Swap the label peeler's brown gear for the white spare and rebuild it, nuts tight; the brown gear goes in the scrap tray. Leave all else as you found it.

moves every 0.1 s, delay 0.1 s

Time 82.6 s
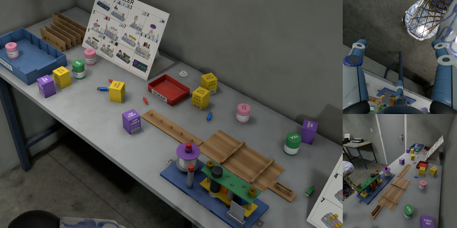C541 R521747352500600500418500557142t500418647i571541647m429541647e450645343

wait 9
R502500501
R510498506500503500500t500506500i495497500m505497500
R520496512500507500500t500512500i490494500m510494500
R531494519500512500500i490494500m510494500
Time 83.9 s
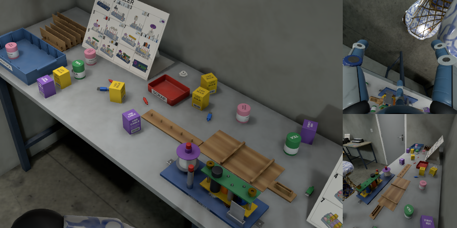C541 R526746354500600500421500561136t500424647i566538647m434538647e454645345

R539492524500515500500t500509499i491495499m509495499
R543492527500516500500t500506500i491495500m509495500
R543492526501515500500t500506500i490495500m510495500
R536493522501512499500t500506500i490494500m510494500
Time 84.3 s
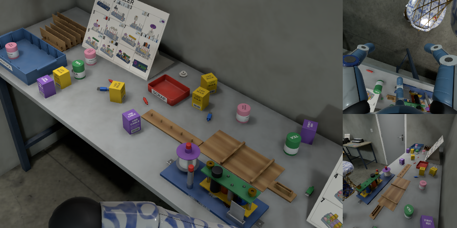C541 R543743364499600500436500577112t500434647i554531647m446531647e469648353

R526495516500509499500t500507500i490494500m510494500
R514497509500505499500t500507500i490494500m510494500
R505499503t500508500i490494500m510494500
Rt500508500i490494496m510494496
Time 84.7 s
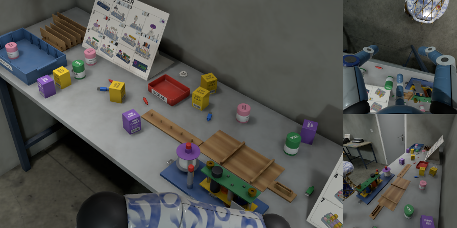C541 R550742369500600499443500582088t500443647i543525647m457525647e475650356

Rt500509500i490494492m510494492
Rt500509500i490494489m510494489
Rt500509498i490494489m510494489
Rt500511493i496498494m504498494
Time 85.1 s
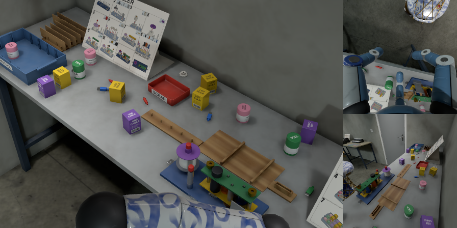C541 R550742368500600500443500582060t500454646i530517636m470517636e475650356

Rt500512489i497498496m503498496 B504504499
Rt500513488 B509509498
Rt500511495i495497497m505497497 B515515496
Rt500497504i499500500m501500500 B520520495
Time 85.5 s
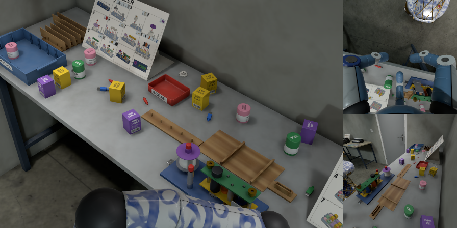C541 R549742373500600500444500583045t500469634i526515632m474515632e474650361

Rt500497501 B525525494
Rt500500496 B530530493
Rt500506495i494496497m506496497 B535534492
Rt500500499i501500500m499500500 B539538491
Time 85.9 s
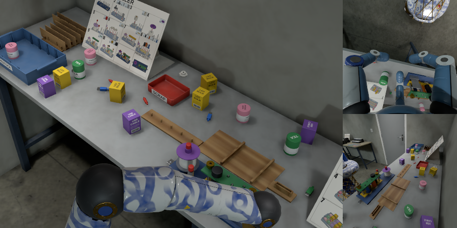C541 R547741387500600500445500584044t500469634i525515632m475515632e472650377

Rt500501499i497498499m503498499 B542541490
Ri503502502m497502502 B545544489
B547547488
B549548488
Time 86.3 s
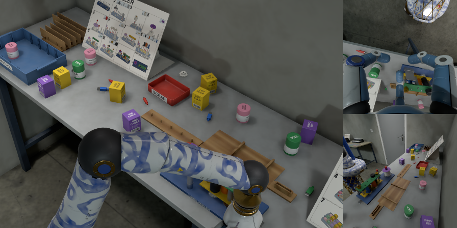C541 R545742410500600500448500585042t500469633i525514633m475514633e469650402

B549549488
B549549488
B549548488
B548547489
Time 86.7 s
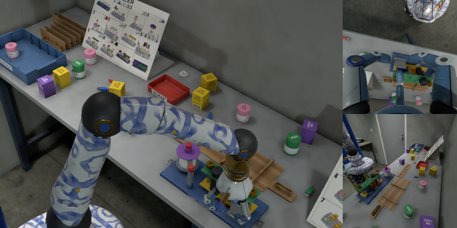C541 R542741435500600500451500587044t500470633i526515633m474515633e466650429

B546545489
B543542490
B539539491
B536535491
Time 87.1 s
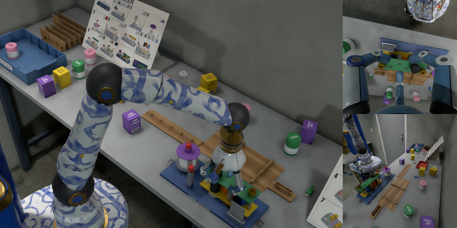C541 R541742457500600500454500589044t500470633i526515633m474515633e465650454

B532531492
B527527494
B521522495
B516516496
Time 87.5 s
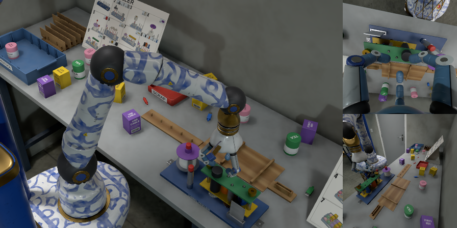C541 R541741471500600499455501590044t500470633i526515633m474515633e464650469

B510510497
hold
hold
hold
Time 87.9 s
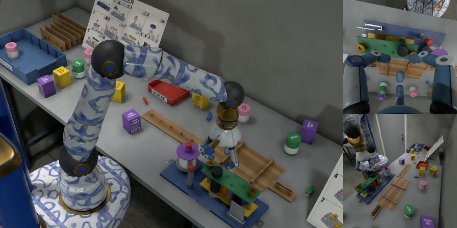C541 R541741474500600500456500590044t500470633i526515633m474515633e464650473

hold
hold
hold
hold
R498510501
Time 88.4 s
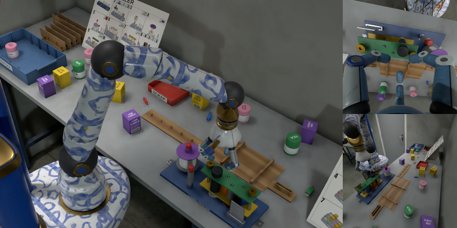C541 R541742474500600500456500590044t500470633i526515633m474515633e464650473

R496521502
R495528503
R494529502
R496526501
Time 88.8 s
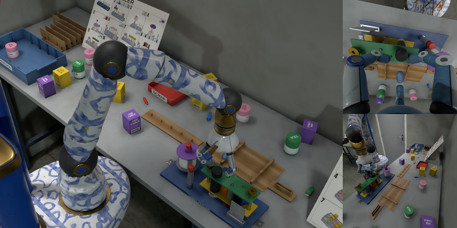C541 R539751475500600500456500590044t500470633i526515633m474515633e467651474

R499520500
R500511500
hold
hold
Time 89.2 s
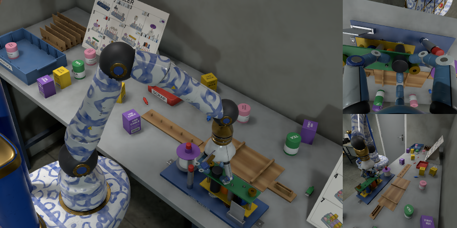C541 R539758475500600500456500590044t500470633i526515633m474515633e469652474

hold
Rt500501500i497498500m503498500
Rt500506500i492496500m508496500
Rt500510500i490494500m510494500
Rt500511500i495497500m505497500
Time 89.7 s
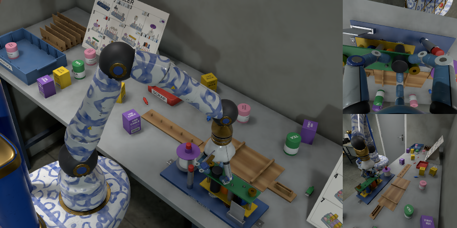C541 R539757475500600500456500590036t500473633i522513633m478513633e469652474

Rt500503500i500500499m500500499
Rt500500498i494497496m506496496
Rt500506494i485491490m515491490
Rt500512491i479487484m522487484
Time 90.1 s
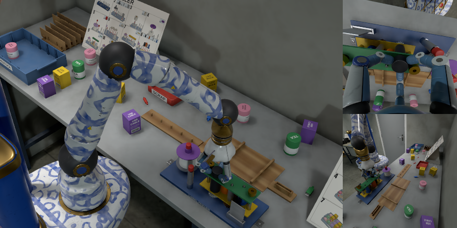C541 R539757475500600500456500590031t500476633i520512633m480512633e469652474

Rt500514491i478488483m522488483
Ri479489484
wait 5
R501496500
R501493500
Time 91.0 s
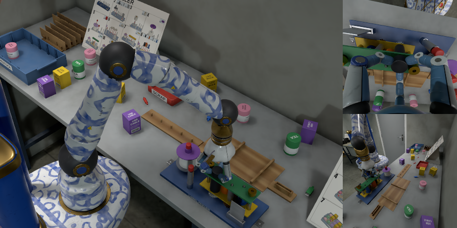C541 R538758475500600500456500590028t500477631i519511633m481511633e469652474

R500488499
R500486500
R500480502
R501477505500501500500
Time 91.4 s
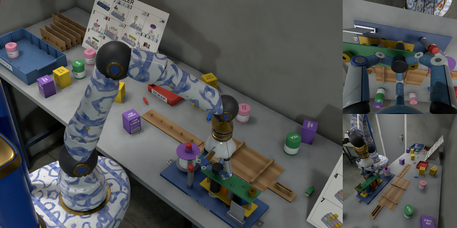C541 R539751475500600500456500590028t500477631i519511632m481511633e466651474

R502483512500507500500
R504494522500515500500
R505504533500523501500
R506510540500529501500
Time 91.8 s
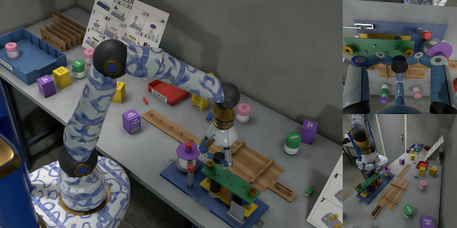C541 R540748484500600499475501597028t500477631i519511632m481511633e466651476

R507514546500534500500
R508515549500537499500
R508515551500538500500t500512494i478489484
R508515551501539500500
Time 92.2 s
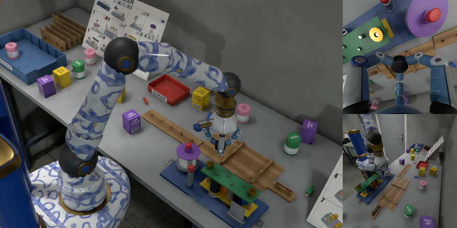C541 R544754504500600499526501597028t500477631i519511632m481511633e472656487

R508515551501539499500
R508515551500538499500
R508515551500538500500
R508515550501537500500e507525536
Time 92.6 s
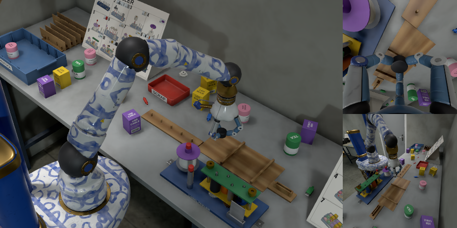C541 R547760526500600498574501568028t500477631i519511632m481511633e477665501

R507515543501534499500e505524532
R505517537501529499500
R505524526501519499500
R503531516501510499500
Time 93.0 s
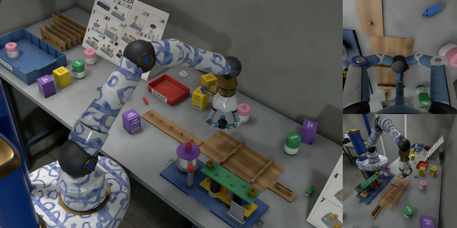C541 R550768541500600499595500533028t500477631i519511632m481511633e480675513

R502535507
R500533502
R500526500
R500516499
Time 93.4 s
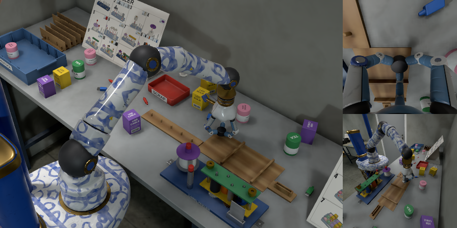C541 R551781543500600499596500530028t500477631i519511632m481511633e483681516

R500507499500500500500
R500502500
hold
hold
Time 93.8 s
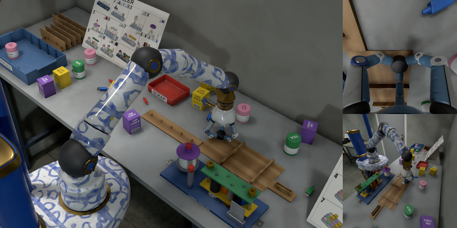C541 R550783543500600499596500529028t500477631i519511632m481510633e484682516

Rt500506497i488494493m513494493
Rt500500499i499500500m501500500
R500500500t500499500i501500500m499500500
Rt500499500i501501500m499501500
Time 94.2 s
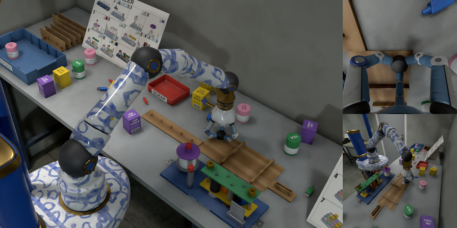C541 R550783543500600499596500530032t500475632i520511633m479511633e484682516

Rt500498500i501501500m499501500
Rt500498500i502501500m498501500
Rt500494501i506504500m494504500
hold
Rt500498501m497503500
Ri501501500m499501500
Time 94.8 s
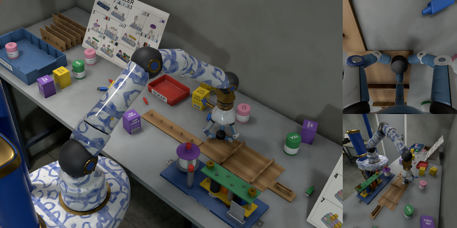C541 R550783543500600499596500530044t500469633i525514633m474515633e484682516

hold
hold
R500493500
R500483500
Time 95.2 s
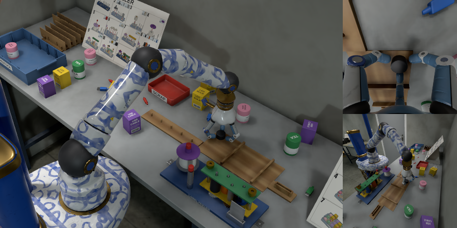C541 R551782543500600499596500530044t500470633i526515633m474515633e483682516

R499473496500502499500
R497467490500505499500
R495467481500513500500
R493475472500525501500
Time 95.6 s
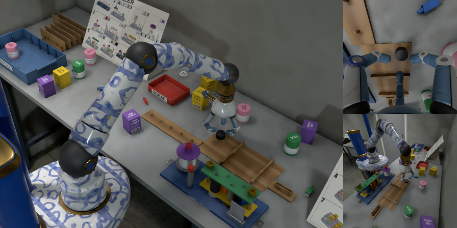C541 R549770539502600500598498521043t500471633i526515633m474515633e479674512

R491481462500536501500
R489483455499543500500
R487483451499547500500e480480489
R487483450500548501500e481482488
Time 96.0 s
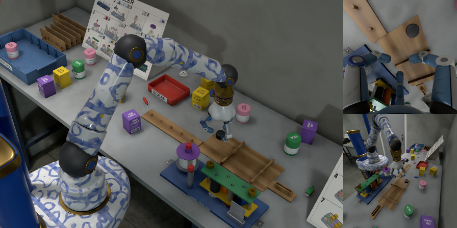C541 R545762521502600500593498462043t500471633i526515633m474515633e471665507

R487483449500548501500e483484487
R487483448499548501500
R487483450499548501500
R487483451499547501500
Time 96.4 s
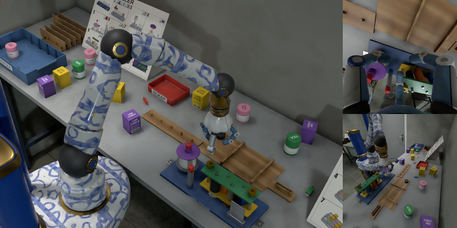C541 R539755500501600500546500411043t500471633i526515633m474515633e464658500

R489485455499542501500
R491488463499535501500
R494496473499524501500
R496507483499513500500
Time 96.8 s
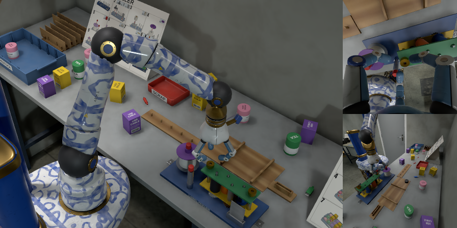C541 R534751485501600501497501400043t500471633i526515633m474515633e461655496

R498516491499506500500
R499519497
R500515500
R500508500
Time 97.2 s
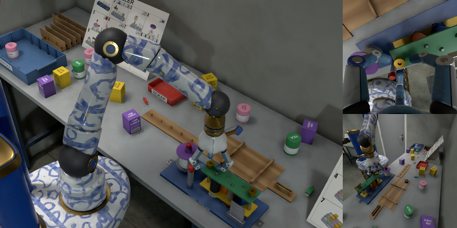C541 R534757482500600500491500400043t500471633i526515633m474515633e463656498

hold
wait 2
R500499500t500507500i495497500m505497500
Rt500512500i490494500m510494500
Rt500512500i490494500m511494500
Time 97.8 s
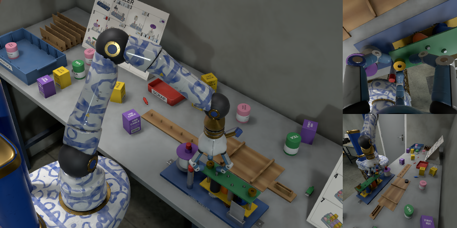C541 R534758482501600500492500400039t500474633i524514633m476514633e463656498

Rt500500499i498498499m502499499
Rt500503496i493496494m507496494
Rt500509493i487492489m513492489
Rt500512493i485491489m515491489
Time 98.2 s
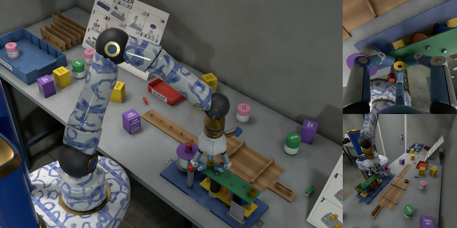C541 R534758482501600500492500400023t500480631i517509631m484509631e463656498

R500499500t500509495i488493492m511493493
Rt500510495i487493492m512493492
Rt500511494i485492490m514492491
Rt500513492i483490487m516491488
Rt500513491i482490486m517490487
R500499500500499500500
R500499500500493500500
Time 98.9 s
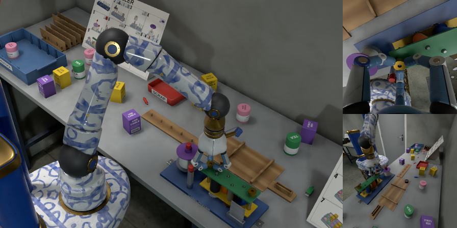C541 R534758482501600500492500400020t500481631i516509631m485509631e463656498

R500499500500485500500
R500499500500479500500
R500499500500476500500
R500499500500476500500i484488487
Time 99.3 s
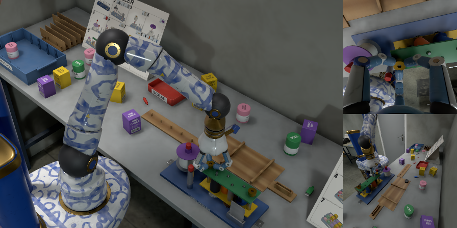C541 R534758482500600500520499402020t500482631i514510631m484508631e464655495

R500499500500476500500
R500499500500475499500
R500499500500475499500i485488487m519493487
R500499500500475500500
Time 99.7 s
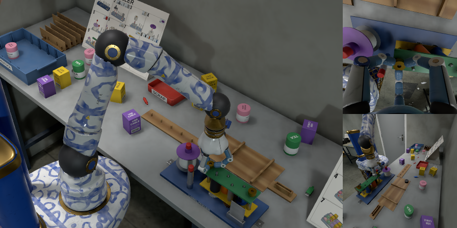C541 R534758482501600499553499415020t500481631i514510631m483507631e464654492

R500499500500475500500
R500499500500475500500
R500499500500476500500
R500499500500476500500
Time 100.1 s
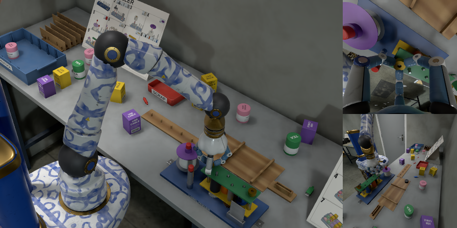C541 R534758482501600499579499439020t500481631i514510631m484508631e464653489

R500499500500477500500
R500499500500485500500i485487486m519493486
hold
hold
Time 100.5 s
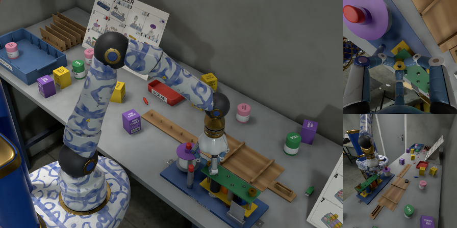C541 R534758482501600499591499458020t500481631i515510631m484508631e464653487

hold
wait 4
R500497500500492500500t500511493i488488489m516496490
R500496500500482500500t500509495i491490492m514498492
R500496500500466500500t500507496i493491493m512499494
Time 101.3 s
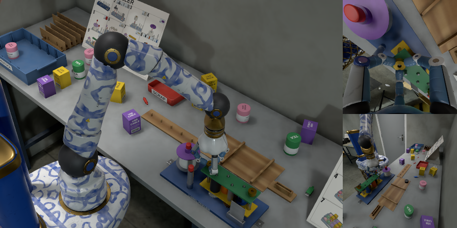C541 R534758482501600499594499465020t500481632i515509631m484508631e464653486

R500497500500453500500t500506496i494492494m510499495
R500497501500446500500i494493494m508498495
R500497501500444500500t500505497i494494495m507498496
R500498501500443500500i494495495m506498496
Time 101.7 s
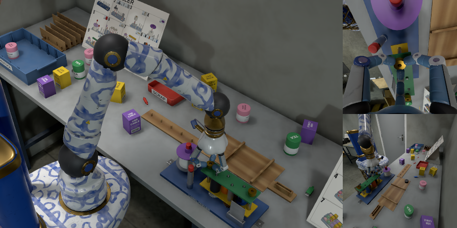C541 R534757482501600500595499532021t500481632i517508632m486510631e464652482

R500498501500444500500t500504497i494496495
R499498501499444500500m505498497
R499498501499444500500i494496496m504498497
R499498500500444500500
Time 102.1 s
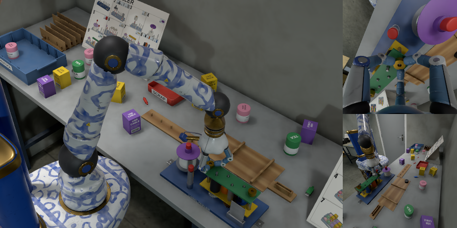C541 R534757483501600499541500591021t500480632i517508632m486510631e465651479

R499498500500444501500i495497496
R499498500500444500500e499499497
R499498500500444500500
R499498500500444500500
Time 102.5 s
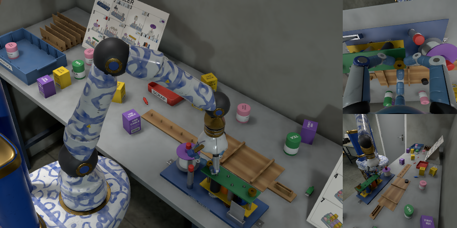C541 R534757483501600500461501592021t500480632i516508632m485510631e465651477

R499498499500444500500
R499498499500444500500
R499498499499447500500
R500498499499466500500
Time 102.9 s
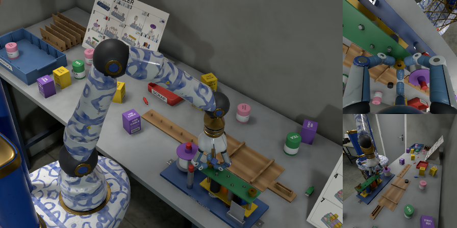C541 R534757483500600500406500535021t500480632i516508632m485510631e465651474

R500498500500487500500
hold
Rm504497497
Rt500503498i496497497m503498498
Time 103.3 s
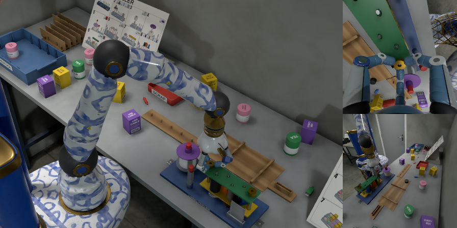C541 R534757483500600499401500515021t500481632i516508632m485510631e465651474

R499497500500502500500t500501499i499499499m501499499
R499497500500507499500t500499500i501500500m500501500
R500497500500526499500t500499500i501501500m499501500
R500498500500547500500t500498500i501501500m498501500
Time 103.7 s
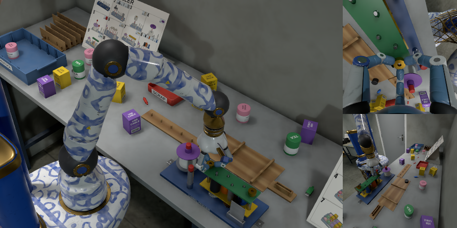C541 R534757483501600499405501531024t500479632i518508632m484511632e465650474

R500500500501557500500t500498500i502502500m497501500
R500501500500559500500t500497500
R500500500500560500500t500498500i502502500m497501500
R501500501500560500500
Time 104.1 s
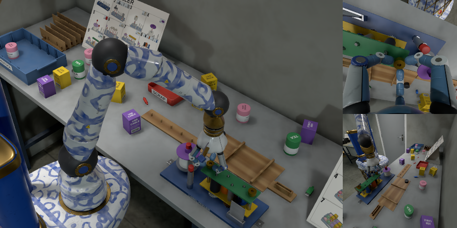C541 R534757483501600499461501592029t500476632i519510632m481512632e464651477

R501500500501559500500
R501500500500559500500i501501501m499500501
R500500500500560500500e499502511
R500500500500560500500
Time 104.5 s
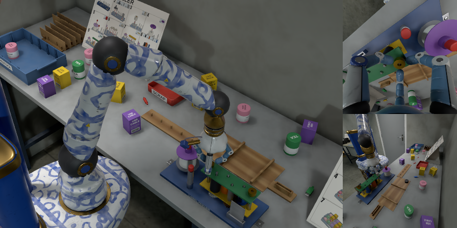C541 R534757483501600499545500589031t500476632i520512632m480512632e464651480

R500499500501559500500
R501499499501559500500
R501500499500559500500
R500500500500559500500
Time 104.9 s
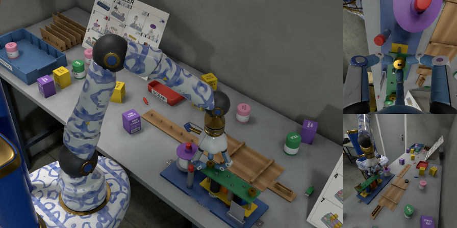C541 R534757483501600500597499523032t500476632i520512633m480512633e464652484

R500500500500560500500
R500500499500560500500
R500500499500559500500e498504515
R499500500500559500500
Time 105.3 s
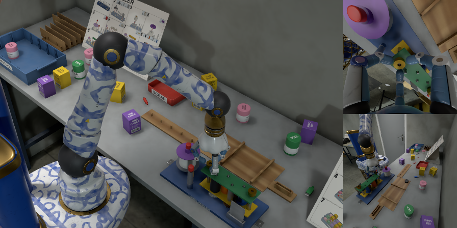C541 R534756482501600499581499441032t500476632i520512633m480512633e463653488

R499500500500559500500
R500500499500559500500
R500500500500559500500
R499500501500560500500e498508522
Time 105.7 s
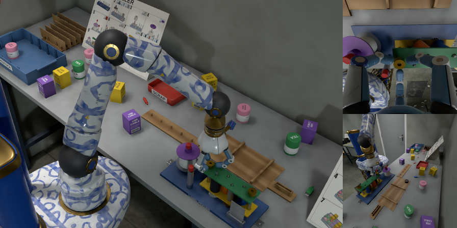C541 R534756482500600500507500400032t500476632i520512633m480512633e463655495

R499500500500560500500
R499500500500559500500
R500501500500559500500
R500501501500555500500
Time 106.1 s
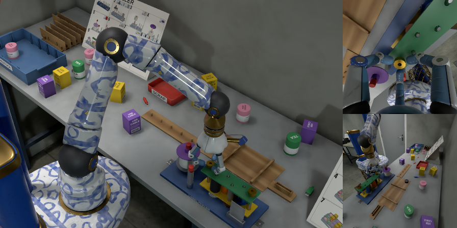C541 R534756482501600500428500431032t500476632i520512633m480512633e463660505

R500500500500535500500
R499500500500513500500
hold
hold
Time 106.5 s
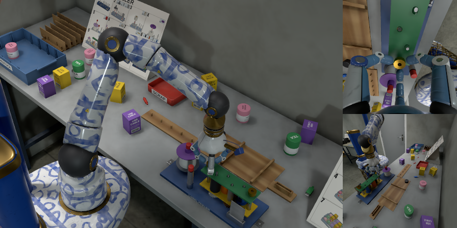C541 R534757482501600500410501456032t500476632i520512633m480512633e462662509

hold
hold
R500500500500499500500t500505500i495497500m504497500
R500500500500498500500
R500500500500497500500t500505500m504497500
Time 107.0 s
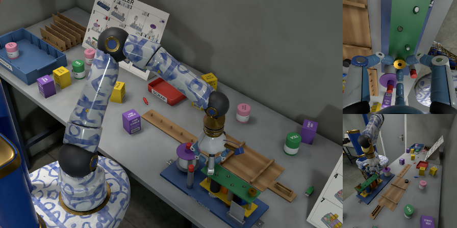C541 R534757483501600500411501455025t500479632i518510633m482510633e463662509

R500500500500493500500t500499500i499500499m501500499
R500501500500480500500t500500499i497498498m502499498
R500501499500465500500t500502498i495496496m505498497
R500500499500451500500t500504498
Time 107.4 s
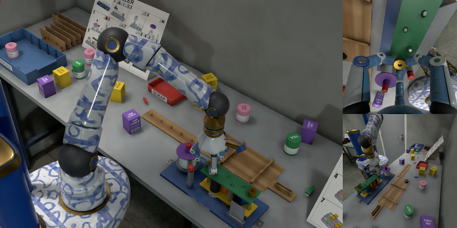C541 R534757482501600500427500432023t500479632i516510632m484509631e463660505

R501499500500443500500i495495497m505498497
R501499500500440500500t500504498i495495497m505498497
R501499500500440500500
R501499500500440500500m505497497e501493483
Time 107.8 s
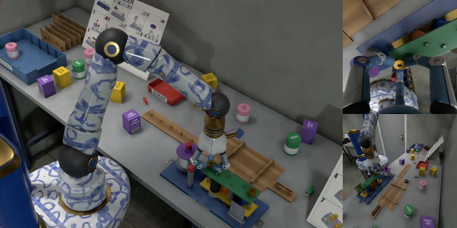C541 R534757482500600499503499400021t500480632i515510632m485509631e463655495

R501499500500440500500
R501499501500439500500
R501499501500439500500
R500499501500440500500
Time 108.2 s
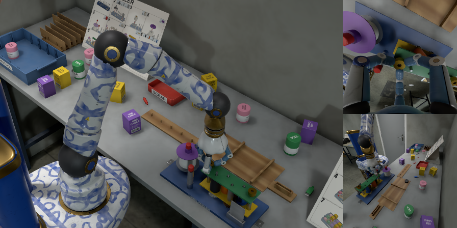C541 R534757482501600499580499440021t500480632i515510632m484508631e464653489

R500499501500440500500
R500499501500439500500
R500499501500439500500
R499499501500440500500i496494497
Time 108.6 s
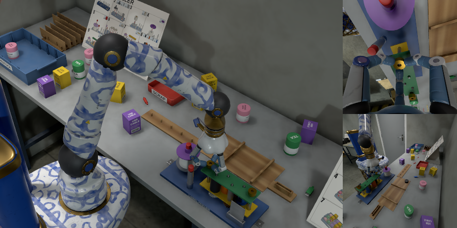C541 R534757483501600499597499523021t500480632i515510632m484508631e464652483

R499499501500440500500
R499499501500439501500
R499499500499439501500
R499500500499440500500
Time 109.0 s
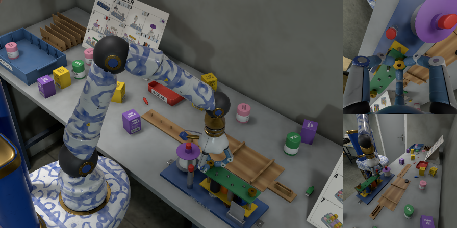C541 R534757483500600499543500590021t500480632i515509632m484508631e465651479

R499499500500440500500
R499499499500440500500
R499499499500439500500
R499499499500439500500
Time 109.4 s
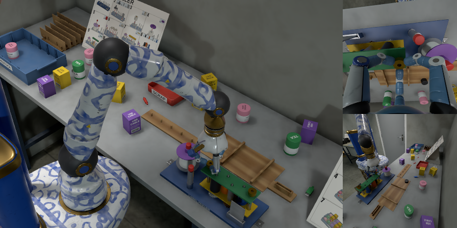C541 R534757483501600499458501591021t500480632i515509632m484508631e465651476

R499500499500440500500
R499500499500440500500
R500499499500443500500
R500499499500464500500
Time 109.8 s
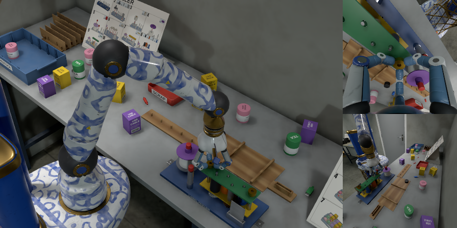C541 R534757483501600499404501527021t500480632i516509632m484508631e465650473

R500500499500486500500
hold
Ri497495497
Ri498496498m504498498
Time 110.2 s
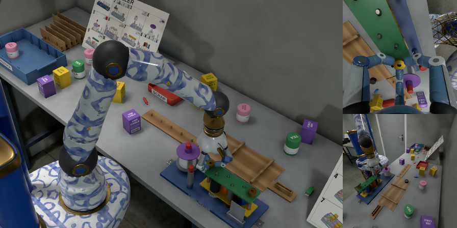C541 R534757483501600499401501515021t500480632i516509632m484508631e465650473

R500499499500502500500t500501499i499499499m501499499
R500498499500507500500t500499500i500501500m499500500
R500498499500527500500t500498500i501501500m499501500e498500506
R500499500500548500500t500498500i502501500m499501500
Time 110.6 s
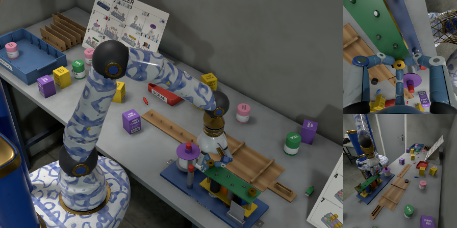C541 R534757482501600499405501531024t500478632i516509632m483509632e465650474

R501500501500558500500t500497500i503501500m498501500
R501500500500559500500i503501500m498501499
R501500500500559500500t500499500i502501500
R500500501500560500500i502502500m498501500
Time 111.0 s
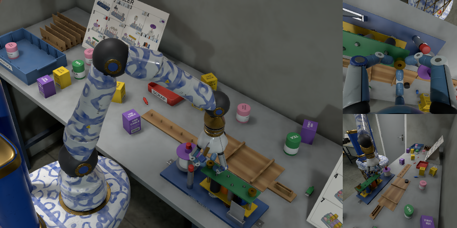C541 R534757483500600499461501592029t500476632i519510632m481510631e465651477

R500500501500560500500
R500500500500559500500
R501500500500559499500m499501501
R501500500500559499500
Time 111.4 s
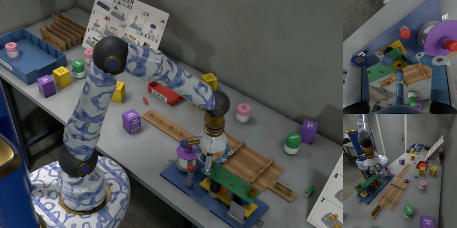C541 R534757483501600499545500589031t500476632i520512632m480511632e464651479

R500500499500560500500
R500500499501560500500e499502511
R501500499501559500500
R500500500500559500500
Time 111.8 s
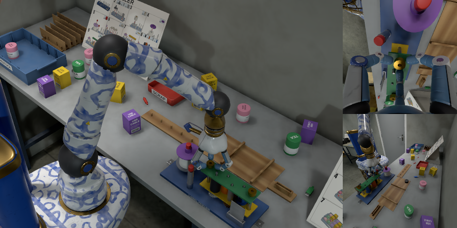C541 R534757483501600500597499523032t500476632i520512632m480512632e464652483

R500499499500559500500
R500500500500559500500
R500500500500559500500
R500500500500560500500
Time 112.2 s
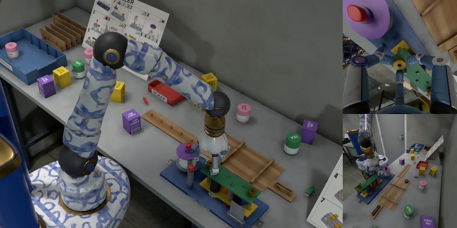C541 R534757482501600499581499441032t500476632i520512632m480512632e464653488

R499500499500560500500e498505517
R499500499500559500500
R500500500500559500500
R499500500500559500500
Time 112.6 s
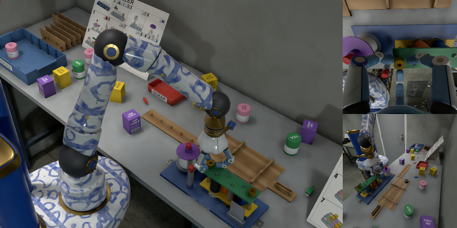C541 R534757482500600500507500400032t500476632i520512632m480512632e463655495

R499500500500559500500
R499500501500559500500
R500501501500559500500e500514527
R500501501500555500500
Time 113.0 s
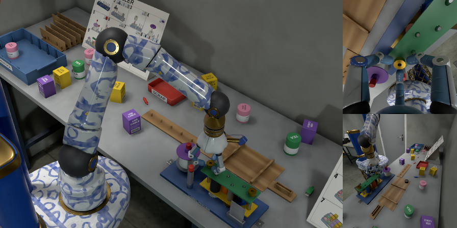C541 R534757482501600500428500430032t500476632i520512632m480512632e463659504

R500500501500535500500
R500500499500514500500
R500500499
hold
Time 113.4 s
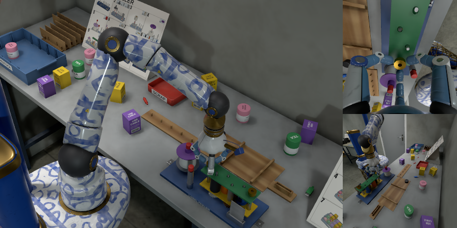C541 R534757482501600500410501457032t500476632i520512632m480512632e463662508

hold
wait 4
R500501500500499500500t500505500i496497500m504498500
R500501500500498500500
R500500500500496500500m504498500
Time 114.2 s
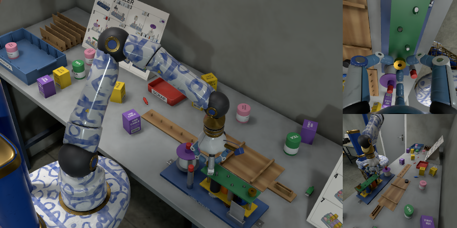C541 R534757482501600500411501455028t500478632i519511633m481511632e463662508

R500500499500493500500t500499500i499499500m501499500
R500500499500480500500t500500499i497498498m502499499
R500501500500465500500t500502498i495497497m504498497
R500500499500452500500i496498498m503498498
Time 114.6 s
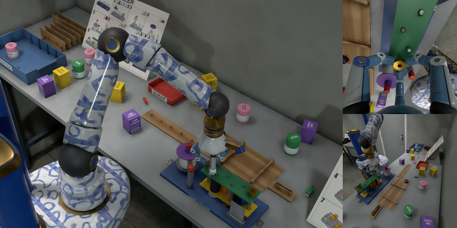C541 R534757482501600500422500437024t500479632i517510632m483510632e463660505

R500499500500444500500i497498498m503498498
R501499500500440500500t500503499i497497497m504499498
R501499500500439500500i496496497m505499498
R501499500500439500500m505498497
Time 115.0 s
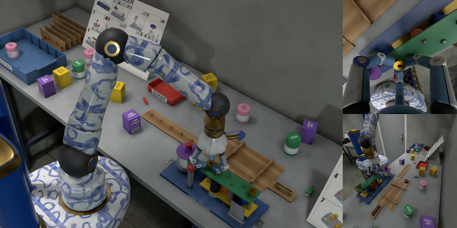C541 R534757482500600499492500400022t500480631i515510631m484509631e463655495

R500499500500440500500t500503498i496496497
R500499500500440500500
R500499500500439500500
R500498501500439500500
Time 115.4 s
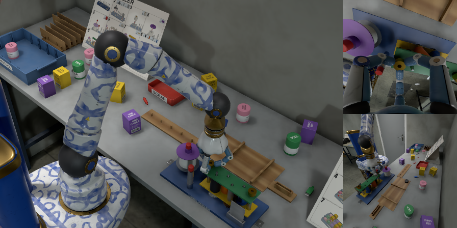C541 R534757482500600499572499431021t500481631i516510631m484509631e464653488

R500498501500440500500
R500499500500440500500
R500499500500440500500
R500498501500439500500
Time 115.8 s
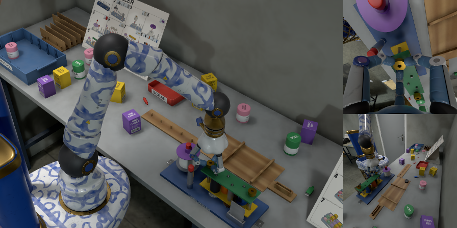C541 R534757482501600499599499512021t500480631i516510631m484509631e464652483

R500498501500439501500
R499499500500440501500m505499497
R499499500500440500500
R499498500500439500500
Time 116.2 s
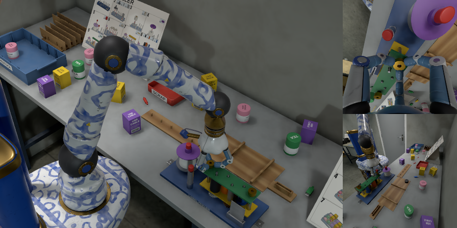C541 R534757483500600499554500584021t500480631i516509631m484509631e465651479

R499498500500439500500i496496497
R499498500500440500500
R499498499500440500500
R499499499500439500500
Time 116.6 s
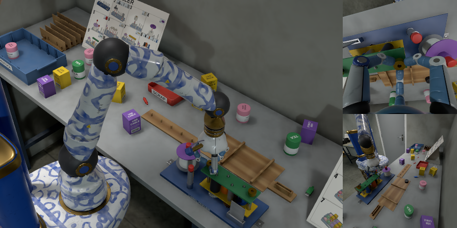C541 R534757483501600499469501595021t500480631i516509631m484509631e465651476

R499498499500439500500
R499498499500440500500e499499497
R499499499500444500500
R500499499500464500500
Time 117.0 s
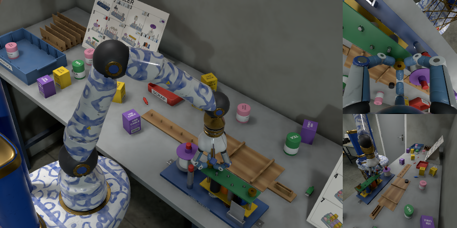C541 R534757483500600499407501536021t500480631i516509631m484509631e465651474

R500498499500486500500
Ri497497498m504499498
Rm505498498
Rm504499498
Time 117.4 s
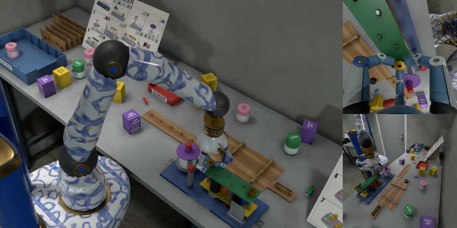C541 R534757483500600499401500515021t500480631i516509632m484509632e465651474

R500498500500502500500t500501499i499499499m501499499
R500498500500507500500t500499500i501500500m500500499
R500499500500526500500t500498500i501501500m499501500
R500499500500546500500t500498500i502501500m498501500
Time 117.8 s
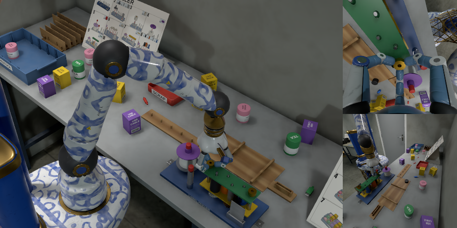C541 R534757483500600499405501531024t500479631i517509632m483510632e465651474

R500499501500557500500t500497500
R500500501500560500500t500498500m498500499
R500500500500560500500i502501500m498501500
R500500500500559500500i502501500
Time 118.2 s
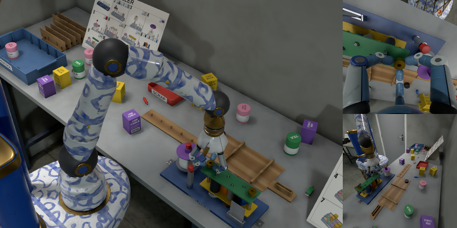C541 R534757483500600499461501592028t500477631i518510632m481511631e465651476

R501500500500559500500t500500501m498501501
R501500500500559500500
R501500500500560500500t500500501
R500500500500560500500i501501500
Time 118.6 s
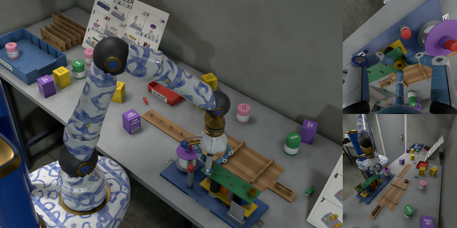C541 R534757483500600499545500589031t500477632i520511632m480511632e465651479

R500500500500559500500e498502511
R500500500500559500500
R500500500500559500500
R501500499500559499500
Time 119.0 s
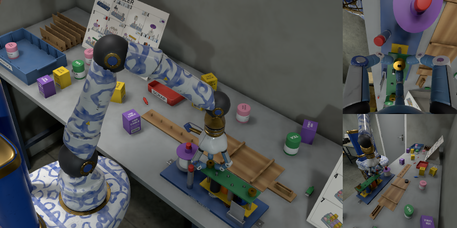C541 R534757483500600499597500523031t500476633i521512632m479511632e464652483

R500500499500559499500
R500500500500560500500
R500500500500560500500
R500500500500559500500e498504515
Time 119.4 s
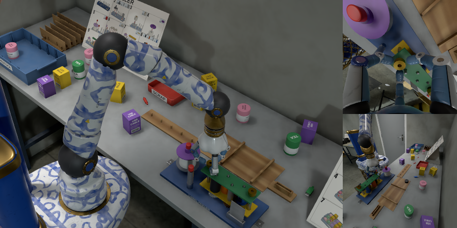C541 R534757482501600499580499441032t500476633i521512632m479511632e464653487

R499499499500559500500
R499500500500559500500
R499500500500559500500
R499500500500559500500
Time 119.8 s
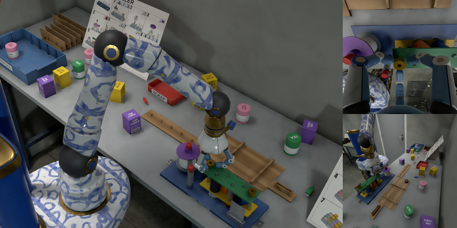C541 R534757482500600499507499400032t500476633i521512632m479511632e463655494

R499500500500559500500e499509523
R500501500500559500500
R500501501500559500500
R500500500500556500500
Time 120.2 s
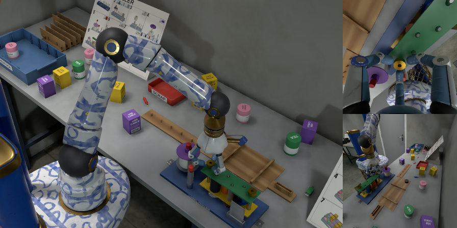C541 R534757482501600500428500430032t500476633i521512632m479511632e463659504

R499500501500536500500
hold
R500500500
hold
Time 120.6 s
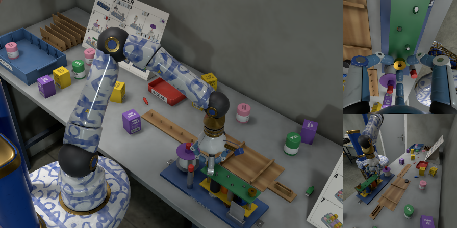C541 R534757482501600500410500456032t500476633i521512632m479511632e463661507

Rt500503500i498499500m502499500
R500500500500499500500t500505500i496498500m504498500
R500500499500498500500t500505500
R500500499500497500500t500504500i496498500m504498500
R500500500500493500500t500499500i500499500m501500500
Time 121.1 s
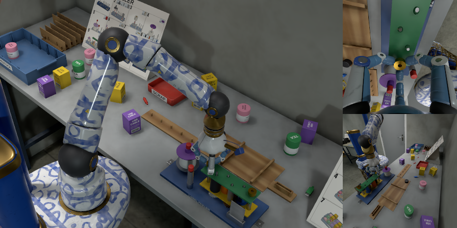C541 R534757482501600500411500454024t500480633i518511632m483510632e463661507

R499500500500480500500t500501498i498498498m503499498
R499500499500464500500t500503497i495497496m505497496
R500500499500451500500t500505497i495496496
R501499499500444500500i495496497
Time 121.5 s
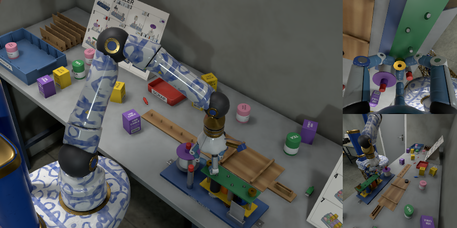C541 R534757482500600500434500425022t500480632i516510631m484509631e463658501

R501498500500441500500
R501499500500439500500
R501499500500439499500
R501498500500440499500
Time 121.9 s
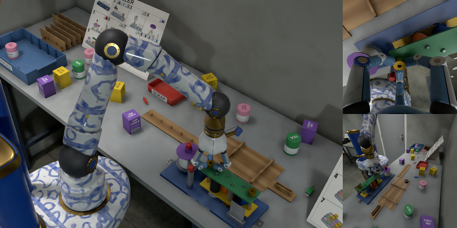C541 R534757482500600499515499401021t500481632i515510631m484508631e463654492

R501498500500440500500
R500499500500439501500i497495498
R500499500500439500500
R500498500500440500500
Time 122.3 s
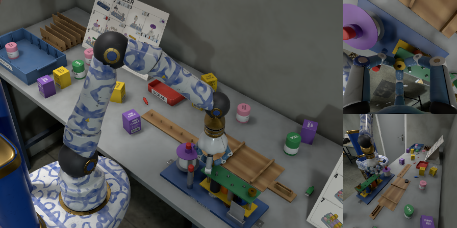C541 R534757482501600499586499449022t500481632i516510631m484508631e464652486

R500498501500440500500
R500499501500440501500
R500499500500439500500
R500499500500439500500i497495497
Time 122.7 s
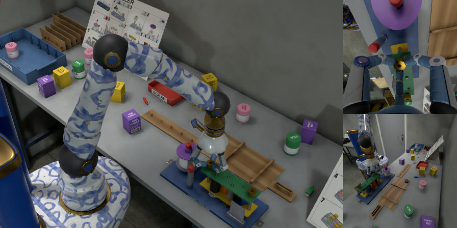C541 R534757483500600499594500534021t500480632i516510632m484508631e464651481

R499498500500440500500
R499499500500440500500
R499499500500439500500
R499498500499439500500
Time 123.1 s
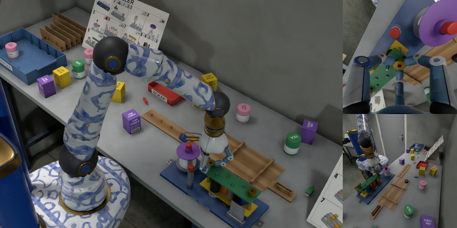C541 R534757483501600500534500594021t500481632i516509632m484508631e465651478

R499498500499440500500
R499499499500440500500
R499499499500439500500
R499498499500439500500
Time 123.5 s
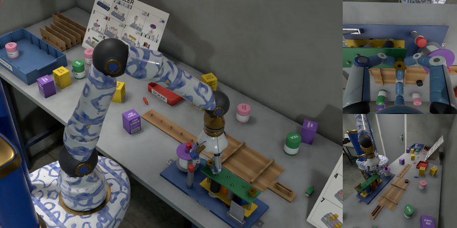C541 R534757483501600500449501586021t500481632i516509631m484508631e465651475

R499498499500440500500m505498498
R500499499500444500500
R500499499500464500500
R499499500500486500500
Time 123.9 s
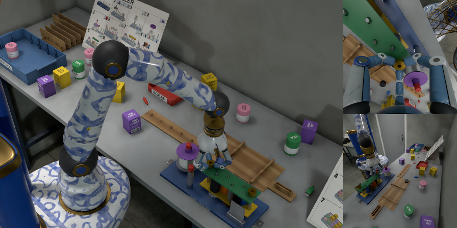C541 R534757483501600500402501520021t500481632i516508631m483508632e465650473

hold
Rt500502498i499498498m503499498
Rt500502499i499499499m502500499
R500499499500502500500t500501500m501500500
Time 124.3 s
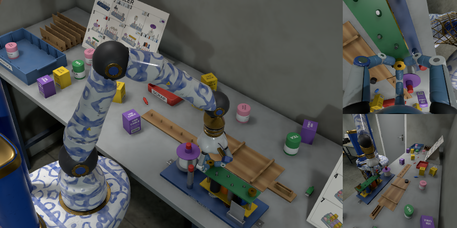C541 R534757483501600500401501515022t500480632i516508631m484508632e465650473

R500499499500507500500t500500499i500501500m499500500e499500504
R500499500500526500500t500499500i501501500m499500500
R500499500500546500500t500498499i502501500m499501499
R500499500500557500500t500498500i502501500m498501500
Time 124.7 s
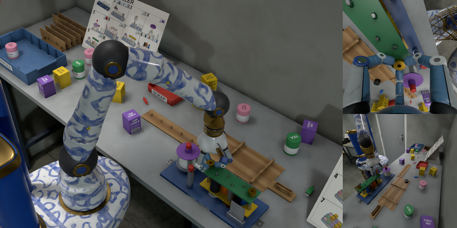C541 R534757483501600500408501540025t500479632i517509631m482509632e465650474

R500500501500560500500t500497500i502501500m498501500
R500500501500560500500t500498500m498501500
R501500500500559500500i501501500
R501500500500559500500i501501501m499501500
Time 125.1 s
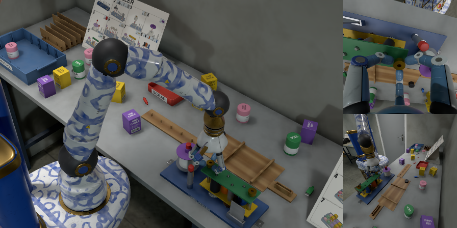C541 R534756483501600500471501596029t500476632i519510631m480510632e464651477

R501500500500559500500i501502501
R500500500500560500500
R500500500500560500500m500501500
R501500499500559500500e499502511
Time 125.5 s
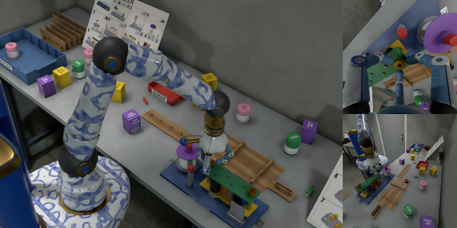C541 R534757483501600499555500584031t500476632i520512632m480511632e464651479

R501500499500559500500
R500500500500559500500
R500499500500560500500
R500499500500560499500
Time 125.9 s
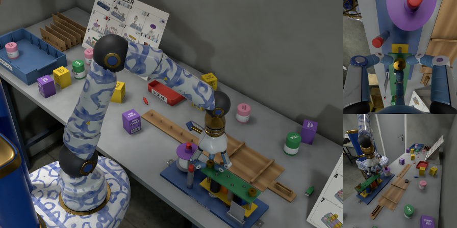C541 R534757483500600499599500513031t500476632i520512632m480512632e464652484

R500500499500559499500
R500500499500559500500
R500500499500559500500
R499500500500559500500e498504516
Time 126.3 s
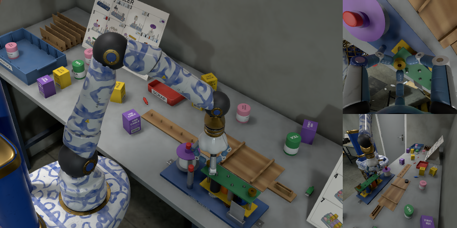C541 R534756482501600499574499432031t500476632i520512632m480512632e463653488

R499500500500559500500
R500500500500559500500
R500501500500560500500
R499500500500560500500
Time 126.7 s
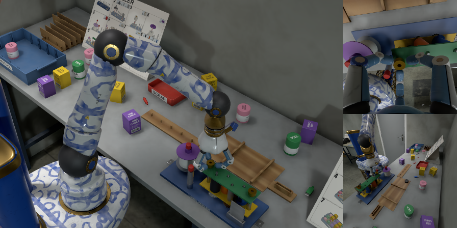C541 R534756482500600499496499400031t500476632i520512632m480512632e463655495

R499500501500559500500e498510523
R499500501500559500500
R500501501500555500500
R500500500500535500500
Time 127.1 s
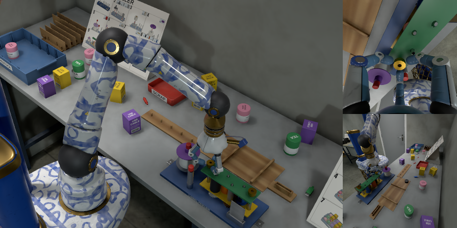C541 R534756482501600500421500438031t500476632i520512632m480512632e463660505

hold
R499500499500502500500
hold
R500500500t500503500i498499500m502499500
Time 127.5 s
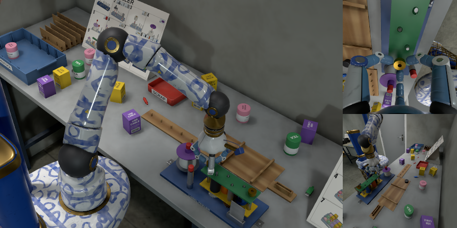C541 R534757482501600500410501456031t500476632i520512632m480512632e462661506

R500500500500499500500t500505500i496498500m504498500
R500500500500498500500
R500500500500496500500t500504500i496497500m504498500
R500500500500493500500t500500499i499499499m501499499
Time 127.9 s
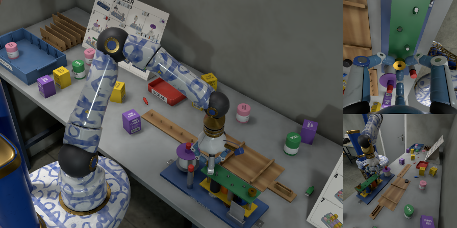C541 R534757482501600500411501455024t500480632i517510632m483510632e463660506

R500500500500480500500t500501499i497498498m503498498
R500500500500464500500t500503497i495497496m504497496
R500499499500451500500t500503499i497497498m503499498
R500499499500444500500i496497497m503499498
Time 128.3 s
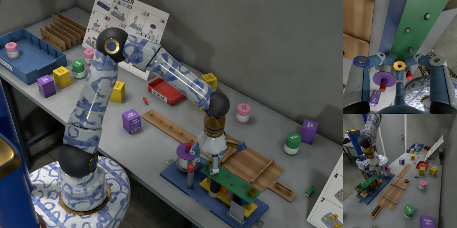C541 R534757482500600500434500425022t500480631i516510632m484509631e463657500

R501499499500440500500t500503498m504499498
R501499500500440499500i496497497m504498498
R501499500500440499500t500505498i494496497m506497498
R500498500500439500500
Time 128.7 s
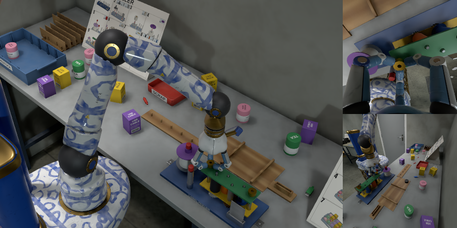C541 R534757482501600499514499401022t500480631i515510631m484509631e463654491

R500498500500439500500i495495497
R500499500500440500500m506497497
R500499500500440500500
R501499500500440500500
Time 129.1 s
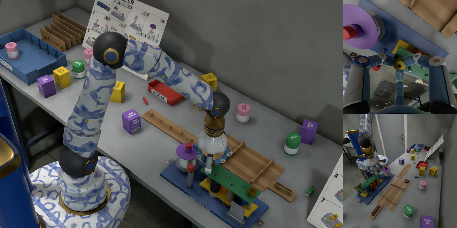C541 R534757482501600499586499448021t500481632i516509632m485509632e464652485

R500499500500439500500
R500499501500439500500
R500499501500440500500
R500499501500440500500
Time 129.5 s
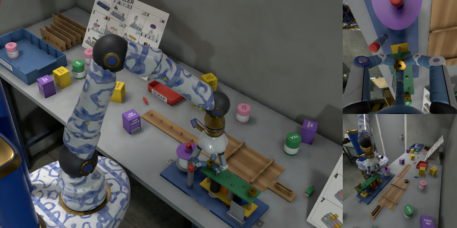C541 R534757483501600500594499534021t500481632i516509632m485509632e464651481

R499499500500440500500
R499499500499439500500
R499499500499439500500
R499499500500439501500
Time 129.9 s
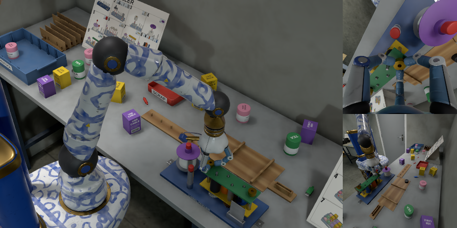C541 R534757483501600499533500594021t500481632i516509632m485509632e464651478

R499499500500440501500
R499499499500440500500
R499499499500440500500
R499499499500439500500
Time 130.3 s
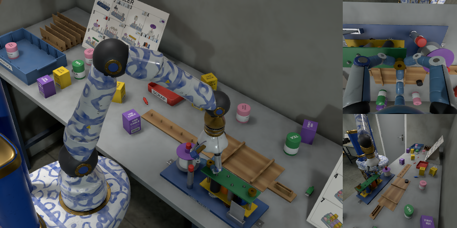C541 R534756483501600500449501586021t500481632i516509632m485509632e465651475

R499499499500439500500
R499499499500444500500
R500497499500464500500
R500496499500486500500
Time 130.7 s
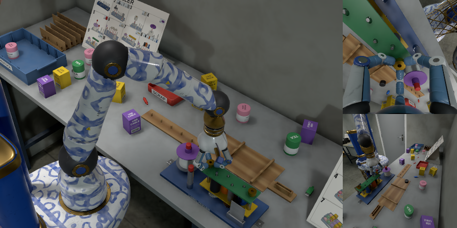C541 R534756483500600499402501521021t500481632i516509632m485509632e465650472

hold
R500498500t500503498i496498498m503498498
Rt500504498i496497497m503497497
Rt500503498i496497498m503498498
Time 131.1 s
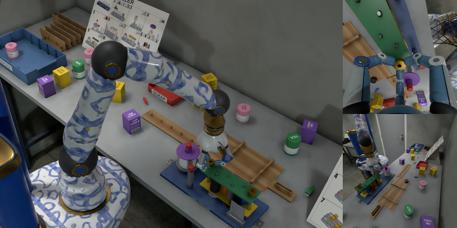C541 R534755483500600499401501515021t500481632i516509632m485509632e464650472

R500498500
R500489501
R500481503500503500500
R499484511500515500500
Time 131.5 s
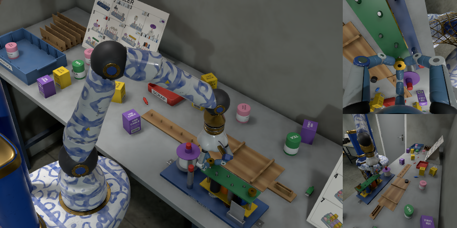C541 R534752483501600499401501516021t500480632i516509632m485509632e463650472

R500494520500530500500
R501503526500542500500e503502514
R501508528500549500500t500504498i495497497m504497498
R500510529500552500500t500505498i494496496m504496497
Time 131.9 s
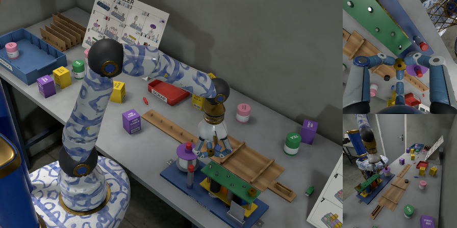C541 R534751491501600499419501559021t500480632i516509632m485509632e463650477

R500511529501552500500m505496497
R500511530501552500500
R500511529500553500500t500505497
R500510529500553499500
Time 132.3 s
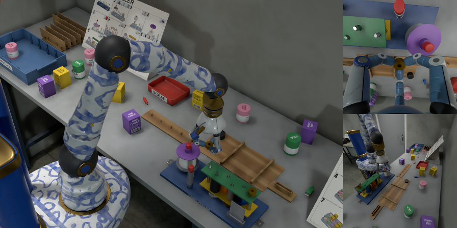C541 R534755504500600499482501598021t500481632i516509632m485509632e466653484

R500510529501552499500
R500511529501552500500
R500511529501553500500
R500512528500553500500e500512528
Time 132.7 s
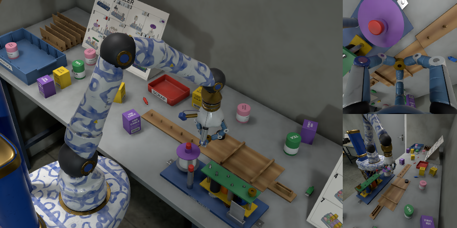C541 R534760516501600499556500583021t500481632i516509632m485509632e468657494

R500515526500550500500
R500522522500538499500
R500529517501524499500
R500534509501511500500
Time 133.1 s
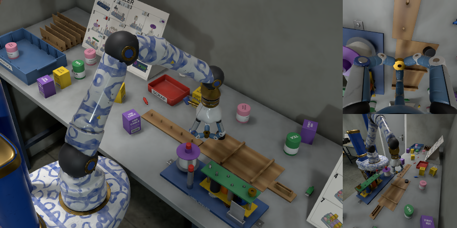C541 R535768526501600499594500534021t500481632i516509632m485509632e470663505

R500536503
R500529500
R499519500
R499508499
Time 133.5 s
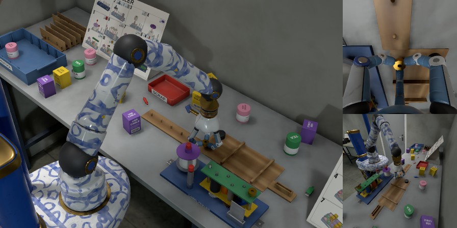C541 R535781528500600499596500529021t500481632i516509632m485509632e474668508

R500502499t500503498i496497497m502498498
hold
hold
Rt500503499i497498498m502498499
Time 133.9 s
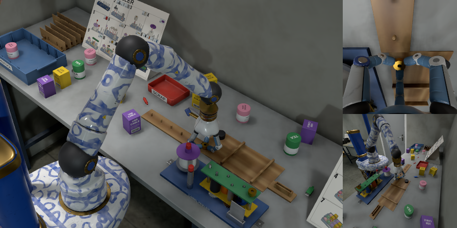C541 R535782528501600499596499529021t500480632i516509632m484509632e474668508

Rt500501500i499499500m501499500
Rt500499500i501500500m500501500
Rt500499500i501501500m499501500
Rt500498500i502501500m498501500
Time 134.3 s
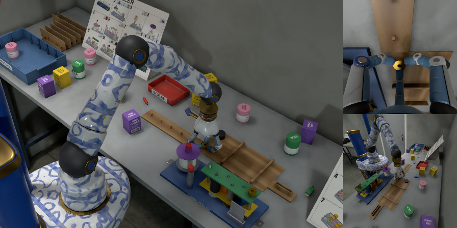C541 R535782528501600499596499529023t500479633i517509633m484509632e474668508

Rt500498500i502501500m498501500
Rt500494500i505503500m495503500
Rt500494500i506504500m494504500
hold
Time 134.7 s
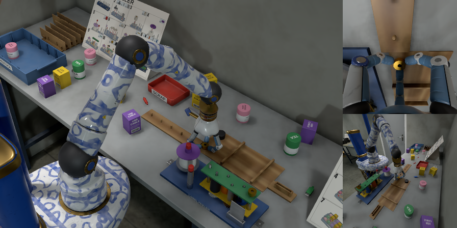C541 R535782528501600499596499529031t500475633i520511632m480511632e474668508

hold
hold
hold
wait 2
R500497500
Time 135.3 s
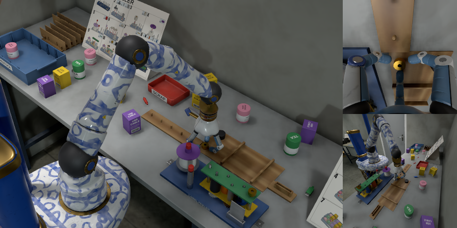C541 R535782528501600499596499529039t500472633i524514633m476514632e474668508

R500487500
R500476499500501500500
R502468495500503500500
R505465489500507500500
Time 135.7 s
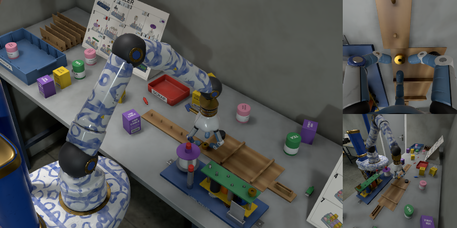C541 R535774527501600500596499527039t500472633i524514633m476514632e471664505

R509470479500524500500
R512478470500541500500
R514485465500549500500
R515487464500551501500
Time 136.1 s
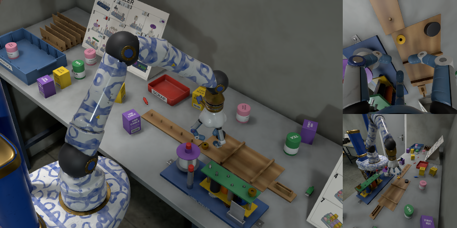C541 R539763516501600500597499477039t500472633i524514633m476514632e469661501

R516489463499551501500e504503503
R516489462499551500500e505504504
R515489463499551500500e506504503
R515489462500551500500e508505502
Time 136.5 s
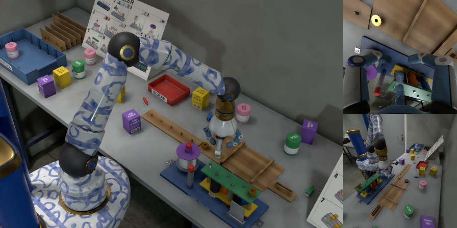C541 R546759500500600500555499417039t500472633i524514633m476514632e471662502

R515490462500551500500
R515490462500551500500
R515489462499552500500
R515489463499552500500
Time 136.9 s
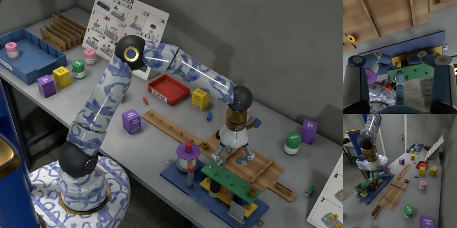C541 R552754484500600500483500401039t500472633i524514633m476514632e476665502

R516489463500551500500
R516489462500551500500
R515489462500551500500
R514490464500550500500
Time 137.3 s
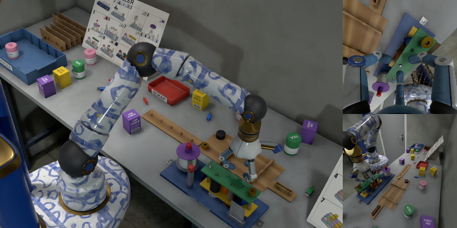C541 R558749468500600500420500440039t500472633i524514633m476514632e485670501

R513494467500545500500e522517495
R511499472499537500500
R507511482499521500500
R503522490500507500500
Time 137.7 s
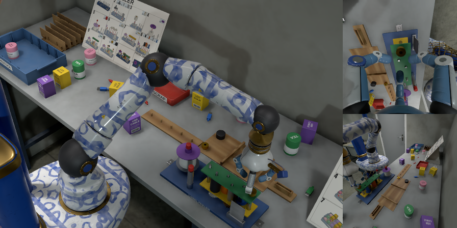C541 R562749456500600499401500488039t500472633i524514633m476514632e493677499

R501526496
R501522499
R500512501
hold
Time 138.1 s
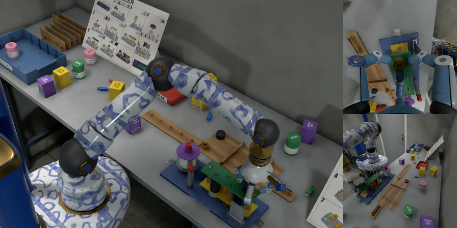C541 R563758455500600500401500488039t500472633i524514633m476514632e495680499

hold
R500500500
Rt500505500i498498500m502499500
R500499500t500510500i493496500m507496500
R500498500t500512500i490494500m510494500
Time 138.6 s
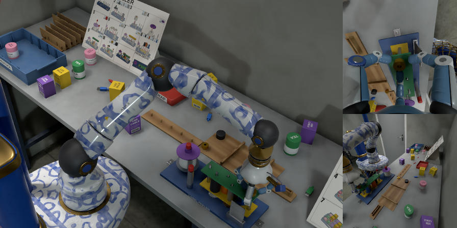C541 R563758455500600500401500488037t500474633i523513633m477514632e495680499

R500498500t500501499i498499499m502499499
Rt500504496i493496495m506496495
Rt500509492i488493489m511493490
Rt500514491i483490486m516490487
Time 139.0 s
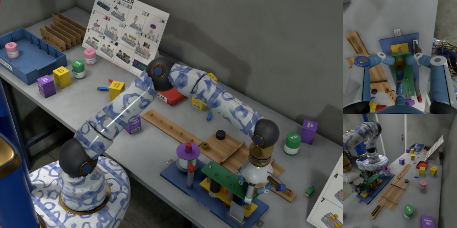C541 R563758455500600500401500488023t500480632i516510631m484509630e495680499

Rt500512492i485491489m514492490
Rt500511494i487492492m512493493
Rt500512494
Rt500513492i485491489m514492491
Rt500515491i483490487m516491489
hold
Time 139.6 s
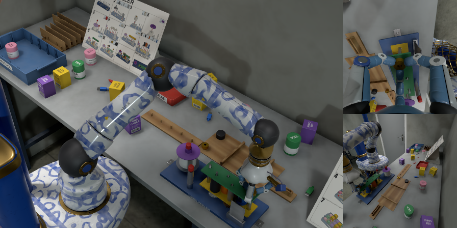C541 R563758455500600500401500488020t500481632i516509631m485509630e495680499

R499500500500499500500
R499500500500492500500
R499500500500485500500
R499500500500479500500
R500500499500476500500
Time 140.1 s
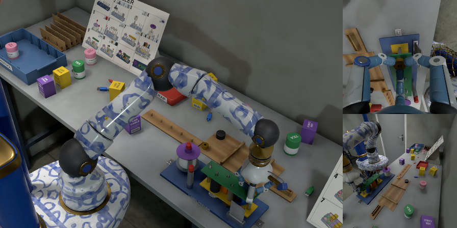C541 R563758455500600500403500474020t500481632i516509631m486509630e495678498

R500500499500475499500
R500500499500475499500
R499500500500475500500
R499500500500475500500
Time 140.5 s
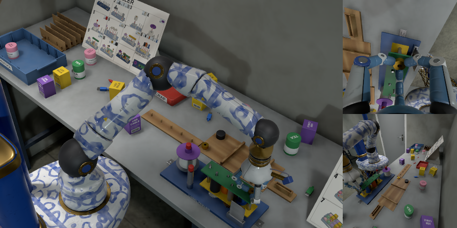C541 R563757455500600500418500442021t500481632i514511631m483507630e494676495

R500500500500475500500t500515490i485486487m518494488e498497497
R500500500500475500500
R500500500500474500500i487483487m520497488
R499500500500474499500
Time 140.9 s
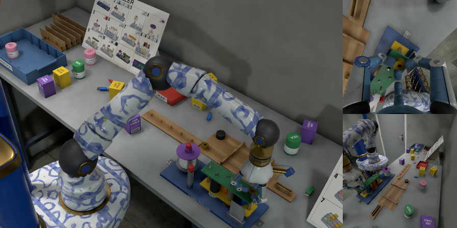C541 R563758455500600499444499417021t500482632i512514631m482504630e494674493

R500500500500475499500i489481487m521498488
R500500500500477500500
R501500500500485500500t500513491i488483487m517498490
Rt500515489i485482485m518497488
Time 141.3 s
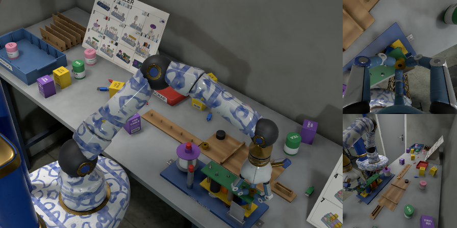C541 R563757455501600499475499403020t500481632i516512631m485507630e492672491

hold
hold
R501500500500500500500i484483485
hold
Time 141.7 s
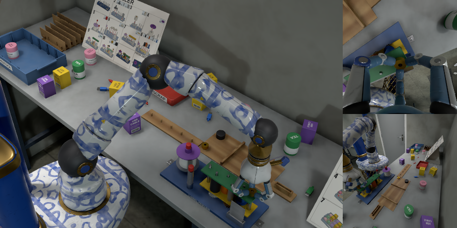C541 R562757455501600499478499403020t500481632i517511632m486508630e492672491

hold
hold
R502500500501493501500t500513491i485484487m514497491
R503500499501483501500t500511492i488486490m511499493
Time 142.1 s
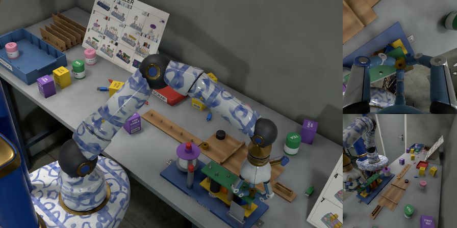C541 R562757455501600499479499402020t500481632i518511632m487508630e492672491

R503500499500466500500t500509494i491487492m508499495
R503500500500450500500t500508494i492489493m506500496
R503499500500441500500t500506495i493492494m504499497
R503499501500439500500t500506496i493493495m503499498
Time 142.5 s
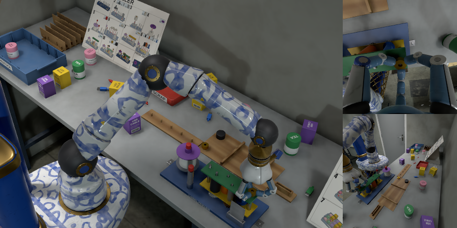C541 R563758455500600499535499406021t500482632i519507631m488511630e491669485

R502499501500440500500t500505497i494494496m502499499
R502499501500440500500i494495496
R501499502500440500500m502499499
R501499502500440500500i493495496m502499499
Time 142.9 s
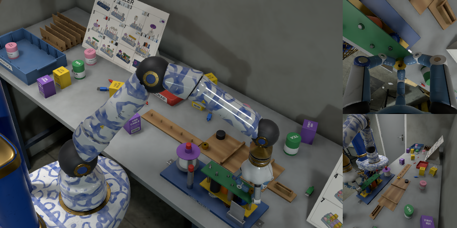C541 R563758455501600499594499467021t500481631i518508631m487511630e490666479

R501499502500440500500i494495496
R500499502500439500500t500504498m502498499e499497489
R500499502500439500500
R499499502500440501500
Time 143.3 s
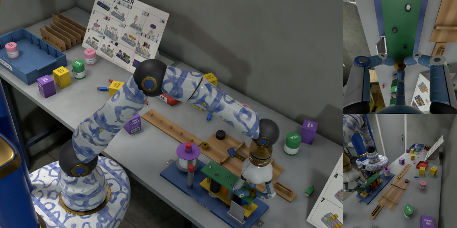C541 R563758455501600499585500552021t500481632i517508631m486511631e489664474

R499498501500440501500i495495497
R499499501500440500500
R498499500500440500500
R498499500500440500500
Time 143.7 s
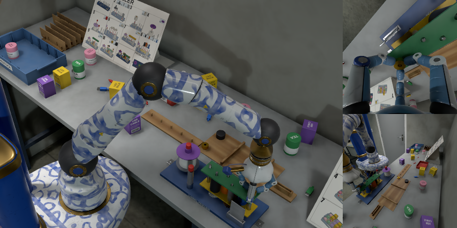C541 R563758456501600499515501599021t500481632i517508631m485510631e489663468

R498499500500440500500
R498499500500440500500
R499499499500440500500i495496497
R499498499500443500500
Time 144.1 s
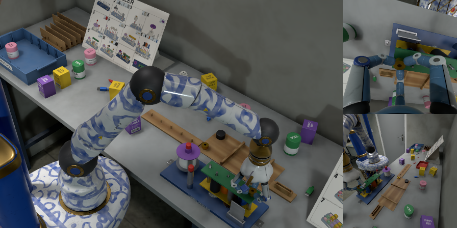C541 R563758456501600499433501575021t500481632i516508631m485510631e488663462

R499499499500464500500
R499499499500486500500
hold
hold
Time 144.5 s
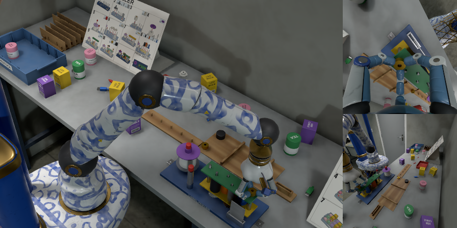C541 R563757456501600499408501539021t500481632i516509632m485510631e488663460

R499499499500503500500t500504498i497497497m502499498
R499499499500508500500t500501499i499499499m501499499
R499499500500526500500t500499500i501500500m499500500
R499499500500545500500t500498500i501501500m499501500
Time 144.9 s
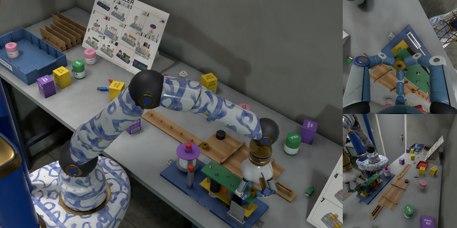C541 R563757455501600499412501547022t500480632i516509632m484510631e488663461

R500499500500555500500t500498500i502501500m498501500
R500499500500557500500t500498500i502502500m498501500e502501515
R501500501500556500500t500498500i503502500m498501500
R501500501500556500500i502501500
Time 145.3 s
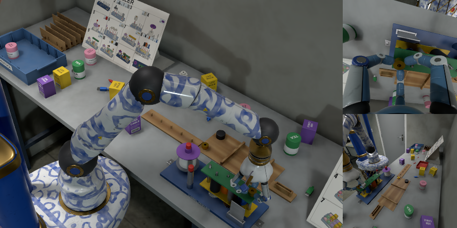C541 R563757455500600499471501596027t500478632i518510632m482512631e488663467

R501500500500556500500i501501500m499500500
R500500500500557500500t500499500i501501501m498500501
R500500500500557500500
R500500500500556500500
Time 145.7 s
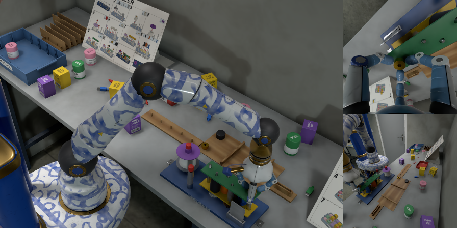C541 R563757456500600499550501586030t500476632i520511632m481512632e489664472

R501500499500556500500
R501500499500556500500
R500500500500556500500
R500500500500556500500e502505516
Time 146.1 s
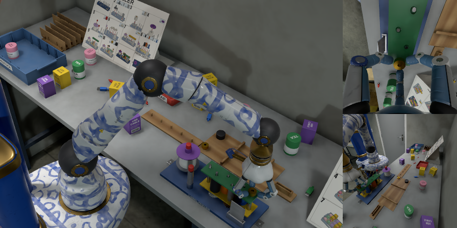C541 R564757455500600499598500522031t500476632i520511633m480512632e490665476

R500501500500557500500
R500500500500557500500
R499500499500556500500
R499500499500556500500
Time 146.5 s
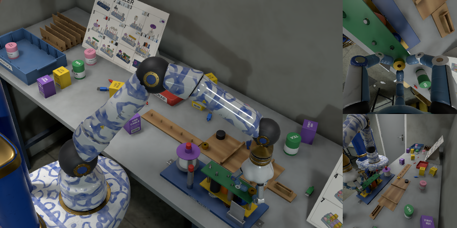C541 R563757455500600499582499443031t500476632i520511633m480512632e491668482

R500500500500556500500
R500500500500556500500
R499500500500556500500e503509517
R499501500500556500500
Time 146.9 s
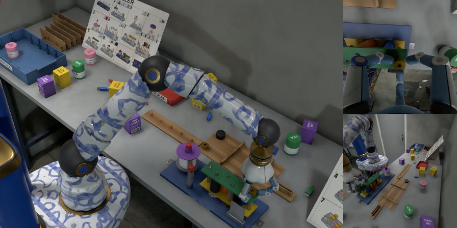C541 R563757455500600500514499401031t500476632i520511633m480512632e492671488

R499500500500556500500
R499500500500557500500
R499500500500557500500
R500500501500552501500
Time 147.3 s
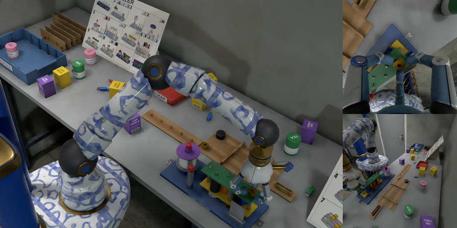C541 R563757455501600500436500423031t500476632i520511633m480512632e493675494

R500500500500533501500
hold
R500500500499502500500
hold
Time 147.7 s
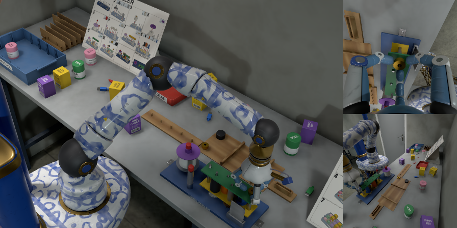C541 R563757455500600500411500454031t500476632i520511633m480512632e494677496

R500500500
Rt500503500i498499500m502498500
R500500500501499500500t500505500i496498500m504497500
R500500500501498500500t500505500
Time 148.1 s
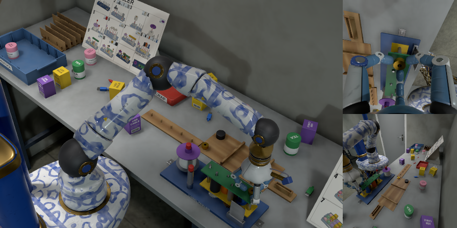C541 R563757455500600499411500454029t500477632i520511633m480511632e494677496

R500500500500497500500t500504500i496498500m504498500
R500500500500493500500t500499499i499499499m501500499
R500500500500480500500t500501498i497498497m503499498
R500500499500465499500t500503497i494496495m505497496e497494494
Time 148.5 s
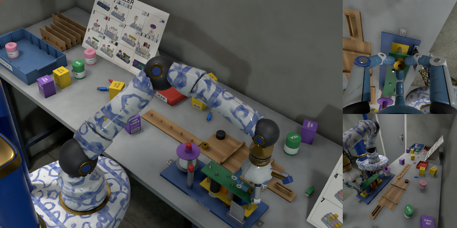C541 R563757455500600500416500446023t500480632i517510633m484509632e494676495

R500499500500452499500
R500499500500446500500t500504498i495496497
R500498500500443500500
R500498500500443500500
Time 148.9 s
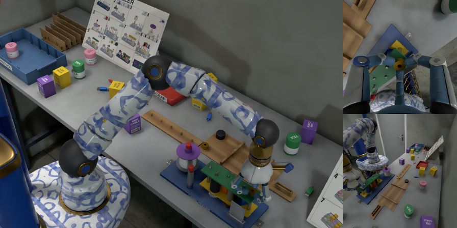C541 R563758455500600499471500404021t500480631i516509631m484509631e493672490

R500498500500443499500
R501498500500443499500
R501498500500442500500
R500498501500442500500
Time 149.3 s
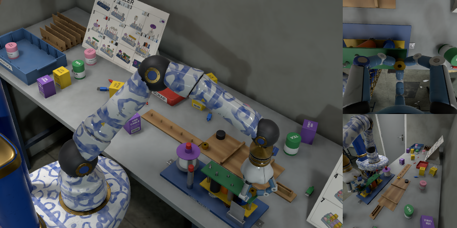C541 R563757455501600499552499414021t500480631i516509632m484509631e491668483

R500498501500443500500i496496497e498495489
R500498501500443500500
R500498501500443500500
R500498500500443500500
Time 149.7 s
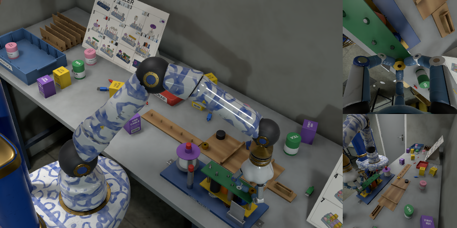C541 R563757455500600499598499481021t500480632i516509632m484509632e490666478

R500498500500443500500
R499498501500443500500
R499498501500443500500
R499498500500442500500
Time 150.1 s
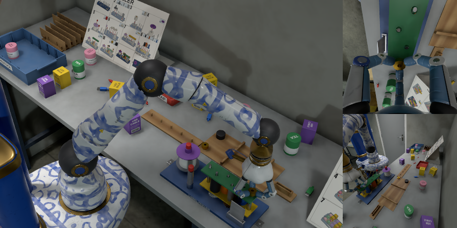C541 R563757455500600499580500560021t500480632i516509632m484509632e489664473

R499498500500442500500
R499498500500443500500
R499498500500443500500
R499498500500443500500
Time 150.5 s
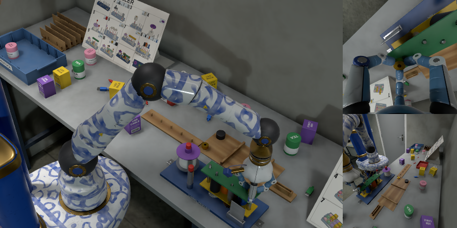C541 R563757456500600499508501600021t500480632i516509632m484509631e489663467

R499498499500443500500
R499498499500443500500i496496497
R499498499500443500500
R499498499500447500500e498499492
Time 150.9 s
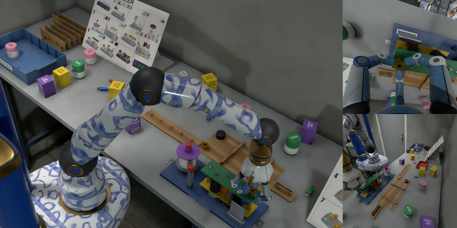C541 R563757456500600499432501573021t500480632i516509632m484509631e488663462

R499498499500466500500
R499498499500487500500
Rt500503499i497497498m504498498
Rt500503498i497496497m505497497
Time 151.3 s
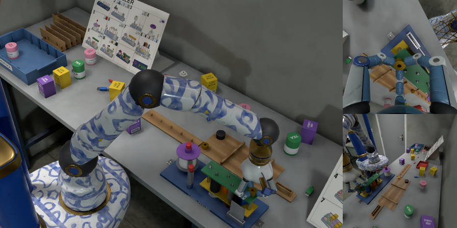C541 R563757456500600499408500539021t500480632i516509632m484509632e488663461

Ri497497498m504498498
R500498500500502500500t500501499i499499499m502499499
R500498500500507500500t500499500i500501500m500501500
R500498500500525500500i501501500m499501500
R500499500500544499500t500498500i502501500m498501500
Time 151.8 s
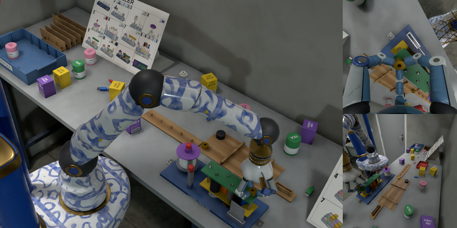C541 R563757455500600499412501547023t500479632i516509632m483509632e488663462

R500500501500554499500t500497500i502501500m498501499
R500500501501557500500i503502500m498501499
R500500500501557500500
R501500500500556500500m498501500
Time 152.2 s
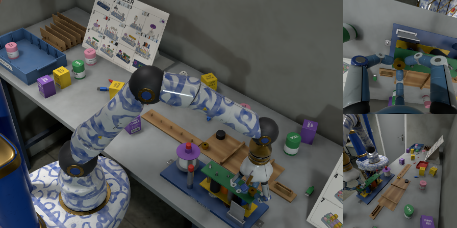C541 R563757456501600500471501596029t500477632i519511632m481511632e488663466

R500500501500556501500i501501500m499501501
R501500500500557501500m499501501
R501500500500557500500
R500500500500556500500i501500500e502503515
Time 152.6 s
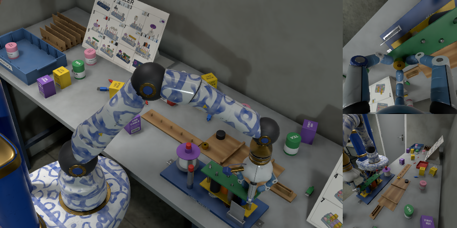C541 R563757455500600499550501586031t500476632i520512632m480512632e489664471

R500500500500556500500
R500500500500556500500
R500500499500556500500
R500500499500556500500
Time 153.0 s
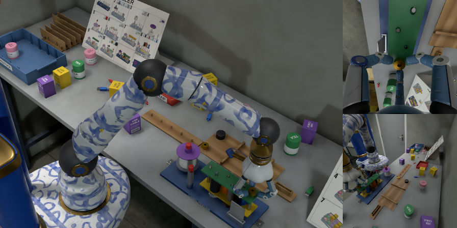C541 R563757455500600499598500522032t500476632i521512632m480512632e490665477

R500500499500557500500
R500500500500557500500
R500500500500556500500
R500501500500556500500e503507516
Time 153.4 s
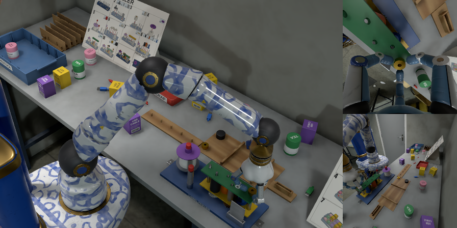C541 R563757455500600499582499443032t500476632i521512632m480512632e491667482

R499500499500556500500
R499500500500556500500
R499500500500556500500
R499501500500556500500
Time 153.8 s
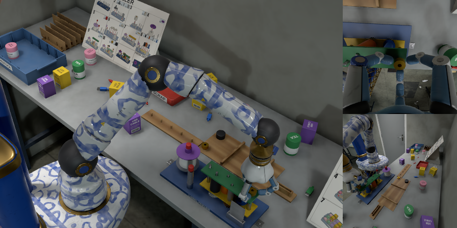C541 R563757455501600499514499401032t500476632i521512632m480512632e492670488

R499500500500557500500e504511516
R499500500500557500500
R500500501500556500500
R500500500500552501500
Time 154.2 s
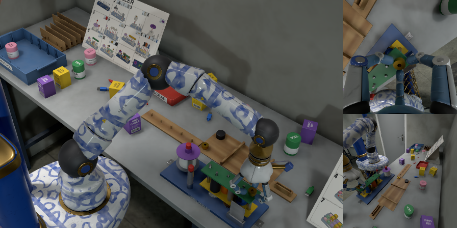C541 R563757455501600499436500423032t500476632i521512632m480512632e493675494

R500500500500533501500
R500500500500513500500
hold
hold
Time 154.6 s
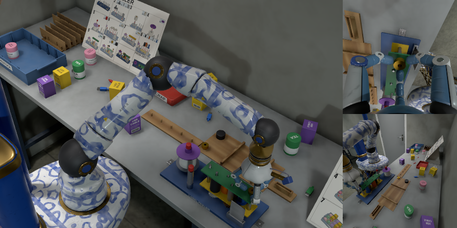C541 R563757455500600499411500454032t500476632i521512632m480512632e494676496

R500500500500498500500t500503500i498499500m502499500
R500500500500497500500t500505500i496498500m504498500
R500500500500497500500
R500500500500494500500t500504500i496498500m504497500
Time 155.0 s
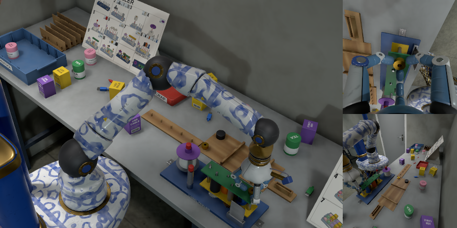C541 R563757455500600500412500452027t500479632i519511632m482511633e494676496

R500500500500480500500t500499500i499500499m501499499
R500500499500464500500t500501499i497498498m503498498
R500500499500452500500t500503497i495496496m505498496
R500499500500446499500m506498496e497491489
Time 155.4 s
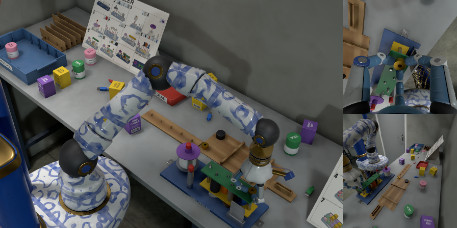C541 R563757455500600499436500423023t500479632i517510632m484509632e493674492

R500499500500444499500m505498497
R500498500500443500500t500505498i495496497m506497497
R501498500500442500500
R501498500500442500500
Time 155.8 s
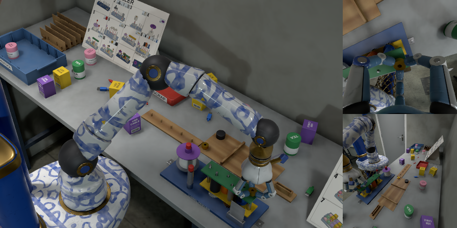C541 R563757455500600499512499401021t500481632i516509631m484509631e492670487

R501498500500443500500
R500498500500443500500
R500498501500443500500
R500498501500443500500
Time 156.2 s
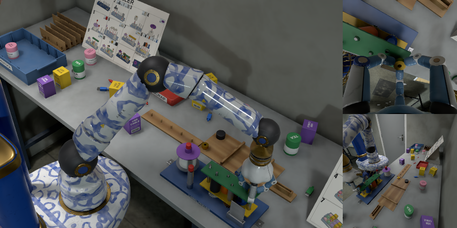C541 R563757455500600499582499443021t500481632i516509632m484509632e490667481

R500498501501443500500
R500499501501443500500
R500498501500443500500
R500498501500442500500e498497491
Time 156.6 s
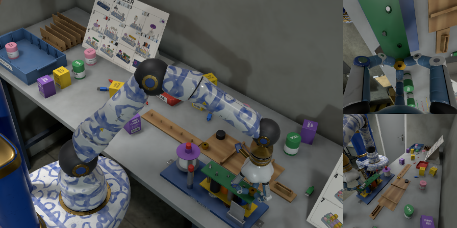C541 R563757455500600500597500522021t500481632i516509632m484509632e490665475

R499498501500442500500
R499498501500443500500
R499498500500443500500
R499498500500443500500
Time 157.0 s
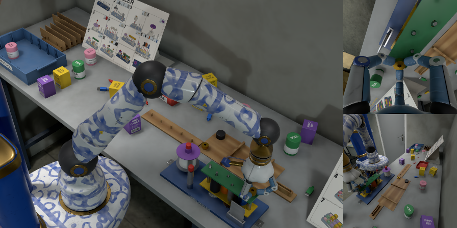C541 R563757456500600499548500588021t500481632i516509632m484508632e489664470

R499498500500443500500
R499498500500443500500
R499498500500442500500
R499498500500442500500
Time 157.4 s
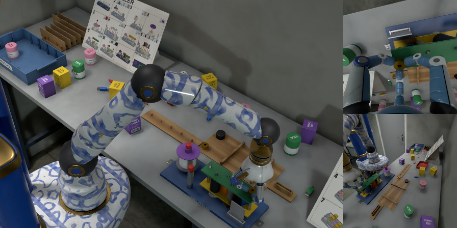C541 R563757456500600499467501594021t500481632i516509632m484509632e488663465

R499498499500443500500
R499498499500447499500
R499498499500466499500t500505497i496495497
R499498499500487500500
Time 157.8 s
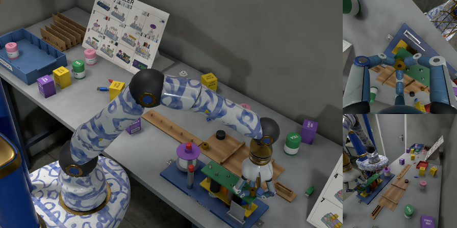C541 R563757456501600499410501544021t500481632i516509632m484509632e488663461

hold
hold
R499498500500502500500t500504498i497497498m505498498
R499498500500507500500t500501499i499499499m502499499
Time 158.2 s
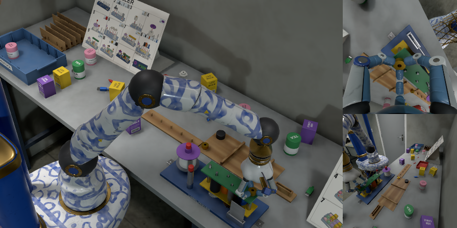C541 R563757456500600499408501539021t500481632i516509632m484509632e488663461

R499498500500526500500t500499500i501500500m499500500
R499499500501545500500t500499500i501501500m499500500
R500499500500555500500t500498500i502502500m498501500
R500500500500556500500t500498500i502502500m498501500
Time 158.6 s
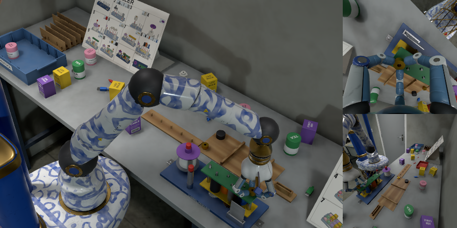C541 R563757456500600500434501576024t500479633i517509632m483510633e488663463

R501500501500556500500t500497499i503502500m497501499e502502515
R501500500500557500500
R501500500500557500500t500499500
R500500500500556500500m499501500
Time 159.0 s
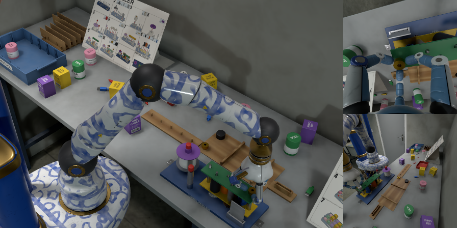C541 R563757456500600499512501599030t500476632i520511632m480511632e488663469

R500500500500556500500
R501500500500556500500
R501500500500556500500
R500500499500556500500i500501500
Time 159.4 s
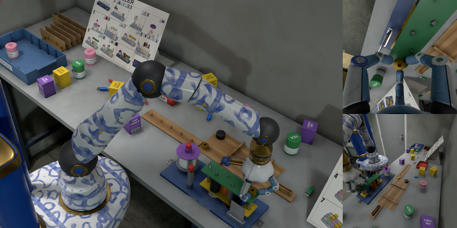C541 R563757455501600499580500559031t500476632i520511632m480512632e489664474

R500500500500557500500
R500500500501557500500
R500500500500556500500e503505516
R500500499500556500500
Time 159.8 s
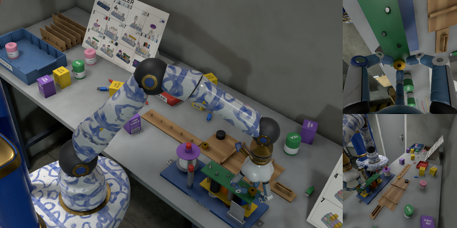C541 R563757455500600500598499481031t500476632i520512632m480512632e490666479

R500500500500556500500
R499500499500556500500
R499500499500556500500
R499501500500557500500
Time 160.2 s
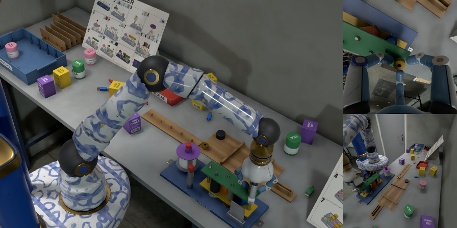C541 R563756455501600499553499415031t500476632i520512632m480512632e491669485

R499500500500557500500e503510516
R499500500500556500500
R500500501500556500500
R500500500500556500500
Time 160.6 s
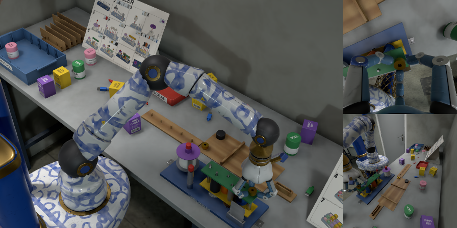C541 R563757455501600499473500404031t500476632i520512632m480512632e492673491

R499500500500556501500
R499500501500552501500
R500500501500534500500
R500500500
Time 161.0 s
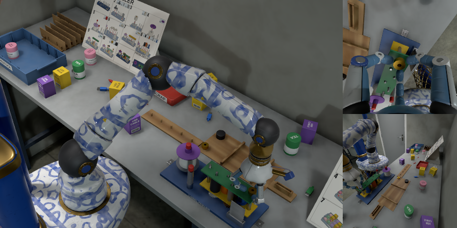C541 R563757455500600499414500449031t500476632i520512632m480512632e494676496

hold
hold
R500500500500499500500t500503500i498498500m502499500
R500500500500498500500t500505500i496497500m504498500
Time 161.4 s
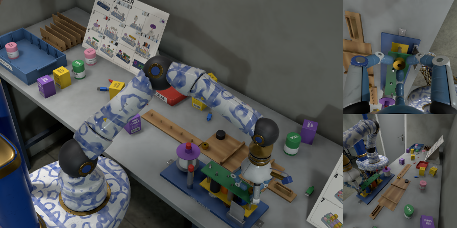C541 R563757455501600499411500454031t500476632i520512632m480512632e494676496

R500500500500496500500t500505500
R500500500500493500500t500504500i496498500m504498500
R500500499500480500500t500500499i499499499m500500499e500498498
R500500499500465500500t500501498i497498497m502498498
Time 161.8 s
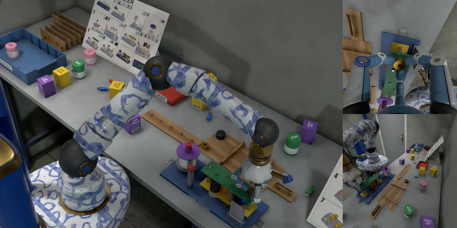C541 R563757455501600499416500446023t500480633i517510633m484510632e494676495

R500500500500453500500t500504497i495496496m505497497
R500499500500446500500m506497497
R500499500500443500500t500505498i494496497
R500498500500442499500t500505498
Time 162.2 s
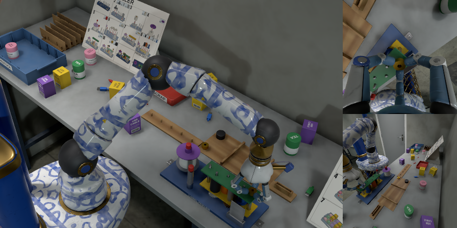C541 R563757455500600499471499404022t500480632i516510631m484509631e493672490

R501498500500443499500i494496497
R500499500500443500500i495495497
R501499500500443500500m505497497
R500498500500443500500
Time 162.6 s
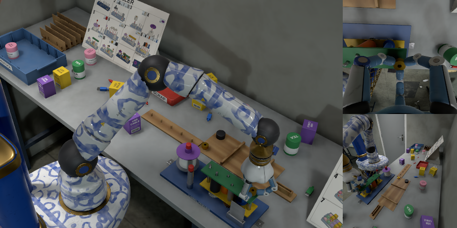C541 R563757455500600499552499414021t500481632i516509632m484509631e491668483

R500499500500442500500e498495489
R500499501500442500500
R500498501500443500500
R500498500500443500500
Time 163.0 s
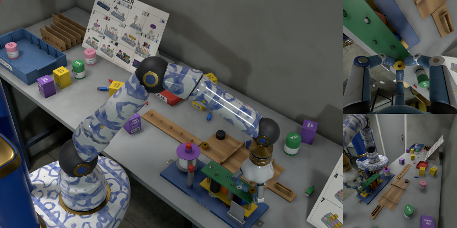C541 R563757455501600499598499481021t500481632i516509632m484509631e490666478

R500499501500443500500
R500499501500443500500
R499498500500443500500
R499498500500443500500
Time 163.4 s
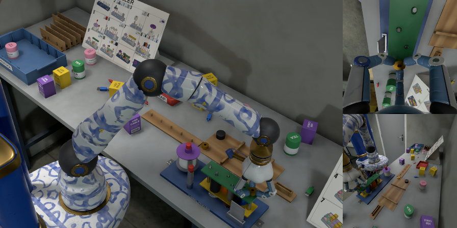C541 R563757455501600499580500560021t500480632i516509632m484509631e489664472

R499499500500442500500
R499498500500442500500
R499498500500443500500
R499498500500443500500
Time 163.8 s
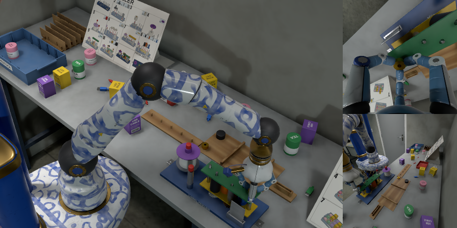C541 R563757456500600499508501600021t500481632i516509632m484509632e488663467

R499498500500443500500
R499498499500443500500
R499498499500443500500
R499498499500447500500
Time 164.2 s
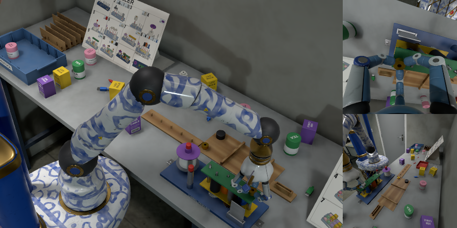C541 R563757456500600499431501573021t500481632i516509632m484509632e488663462

R499498499500466500500
R499498499500487499500e499499501
hold
hold
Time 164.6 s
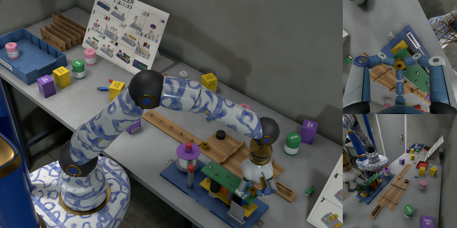C541 R563757456501600499408501539021t500480632i515509632m484509632e487663461

R500499500500502500500t500504498i496497497m504497498
R499498500500507500500t500501499i499499499m502499499
R499498500500525500500t500499500i501500500m499500500
R500499500500544500500t500499500i501501500m499501500
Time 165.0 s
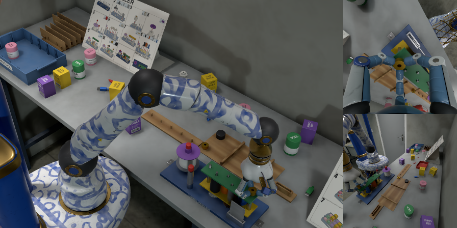C541 R563757455501600499412501547022t500480633i516509632m484509632e487662462

R500499501501554500500t500498500i502502500m498501500
R500500501501557500500t500497500i502502500m498501500
R501500500500557500500t500496500i503502500m497501500
R501501500500556501500t500498500i503502500
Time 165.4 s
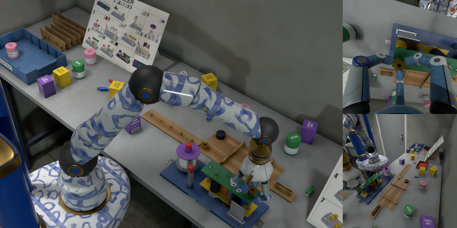C541 R563756456501600500470501596027t500477633i518510632m482511632e488663466

R501500500500556501500
R501500500500557500500
R500500500500557500500
R500500500500556500500
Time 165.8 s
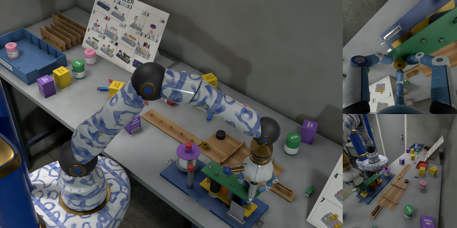C541 R563756456500600499550500586032t500476633i520512633m480511632e489664471

R500500500500556500500e502504515
R500500500500556500500
R500500500500556500500
R500500499500556500500
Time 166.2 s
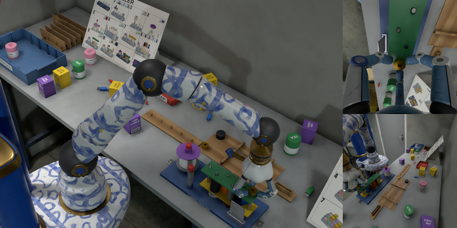C541 R563756455501600499598500522032t500476633i520512633m480511632e490665477

R500500499500557500500
R500500499500557500500
R500500500500556500500
R500500500500556500500
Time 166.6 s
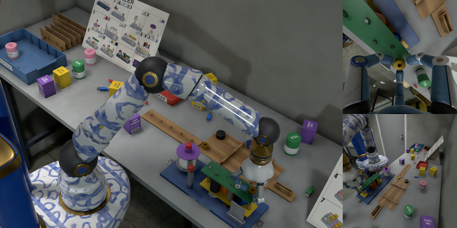C541 R563756455501600499582499443032t500476633i520512633m480511632e491667482

R500500500500556500500e504508516
R499500500500556500500
R499500500500556500500
R499500500500557500500
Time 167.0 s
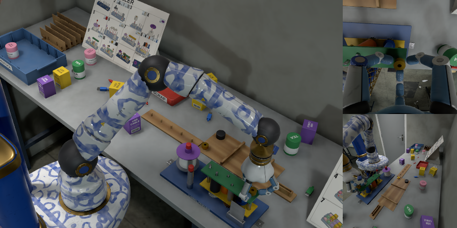C541 R563756455501600499514499401032t500476633i520512633m480511632e492670488

R499500500500557500500
R499501500500556500500
R499501500500556500500e505512515
R500500501500552501500
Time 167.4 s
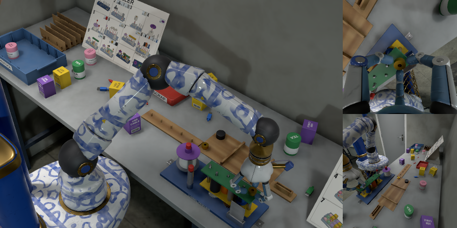C541 R563756455501600499437500423032t500476633i520512633m480512632e493674494

R500500501500533500500
R500500500500513500500
hold
hold
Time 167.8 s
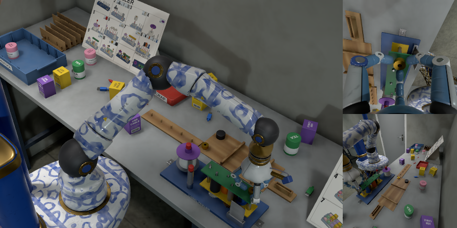C541 R563756455501600499411500454032t500476633i520512633m480512632e494676496

R500500500500498500500t500504500i498498500m502499500
Rt500507500i496497500m504498500
R500500500500497500500m504498500
R500500500500493500500i496498500m504498500
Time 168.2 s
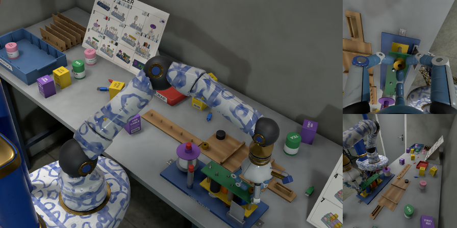C541 R563756455500600499412500452025t500480633i518510633m482510633e494676496

R499500499500479500500t500500499i498499499m501499499
R499500499500465500500t500502497i496497497m503498497
R500500500500453500500t500504496i494496495m505497496
R500499500500446500500i495496496
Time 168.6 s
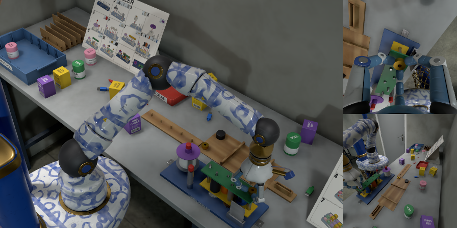C541 R563757455500600499435500424022t500480632i516510632m484509632e493674493

R500498500500443499500t500506498i494496497m506498498e497491488
R500498500500442499500t500505498
R501498500500442500500
R500499499500443500500i494495496m506497496
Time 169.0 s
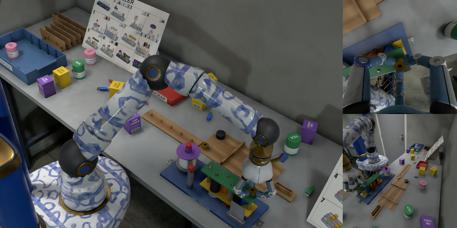C541 R563757455501600499513499401021t500481632i516510632m484509632e492670487

R501499500500443500500
R501498500500443500500
R501499500501443500500
R500498500501443500500
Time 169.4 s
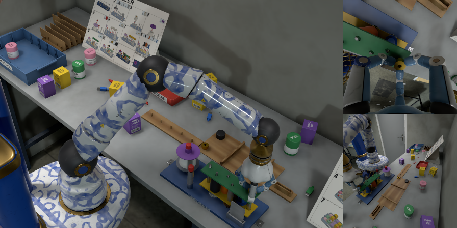C541 R563757455500600499582499443021t500481632i516509632m484509632e490667481

R500498500500443500500
R500498501500443500500
R500498501500442500500
R500499501500442500500
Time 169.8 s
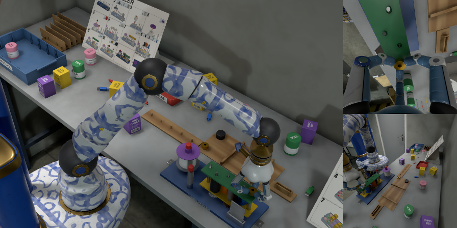C541 R563757455500600499597500523021t500481632i516509632m484509632e489665475

R500498501500443500500
R499498500500443500500
R499498500500443500500e498497491
R499498500500443500500i495495496m505497497
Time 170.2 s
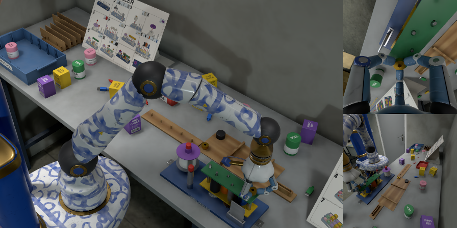C541 R563757455500600499548501588021t500481633i516509632m484509632e489664470

R499498500500443500500
R499499500500443500500
R499500500500442500500
R499500500500442500500
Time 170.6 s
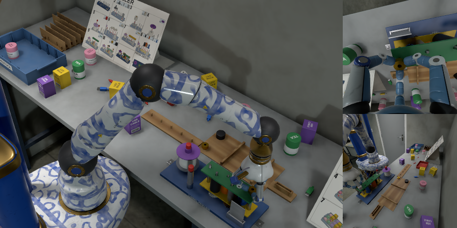C541 R563756456500600499467501594021t500481632i516508632m484509631e488663465

R499499500500443500500
R499499499500447500500
R499497499500466500500
R499496500
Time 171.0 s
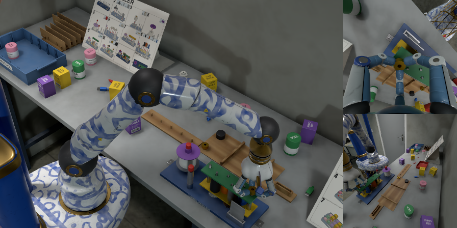C541 R563756455500600499410501544021t500481632i516508632m484509631e487662461

R500496500500498500500
R500498500
Ri496497497m503497498
Rt500504498i497497498m502498499
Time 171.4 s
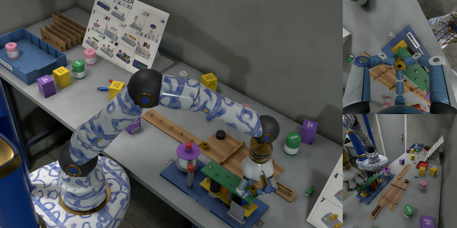C541 R563755455500600499408501539021t500481632i516508632m484509631e487662461

R499498500
R499488501
R499478503500501500500
R497476513500504500500
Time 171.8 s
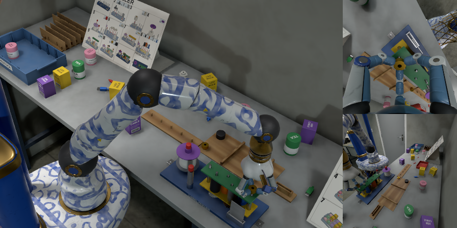C541 R563752456500600499408501539021t500481633i516509632m484509632e486661461

R495481523500509500500
R493494534500514500500
R491505541500519500500
R490512548501523500500i495496496m504496497
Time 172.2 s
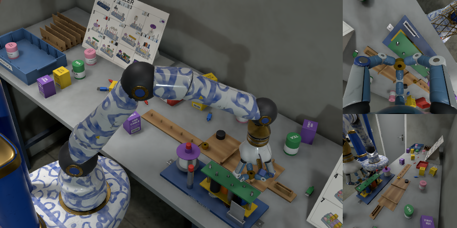C541 R561747467501600499415501553021t500481633i516509632m484509632e482659467

R489514552501525500500t500505497i494496496
R489514553500526501500
R489514554500527500500
R488515554500527500500
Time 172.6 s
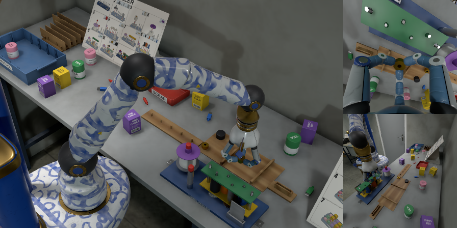C541 R556753488500600499440501580021t500481632i516509632m484508632e482659476

R488515554501527500500
R489515555501527500500
R489514554500526500500
R489514549500524500500e499510530
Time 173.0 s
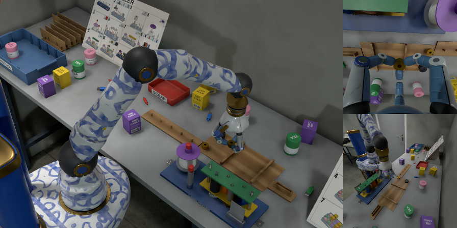C541 R552759512501600499476501597021t500481632i516509632m484508632e483662488

R490516543501521500500
R493523532501515500500
R496530522500509500500
R498535511500504500500
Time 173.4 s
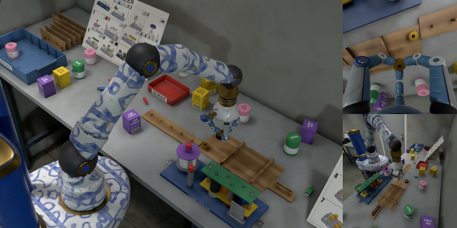C541 R548768528500600499502501600021t500481632i516509632m484508632e484668498

R499535504
R500528500501500499500
R500518500
R499509500
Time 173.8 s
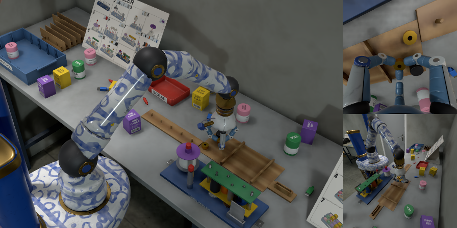C541 R548781530501600499505501600021t500481632i516509632m484508632e488673500

Ri496496497m504498498
Rt500504498i498496498m503498499
hold
Rt500503498i498497498m502498499
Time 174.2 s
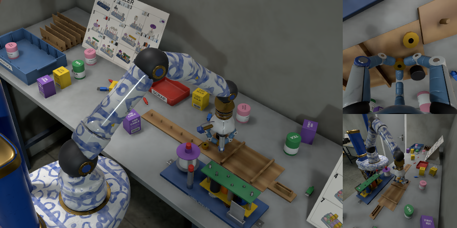C541 R548782530501600500504500600021t500481632i516508632m484509632e488673500

Rt500501499i499499499m501499499
Rt500499500i500501500m499500500
Rt500499500i500501500m499501500
Rt500498500i501501500m498501500
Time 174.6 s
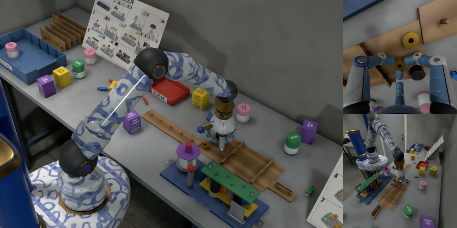C541 R548782530501600500504500600023t500480633i517509632m483509632e488673500

Rt500498500i502501500m498501500
Rt500495500i505503500m495503500
hold
hold
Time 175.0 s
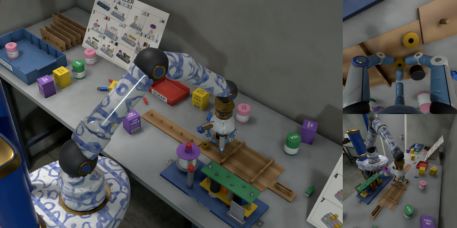C541 R548782530501600500504500600030t500476633i520511632m480511632e488673500

hold
Rm499501500
hold
R500498500
R500490500
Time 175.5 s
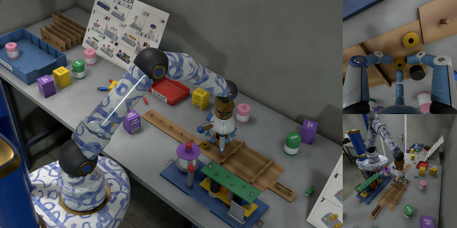C541 R548782530501600500504500600036t500474633i522512632m477513632e488673500

R500482500
R500477500
R500479500
R500486500
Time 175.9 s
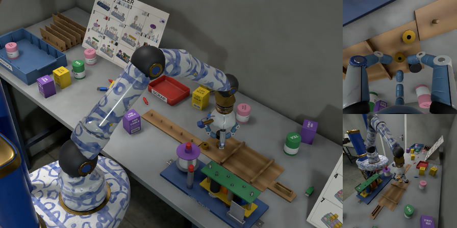C541 R548774530501600500504500600036t500474633i522512632m477513632e485669498

hold
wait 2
Rt500498502i502502502m498501502
Rt500486510i512508511m488507511
Rt500467515i530518516m470517516
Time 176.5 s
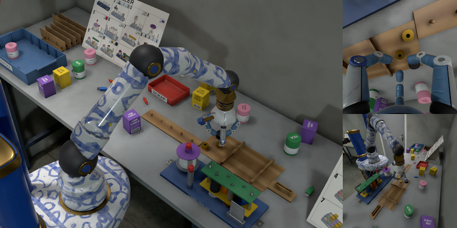C541 R548772530501600500504500600038t500473634i523513633m477513633e485669498

Rt500452512i540523513m460523513
Ri537521504m464521504
Rt500474498i523513498m477514498
Rt500489498
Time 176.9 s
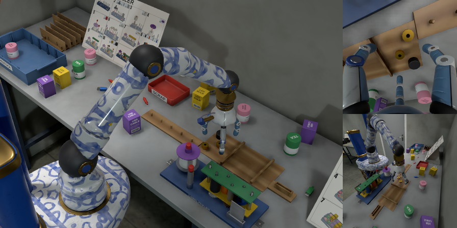C541 R548772530501600500504500600132t500426648i564537648m436537648e485669498

Ri504502499
hold
hold
R500493490500504500500t500509500i494497500m505497500
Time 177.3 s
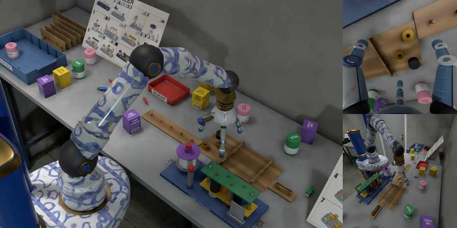C541 R548772530501600500504500600142t500418647i571541647m430541646e485669498

R501485480500508500500t500513500i490494500m510494500
R502480473500511500500i490494500m510494500
R502478470500512500500t500508500i491495500m510494500
R502478469500512500500t500506500i490494500m510494500
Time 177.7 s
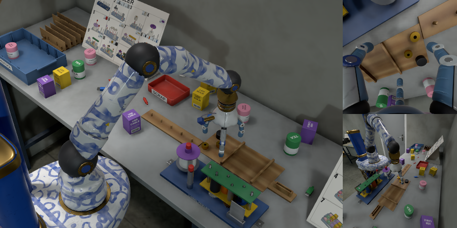C541 R549765520501600500519500598122t500431647i560535647m440534647e481664493

R502477468500512501500t500505500i490494500m510494500
R502479468499512501500t500505500i491495500m509494500
R502480467499512500500t500506500i496498500m504498500
R502483466500512500500t500507500i496498500m504498500
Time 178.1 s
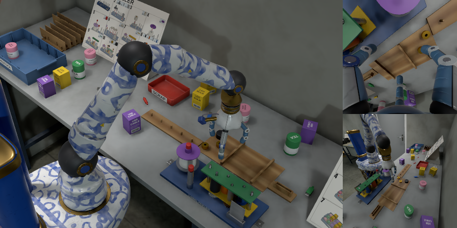C541 R549756506501600500536500593101t500438647i550529647m451528647e477659487

R502486465500512500500i500500499m501500500
R503489463500512501500t500499500i494497500m506496500
R503492463499512501500t500499500i499499500m501499500
R503495462499512500500t500500499
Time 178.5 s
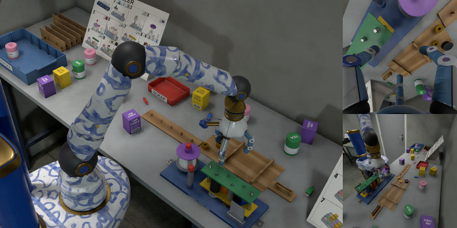C541 R550751491500600500552500586094t500441647i546527647m454526647e475656481

R502498462500512500500t500505500i496497500m504498500
R502498464500511500500t500503500i501500500m499501500
R503500467500510500500t500503500
R502507476499507500500
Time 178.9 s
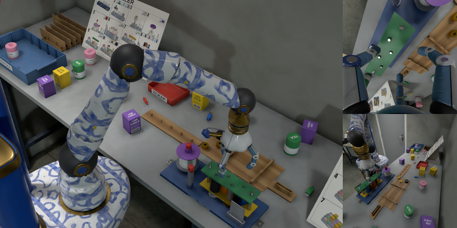C541 R551751476501600500565500576091t500445647i546526647m454526647e476656477

R501514485499504500500i501501500
R500519494500502500500
R500520498
R500513500
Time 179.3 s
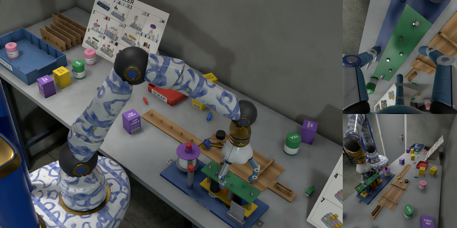C541 R551758472500600500568500573092t500446647i547527647m453527647e479657476

hold
R500500500
hold
Rt500502500i498499500m502499500
Rt500508500i493496500m507496500
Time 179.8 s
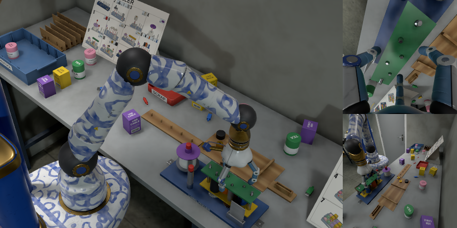C541 R551759472501600500568500573092t500446647i547527647m453527647e479658477

Rt500512500i490494500m510494500
Rt500512500i490494500m510494500
Rt500501500i499500500m501500500
Rt500503499i497498499m503498499
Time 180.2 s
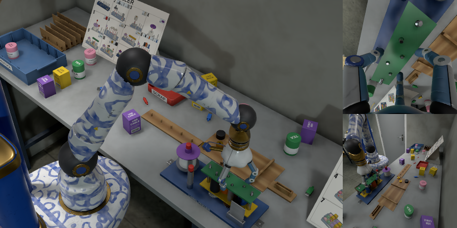C541 R551759471500600500568500573075t500452647i538523647m462523647e479658476

Rt500508498i493495498m507495498
Rt500511498i488493497m512493497
R500498500i490494498m510494498
R500488500t500516498i490492498m510492498
R500477501t500517497i492491498m508491498
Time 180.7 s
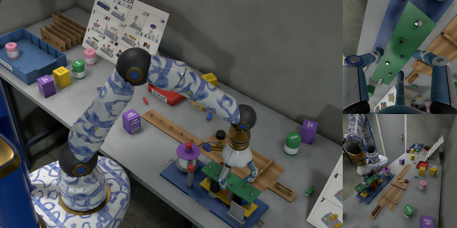C541 R551758472500600500568500573066t500453646i532521645m468521645e478657476

R502472503m506491498
R505475508i494491498m506490498
R509487516
R514498524i495489498m505489498
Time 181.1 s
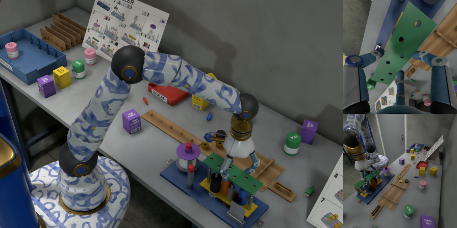C541 R552748474501600500568500573064t500454646i531521645m469521645e477656477

R520507534
R524511542
R526514546t500516498i491492498m509492498
R527514547
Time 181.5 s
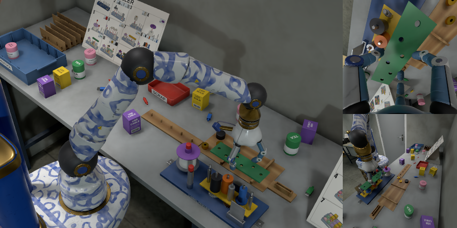C541 R561751489500600499568500573064t500454646i531521645m469521645e486664484

R528514547e525531526
R527514547
R524514543
R521515537i494491497m506490497
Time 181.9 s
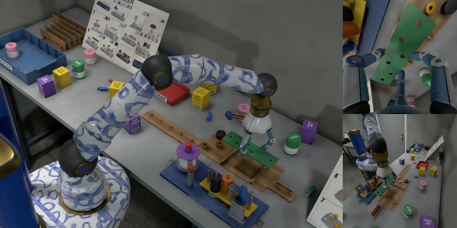C541 R573757508500600499568501573062t500455647i529521646m471522646e496678494

R516522527
R512530518
R506535509
R502534503t500515497i495490498
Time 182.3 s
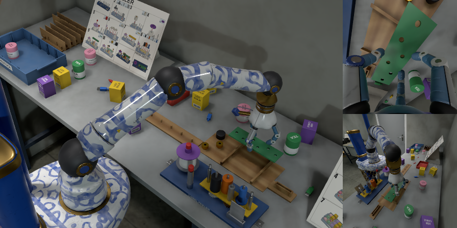C541 R579768519500600499568501573062t500454647i529521645m471521645e503689498

R500527500
R500517499
R500508499m505489498
hold
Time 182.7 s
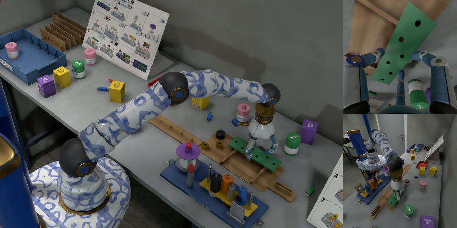C541 R579778519500600499568500573062t500454647i529521645m471521645e504692499

hold
R500500500t500512498i496494499m505494499
Rt500504500i499497500m501497500
Rt500499500i501500500m500501500
Rt500499500i501500500m499500500
Rt500498500i502501500m498501500
Rt500498500i502501500m497501500
Rt500495500i508503500m492503500
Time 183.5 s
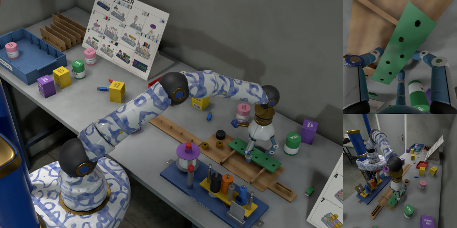C541 R579779519501600500568500573068t500451647i531522646m469523646e504692499

Rt500493500i515505501m486505501
R500499500t500495500i513504501m488503501
Rt500499500i508502501
Rt500502499i503500500
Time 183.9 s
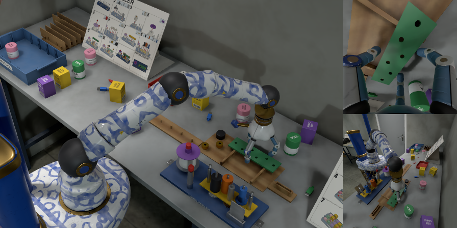C541 R579779519501600500568500573088t500445647i544527647m457526647e504692499

Rm498500500
R500499500
R500495500t500501500
R500490500
R500487500
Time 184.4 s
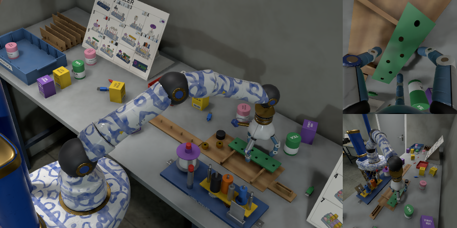C541 R580776519501600500568500573088t500448646i545526647m455526647e503691499

R499488499
R499493499
hold
hold
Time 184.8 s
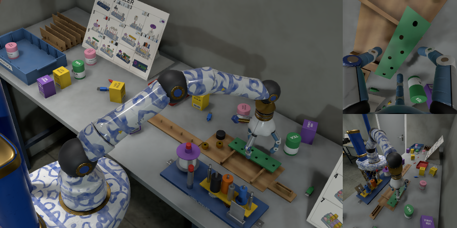C541 R579773519501600500568500573088t500448646i545526647m455526647e503690498

hold
R494493493500505500500t500506500i495497500m505497500
R487485486500510500500t500511500i490494500m510494500
R480477478500514500500t500512500i490494500m510494500
R475472472500518500500t500512500i490494500m510494500
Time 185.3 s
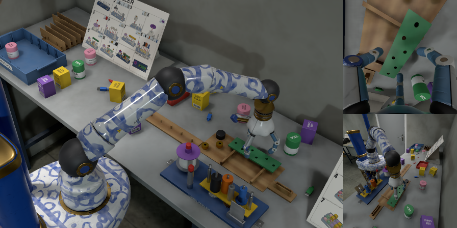C541 R576769515501600500575499567074t500455646i539523647m461523647e498681496

R471469469499520501500t500512500i490494500m510494500
R470469467499521501500t500502499i496498499m504498499
R469473465500521501500t500506499i491495498m509495498
R467477463500522501500t500502500i497498500m503498500
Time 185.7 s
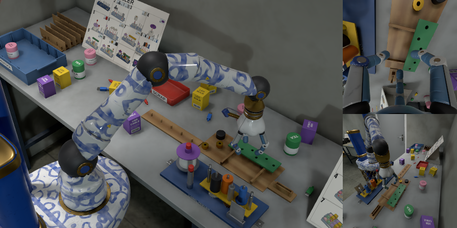C541 R564757502502600500591499542053t500466646i530517646m470517646e485665491

R465482461499522501500t500503500i497498500m503498500
R465488461499521501500t500506499i493496498m507496498
R467493463499520501500t500500501i499500500m501500500
R470496465499518501500t500504500i495497499m505497499
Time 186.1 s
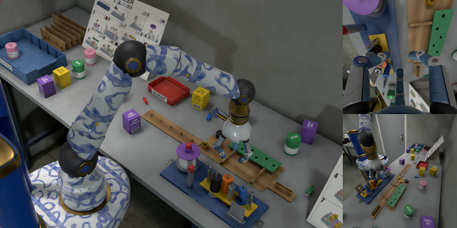C541 R549751486502600500599498513041t500471646i524514645m476514645e472655483

R475502472500514501500t500498501i504502502m497502502
R481509479500510501500
R490519487499506501500
R496526494m498501500
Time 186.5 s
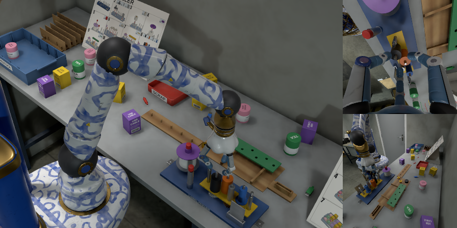C541 R539753476501600500600499494044t500470646i526515646m475515647e467652480

R499527498
R499522500
R500512500
hold
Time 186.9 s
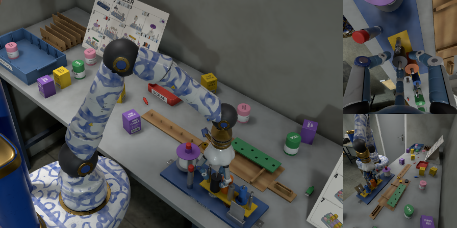C541 R539763475500600499600499493046t500469647i527515647m473516646e471654482

hold
hold
Rt500505500i495497500m504497500
Rt500511500i490495500m509494500
Rt500503499i496498499m504498499
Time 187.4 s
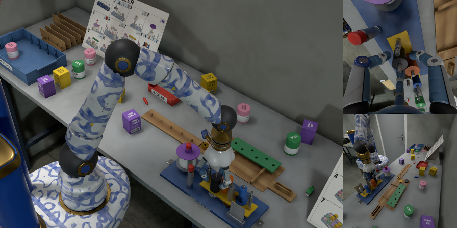C541 R539763475501600499600499493042t500472647i525514647m475515646e471654482

Rt500501500i499499500m501500500
Rt500501500i499499500m501500500
Rt500506499i493496498m506496498
Rt500510497i488493495m512493496
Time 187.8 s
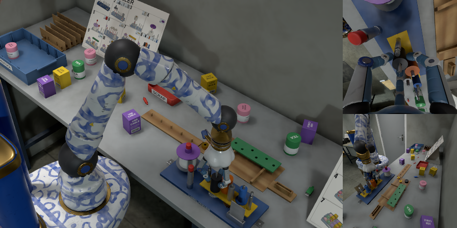C541 R539763475501600499600499493032t500477646i521512647m479512646e471654482

Rt500501500i499500500m499500500
Rt500504498i495497498m504498498
Rt500508497i490494496m509495496
Rt500511495i486492493m514493493
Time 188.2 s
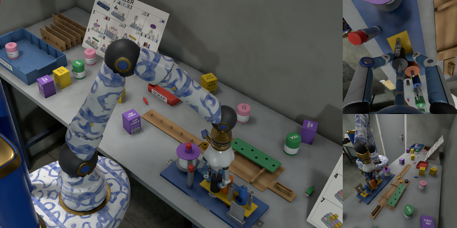C541 R539763475501600499600499493030t500478646i519511646m480511646e471654482

Rt500510496m513493494
R500493500
R500482500i488492494
R499470500
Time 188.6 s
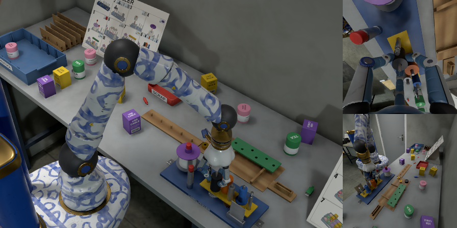C541 R539760475501600499600499493028t500478646i519511646m480511645e470654481

R500461500
R500457500
R500459500
R498466504
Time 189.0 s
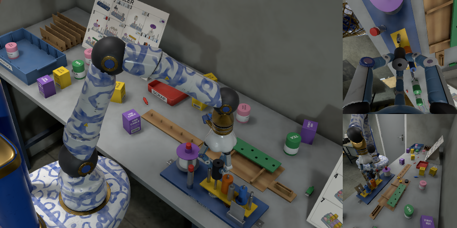C541 R539743475501600499600499493028t500478646i519511646m480511645e462650477

R494475512
R489484521500501501500
R485491530500502501500
R480496537500502500500
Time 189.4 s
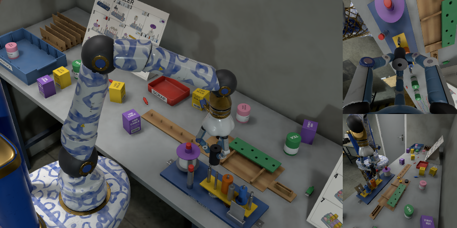C541 R535735483501600499600499492028t500478646i519511646m480511645e457648476

R477496544500502500500
R475496547500502500500
R474496549500503501500
R474498549
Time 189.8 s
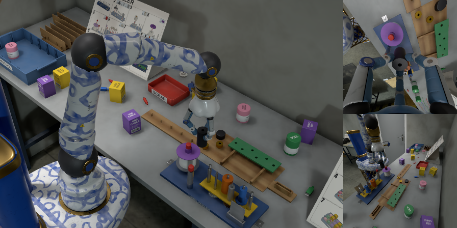C541 R525734503501600499599499488028t500478646i519511646m480511645e451647476

R474500548501502500500
R475504548501503500500
R475507548501503500500
R475510548501502500500
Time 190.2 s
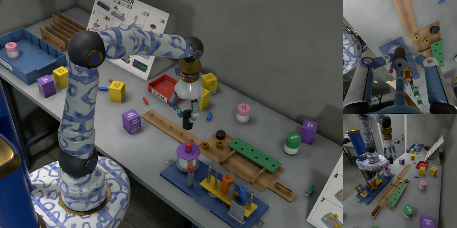C541 R514735523501600499599499484028t500478646i519511646m480511645e450647480

R475513547500502500500
R475515547500503500500e500506525
R476517547501503501500
R476519545501502500500
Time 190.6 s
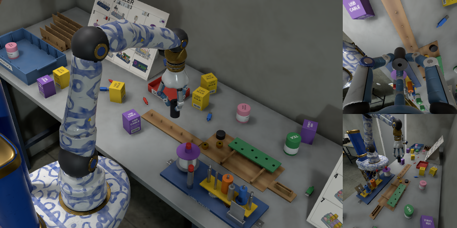C541 R504742544501600499598499481028t500478646i519511646m480511645e450650490

R477522543501502500500
R480528537501502500500
R485537530
R490539519
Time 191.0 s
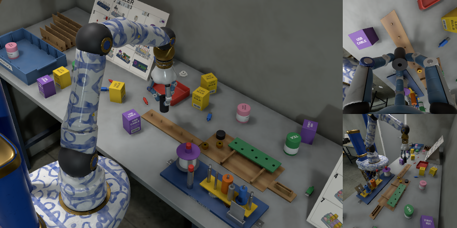C541 R496754559501600499598499478028t500478646i519511646m480511645e451655502

R495535509
R499523502
R500510500
hold
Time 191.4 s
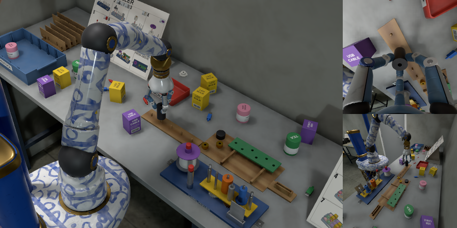C541 R494764562501600499598499478028t500478646i519511646m480511645e452658507

hold
hold
R501501500
R500503500
R500505501
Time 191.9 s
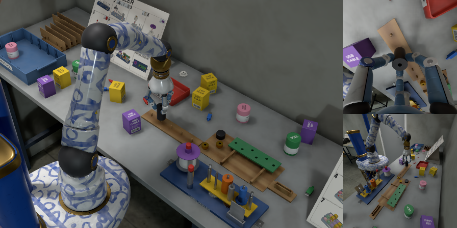C541 R494765562501600499598499478028t500478646i519511646m480511645e452658508

R500506501
R500506501
R500505500
R500505500
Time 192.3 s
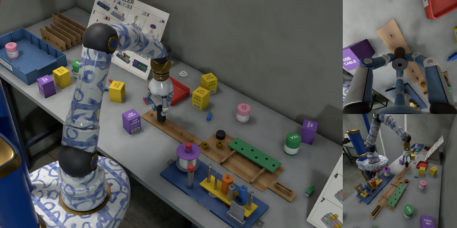C541 R494767562501600499598499479028t500478646i519511646m480511645e453659509

R500505500
R500505500
R500505500
R500503500
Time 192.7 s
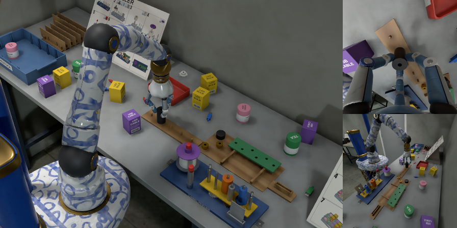C541 R494770562501600499598499479028t500478646i519511646m480511645e453660510

R500501500
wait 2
Rt500505498i494495497m506497498
Rt500499500i499500500m501500500
Ri501500500m499500500
Rt500498500i501501500m499501500
Rt500498500i502501500m498501500
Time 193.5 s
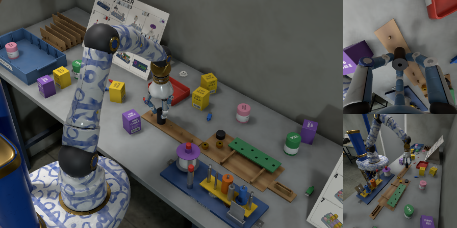C541 R494770562501600500598499479033t500476646i521512646m478512646e453660510

Rt500497500i502501500m498501500
Rt500494500i506503500m494503500
Rm496503500
hold
hold
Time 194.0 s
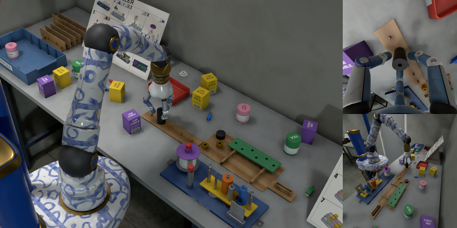C541 R494770562501600499598499479044t500470646i526515646m474515646e453660510

Ri501501500
hold
R500493500
R500481500
R502471496
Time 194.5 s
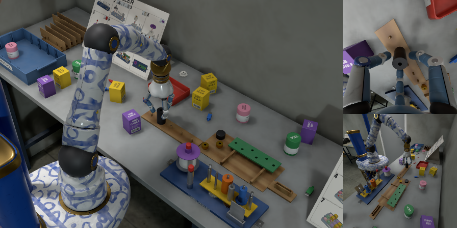C541 R494767563501600500598499478045t500470646i527516646m474515646e453659509

R505467490
R511472482
R516481473
R522489463
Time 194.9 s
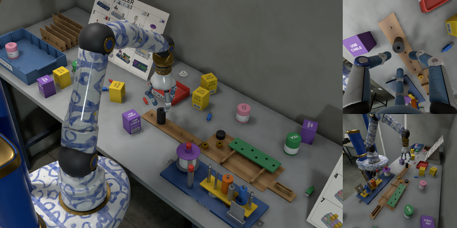C541 R498755555501600500598499479045t500470646i527516646m474515646e452654500

R526492456
R528493452
R529493451
R529493450
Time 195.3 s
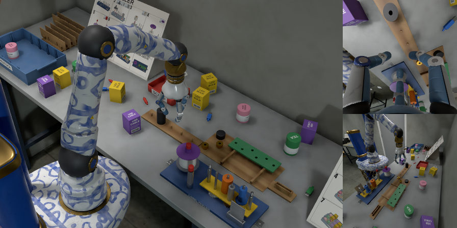C541 R510752536501600500598499479045t500470646i527516646m474515646e453651491

R529494450
R529494450
R529494451
R529493451
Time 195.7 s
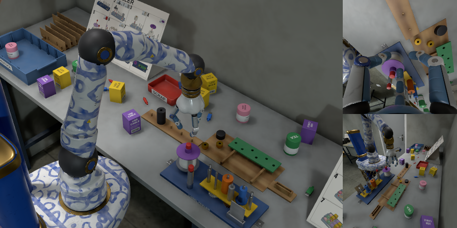C541 R521750514501600500598499479045t500470646i527516646m474515646e455649484

R530493451
R529494450
R529494450
R529494451500501500500
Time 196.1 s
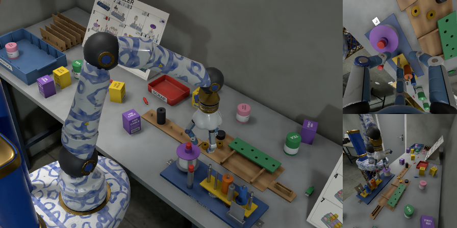C541 R533747493501600500598499479045t500470646i527516646m474515646e460650481

R530493451
R528494453
R525496457
R521503465
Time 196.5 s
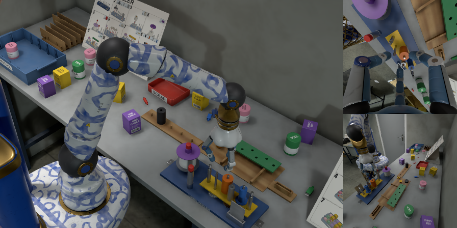C541 R545745473500600500598500478045t500470646i527516646m474515646e469653478

R517515472
R511527481
R505535491
R501535498
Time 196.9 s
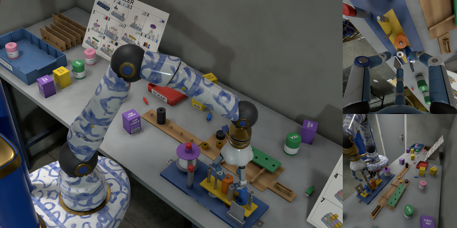C541 R550755464500600500597500478045t500470646i527516646m474515646e477657478

R500529500
R500519500
hold
R499502501
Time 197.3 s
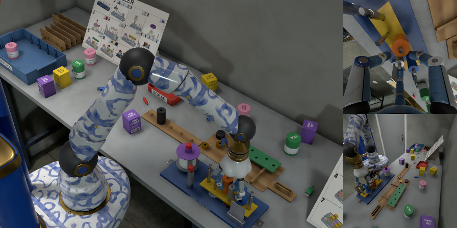C541 R550763464500600499597500478045t500470646i527516646m474515646e481659479

hold
R500500500
Rt500504500i496497500m504498500
Rt500510500i491494500m508495500
Rt500511500i490494500m509494500
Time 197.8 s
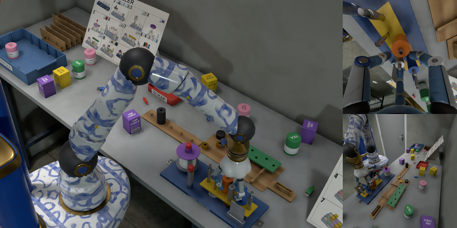C541 R550763465501600499597499478042t500471646i525515646m475515646e481659479

Rt500511500i490494500m509494500
Rt500510500i490495500m510494500
Rt500502499i496498498m503498499
Rt500501500i498499500m501500500
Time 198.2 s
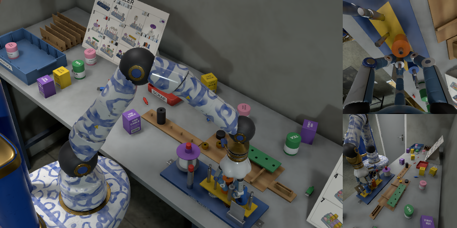C541 R550763465501600499597499478017t500484647i514508647m485508647e481659479

Rt500503499i496498498m504498498
Rt500508498i490495496m509495496
Rt500508497i489494495m510494495
R500493500
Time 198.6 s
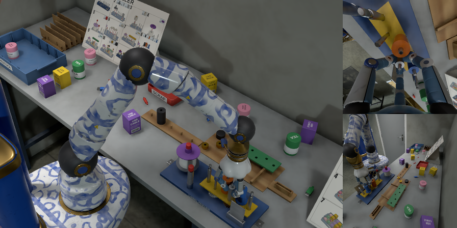C541 R550763465500600499597499478015t500485646i513508646m486508646e481659479

R500481500
R500469500i491495495
R500461500
R499457500
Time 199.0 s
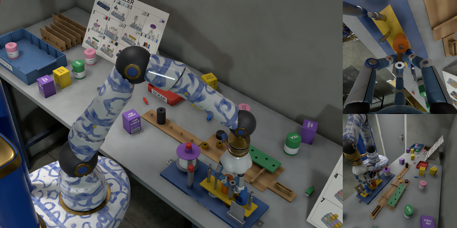C541 R550754465501600499597499478014t500485646i513507646m486508646e476656478

R499456501t500508496i489494494m512494494
R498461505t500509495i488493493m513494493
R494469513t500510495m514493493
R488481522
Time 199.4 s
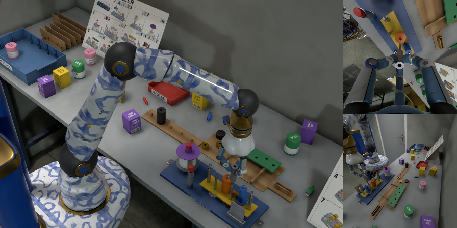C541 R549737466501600499597499478014t500486646i512507646m486508646e469653477

R484494530
R480503537
R477507543
R474508547
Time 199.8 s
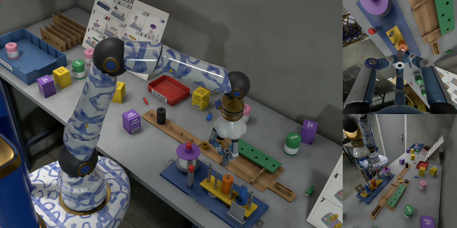C541 R542735480501600499597499478014t500486646i513507646m486508646e462650478

R474509548
R474509549
R474509548
R474509548
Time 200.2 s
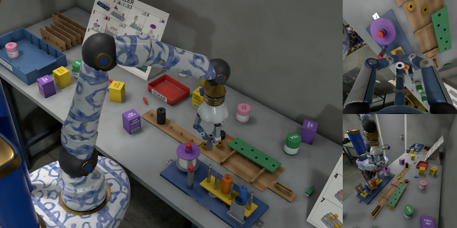C541 R531739501501600499597499478014t500486646i513507646m486508646e456649480

R475509548
R474509548
R474509548
R474509548
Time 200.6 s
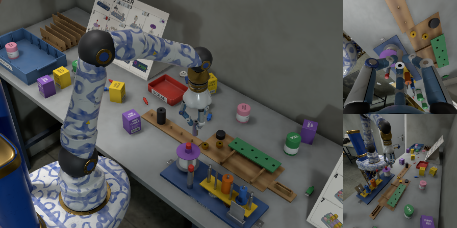C541 R521743521501600499597499478014t500486646i513507646m486508646e455649485

R474509548
R475510547e497506523
R476513545
R479521540
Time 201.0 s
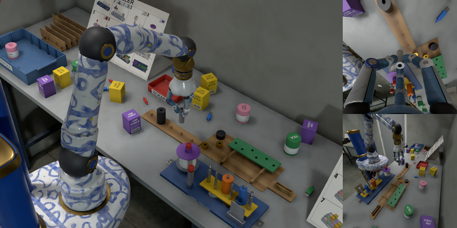C541 R510747541501600499597499478014t500486646i513507646m486508646e453652494

R483532531
R489536520
R494534510
R498523503
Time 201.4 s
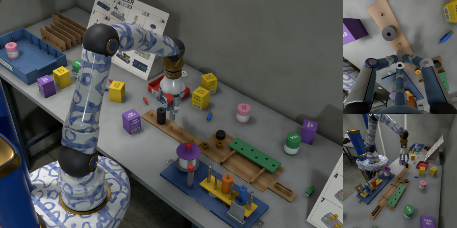C541 R504760553501600499597499478014t500486646i513507646m486508646e455657504

R500511500
hold
hold
hold
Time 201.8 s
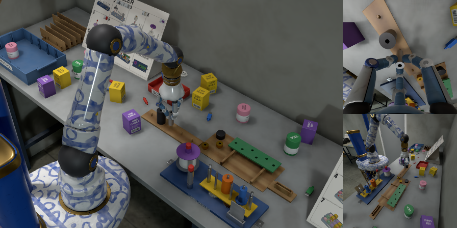C541 R504765554501600500597499478014t500486646i513507646m486508646e456657505

R500500500
R500503500
R501505500
R501506500
R500506500
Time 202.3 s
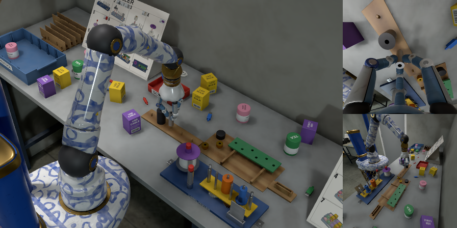C541 R504766554501600500597499478014t500486646i513507646m486508646e457658505

R500506500
R500505500i487494493
R500505500
R500505500
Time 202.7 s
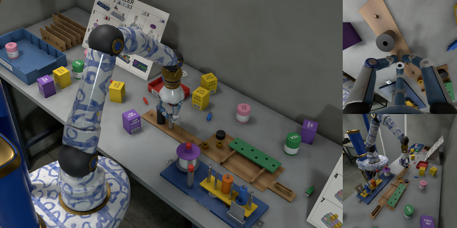C541 R504769554501600500597499478014t500486646i512507646m486508646e457659507

R500504500
R500502499
hold
hold
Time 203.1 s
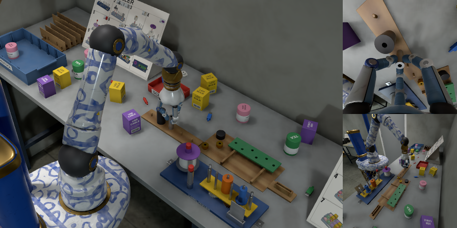C541 R504770554501600500598499478014t500486646i512508646m486508646e457659507

hold
Rt500505498i493496497m508496496
R500500500t500501500i499500500m501500500
Rt500499500i501500500m499500500
Rt500498500i501501500m499501500
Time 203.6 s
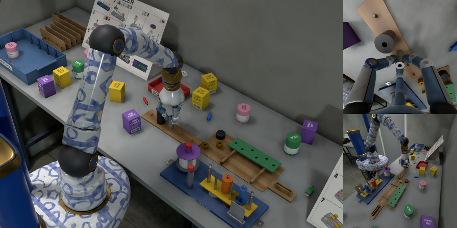C541 R504770554501600500597499478016t500485646i513508647m485509647e457659507

Rt500498499i502501499m498501499
Rt500497500m498501500
Rt500492500i508504500m493504500
Rt500487501i512507501m489506501
hold
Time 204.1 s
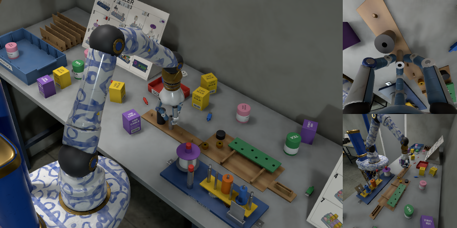C541 R504770554501600500597499478026t500479646i518510646m481511646e457659507

Rt500493500i507504500m494504500
Rt500497500
hold
hold
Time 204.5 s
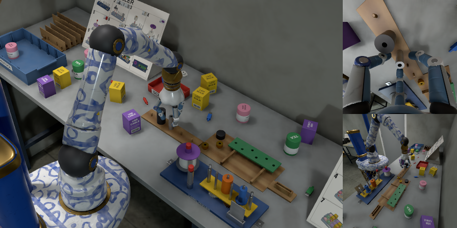C541 R504770554501600500597499478046t500469647i527516646m473516646e457659507

hold
R500495500
R500484500
R501474498
R504467494500499500500
R508469486499496500500
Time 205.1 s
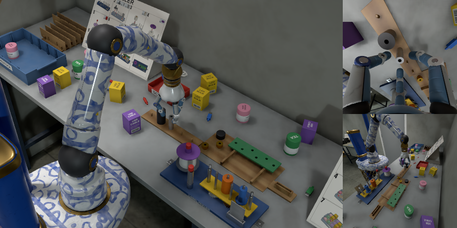C541 R504763553501600500598499478046t500469647i527516646m473516646e455656502

R513478477499492500500
R518486468499488500500
R522490460500484501500
R525492455500482501500
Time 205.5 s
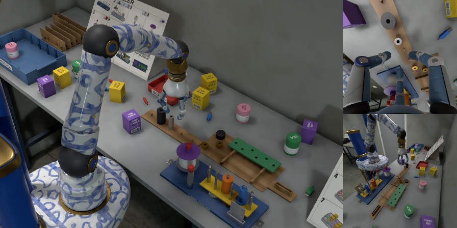C541 R510754542501600500600499492046t500469647i527516646m473516646e456652494

R527493453499482500500
R527493454499482500500
R526493453499481500500
R527492453500481500500
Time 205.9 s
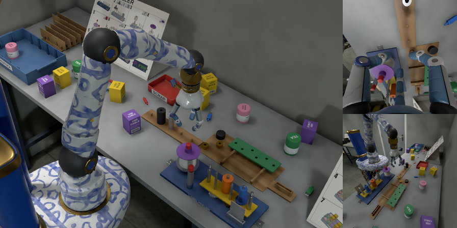C541 R521751522500600500598500518046t500469647i527516646m473516646e458650486

R527492453500482500500
R527492453499482500500
R526493453499481499500
R526493453499481499500
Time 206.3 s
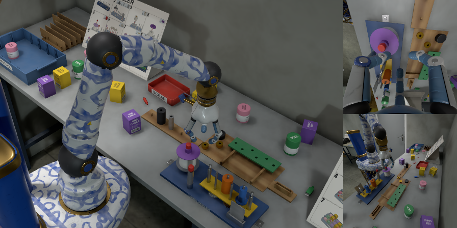C541 R532748502500600500590500544046t500469647i527516646m473516646e462650481

R526493453499482500500
R525494456499483500500
R523496461500484500500
R518503468500487500500
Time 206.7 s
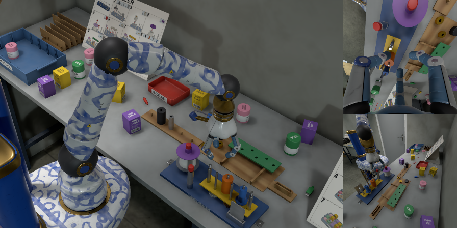C541 R542745483500600500575500566046t500469647i527516646m473516646e468652477

R514515476500492499500
R509527484499496499500
R504534492
R501534498
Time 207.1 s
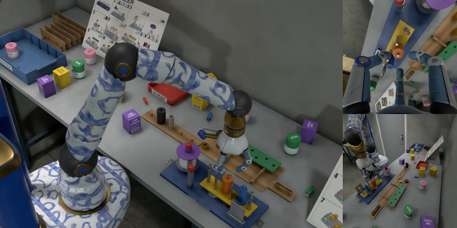C541 R547753474500600499568500574046t500469647i527516646m473516646e475655476

R500528500
R500519500
hold
hold
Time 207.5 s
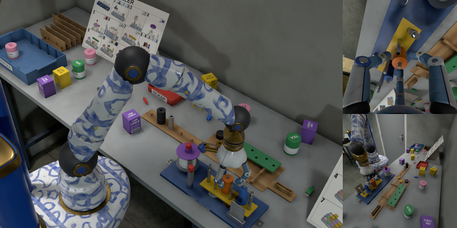C541 R548763473500600499568500574046t500469647i527516646m473516646e478657477

hold
R500500500
Rt500505500i496498500m504498500
Rt500511500i491495500m509495500
Rt500502499i497498499m503498499
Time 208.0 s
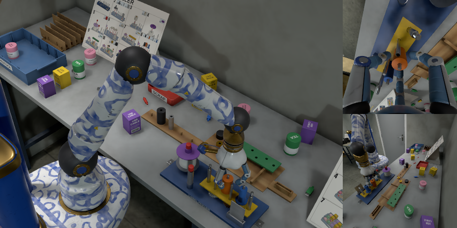C541 R548763473501600499568500574042t500472647i525515646m475515646e478657477

Rt500506498i492495497m508495497
Rt500509496i489493495m511493495
Rt500511496i487492494m513492494
R500494500i488493495m512493495
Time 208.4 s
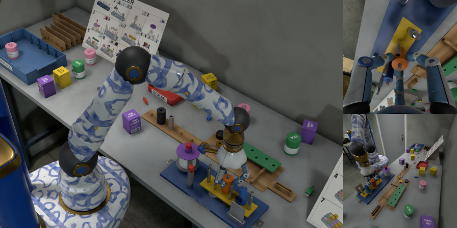C541 R548763473501600499568500574030t500477646i520511645m480511645e478657477

R500482500
R499470500
R500460501
R500456501
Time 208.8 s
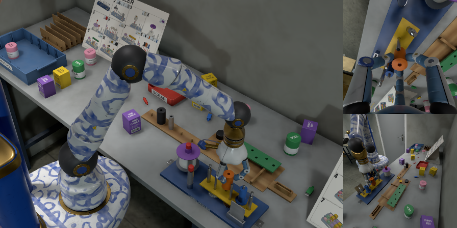C541 R547755473501600499568500574029t500477646i520511645m480511645e473654476

R500456501
R497461505
R493470514
R489482523
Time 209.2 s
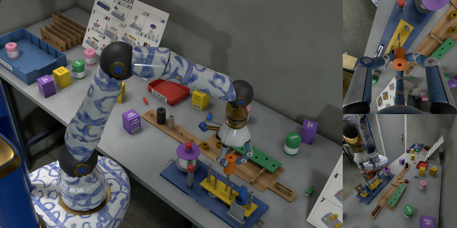C541 R547737475501600499568500573029t500477646i520511645m480511645e467651475

R485495531
R481505539
R477510545
R476511549
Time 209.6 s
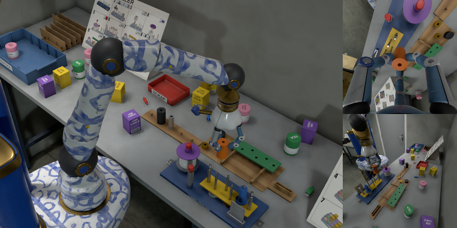C541 R540736489501600499568500573029t500477646i520511645m480511645e462650477

R475511550
R475512549
R475512549
R475511550
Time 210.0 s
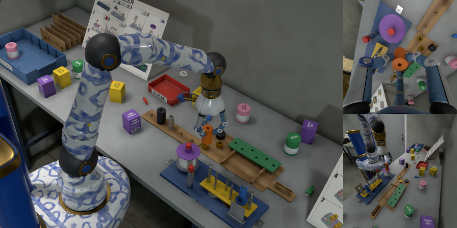C541 R530741511501600499568500573029t500477646i520511645m480511645e459650482

R475511550
R476512548
R477515547
R479522542
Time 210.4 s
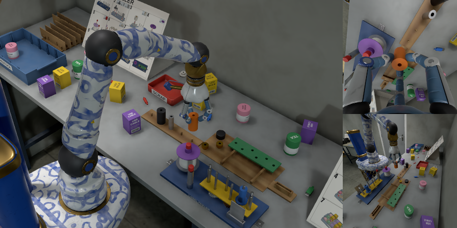C541 R520746531501600499568500573029t500477646i520511645m480511645e459652489

R483533534
R488537522
R494535511
R498525504
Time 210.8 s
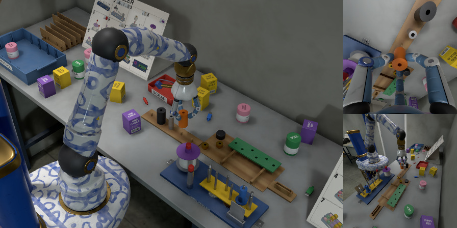C541 R514760544501600499568500573029t500477646i520511645m480511645e463656498

R500512501
R500503499
hold
hold
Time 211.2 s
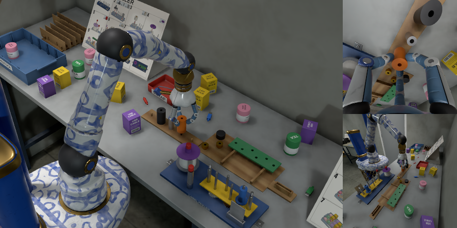C541 R513765545501600499568500574029t500477646i520511645m480511645e464657499

hold
hold
R500502500
R500504500
R501505500
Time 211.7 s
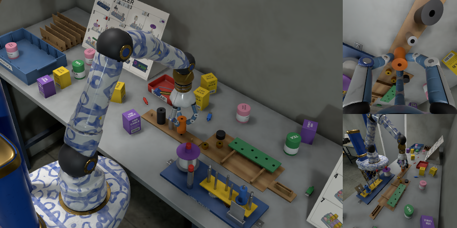C541 R513766545501600499568500574029t500477646i520511645m480511645e464657499

R501505500
R500505500
R500506500
R500506500
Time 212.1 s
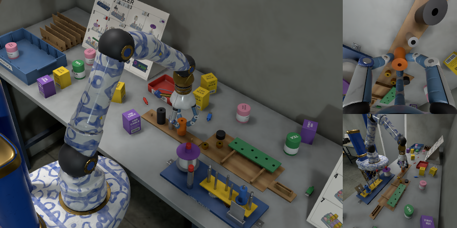C541 R513768545501600499568500574029t500477646i520511645m480511645e465658500

R500506500
R500505499
R500503499
R500501500
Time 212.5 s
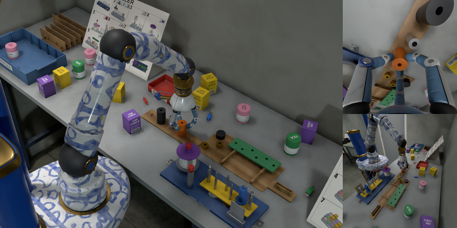C541 R514770545501600499568500574029t500477646i520511645m480511645e466658501

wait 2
Rt500508497i490495496m510495496
Rt500503499i496498499m504498499
Rt500499500i501500500m499500500
Ri501500500m499500500
Rt500498500i502501500m499501500
Rt500498500i502501500m498501500
Rt500496500i503502500m497502500
Rt500497500
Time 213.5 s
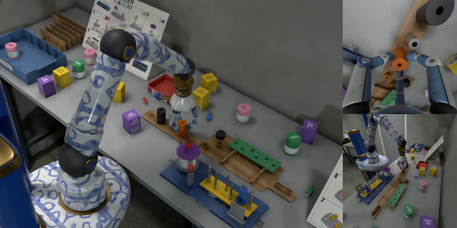C541 R513770545501600499568500574036t500474646i522513646m478513646e466658501

Rt500497500i503502500m497501500
Rt500498501i503502501m498501501
Rt500498501m498501501
Rm498501501
R500499500t500499500
R500490500
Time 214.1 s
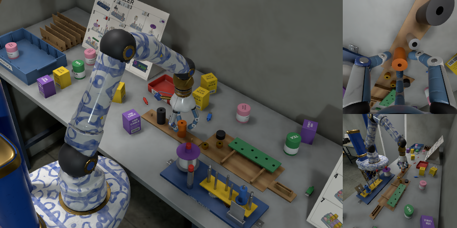C541 R513770545501600499568500574044t500470647i526515647m474515647e466658501

R500480499
R502472496i501500500
R505469492
R510474483500499500500
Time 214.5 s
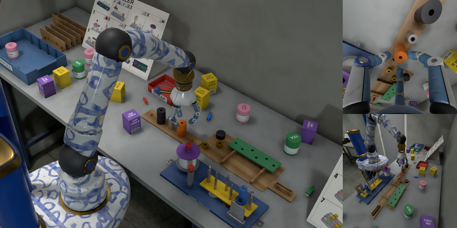C541 R514760543501600500568499574045t500469647i527515647m474515647e462655496

R515483474
R520490466500498501500
R523494460500497501500
R525496455500497500500
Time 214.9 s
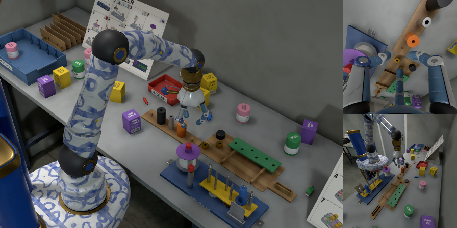C541 R522755530500600500565499576045t500469647i527515647m474515647e463653489

R526497453499498500500
R527496453499498500500
R527496454499497500500
R527496453
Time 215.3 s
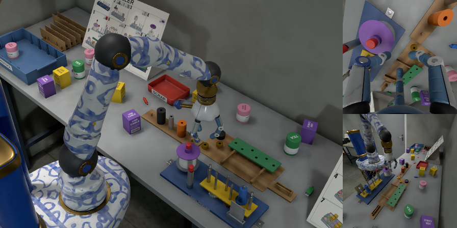C541 R533753510500600500563500578045t500469647i527515647m474515647e466652483

R527496454500498500500
R527496454500497499500
R526497453499497499500
R526496453499497500500
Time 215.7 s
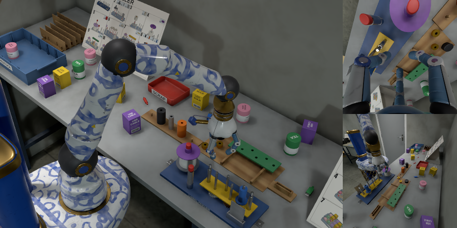C541 R544751490501600500559500580045t500469647i527515647m474515647e471653478

R527496454500498500500
R525497456500498499500e517508493
R523497460499498499500
R519501468499498499500
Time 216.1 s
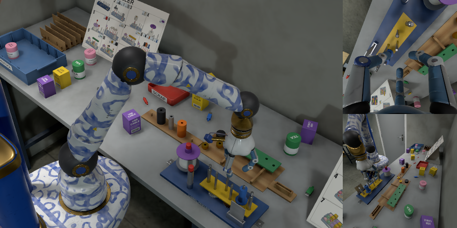C541 R554750471500600500557500582045t500469647i527515647m474515647e478657475

R515509474
R509518484
R504526493500500500500
R501527498
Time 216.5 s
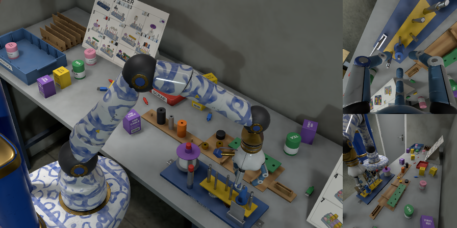C541 R558757463500600499556500583045t500469647i527515647m474515647e485661473

R500523499
R500513500
hold
hold
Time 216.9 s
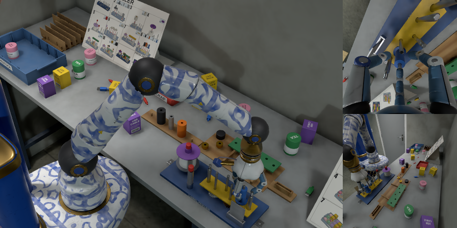C541 R558763463500600499556500583045t500469647i527515647m474515647e487662473

hold
R500500500t500504500i496498500m504498500
Rt500510500i491495500m509495500
Rt500512500i489494500m511494500
Rt500512500i489494500m511494500
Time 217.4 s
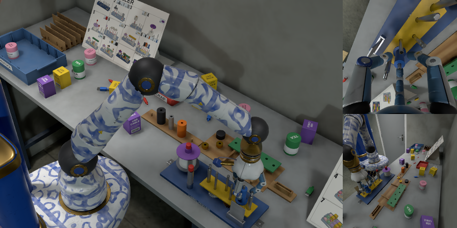C541 R559763463500600499556500583030t500477647i520512647m480511647e487662473

Rt500502500i497498499m504498499
Rt500505498i493496497m508496497
Rt500509496i489494494m512493493
Rt500511495i487493494m513492493
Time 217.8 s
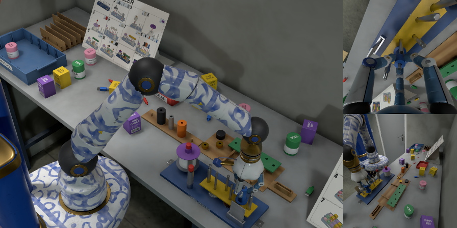C541 R559763463500600499556500583018t500483646i515508646m485508646e487662473

R499495500t500507497i492496496m509495495
R499484500m508496496
R500471500
R500460500
R499455501i492495496m509495495
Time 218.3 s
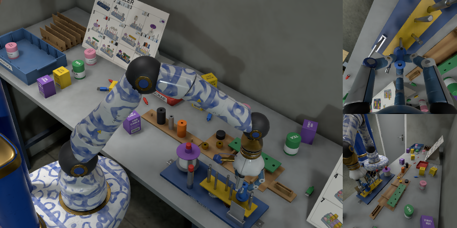C541 R558755463501600499556500583018t500483646i515509646m485509646e483659472

R499455501t500508496i491494495m511494494
R498460505t500509496i489493494m512493494
R494469513
R488481523500501500500
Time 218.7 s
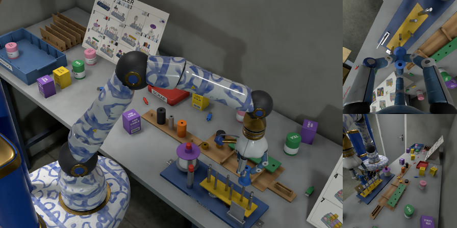C541 R558737465501600499556500583018t500483646i515508646m486508646e477656472

R483495532500502500500t500508496i490494495m510494495
R480505539500502501500t500506497i492495496m507496496
R478509545500503501500m508495496
R476511549500503500500
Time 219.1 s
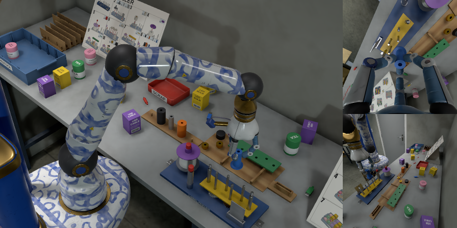C541 R551736479501600499558500581018t500483646i515508646m485508646e470653476

R474511551500503500500
R474512550500503501500t500508496i490494495m510495495
R474511550501504501500t500509496i489494494m511494494
R475511550501504500500i488493494m512494494
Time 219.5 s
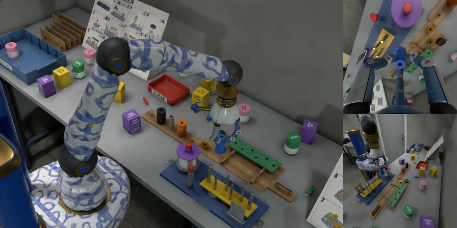C541 R540741500501600499562501578018t500483646i515508646m485508646e465652481

R474511550501503500500t500509496
R475513550500503500500
R476515548500503500500
R478521543501503500500
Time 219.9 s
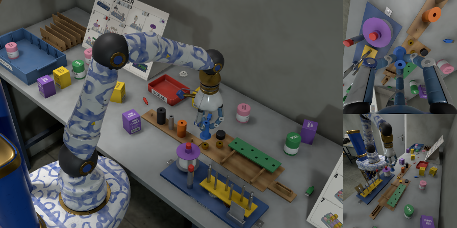C541 R530746522501600499566500575018t500483646i515508646m486508646e463652487

R482531535
R487537525
R494535513
R497527504
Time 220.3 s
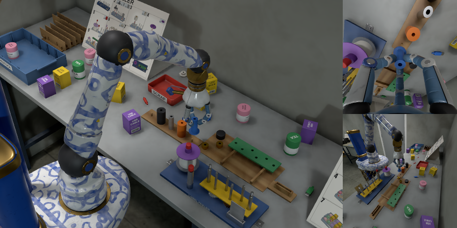C541 R523759535501600499568500574018t500483646i515508646m486508646e466656495

R499514501
Rt500508497i490494495m509494496
R500499500500501500500t500506498i493495497m507496497
hold
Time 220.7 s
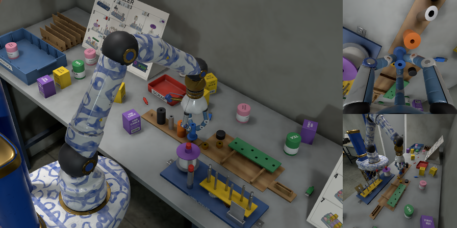C541 R523765536501600500568500574018t500483646i515508646m486508646e467657496

Rt500506497i493495496
R500500499i492495496
R500503499
R500505500
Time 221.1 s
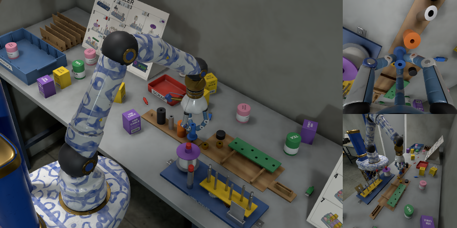C541 R523765536501600499568500573018t500483646i515508646m486508646e468657496

R500506500
R500506500
R500506499
R500505500
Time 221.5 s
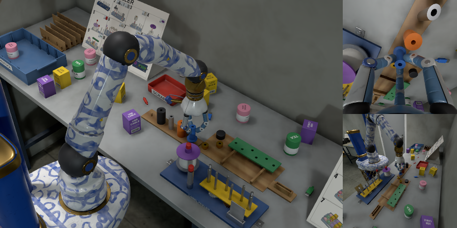C541 R523767536501600499568500573018t500483646i515508646m486508646e469658497

R500505500
R500506500
R500505500
hold
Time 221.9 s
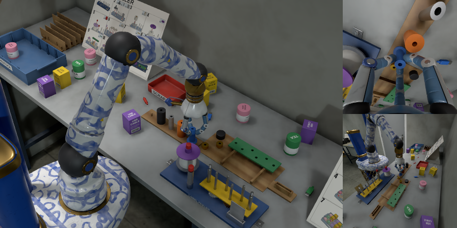C541 R523770536501600499568500573018t500483646i515508646m486508646e469659498

hold
R500500500i492496496m506495496
Rt500503499i496498499m503498499
Rt500499500i501500500m500501500
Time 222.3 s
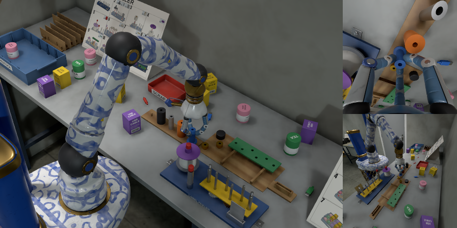C541 R523770536501600499568500573018t500483646i515508646m485508646e469659498

Ri501500500m499501500
Rt500498500i502501500m499501500
Rt500498500i502501500m498501500
Rt500497500i503502500m497502500
Rt500491500i508505500m492505500
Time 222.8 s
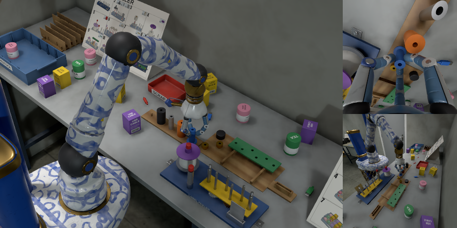C541 R523770536501600499568500573024t500480646i517509646m483510646e470659498

Rt500486500i512507500m487508500
Rt500482500i516509500m484509500
Rt500481500i517510500m483510500
Rt500481500i517510500m483510500
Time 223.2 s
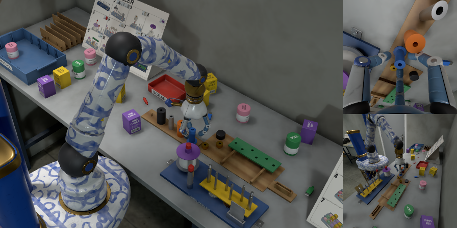C541 R523770536501600499568500573054t500464646i530517646m470517647e470659498

Rt500485500i514509500m485508500
hold
Ri505503500m495503500
hold
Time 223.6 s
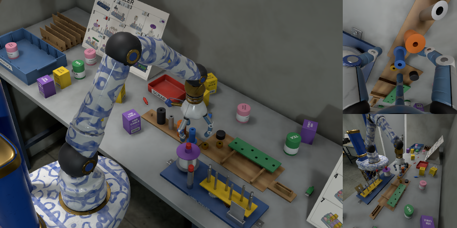C541 R523770536501600499568500573090t500447646i546526646m454526647e470659498

hold
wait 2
R500493500
R500481500
R501471497
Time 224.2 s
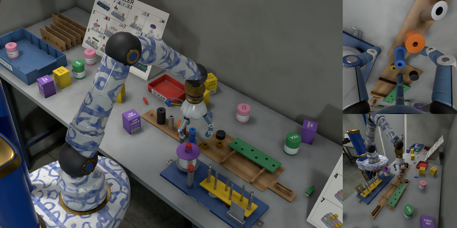C541 R523768536501600499568500573092t500446646i547527646m453527647e468658496

R503467492
R507471483
R512479474
R515486468
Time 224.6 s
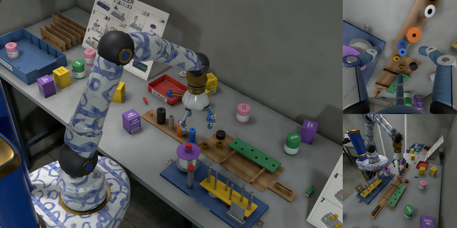C541 R525756531501600500568499573092t500446646i547527646m453527647e465654490

R516491466
R516493466
R516494465
R516494465
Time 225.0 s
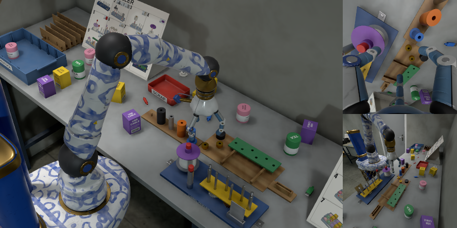C541 R531752516501600500568500573092t500446646i547527646m453527647e465652485

R515493465
R516493466
R516493465
R516494465
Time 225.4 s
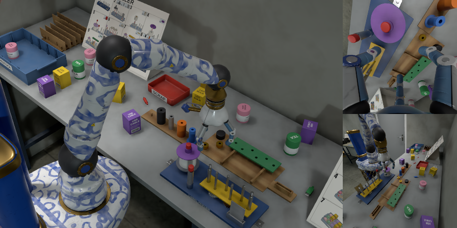C541 R538749502501600500568500573092t500446646i547527646m453527647e467652480

R516493465
R516493466
R516493466
R515495466
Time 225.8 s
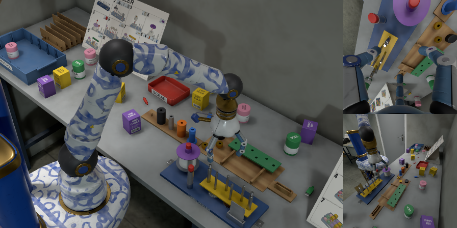C541 R544746487501600500568500573092t500446646i547527646m453527647e470653477

R515498466
R513507471
R510519479
R506532488
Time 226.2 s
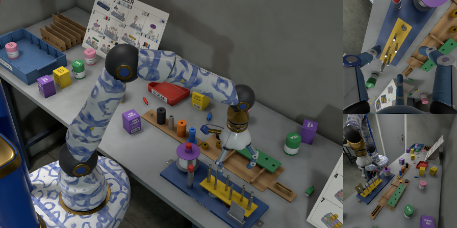C541 R550748474500600499568500573092t500446646i547527646m453527647e475655474

R503541495
R501545499
R500546500
R499540500
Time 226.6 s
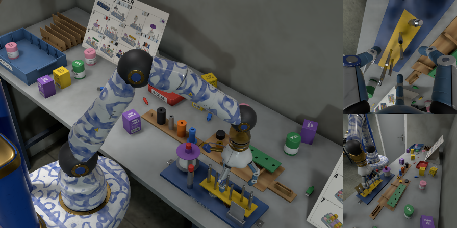C541 R551765472500600499568501573092t500446646i547527646m453527647e483660476

R499530500
R500517500
R500507500
hold
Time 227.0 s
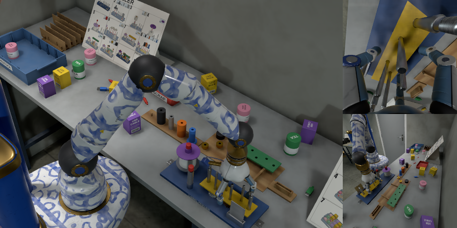C541 R551776471500600499568501573092t500446646i547527646m453527647e487663476

hold
Rt500501500i499500500
Rt500507500i494497500m505497500
Rt500512500i490494500m510494500
Rt500512500i490494500m510494500
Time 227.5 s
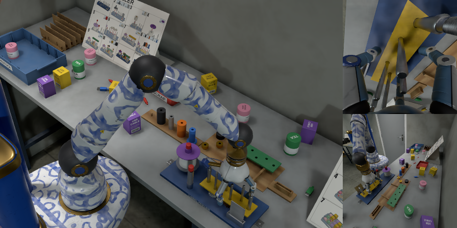C541 R551776471501600499568500573086t500450646i544526646m455526647e487663476

Rt500506500i491495500m510494500
Rt500503500i498499500m502499500
Rt500507499i494496499m506496499
Rt500512498i491493498m509493498
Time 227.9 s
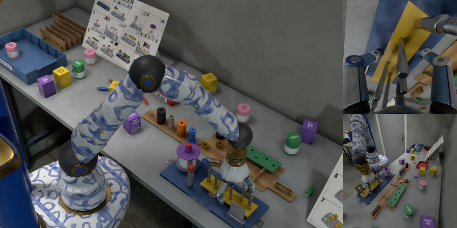C541 R551776471501600499568500573073t500453647i537522647m463522647e487663476

hold
R500492501t500516497i489491497m511491497
R500480501t500517497m509491497
R500467500t500515498i492491498
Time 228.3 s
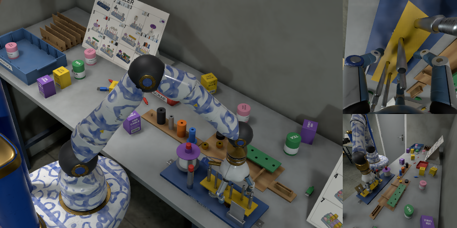C541 R551773471501600499568500573066t500454647i532521646m468521646e485661476

R500459500i495491498m505491498
R500456500
R500457500i496490498m504490498
R502466504
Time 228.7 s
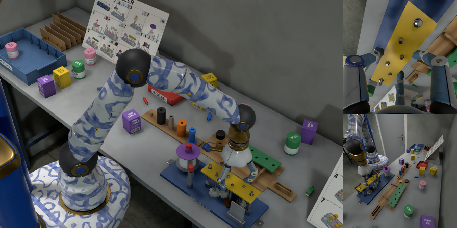C541 R551755472501600499568500573066t500454647i532520646m468521646e477656474

R504477511
R508491519
R511504527t500516497i497489498m503490498
R515514535
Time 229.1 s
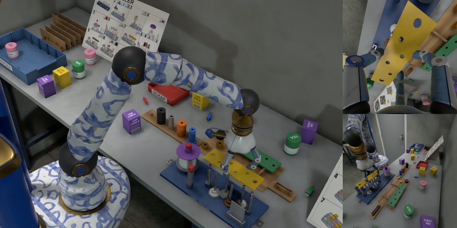C541 R554750479501600499568500573066t500453647i532520646m467520646e478657477

R518519543e520518522
R518521545i497489498m502489498e520520524
R517521542
R514524533
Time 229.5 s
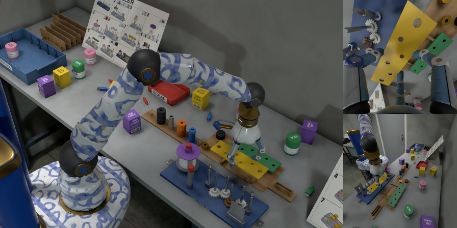C541 R562759497500600499568501573066t500453647i532520646m467520646e487665486

R510531523
R505536514
R502537506
R500531501
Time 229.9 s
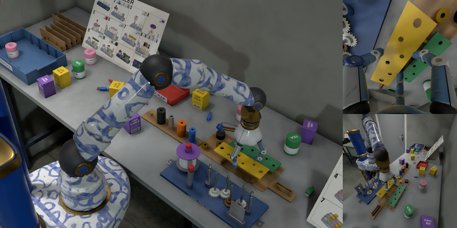C541 R565773504500600499568501573066t500453647i532520646m467520646e493673491

R500521499
R500511499
R500504499
hold
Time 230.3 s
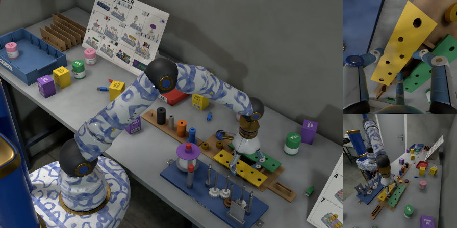C541 R565779503501600499568500573066t500453647i532520646m467520646e495675491

hold
Rt500516497i497492499m504492499
Rt500508499i499496500m501495500
Rt500499500i501500500m499500500
Ri501500500m499500500
Rt500498500i502500500m498501500
Rt500498500i502501500m498501500
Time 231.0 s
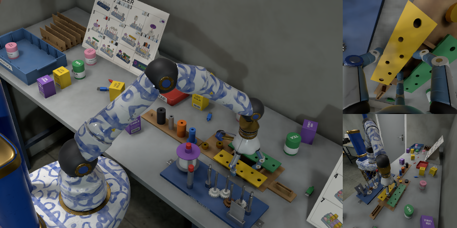C541 R565779503501600499568500573071t500450647i533521646m465521646e495675491

Rt500497500i504501500m497501500
Rt500493500i512506500m490505500
Rt500495500i511505501
Rt500499500
Rt500503500
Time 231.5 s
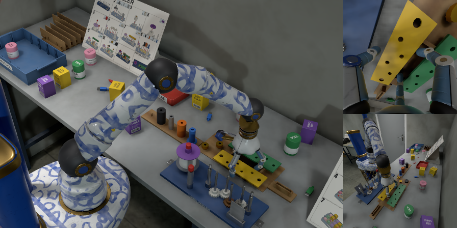C541 R565779503501600499568500573089t500445647i544526647m457526646e495675491

Ri501500500
hold
R500496500
R500491500
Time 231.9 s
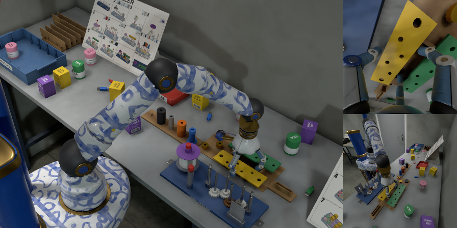C541 R565779503501600499568500573088t500448647i545526647m456526646e495675491

R500488500
R500487500
R501489500
hold
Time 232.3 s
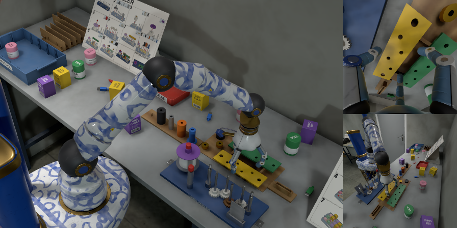C541 R565774503501600499568500573088t500448647i545526647m456526646e494673490

hold
R499499499500501500500m501499501
R497493494501505500500t500506500i495497500m505496501
R496486488501509500500t500511500i490494500m510494501
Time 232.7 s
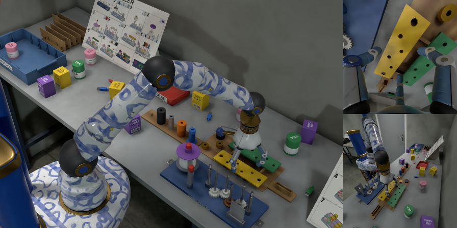C541 R564773503501600499570500571086t500449647i544526647m456525647e493672490

R495481484500512500500t500512500i490494500m510494500
R494481484500513500500t500512500i490494500m511494500
R493481484500514501500t500512500i489494500m511494500
R493480483500514501500t500513500i489494500m511494500
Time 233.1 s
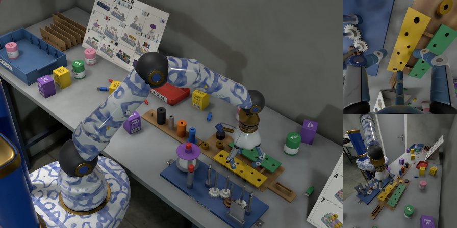C541 R562765496501600500582499557057t500464647i532519647m469518647e488667487

R493480484499513500500t500512500i489494500m511494500
R494480484499513500500t500504499i496498499m504497499
R493481483500513500500t500507498i491495497m509495497
R493483481500514501500t500502500i497498500m502499500
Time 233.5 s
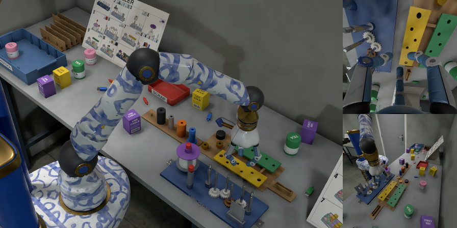C541 R559756489501600500592499540036t500474646i523514646m478513646e483662484

R492484480500514501500t500505499i495497499m505497499
R493486479500513500500t500500501i501500501m499501501
R492489477500513500500
R491491476500513500500
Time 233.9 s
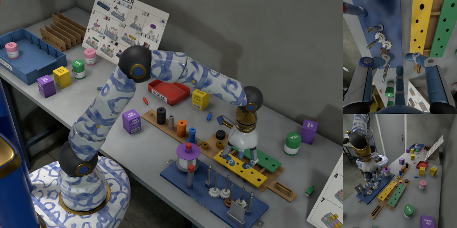C541 R556750480501600500598499521030t500477646i520512646m480512646e479658481

R491494476499513501500
R491495476499513501500
R491498476500514500500
R491501477500513500500
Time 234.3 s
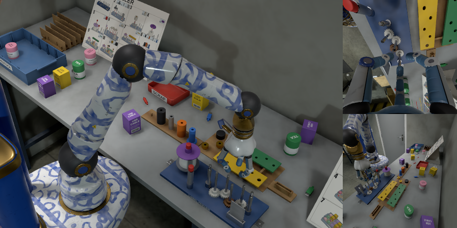C541 R552749470501600500600499501032t500476647i521512646m480512646e476656478

R493511483500508500500
R497521490
R499533495500501500500
R500542499
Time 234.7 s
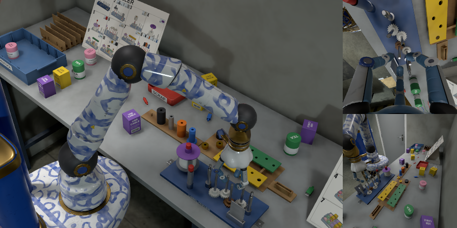C541 R550757465501600500600499493032t500476647i521512646m480512646e478657477

R500546500
R500544500
R499535500500500500500
R500524501
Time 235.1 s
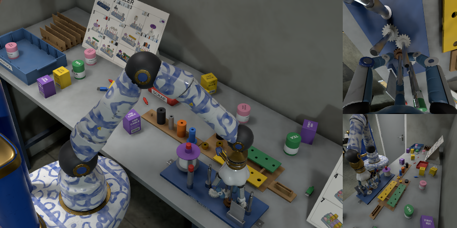C541 R550775464500600500600500493032t500476647i521512646m480512646e486663479

R500512500
hold
hold
hold
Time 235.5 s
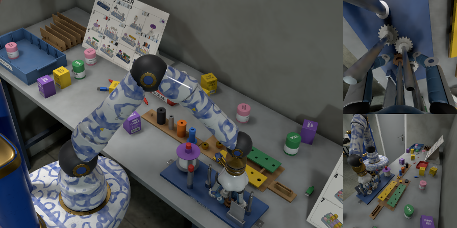C541 R550778464500600500600499493032t500476647i521512646m480512646e487664479

Rt500503500i498499500m502499500
Rt500509500i493496500m507496500
Rt500511500i490495500m510494500
Rt500501499i499500499m501499499
Rt500503497i496498497m504497497
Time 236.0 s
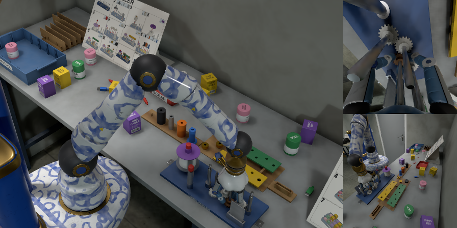C541 R549777464501600500600499493024t500481648i517510648m482511648e487664479

Rt500503496i496497496m505496495
Rt500510497i490494497m511493496
Rt500510498i489494497m511494497
Rt500509498i488494496m512494496
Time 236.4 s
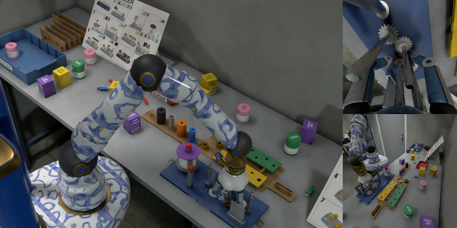C541 R550777464501600500600499493019t500484646i516509646m484509646e487664479

Rt500510496i488493494m512493494
hold
Rm512493494
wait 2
R500491500
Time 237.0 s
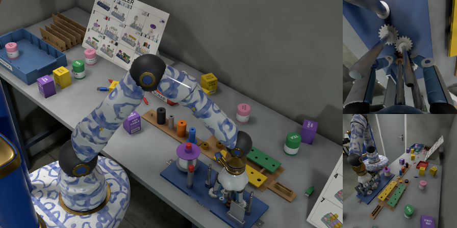C541 R550777464501600500600499493019t500484646i516509647m485509647e487664479

R500478500
R500464500
R499458501
R500455501
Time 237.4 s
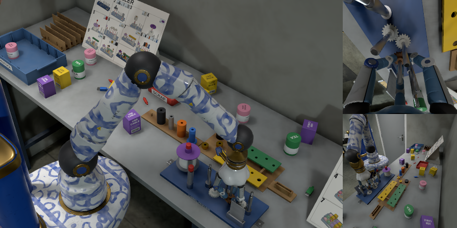C541 R550767464501600500600499493019t500484646i517508647m485510647e481659478

R500456501
R499459504
R496465509
R493476518
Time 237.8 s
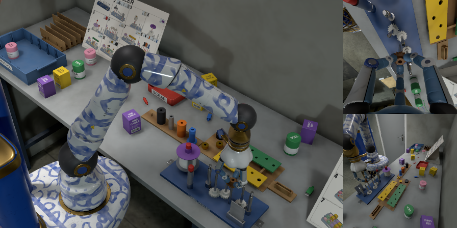C541 R549749466501600500600499493019t500485646i516509647m485510647e473654476

R490488528
R486498539500501501500
R483503545500502500500
R481506548500502500500
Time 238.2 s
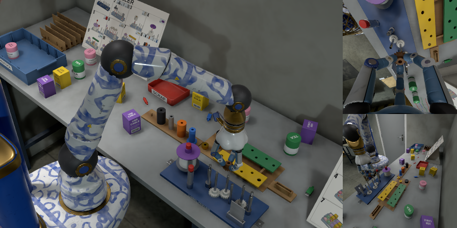C541 R545745479501600500600499492019t500485646i516509647m485510647e467652479

R481506550
R481506551500501501500
R481506552e492501517
R481506552500502500500
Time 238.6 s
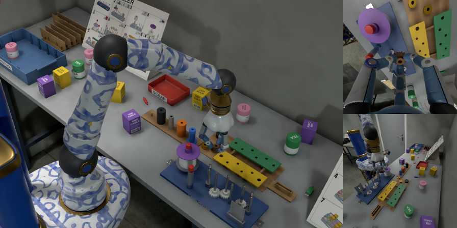C541 R537747500501600499600499490019t500485646i516509647m485510647e463652485

R481506551
R481506550501501500500
R481506551501501500500
R480506551501502500500
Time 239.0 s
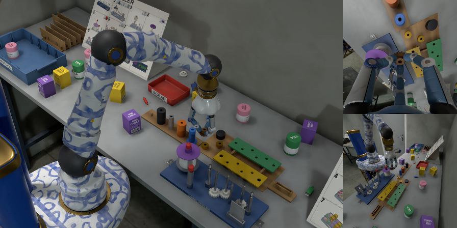C541 R529750522501600499599499488019t500485646i516509647m485510647e461653492

R480505551
R481506551501501500500
R481506551501501500500
R481506551500502500500
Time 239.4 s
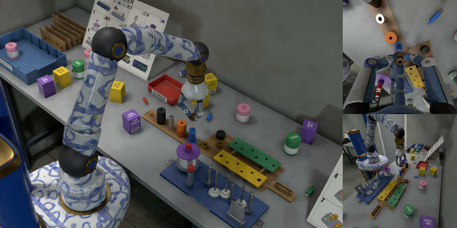C541 R521752544501600499599499486019t500485646i516509647m485510647e461657501

R480505551
R480506551501501500500
R481506551501501500500
R481506551501502500500
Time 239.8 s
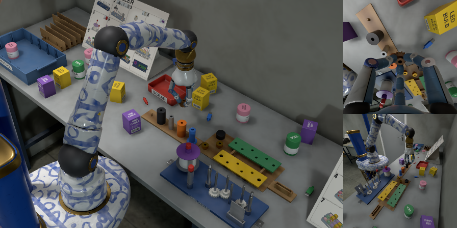C541 R513755566501600499599499484019t500485646i516509647m485510647e460664513

R481506551
R481506551501501500500
R481506550501501500500
R482506549501501500500
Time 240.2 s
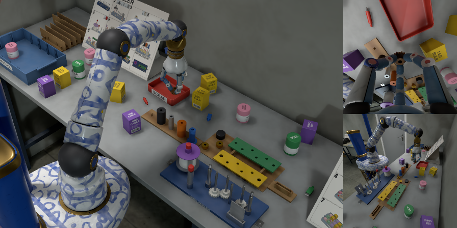C541 R505757588501600499598499482019t500485646i516509647m485510647e460675525

R483506546501501500500
R486511539501501500500
R489517531501501500500
R493522520
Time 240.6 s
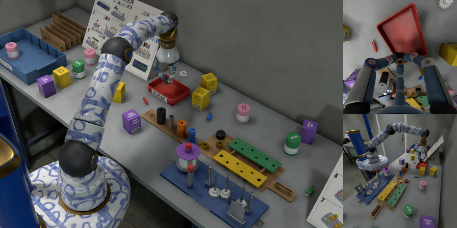C541 R499761606501600499598499480019t500485646i516509647m485510647e460690536

R497523511
R499515504
hold
hold
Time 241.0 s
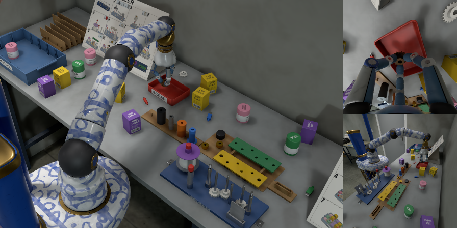C541 R497769610501600500598499480019t500485646i516509647m485510647e461695538

hold
R504498501500479500500
R508496501500458500500
R511496501500449500500
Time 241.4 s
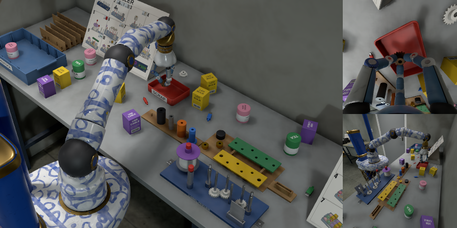C541 R498768610501600500600499500019t500485646i516509647m485510647e463696538

R510498501500450500500
R510504502500461500500
R509510501500474500500
R505519501500487500500
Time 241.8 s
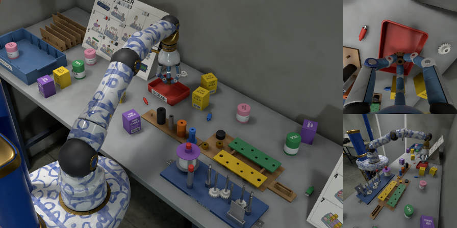C541 R503769611501600500581499559019t500485646i516509647m485510647e467700538

R501525500
R500523500
R500516500
R500508500
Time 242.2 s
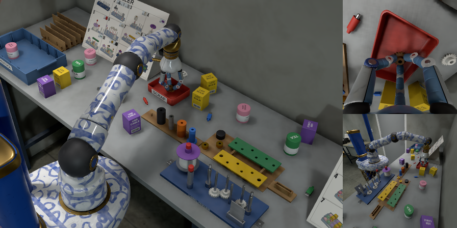C541 R503778611501600500576500565019t500485646i516509647m485510647e467703539

hold
hold
Rt500507497i489495495m510493495
Rt500499498i497499497m503498497
Rt500491500i505504499m494503499
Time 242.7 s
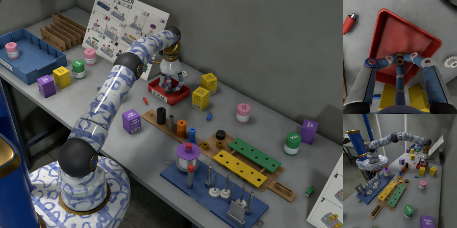C541 R503779611501600500576499565019t500484646i516508647m485509647e467703539

Rt500488501i508506500m491505500
Rt500488501i509506501m490506501
Rt500494501i505503501m494503501
Rt500498500
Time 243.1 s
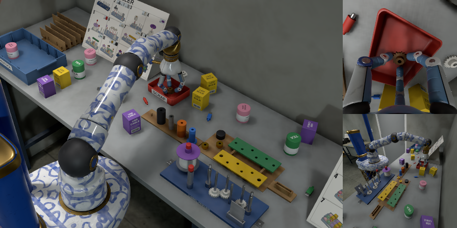C541 R503779611501600500576499564040t500472647i524514646m476514647e467703539

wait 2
R500499500
R500493500
R500482499
R501472501
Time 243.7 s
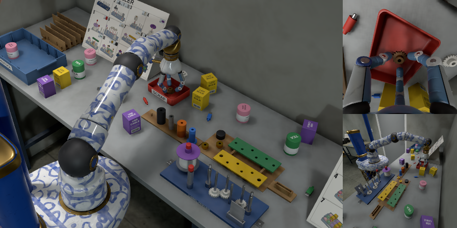C541 R503776611501600500576499564040t500472647i524514647m476514647e467702539

R503466504
R506469511504501500500
R509477520511504500500
R513486528518507500500
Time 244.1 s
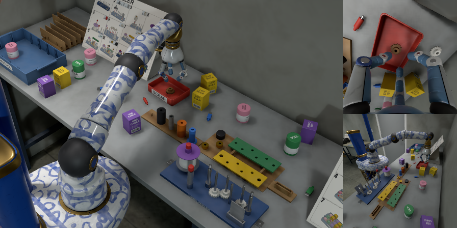C541 R506764616501600507578495562040t500472647i524514647m476514647e469703539

R516492534522509500500
R517496537524509501500
R518497539525509502500
R517501537524508502500
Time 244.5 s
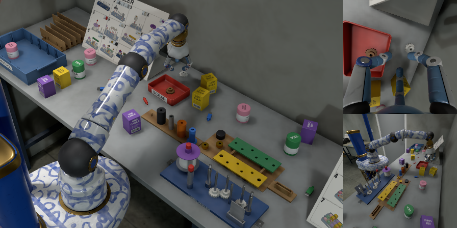C541 R512761632503593538585478548040t500472647i524514647m476514647e472701536

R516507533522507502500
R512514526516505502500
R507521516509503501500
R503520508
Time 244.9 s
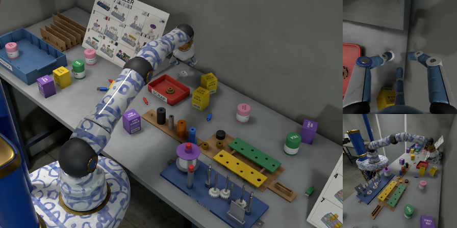C541 R518767643504582556589471536040t500472647i524514647m476514647e476706536

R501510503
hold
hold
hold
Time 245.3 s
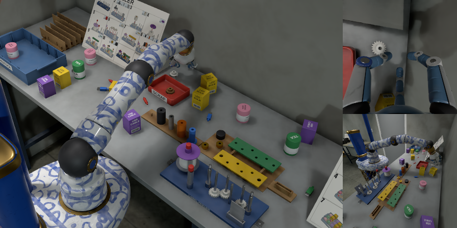C541 R518769643505582557589470535040t500472647i524514647m476514647e476708537

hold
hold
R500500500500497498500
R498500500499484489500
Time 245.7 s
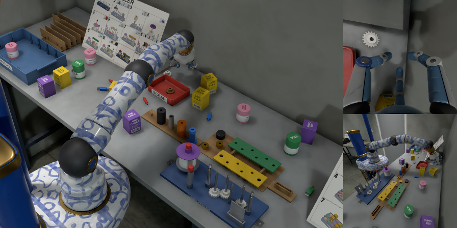C541 R518769643505582558588469536040t500472647i524514647m476514647e476708537

R497499500498470479500
R496498500498462473500
R495499500498461472500
R495499499497461472500
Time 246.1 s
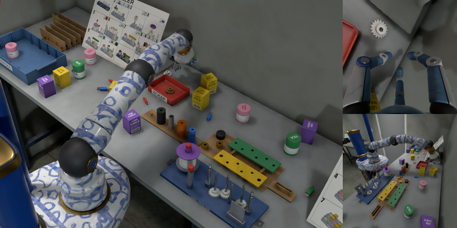C541 R516769644505582557545447572040t500472647i524514647m476514647e476707536

R495498500497461473500
R494499500497463475500
R491500500497466477500
R485500500495464476500
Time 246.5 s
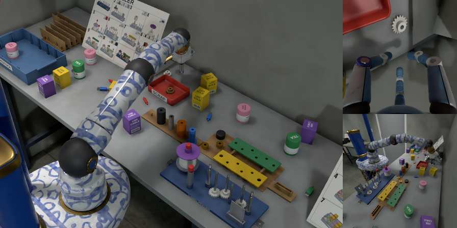C541 R513769644505583556481446582040t500472647i524514647m476514647e476705536

R480500500494460474500
R478501501494459474500
R480501500494462476500
R487500500496476485500
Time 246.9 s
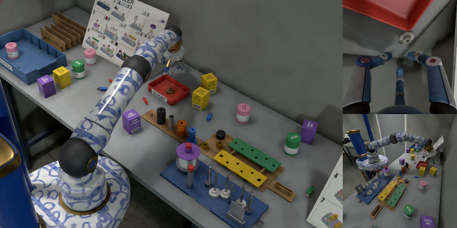C541 R505769644506586551424471558040t500472647i524514647m476514647e473703537

R495500500498491495500
hold
hold
R495505499501494500500
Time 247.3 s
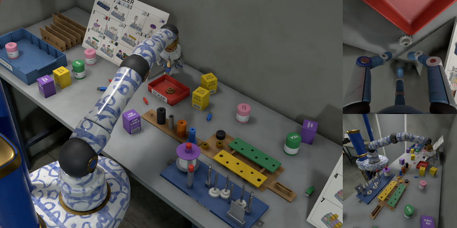C541 R504769644506587550418476552040t500472647i524514647m476514647e472703537

R490511499502489500500
R490517499501490500500
R494519499501494500500
R497518500501497500500
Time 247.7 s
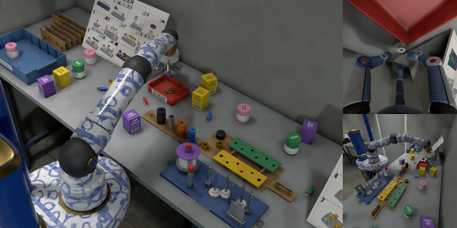C541 R500776644500586551412475540040t500472647i524514647m476514647e475704536

R499514500
R500509500
hold
hold
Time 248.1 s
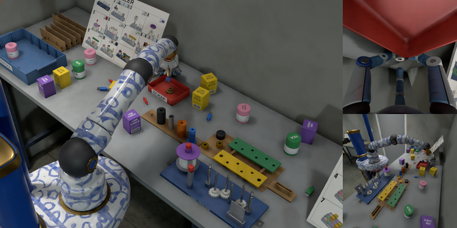C541 R500780644499586552412475540040t500472647i524514647m476514647e475706536

hold
R500498499t500503500i498499500m503499500
R500497499t500508500i493496500m508496500
Rt500505500i497498500m503498500
Rt500504499i494496498m506497498
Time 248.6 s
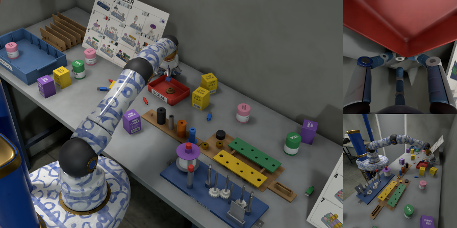C541 R500779643499585552412475540032t500476647i521512647m479512647e475705536

Rt500502500i498499500m502499500
Rt500505500i496498500m504498500
Rt500499501i501501501
Rt500501500i500499500m500499500
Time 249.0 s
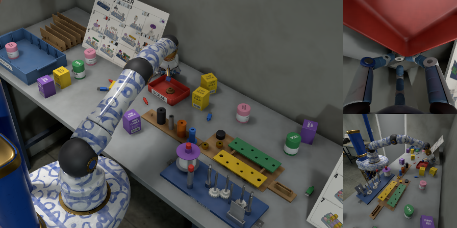C541 R500779643499586552412475540025t500480647i518511647m483510647e475705536

Rt500503498i495497498m503498498
Rt500509497i490494496m508495496
Rt500510496i488493494m511494495
hold
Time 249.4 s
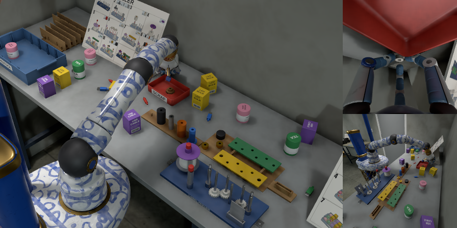C541 R500779643499586552412475540017t500483646i514510646m488507644e475705536

Rt500505498i494495497
hold
Rt500494503i507504504m494504504
Rt500497502i503502502m498502502
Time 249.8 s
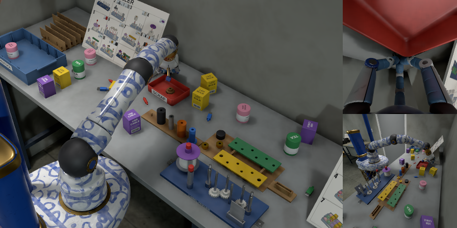C541 R500779643499586552412475540001t500490643i507504642m493503642e475705536

Rt500491503i509506504m490506504
Rt500493502i507505503m491505503
hold
hold
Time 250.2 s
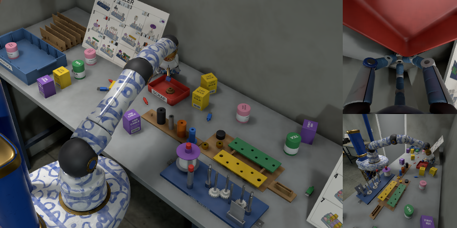C541 R500779643499586552412475540021t500481646i516509646m484509646e475705536

R500498499
R500492500501499500500i501500500
R501485501503498501500
R502483506505497501500
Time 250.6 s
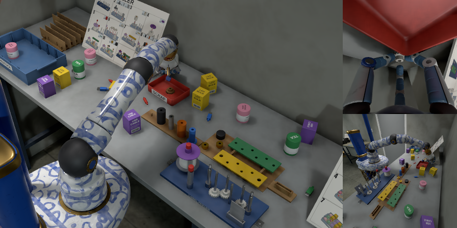C541 R500777644499585553411475538026t500479647i518511647m482510647e476704535

R502484512505497500500
R502487516505498500500
R502489517505498501500
R502493511
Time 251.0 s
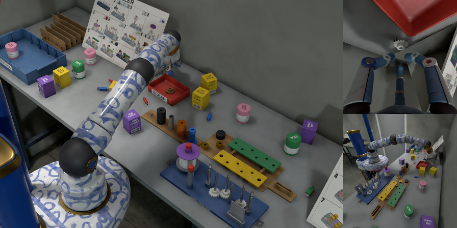C541 R500771649496581558410472533026t500479647i518510647m482510647e476709537

R501497504502499500500
hold
hold
R497510500501498500500t500503500i497499500m503498500
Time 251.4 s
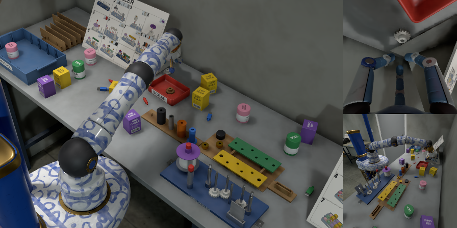C541 R501770651495580560410471531026t500479647i518510647m482510647e476710537

R495518500501496500500t500503499i497498499m503498499
R496521500501495500500t500506498i493496497m508496497
R498517499501496500500t500501500i500499500m501499500
R500511497500497500500t500503499i497498499m504498498
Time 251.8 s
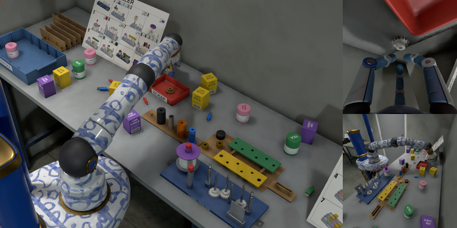C541 R499777651492579561408470526016t500483646i514508645m486508646e477713537

R502505494499498500500t500500501i501501501m499501501
R506501492498498500500t500501499i498499499m502499499
R510500491497499500500t500504499i495497498m505497498
R512500491496500499500t500501500i500500501m500499500
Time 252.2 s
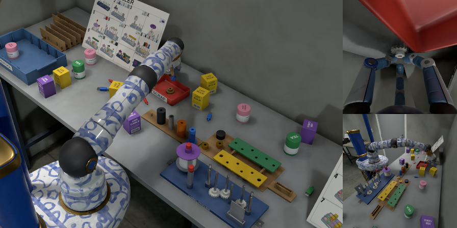C541 R501779648490580559407471524015t500484646i513508645m487508645e479714536

R514500490496500499500t500503499i497498499m503498499
R516499489496502499500t500505498i494496497m506497497
R517500489496503499500t500497501i502501501m497502502
R517499489495504499500t500496502
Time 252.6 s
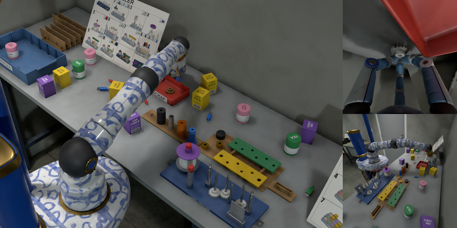C541 R507779644492583555408473527005t500489644i509505644m492505643e480714536

R517500488495506500500
R516500487494511500500
R515500487493515500500
R513499487492517500500
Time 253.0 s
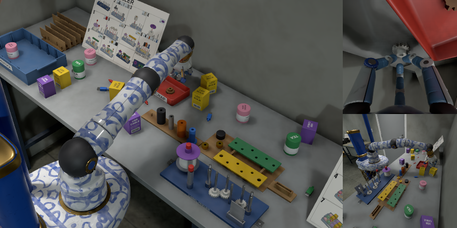C541 R514779638498587549412476540016t500484647i513508646m486508647e480713535

R511500487492516500500
R507500489494514500500
R504500491495512500500
R502500492496510501500
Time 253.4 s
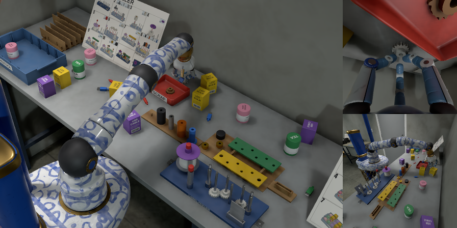C541 R519779633508591540423480561016t500484647i514508646m486508647e478711536

R502500492496510501500
R501500491497510500500
R501499492497509500500
R501499495498506500500
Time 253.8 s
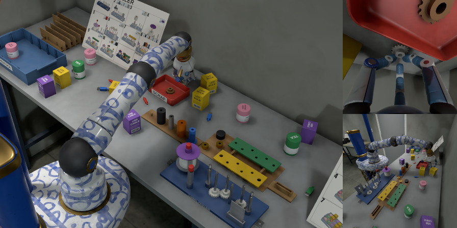C541 R519779630512593534433482572016t500484647i514508646m486508647e477708536

R501499498
R500495501499501500500
R501489502
R501486502499502500500
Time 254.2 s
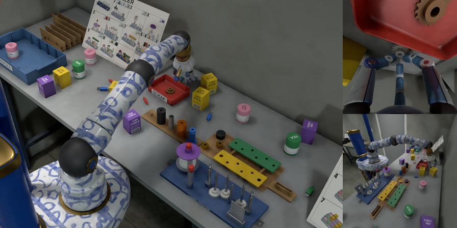C541 R520778629513594532436484575016t500484647i514508646m486508647e476709537

R500484501500503501500
R500489500
hold
hold
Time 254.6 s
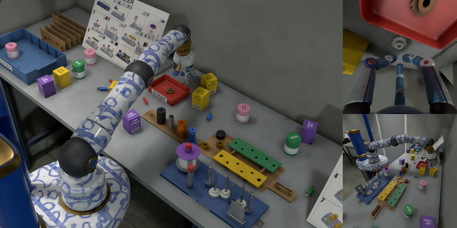C541 R520773629513594531438483577016t500484647i514508646m486508647e476709537

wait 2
R501500499 B500501500
R502500498 B500503500
R503499497 B500505500
R504499496 B501506500
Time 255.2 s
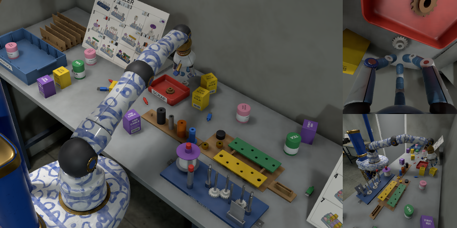C541 R520773629513594531438483577016t500484647i514508646m486508647e475708537

R505500494 B501507500
R506500493 B501508500
R506499492 B500510500
R508499491 B501511500
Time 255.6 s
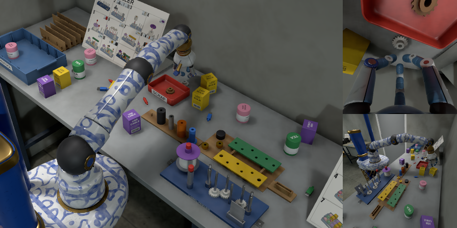C541 R520772629513594531438483577016t500484647i514508646m486508647e475705538

R508500491 B501512500
R509500490 B501513500
R510500489 B501514499
R510499489 B501515499
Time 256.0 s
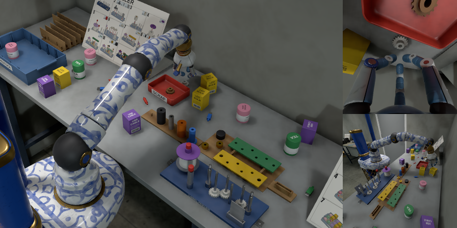C541 R520773629513594531438483577016t500484647i514508646m486508647e473701539

R512500488 B501516500
R511500487 B502517500
R511499487 B502517500
R512499487 B501517500
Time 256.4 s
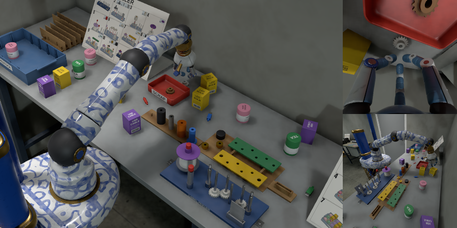C541 R521773629513594531438483577016t500484647i514508646m486508647e472698541

R512500486 B501517500
R512500487 B502517499
R512500488 B502517499
R512499487 B501517500
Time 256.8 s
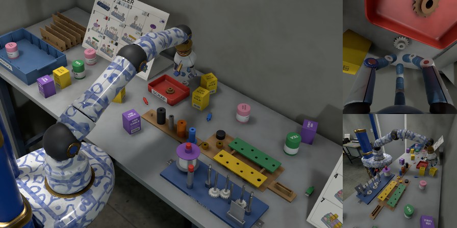C541 R521773629513594531439483577016t500484647i514508646m486508647e470695542

R511499487 B501517500
R511500487 B501516500
R511500488 B501515500
R511499489 B501515500
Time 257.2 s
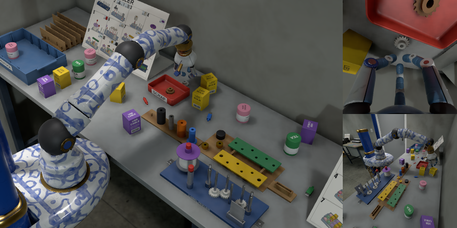C541 R521773628513594531439483577016t500484647i514508646m486508647e467694544

R510499489 B501514500
R509501490 B501513500
R509500490 B501512500
R508500492 B501511499
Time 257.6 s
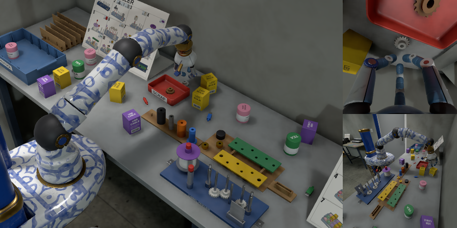C541 R521773628513594531439483577016t500484647i514508646m486508647e466693546

R506499493 B501510499
R505499493 B501509500
R504500495 B501507500
R504500496 B501505500
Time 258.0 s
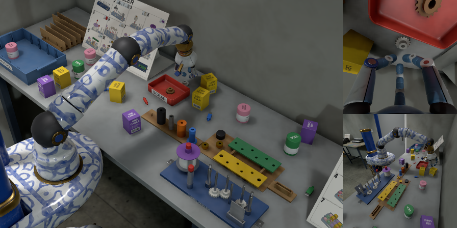C541 R521773628513594531439483577016t500484647i514508646m486508647e465692547

R503500497 B500504500
R501499498 B500503500
R500499499
hold
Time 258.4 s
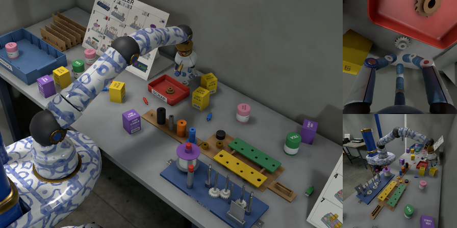C541 R521772628513594531439483577016t500484647i514508646m486508647e464692547

hold
hold
R500500500
hold
hold
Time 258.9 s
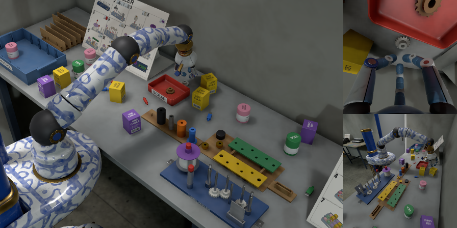C541 R522773628513594531439483577016t500484647i514508646m486508647e464692547

R496498497494512505500t500498500i502501500m498501500
R493497493488524510500t500493500i507504500m493504500
R491499493485527510500t500493500
R493503493487523507500
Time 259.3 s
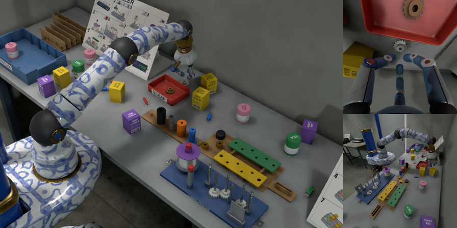C541 R519772626509598515462489592026t500478647i518510646m482510647e462699554

R495511495491514504500
R498518497
R500520499498501501500
R500517500499500501500
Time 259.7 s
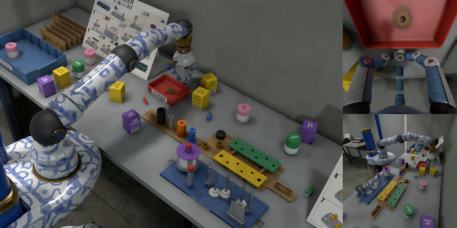C541 R518778624507600506475495597031t500476647i520512646m479512647e462708558

R500510500
hold
hold
hold
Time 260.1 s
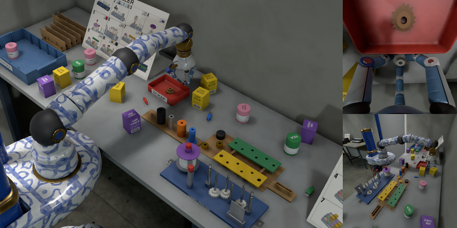C541 R518781624506600506474496597031t500476647i520512646m479512647e462710558

Rt500503500i498499500m503498500
Rt500509500i493496500m507496500
Rt500511500i490494500m510494500
Rt500504499i496498499m505497498
Rt500504497i494496496m507496495
Rt500502497i494497495m508496494
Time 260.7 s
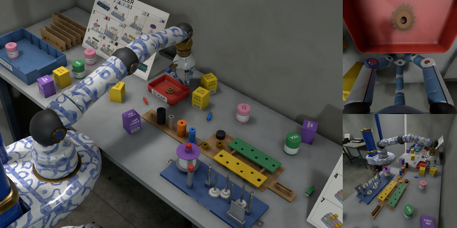C541 R518780624506600506474496597019t500484647i516509647m483509648e462710558

Rt500504498i493496496m509495495
Rt500504498i491496496m511495495
Rt500505498
hold
Rt500502499i494498498m508497497
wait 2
R500488500501500499500i494498497
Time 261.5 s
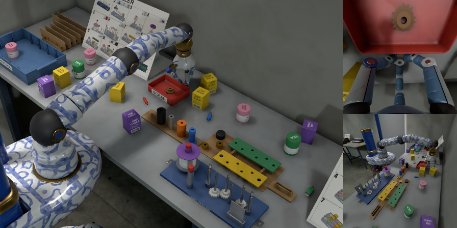C541 R518781624506600506474496597019t500484645i516508646m483509647e462710558

R500475500
R499464499502500498500i494497497m508496496
R499463497503501498500i494498497m507497496
R498467489502504499500
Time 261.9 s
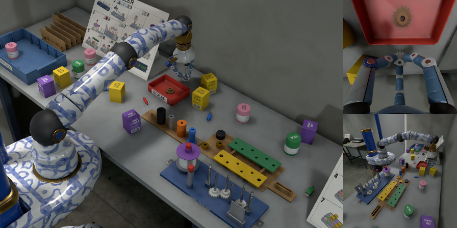C541 R518768624509599509475493597019t500484645i516508646m483509646e461700555

R497474480501509501500
R496479468500515503500
R494481458499520504500t500503498i493497497m509496496
R492481451498523504500t500504498m510495496
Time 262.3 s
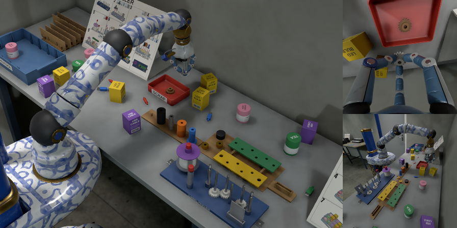C541 R516759611508599509495492600019t500484645i516508646m483509646e458683546

R492480448498525505500t500505498i491496496m511495495
R493480446498526505500
R494482445498526504500
R496485445498525504500
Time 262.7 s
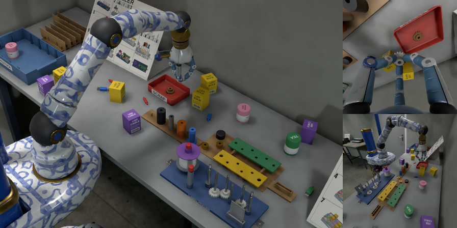C541 R513751589505600505532494595019t500484645i516508646m483509646e451667533

R499487444498524503500
R503489443498523503500
R504491443499522502500
R507494443499522502500
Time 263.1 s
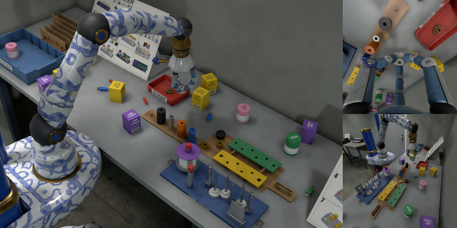C541 R513746565503600503562496579019t500484645i516508646m483509646e445658522

R508496443499521502500
R509497443499521501500
R509497443499521501500
R508497443499521501500
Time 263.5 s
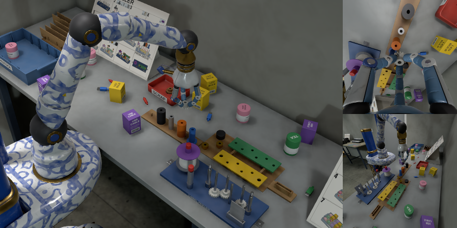C541 R516745541502600502583497556019t500484645i516508646m483509646e442654514

R509496443499521501500
R509497443499521501500
R509497444499521501500
R508497444499521501500
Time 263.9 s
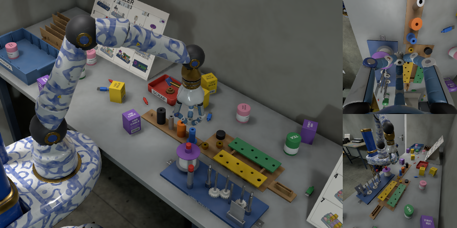C541 R519743516501600501596499528019t500484645i516508646m483509646e442653508

R508497446499520501500
R507497455499517501500
R505498467499513500500
R503499482
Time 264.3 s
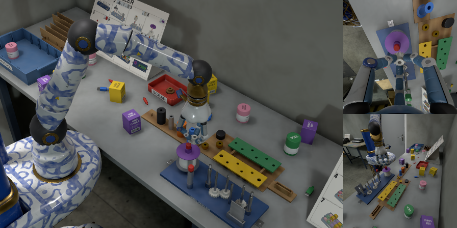C541 R522742497500600500600500503019t500484645i516508646m483509646e445653504

R501500494499502500500
hold
hold
hold
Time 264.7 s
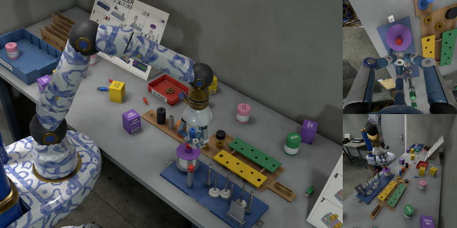C541 R522742496500600500600500501019t500484645i516508646m483509646e445654504

B500495500
B499485500
R501500498 B498475500
B497466500
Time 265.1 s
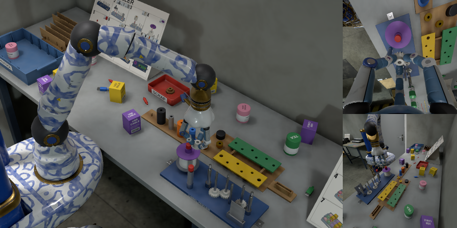C541 R526742492500600500600500501019t500484645i516508646m483509646e449654500

B496460500
B496455500
B496453500
B496454500
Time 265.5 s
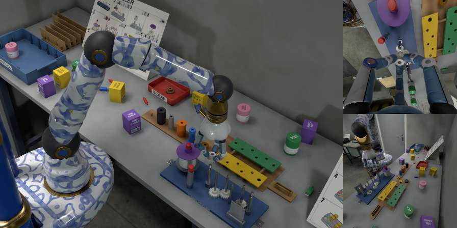C541 R538742478500600500600500501019t500484645i516508646m483509646e461654486

B496457500
B497463500
B498471500
B499481500
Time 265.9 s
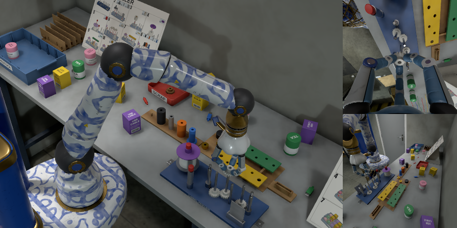C541 R549742466500600500600500501019t500484645i516508646m483509646e471654474

hold
hold
hold
hold
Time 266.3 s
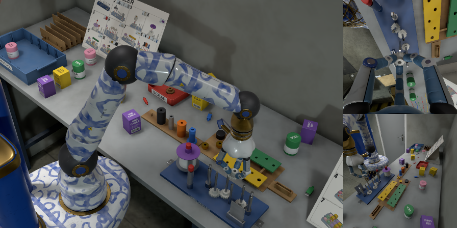C541 R550742465500600500600500501019t500484645i516508646m483509646e473654473

hold
hold
R499509501499500498500
R499518501497501497500
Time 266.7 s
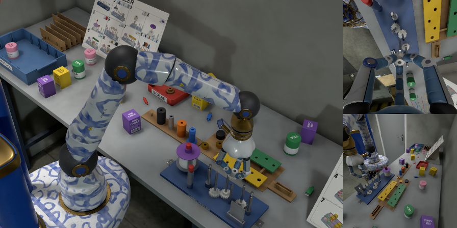C541 R550744465501600499600499501019t500484645i516508646m483509646e472654473

R499522502497501497500
R499520502498500497500
R499513501499500498500
hold
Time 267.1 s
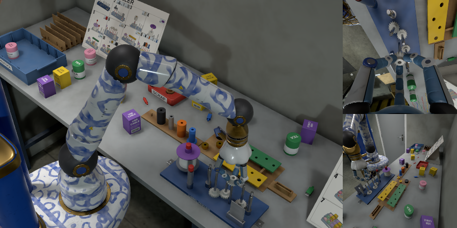C541 R549752465505600496600495501019t500484645i516508646m483509646e473654474

hold
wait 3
R500502500
R500504499
R500506499500499500500
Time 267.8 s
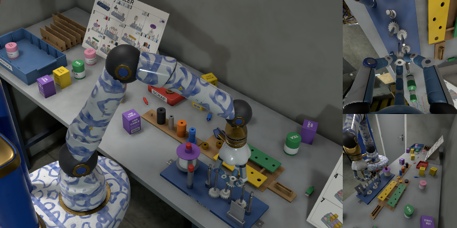C541 R549752465505600496600495501019t500484645i516508646m483509646e473654474

R500506499
R500506500
R500505500
R500505500
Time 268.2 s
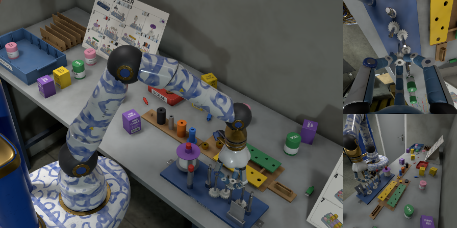C541 R549755465505600496600495502019t500484645i516508646m483509646e474655475

hold
R500501500
hold
R500500500
R500501500
R500508500
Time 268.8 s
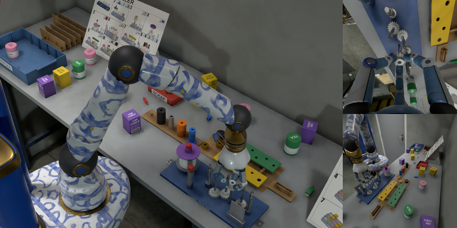C541 R549756465505600496600495502019t500484645i516508646m483509646e475655475

R500517500
R500524500
R500527500t500503499i497499499m505497498
R500531500
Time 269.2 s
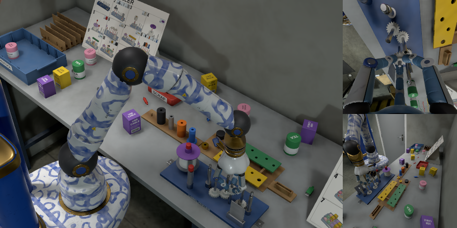C541 R549764465505600496600495501015t500485645i513507644m486508645e479657476

R500532500t500504498i496498498m506496497
R500528500t500505498i494497497m508496496
R500519500t500506498i493497497m509495496
R500510500
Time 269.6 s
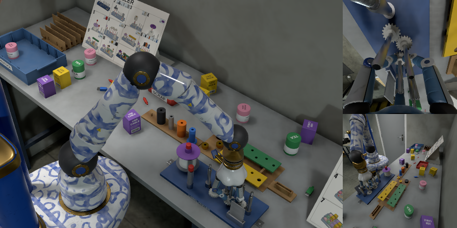C541 R549776465505600496600495502015t500485645i513507645m486508645e485661476

Rt500503499i497499499m505497498
Ri496498498m507495496
Rt500503498i494497497m508494495
R500500500t500505498i493497497m509494495
hold
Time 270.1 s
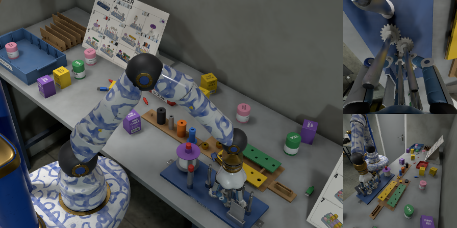C541 R549777465505600496600495502015t500486645i513507644m486508645e485661476

hold
hold
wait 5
Rt500502499i497499499m504497498
R501501500t500500499i499500500m501500500
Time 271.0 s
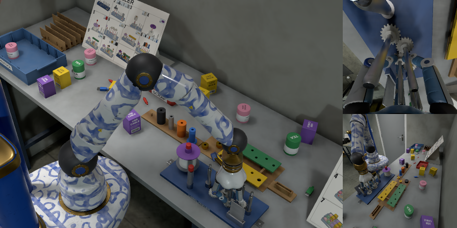C541 R549777465505600496600495502015t500486645i513507645m486508645e485661476

Rt500499500i501500500m499500500
Rt500498500i502501500m499501500
R500501500t500498501m498501500
Rt500497501i503502500m498502500
Rt500488501i508505501m492505500
Rt500479501i513509501m487508500
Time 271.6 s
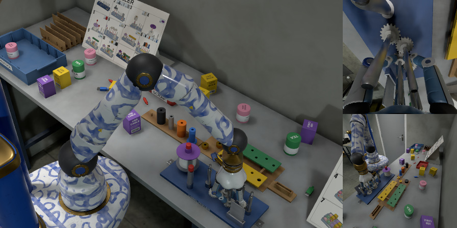C541 R549777465505600496600495502020t500483645i516508645m483509646e485662476

Rt500479501i519512502m484510501
Rt500481501i519512501m483510501
Rt500483501i518511501m483510501
Rt500485500i515509500m485509500
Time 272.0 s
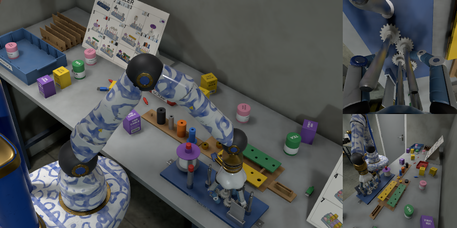C541 R549777465505600496600495502065t500459647i535520647m466520647e485662476

hold
hold
Rt500498500m497501500
hold
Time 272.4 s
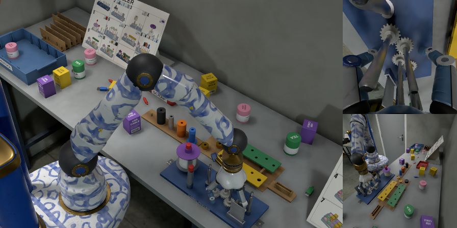C541 R549777465505600496600495502092t500446647i547527646m453527647e485662476

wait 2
R500494500
R500484500
R500472500
R500463500
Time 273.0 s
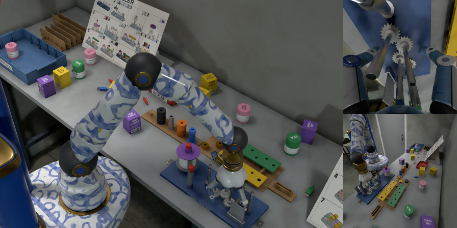C541 R549773465505600496600495502092t500446647i547527646m453527647e482659476

R500458500
R499456500
R500458501
R502463504
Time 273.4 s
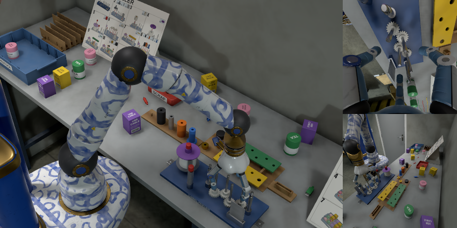C541 R549755465506600496600494502092t500446647i547527646m453527647e473654474

R505472511499496501500
R508484521499489501500
R511496528500484502500
R513505531500481502500
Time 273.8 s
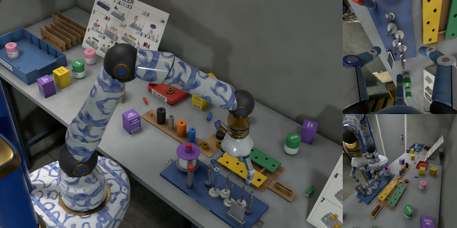C541 R552745471505600496599495512092t500446647i547527646m453527647e473654476

R513510533501478502500
R512511533501477502500
R512511532501478502500
R513512532501479501500
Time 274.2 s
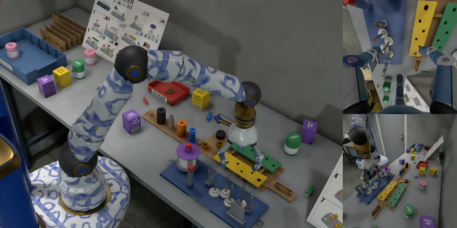C541 R557749485502600497591499542092t500446647i547527646m453527647e481659480

R513514532501478501500
R511517530501478501500
R510524526501482501500
R508531521501489500500
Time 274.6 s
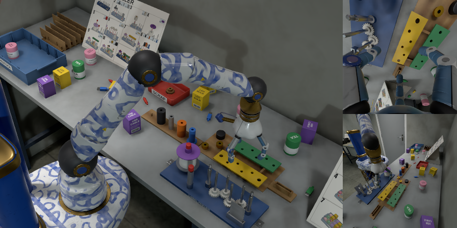C541 R563756498501600498573501568092t500446647i547527646m453527647e488666484

R506533515501494499500
R503531508
R501522503
hold
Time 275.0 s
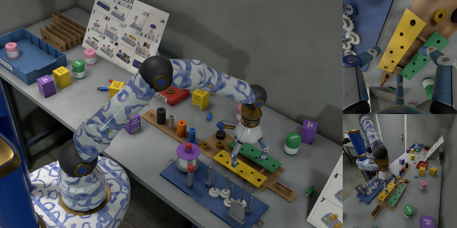C541 R565769503501600499568500574092t500446647i547527646m453527647e493671487

hold
hold
R500500500
R500502500
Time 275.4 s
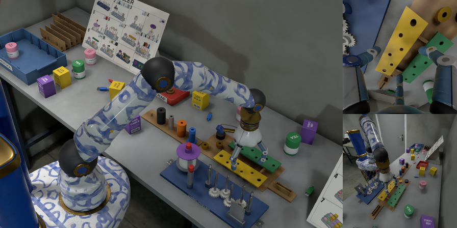C541 R565770503501600499568500574092t500446647i547527646m453527647e493671487

R500509500
R499517500500501501500
R499520500
R500518500
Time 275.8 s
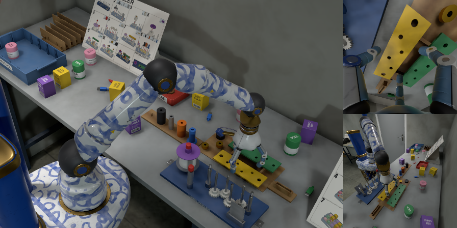C541 R565776503500600499568501573092t500446647i547527646m453527647e495674487

R500511500
hold
hold
hold
Rt500506500i495497500m505498500
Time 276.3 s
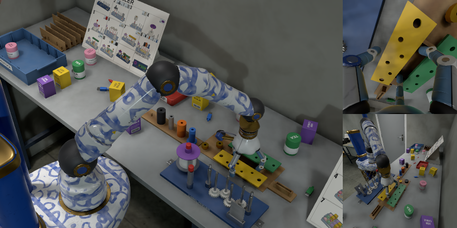C541 R565779503500600499568500573092t500446647i547527646m453527647e496675488

Rt500511500i490494500m509495500
Rt500512500i490494500m510495500
Rt500511500i490494500m510494500
Rt500502499i498498499m503498499
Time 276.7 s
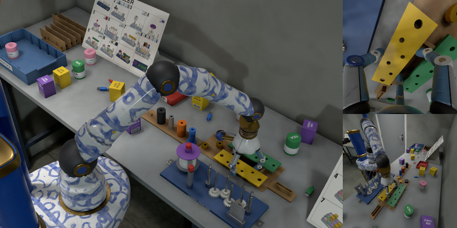C541 R565779503500600499568500573075t500455647i539523647m461524647e496675488

Rt500506499i493495499m506495499
Rt500510497i489491497m511492497
Rt500511498
R499494499t500515497i488490497m511491497
R499484498t500516497m508491498
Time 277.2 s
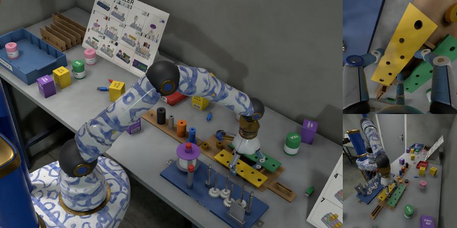C541 R565779503500600499568500573068t500455646i535522646m466522646e496674487

R498474494t500515498i491490498
R495467488t500514498i492489498
R492465480i492488498m506490499
R489466472
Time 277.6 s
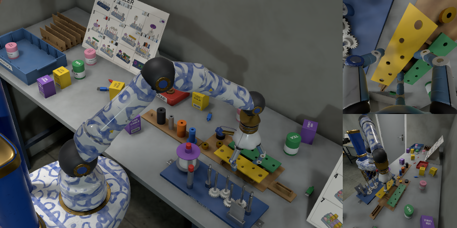C541 R563768500501600499568500573067t500455647i534522646m467521646e490667484

R486469466500500500500
R484469464i493488498m506490498
R485470464
R487472467
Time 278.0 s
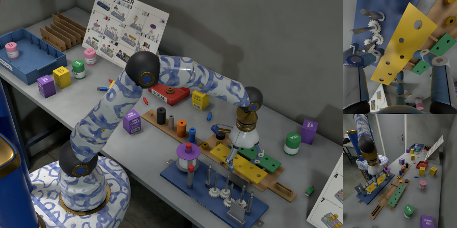C541 R557754486501600500568499573068t500454647i534521646m466521646e481659476

R488479470i494488497m505490498
R489488473
R491501479
R495513488i495488497m504490498
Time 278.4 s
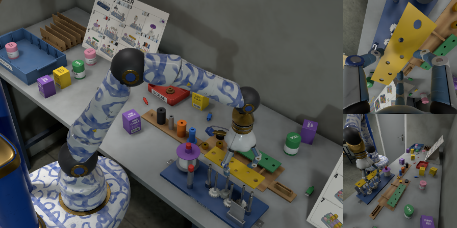C541 R552747474501600500568499573068t500454647i534521646m466520646e475655472

R498516495
hold
hold
Ri495489498m503490498
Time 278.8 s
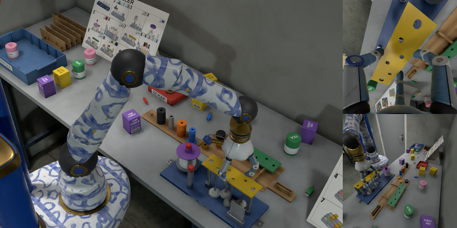C541 R551752472501600500568500573068t500453647i534520646m466520646e476655472

hold
R500501500
R500504500500499500500
R500505500
R500505500
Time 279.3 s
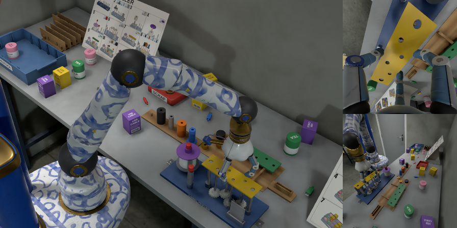C541 R551753472500600499568500574068t500453647i534520646m466520646e477656472

R500505500
R500506500
R500506500
R499506500
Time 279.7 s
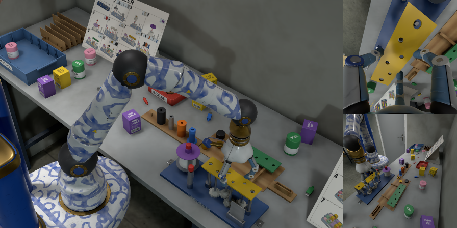C541 R551755472501600499568500574068t500453647i534520646m466520646e478656472

R499505500
R500505500
hold
hold
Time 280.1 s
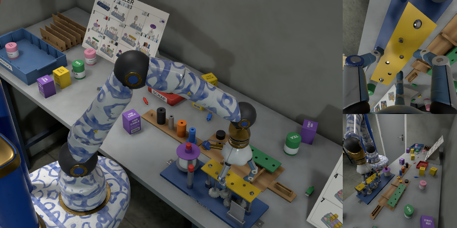C541 R551758472500600499568500574068t500453647i534520646m466520646e478657472

hold
R500507500
R500516500
R500522500
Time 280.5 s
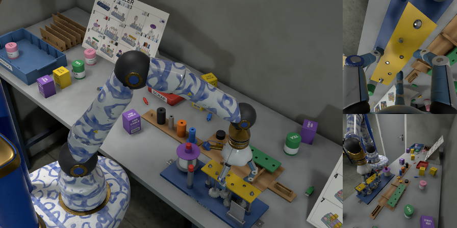C541 R551760472500600499568500574068t500453647i534520646m466520646e480658472

R500523500
R500526500
R500528500
R500524500
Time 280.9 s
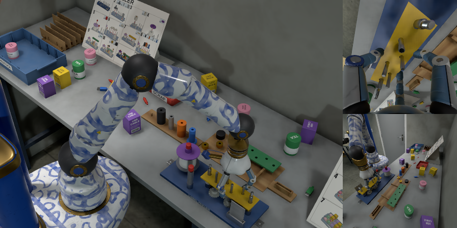C541 R551770471500600499568500574068t500453647i534520646m466520646e485661473

R500516500
R500507500
hold
hold
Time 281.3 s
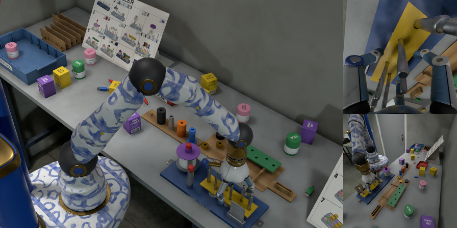C541 R551776471500600499568500574068t500453647i534520646m466520646e487662473

Rt500508499i497494499m502495499
Rt500499500i499500500m501500500
Ri501500500m499500500
Rt500499500i502501500m498501500
Rt500498500i503501500m497501500
Rt500498500i503501500m497501500
Rt500493500i510505500m489505500
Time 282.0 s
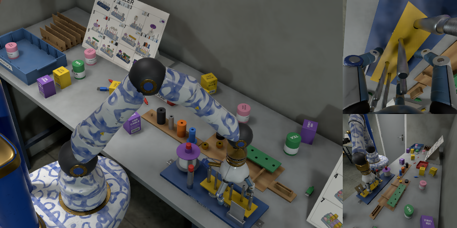C541 R551776471501600499568500574073t500450647i536522646m464521646e487663473

Rt500495500i509504500m491505500
Rt500498499i507503500m493504500
Rt500502500
hold
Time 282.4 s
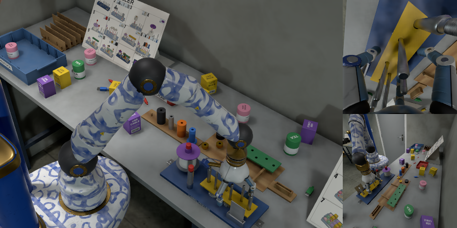C541 R551776471501600499568500574089t500446646i545526646m455526646e487662473

hold
R500495500
R500485500
R500475500
R500466500
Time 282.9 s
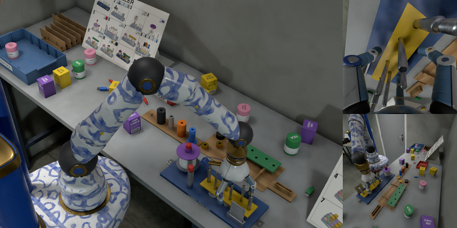C541 R551772471501600499568500574088t500448647i545526646m455526646e484660473

R500462500
R500460500
R499464500
R500470500
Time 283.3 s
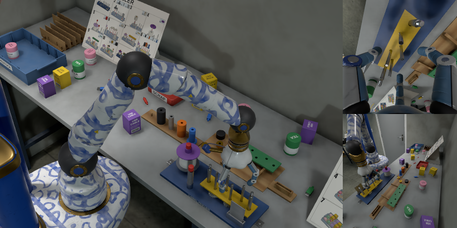C541 R551756472501600500568500574088t500448647i545526646m455526646e477656472

R500480500
hold
hold
hold
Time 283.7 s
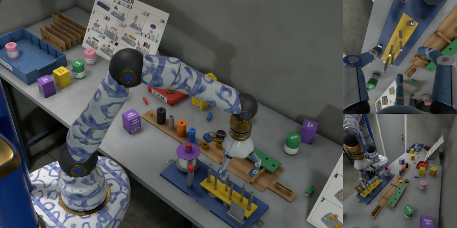C541 R551750472501600499568500574088t500448647i545526646m455526646e475655471

hold
R499489502t500503500i497499501m503498501
R497479506t500508500i492496501m508496501
R492479516500501500500t500512499i489494500m511494500
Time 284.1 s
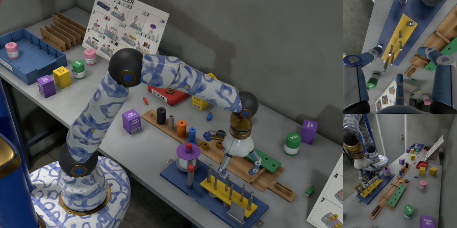C541 R550745473501600499568500573083t500450647i543525647m457525647e474654471

R488486526500503500500t500512500i490494500m510494500
R484495536500504500500t500512500i489494500m511494500
R481501541500505500500t500505500i497498500m503498500
R479505546500506500500t500504499i494496499m506496499
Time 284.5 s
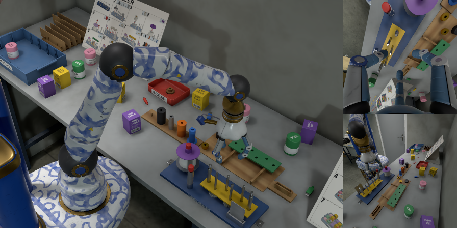C541 R544742486501600499572500570056t500464647i531518647m469518647e468652474

R478505548500506500500t500502500i498499500m502499500
R477505549500506501500i498499500m503498500
R477505550500506501500t500506499i494496498m507496498
R478506550501506500500t500503500i498499500m502499500
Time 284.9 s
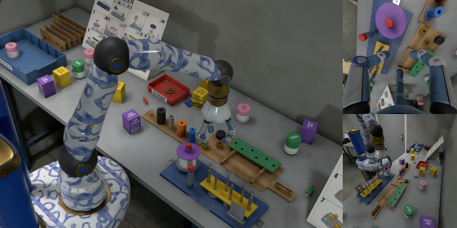C541 R535745507501600499578500563050t500467646i528517646m472516646e465651480

R478506549501506500500t500504499i495497499m505497499
R478508547501506500500t500500501i501501501m499501501
R480513544500506500500
R484523537500504500500
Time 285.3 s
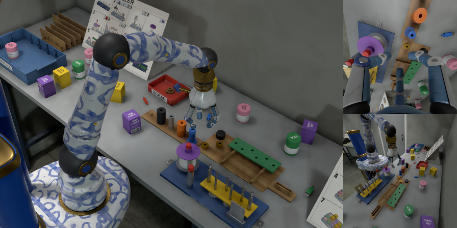C541 R526749527501600499583500555044t500470646i526515646m474515646e464653486

R487532528501502500500
R492533516
R497528507501501500500
R499517502
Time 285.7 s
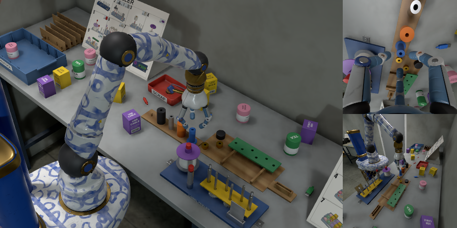C541 R523761536501600499585500553046t500469647i527516646m474515647e468656493

hold
hold
hold
R500507499
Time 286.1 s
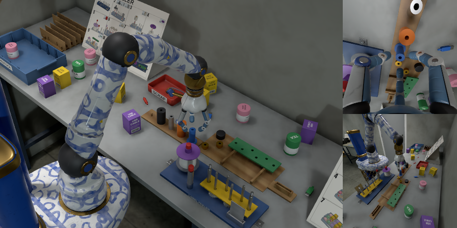C541 R523763536501600499585499553046t500469647i527516646m474515647e468657493

R500515499
R500518500
R500515500
R500509500
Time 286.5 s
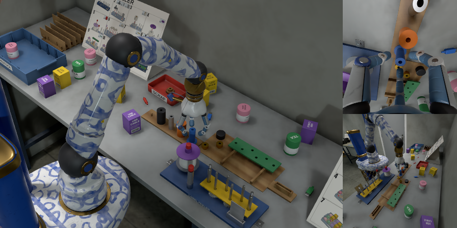C541 R523769536501600499585500553046t500469647i527516646m474515647e471658495

hold
hold
hold
Rt500506500i496497500m505497500
Rt500512500i491495500m510494500
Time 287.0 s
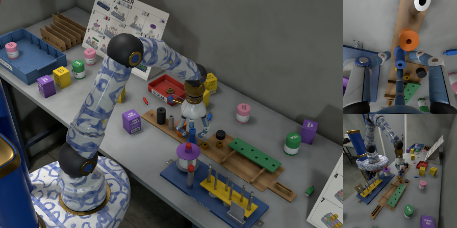C541 R523770536501600499585499553044t500470647i527515646m474515647e471659495

Rt500513500i490494500m510494500
Rt500512500i490494500m511494500
Rt500506500m505497500
Rt500504500m505497500
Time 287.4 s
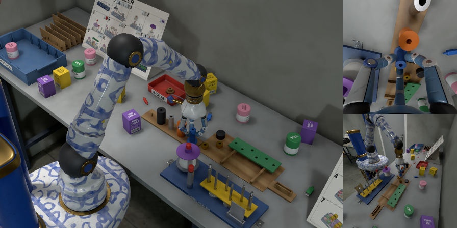C541 R523770536501600499585499553020t500484647i517510647m484509647e471659495

Rt500504498i496498498m504497498
Rt500508496i491495495m509494495
Rt500511494i486492492m514492491
Rt500511494m515491491
R500494500
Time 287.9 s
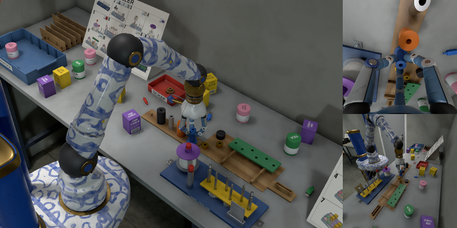C541 R523770536501600499585499553018t500485646i516509646m485509647e471659495

R500483500
R502473497m514492492
R504468492500499500500
R508469484500498501500
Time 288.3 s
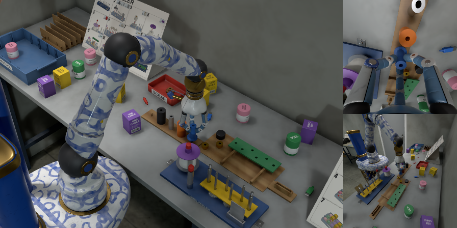C541 R523762535501600500585499553017t500485646i516509646m485509647e467656492

R512476476500496501500
R517482467500494500500
R520485460500493500500
R522486456499492500500
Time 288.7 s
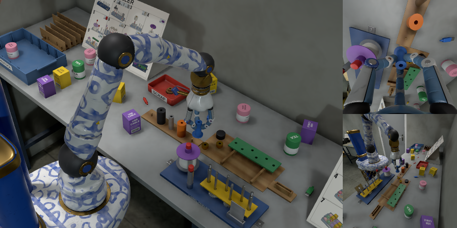C541 R529753523501600500581499559017t500485646i516509646m485509647e466653485

R524486455499492500500
R524486455499492500500
R523486454500492500500i486494493m514491492
R523486454500492500500
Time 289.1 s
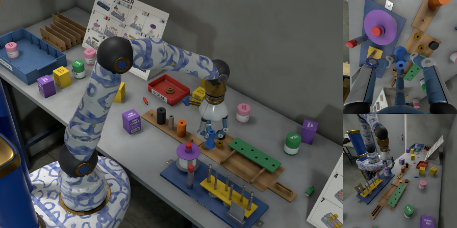C541 R538747504501600500573500568017t500485646i516509646m485509647e467652478

R523486455499492500500
R524486455499493500500
R524486455500493500500
R522486456500492500500
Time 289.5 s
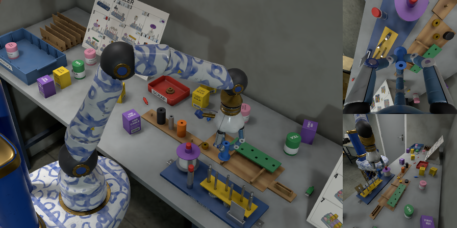C541 R548741485500600500565500576017t500485646i516509646m485509647e472653473

R520487459499493500500
R518493464499494500500
R516502469499495499500
R512511477500497499500
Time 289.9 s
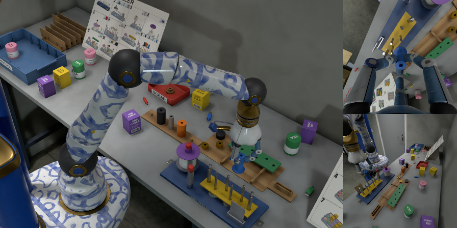C541 R556737468500600500557500582017t500485646i516509646m485509647e477656469

R507518487
R503518495
hold
R499502500
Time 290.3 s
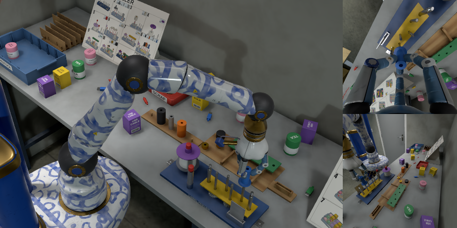C541 R559743463500600500556500583017t500485646i516509646m485509647e480657468

hold
hold
R500501500
R500503499
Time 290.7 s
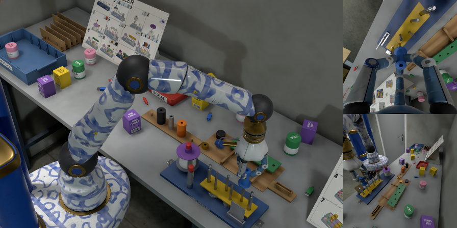C541 R558744463501600500556500583017t500485646i516509646m485509647e480657468

R501505499
R501505499
R500505499
R499506500
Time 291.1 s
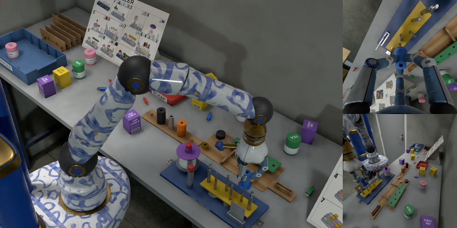C541 R559746463501600500556500583017t500485646i516509646m485509647e481658468

R499506500
R500506500
R500505500
hold
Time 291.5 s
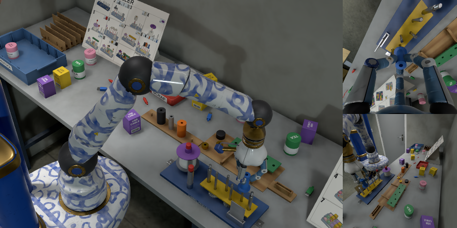C541 R558748463501600500556500583017t500485646i516509646m485509647e482658468

hold
hold
R500506500
R500514500
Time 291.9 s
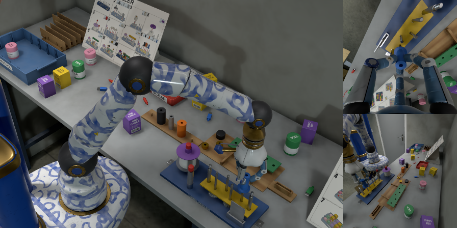C541 R558749463501600500556500583017t500485646i516509646m485509647e482658468

R500518500t500509496
R500519500
R500522500
R500523500
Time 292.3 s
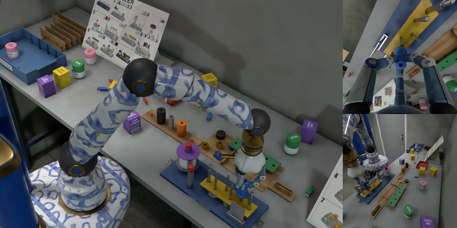C541 R558758463500600500556500583018t500485646i516509646m485508647e485660468

R500519500
R500513500
R500506500
hold
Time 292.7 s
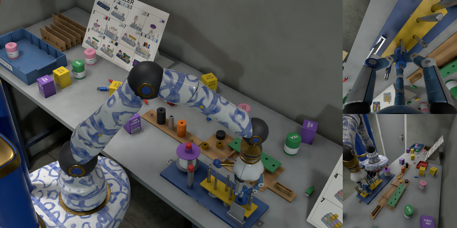C541 R558764463501600500556500583017t500485646i515509646m485508646e487662468

hold
Rt500505498i493497497m508496496
Rt500499500i499500500m501500500
Ri501500500m499500500
Rt500498500i501501500m499501500
Rt500498500i502501500m498501500
Rt500497500i502502500m498501500
Rt500491500i508505500m493504500
Rt500488500i510506500m490506500
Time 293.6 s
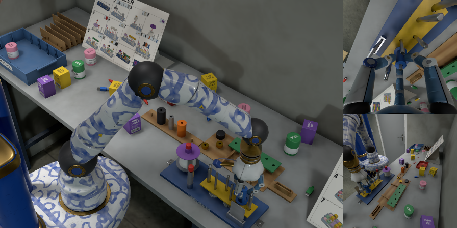C541 R558764463501600500556500583025t500481647i518511647m482510647e487662468

Ri508504500
Rt500494500i504502500m495503500
hold
hold
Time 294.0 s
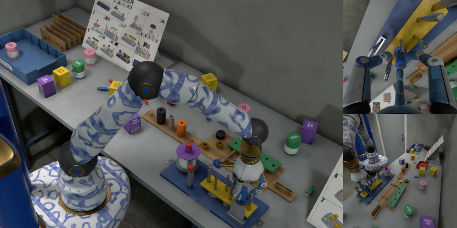C541 R558764463501600500556500583046t500469647i527515647m473515647e487662468

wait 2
R500494500
R500483500
R498473501
R497468504
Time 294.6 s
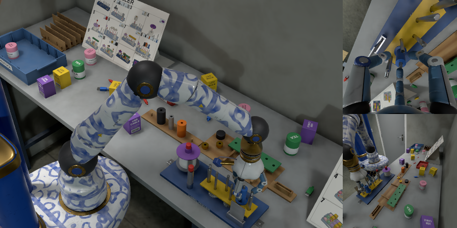C541 R558759463501600500556500583046t500469647i527515647m473515647e484660468

R494471511
R489480520500501501500
R483490530500502501500
R479498537500503500500
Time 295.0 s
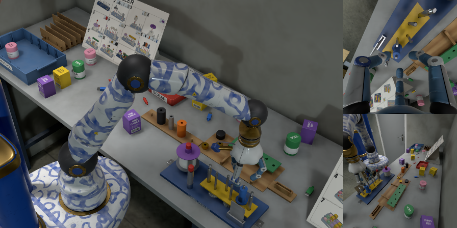C541 R555749469501600499556500583046t500469647i527515647m473515647e478656471

R476502542500503500500
R474503545500503500500
R474503547500503501500
R473503547500503501500
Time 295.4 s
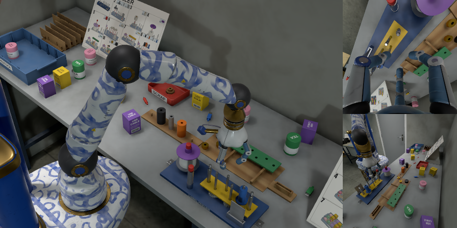C541 R545750487501600499560500580046t500469647i527515647m473515647e471653476

R474503546500503501500
R473503546501503500500
R474503547501503500500
R473503546500504500500
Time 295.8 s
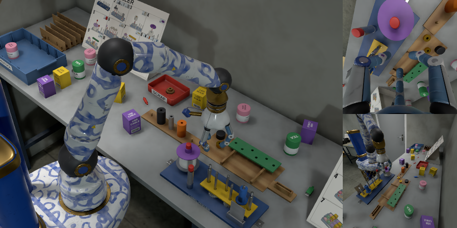C541 R534751507501600499564500577046t500469647i527515647m473515647e466652480

R474504547500504501500
R473504547501503501500
R474503545501503500500
R475502543501503500500
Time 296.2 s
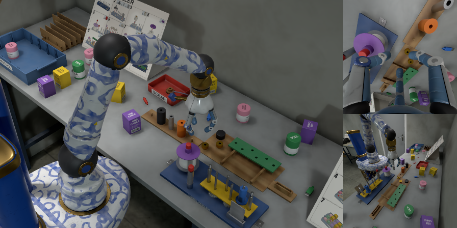C541 R523753527501600499568500574046t500469647i527515647m473515647e463652487

R478506539501503500500
R482513533
R487518523500501500500
R492522513
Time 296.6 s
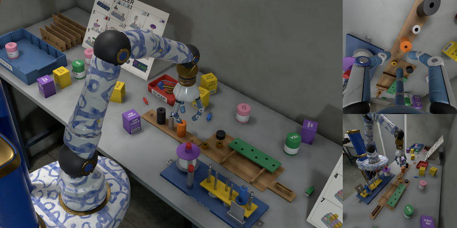C541 R515757543501600499570500571046t500469647i527515647m473515647e464655493

R497519506
R499510501
hold
hold
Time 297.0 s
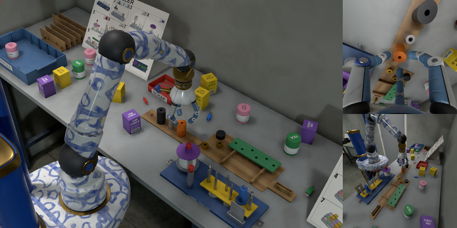C541 R513763545501600499571500571046t500469647i527515647m473515647e465656495

hold
R500508500
R500515500
R500518500
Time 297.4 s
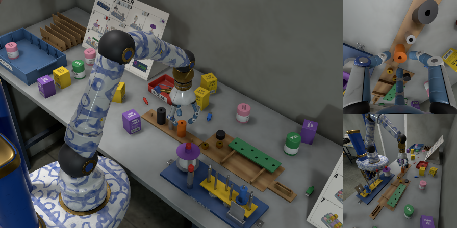C541 R513765545501600499571500571046t500469647i527515647m473515647e466657497

R500515499
R500509499
hold
R500500500
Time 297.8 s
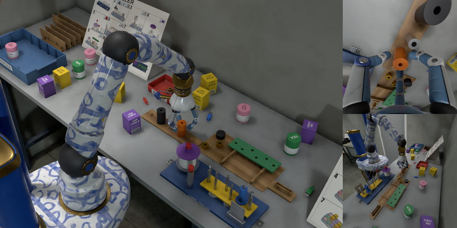C541 R513770545501600499571500571046t500469647i527515647m473515647e468658498

hold
Rt500503500i498499500m503498500
Rt500509500i493496500m505497500
Rt500511500i491495500
Rt500506500i496498500m505497500
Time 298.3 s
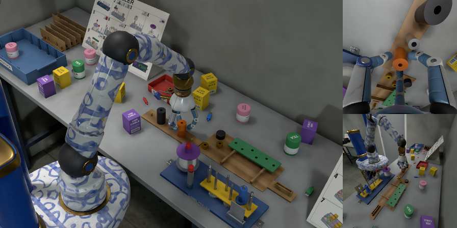C541 R513770545501600499571500571035t500476647i522513647m477513647e468658498

Rt500504500i495497500m505497500
Rt500503499i497498499m503498499
Rt500507497i492495496m508496496
Rt500509496i489494495m510494495
R500498500
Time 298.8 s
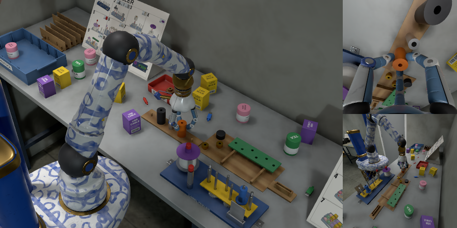C541 R513770545501600499571500571030t500479647i520512647m479512647e468658498

R500487500
R501475499
R503468493
R507466485
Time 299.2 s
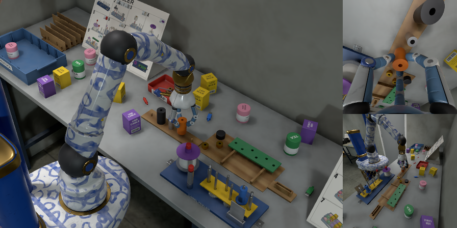C541 R513763544501600500570500571029t500479646i520512647m479512647e465656494

R513471475t500508497i489493495m511494495
R518479466t500510496i487492494m512493494
R521484458500499501500t500511495i486492493m514492493
R523484453m513492494
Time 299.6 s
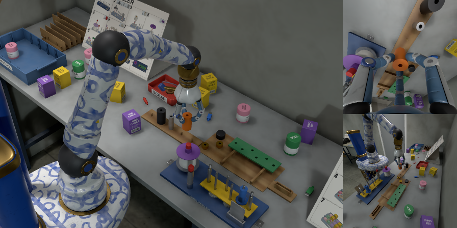C541 R519753532501600500570500571029t500479646i520511646m480512646e462652486

R525484450500499500500
R525484450
R525485451499499500500
R525484451
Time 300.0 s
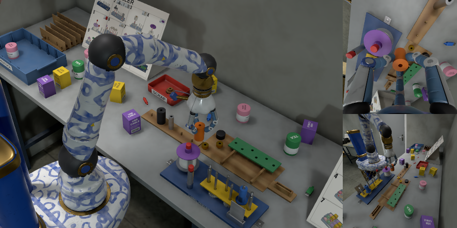C541 R529746511500600500569499572028t500480646i520511646m480512646e462650479

R525484451
R524484451499499500500
R524485453
R523487455
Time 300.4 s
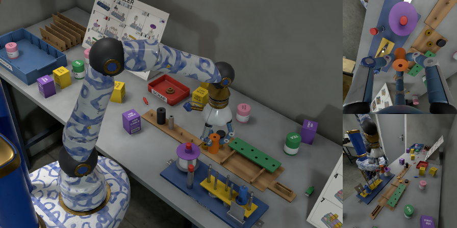C541 R539739491500600500568500573028t500480646i520511646m480512646e464650474

R520494461
R516503468
R510514479
R505521489
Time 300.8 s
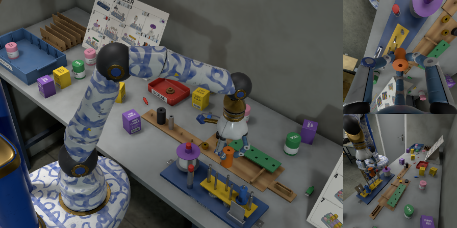C541 R547738475500600499568500573028t500480646i520511646m480512646e469652472

R502515497500499499500
hold
R499500500t500509496i488493494m511493495
Rt500507497i490495495m508495496
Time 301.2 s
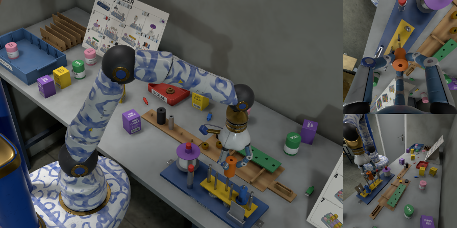C541 R548743473501600499568500574028t500480646i520511646m480512646e471653472

R500500500
R500502500
R499504500i490494496
R499505500
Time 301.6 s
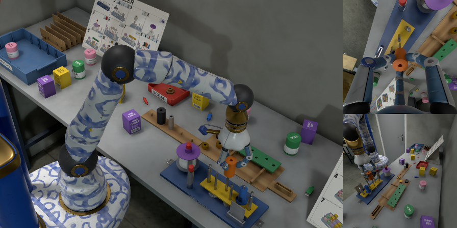C541 R547744473501600499568500574029t500479646i520512646m479512646e471653472

R499505499
R499506499
R500506500
R500506500
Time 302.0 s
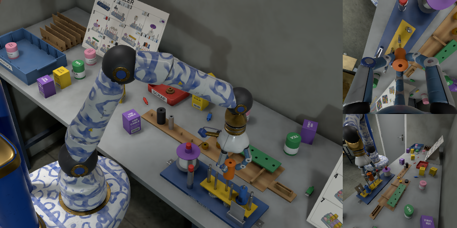C541 R547747473501600499568500574029t500479646i520511646m479512646e471653472

R500505500
R500503500
hold
hold
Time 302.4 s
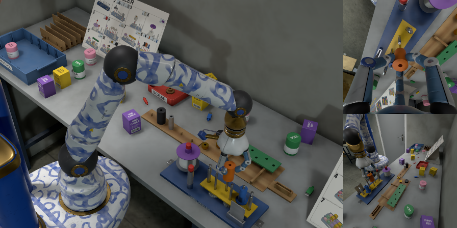C541 R547749473501600499568500574029t500479646i520511646m479512646e472653472

R500506500
R500514500
R500518500
R500519500
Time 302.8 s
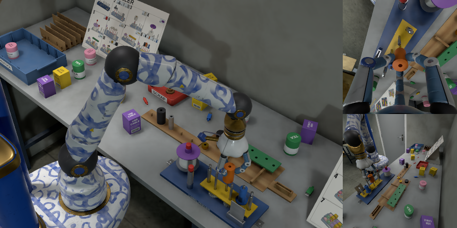C541 R547752473501600499568500574029t500479646i520511646m479512646e474654472

R500522500
R500523500
R500519500
R500512500t500508497i488494495m510494496
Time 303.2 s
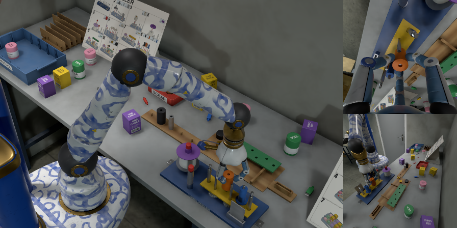C541 R547762473500600499568500574029t500479646i520511646m479512646e478656473

R499506500i490495496m509495497
hold
Ri489494495m510494496
Rt500507497i490494496m510494496
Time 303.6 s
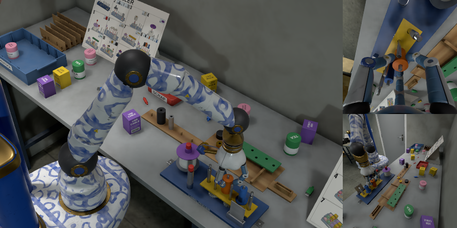C541 R547764473501600499568500574030t500479646i520512646m478512646e478657473

R500501500t500505498i493495497m507496497
Rt500502499i497498499m503499499
R500500500t500499500i500501500m499500500
Rt500499500i501501500m499501500
Rt500498500i502501500m498501500
Rt500498500i502501500m498501500
Rt500493500i505503500m495503500
Rt500492500
Ri504502500m498502500
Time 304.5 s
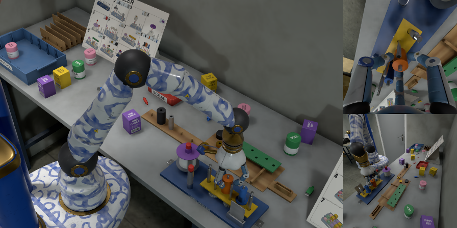C541 R547764473501600499568500574042t500472646i524515646m474515647e478657473

hold
hold
hold
R500498500
R500489500
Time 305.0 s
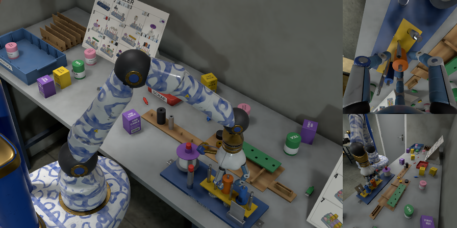C541 R547764473501600499568500574046t500469646i526516647m473516647e478657473

R500478500
R498470503
R496468507
R491474515500503500500
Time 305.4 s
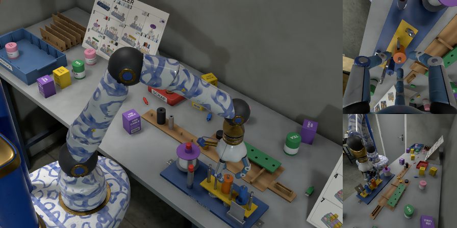C541 R546753475501600499568500574046t500469646i526516647m473516647e473654473

R486483524500507501500
R482492534500511501500
R479497540500513500500
R476499543500513500500
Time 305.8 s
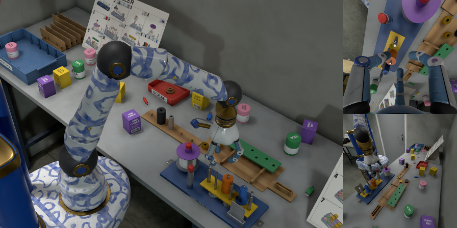C541 R539748488501600499577500563046t500469646i526516647m473516647e466651475

R474500545500514501500
R474500546500514501500
R474500546501514500500
R474499546501514500500
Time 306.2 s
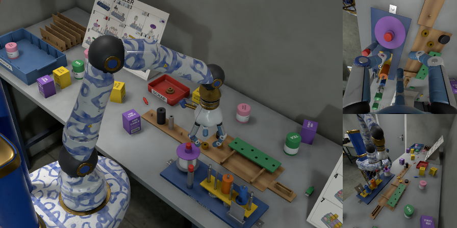C541 R529748507501600499589500546046t500469646i526516647m473516647e461650479

R474500546501515500500
R474500547500515500500
R474500547500514500500
R474499546501514501500
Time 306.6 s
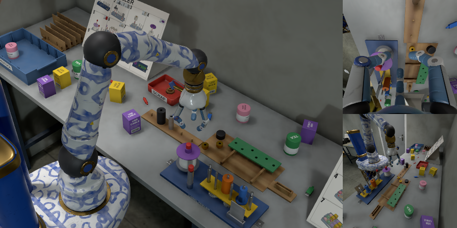C541 R518748527501600499596499527046t500469646i526516647m473516647e458650484

R474500545501514501500
R475503544501514500500
R477508541501513500500
R481519533501509500500
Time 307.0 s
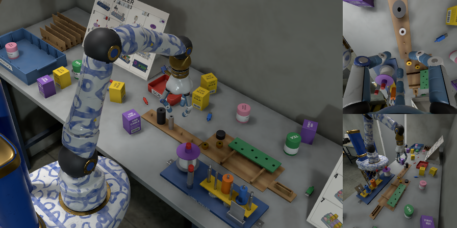C541 R508749546501600499600499506046t500469646i526516647m473516647e457652492

R486529526501506500500
R492532516
R496527507
R498516501
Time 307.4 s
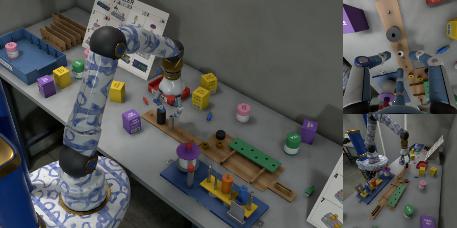C541 R504761554501600499600499501046t500469646i526516647m474516647e460656500

hold
R500500499500500500500
hold
R501501500
R500508500
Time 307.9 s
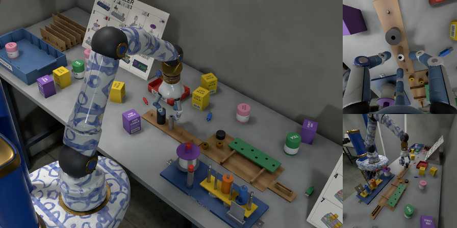C541 R504763553501600500600499501046t500469646i526516647m474516647e460656500

R500515500
R500517500
R501515500
R500509500
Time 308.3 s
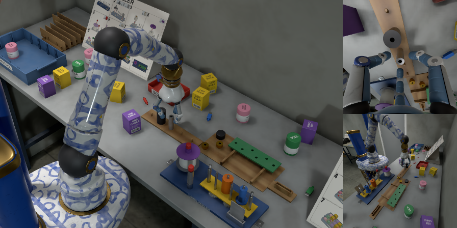C541 R504769553501600500600499501046t500469646i526516647m474516647e462658503

hold
hold
hold
Rt500502500i498498500m502498500
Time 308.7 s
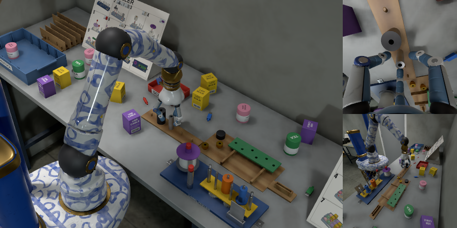C541 R504770554501600500600499501046t500469646i526516647m474516647e462659503

Rt500508500i493496500m507495500
Rt500511500i490494500m510494500
Rt500511500i490494500m510494500
Rt500512500i489494500m511494500
Rt500502499i496498498m504498498
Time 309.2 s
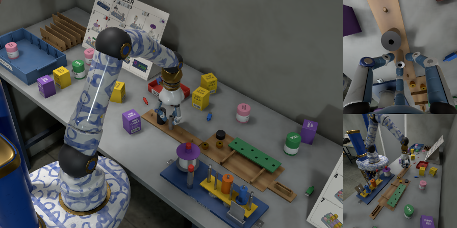C541 R504770554501600500600499501024t500480646i517510647m483510647e462659503

Rt500506498i492495496m508495496
Rt500509495i488493493m512493493
R500498500t500511495i487493493m513492493
R500488500
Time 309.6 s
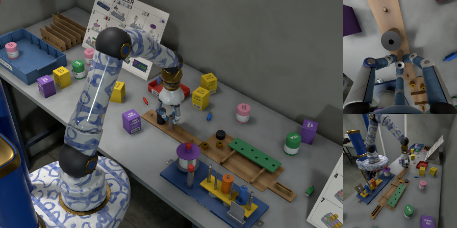C541 R504770553501600500600499501014t500485646i513507645m487507645e462658503

R501476499t500509496
R504468493m513494494
R508467486500501500500
R512474476500502500500
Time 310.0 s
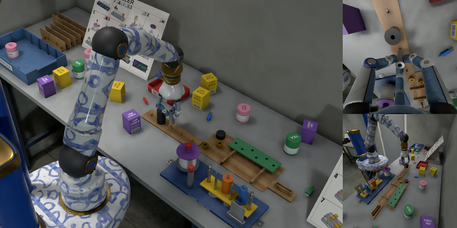C541 R505760552501600500600499501014t500485645i513507645m487507646e459655497

R517482468500503500500
R522486460499503500500
R524487455499503501500
R525488452499504501500
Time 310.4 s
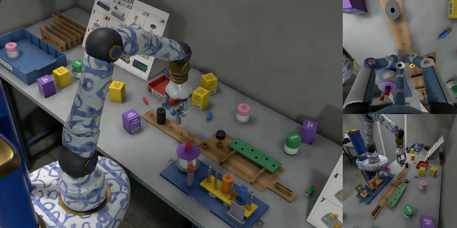C541 R512752537501600500600499497014t500485645i513507645m487508646e458651488

R526488452500504500500
R526488452499504500500
R526487452499504500500
R526488452499504500500
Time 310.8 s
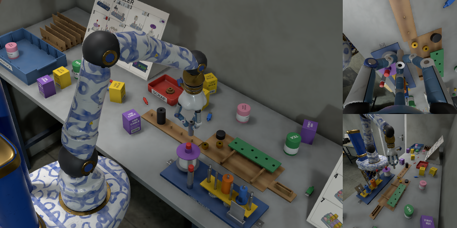C541 R523747517500600500600500491014t500485645i513507645m487508646e458649481

R526488451499504500500
R526488452500504499500
R526487452500503499500
R525487452499503500500
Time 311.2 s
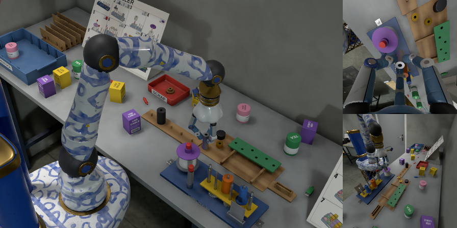C541 R533742496501600500599499486014t500485645i513507645m487508646e460649476

R525488452499504500500
R525489454499504500500
R523490457499504500500
R520497464
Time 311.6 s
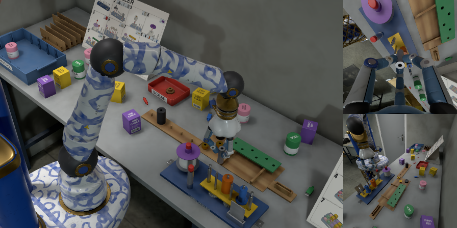C541 R544737476500600500598500480014t500485645i513507645m487508646e466651474

R516506470500502499500
R510516481
R505521491
R502515497
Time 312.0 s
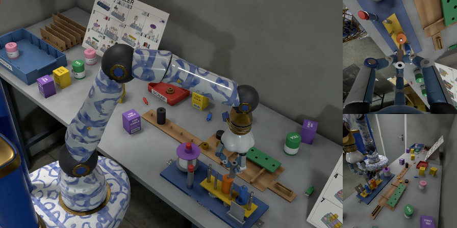C541 R549741465500600500598500478014t500485645i513507645m487508646e472653473

hold
Ri487495494m513493492
R500500500
hold
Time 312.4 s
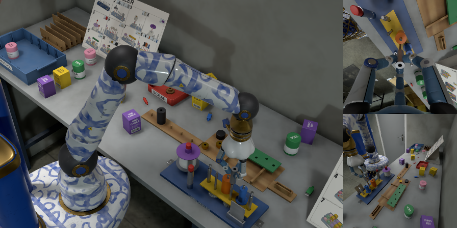C541 R549743465501600500598499478014t500485645i513508645m487508646e473654473

R500502500
R499504500
R499506499
R499506499
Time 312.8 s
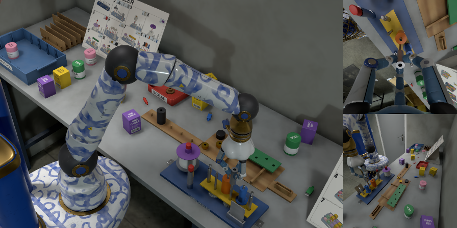C541 R549745465501600500598499478014t500485645i513508646m487507645e473654473

R500505500
R500505500
R500506500
R500506500
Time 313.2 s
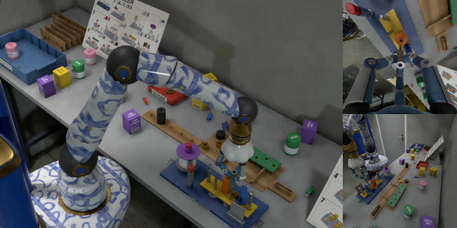C541 R549747464501600499598499478014t500485645i513508646m487507645e474654473

R500503500
hold
hold
R500507500
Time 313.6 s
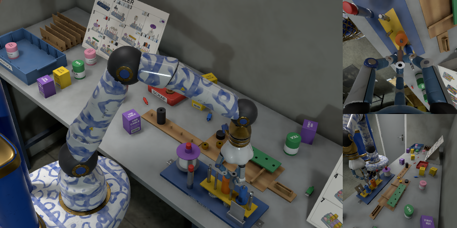C541 R549748464501600500598499478014t500485645i513508646m487507645e474654473

R500514501i487494493m513494493
R500518501
R500520500
R501522500
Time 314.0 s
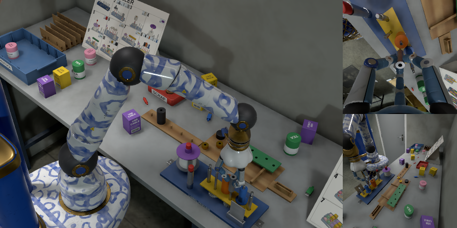C541 R549754465501600500598499478014t500485645i513508646m487508646e477656474

R500523500
R500519500
R500513500
hold
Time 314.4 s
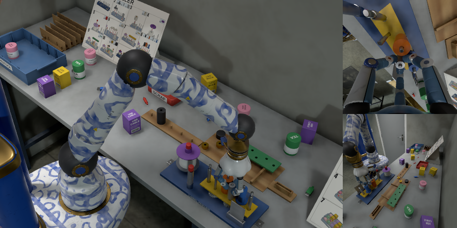C541 R549763465501600499598499478014t500485645i513508646m487508646e480658475

R499502500
hold
hold
R500500500
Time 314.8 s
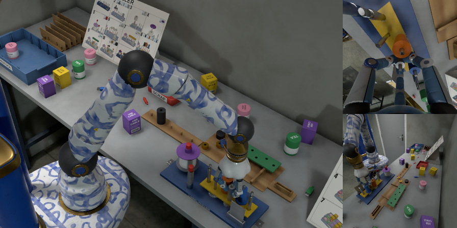C541 R549764465501600499598499478014t500485645i513508646m487508645e480658475

hold
hold
hold
R500500500
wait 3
Rt500507497m513495494
Rt500504498i494497497m506497497
Rt500499500i500500501m500499500
R500501500i501501500m499500500
Rt500498500i501501500m499501500
Rt500498500i502501500m498501500
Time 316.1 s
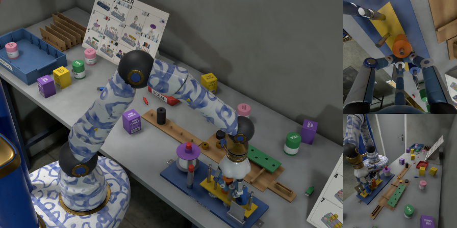C541 R549764465501600499598499478017t500484646i515509646m486508646e480658475

Rt500497500i503502500m497502500
Rt500490500i509505500m491505500
Rt500488501i511506500m489506500
Rt500489501
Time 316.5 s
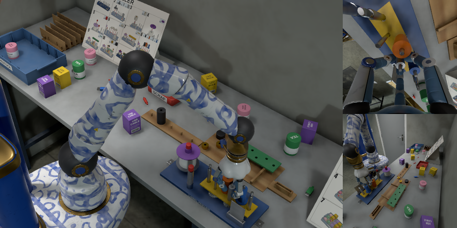C541 R549764465501600499598499478029t500478646i519512646m481511646e480658475

hold
hold
hold
hold
R500499500
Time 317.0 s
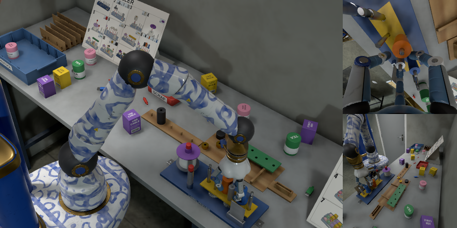C541 R549764465501600499598499478045t500469647i527515646m474515646e480658475

R500492500
R500480500
R498471502
R496466506
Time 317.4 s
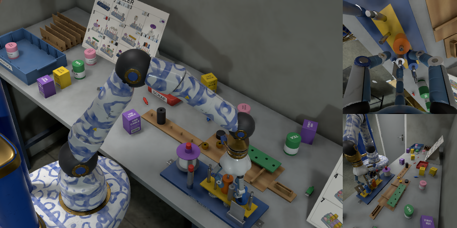C541 R549757465501600500598499478046t500469647i527515646m474515646e477656474

R492471514
R486481524500499501500
R480491534500498501500
R476496542
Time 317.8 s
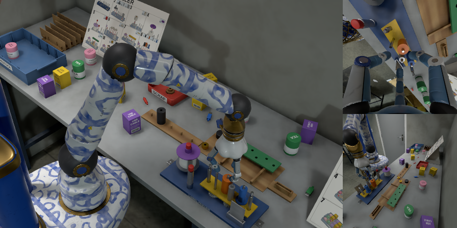C541 R544748474501600500598499480046t500469647i527515646m474515646e469652475

R473499546500498500500
R471500548500497501500
R471500549500497501500
R472499549
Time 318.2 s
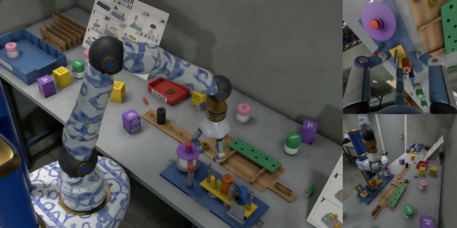C541 R532748495501600499599499483046t500469647i527515646m474515646e461650478

R471499549500498500500
R471500549501497500500
R471500549501497501500
R472500549501498501500
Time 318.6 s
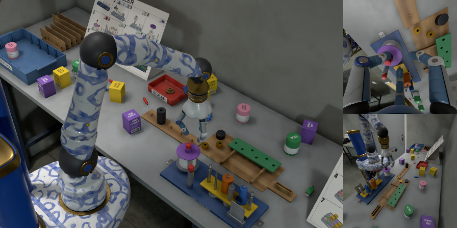C541 R521748516501600499599499486046t500469647i527515646m474515646e456649481

R472500549500498501500
R471499549500498500500
R471499549501497500500
R471500549501497500500
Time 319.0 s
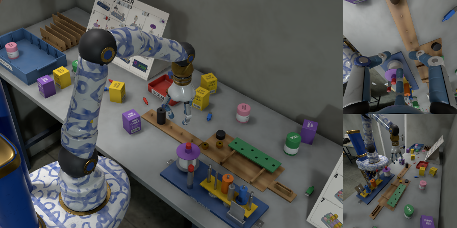C541 R509748537501600499599499489046t500469647i527515646m474515646e454650487

R472502548
R473503546501498500500
R477512540501498500500
R481525533501498501500
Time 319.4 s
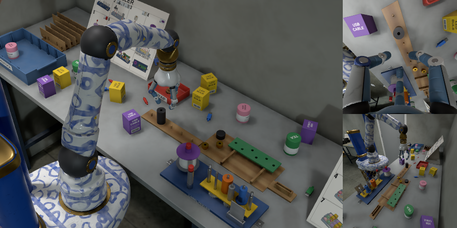C541 R498750556501600499600499492046t500469647i527515646m474515646e455653496

R487532523
R493532512
R497523504
hold
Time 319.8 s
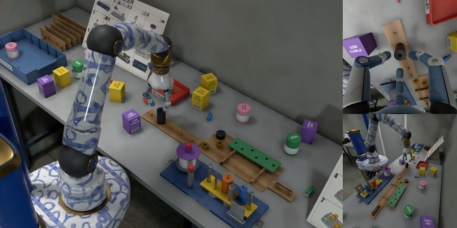C541 R494762563500600499600500493046t500469647i527515646m474515646e457657504

hold
R501499499
hold
hold
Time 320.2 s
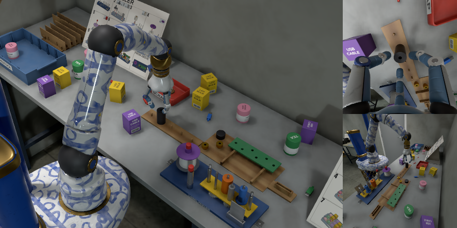C541 R494763563500600500600500493046t500469647i527515646m474515646e457657504

R501500499
hold
hold
hold
R500508500
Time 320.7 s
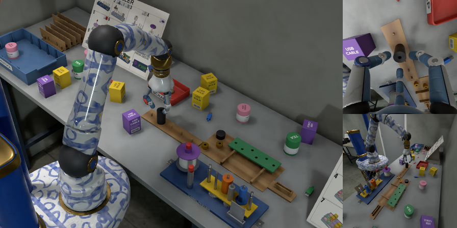C541 R494763562500600500600500493046t500469647i527515646m474515646e457657504

R501515500
R501518500
R500516500
R499509500
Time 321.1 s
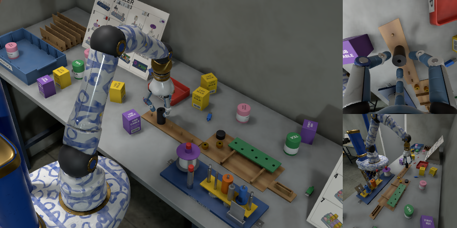C541 R495769562500600500600500493046t500469647i527515646m474515646e459659506

R500503500
hold
hold
hold
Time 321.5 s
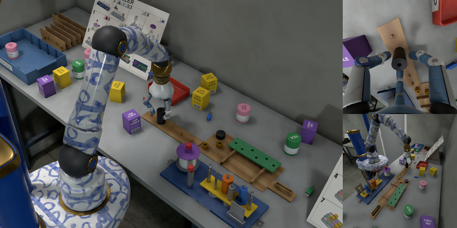C541 R495770562500600500600500493046t500469647i527515646m474515646e459660507

hold
R499500500
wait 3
Rt500506500i496498500m504498500
Rt500511500i491495500m509495500
Rt500503499i497498499m503499499
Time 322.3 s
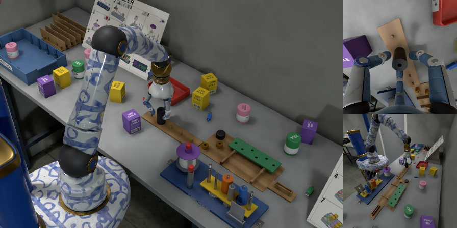C541 R494770562500600500600500493042t500472647i525515646m475514646e459660507

Rt500506497i492495497m508495497
Rt500501500i498499500m499500500
Rt500498501i498499501m498501501
Rt500501500i498499500m502499500
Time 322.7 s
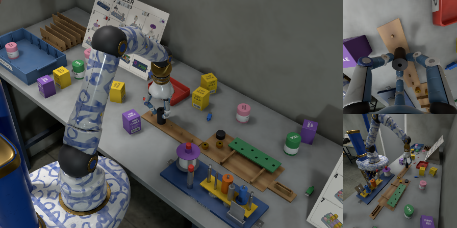C541 R494770562500600500600500493031t500477646i520512646m479512646e459660507

Rt500505498i493496497m508496497
Rt500505498i495497497m506496498
Rt500503499i496498498m504497498
R500493500t500504499i495498498m505497498
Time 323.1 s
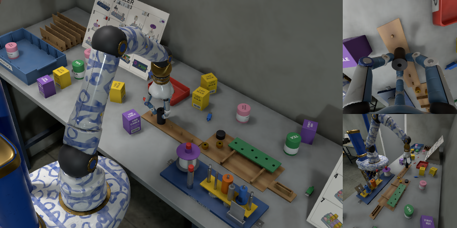C541 R494770562500600500600500493030t500477646i519511645m480512646e459660507

R500481500t500505498i494497497m507496497
R501471496
R504464491i494496497
R510465482t500506498i493496497m508495497
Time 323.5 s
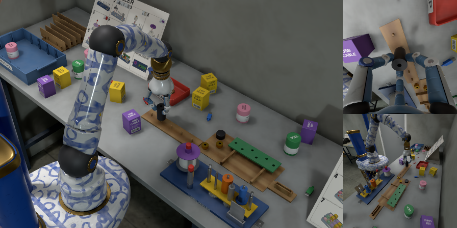C541 R495762561500600500600500493029t500477646i519511645m480512645e457656501

R515471473t500507497i492495496m510495496
R518476464t500508497i490495496m511494495
R521477459
R523476455499500500500
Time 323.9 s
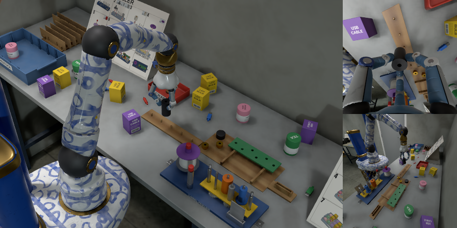C541 R501750549500600501600500493029t500477646i519511645m481512645e454651490

R524476455
R524478455
R525480454
R525482453
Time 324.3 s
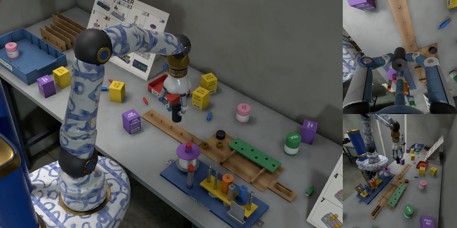C541 R511740530501600500600500493029t500478646i519511645m481512645e452648480

R525485452
R525488452
R526491452
R526494451
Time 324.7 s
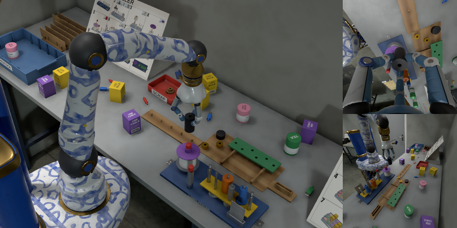C541 R521734510500600500600500493029t500478646i519511645m481512645e451647475

R526496451
R526497452
R524498454
R521502459
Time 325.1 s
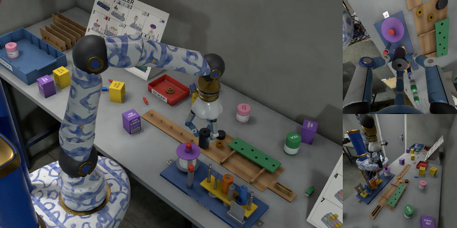C541 R532733489500600500600500493029t500478646i519511645m481512645e455648473

R518508466
R513516476
R508523486
R503520494
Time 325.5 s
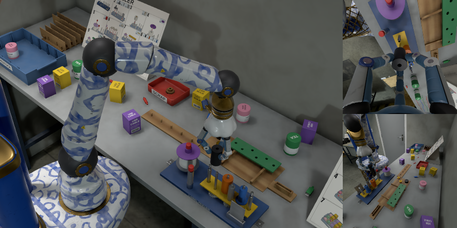C541 R538737476500600500600500493029t500478646i519511645m481512645e461649474

R501510498
hold
hold
hold
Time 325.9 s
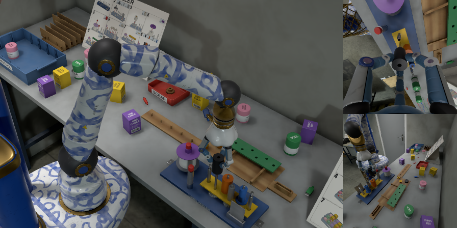C541 R539742475500600499600500493029t500478646i519511645m481512645e462650474

R500500500
R500503500
R500505500
R500506500
R500505500
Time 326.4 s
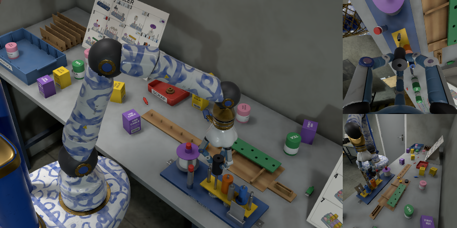C541 R539743475500600499600500493029t500478646i519511645m481512645e463650474

R500505500i490496496m510493495
R500505500
R500506500
R500504500
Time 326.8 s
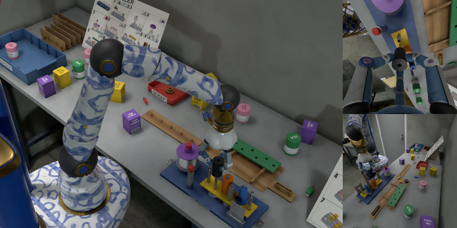C541 R539745475500600499600500493029t500478646i519511645m480511645e464650474

R500502500
hold
hold
hold
R500507500
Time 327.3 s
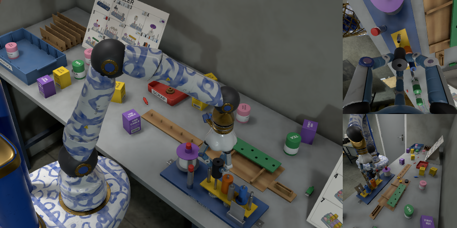C541 R539746475500600499600500493029t500478646i519511645m480511645e464650475

R500515500
R500520500
R500522501
R500525501
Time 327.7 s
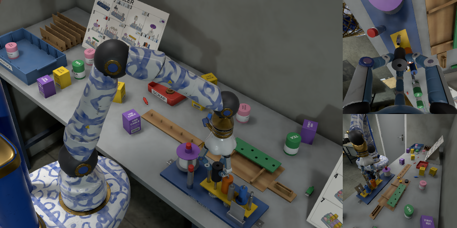C541 R539753475500600499600500493029t500478646i519511645m480511645e467652476

R500526500
R500521500
R500514500
R500507500
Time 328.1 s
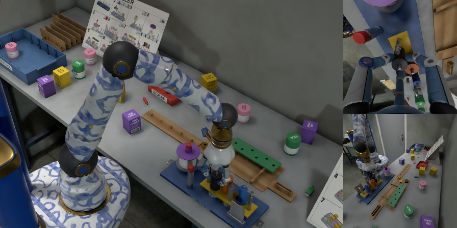C541 R539763475500600499600500493029t500478646i518511645m480511645e472654477

hold
Ri491495496
hold
Rt500506497i494496497m508495496
Rt500502499i498499499m503498499
Rt500499500i500501500m499500500
Rt500499500i501501500m499501500
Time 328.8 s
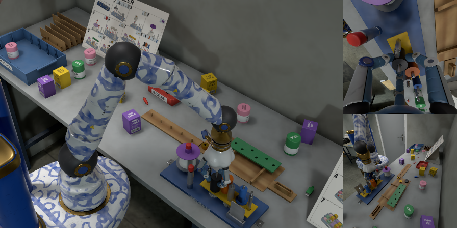C541 R539764475500600499600500493032t500476646i520512645m479512646e472654477

Rt500498500i501501500m498501500
Rt500498500i502501500m498501500
Rt500497500i503502500m497501500
Rm498501500
Rt500497501i503502501m498501501
Ri503501501m498501501
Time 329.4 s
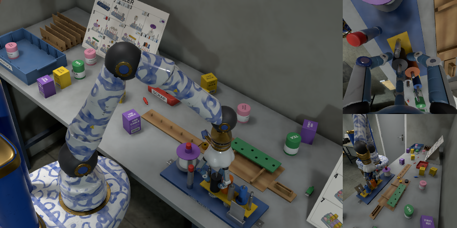C541 R539764475500600499600500493040t500472646i524514646m476514646e472654477

Rt500498501m498501501
Rt500498500
R500498500i501501500m499501500
R500492500
R500484500
R500475500
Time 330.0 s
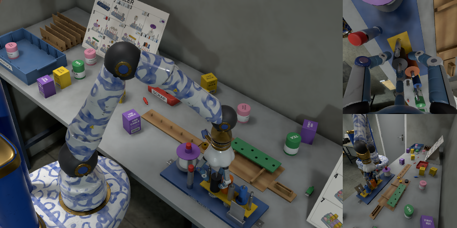C541 R539762475500600499600500493043t500470646i525515646m474515646e470653477

R500470500
R500472500
R500478501
R500488501
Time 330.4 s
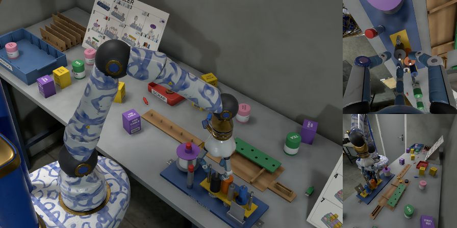C541 R539750475501600499600499493044t500470646i526515646m474515646e465651475

R500496500
hold
hold
Ri501500500
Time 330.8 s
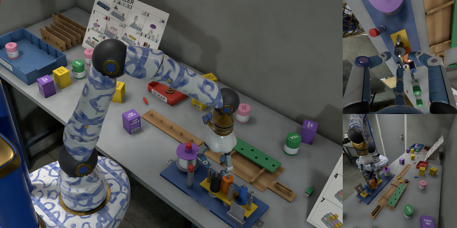C541 R539748475500600499600500493044t500470646i526515646m474515646e465651475

Rt500493503i507504503m493504503
Rt500477505i521512505m479512505
Rt500461503i536520503m464521503
Rt500460499i538522498m462522498
Rt500468495i528516495m472516495
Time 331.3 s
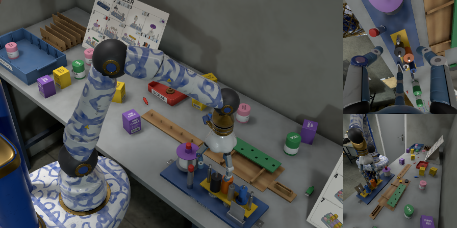C541 R539748475500600499600500493115t500435651i557533651m443533651e465651475

hold
hold
Rt500497499m498501499
Rt500500499
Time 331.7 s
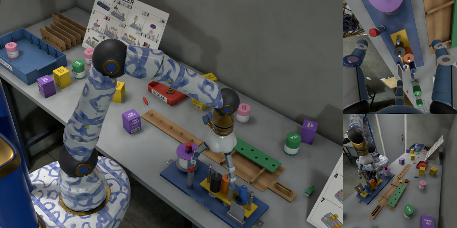C541 R539748475500600499600500493142t500417646i571541647m429541647e465651475

R501500501500499500500t500506500i498499500m502499500
R508501509500495500500t500514500i493496500m507496500
R516502518500490500500t500513501i490494500m510494500
R522502525500485500500t500510500i490494500m509495500
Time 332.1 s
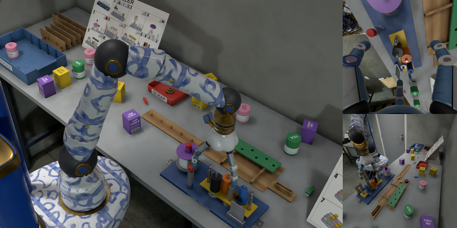C541 R542749479500600499600500501131t500429647i565537647m435537647e468652477

R525502528500483500500t500506500i491495500m509495500
R526503529501483500500t500505500i490495500m509495500
R526503529501483500500t500504500i490495500m509495500
R526503529500482499500t500505500i491495500m509495500
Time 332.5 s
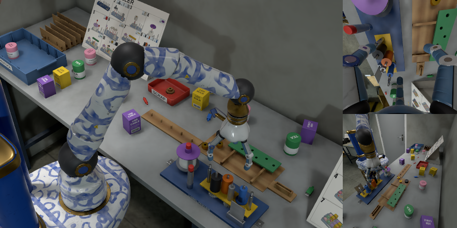C541 R553750491499600499597501525109t500436647i553531647m446531647e478658482

R526503529500482499500t500506500i497498500m503498500
R526503529501483499500t500507500i497498500m503498500
R526502529501483499500t500497500
R526503529501483499500t500501500i492495499m508495499
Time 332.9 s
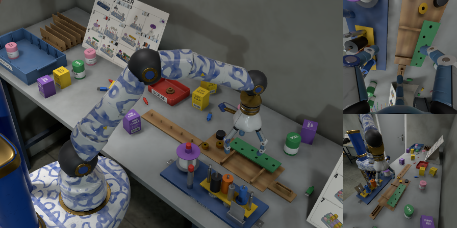C541 R564751503500600499587500549098t500442647i548528647m451528647e488666487

R526504529500482500500t500501500i499499500m502499500
R525508527500482500500t500506500
R524515526501484499500
R520526522501489499500
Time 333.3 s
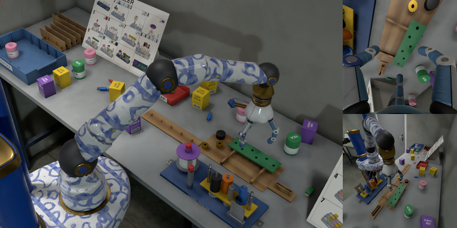C541 R575755515500600499572501570093t500445647i547527647m453527647e498679492

R515535516501494499500
R509536509
R504530504
R501517501
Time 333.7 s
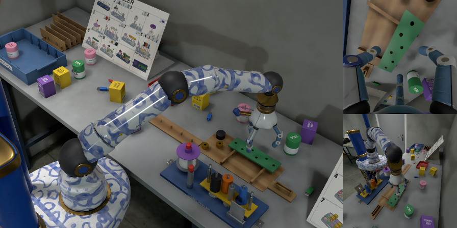C541 R579769519500600499568500574093t500445647i547527647m453527647e504689494

R500506500
hold
hold
R500509500
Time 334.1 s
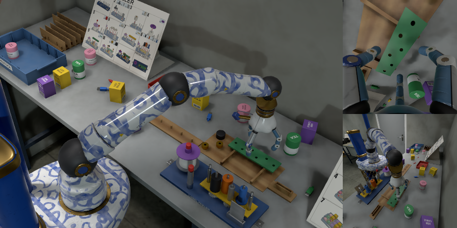C541 R579770519501600500568500573093t500445647i547527647m453527647e504689494

R500518500
R500521500
R500518500
R499511500
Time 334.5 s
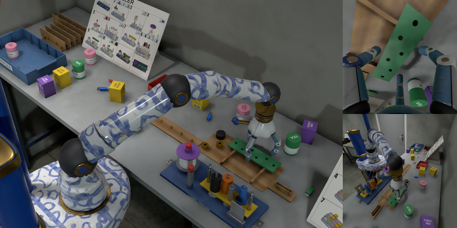C541 R579778519501600500568500573093t500445647i547527647m453527647e505691495

R500504500
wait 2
Rt500503500i496498500m504498500
Rt500509500i491495499m509495500
Rt500510500i490494498m510494498
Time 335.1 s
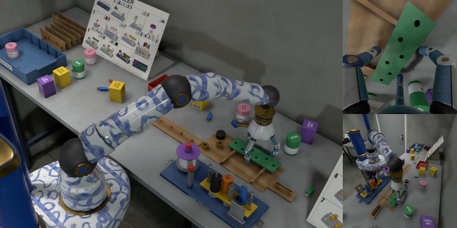C541 R579779519501600500568500573090t500447647i546526647m454526647e505692495

Rt500510497i490494494m510494494
Rt500500499i499499500m501499499
Rt500504499i496497501m503497501
Rt500509499i493494501m507495501
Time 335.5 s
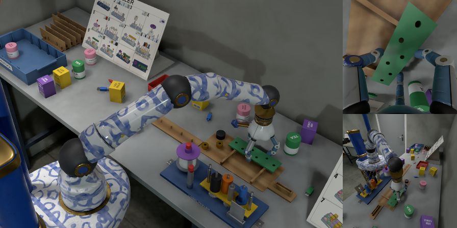C541 R580779519501600500568500573074t500452646i537522644m463522644e505692495

Rt500511499i489492499m510493499
R499494499t500514499i488491498m512491498
R499482498t500516498i489490495m510491496
R496473493m508491497
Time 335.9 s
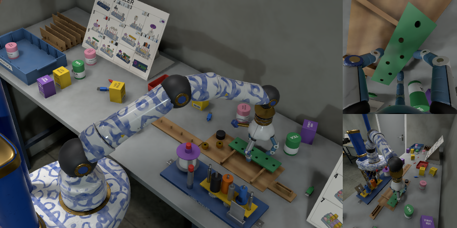C541 R579777519501600500568500573066t500454646i532521646m468520645e505690495

R491469485t500515498i494490496m505491497
R485470475
R480474467i497489498m504490498
R477478461
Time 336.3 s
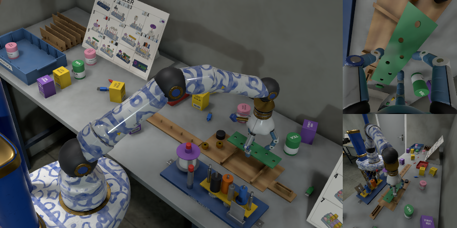C541 R575765512501600500568499573064t500454647i530520644m469520645e498677489

R475479458m503490498
R474478456499500501500i491493497m508493497
R474478456
R475479456
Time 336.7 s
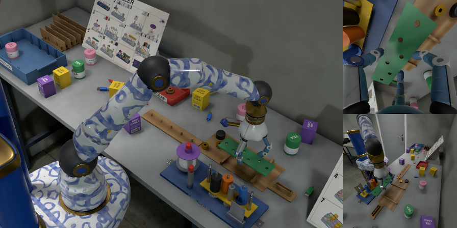C541 R564757494501600500568499573064t500453647i530520644m470520644e487663480

R475479457
R478481461
R482486469t500515497i495491497m506491497
R487496478i494492497m507492497
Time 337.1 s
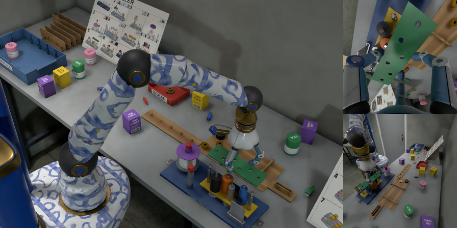C541 R554749477501600500568499573062t500454647i528521643m471521644e477656473

R492509486
R496512492
R498507497
R499501499
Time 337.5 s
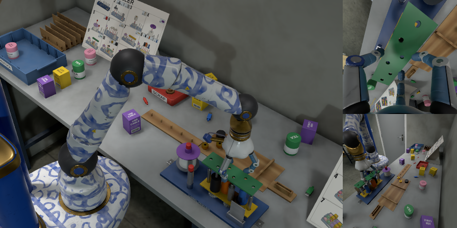C541 R551751472500600499568500573061t500454647i528521643m472521644e476655472

hold
hold
R500501500
R500503499
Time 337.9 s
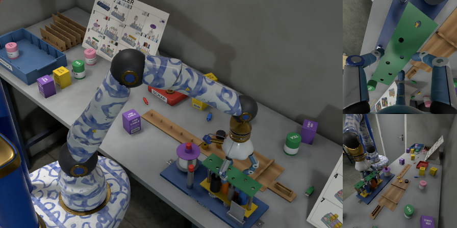C541 R551752472500600499568500573061t500454647i528521643m472521644e476655472

R500505499
R500505499
R499505499
R499504499
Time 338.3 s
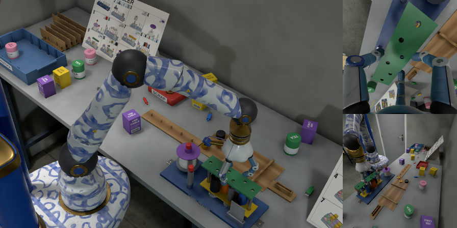C541 R551754471500600499568500573061t500454647i528521643m472521644e477656472

hold
R500500500
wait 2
R500505500
R500510500
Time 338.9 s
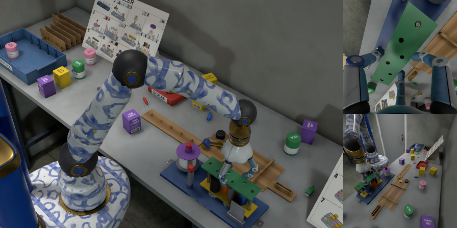C541 R551755471500600499568500573061t500454647i528521643m472521644e478656472

R500511500
R500508500
R500504500
hold
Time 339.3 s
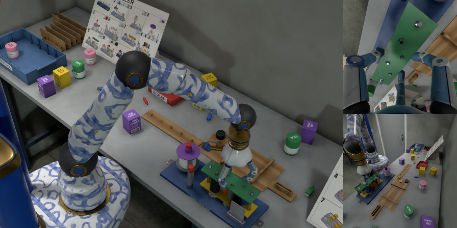C541 R551759471500600499568500573061t500454647i528521643m472521643e479657472

hold
R500500500t500507499i497496499m503496499
Rt500501500i500500501m500500501
Rt500499500i501500501m499500501
Rt500498500i502501503m498501503
Rt500498500
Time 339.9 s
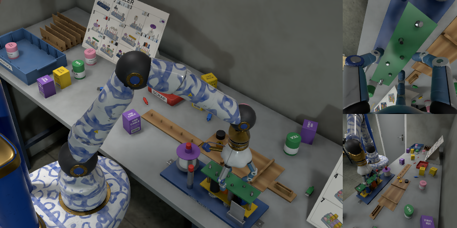C541 R551759471500600499568500573066t500452647i529523645m471523645e479657472

Rt500498500i502501502m497501502
Rt500494500i510503502m490503501
Rt500496500i512503501m488503501
Rt500498499i512503500m488503500
Rt500501500
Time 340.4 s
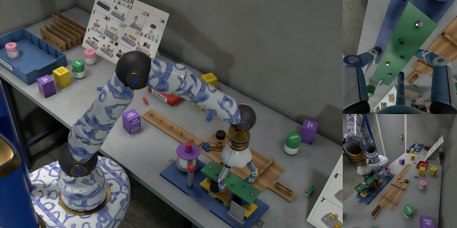C541 R551759471500600499568500573083t500447647i540525647m460525647e479657472

Ri504501500
Ri503500500m498500500
hold
Rm499500500
R500495500
R500486500
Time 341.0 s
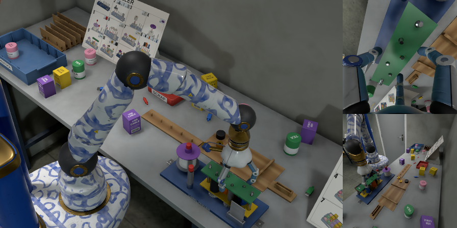C541 R551759471500600499568500573087t500448647i545526647m456526647e479657472

R500479500
R500476500
R500481500
hold
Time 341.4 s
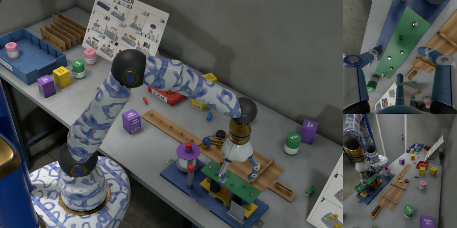C541 R551751471501600499568500573088t500448647i545526647m455526647e475655471

hold
hold
hold
R499489503t500502500i498499500m502498500
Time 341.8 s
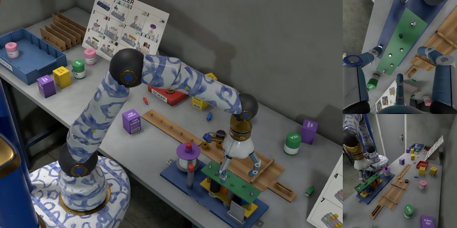C541 R551750471500600499568500573088t500448647i545526647m455526647e475655471

R499480508500499500500t500508499i493496499m507495499
R499482518500494500500t500512495i490494495m510494495
R498492528500489500500t500512493i490494493m510494493
R498502535500486500500t500511489i489494489m511494488
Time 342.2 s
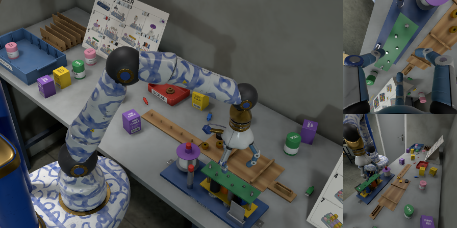C541 R550744478500600499562500579065t500460643i536520643m465520643e473654473

R498508536500485500500t500512490i489494490m510494490
R498510536500484500500t500509496i499499501m501500501
R498510536500484500500t500502501i497498501m502499502
R497510536501484500500t500495503i498499498m502499498
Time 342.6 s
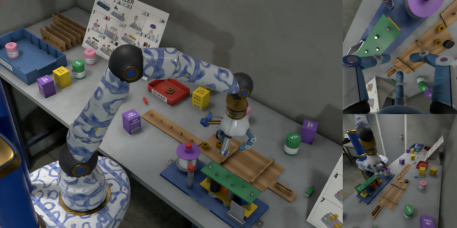C541 R550747494501600499542501591049t500471636i529517638m471517638e475655477

R497511537501484500500t500498497i498499494m502499494
R497510536500484500500t500501495
R498510536500484500500t500504496i499499498m501499498
R498510536501484500500i498499500m502499500
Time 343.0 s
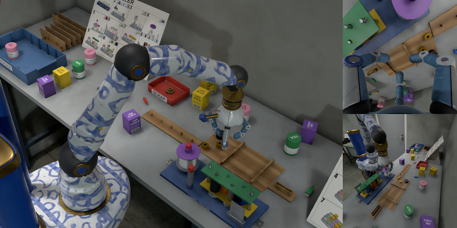C541 R549752509500600499520501598046t500469633i527515632m473516632e478658482

R498512536501484500500t500502500
R498515534500484500500t500499501i499500500m501500500
R498519532500485500500t500500499i496498498m504498498
R498527527501489499500t500501500i499500500m501499500
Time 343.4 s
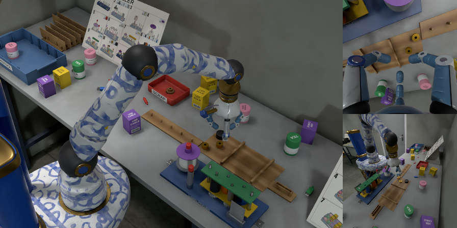C541 R548758524500600499497501600042t500470633i524514632m476514632e483663488

R498533522501493499500
R499533514
R500528507t500501500
R500516501i501500500
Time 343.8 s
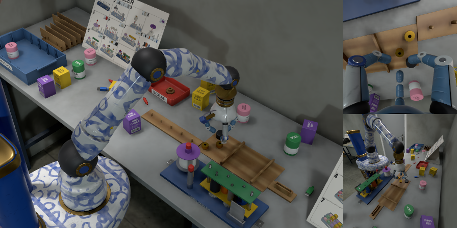C541 R548771530500600499490501600040t500472633i524514633m476514633e487668493

hold
R499500499
hold
R500502500
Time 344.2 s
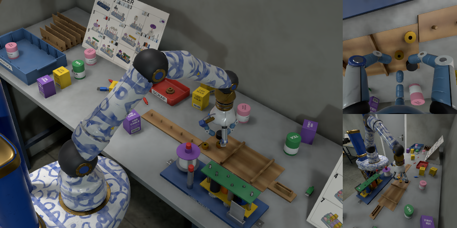C541 R547773530501600500491500600040t500472633i524514633m476514633e488669493

R500510500
R500519499
R500523499
R500521499
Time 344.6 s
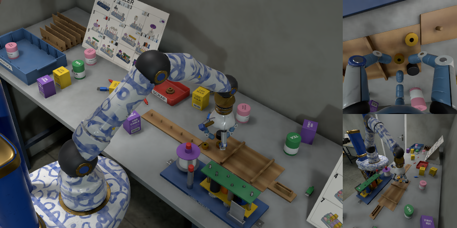C541 R548780530501600500491500600040t500472633i524514633m476514633e490671494

R499513500
hold
hold
hold
Rt500503500i498499500m502499500
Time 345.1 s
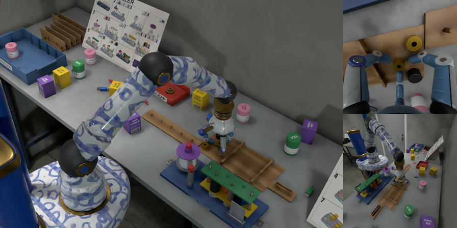C541 R547783530501600500491500600040t500472633i524514633m476514633e491673495

Rt500508500i493496500m507496500
Rt500501500i499499500m501499500
Rt500502499i496498498m504498498
Rt500502500i497498500m503498500
Ri496498500m504498500
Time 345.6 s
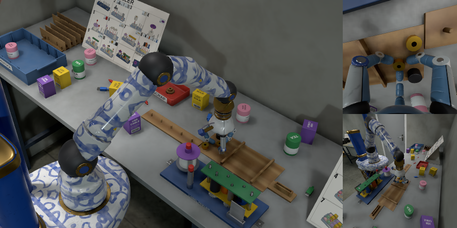C541 R547783530501600500491500600031t500476632i521512632m480511632e491672495

Rt500503501i497498501m503498501
Rt500504500i496498500m503498500
Rt500500499i499500499m501499499
Rt500501498i497498498m504498497
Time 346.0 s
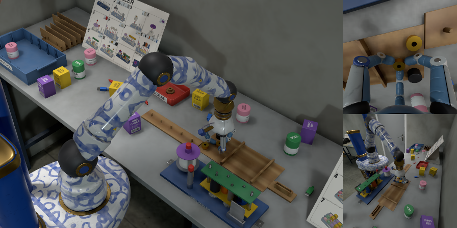C541 R547783530501600500491500600023t500480633i516510633m483510633e491672495

R500498500i498499498
R501489498t500503499i497498499m504498498
R501478495m504497499
R503472487500496500500t500504498i496498498m504497498
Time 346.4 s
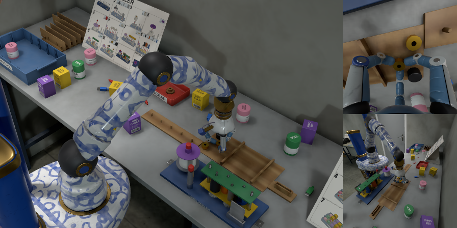C541 R548780530501600500491500600022t500479632i516509632m484510632e489670493

R505472478500491500500t500504498
R507476468500487501500
R509481460499483501500t500503499
R511483455499481500500t500504498m505496497
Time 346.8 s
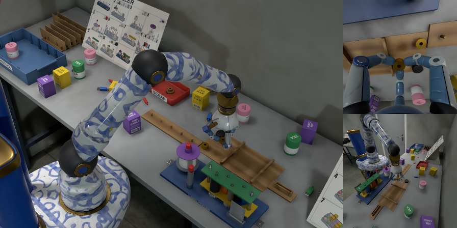C541 R550769519501600500477500597022t500480632i516509632m484510632e487665485

R511483452500480500500i495497497
R510482451500479500500t500505498i494497497m506495496
R511482450499479500500
R511482451499479500500i495497497
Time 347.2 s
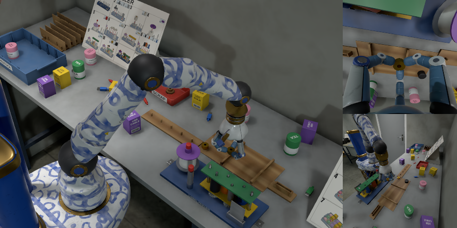C541 R554762499501600500449501586021t500480632i515509631m485509632e485661473

R512482451500479500500t500505497
R511483450500479501500
R511483450499480500500
R511483452499480500500
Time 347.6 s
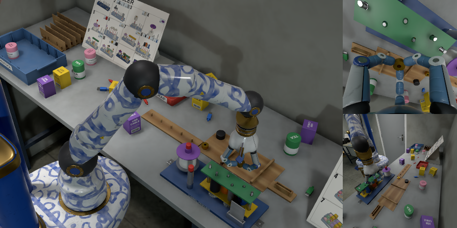C541 R558755478500600500425500566021t500480632i515509632m484509632e484660463

R510484455500481500500
R508488462500484500500
R506493470499488500500
R505504481499493500500
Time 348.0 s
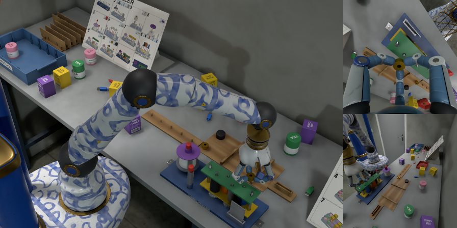C541 R562749460501600500411501545021t500480632i515509632m484509632e484661456

R503513488500497500500t500504498i496498498m505495497
R501511495500499500500t500503498i498498499m504496497
hold
R500500500
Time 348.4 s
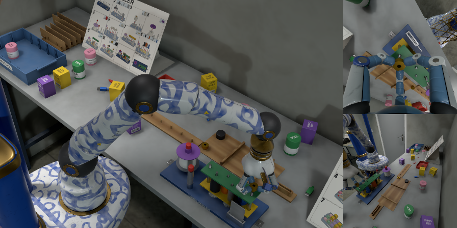C541 R563752455500600500409501541021t500480632i516509632m484509632e486662455

hold
hold
hold
R499501501
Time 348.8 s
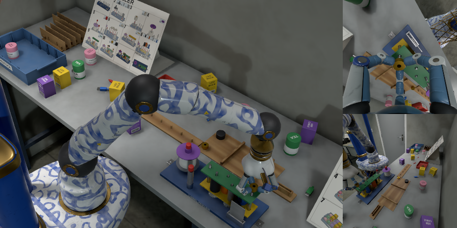C541 R563752455500600499409501541021t500480632i516508632m484509632e486662455

R499503501
R500505501
R500505500
R500505500
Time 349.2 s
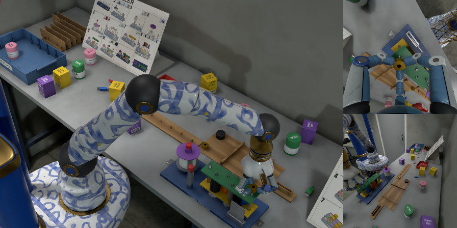C541 R563754456500600499409501541021t500480632i516508632m484509632e487662455

R500505500
R500506500
R499506500
R499504500
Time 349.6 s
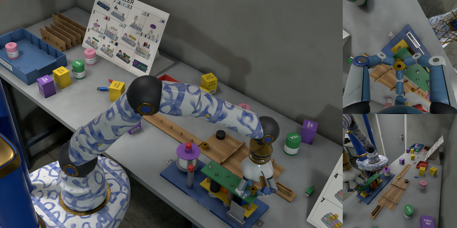C541 R563757456500600499409501541021t500480632i516508632m484509632e487663455

hold
R500500500m503496498
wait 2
R500500500500510500500
R500499500500522500500
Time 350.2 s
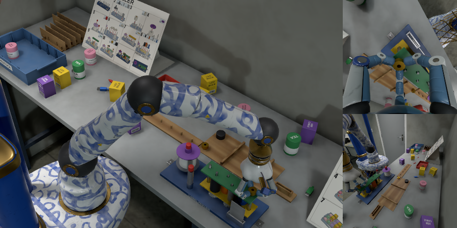C541 R563757456500600499411501546021t500480632i516508632m484508632e487663455

R500499500500537500500
R501500500500550500500
R501500500500557500500t500505498i496499498m505496497
R500500500500558500500t500505497i495498497m505495496
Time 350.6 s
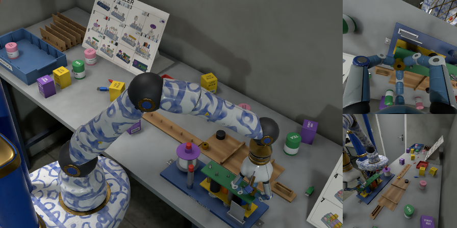C541 R563757456500600499458501591021t500480632i516508632m484509632e488663459

R500500500500558500500i494498497m506495496
R500500500500558500500
R500500500500558500500
R500499500500558500500i495497498
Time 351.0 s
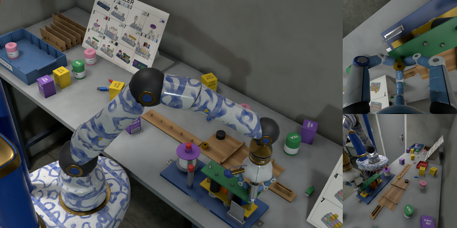C541 R563757456501600499541500591021t500480632i515509632m484509632e488663464

R500499500500558500500
R500500500500558500500
R500500500500558500500
R500500500500558500500
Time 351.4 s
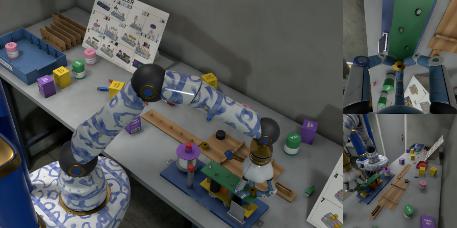C541 R564757456500600499595500530021t500480632i515508632m484509632e489664469

R500500500500558500500e502503516
R499500500500559500500
R499500500500559500500
R499500500500558500500
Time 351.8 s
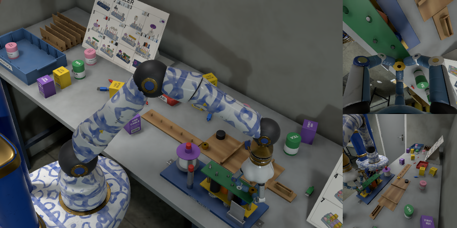C541 R564757455500600499585499447021t500480632i515509632m484509632e490665475

R499500500500558500500
R499500501500558500500
R499500501500558500500
R499500501500558500500
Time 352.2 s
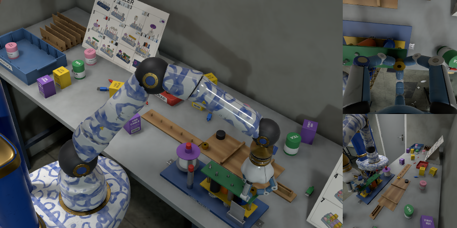C541 R563757455501600500517500401021t500480632i515509632m484509632e490667480

R499500501500558500500
R499500501500558500500
R499500502500558501500
R499500502500558501500
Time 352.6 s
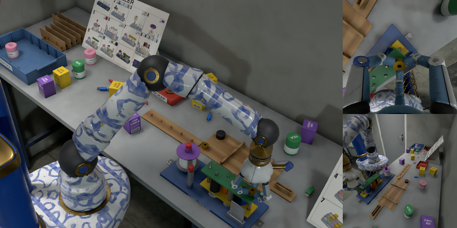C541 R563757455501600500437500423021t500480632i516509632m485509632e491669486

R500501502500558500500
R500500502499554500500e503511517
R500500501500534501500t500504498i494497496
R500500501500513500500
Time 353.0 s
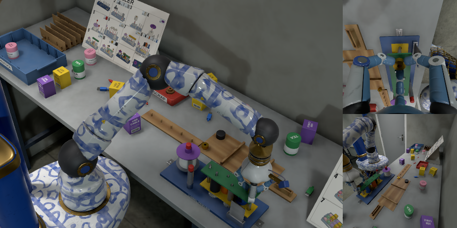C541 R563757455500600499401500483021t500480632i516508632m485509632e493673492

hold
hold
R500500501500498501500t500503498i495498497m503496497
R500500501500493501500t500501499i498499499m501499499
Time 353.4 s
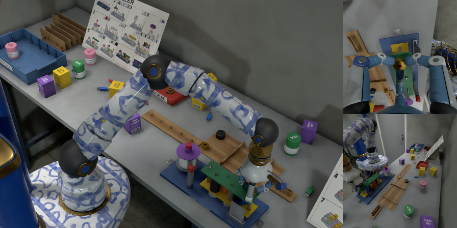C541 R563757455501600499401500485021t500480632i516508632m485509632e493673492

R500500501500474500500t500499500i501500500m499500500
R500500500500454500500t500499500i501500500m499501500
R500500500500444500500t500498500i502500500m498501500
R501500500500442500500t500497500i502500500
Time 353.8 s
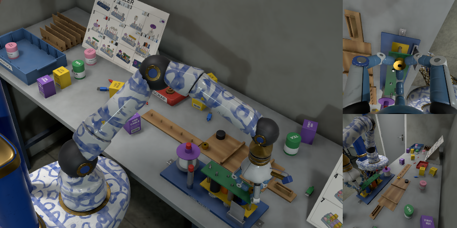C541 R563757455500600499424500435025t500479632i518510633m483509632e492670488

R501500500500442500500i502501500m497502500
R500500499500443500500i502501499m498501500
R500499499500443500500
R500499500500443500500i501501500m498501500
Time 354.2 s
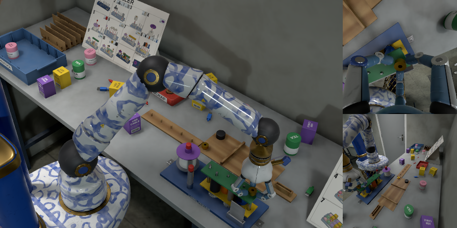C541 R563757455500600499498499400030t500476632i520511632m481511632e490667482

R501499500500443500500
R501500500501443500500
R501499500501443500500
R500499500500443500500i500501500
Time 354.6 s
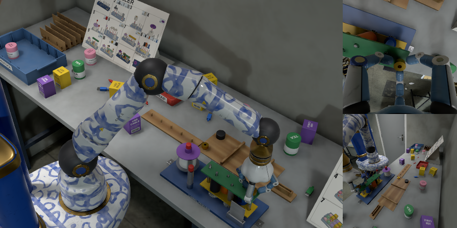C541 R563757455500600499573499431031t500476632i521511632m480512632e490665476

R500500500500443500500
R500500501500443500500
R500499500500443500500
R500499500500443500500
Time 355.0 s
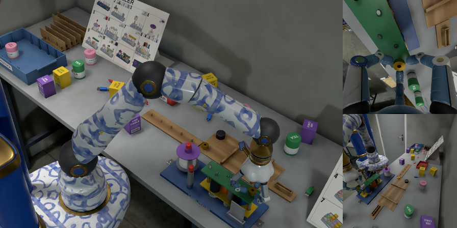C541 R563757456501600499600499508032t500476632i520512632m480512632e489664470

R500500500500443500500
R500500500500443500500
R499500500500443500500
R499499500500443500500
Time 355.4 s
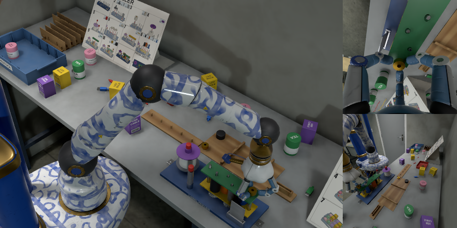C541 R563757456501600499561500579032t500476632i520512632m480512632e488663465

R499499500499443500500
R499500500499443500500
R499500500500443501500
R500500500500443501500
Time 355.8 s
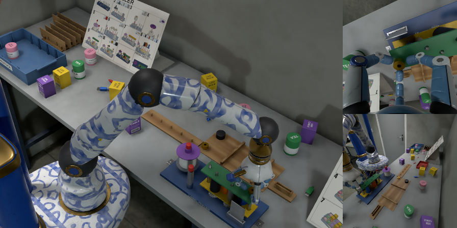C541 R563757456500600499482501598032t500476632i520512632m480512632e488663461

R500500500500443500500
R499500500500447500500
R499499499500466500500
hold
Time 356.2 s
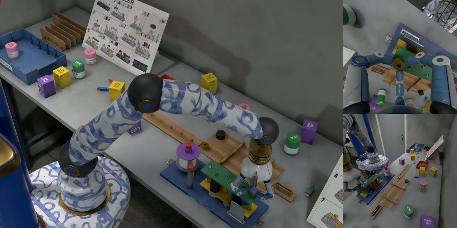C541 R563757456500600499423501563032t500476632i520512632m480512632e487663456

hold
hold
Rt500505500i496497500m504498500
R500500500500502500500
R500500500500504500500
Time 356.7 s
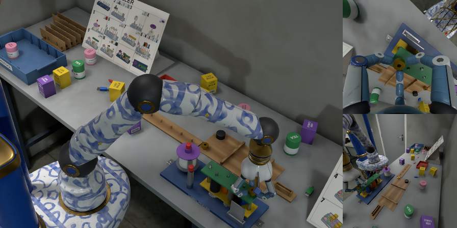C541 R563757456500600499422501562028t500478632i519511632m481511632e487663456

R500500501500507500500t500499500i499500500m500501500
R500500501500520500500t500500499i498499498m502499498
R500500501500535500500t500503498i495498497m505497497
R500500500500548500500t500503498i496498497m504497497
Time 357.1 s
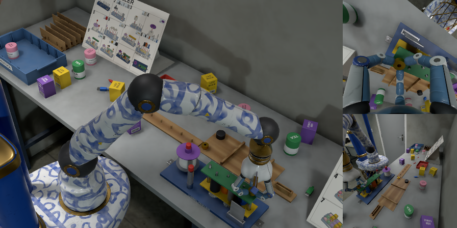C541 R563757456500600499437501578024t500479632i517509632m483510631e488663458

R500500500500555500500t500503498i496498497m504497498
R501500500500557500500t500504498i496497497
R501500500500558500500i495497497
R500500500500558500500m504497498
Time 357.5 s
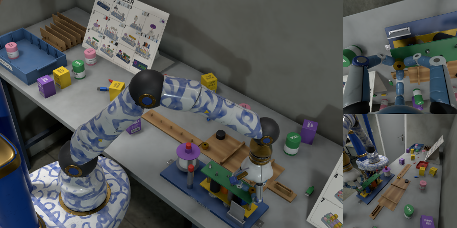C541 R563757456500600499511501599022t500480631i516509631m485509631e488663463

R500500500500558500500i495498498
R500500500500558500500
R500500500500558500500
R500500500500558500500
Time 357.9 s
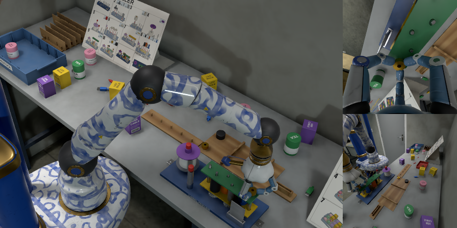C541 R563757456500600499582500557022t500480631i515509631m484510631e489664468

R500500500500558500500
R500500500500558500500e502502516
R500500500500558500500
R499500500500558500500
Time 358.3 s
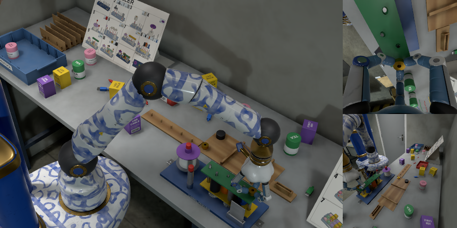C541 R564757455500600499597500476022t500480631i515509631m484510631e490665474

R499501500500558500500
R499501500500558500500
R499500500500558500500m504496497
R499501501499558500500
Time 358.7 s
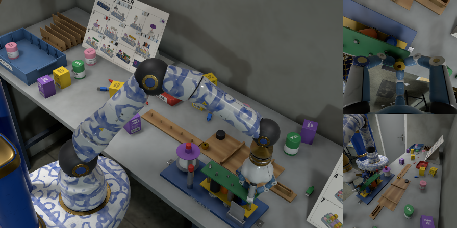C541 R563757455500600500546500411022t500480631i515509631m485510631e490666479

R499501501499558500500
R499501501500558500500i496496497
R499501501500558500500
R499501501500558500500
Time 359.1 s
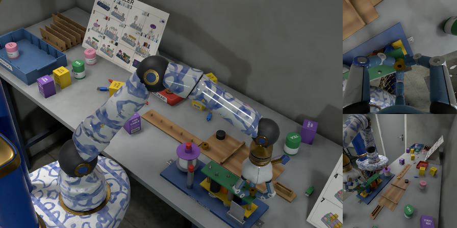C541 R563757455501600499464500407021t500480631i516509631m485509631e491669485

R499501502500558500500
R499501502500558500500
R500501502500554501500e504512517
R500501501500534501500
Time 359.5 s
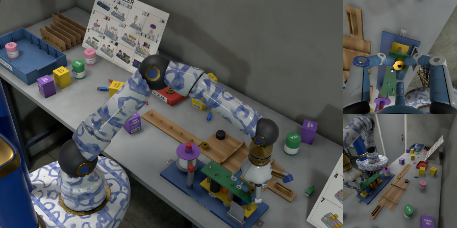C541 R563757455501600499406501465021t500480631i517509631m485509630e492672491

R500501501500513500500
hold
hold
R500501501500498500500t500502499i496498498m502498499
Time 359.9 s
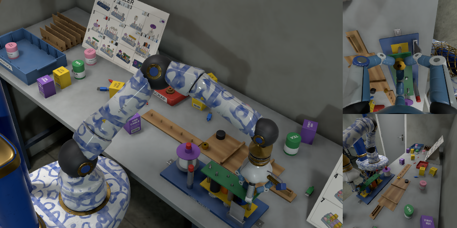C541 R563757455501600499401501486021t500480631i517508631m485509630e493673492

R500500501500493500500t500501500i498499500m501499500
R500500501500474501500t500499500i501500500m499500500
R501501500500454501500t500499500i501500500m499501500
R501501500500443500500t500498500i502500500m498502500
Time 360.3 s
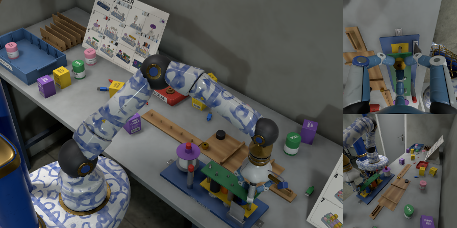C541 R563757455500600499408500462023t500479632i517510632m485509631e492672490

R501500499500442499500t500497500m498502500
R500499499500443499500t500498500i501500499
R500499500500443500500
R500499500500442500500
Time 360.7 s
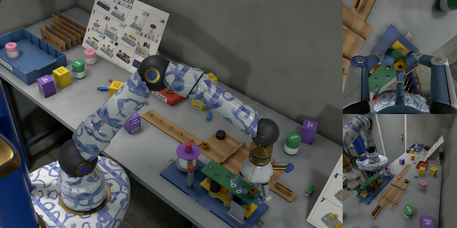C541 R563757455501600499467499406028t500477632i519510632m483511631e491668484

R501499499500443500500
R501499499500443500500m499500500
R500500500500443500500
R500500501500443500500t500500501i501501501m498501501
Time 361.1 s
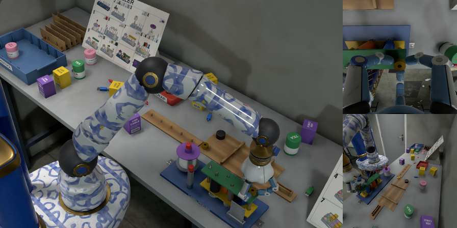C541 R563757455500600499548499412028t500476632i519510631m482511631e490666477

R500499500500443500500m498501501
R500500500500443500500i501502501
R500500500500443500500
R500499500500443500500m499500501
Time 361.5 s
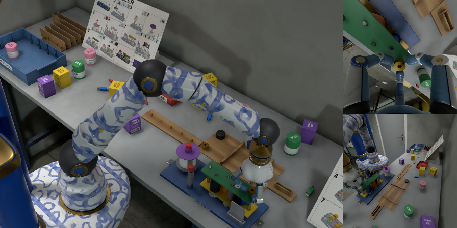C541 R563757455501600499597499477030t500476632i520511632m480512632e489664472

R500499500500443500500
R500500501500443501500
R500500501500443501500
R500500500500443500500
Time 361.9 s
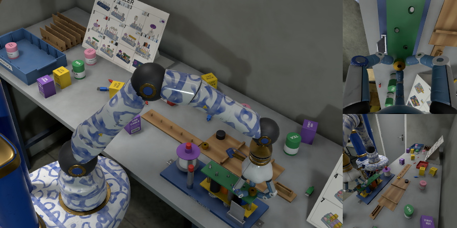C541 R563757456500600499582500557031t500476633i520512632m479512633e489663467

R499499499500443500500
R499499500500443500500
R500500500500443500500
R499500500500443500500
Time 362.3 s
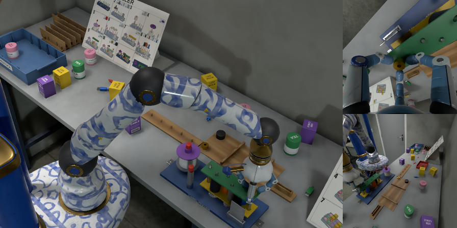C541 R563757456500600499513501599031t500476633i520512632m479512633e488663462

R499500500500443500500
R499499500500443500500
R500500499500447500500
R500500499500466500500
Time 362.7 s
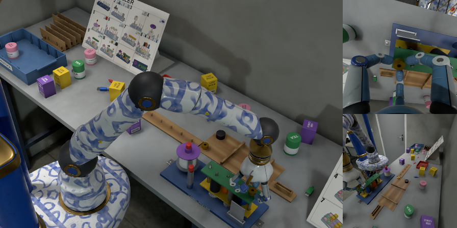C541 R563757456500600499435501576031t500476633i520512632m479512633e488663457

hold
hold
hold
R500500500500501500500t500503500i498499501m502499500
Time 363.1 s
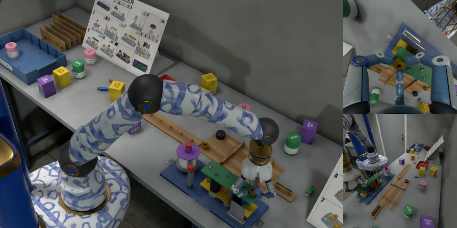C541 R563757456500600499422501562031t500476633i520512632m479512633e488663456

R500500500500502500500t500505500i496498501m504498500
R500500500500504500500t500505500m504498500
R500500500500507500500t500504500i496497500m504498500
R499500501500520500500t500500499i499499498m501499499
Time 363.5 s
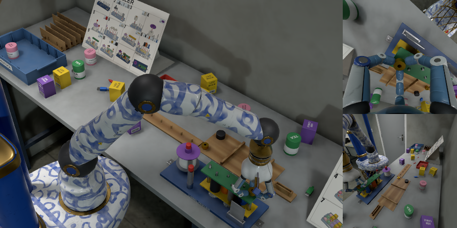C541 R563757456500600499425501566023t500480633i517510633m483510633e488663457

R499500501500535500500t500501498i496497497m503498497
R500500501500548500500t500504496i494497495m506496495
R500500500500555500500m505497496
R500499500500557500500t500506498i494497497m505497498
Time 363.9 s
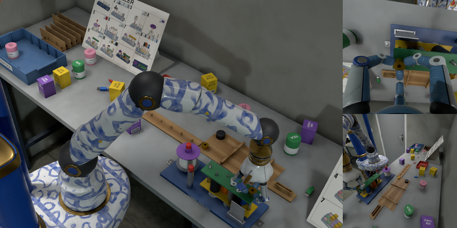C541 R563758456500600499480501598021t500480631i516509631m484509631e488663460

R500499500500558500500
R500499500500558500500
R500500501500558500500m505496497
R500500501500558500500
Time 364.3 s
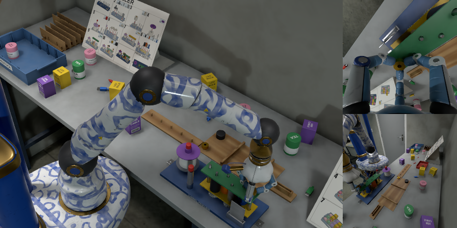C541 R563758456500600499560500580021t500481632i515509632m484509632e488663465

R500500500500558500500
R500500500500558500500
R500500500500558500500
R500500500500558500500
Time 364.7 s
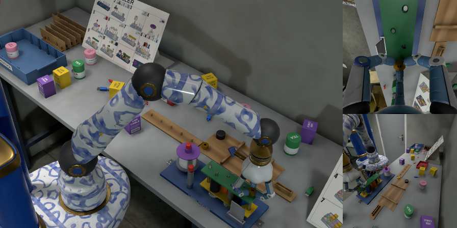C541 R563757455500600499600500508021t500481632i515509632m484509632e489664470

R500500500500558500500
R500500500500558500500e502504517
R500500500500558500500
R500500500500558500500
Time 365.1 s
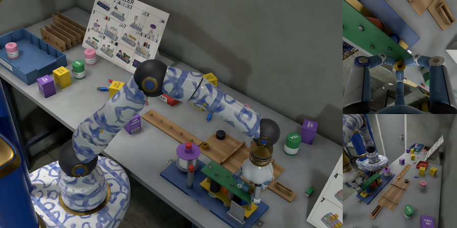C541 R563757455500600500572500430021t500481632i515509632m484509632e490665477

R499500500500558500500
R499501500499558500500
R499501501499558500500
R499500501500558500500
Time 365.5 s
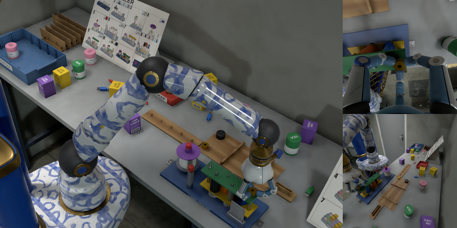C541 R563757455500600499495499400021t500481632i515510632m484509632e491667482

R499501501500558500500
R499501501500558500500
R499501501500558500500
R499501501500558501500
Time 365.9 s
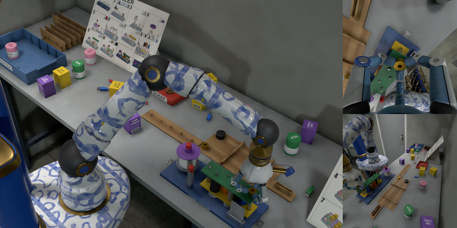C541 R563757455501600500422500438021t500481632i516509632m485509631e492670488

R499501501500554501500
R499501501500534500500
R499501501500513500500
hold
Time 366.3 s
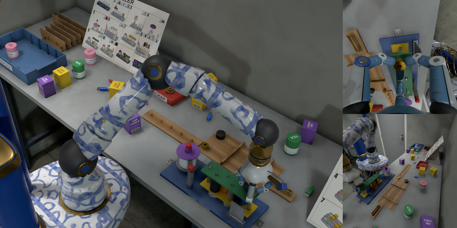C541 R563757455501600500401501485021t500481632i516509632m485509631e493673492

hold
R500500501500498500500t500504498i496497498m503497498
R500500501500493500500t500501499i498499499m501499499
R499500501500474500500t500499500i501500500m499500500
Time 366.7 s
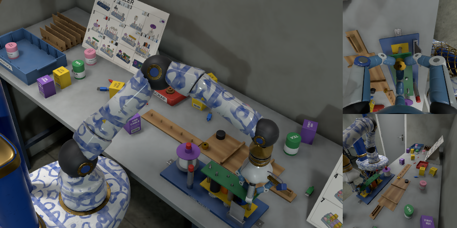C541 R563757455501600500402501482021t500481632i516509632m485509632e493673492

R500501500499454500500t500498500i501500500m499501500
R500501500500443500500t500498500i502501500m498501500
R500500500500442500500t500498500i502501500m498502500
R501499499500442500500t500497500i502501500m497502500
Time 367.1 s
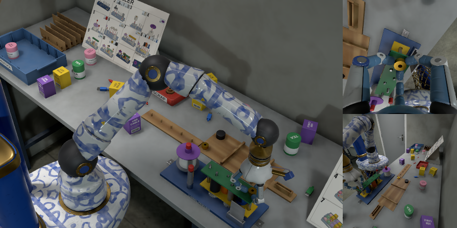C541 R563758455500600499439500420026t500478632i519511633m483510632e491669486

R501499499500443500500t500498500
R501499499500443500500
R500499500500443500500i501500500
R500499500500443500500i501500500m499501501
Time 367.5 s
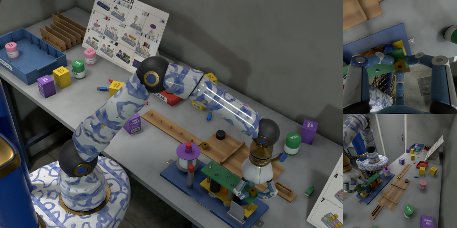C541 R563758455500600499519499402030t500476632i520512633m481511632e491667480

R500500500500443500500
R501500500500443500500
R500499501501443500500m499500500
R500499500501443500500m499500500
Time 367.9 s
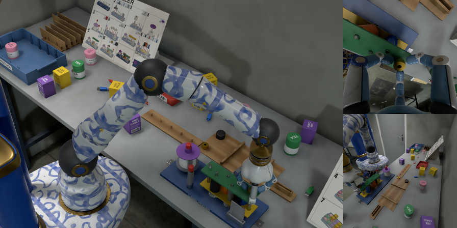C541 R563758455501600499585499448031t500476632i521512633m480512632e490665474

R500500500500443500500
R500500501500443500500
R500500501500443500500
R500499500500443500500
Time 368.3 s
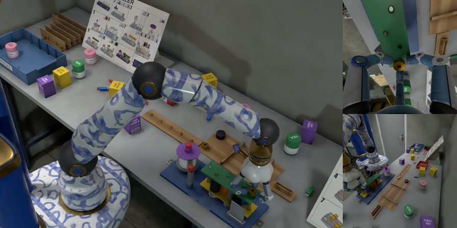C541 R563758456501600499596499529032t500476632i521512633m479512632e489664469

R500499500500443500500
R499500500500443500500
R499500500500443500500
R499500500499443500500
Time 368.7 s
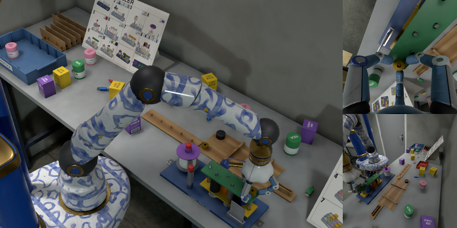C541 R563758456501600500543500590032t500476632i521512633m479512632e488663464

R500499500499443500500
R500499500500443500500
R499500499500443500500
R499500499500443500500
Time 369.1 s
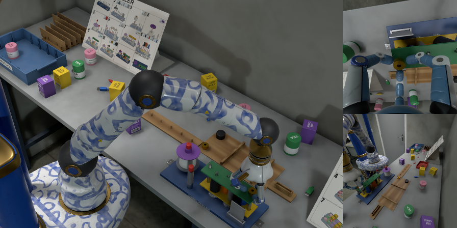C541 R563758456501600499462501592032t500476632i521512633m479512632e488663459

R499499500500447500500
R500500500500466500500
R500500500
hold
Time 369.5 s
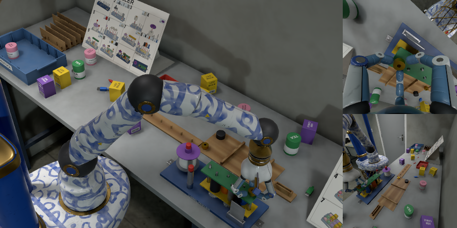C541 R563758456501600499421501562032t500476632i521512633m479512632e488663456

hold
R500500500500501500500t500503500i497499500m502499500
R500500500500502500500t500505500i495498500m504498500
R500500500500503500500
R500500500500507500500t500501500i496498500m504498500
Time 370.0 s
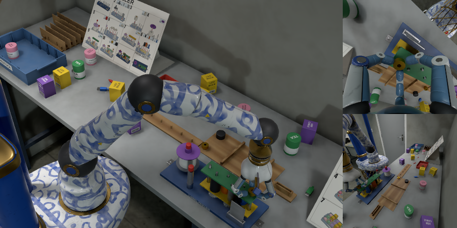C541 R563758456501600499423501563026t500479633i518511633m481511633e488663456

R500500500500521500500t500500499i499499499m501499499
R500500501500536500500t500502498i497498497m503498497
R500500501500547500500t500504497i494497495m505497496
R500500501500554500500
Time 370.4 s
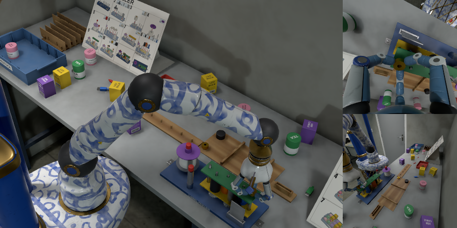C541 R563758456501600499451501587023t500480632i516509632m484510632e488663459

R500499500500557500500i494498497
R501499500500558500500m504497498
R501499500500558500500
R500499500500558500500
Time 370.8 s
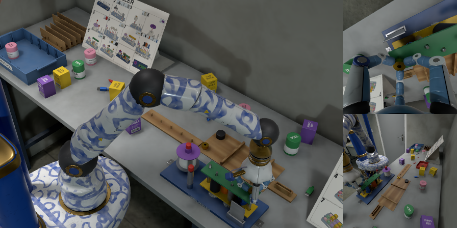C541 R563758456500600499532501595021t500480631i516509631m484509631e488663464

R500500500500558500500i495498497e501502516
R500500500500558500500
R500499500500558500500
R500500500500558500500m504497497
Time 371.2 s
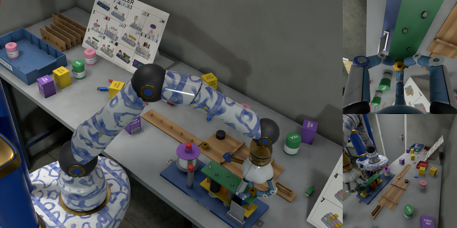C541 R563758456500600499592500539021t500480631i515509631m484509631e489664470

R500500500500558500500
R500500500500558500500
R500500500500558500500
R499500500500558500500
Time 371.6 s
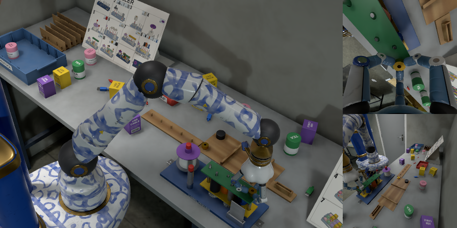C541 R564758455500600499590500457021t500480631i515509631m484509631e490665475

R499500500500558500500
R499500500500558500500
R499500500500558500500
R499500500500558500500
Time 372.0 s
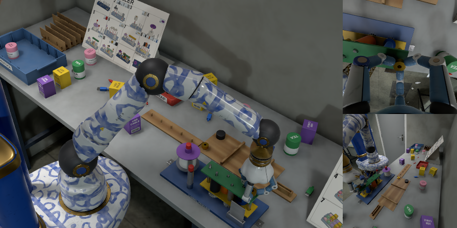C541 R563758455500600500527500404021t500481631i515509631m484509631e491667480

R499500501499558500500
R499500501499558500500m504496498
R499500501500558500500
R499500501500558500500i495497497
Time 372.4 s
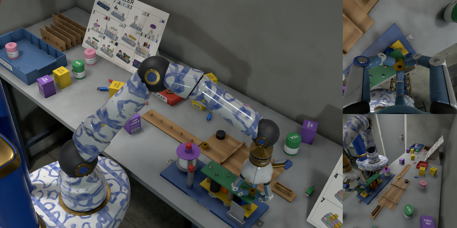C541 R563758455500600499446499416021t500481631i516509631m484509631e492670486

R499501501500558500500e504511518
R499501502500554500500
R499500502500535500500
Rm503497498
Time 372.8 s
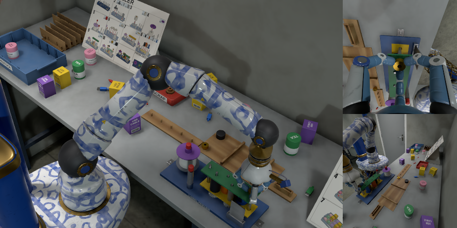C541 R563758455501600499402501480021t500480631i516508631m485509631e493673492

hold
hold
R500500500500500500500
hold
hold
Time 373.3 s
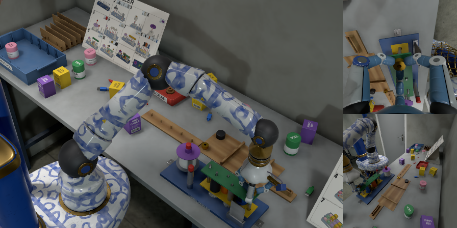C541 R563758455501600499401501486021t500480631i516508631m485509631e493673492

hold
R500500500500500500500
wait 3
R500500501500498500500t500502499i496499498m502497498
R500500501500493500500t500501500i499500500m501499500
R500500501500474500500t500499500i501500500m499500500
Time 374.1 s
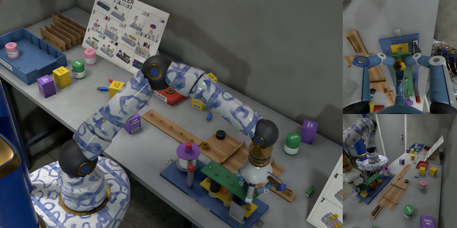C541 R563758455501600499401501483021t500480631i516509631m484509631e493673492

R500500501499455500500t500498500i501500500m499501500
R500500500499445500500t500498500i502500500m498502500
R500499500500443500500t500497500i502500500m498502500
R501499499500443500500t500498500i502500499
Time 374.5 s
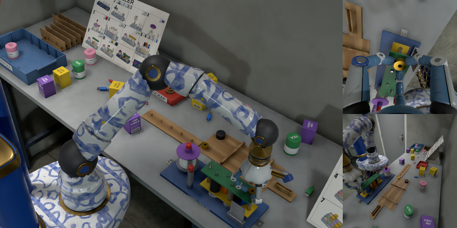C541 R563758455500600499431500427026t500478632i518511632m483510631e491670487

R501499499500443500500t500499500
R501500500500443500500
R500500500500443500500i501501500m498501500
R500499500500443500500t500500501i501501501m498501501
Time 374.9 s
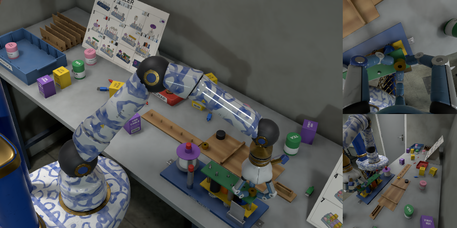C541 R563758455500600499508499400029t500477632i520510631m482511631e490667481

R500499499500443500500
R501500500500443500500m499501501
R500500500500443500500
R500499500500443500500
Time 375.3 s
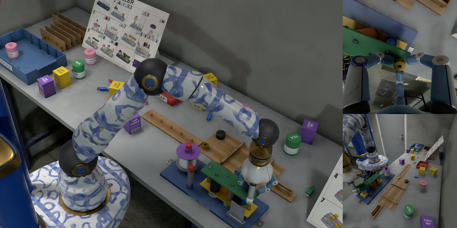C541 R563758455501600499579499439031t500476632i520511632m480512632e490665475

R500499500500443501500
R500499500500443501500
R500500500500443500500
R500500500500443500500
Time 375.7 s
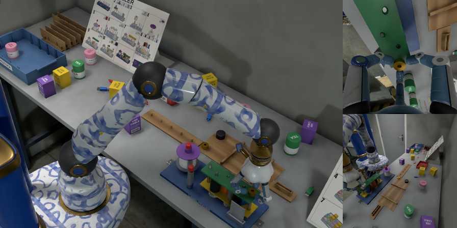C541 R563758455500600499598500518031t500476633i520511632m480512632e489664469

R500500501500443500500
R500500501500443500500
R499500500500443500500
R499499500500443500500
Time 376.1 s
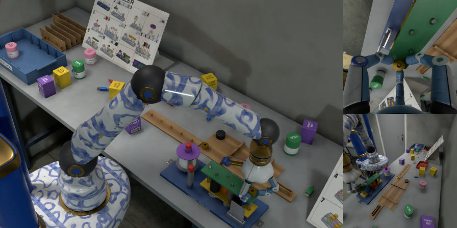C541 R563758456501600499552500585031t500476633i520511632m480512632e488663464

R499499500500443500500
R499500500500443500500
R499500499500443500500
R500500499500443500500
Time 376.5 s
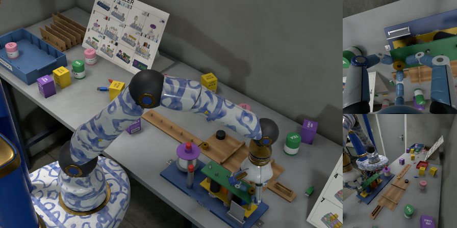C541 R563758456501600499472501596031t500476633i520511632m480512632e488663459

R500499499499447500500
R500499500499466500500
R499500500500487500500
hold
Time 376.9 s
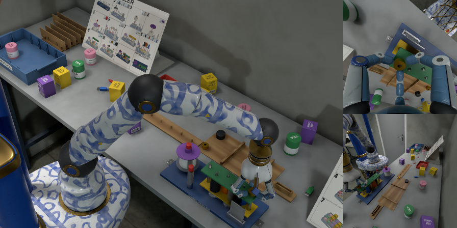C541 R563758456501600499422501562031t500476633i520511632m480512632e488663456

hold
R500499500500502500500t500503500i498499500m502499500
Rt500505500i496498500m504497500
R500500500500503500500t500505500
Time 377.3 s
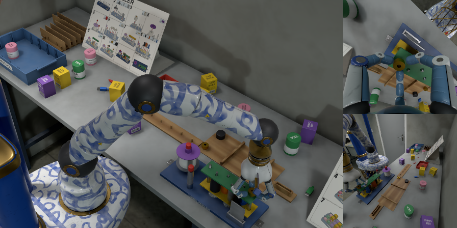C541 R563758456501600499422501563029t500478633i520511632m480512632e488663456

R500500500500507500500t500501500i496498500m504497500
R500500501500521500500t500500499i499500499m501500499
R500500501500536500500t500502498i497499498m503498497
R500500500500547500500t500505497i495497496m505497496
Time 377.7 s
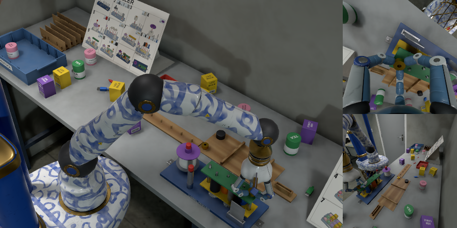C541 R563758456501600499437501578023t500479633i517509632m484510632e488663458

R500500500500554500500
R500500501500558500500t500505497i494497497m505496497
R500499500500558500500t500505498
R501499500500558500500i495497498
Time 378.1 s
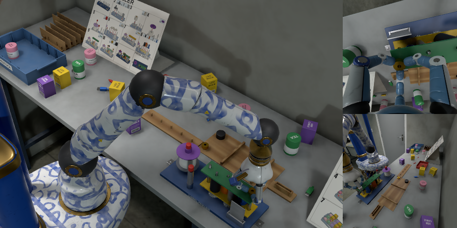C541 R563758456500600499511501599021t500481632i515509631m484509631e488663463

R501500500500558500500
R500500500500558500500m505496497
R500500500500558500500
R500500500500558500500
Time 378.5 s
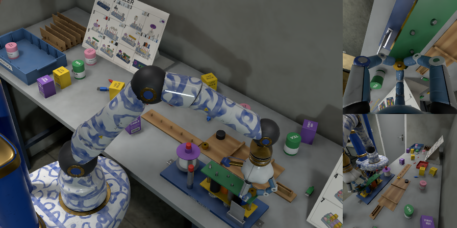C541 R563758456500600499582500557021t500481632i515509631m484509631e489664468

R500500500500558500500
R500500500500558500500
R500500500500558500500
R500500500500558500500e501503517
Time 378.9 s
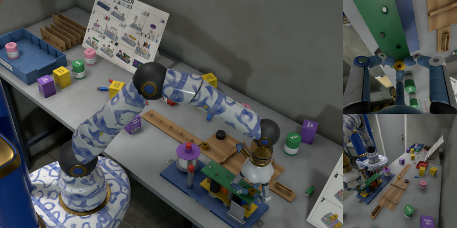C541 R563758455500600499597500476021t500481632i515509632m484509631e490665473

R500500500500558500500
R499501500499558500500
R499501500499558500500
R499500500500558500500
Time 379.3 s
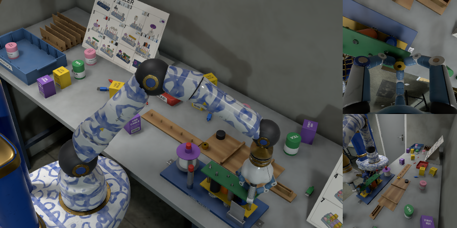C541 R563758455500600499547499412021t500481632i516508632m485510631e491667479

R499501500500558500500i494497496m504494497
R499501501500558500500i493499496m502492497
R499500501499558500500
R499501500500558500500
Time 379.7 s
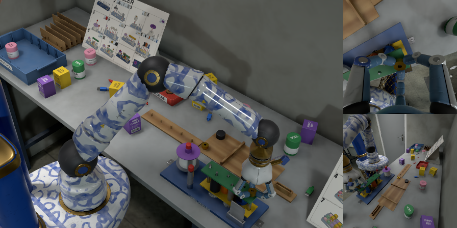C541 R563758455500600500465500406021t500481632i518505631m486511631e491669485

R499501500500559500500i490503496m502491497
R499501500500559500500i491503497m503494498
R499500501500555500500i490503497m503494498
R499500501500535500500
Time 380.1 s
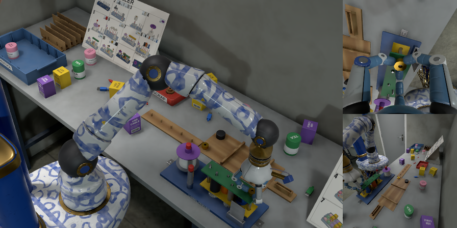C541 R563758455501600499407501464021t500482632i518506631m484508631e493672491

hold
Rm504496497
R499500500
Rt500503498i493499497m503498498
R499500499500499501500t500501499i497500499m501499499
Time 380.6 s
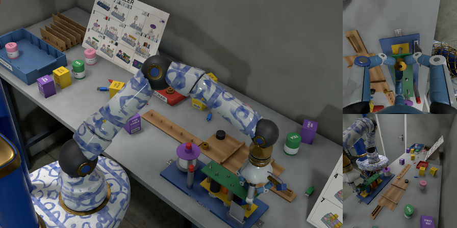C541 R563758455501600499401501484021t500482632i518507632m484507632e493673492

R499500498500494500500t500499500i500501500m499500500
R500500498500474500500t500499500i501501500m499501500
R500500499500454500500t500498500i502502500m498501500
R501500499500443500500t500498500i502502500
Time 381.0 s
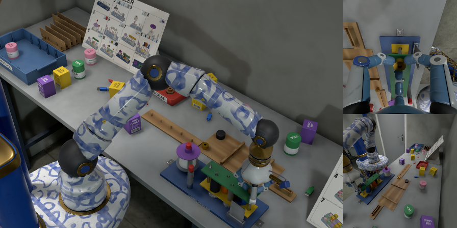C541 R563758455500600499413500451025t500480632i519508632m482508632e493672489

R501499500500441500500t500497500i502501500m498502500
R501499500500442500500
R501499500500446500500
R500499500500465499500i500501500m499502500
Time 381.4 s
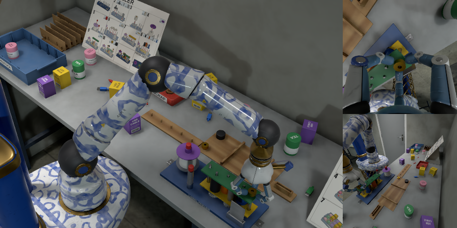C541 R563758455500600499478499403029t500477632i521509632m480509632e492668483

Ri500502500
R500500500500498500500
Ri500502500m499501500
R500500500
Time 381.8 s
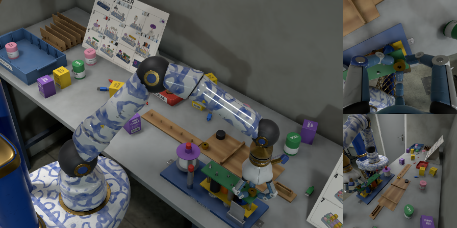C541 R564758455501600499490499401031t500477632i521511632m479511632e491668482

Rt500503501i498500501m502500501
Rt500505501i496498501m504499501
Rt500505500i496498500
Rt500504500i495497500m505498500
Rt500499500i496498500m502499500
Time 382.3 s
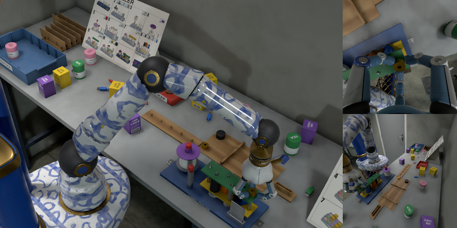C541 R564758455501600499489499401024t500481633i517510633m482511633e491668482

Rt500503497i494497496m506496495
Rt500508494i490494492m511493491
Rt500511493i487492489m515491489
hold
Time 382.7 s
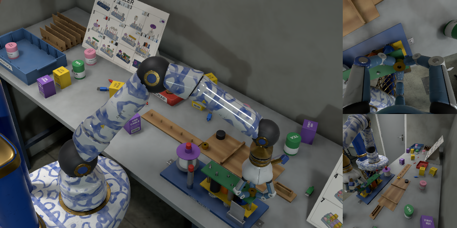C541 R564758455501600499489499401020t500482632i515508632m483509632e491668482

hold
Ri488493492m513492491
hold
hold
hold
hold
hold
hold
hold
hold
R500498500
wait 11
R500498500500508500500
R500498500500516500500
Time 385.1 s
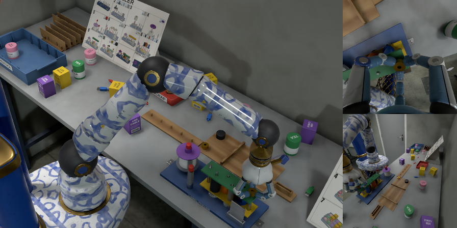C541 R564758455501600499485499401020t500482632i515508632m484509632e491668482

R500499500500519500500e501504507
R500499500501520500500i486493490m513490490
R500498500500520500500t500511493i484493488m514488488
R500498500500520500500t500513491i481493486m515485486
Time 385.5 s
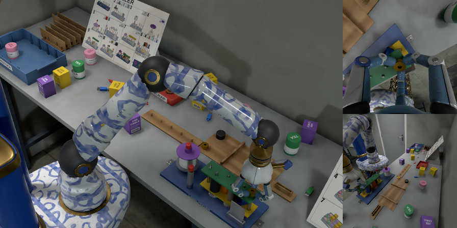C541 R563758455501600499458500409019t500482632i516505631m486512632e491669485

R499499500500520500500
R499499500500520500500i481496486m514483485
R499498501500520500500i481498487m513482486
R499498501500520500500
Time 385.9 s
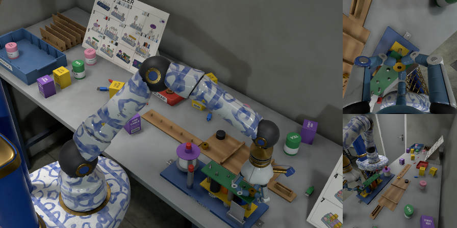C541 R563758455501600499434500425019t500483631i516502631m487513631e492670487

R499498501500520500500t500512493i481500488m511480487
R498498501500519500500
R499498501500515500500
R499498501500510500500i481502488m509479487
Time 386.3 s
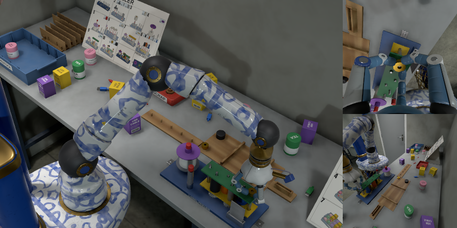C541 R563758455501600500417500444019t500482631i516502631m488514631e492671488

R499498501500508500500i481503489m508478487
R498498501500507500500i481504489
R498498501499507500500t500511493i481505490m507477488
R499498501499508500500
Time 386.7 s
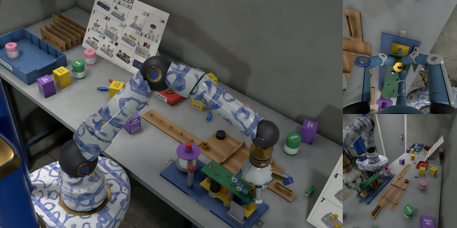C541 R563758455501600499412500452019t500483631i517503631m485509631e492671489

R499499500500508500500i479505488m511482487
R499499500500507500500i478504488m513483487
R498499500500507500500i479499487m515491489
R498499500500507500500
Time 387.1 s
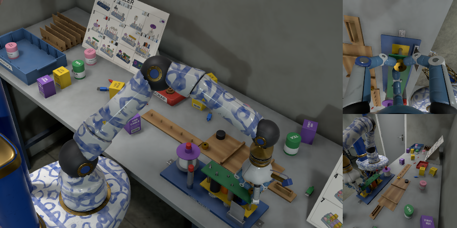C541 R564758455501600499408500460019t500483631i516508631m482501631e493672490

R498499500500507501500i479498487m515494489
R497499500500508501500
R497499500500513500500t500509494m516496490
R496498500500517500500i480498488m516498491
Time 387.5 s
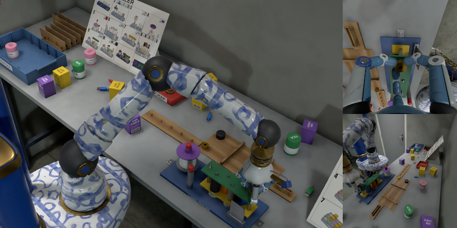C541 R564758455500600499404500472018t500484631i516507631m482500630e493673491

R496498500500512500500
Rt500507495i480500488m516498491
hold
Ri480501489m515499492
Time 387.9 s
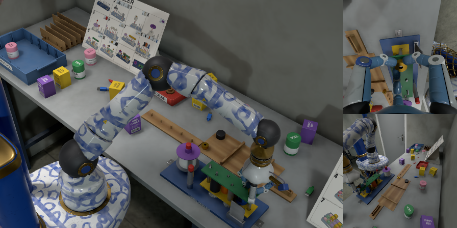C541 R564758455500600499402500482018t500485631i517505631m482501631e493673492

R499499500t500506496
Rm516500492
Rm516499491
hold
R499499500
Rt500504497m517500491
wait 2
Rm517500491
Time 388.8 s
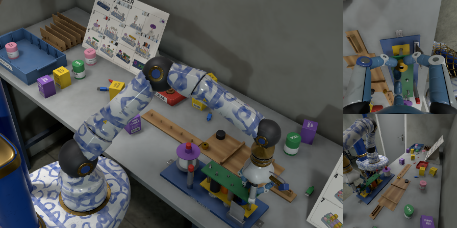C541 R564758455500600499402500483018t500486630i517506631m482504631e494674492

Rt500503498i485497491m511497494
R497499500t500501499i494500497m505500498
R495499499t500499500i500500501m500499500
Rt500499500i500501500m499501500
R496499499500500500500t500499499i501502500m499502500
Rt500499499i501503499m498503500
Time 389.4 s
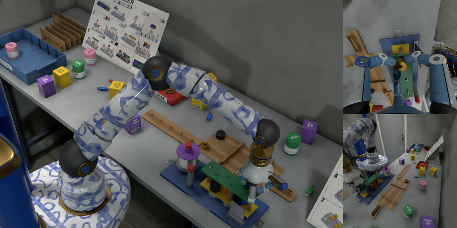C541 R563758455500600499401500483023t500482632i520505632m481503631e493673492

Rt500495500i504505500m496505500
Rt500490501i507508500m494508500
Rt500489501i505507501m496508501
R500500500t500493501i502504501
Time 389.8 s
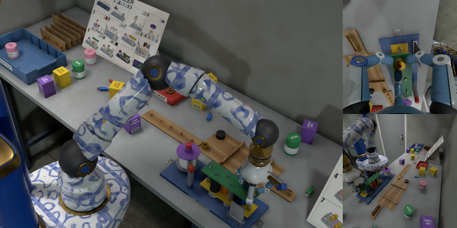C541 R563758455500600499401500483038t500473632i525512632m476511632e493673492

Rt500499500
hold
Rm500501500
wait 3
R500497500
R500488500
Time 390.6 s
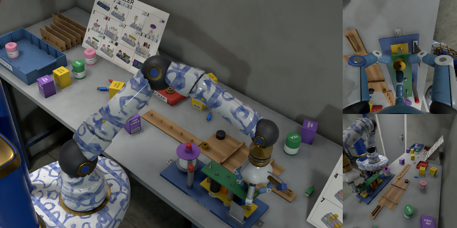C541 R563758455500600499402500483040t500472632i525514633m476514632e493673492

R499478502500499500500
R496474511500491500500
R492477520500481500500
R488488528500467500500
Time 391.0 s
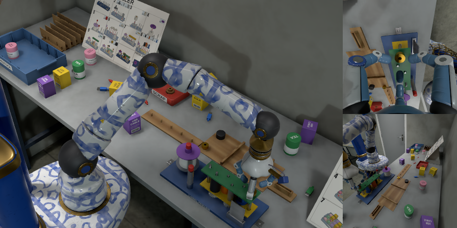C541 R562749458501600499403500474040t500472632i525514633m476514632e488668492

R486498533500456500500
R486504536500451501500
R485505537500449501500
R485506537500449500500
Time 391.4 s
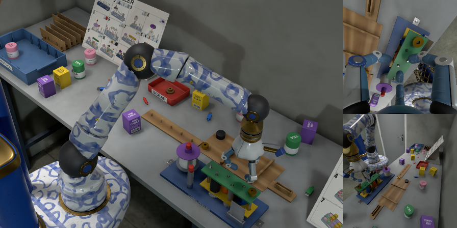C541 R556749472501600499438500422040t500472632i525514633m476514632e479662492

R485505537500449500500
R485505537500449501500
R485506537500449501500
R485506537501449500500
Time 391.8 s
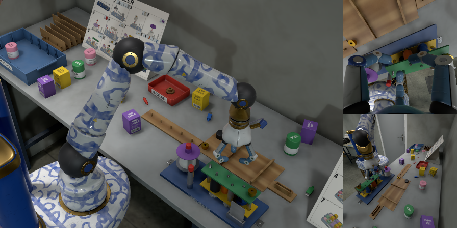C541 R550751488501600499508499400040t500472632i525514633m476514632e473659492

R485505537501448500500
R485505536500448501500
R485506536500449501500
R485506537501449500500
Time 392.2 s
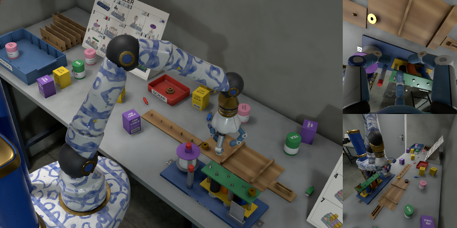C541 R544754504501600499575499434040t500472632i525514633m476514632e470657492

R485506537501449500500
R485509536500449501500
R486515534500451501500
R488524529501462500500
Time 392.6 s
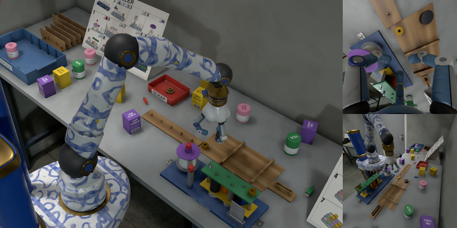C541 R538757519501600499600499503040t500472632i525514633m476514632e470658494

R490531523501475500500
R494532515500488500500
R497529508
R499517502501500500500
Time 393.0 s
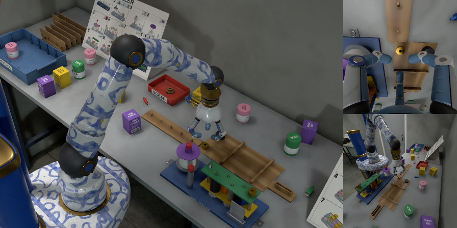C541 R535770528501600499594500534040t500472632i525514633m476514632e474662499

R499506500
hold
hold
hold
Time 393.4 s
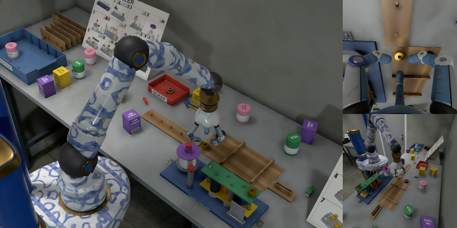C541 R534773528501600500594500534040t500472632i525514633m476514632e475663499

hold
hold
R500500499
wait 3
R500511500
R500521499
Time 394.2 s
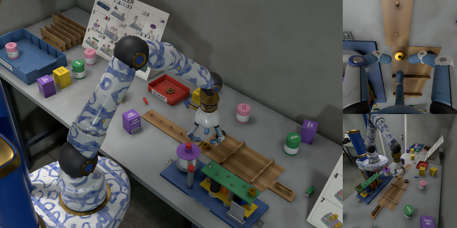C541 R534774528501600500594500534040t500472632i525514633m476514632e475663499

R501524500
R501520500
R500512500
hold
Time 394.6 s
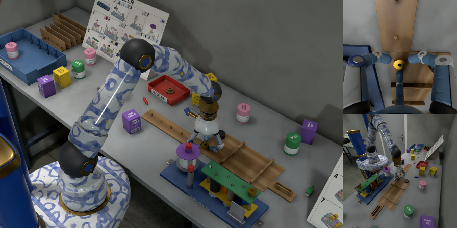C541 R535783528500600499594500534040t500472632i525514633m476514632e479667502

hold
hold
Rt500503500i497499500m502499500
Rt500508500i492496500m507496500
Rt500501500i498500499m501500500
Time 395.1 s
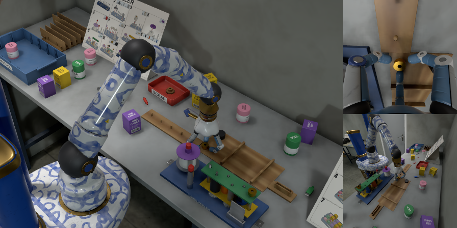C541 R535783528501600500594500534035t500475632i522513633m478513632e479666502

Rt500502499i496498498m504498498
Rt500501500i497498500m503498500
Rt500503500
Rt500503501i497498501m503498501
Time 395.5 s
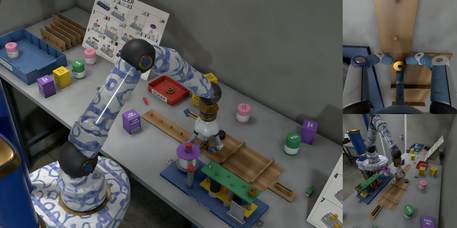C541 R535783528501600500594500534027t500477632i518510632m482511632e479666502

Rt500504500i497498500m504498500
Rt500504500
Rt500501500i499500500m501500500
Rt500501499i497498498m503498498
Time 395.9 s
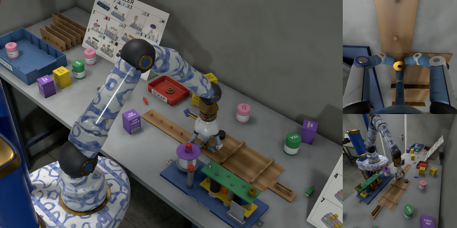C541 R534783528501600500594500534023t500480633i517509633m484510633e479666502

Rt500503497i494497496m505497496
R500498500t500504497i492496495m507496495
R500488500
R500475499
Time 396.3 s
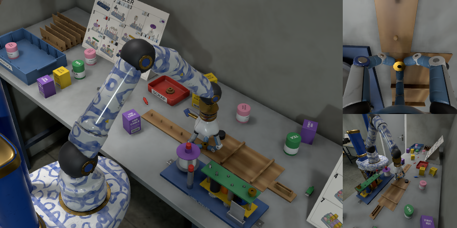C541 R535781528501600500594500534021t500480632i515509632m484509631e478666501

R500465497
R500461493500497500500
R501466486500482500500
R501474480499464500500
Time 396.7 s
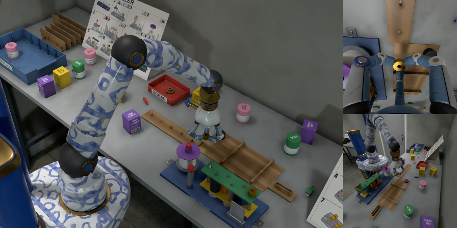C541 R534766525501600500590499543021t500480632i515509632m484509631e472659495

R501482474499453500500
R500486472499450501500
R500487471500449501500
R500487471500449500500
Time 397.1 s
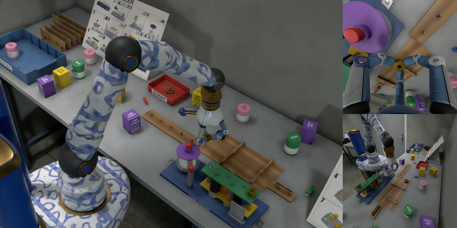C541 R534760514501600500540500592021t500480632i515509632m484509631e470655485

R500488470499448500500
R500488471499448500500
R500488471499448501500
R500487470500449501500
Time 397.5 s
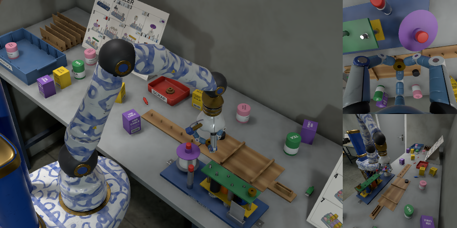C541 R534755501501600500466501594021t500480632i515509632m484509631e467652476

R500488470500449500500
R500488471500449500500
R500489472499449500500
R500492473499453500500
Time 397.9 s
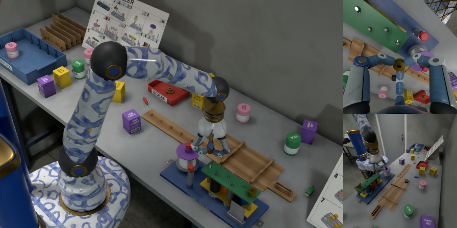C541 R534750489501600500411501546021t500480632i515509632m484509631e463650470

R500502480499468500500
R500512487500484500500
R500511494500494500500
hold
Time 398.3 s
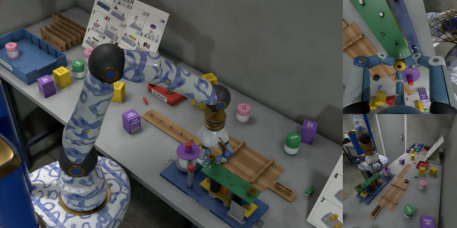C541 R534752483501600500401501517021t500480632i515509632m484509631e464650468

hold
hold
hold
R500502500m505496497
R500505500
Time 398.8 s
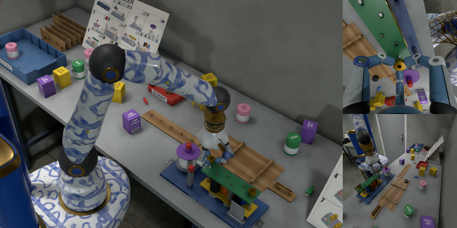C541 R534753483501600500401501517021t500480632i515509632m484509631e464650468

R500506500
R499505500
R499505500
R500505500
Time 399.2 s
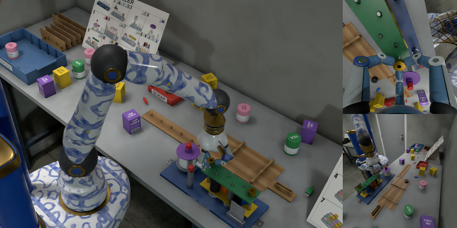C541 R534755483501600500401501517021t500480632i515509632m484508631e465650469

R500506500
R500505500
R500503500
hold
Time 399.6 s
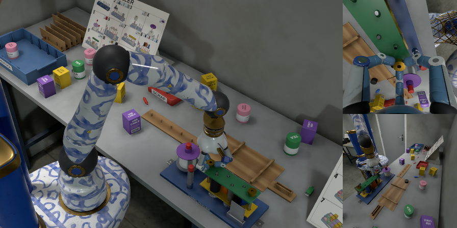C541 R534757483501600500401501517021t500480632i515509632m484508632e466651469

hold
R500499500500510500500
R500499501500522500500
R500499501500537500500
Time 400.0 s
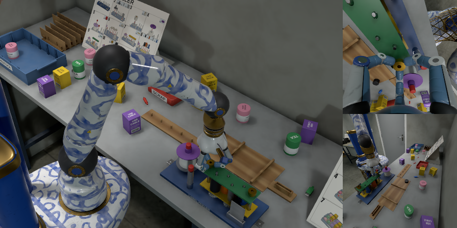C541 R534757483501600500405501531021t500480632i515508632m484509632e466651469

R500499501500550500500
R501499501500557500500
R501499500500558500500
R501499500500558500500
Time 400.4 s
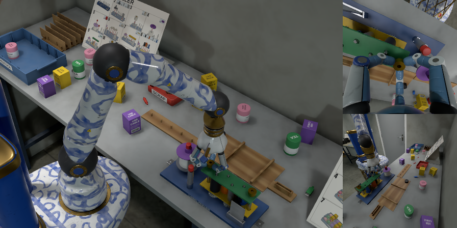C541 R534757483501600499454501589021t500480632i515508632m484509632e466651471

R501499500500559500500
R501499500500559500500
R501499500500558500500
R501499500500558500500
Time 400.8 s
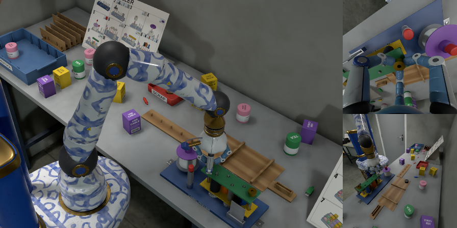C541 R534757483500600499537500593021t500480632i515508632m484509632e466651474

R500499500500558500500
R500499500500558500500
R500499500500558500500
R500499499500558500500
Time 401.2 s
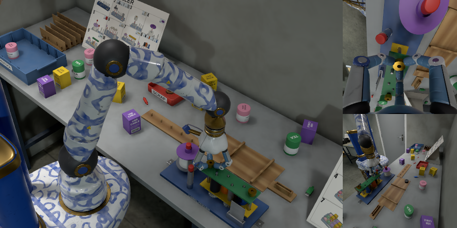C541 R534757483500600499594500534021t500480632i515508632m484509632e465651476

R500499499500559499500
R500499500500559499500
R500499500500558500500e498501510
R499499500500558500500
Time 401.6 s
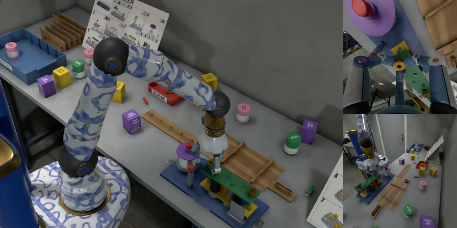C541 R534757482500600499587499451021t500480632i515508632m484509632e465651479

R499499500500558500500
R499499500500558500500
R499500500500558500500m506497497
R499499500500558500500
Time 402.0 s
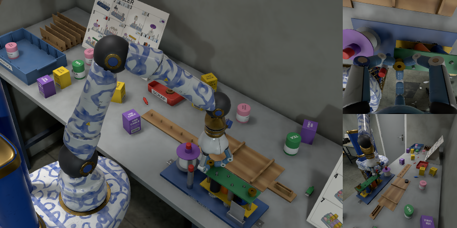C541 R534757482500600500521500402021t500480632i515509632m484509632e464652483

R499499500500559500500
R499500501500559500500i494496496
R499500501499558500500
R499499501499558500500
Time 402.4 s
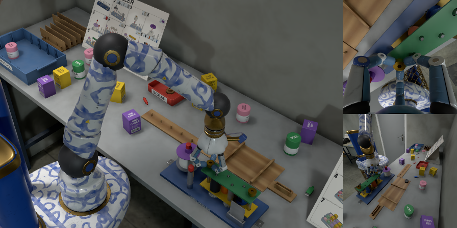C541 R534757482500600500440500420021t500480632i516508632m485509632e464653487

R500499501500554500500i493497496m505496497
R500500501500534500500
R500499501500513500500
hold
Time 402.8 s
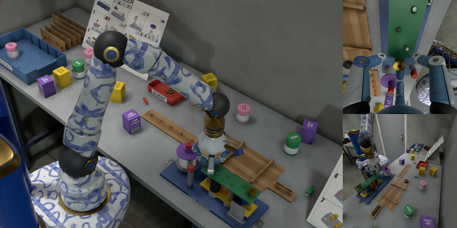C541 R534757482500600500408500461021t500480632i516508632m485509632e463654490

hold
R500500501499498500500t500503498i494498497m503496497
R500499500499493500500t500501499i498499499m501499499
R500499500500474500500t500499500i501500500m500501500
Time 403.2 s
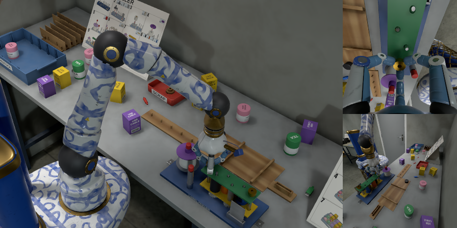C541 R534757482500600499409500458021t500480632i516508632m485509632e463654490

R500499500500454500500t500499500i501500500m499501500
R500499500500444500500t500498500i502500500m499501500
R501500500500443500500t500497500i502501500m498501500
R501500500500443500500t500497500i502501499m497502500
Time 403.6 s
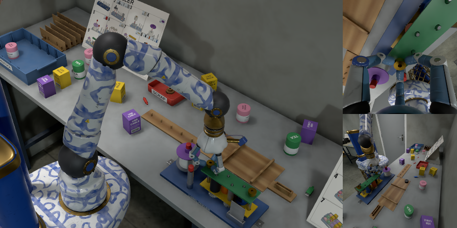C541 R534757483500600499461499408026t500478632i519509633m483510632e464652485

R501500499500443500500i502501499
R500499499500443500500
R501499500500443500500i501501500m498501500
R501500500500443500500
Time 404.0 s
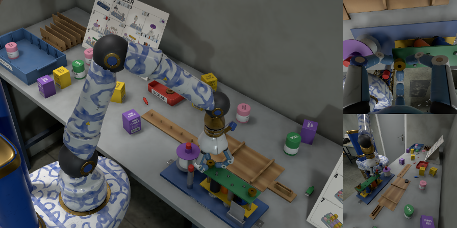C541 R534757482501600499542499409031t500476632i520510632m481512632e464652481

R500500500500443501500i500501500m499500500
R500500500500443501500
R500500501500443500500
R500500501501443500500
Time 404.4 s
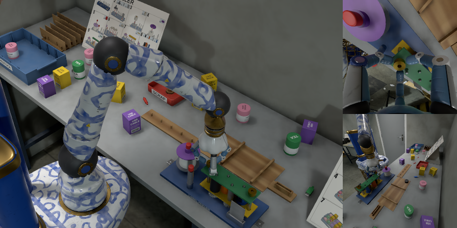C541 R534757483501600499596499471032t500476632i520511632m480512632e465651478

R500499500500443500500
R500499500500443500500i500501500
R500500501500443500500
R500500501500443501500
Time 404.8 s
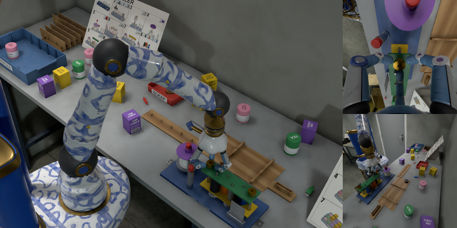C541 R534757483501600500586499551032t500476632i520512632m480512632e465651476

R500500501500443501500
R499500500500442500500
R499499500500442500500
R499499500500443500500
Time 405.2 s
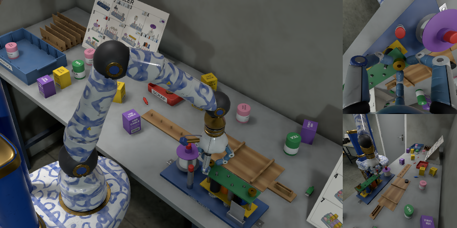C541 R534757483500600500519500598032t500476632i520512632m480512632e465651473

R500500500500443500500
R500500500500443500500
R499500499500443500500
R499500499500443500500
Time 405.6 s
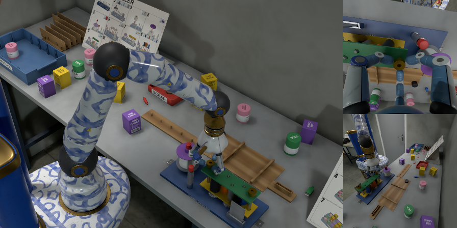C541 R534757483500600500440500580032t500476632i520512632m480512632e466651471

R499500499500447500500
R500500500500466500500
hold
hold
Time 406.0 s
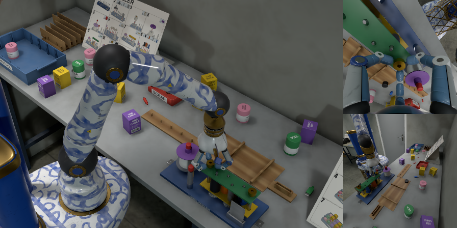C541 R534757483500600500409500540032t500476632i520512632m480512632e466651470

hold
Rt500505500i496497500m504497500
R500499500500502500500
R500500500500504500500
R500500500500507500500t500499500i499499500m501499500
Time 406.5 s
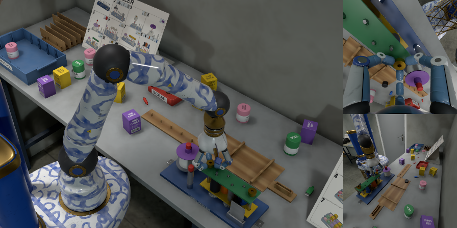C541 R534757483500600500410500543024t500480632i517510632m483510632e466651470

R500500500500520500500t500500499i498499498m502499498
R500500500500535500500t500502498i495498497m505498497
R500500500500548500500t500504497i494497496m506497496
R501500500500555500500t500504498m505496497
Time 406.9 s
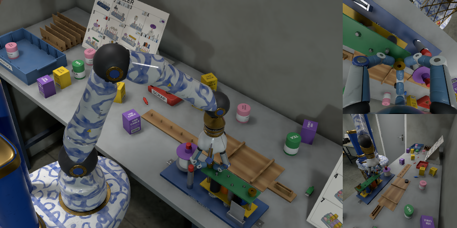C541 R534757483500600500438500579022t500480631i516509631m485510631e466651471

R501499501500557500500
R501499500500558500500
R500500500500558500500
R500500500500558500500i495499498m503495497
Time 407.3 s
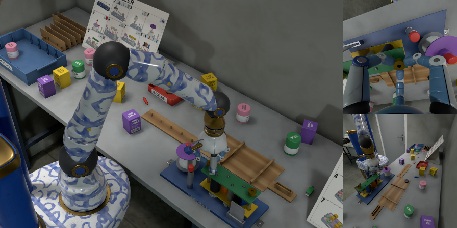C541 R534757483501600500518500598022t500480631i516508631m485510631e466651473

R500500500500558500500
R500500500500558500500
R500500499500558500500
R500500499500558500500
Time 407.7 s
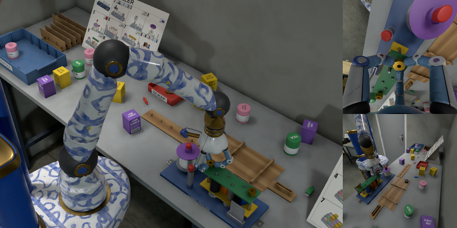C541 R534757483501600500585500552022t500480631i515509631m484509631e465651476

R500499499500558500500
R500499500500558500500
R500500500500558500500
R500500500500559500500
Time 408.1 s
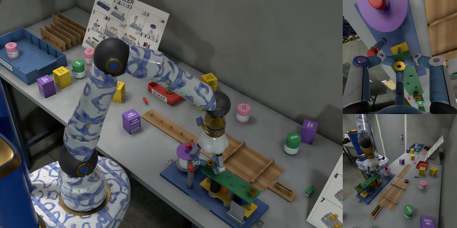C541 R534757483500600499596500470022t500480631i515509631m484509631e465651478

R499500500500558500500
R499500500500558499500
R499500500500558499500i497498498m504495497
R499500500500558500500
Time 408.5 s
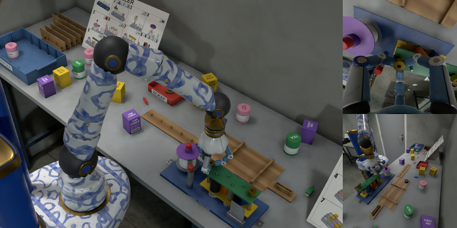C541 R534757482501600500541499409022t500480631i515509631m484509631e464652481

R499500500500558500500e499502513
R499500501500558500500
R499500501500558500500i496498498
R500500501500558500500
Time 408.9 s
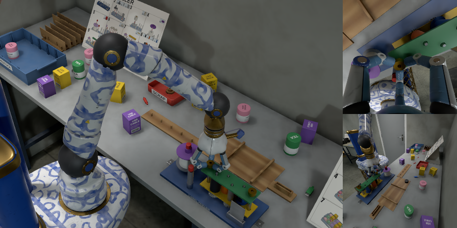C541 R534757482501600500458500409022t500480631i516509631m484508631e464652486

R500500501500558500500
R500500501500554500500
R500500501499535500500
hold
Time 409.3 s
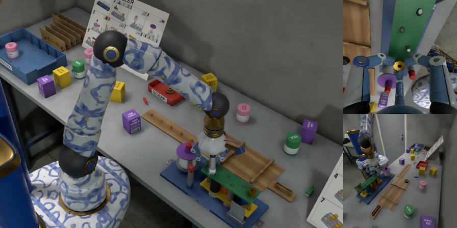C541 R534757482501600499409501459021t500480631i516509631m484508631e463654491

hold
hold
R500500500500498500500t500502500i497499499m502498499
R500499500500493500500t500499500i499500500m501500500
R500499500500474501500i501500500m499500500
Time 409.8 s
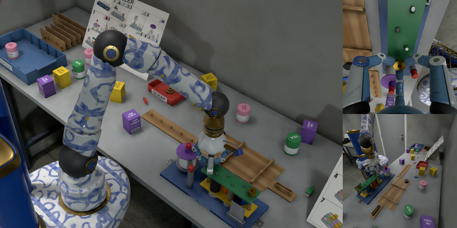C541 R534757482501600499409501459022t500480632i516509632m484508631e463653491

R500500500500455501500t500498500i502501500m499501500
R501500500500445500500t500498499i502500499m498501499
R501500500500443500500t500498500i502500500m498502500
R500499499500443500500
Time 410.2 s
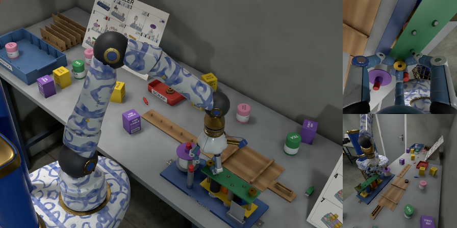C541 R534757483500600499452499412026t500478631i518510632m482509631e464652486

R501499499501443500500m499501500
R501500500501443500500i501501500m498501500
R501500500500443500500t500499501m498501501
R500500500500443500500i501501501
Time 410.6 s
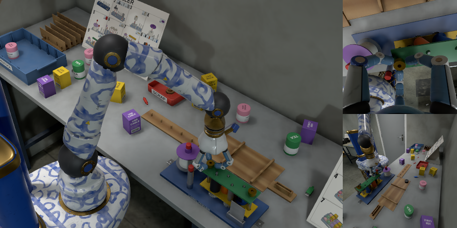C541 R534757483501600500533499406029t500477632i519511632m480510631e464652482

R500499500500443500500i501501501m499501501
R500500500500443500500
R500500501500443500500
R500500501500443500500
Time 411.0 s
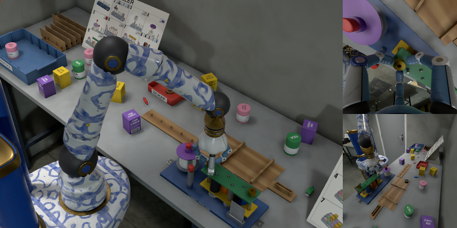C541 R534757483501600499592499461031t500476632i520512633m479511632e465651478

R500499500500443500500
R500499500500443501500
R500500501500443501500
R500500501500442500500
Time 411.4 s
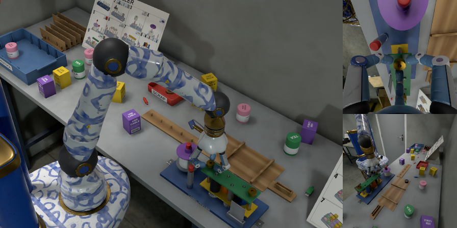C541 R534757483500600500591500542031t500476632i520512633m479511632e465651476

R500500500500442500500
R499500500500443500500
R500500500500443500500
R499499500500443500500
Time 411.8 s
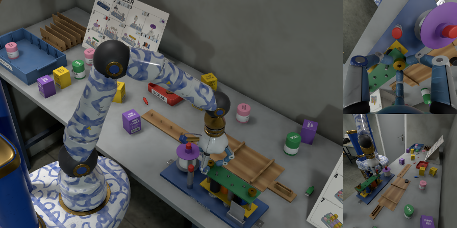C541 R534757483500600500529500596032t500476632i520512633m479511632e466651473

R499499500500443500500
R499500500500443500500
R500500500500443500500
R500500499500443500500
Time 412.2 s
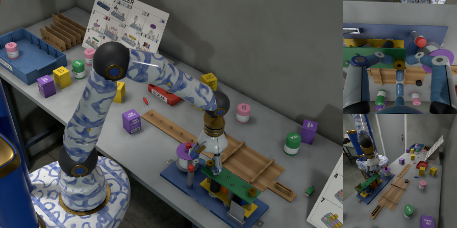C541 R534757483500600500449501586032t500476632i520512633m479511632e466651471

R500500499500447500500
R499500500500466500500
R499500500500487500500
R500500500
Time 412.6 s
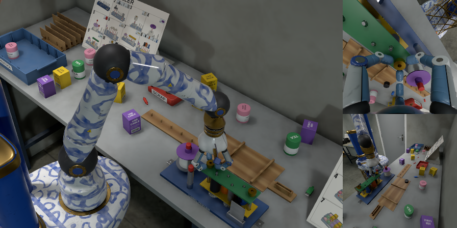C541 R534757483500600500409500541032t500476632i520512633m479511632e466651470

hold
Rt500503500i497499500m502499500
R500500500500501500500t500506500i495497500m504498500
R500500500500502500500
R500500500500503500500t500504500i496498500m504498500
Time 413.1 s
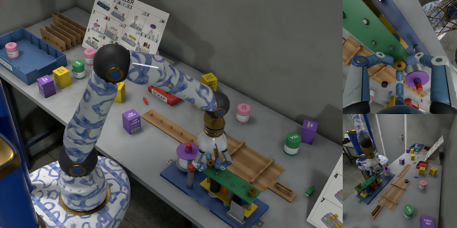C541 R534757483500600500409500541026t500479633i518510633m481510633e466651470

R500500500500507500500t500500499i498499498m501500499
R500500501500521500500t500502497i496497496m504498497
R500500501500536500500t500504496i493496494m506496495
R500500501500547500500i493497496
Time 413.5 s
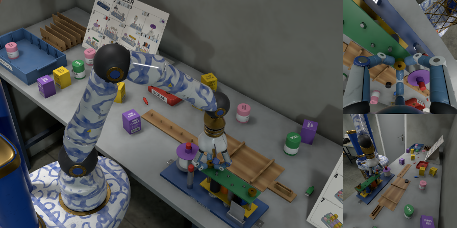C541 R534757483500600500420500560022t500480632i517509632m484510632e466651470

R500500500500554500500t500505498m505496497
R500499501500557500500
R501499501500558500500
R501500501500558500500
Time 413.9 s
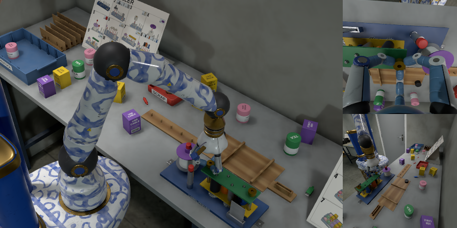C541 R534757483500600500486500599021t500481632i516508632m484509631e466651473

R501500500500558500500
R501500500500558500500
R501500500500559500500
R501499500500559500500
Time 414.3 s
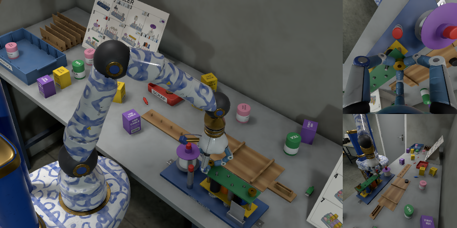C541 R534757483501600500565500576021t500481632i516508632m484509631e466651475

R501500500500558500500
R500500500500558500500
R500500500500558500500
R500500500500558500500
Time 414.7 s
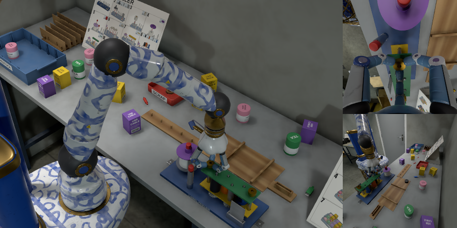C541 R534757483500600500600500501021t500481632i516508632m484509631e465651478

R500500500500558500500
R500500500500558500500
R500500500500558500500
R500500500500558500500
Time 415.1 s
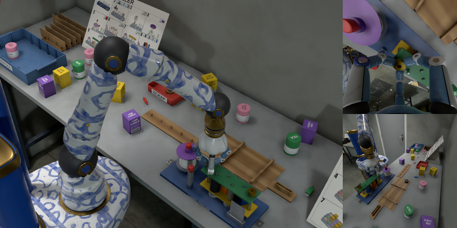C541 R534757483500600500567500426021t500481632i515509632m484509631e465652481

R500500500500558500500
R499500500500558500500
R499500500500558500500
R499500500499558500500
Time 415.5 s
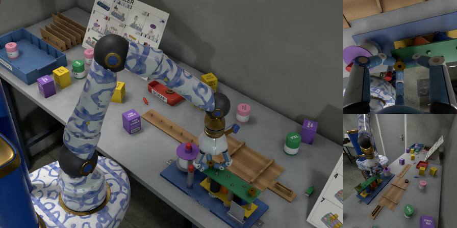C541 R534757482500600500489500401021t500481632i516509632m484509631e464652484

R499500501499558500500i493497497m504495498
R499500501500558500500e498505516
R499500501500554500500
R499500501500535500500
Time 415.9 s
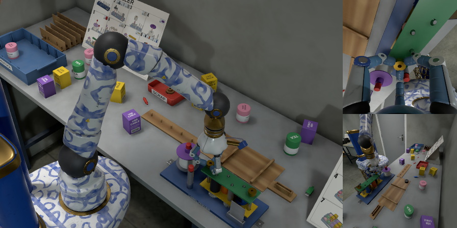C541 R534757482501600500418500442021t500481632i516509632m484509632e463654490

hold
hold
hold
R500500501500498500500t500502499i496498498m502498499
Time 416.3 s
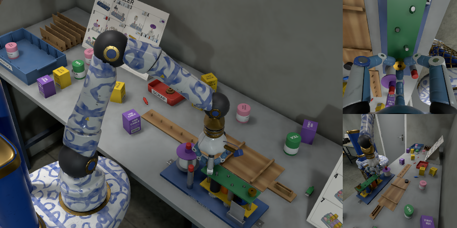C541 R534757482501600500408501461021t500481632i516509632m484508632e463654491

R500499501500493500500t500500501i499500500m501500500
R500499500500474500500t500499500i501500500m499500500
R500500500500454500500t500498500i501501500m498501500
R500500500499444500500t500498499i502501499
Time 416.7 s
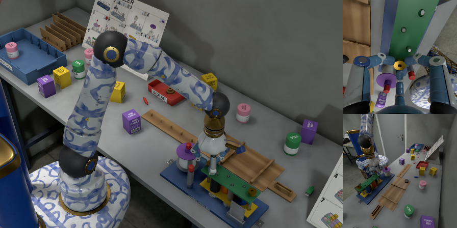C541 R534757482501600500427500432024t500479633i517510633m483509632e463653488

R500500500500442500500t500497499i502501499m498502499
R501499500500443500500i503501500m498502500
R501499499500443500500m498501500
R501500500500443500500i502501500m498501500
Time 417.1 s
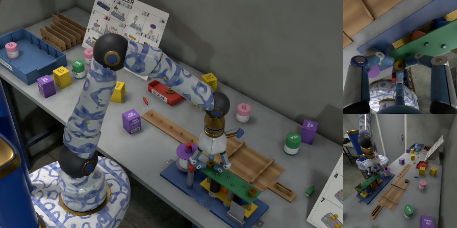C541 R534757482500600499502499400030t500477632i520511633m481511632e464652484

R501500500500443500500t500500501
R501499500500443500500m499501501
R500499500500443500500t500500501
R500500500500443500500
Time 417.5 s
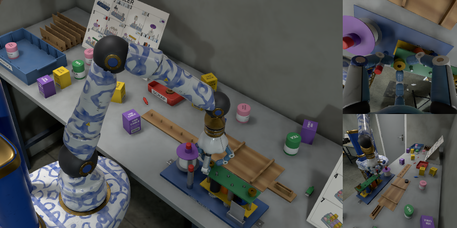C541 R534757483501600499576499435032t500476633i521512632m479512633e464651480

R500500500500443501500
R500500501500443501500
R500500501500443500500
R500500500500443500500
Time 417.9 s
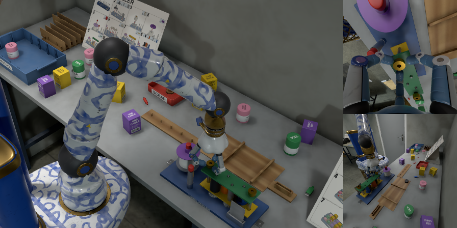C541 R534757483501600499599499512032t500476633i521512632m479512633e465651477

R500499500500443500500
R500499500500443501500
R500500500500443501500
R500500500500443500500
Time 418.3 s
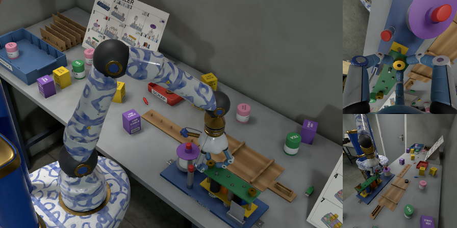C541 R534757483500600499558500582032t500476633i521512632m479512633e466651475

R499500500500443500500
R499500500500443500500
R499500500500443500500
R499500500500443500500
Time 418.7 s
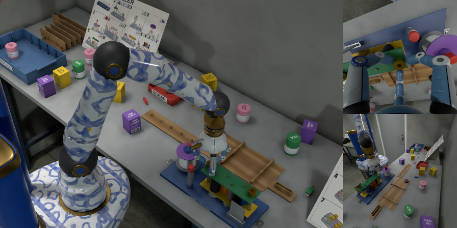C541 R534757483501600500478501598032t500476633i521512632m479512633e466651472

R499500500500443500500
R500500500500443500500
R500499500500446500500
R500499499500466500500
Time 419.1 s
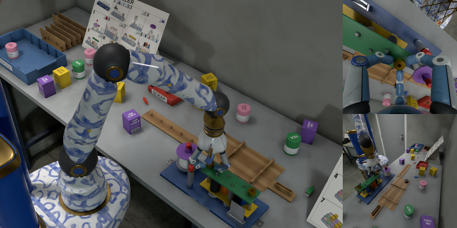C541 R534757483501600500414501551032t500476633i521512632m479512633e466651470

R500500500500487500500
R500500500
hold
Rt500503500i498499500m503499500
R500500500500501500500t500505500i496498500m505497500
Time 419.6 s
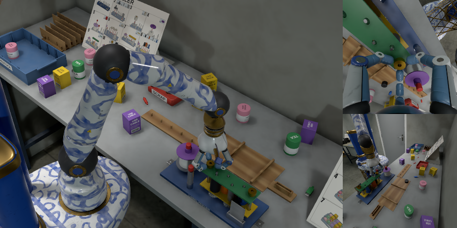C541 R534757483501600500409501540032t500476633i521512632m479512633e466651470

R500500500500502500500t500505500
R500501500500504500500t500504500i496498500m504498500
R500501500500507500500t500500499i499500499m501499499
R499501500500520500500t500501498i497498498m503498497
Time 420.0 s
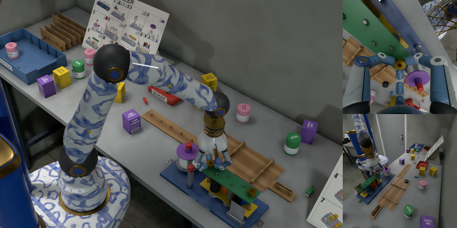C541 R534757483501600500410501544023t500481633i517510632m484510633e466651470

R499501500500535500500t500503497i495497496m506496495
R500500501500548500500i494497497
R501500500500555500500t500505498m506496497
R500499500500557500500t500505498
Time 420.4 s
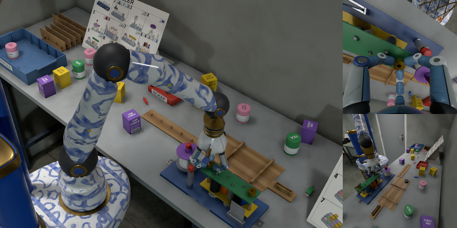C541 R534758483501600500447501585021t500480632i516509631m485509631e466651472

R500499500500558500500
R500500500500558500500
R500500500500558500500i495497497m505495496
R500500500500558500500
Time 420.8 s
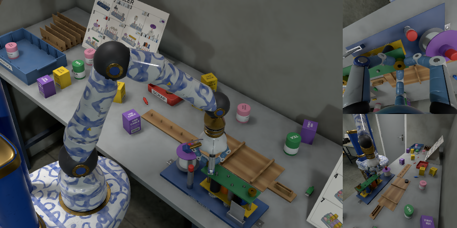C541 R534758483501600499528500596021t500481632i516509631m485509632e466651474

R501500500500558500500
R500499500500558500500
R500499500500558500500
R500500500500559500500
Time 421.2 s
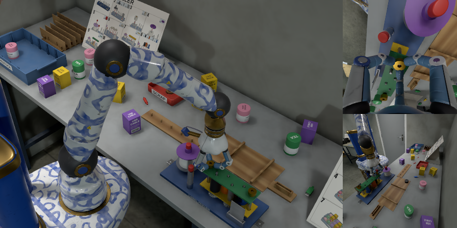C541 R534758483500600499590500543021t500481632i516509631m485509632e466651476

R500499500500559499500
R500499500500558499500
R500500500500558500500
R500500500500558500500
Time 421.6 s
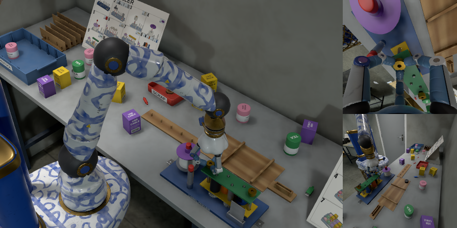C541 R534758482501600500592499460021t500481632i516509631m485509632e465652479

R500499500500558500500
R499499500500558500500
R500500500500558500500
R499500500500558500500
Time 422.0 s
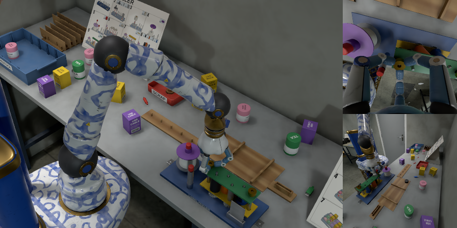C541 R534758482500600500531500405021t500481632i516509631m485509632e465652482

R499499501500558500500
R500500501499558500500
R500500501499558500500
R499500501500558500500e497504516
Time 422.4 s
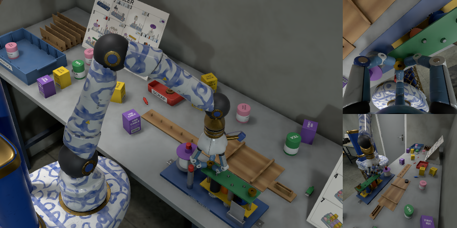C541 R534758482500600499449500414021t500481632i516509631m485509632e464653487

R499500501500554500500
R500499501500534500500
R500499500500513500500
Rm504495497
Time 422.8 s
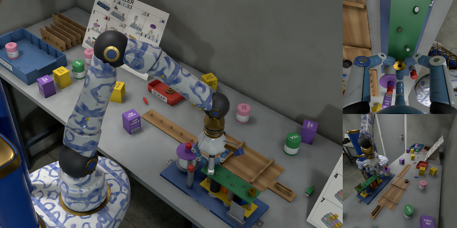C541 R534758483501600500408501460021t500481632i516509632m485509632e463654491

hold
Rt500503498i496497498m503496498
R500499500499498500500t500501499i499499499m501499499
R500498500499494500500t500499500i501500500m500501500
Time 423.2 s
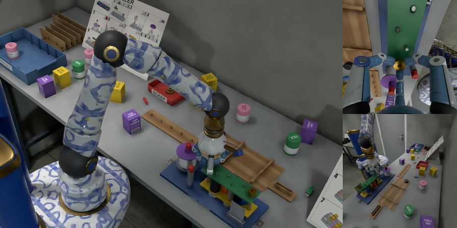C541 R534757482501600499409500460021t500480632i516509632m485509632e463654491

R500498500500475500500t500499500i501501500m499501500
R500499500500455500500t500498500i502501500m498501500
R500499499500445500500t500497500i502501500
R500500500500443500500i503501499m498502499
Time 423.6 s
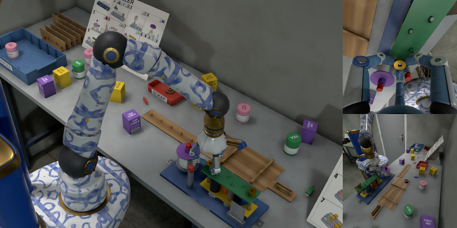C541 R534757482501600499443500418026t500478632i518510632m483510632e463653487

R501500500500443500500t500498500i502501500m497502500
R501500500500443500500
R501499500500443500500
R501499500500443501500
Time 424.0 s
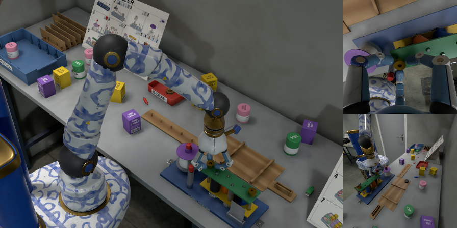C541 R534757483501600499523499403031t500476632i520511632m480512632e464652483

R500499500500443501500
R500500500500442500500
R500500500501443500500
R501500500500443500500
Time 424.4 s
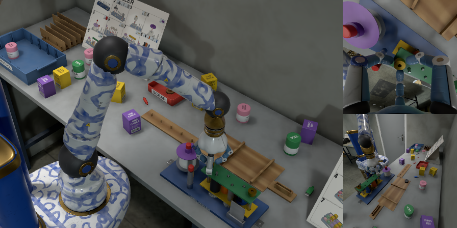C541 R534757483501600499588499452031t500476632i520511632m480512632e465651479

R501500500500443500500
R500499500500443500500
R499499500500443501500
R500500501500443501500
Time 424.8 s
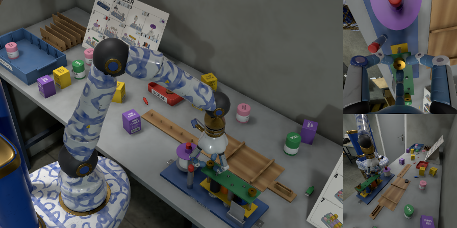C541 R534757483501600499595500532031t500476632i520511632m480512632e465651477

R500500501500443500500
R500500500500443500500
R499500500500443500500
R499500500500443500500
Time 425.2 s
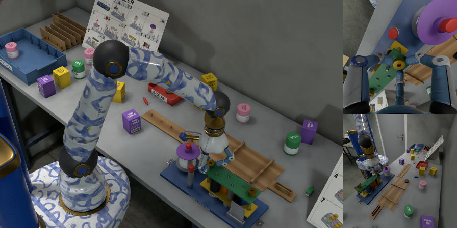C541 R534757483500600499539500592031t500476632i520511632m480512632e465651474

R499500500500443500500
R499500500500443500500
R500500500500443500500
R500499500500443500500
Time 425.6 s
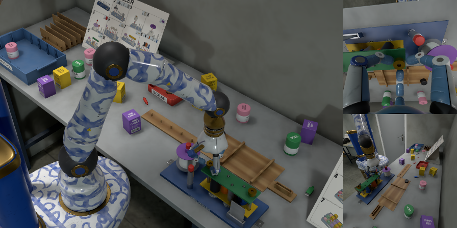C541 R534757483501600500458501591031t500476632i520511632m480512632e466651472

R500499499500443500500
R499500499500446500500
R499500500500466500500
R500500500500487500500
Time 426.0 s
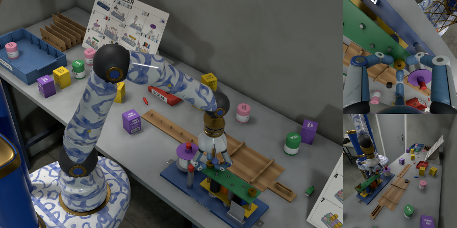C541 R534757483500600500409500542031t500476632i520511632m480512632e466651470

hold
hold
R500500500500502500500t500504501i498499501m502499501
Rt500506501i496498501m504498501
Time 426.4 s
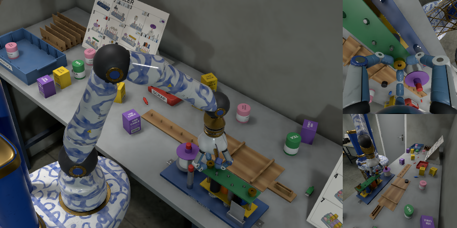C541 R534757483500600500409500541030t500477632i520511632m480512632e466651470

R500500500500503500500t500506500
R500500500500507500500t500500499i496498500m504497500
R499501500500521500500t500501498i498499498m502499498
R499501501500535500500t500503497i496498496m504497496
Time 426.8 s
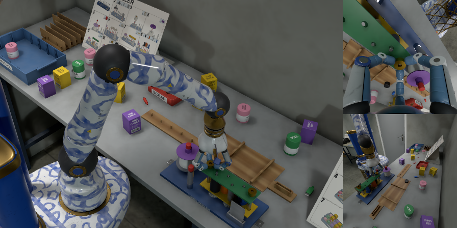C541 R534757483500600500416500554023t500480633i517509633m484510633e466651470

R500500501500547500500t500505497i495498496m505497496
R501500500500555500500i495498497m504496497
R501499500500558500500t500506497i495497497m505496497
R500499501500558500500t500505498
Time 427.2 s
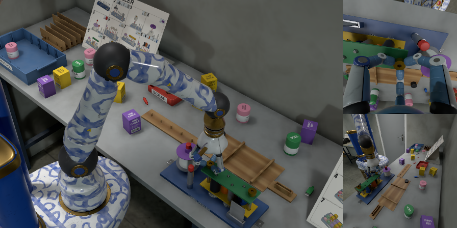C541 R534758483500600500476500597021t500481632i516509631m485510631e466651472

R500499501500558500500
R500499500500558500500m504496497
R501500500500558500500
R501500500500558500500
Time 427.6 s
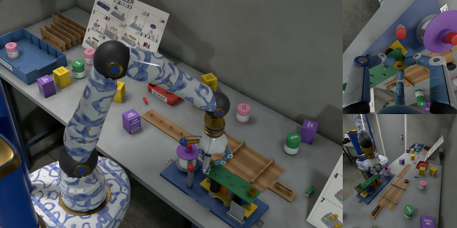C541 R534758483501600500557500582021t500481632i516509631m485510632e466651475

R500499500500558500500
R500499500500558500500
R500499500500558500500
R500499500500558500500
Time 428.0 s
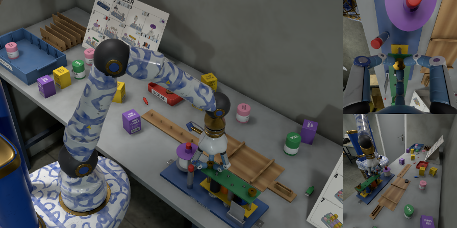C541 R534758483500600499599500512021t500481632i516509631m485510632e465651477

R500499500500558500500
R500499500500558500500
R500500500500558500500m504495497
R500500500500559499500
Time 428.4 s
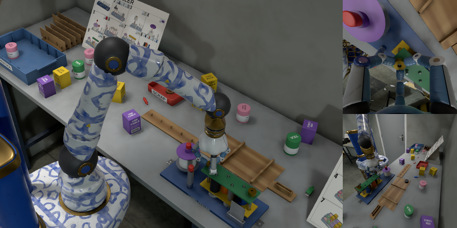C541 R534758482500600500575500434021t500481632i516509631m485510632e465652480

R500499500499559500500
R499499500500558500500
R500500500500558500500
R500499500500558500500i495499498m502494498
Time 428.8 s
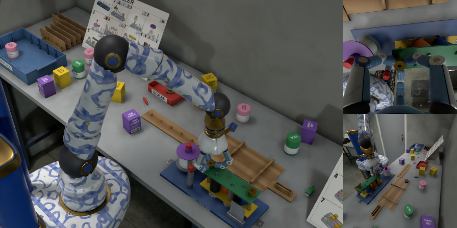C541 R534758482500600500500500400021t500481632i517507631m486512632e464652483

R499500501499558500500t500504498i495501499m500492498
R499500501499558500500m501493498e497503515
R499500500500559500500i495502499
R499500500500555500500i493503497m503495497
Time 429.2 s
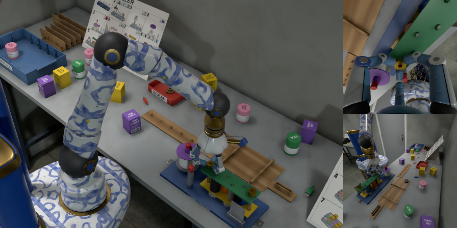C541 R534757483501600500425500434021t500482632i518507632m483508632e463653489

R499500500500535500500i492501496m504495496
R499500500500513500500t500504498i491501496m506497497
R499500500i492499496
Rm505497497
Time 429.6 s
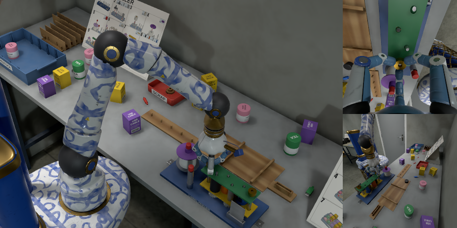C541 R534757483501600500408501460021t500482632i517508632m484508632e463654491

Rt500503498i494499497m503497498
R500499499500499500500t500501499i498500499m501499499
R500499498500494500500t500499500i500501500m499500500
R500499498500477500500t500499500i501501500m499501500
R501499499500459500500t500498500i502501500m499501500
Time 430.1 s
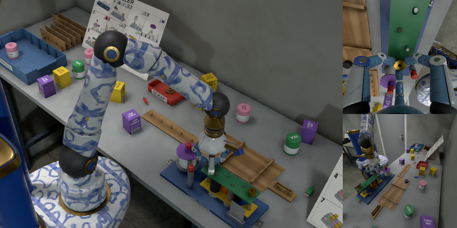C541 R534757482501600500415500447024t500480632i518509632m482508632e463654490

R501499499500450500500t500498500i503501500m498502500
R501499500500448500500t500497500m498502499
R501499500500448500500
R501500500500448500500i501501500
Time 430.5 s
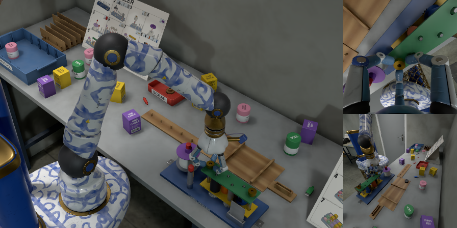C541 R534757482500600499473499404029t500477632i521510632m480510631e464653485

R500500501500449500500m499501501
R500500501500449500500i500502500
R500499501500448500500m500501501
R501499501500448500500
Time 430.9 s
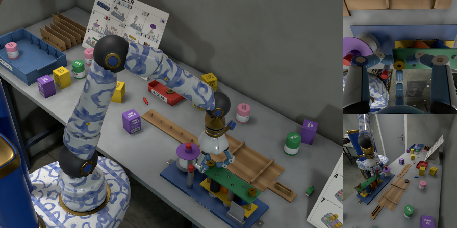C541 R534757483501600499547499411031t500477632i521511632m479511632e464652482

R500500501500448500500m500501500
R500500501500452500500
R500500500500469500500
hold
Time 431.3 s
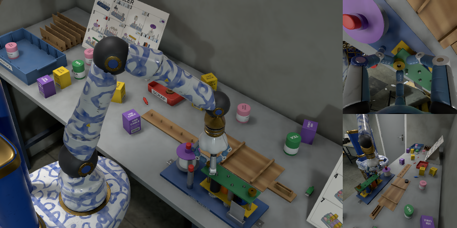C541 R534757483501600499590499457031t500477632i521512632m479512632e465651479

Rt500499500
hold
Rt500503500i498499500m502499500
R500501500t500505500i496498500m504498500
R500503500
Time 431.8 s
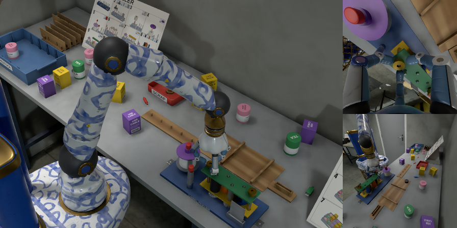C541 R534757483501600499591499458028t500478632i519511632m481511632e465652479

Rt500504500i496498500m504498500
Rt500498500i496498500m499500500
Rt500501499i497498498m504497498
Rt500507495i490494492m512493492
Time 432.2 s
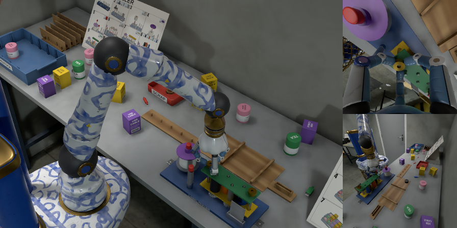C541 R534758483501600499591499458024t500479632i515509632m482511632e465652479

Rt500514492i484491487m519489486
Rt500515491i483490486m519489485
Rt500511494i488493492m514491490
Rt500509495i490493493m513491491
hold
Rt500509494
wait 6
R500500501
hold
Rt500510493i489493492m514490489
Rt500512493i487492491m515489488
Rt500513491i486491489m517487485
R500500501500501500500t500514491i485490488m518487485
R500500501500508500500
R500500501500515500500
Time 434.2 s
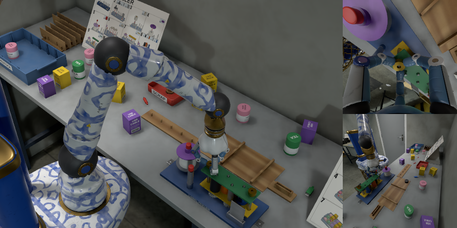C541 R534758483501600499590499456020t500481632i514508631m484510632e465652480

R500500501500519500500
R500500501500520500500
R500500501500520500500i483493489m516485485
R500500501500520500500
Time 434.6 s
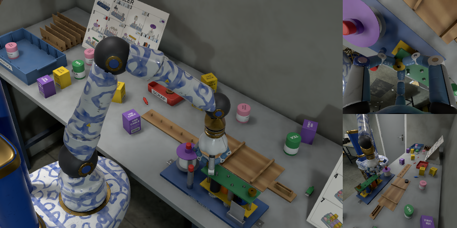C541 R534758483501600499575499434020t500481632i516506631m486512631e465652481

R500500501500520500500i482494488m515484485
R500500501500520500500
R500500501500521500500
R500500501500520500500i482495488m514483485
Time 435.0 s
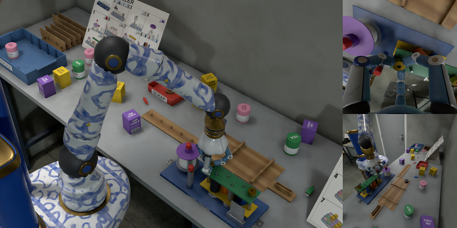C541 R534758482501600500554499416020t500481632i516506631m486512631e465652482

R500500501500515500500
R500500501500511501500t500514490i481496488m513481485
R500500501500509501500
R500500501500508500500
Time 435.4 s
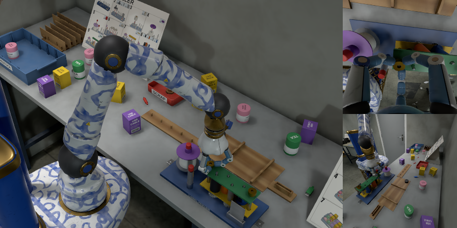C541 R534758482500600499537499407021t500481632i516505631m487513631e465652482

R500500501500508500500i480498488m513479484
R500500501500508500500
R500500501500508500500
R500500501500508500500i480500489m512477484
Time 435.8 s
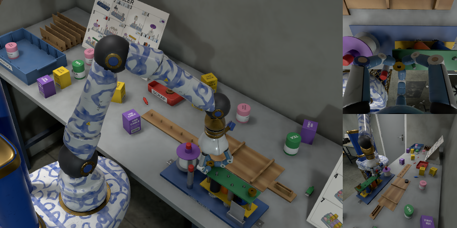C541 R534758482501600499528499404021t500481632i516504631m487514632e465652483

R499500501500508501500
R499500501500508501500
R499500501501508500500t500515490i479502489m511475483
R499500501501509500500
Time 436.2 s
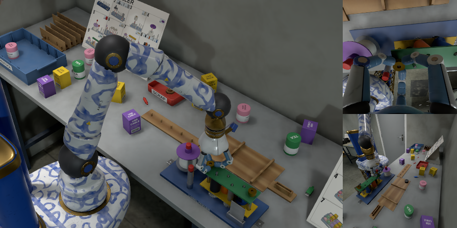C541 R535758482500600499519499402021t500481632i516503631m487514632e465652483

R499500501500513500500i479504489
R499500501500518500500
R500500500500495500500i479505489m510473482
hold
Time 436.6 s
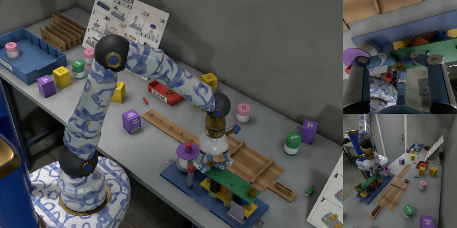C541 R535758482501600499504499400020t500481632i515506631m487515632e465652484

Ri484498490
Ri489494492
R498500501500501500500
R500500500500500500500i491493493
hold
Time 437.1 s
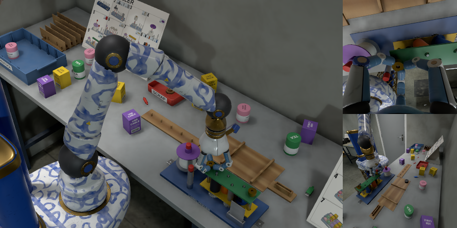C541 R535758482501600500515500401021t500480632i508512630m485512632e465652483

hold
Rt500516489i492492494m512476482
R500500500500500500500
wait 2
Rt500517488i493491494m513477482
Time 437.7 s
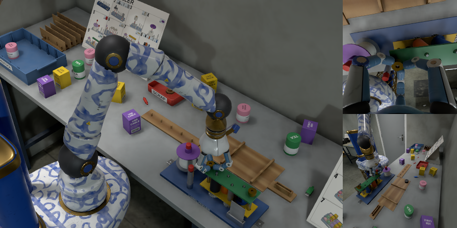C541 R535758482501600500516500401020t500479632i508511630m485511632e465652483

Rt500513491i495494495m512483486
R499500501500501500500t500505498i498498499m504494497
R498500502500502500500t500499500i500501500m499500500
Rt500498500i501501500m499501500
Rt500497500i501501500m497501500
Rt500497500i502501500m497501500
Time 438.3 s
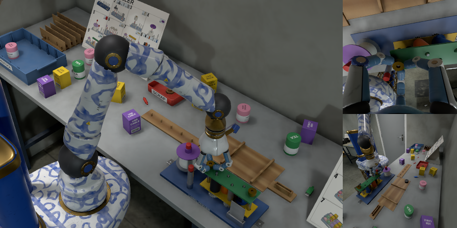C541 R535758482501600500514500401024t500477632i510513631m484513632e465652483

Rt500495500i507502500m494502500
Rt500495500i513504501m493502500
Rt500497500i514502501m494501500
Ri509500501
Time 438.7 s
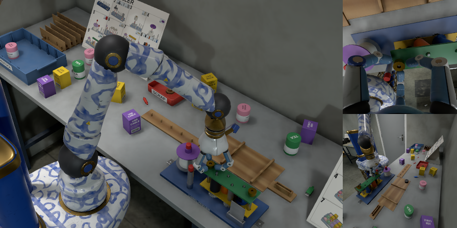C541 R535758482501600500514500401038t500472632i521516632m477515632e465652483

hold
hold
R500498500
R500489500
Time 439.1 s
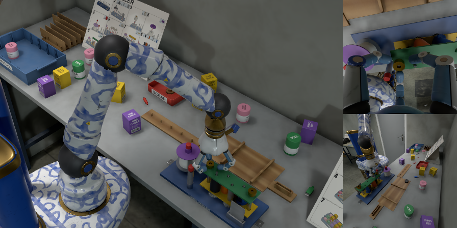C541 R535758482501600500514500401041t500472632i524514632m476514632e465652483

R501479499
R506473494
R512473488500499500500
R520481482500497500500
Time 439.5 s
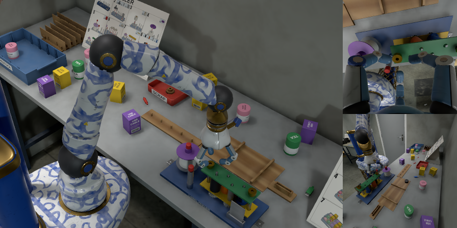C541 R537748480501600500515500401041t500472632i524514632m476514632e462651481

R526491476500496500500
R533499470500495501500
R537501467500494500500
R537501466500494499500
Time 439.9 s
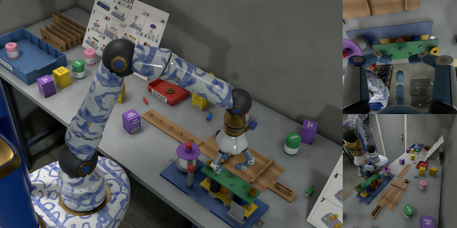C541 R550745468500600500522500402041t500472632i525514632m476514632e474656481

R533501468499494499500
R527505473499495499500
R521510481500497499500
R513518489
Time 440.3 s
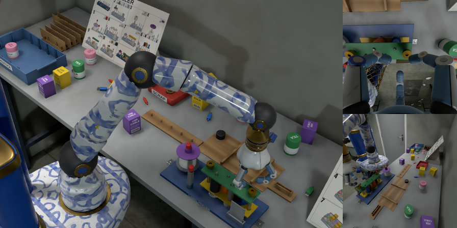C541 R561748457500600500529500404041t500472632i525514632m476514632e486663478

R506524495
R501525499
R500520499
R500512500
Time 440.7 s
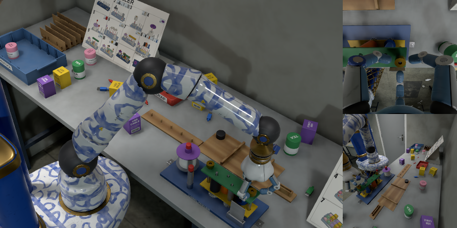C541 R563757455500600500529500404041t500472632i525514632m476514632e490666478

hold
hold
hold
R501498500t500503500i498499500m502498500
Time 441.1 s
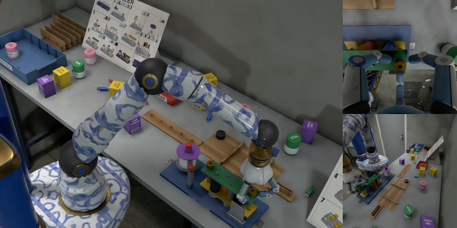C541 R563758455501600500529499404041t500472632i525514632m476514632e490666478

R502497500t500509500i493496500m507496500
Rt500512500i490494500m510494500
Ri491494500m509495500
Rt500501498i496497497m505497497
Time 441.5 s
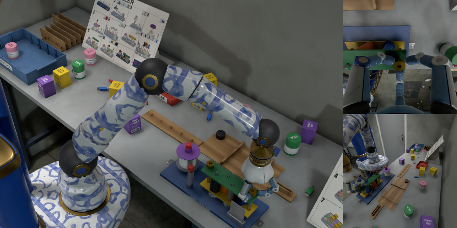C541 R563758455501600500529499404023t500481633i517510632m483510633e490666478

Rt500505494i491495492m510494491
Rt500510492i486492488m516491486
R500499500500499500500t500510493i487493490m514491488
Rt500510495i488493493m514492491
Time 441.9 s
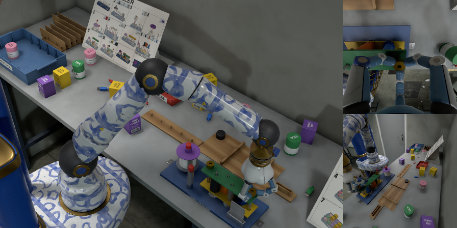C541 R563758455501600500529500404021t500481631i515509630m484509631e490666478

Rt500511494i487492492m515491490
Rt500513493i486491490m517490488
Rt500514491i484490487m519489485
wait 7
R501499499500505500500
R500499499499511500500
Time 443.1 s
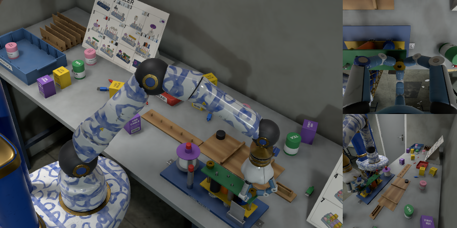C541 R563758455501600500529500404020t500482631i515509631m484509632e490666478

R501499500499513500500
R501499500500513500500
R501498500500513500500i483492488m517487485
R501499499500513500500
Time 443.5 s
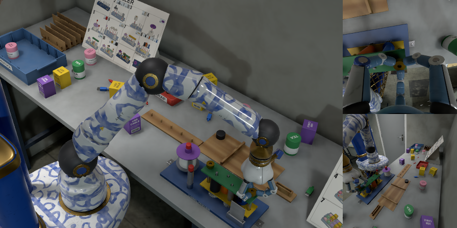C541 R563758455501600499510499401020t500481631i516507631m486511632e490667480

R501499499500514500500
R501499499500513500500i481494488m515485485
R501499500500510501500
R501499500500508501500i480496487m514483484
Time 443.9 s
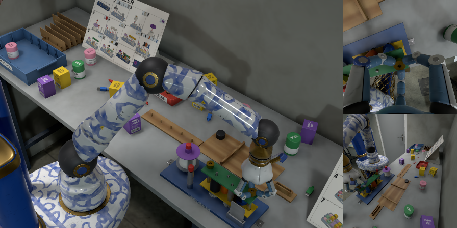C541 R563758455501600499493499400021t500481632i518505631m487512632e491667481

R501499499500506500500
R501499499500505500500m513481484
R501499499500506500500
R501499499500506500500i479498487m513480484
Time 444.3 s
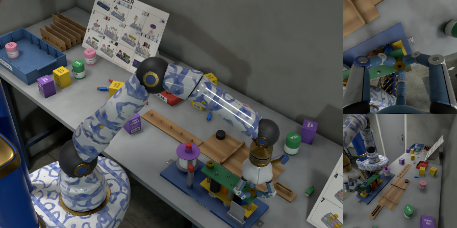C541 R563758455500600499486499401021t500481632i518504631m487513632e491667481

R501499499500506500500
R500499499500506500500i479500487m513479483
R500499499500506500500
R500499500500505500500t500515490m512477483
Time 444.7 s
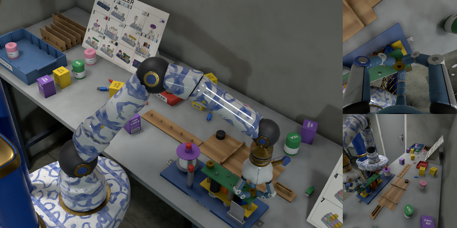C541 R563758455500600499479499402021t500481632i517503631m487513632e491668482

R500499499500505500500i479502488
R500499499500506500500
R500500500500500500500i479503488m512476482
hold
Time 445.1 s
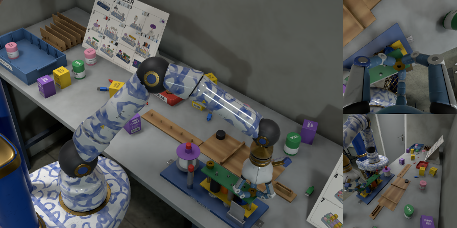C541 R564758455500600499474499403021t500481632i517503631m487514632e491668482

Ri479504488m511474482
hold
hold
R499500500500505500500i480503489
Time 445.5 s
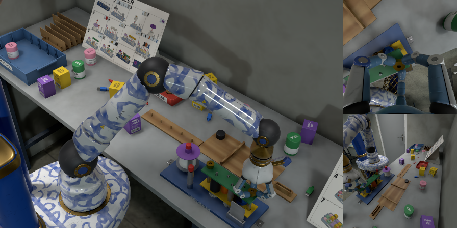C541 R564758455500600499477499403020t500481632i514507631m486513632e491668482

R499500501500508500500
R499500501500510500500i484497490m511474481
R499500501500509500500
R500500501500506500500
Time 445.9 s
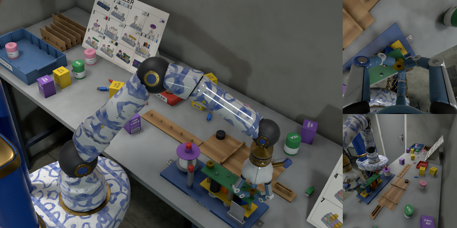C541 R563758455500600499468499405020t500480632i512511631m487513632e491668482

hold
hold
Rt500512492i489496493m510480486
Rt500504498i496499498m504494497
Rt500499500i501500500m499500500
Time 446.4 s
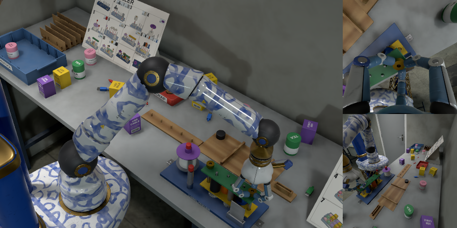C541 R563758455500600499465499406020t500480632i513511631m487513632e491668483

Rt500498500i501501500m499501500
Rt500497500i501501500m497501500
Rt500497500i501501500
Rt500495500i506503500m493502500
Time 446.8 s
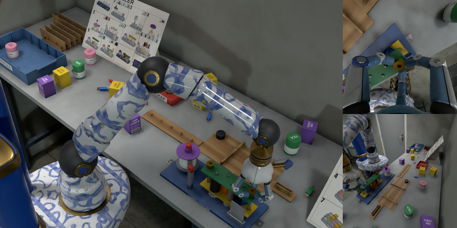C541 R563758455500600499465499406026t500477632i515512631m485515632e491668483

Rt500492500i512505501m489502500
Rt500494500i512504501m490501500
Ri507502501
Rm497499500
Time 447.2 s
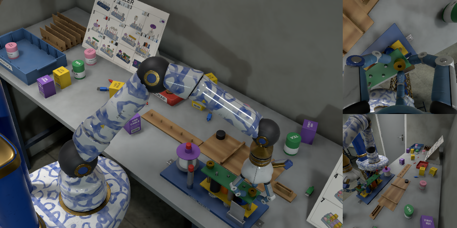C541 R563758455500600499464499407044t500470632i526516632m475516632e491668483

hold
R500497500
R500488500i500499500
R499478502
R498474509500501500500
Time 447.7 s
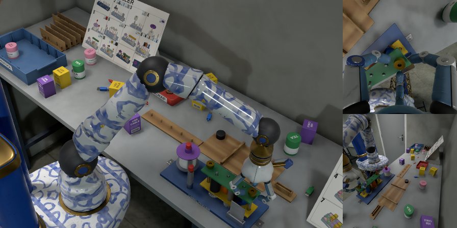C541 R563754455500600499464499407044t500470632i526515632m474515632e490667483

R497476518
R495486530500502500500
R493496537500503500500
R492504545500503500500
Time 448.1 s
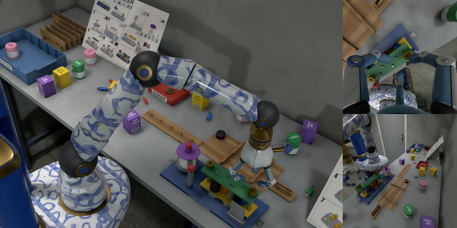C541 R562747464501600499462499407044t500470632i526515632m474515632e484664487

R491506551500504501500
R491507554500504501500
R491508555500504500500
R491508554501504500500
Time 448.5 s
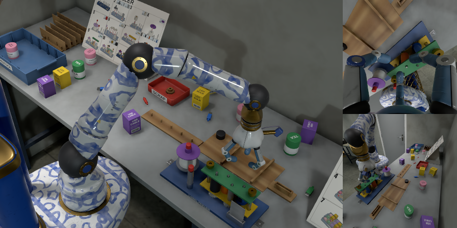C541 R559749486500600498457499410044t500470632i526515632m474515632e480664495

R490507554501504500500
R490507554500504500500
R490507555500504500500
R491507555501504500500
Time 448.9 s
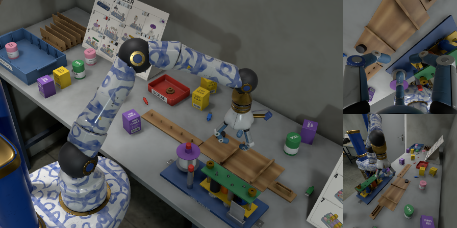C541 R555752509501600498452499413044t500470632i526515632m474515632e476667504

R491508554501504500500
R491510551500504500500
R491514548500504500500
R493524540501503500500
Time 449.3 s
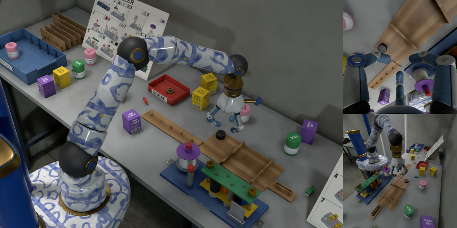C541 R551756531501600498446499416044t500470632i526515632m474515632e475673514

R495534531
R497535519
R498529508
R499516501
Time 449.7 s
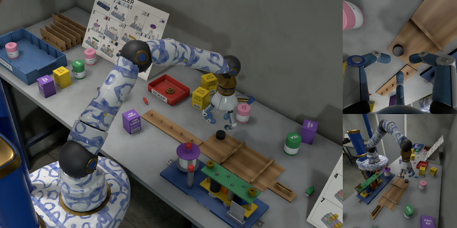C541 R550769543500600499445499417044t500470632i526515632m474515632e477680519

hold
R500500500
hold
hold
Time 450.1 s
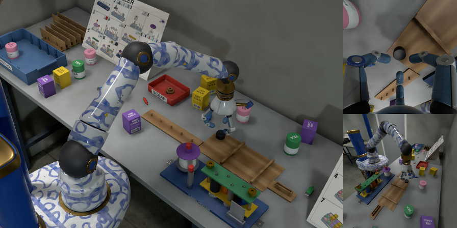C541 R549772543501600499445500417044t500470632i526515632m474515632e477680520

hold
R502511499500501500500
R503523500
R502527500
R500522500
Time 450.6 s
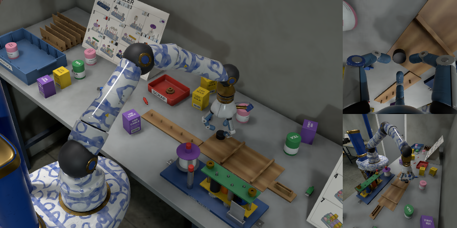C541 R550778543500600499444500417044t500470632i526515632m474515632e479683521

R499513500
R500505500
hold
hold
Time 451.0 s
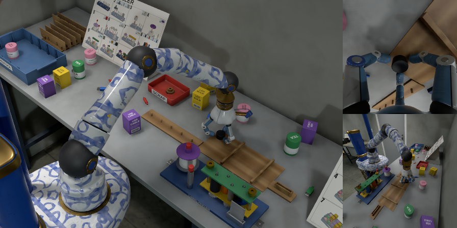C541 R550783543501600499444500417044t500470632i526515632m474515632e480685522

Rt500504500i498499500m502499500
Rt500509500i493496500m507496500
Rt500511500i490494500m510494500
Rt500501499i498499499m502499499
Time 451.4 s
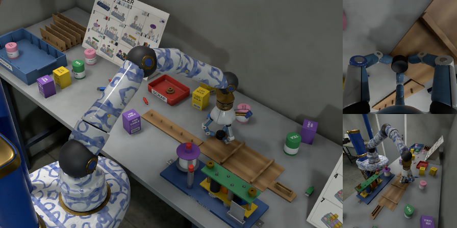C541 R550783543501600499444500417032t500477632i521512633m479512633e480685522

Rt500501498i496498497m503498497
Rt500503497i493496495m506496495
R500498500t500505497i492496495m508496495
R500488498t500506498m508496496
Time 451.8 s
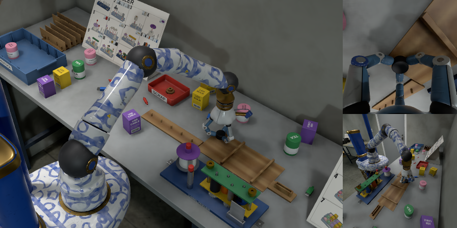C541 R550783543501600499444500417030t500477631i520511631m480511631e480685522

R500476495i493496497
R498470486
R496471476
R494475465500500500500m507496497
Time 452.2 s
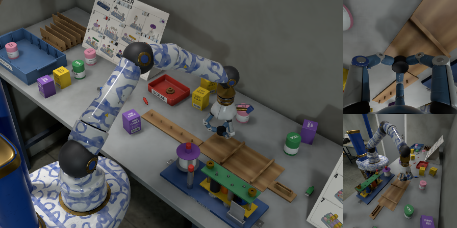C541 R549772537501600500444500417029t500478632i520511631m480511631e476677517

R494479456
R492480451
R492480449
R492480448
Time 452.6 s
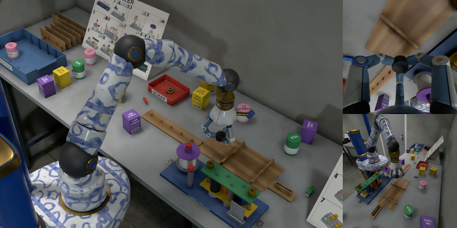C541 R546763518501600500444501417029t500478632i520511631m480511631e472666507

R492480447
R492480447
R493480447
R493481448
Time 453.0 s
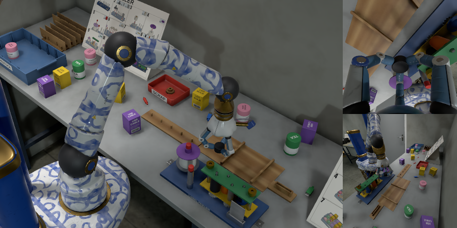C541 R542755496501600500444501417029t500478632i520511632m480511631e468658496

R493482450
R493485458
R495491468
R497504479
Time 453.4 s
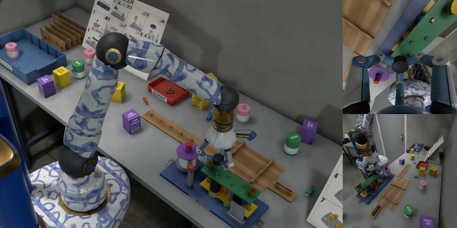C541 R539749478501600500444501417029t500478632i520511632m480511631e465653487

R499514488
R500512495
hold
hold
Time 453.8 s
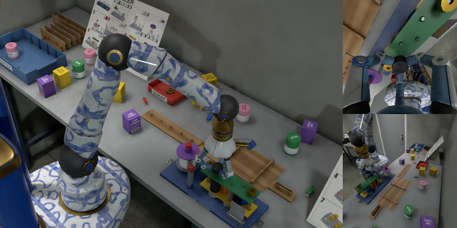C541 R539753475500600500444500417029t500478632i520511632m480511631e466654487

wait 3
R500500500
R500501501
hold
R500500500
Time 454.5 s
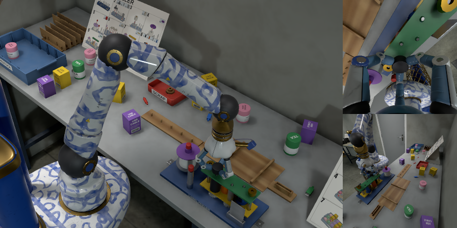C541 R539754475500600499444500417029t500478632i520511632m480511631e467654488

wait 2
R500501500
R500503500
R500505500
R500506500
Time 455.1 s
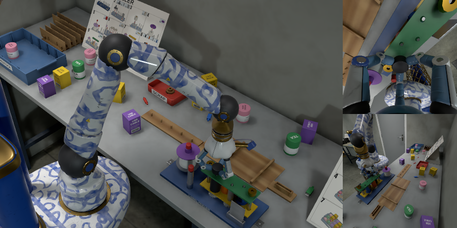C541 R539754475500600499444500417029t500478632i520511632m480511631e467655488

R500506500
R500505499
hold
R500500500
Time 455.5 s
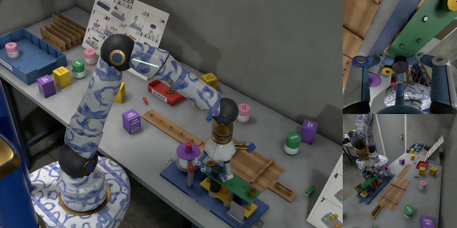C541 R539757475500600499444500417029t500478632i520511632m480511631e468655488

hold
Rt500505497i492497496
Rt500508495i488495493m511494493
Rt500513492i482491488m518490488
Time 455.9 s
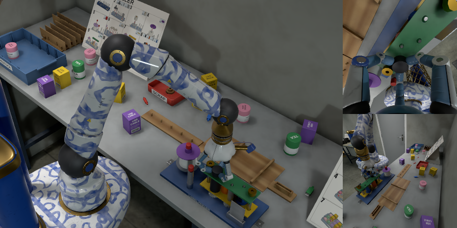C541 R539757475500600499444500417029t500478631i520511632m480511631e468655488

Rt500514492i481490487m519490487
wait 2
Ri481489486
R500501500
R500503500
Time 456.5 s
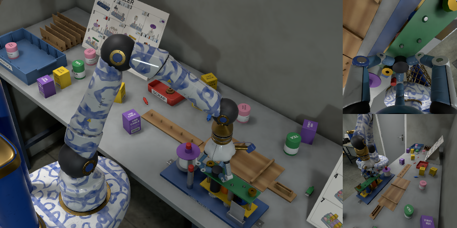C541 R539757475500600499444500417029t500479631i520512632m480512631e468655488

R500505500
R500506500
R500508500
R500508500
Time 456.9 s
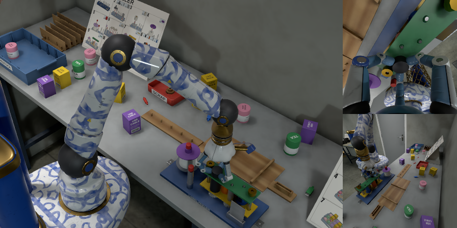C541 R539758475501600499444500417029t500479631i520512631m480512631e469655489

hold
hold
R500505500
R500502500
R500500500
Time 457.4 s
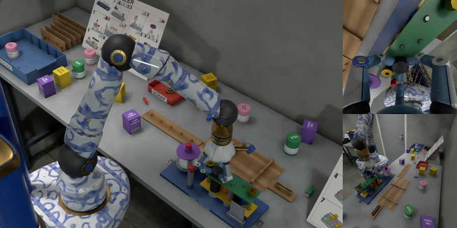C541 R539758475500600499444500417029t500479631i520512631m480512630e469655489

R500498500
R500497500
hold
R500498499
hold
R500500500
hold
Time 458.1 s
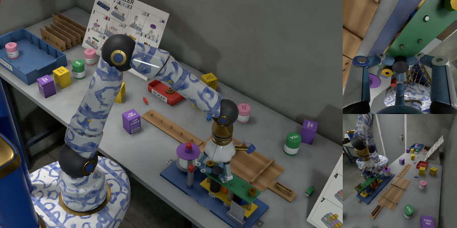C541 R539758475500600499444500417029t500479631i520512632m480512631e468655489

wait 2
Rt500511493i484490488m516490489
R500499500t500505497i493496496m507496496
R500498500t500499500i500500501m500500501
Rt500499500i501501500m499501500
Rt500498500i501501500m498501500
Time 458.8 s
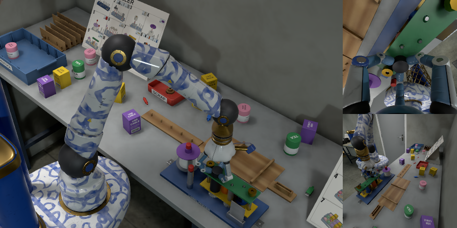C541 R539757475500600499444500417031t500477632i521512633m479512632e468655489

Rt500498499i501501499
Rt500495500i503502499m496502500
Rt500491501i507504501m493504503
Rt500492502m494504502
hold
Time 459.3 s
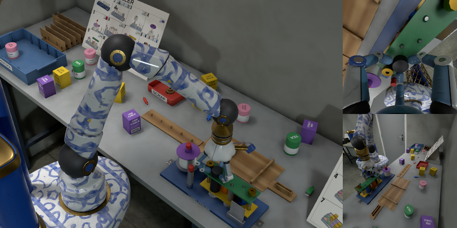C541 R539757475500600499444500417043t500471632i525515633m474515633e468655488

Rt500498501
hold
R500499499
R500491499
R500480500
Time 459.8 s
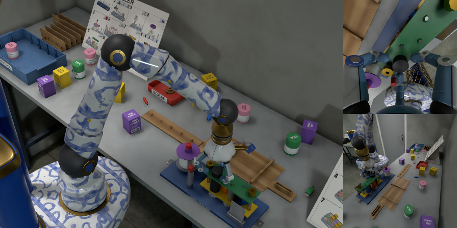C541 R539757475500600499444500417050t500467634i528517634m472517633e468655488

R499466500
R498456499
R496452496
R494452493
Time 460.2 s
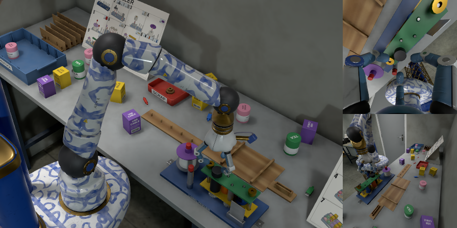C541 R538742475501600500444500417050t500467634i528517634m472517633e460651483

R493459492
R493469492
R496482495
R498493498
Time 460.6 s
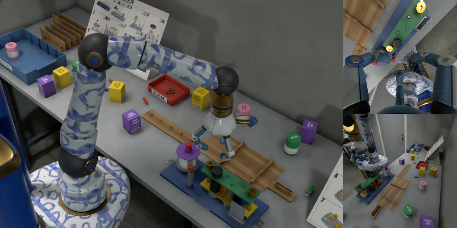C541 R535726471501600500444500417050t500467634i528517634m472517633e455648477

hold
hold
hold
hold
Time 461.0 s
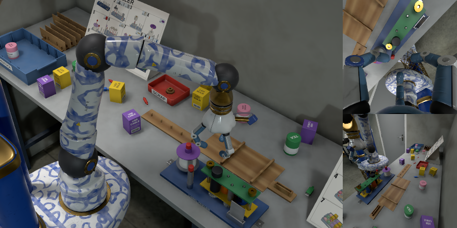C541 R535725471500600500444500417050t500467634i528517634m472517633e455648477

hold
hold
hold
hold
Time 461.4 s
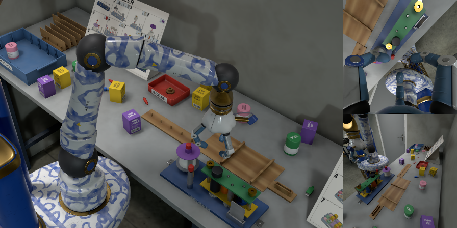C541 R535725471500600500444500417050t500467634i528517634m472517633e455648477

hold
hold
hold
hold
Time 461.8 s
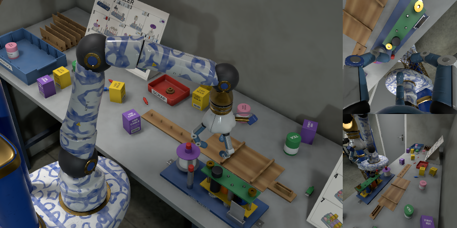C541 R535725471500600500444500417050t500467634i528517634m472517633e455648477

done
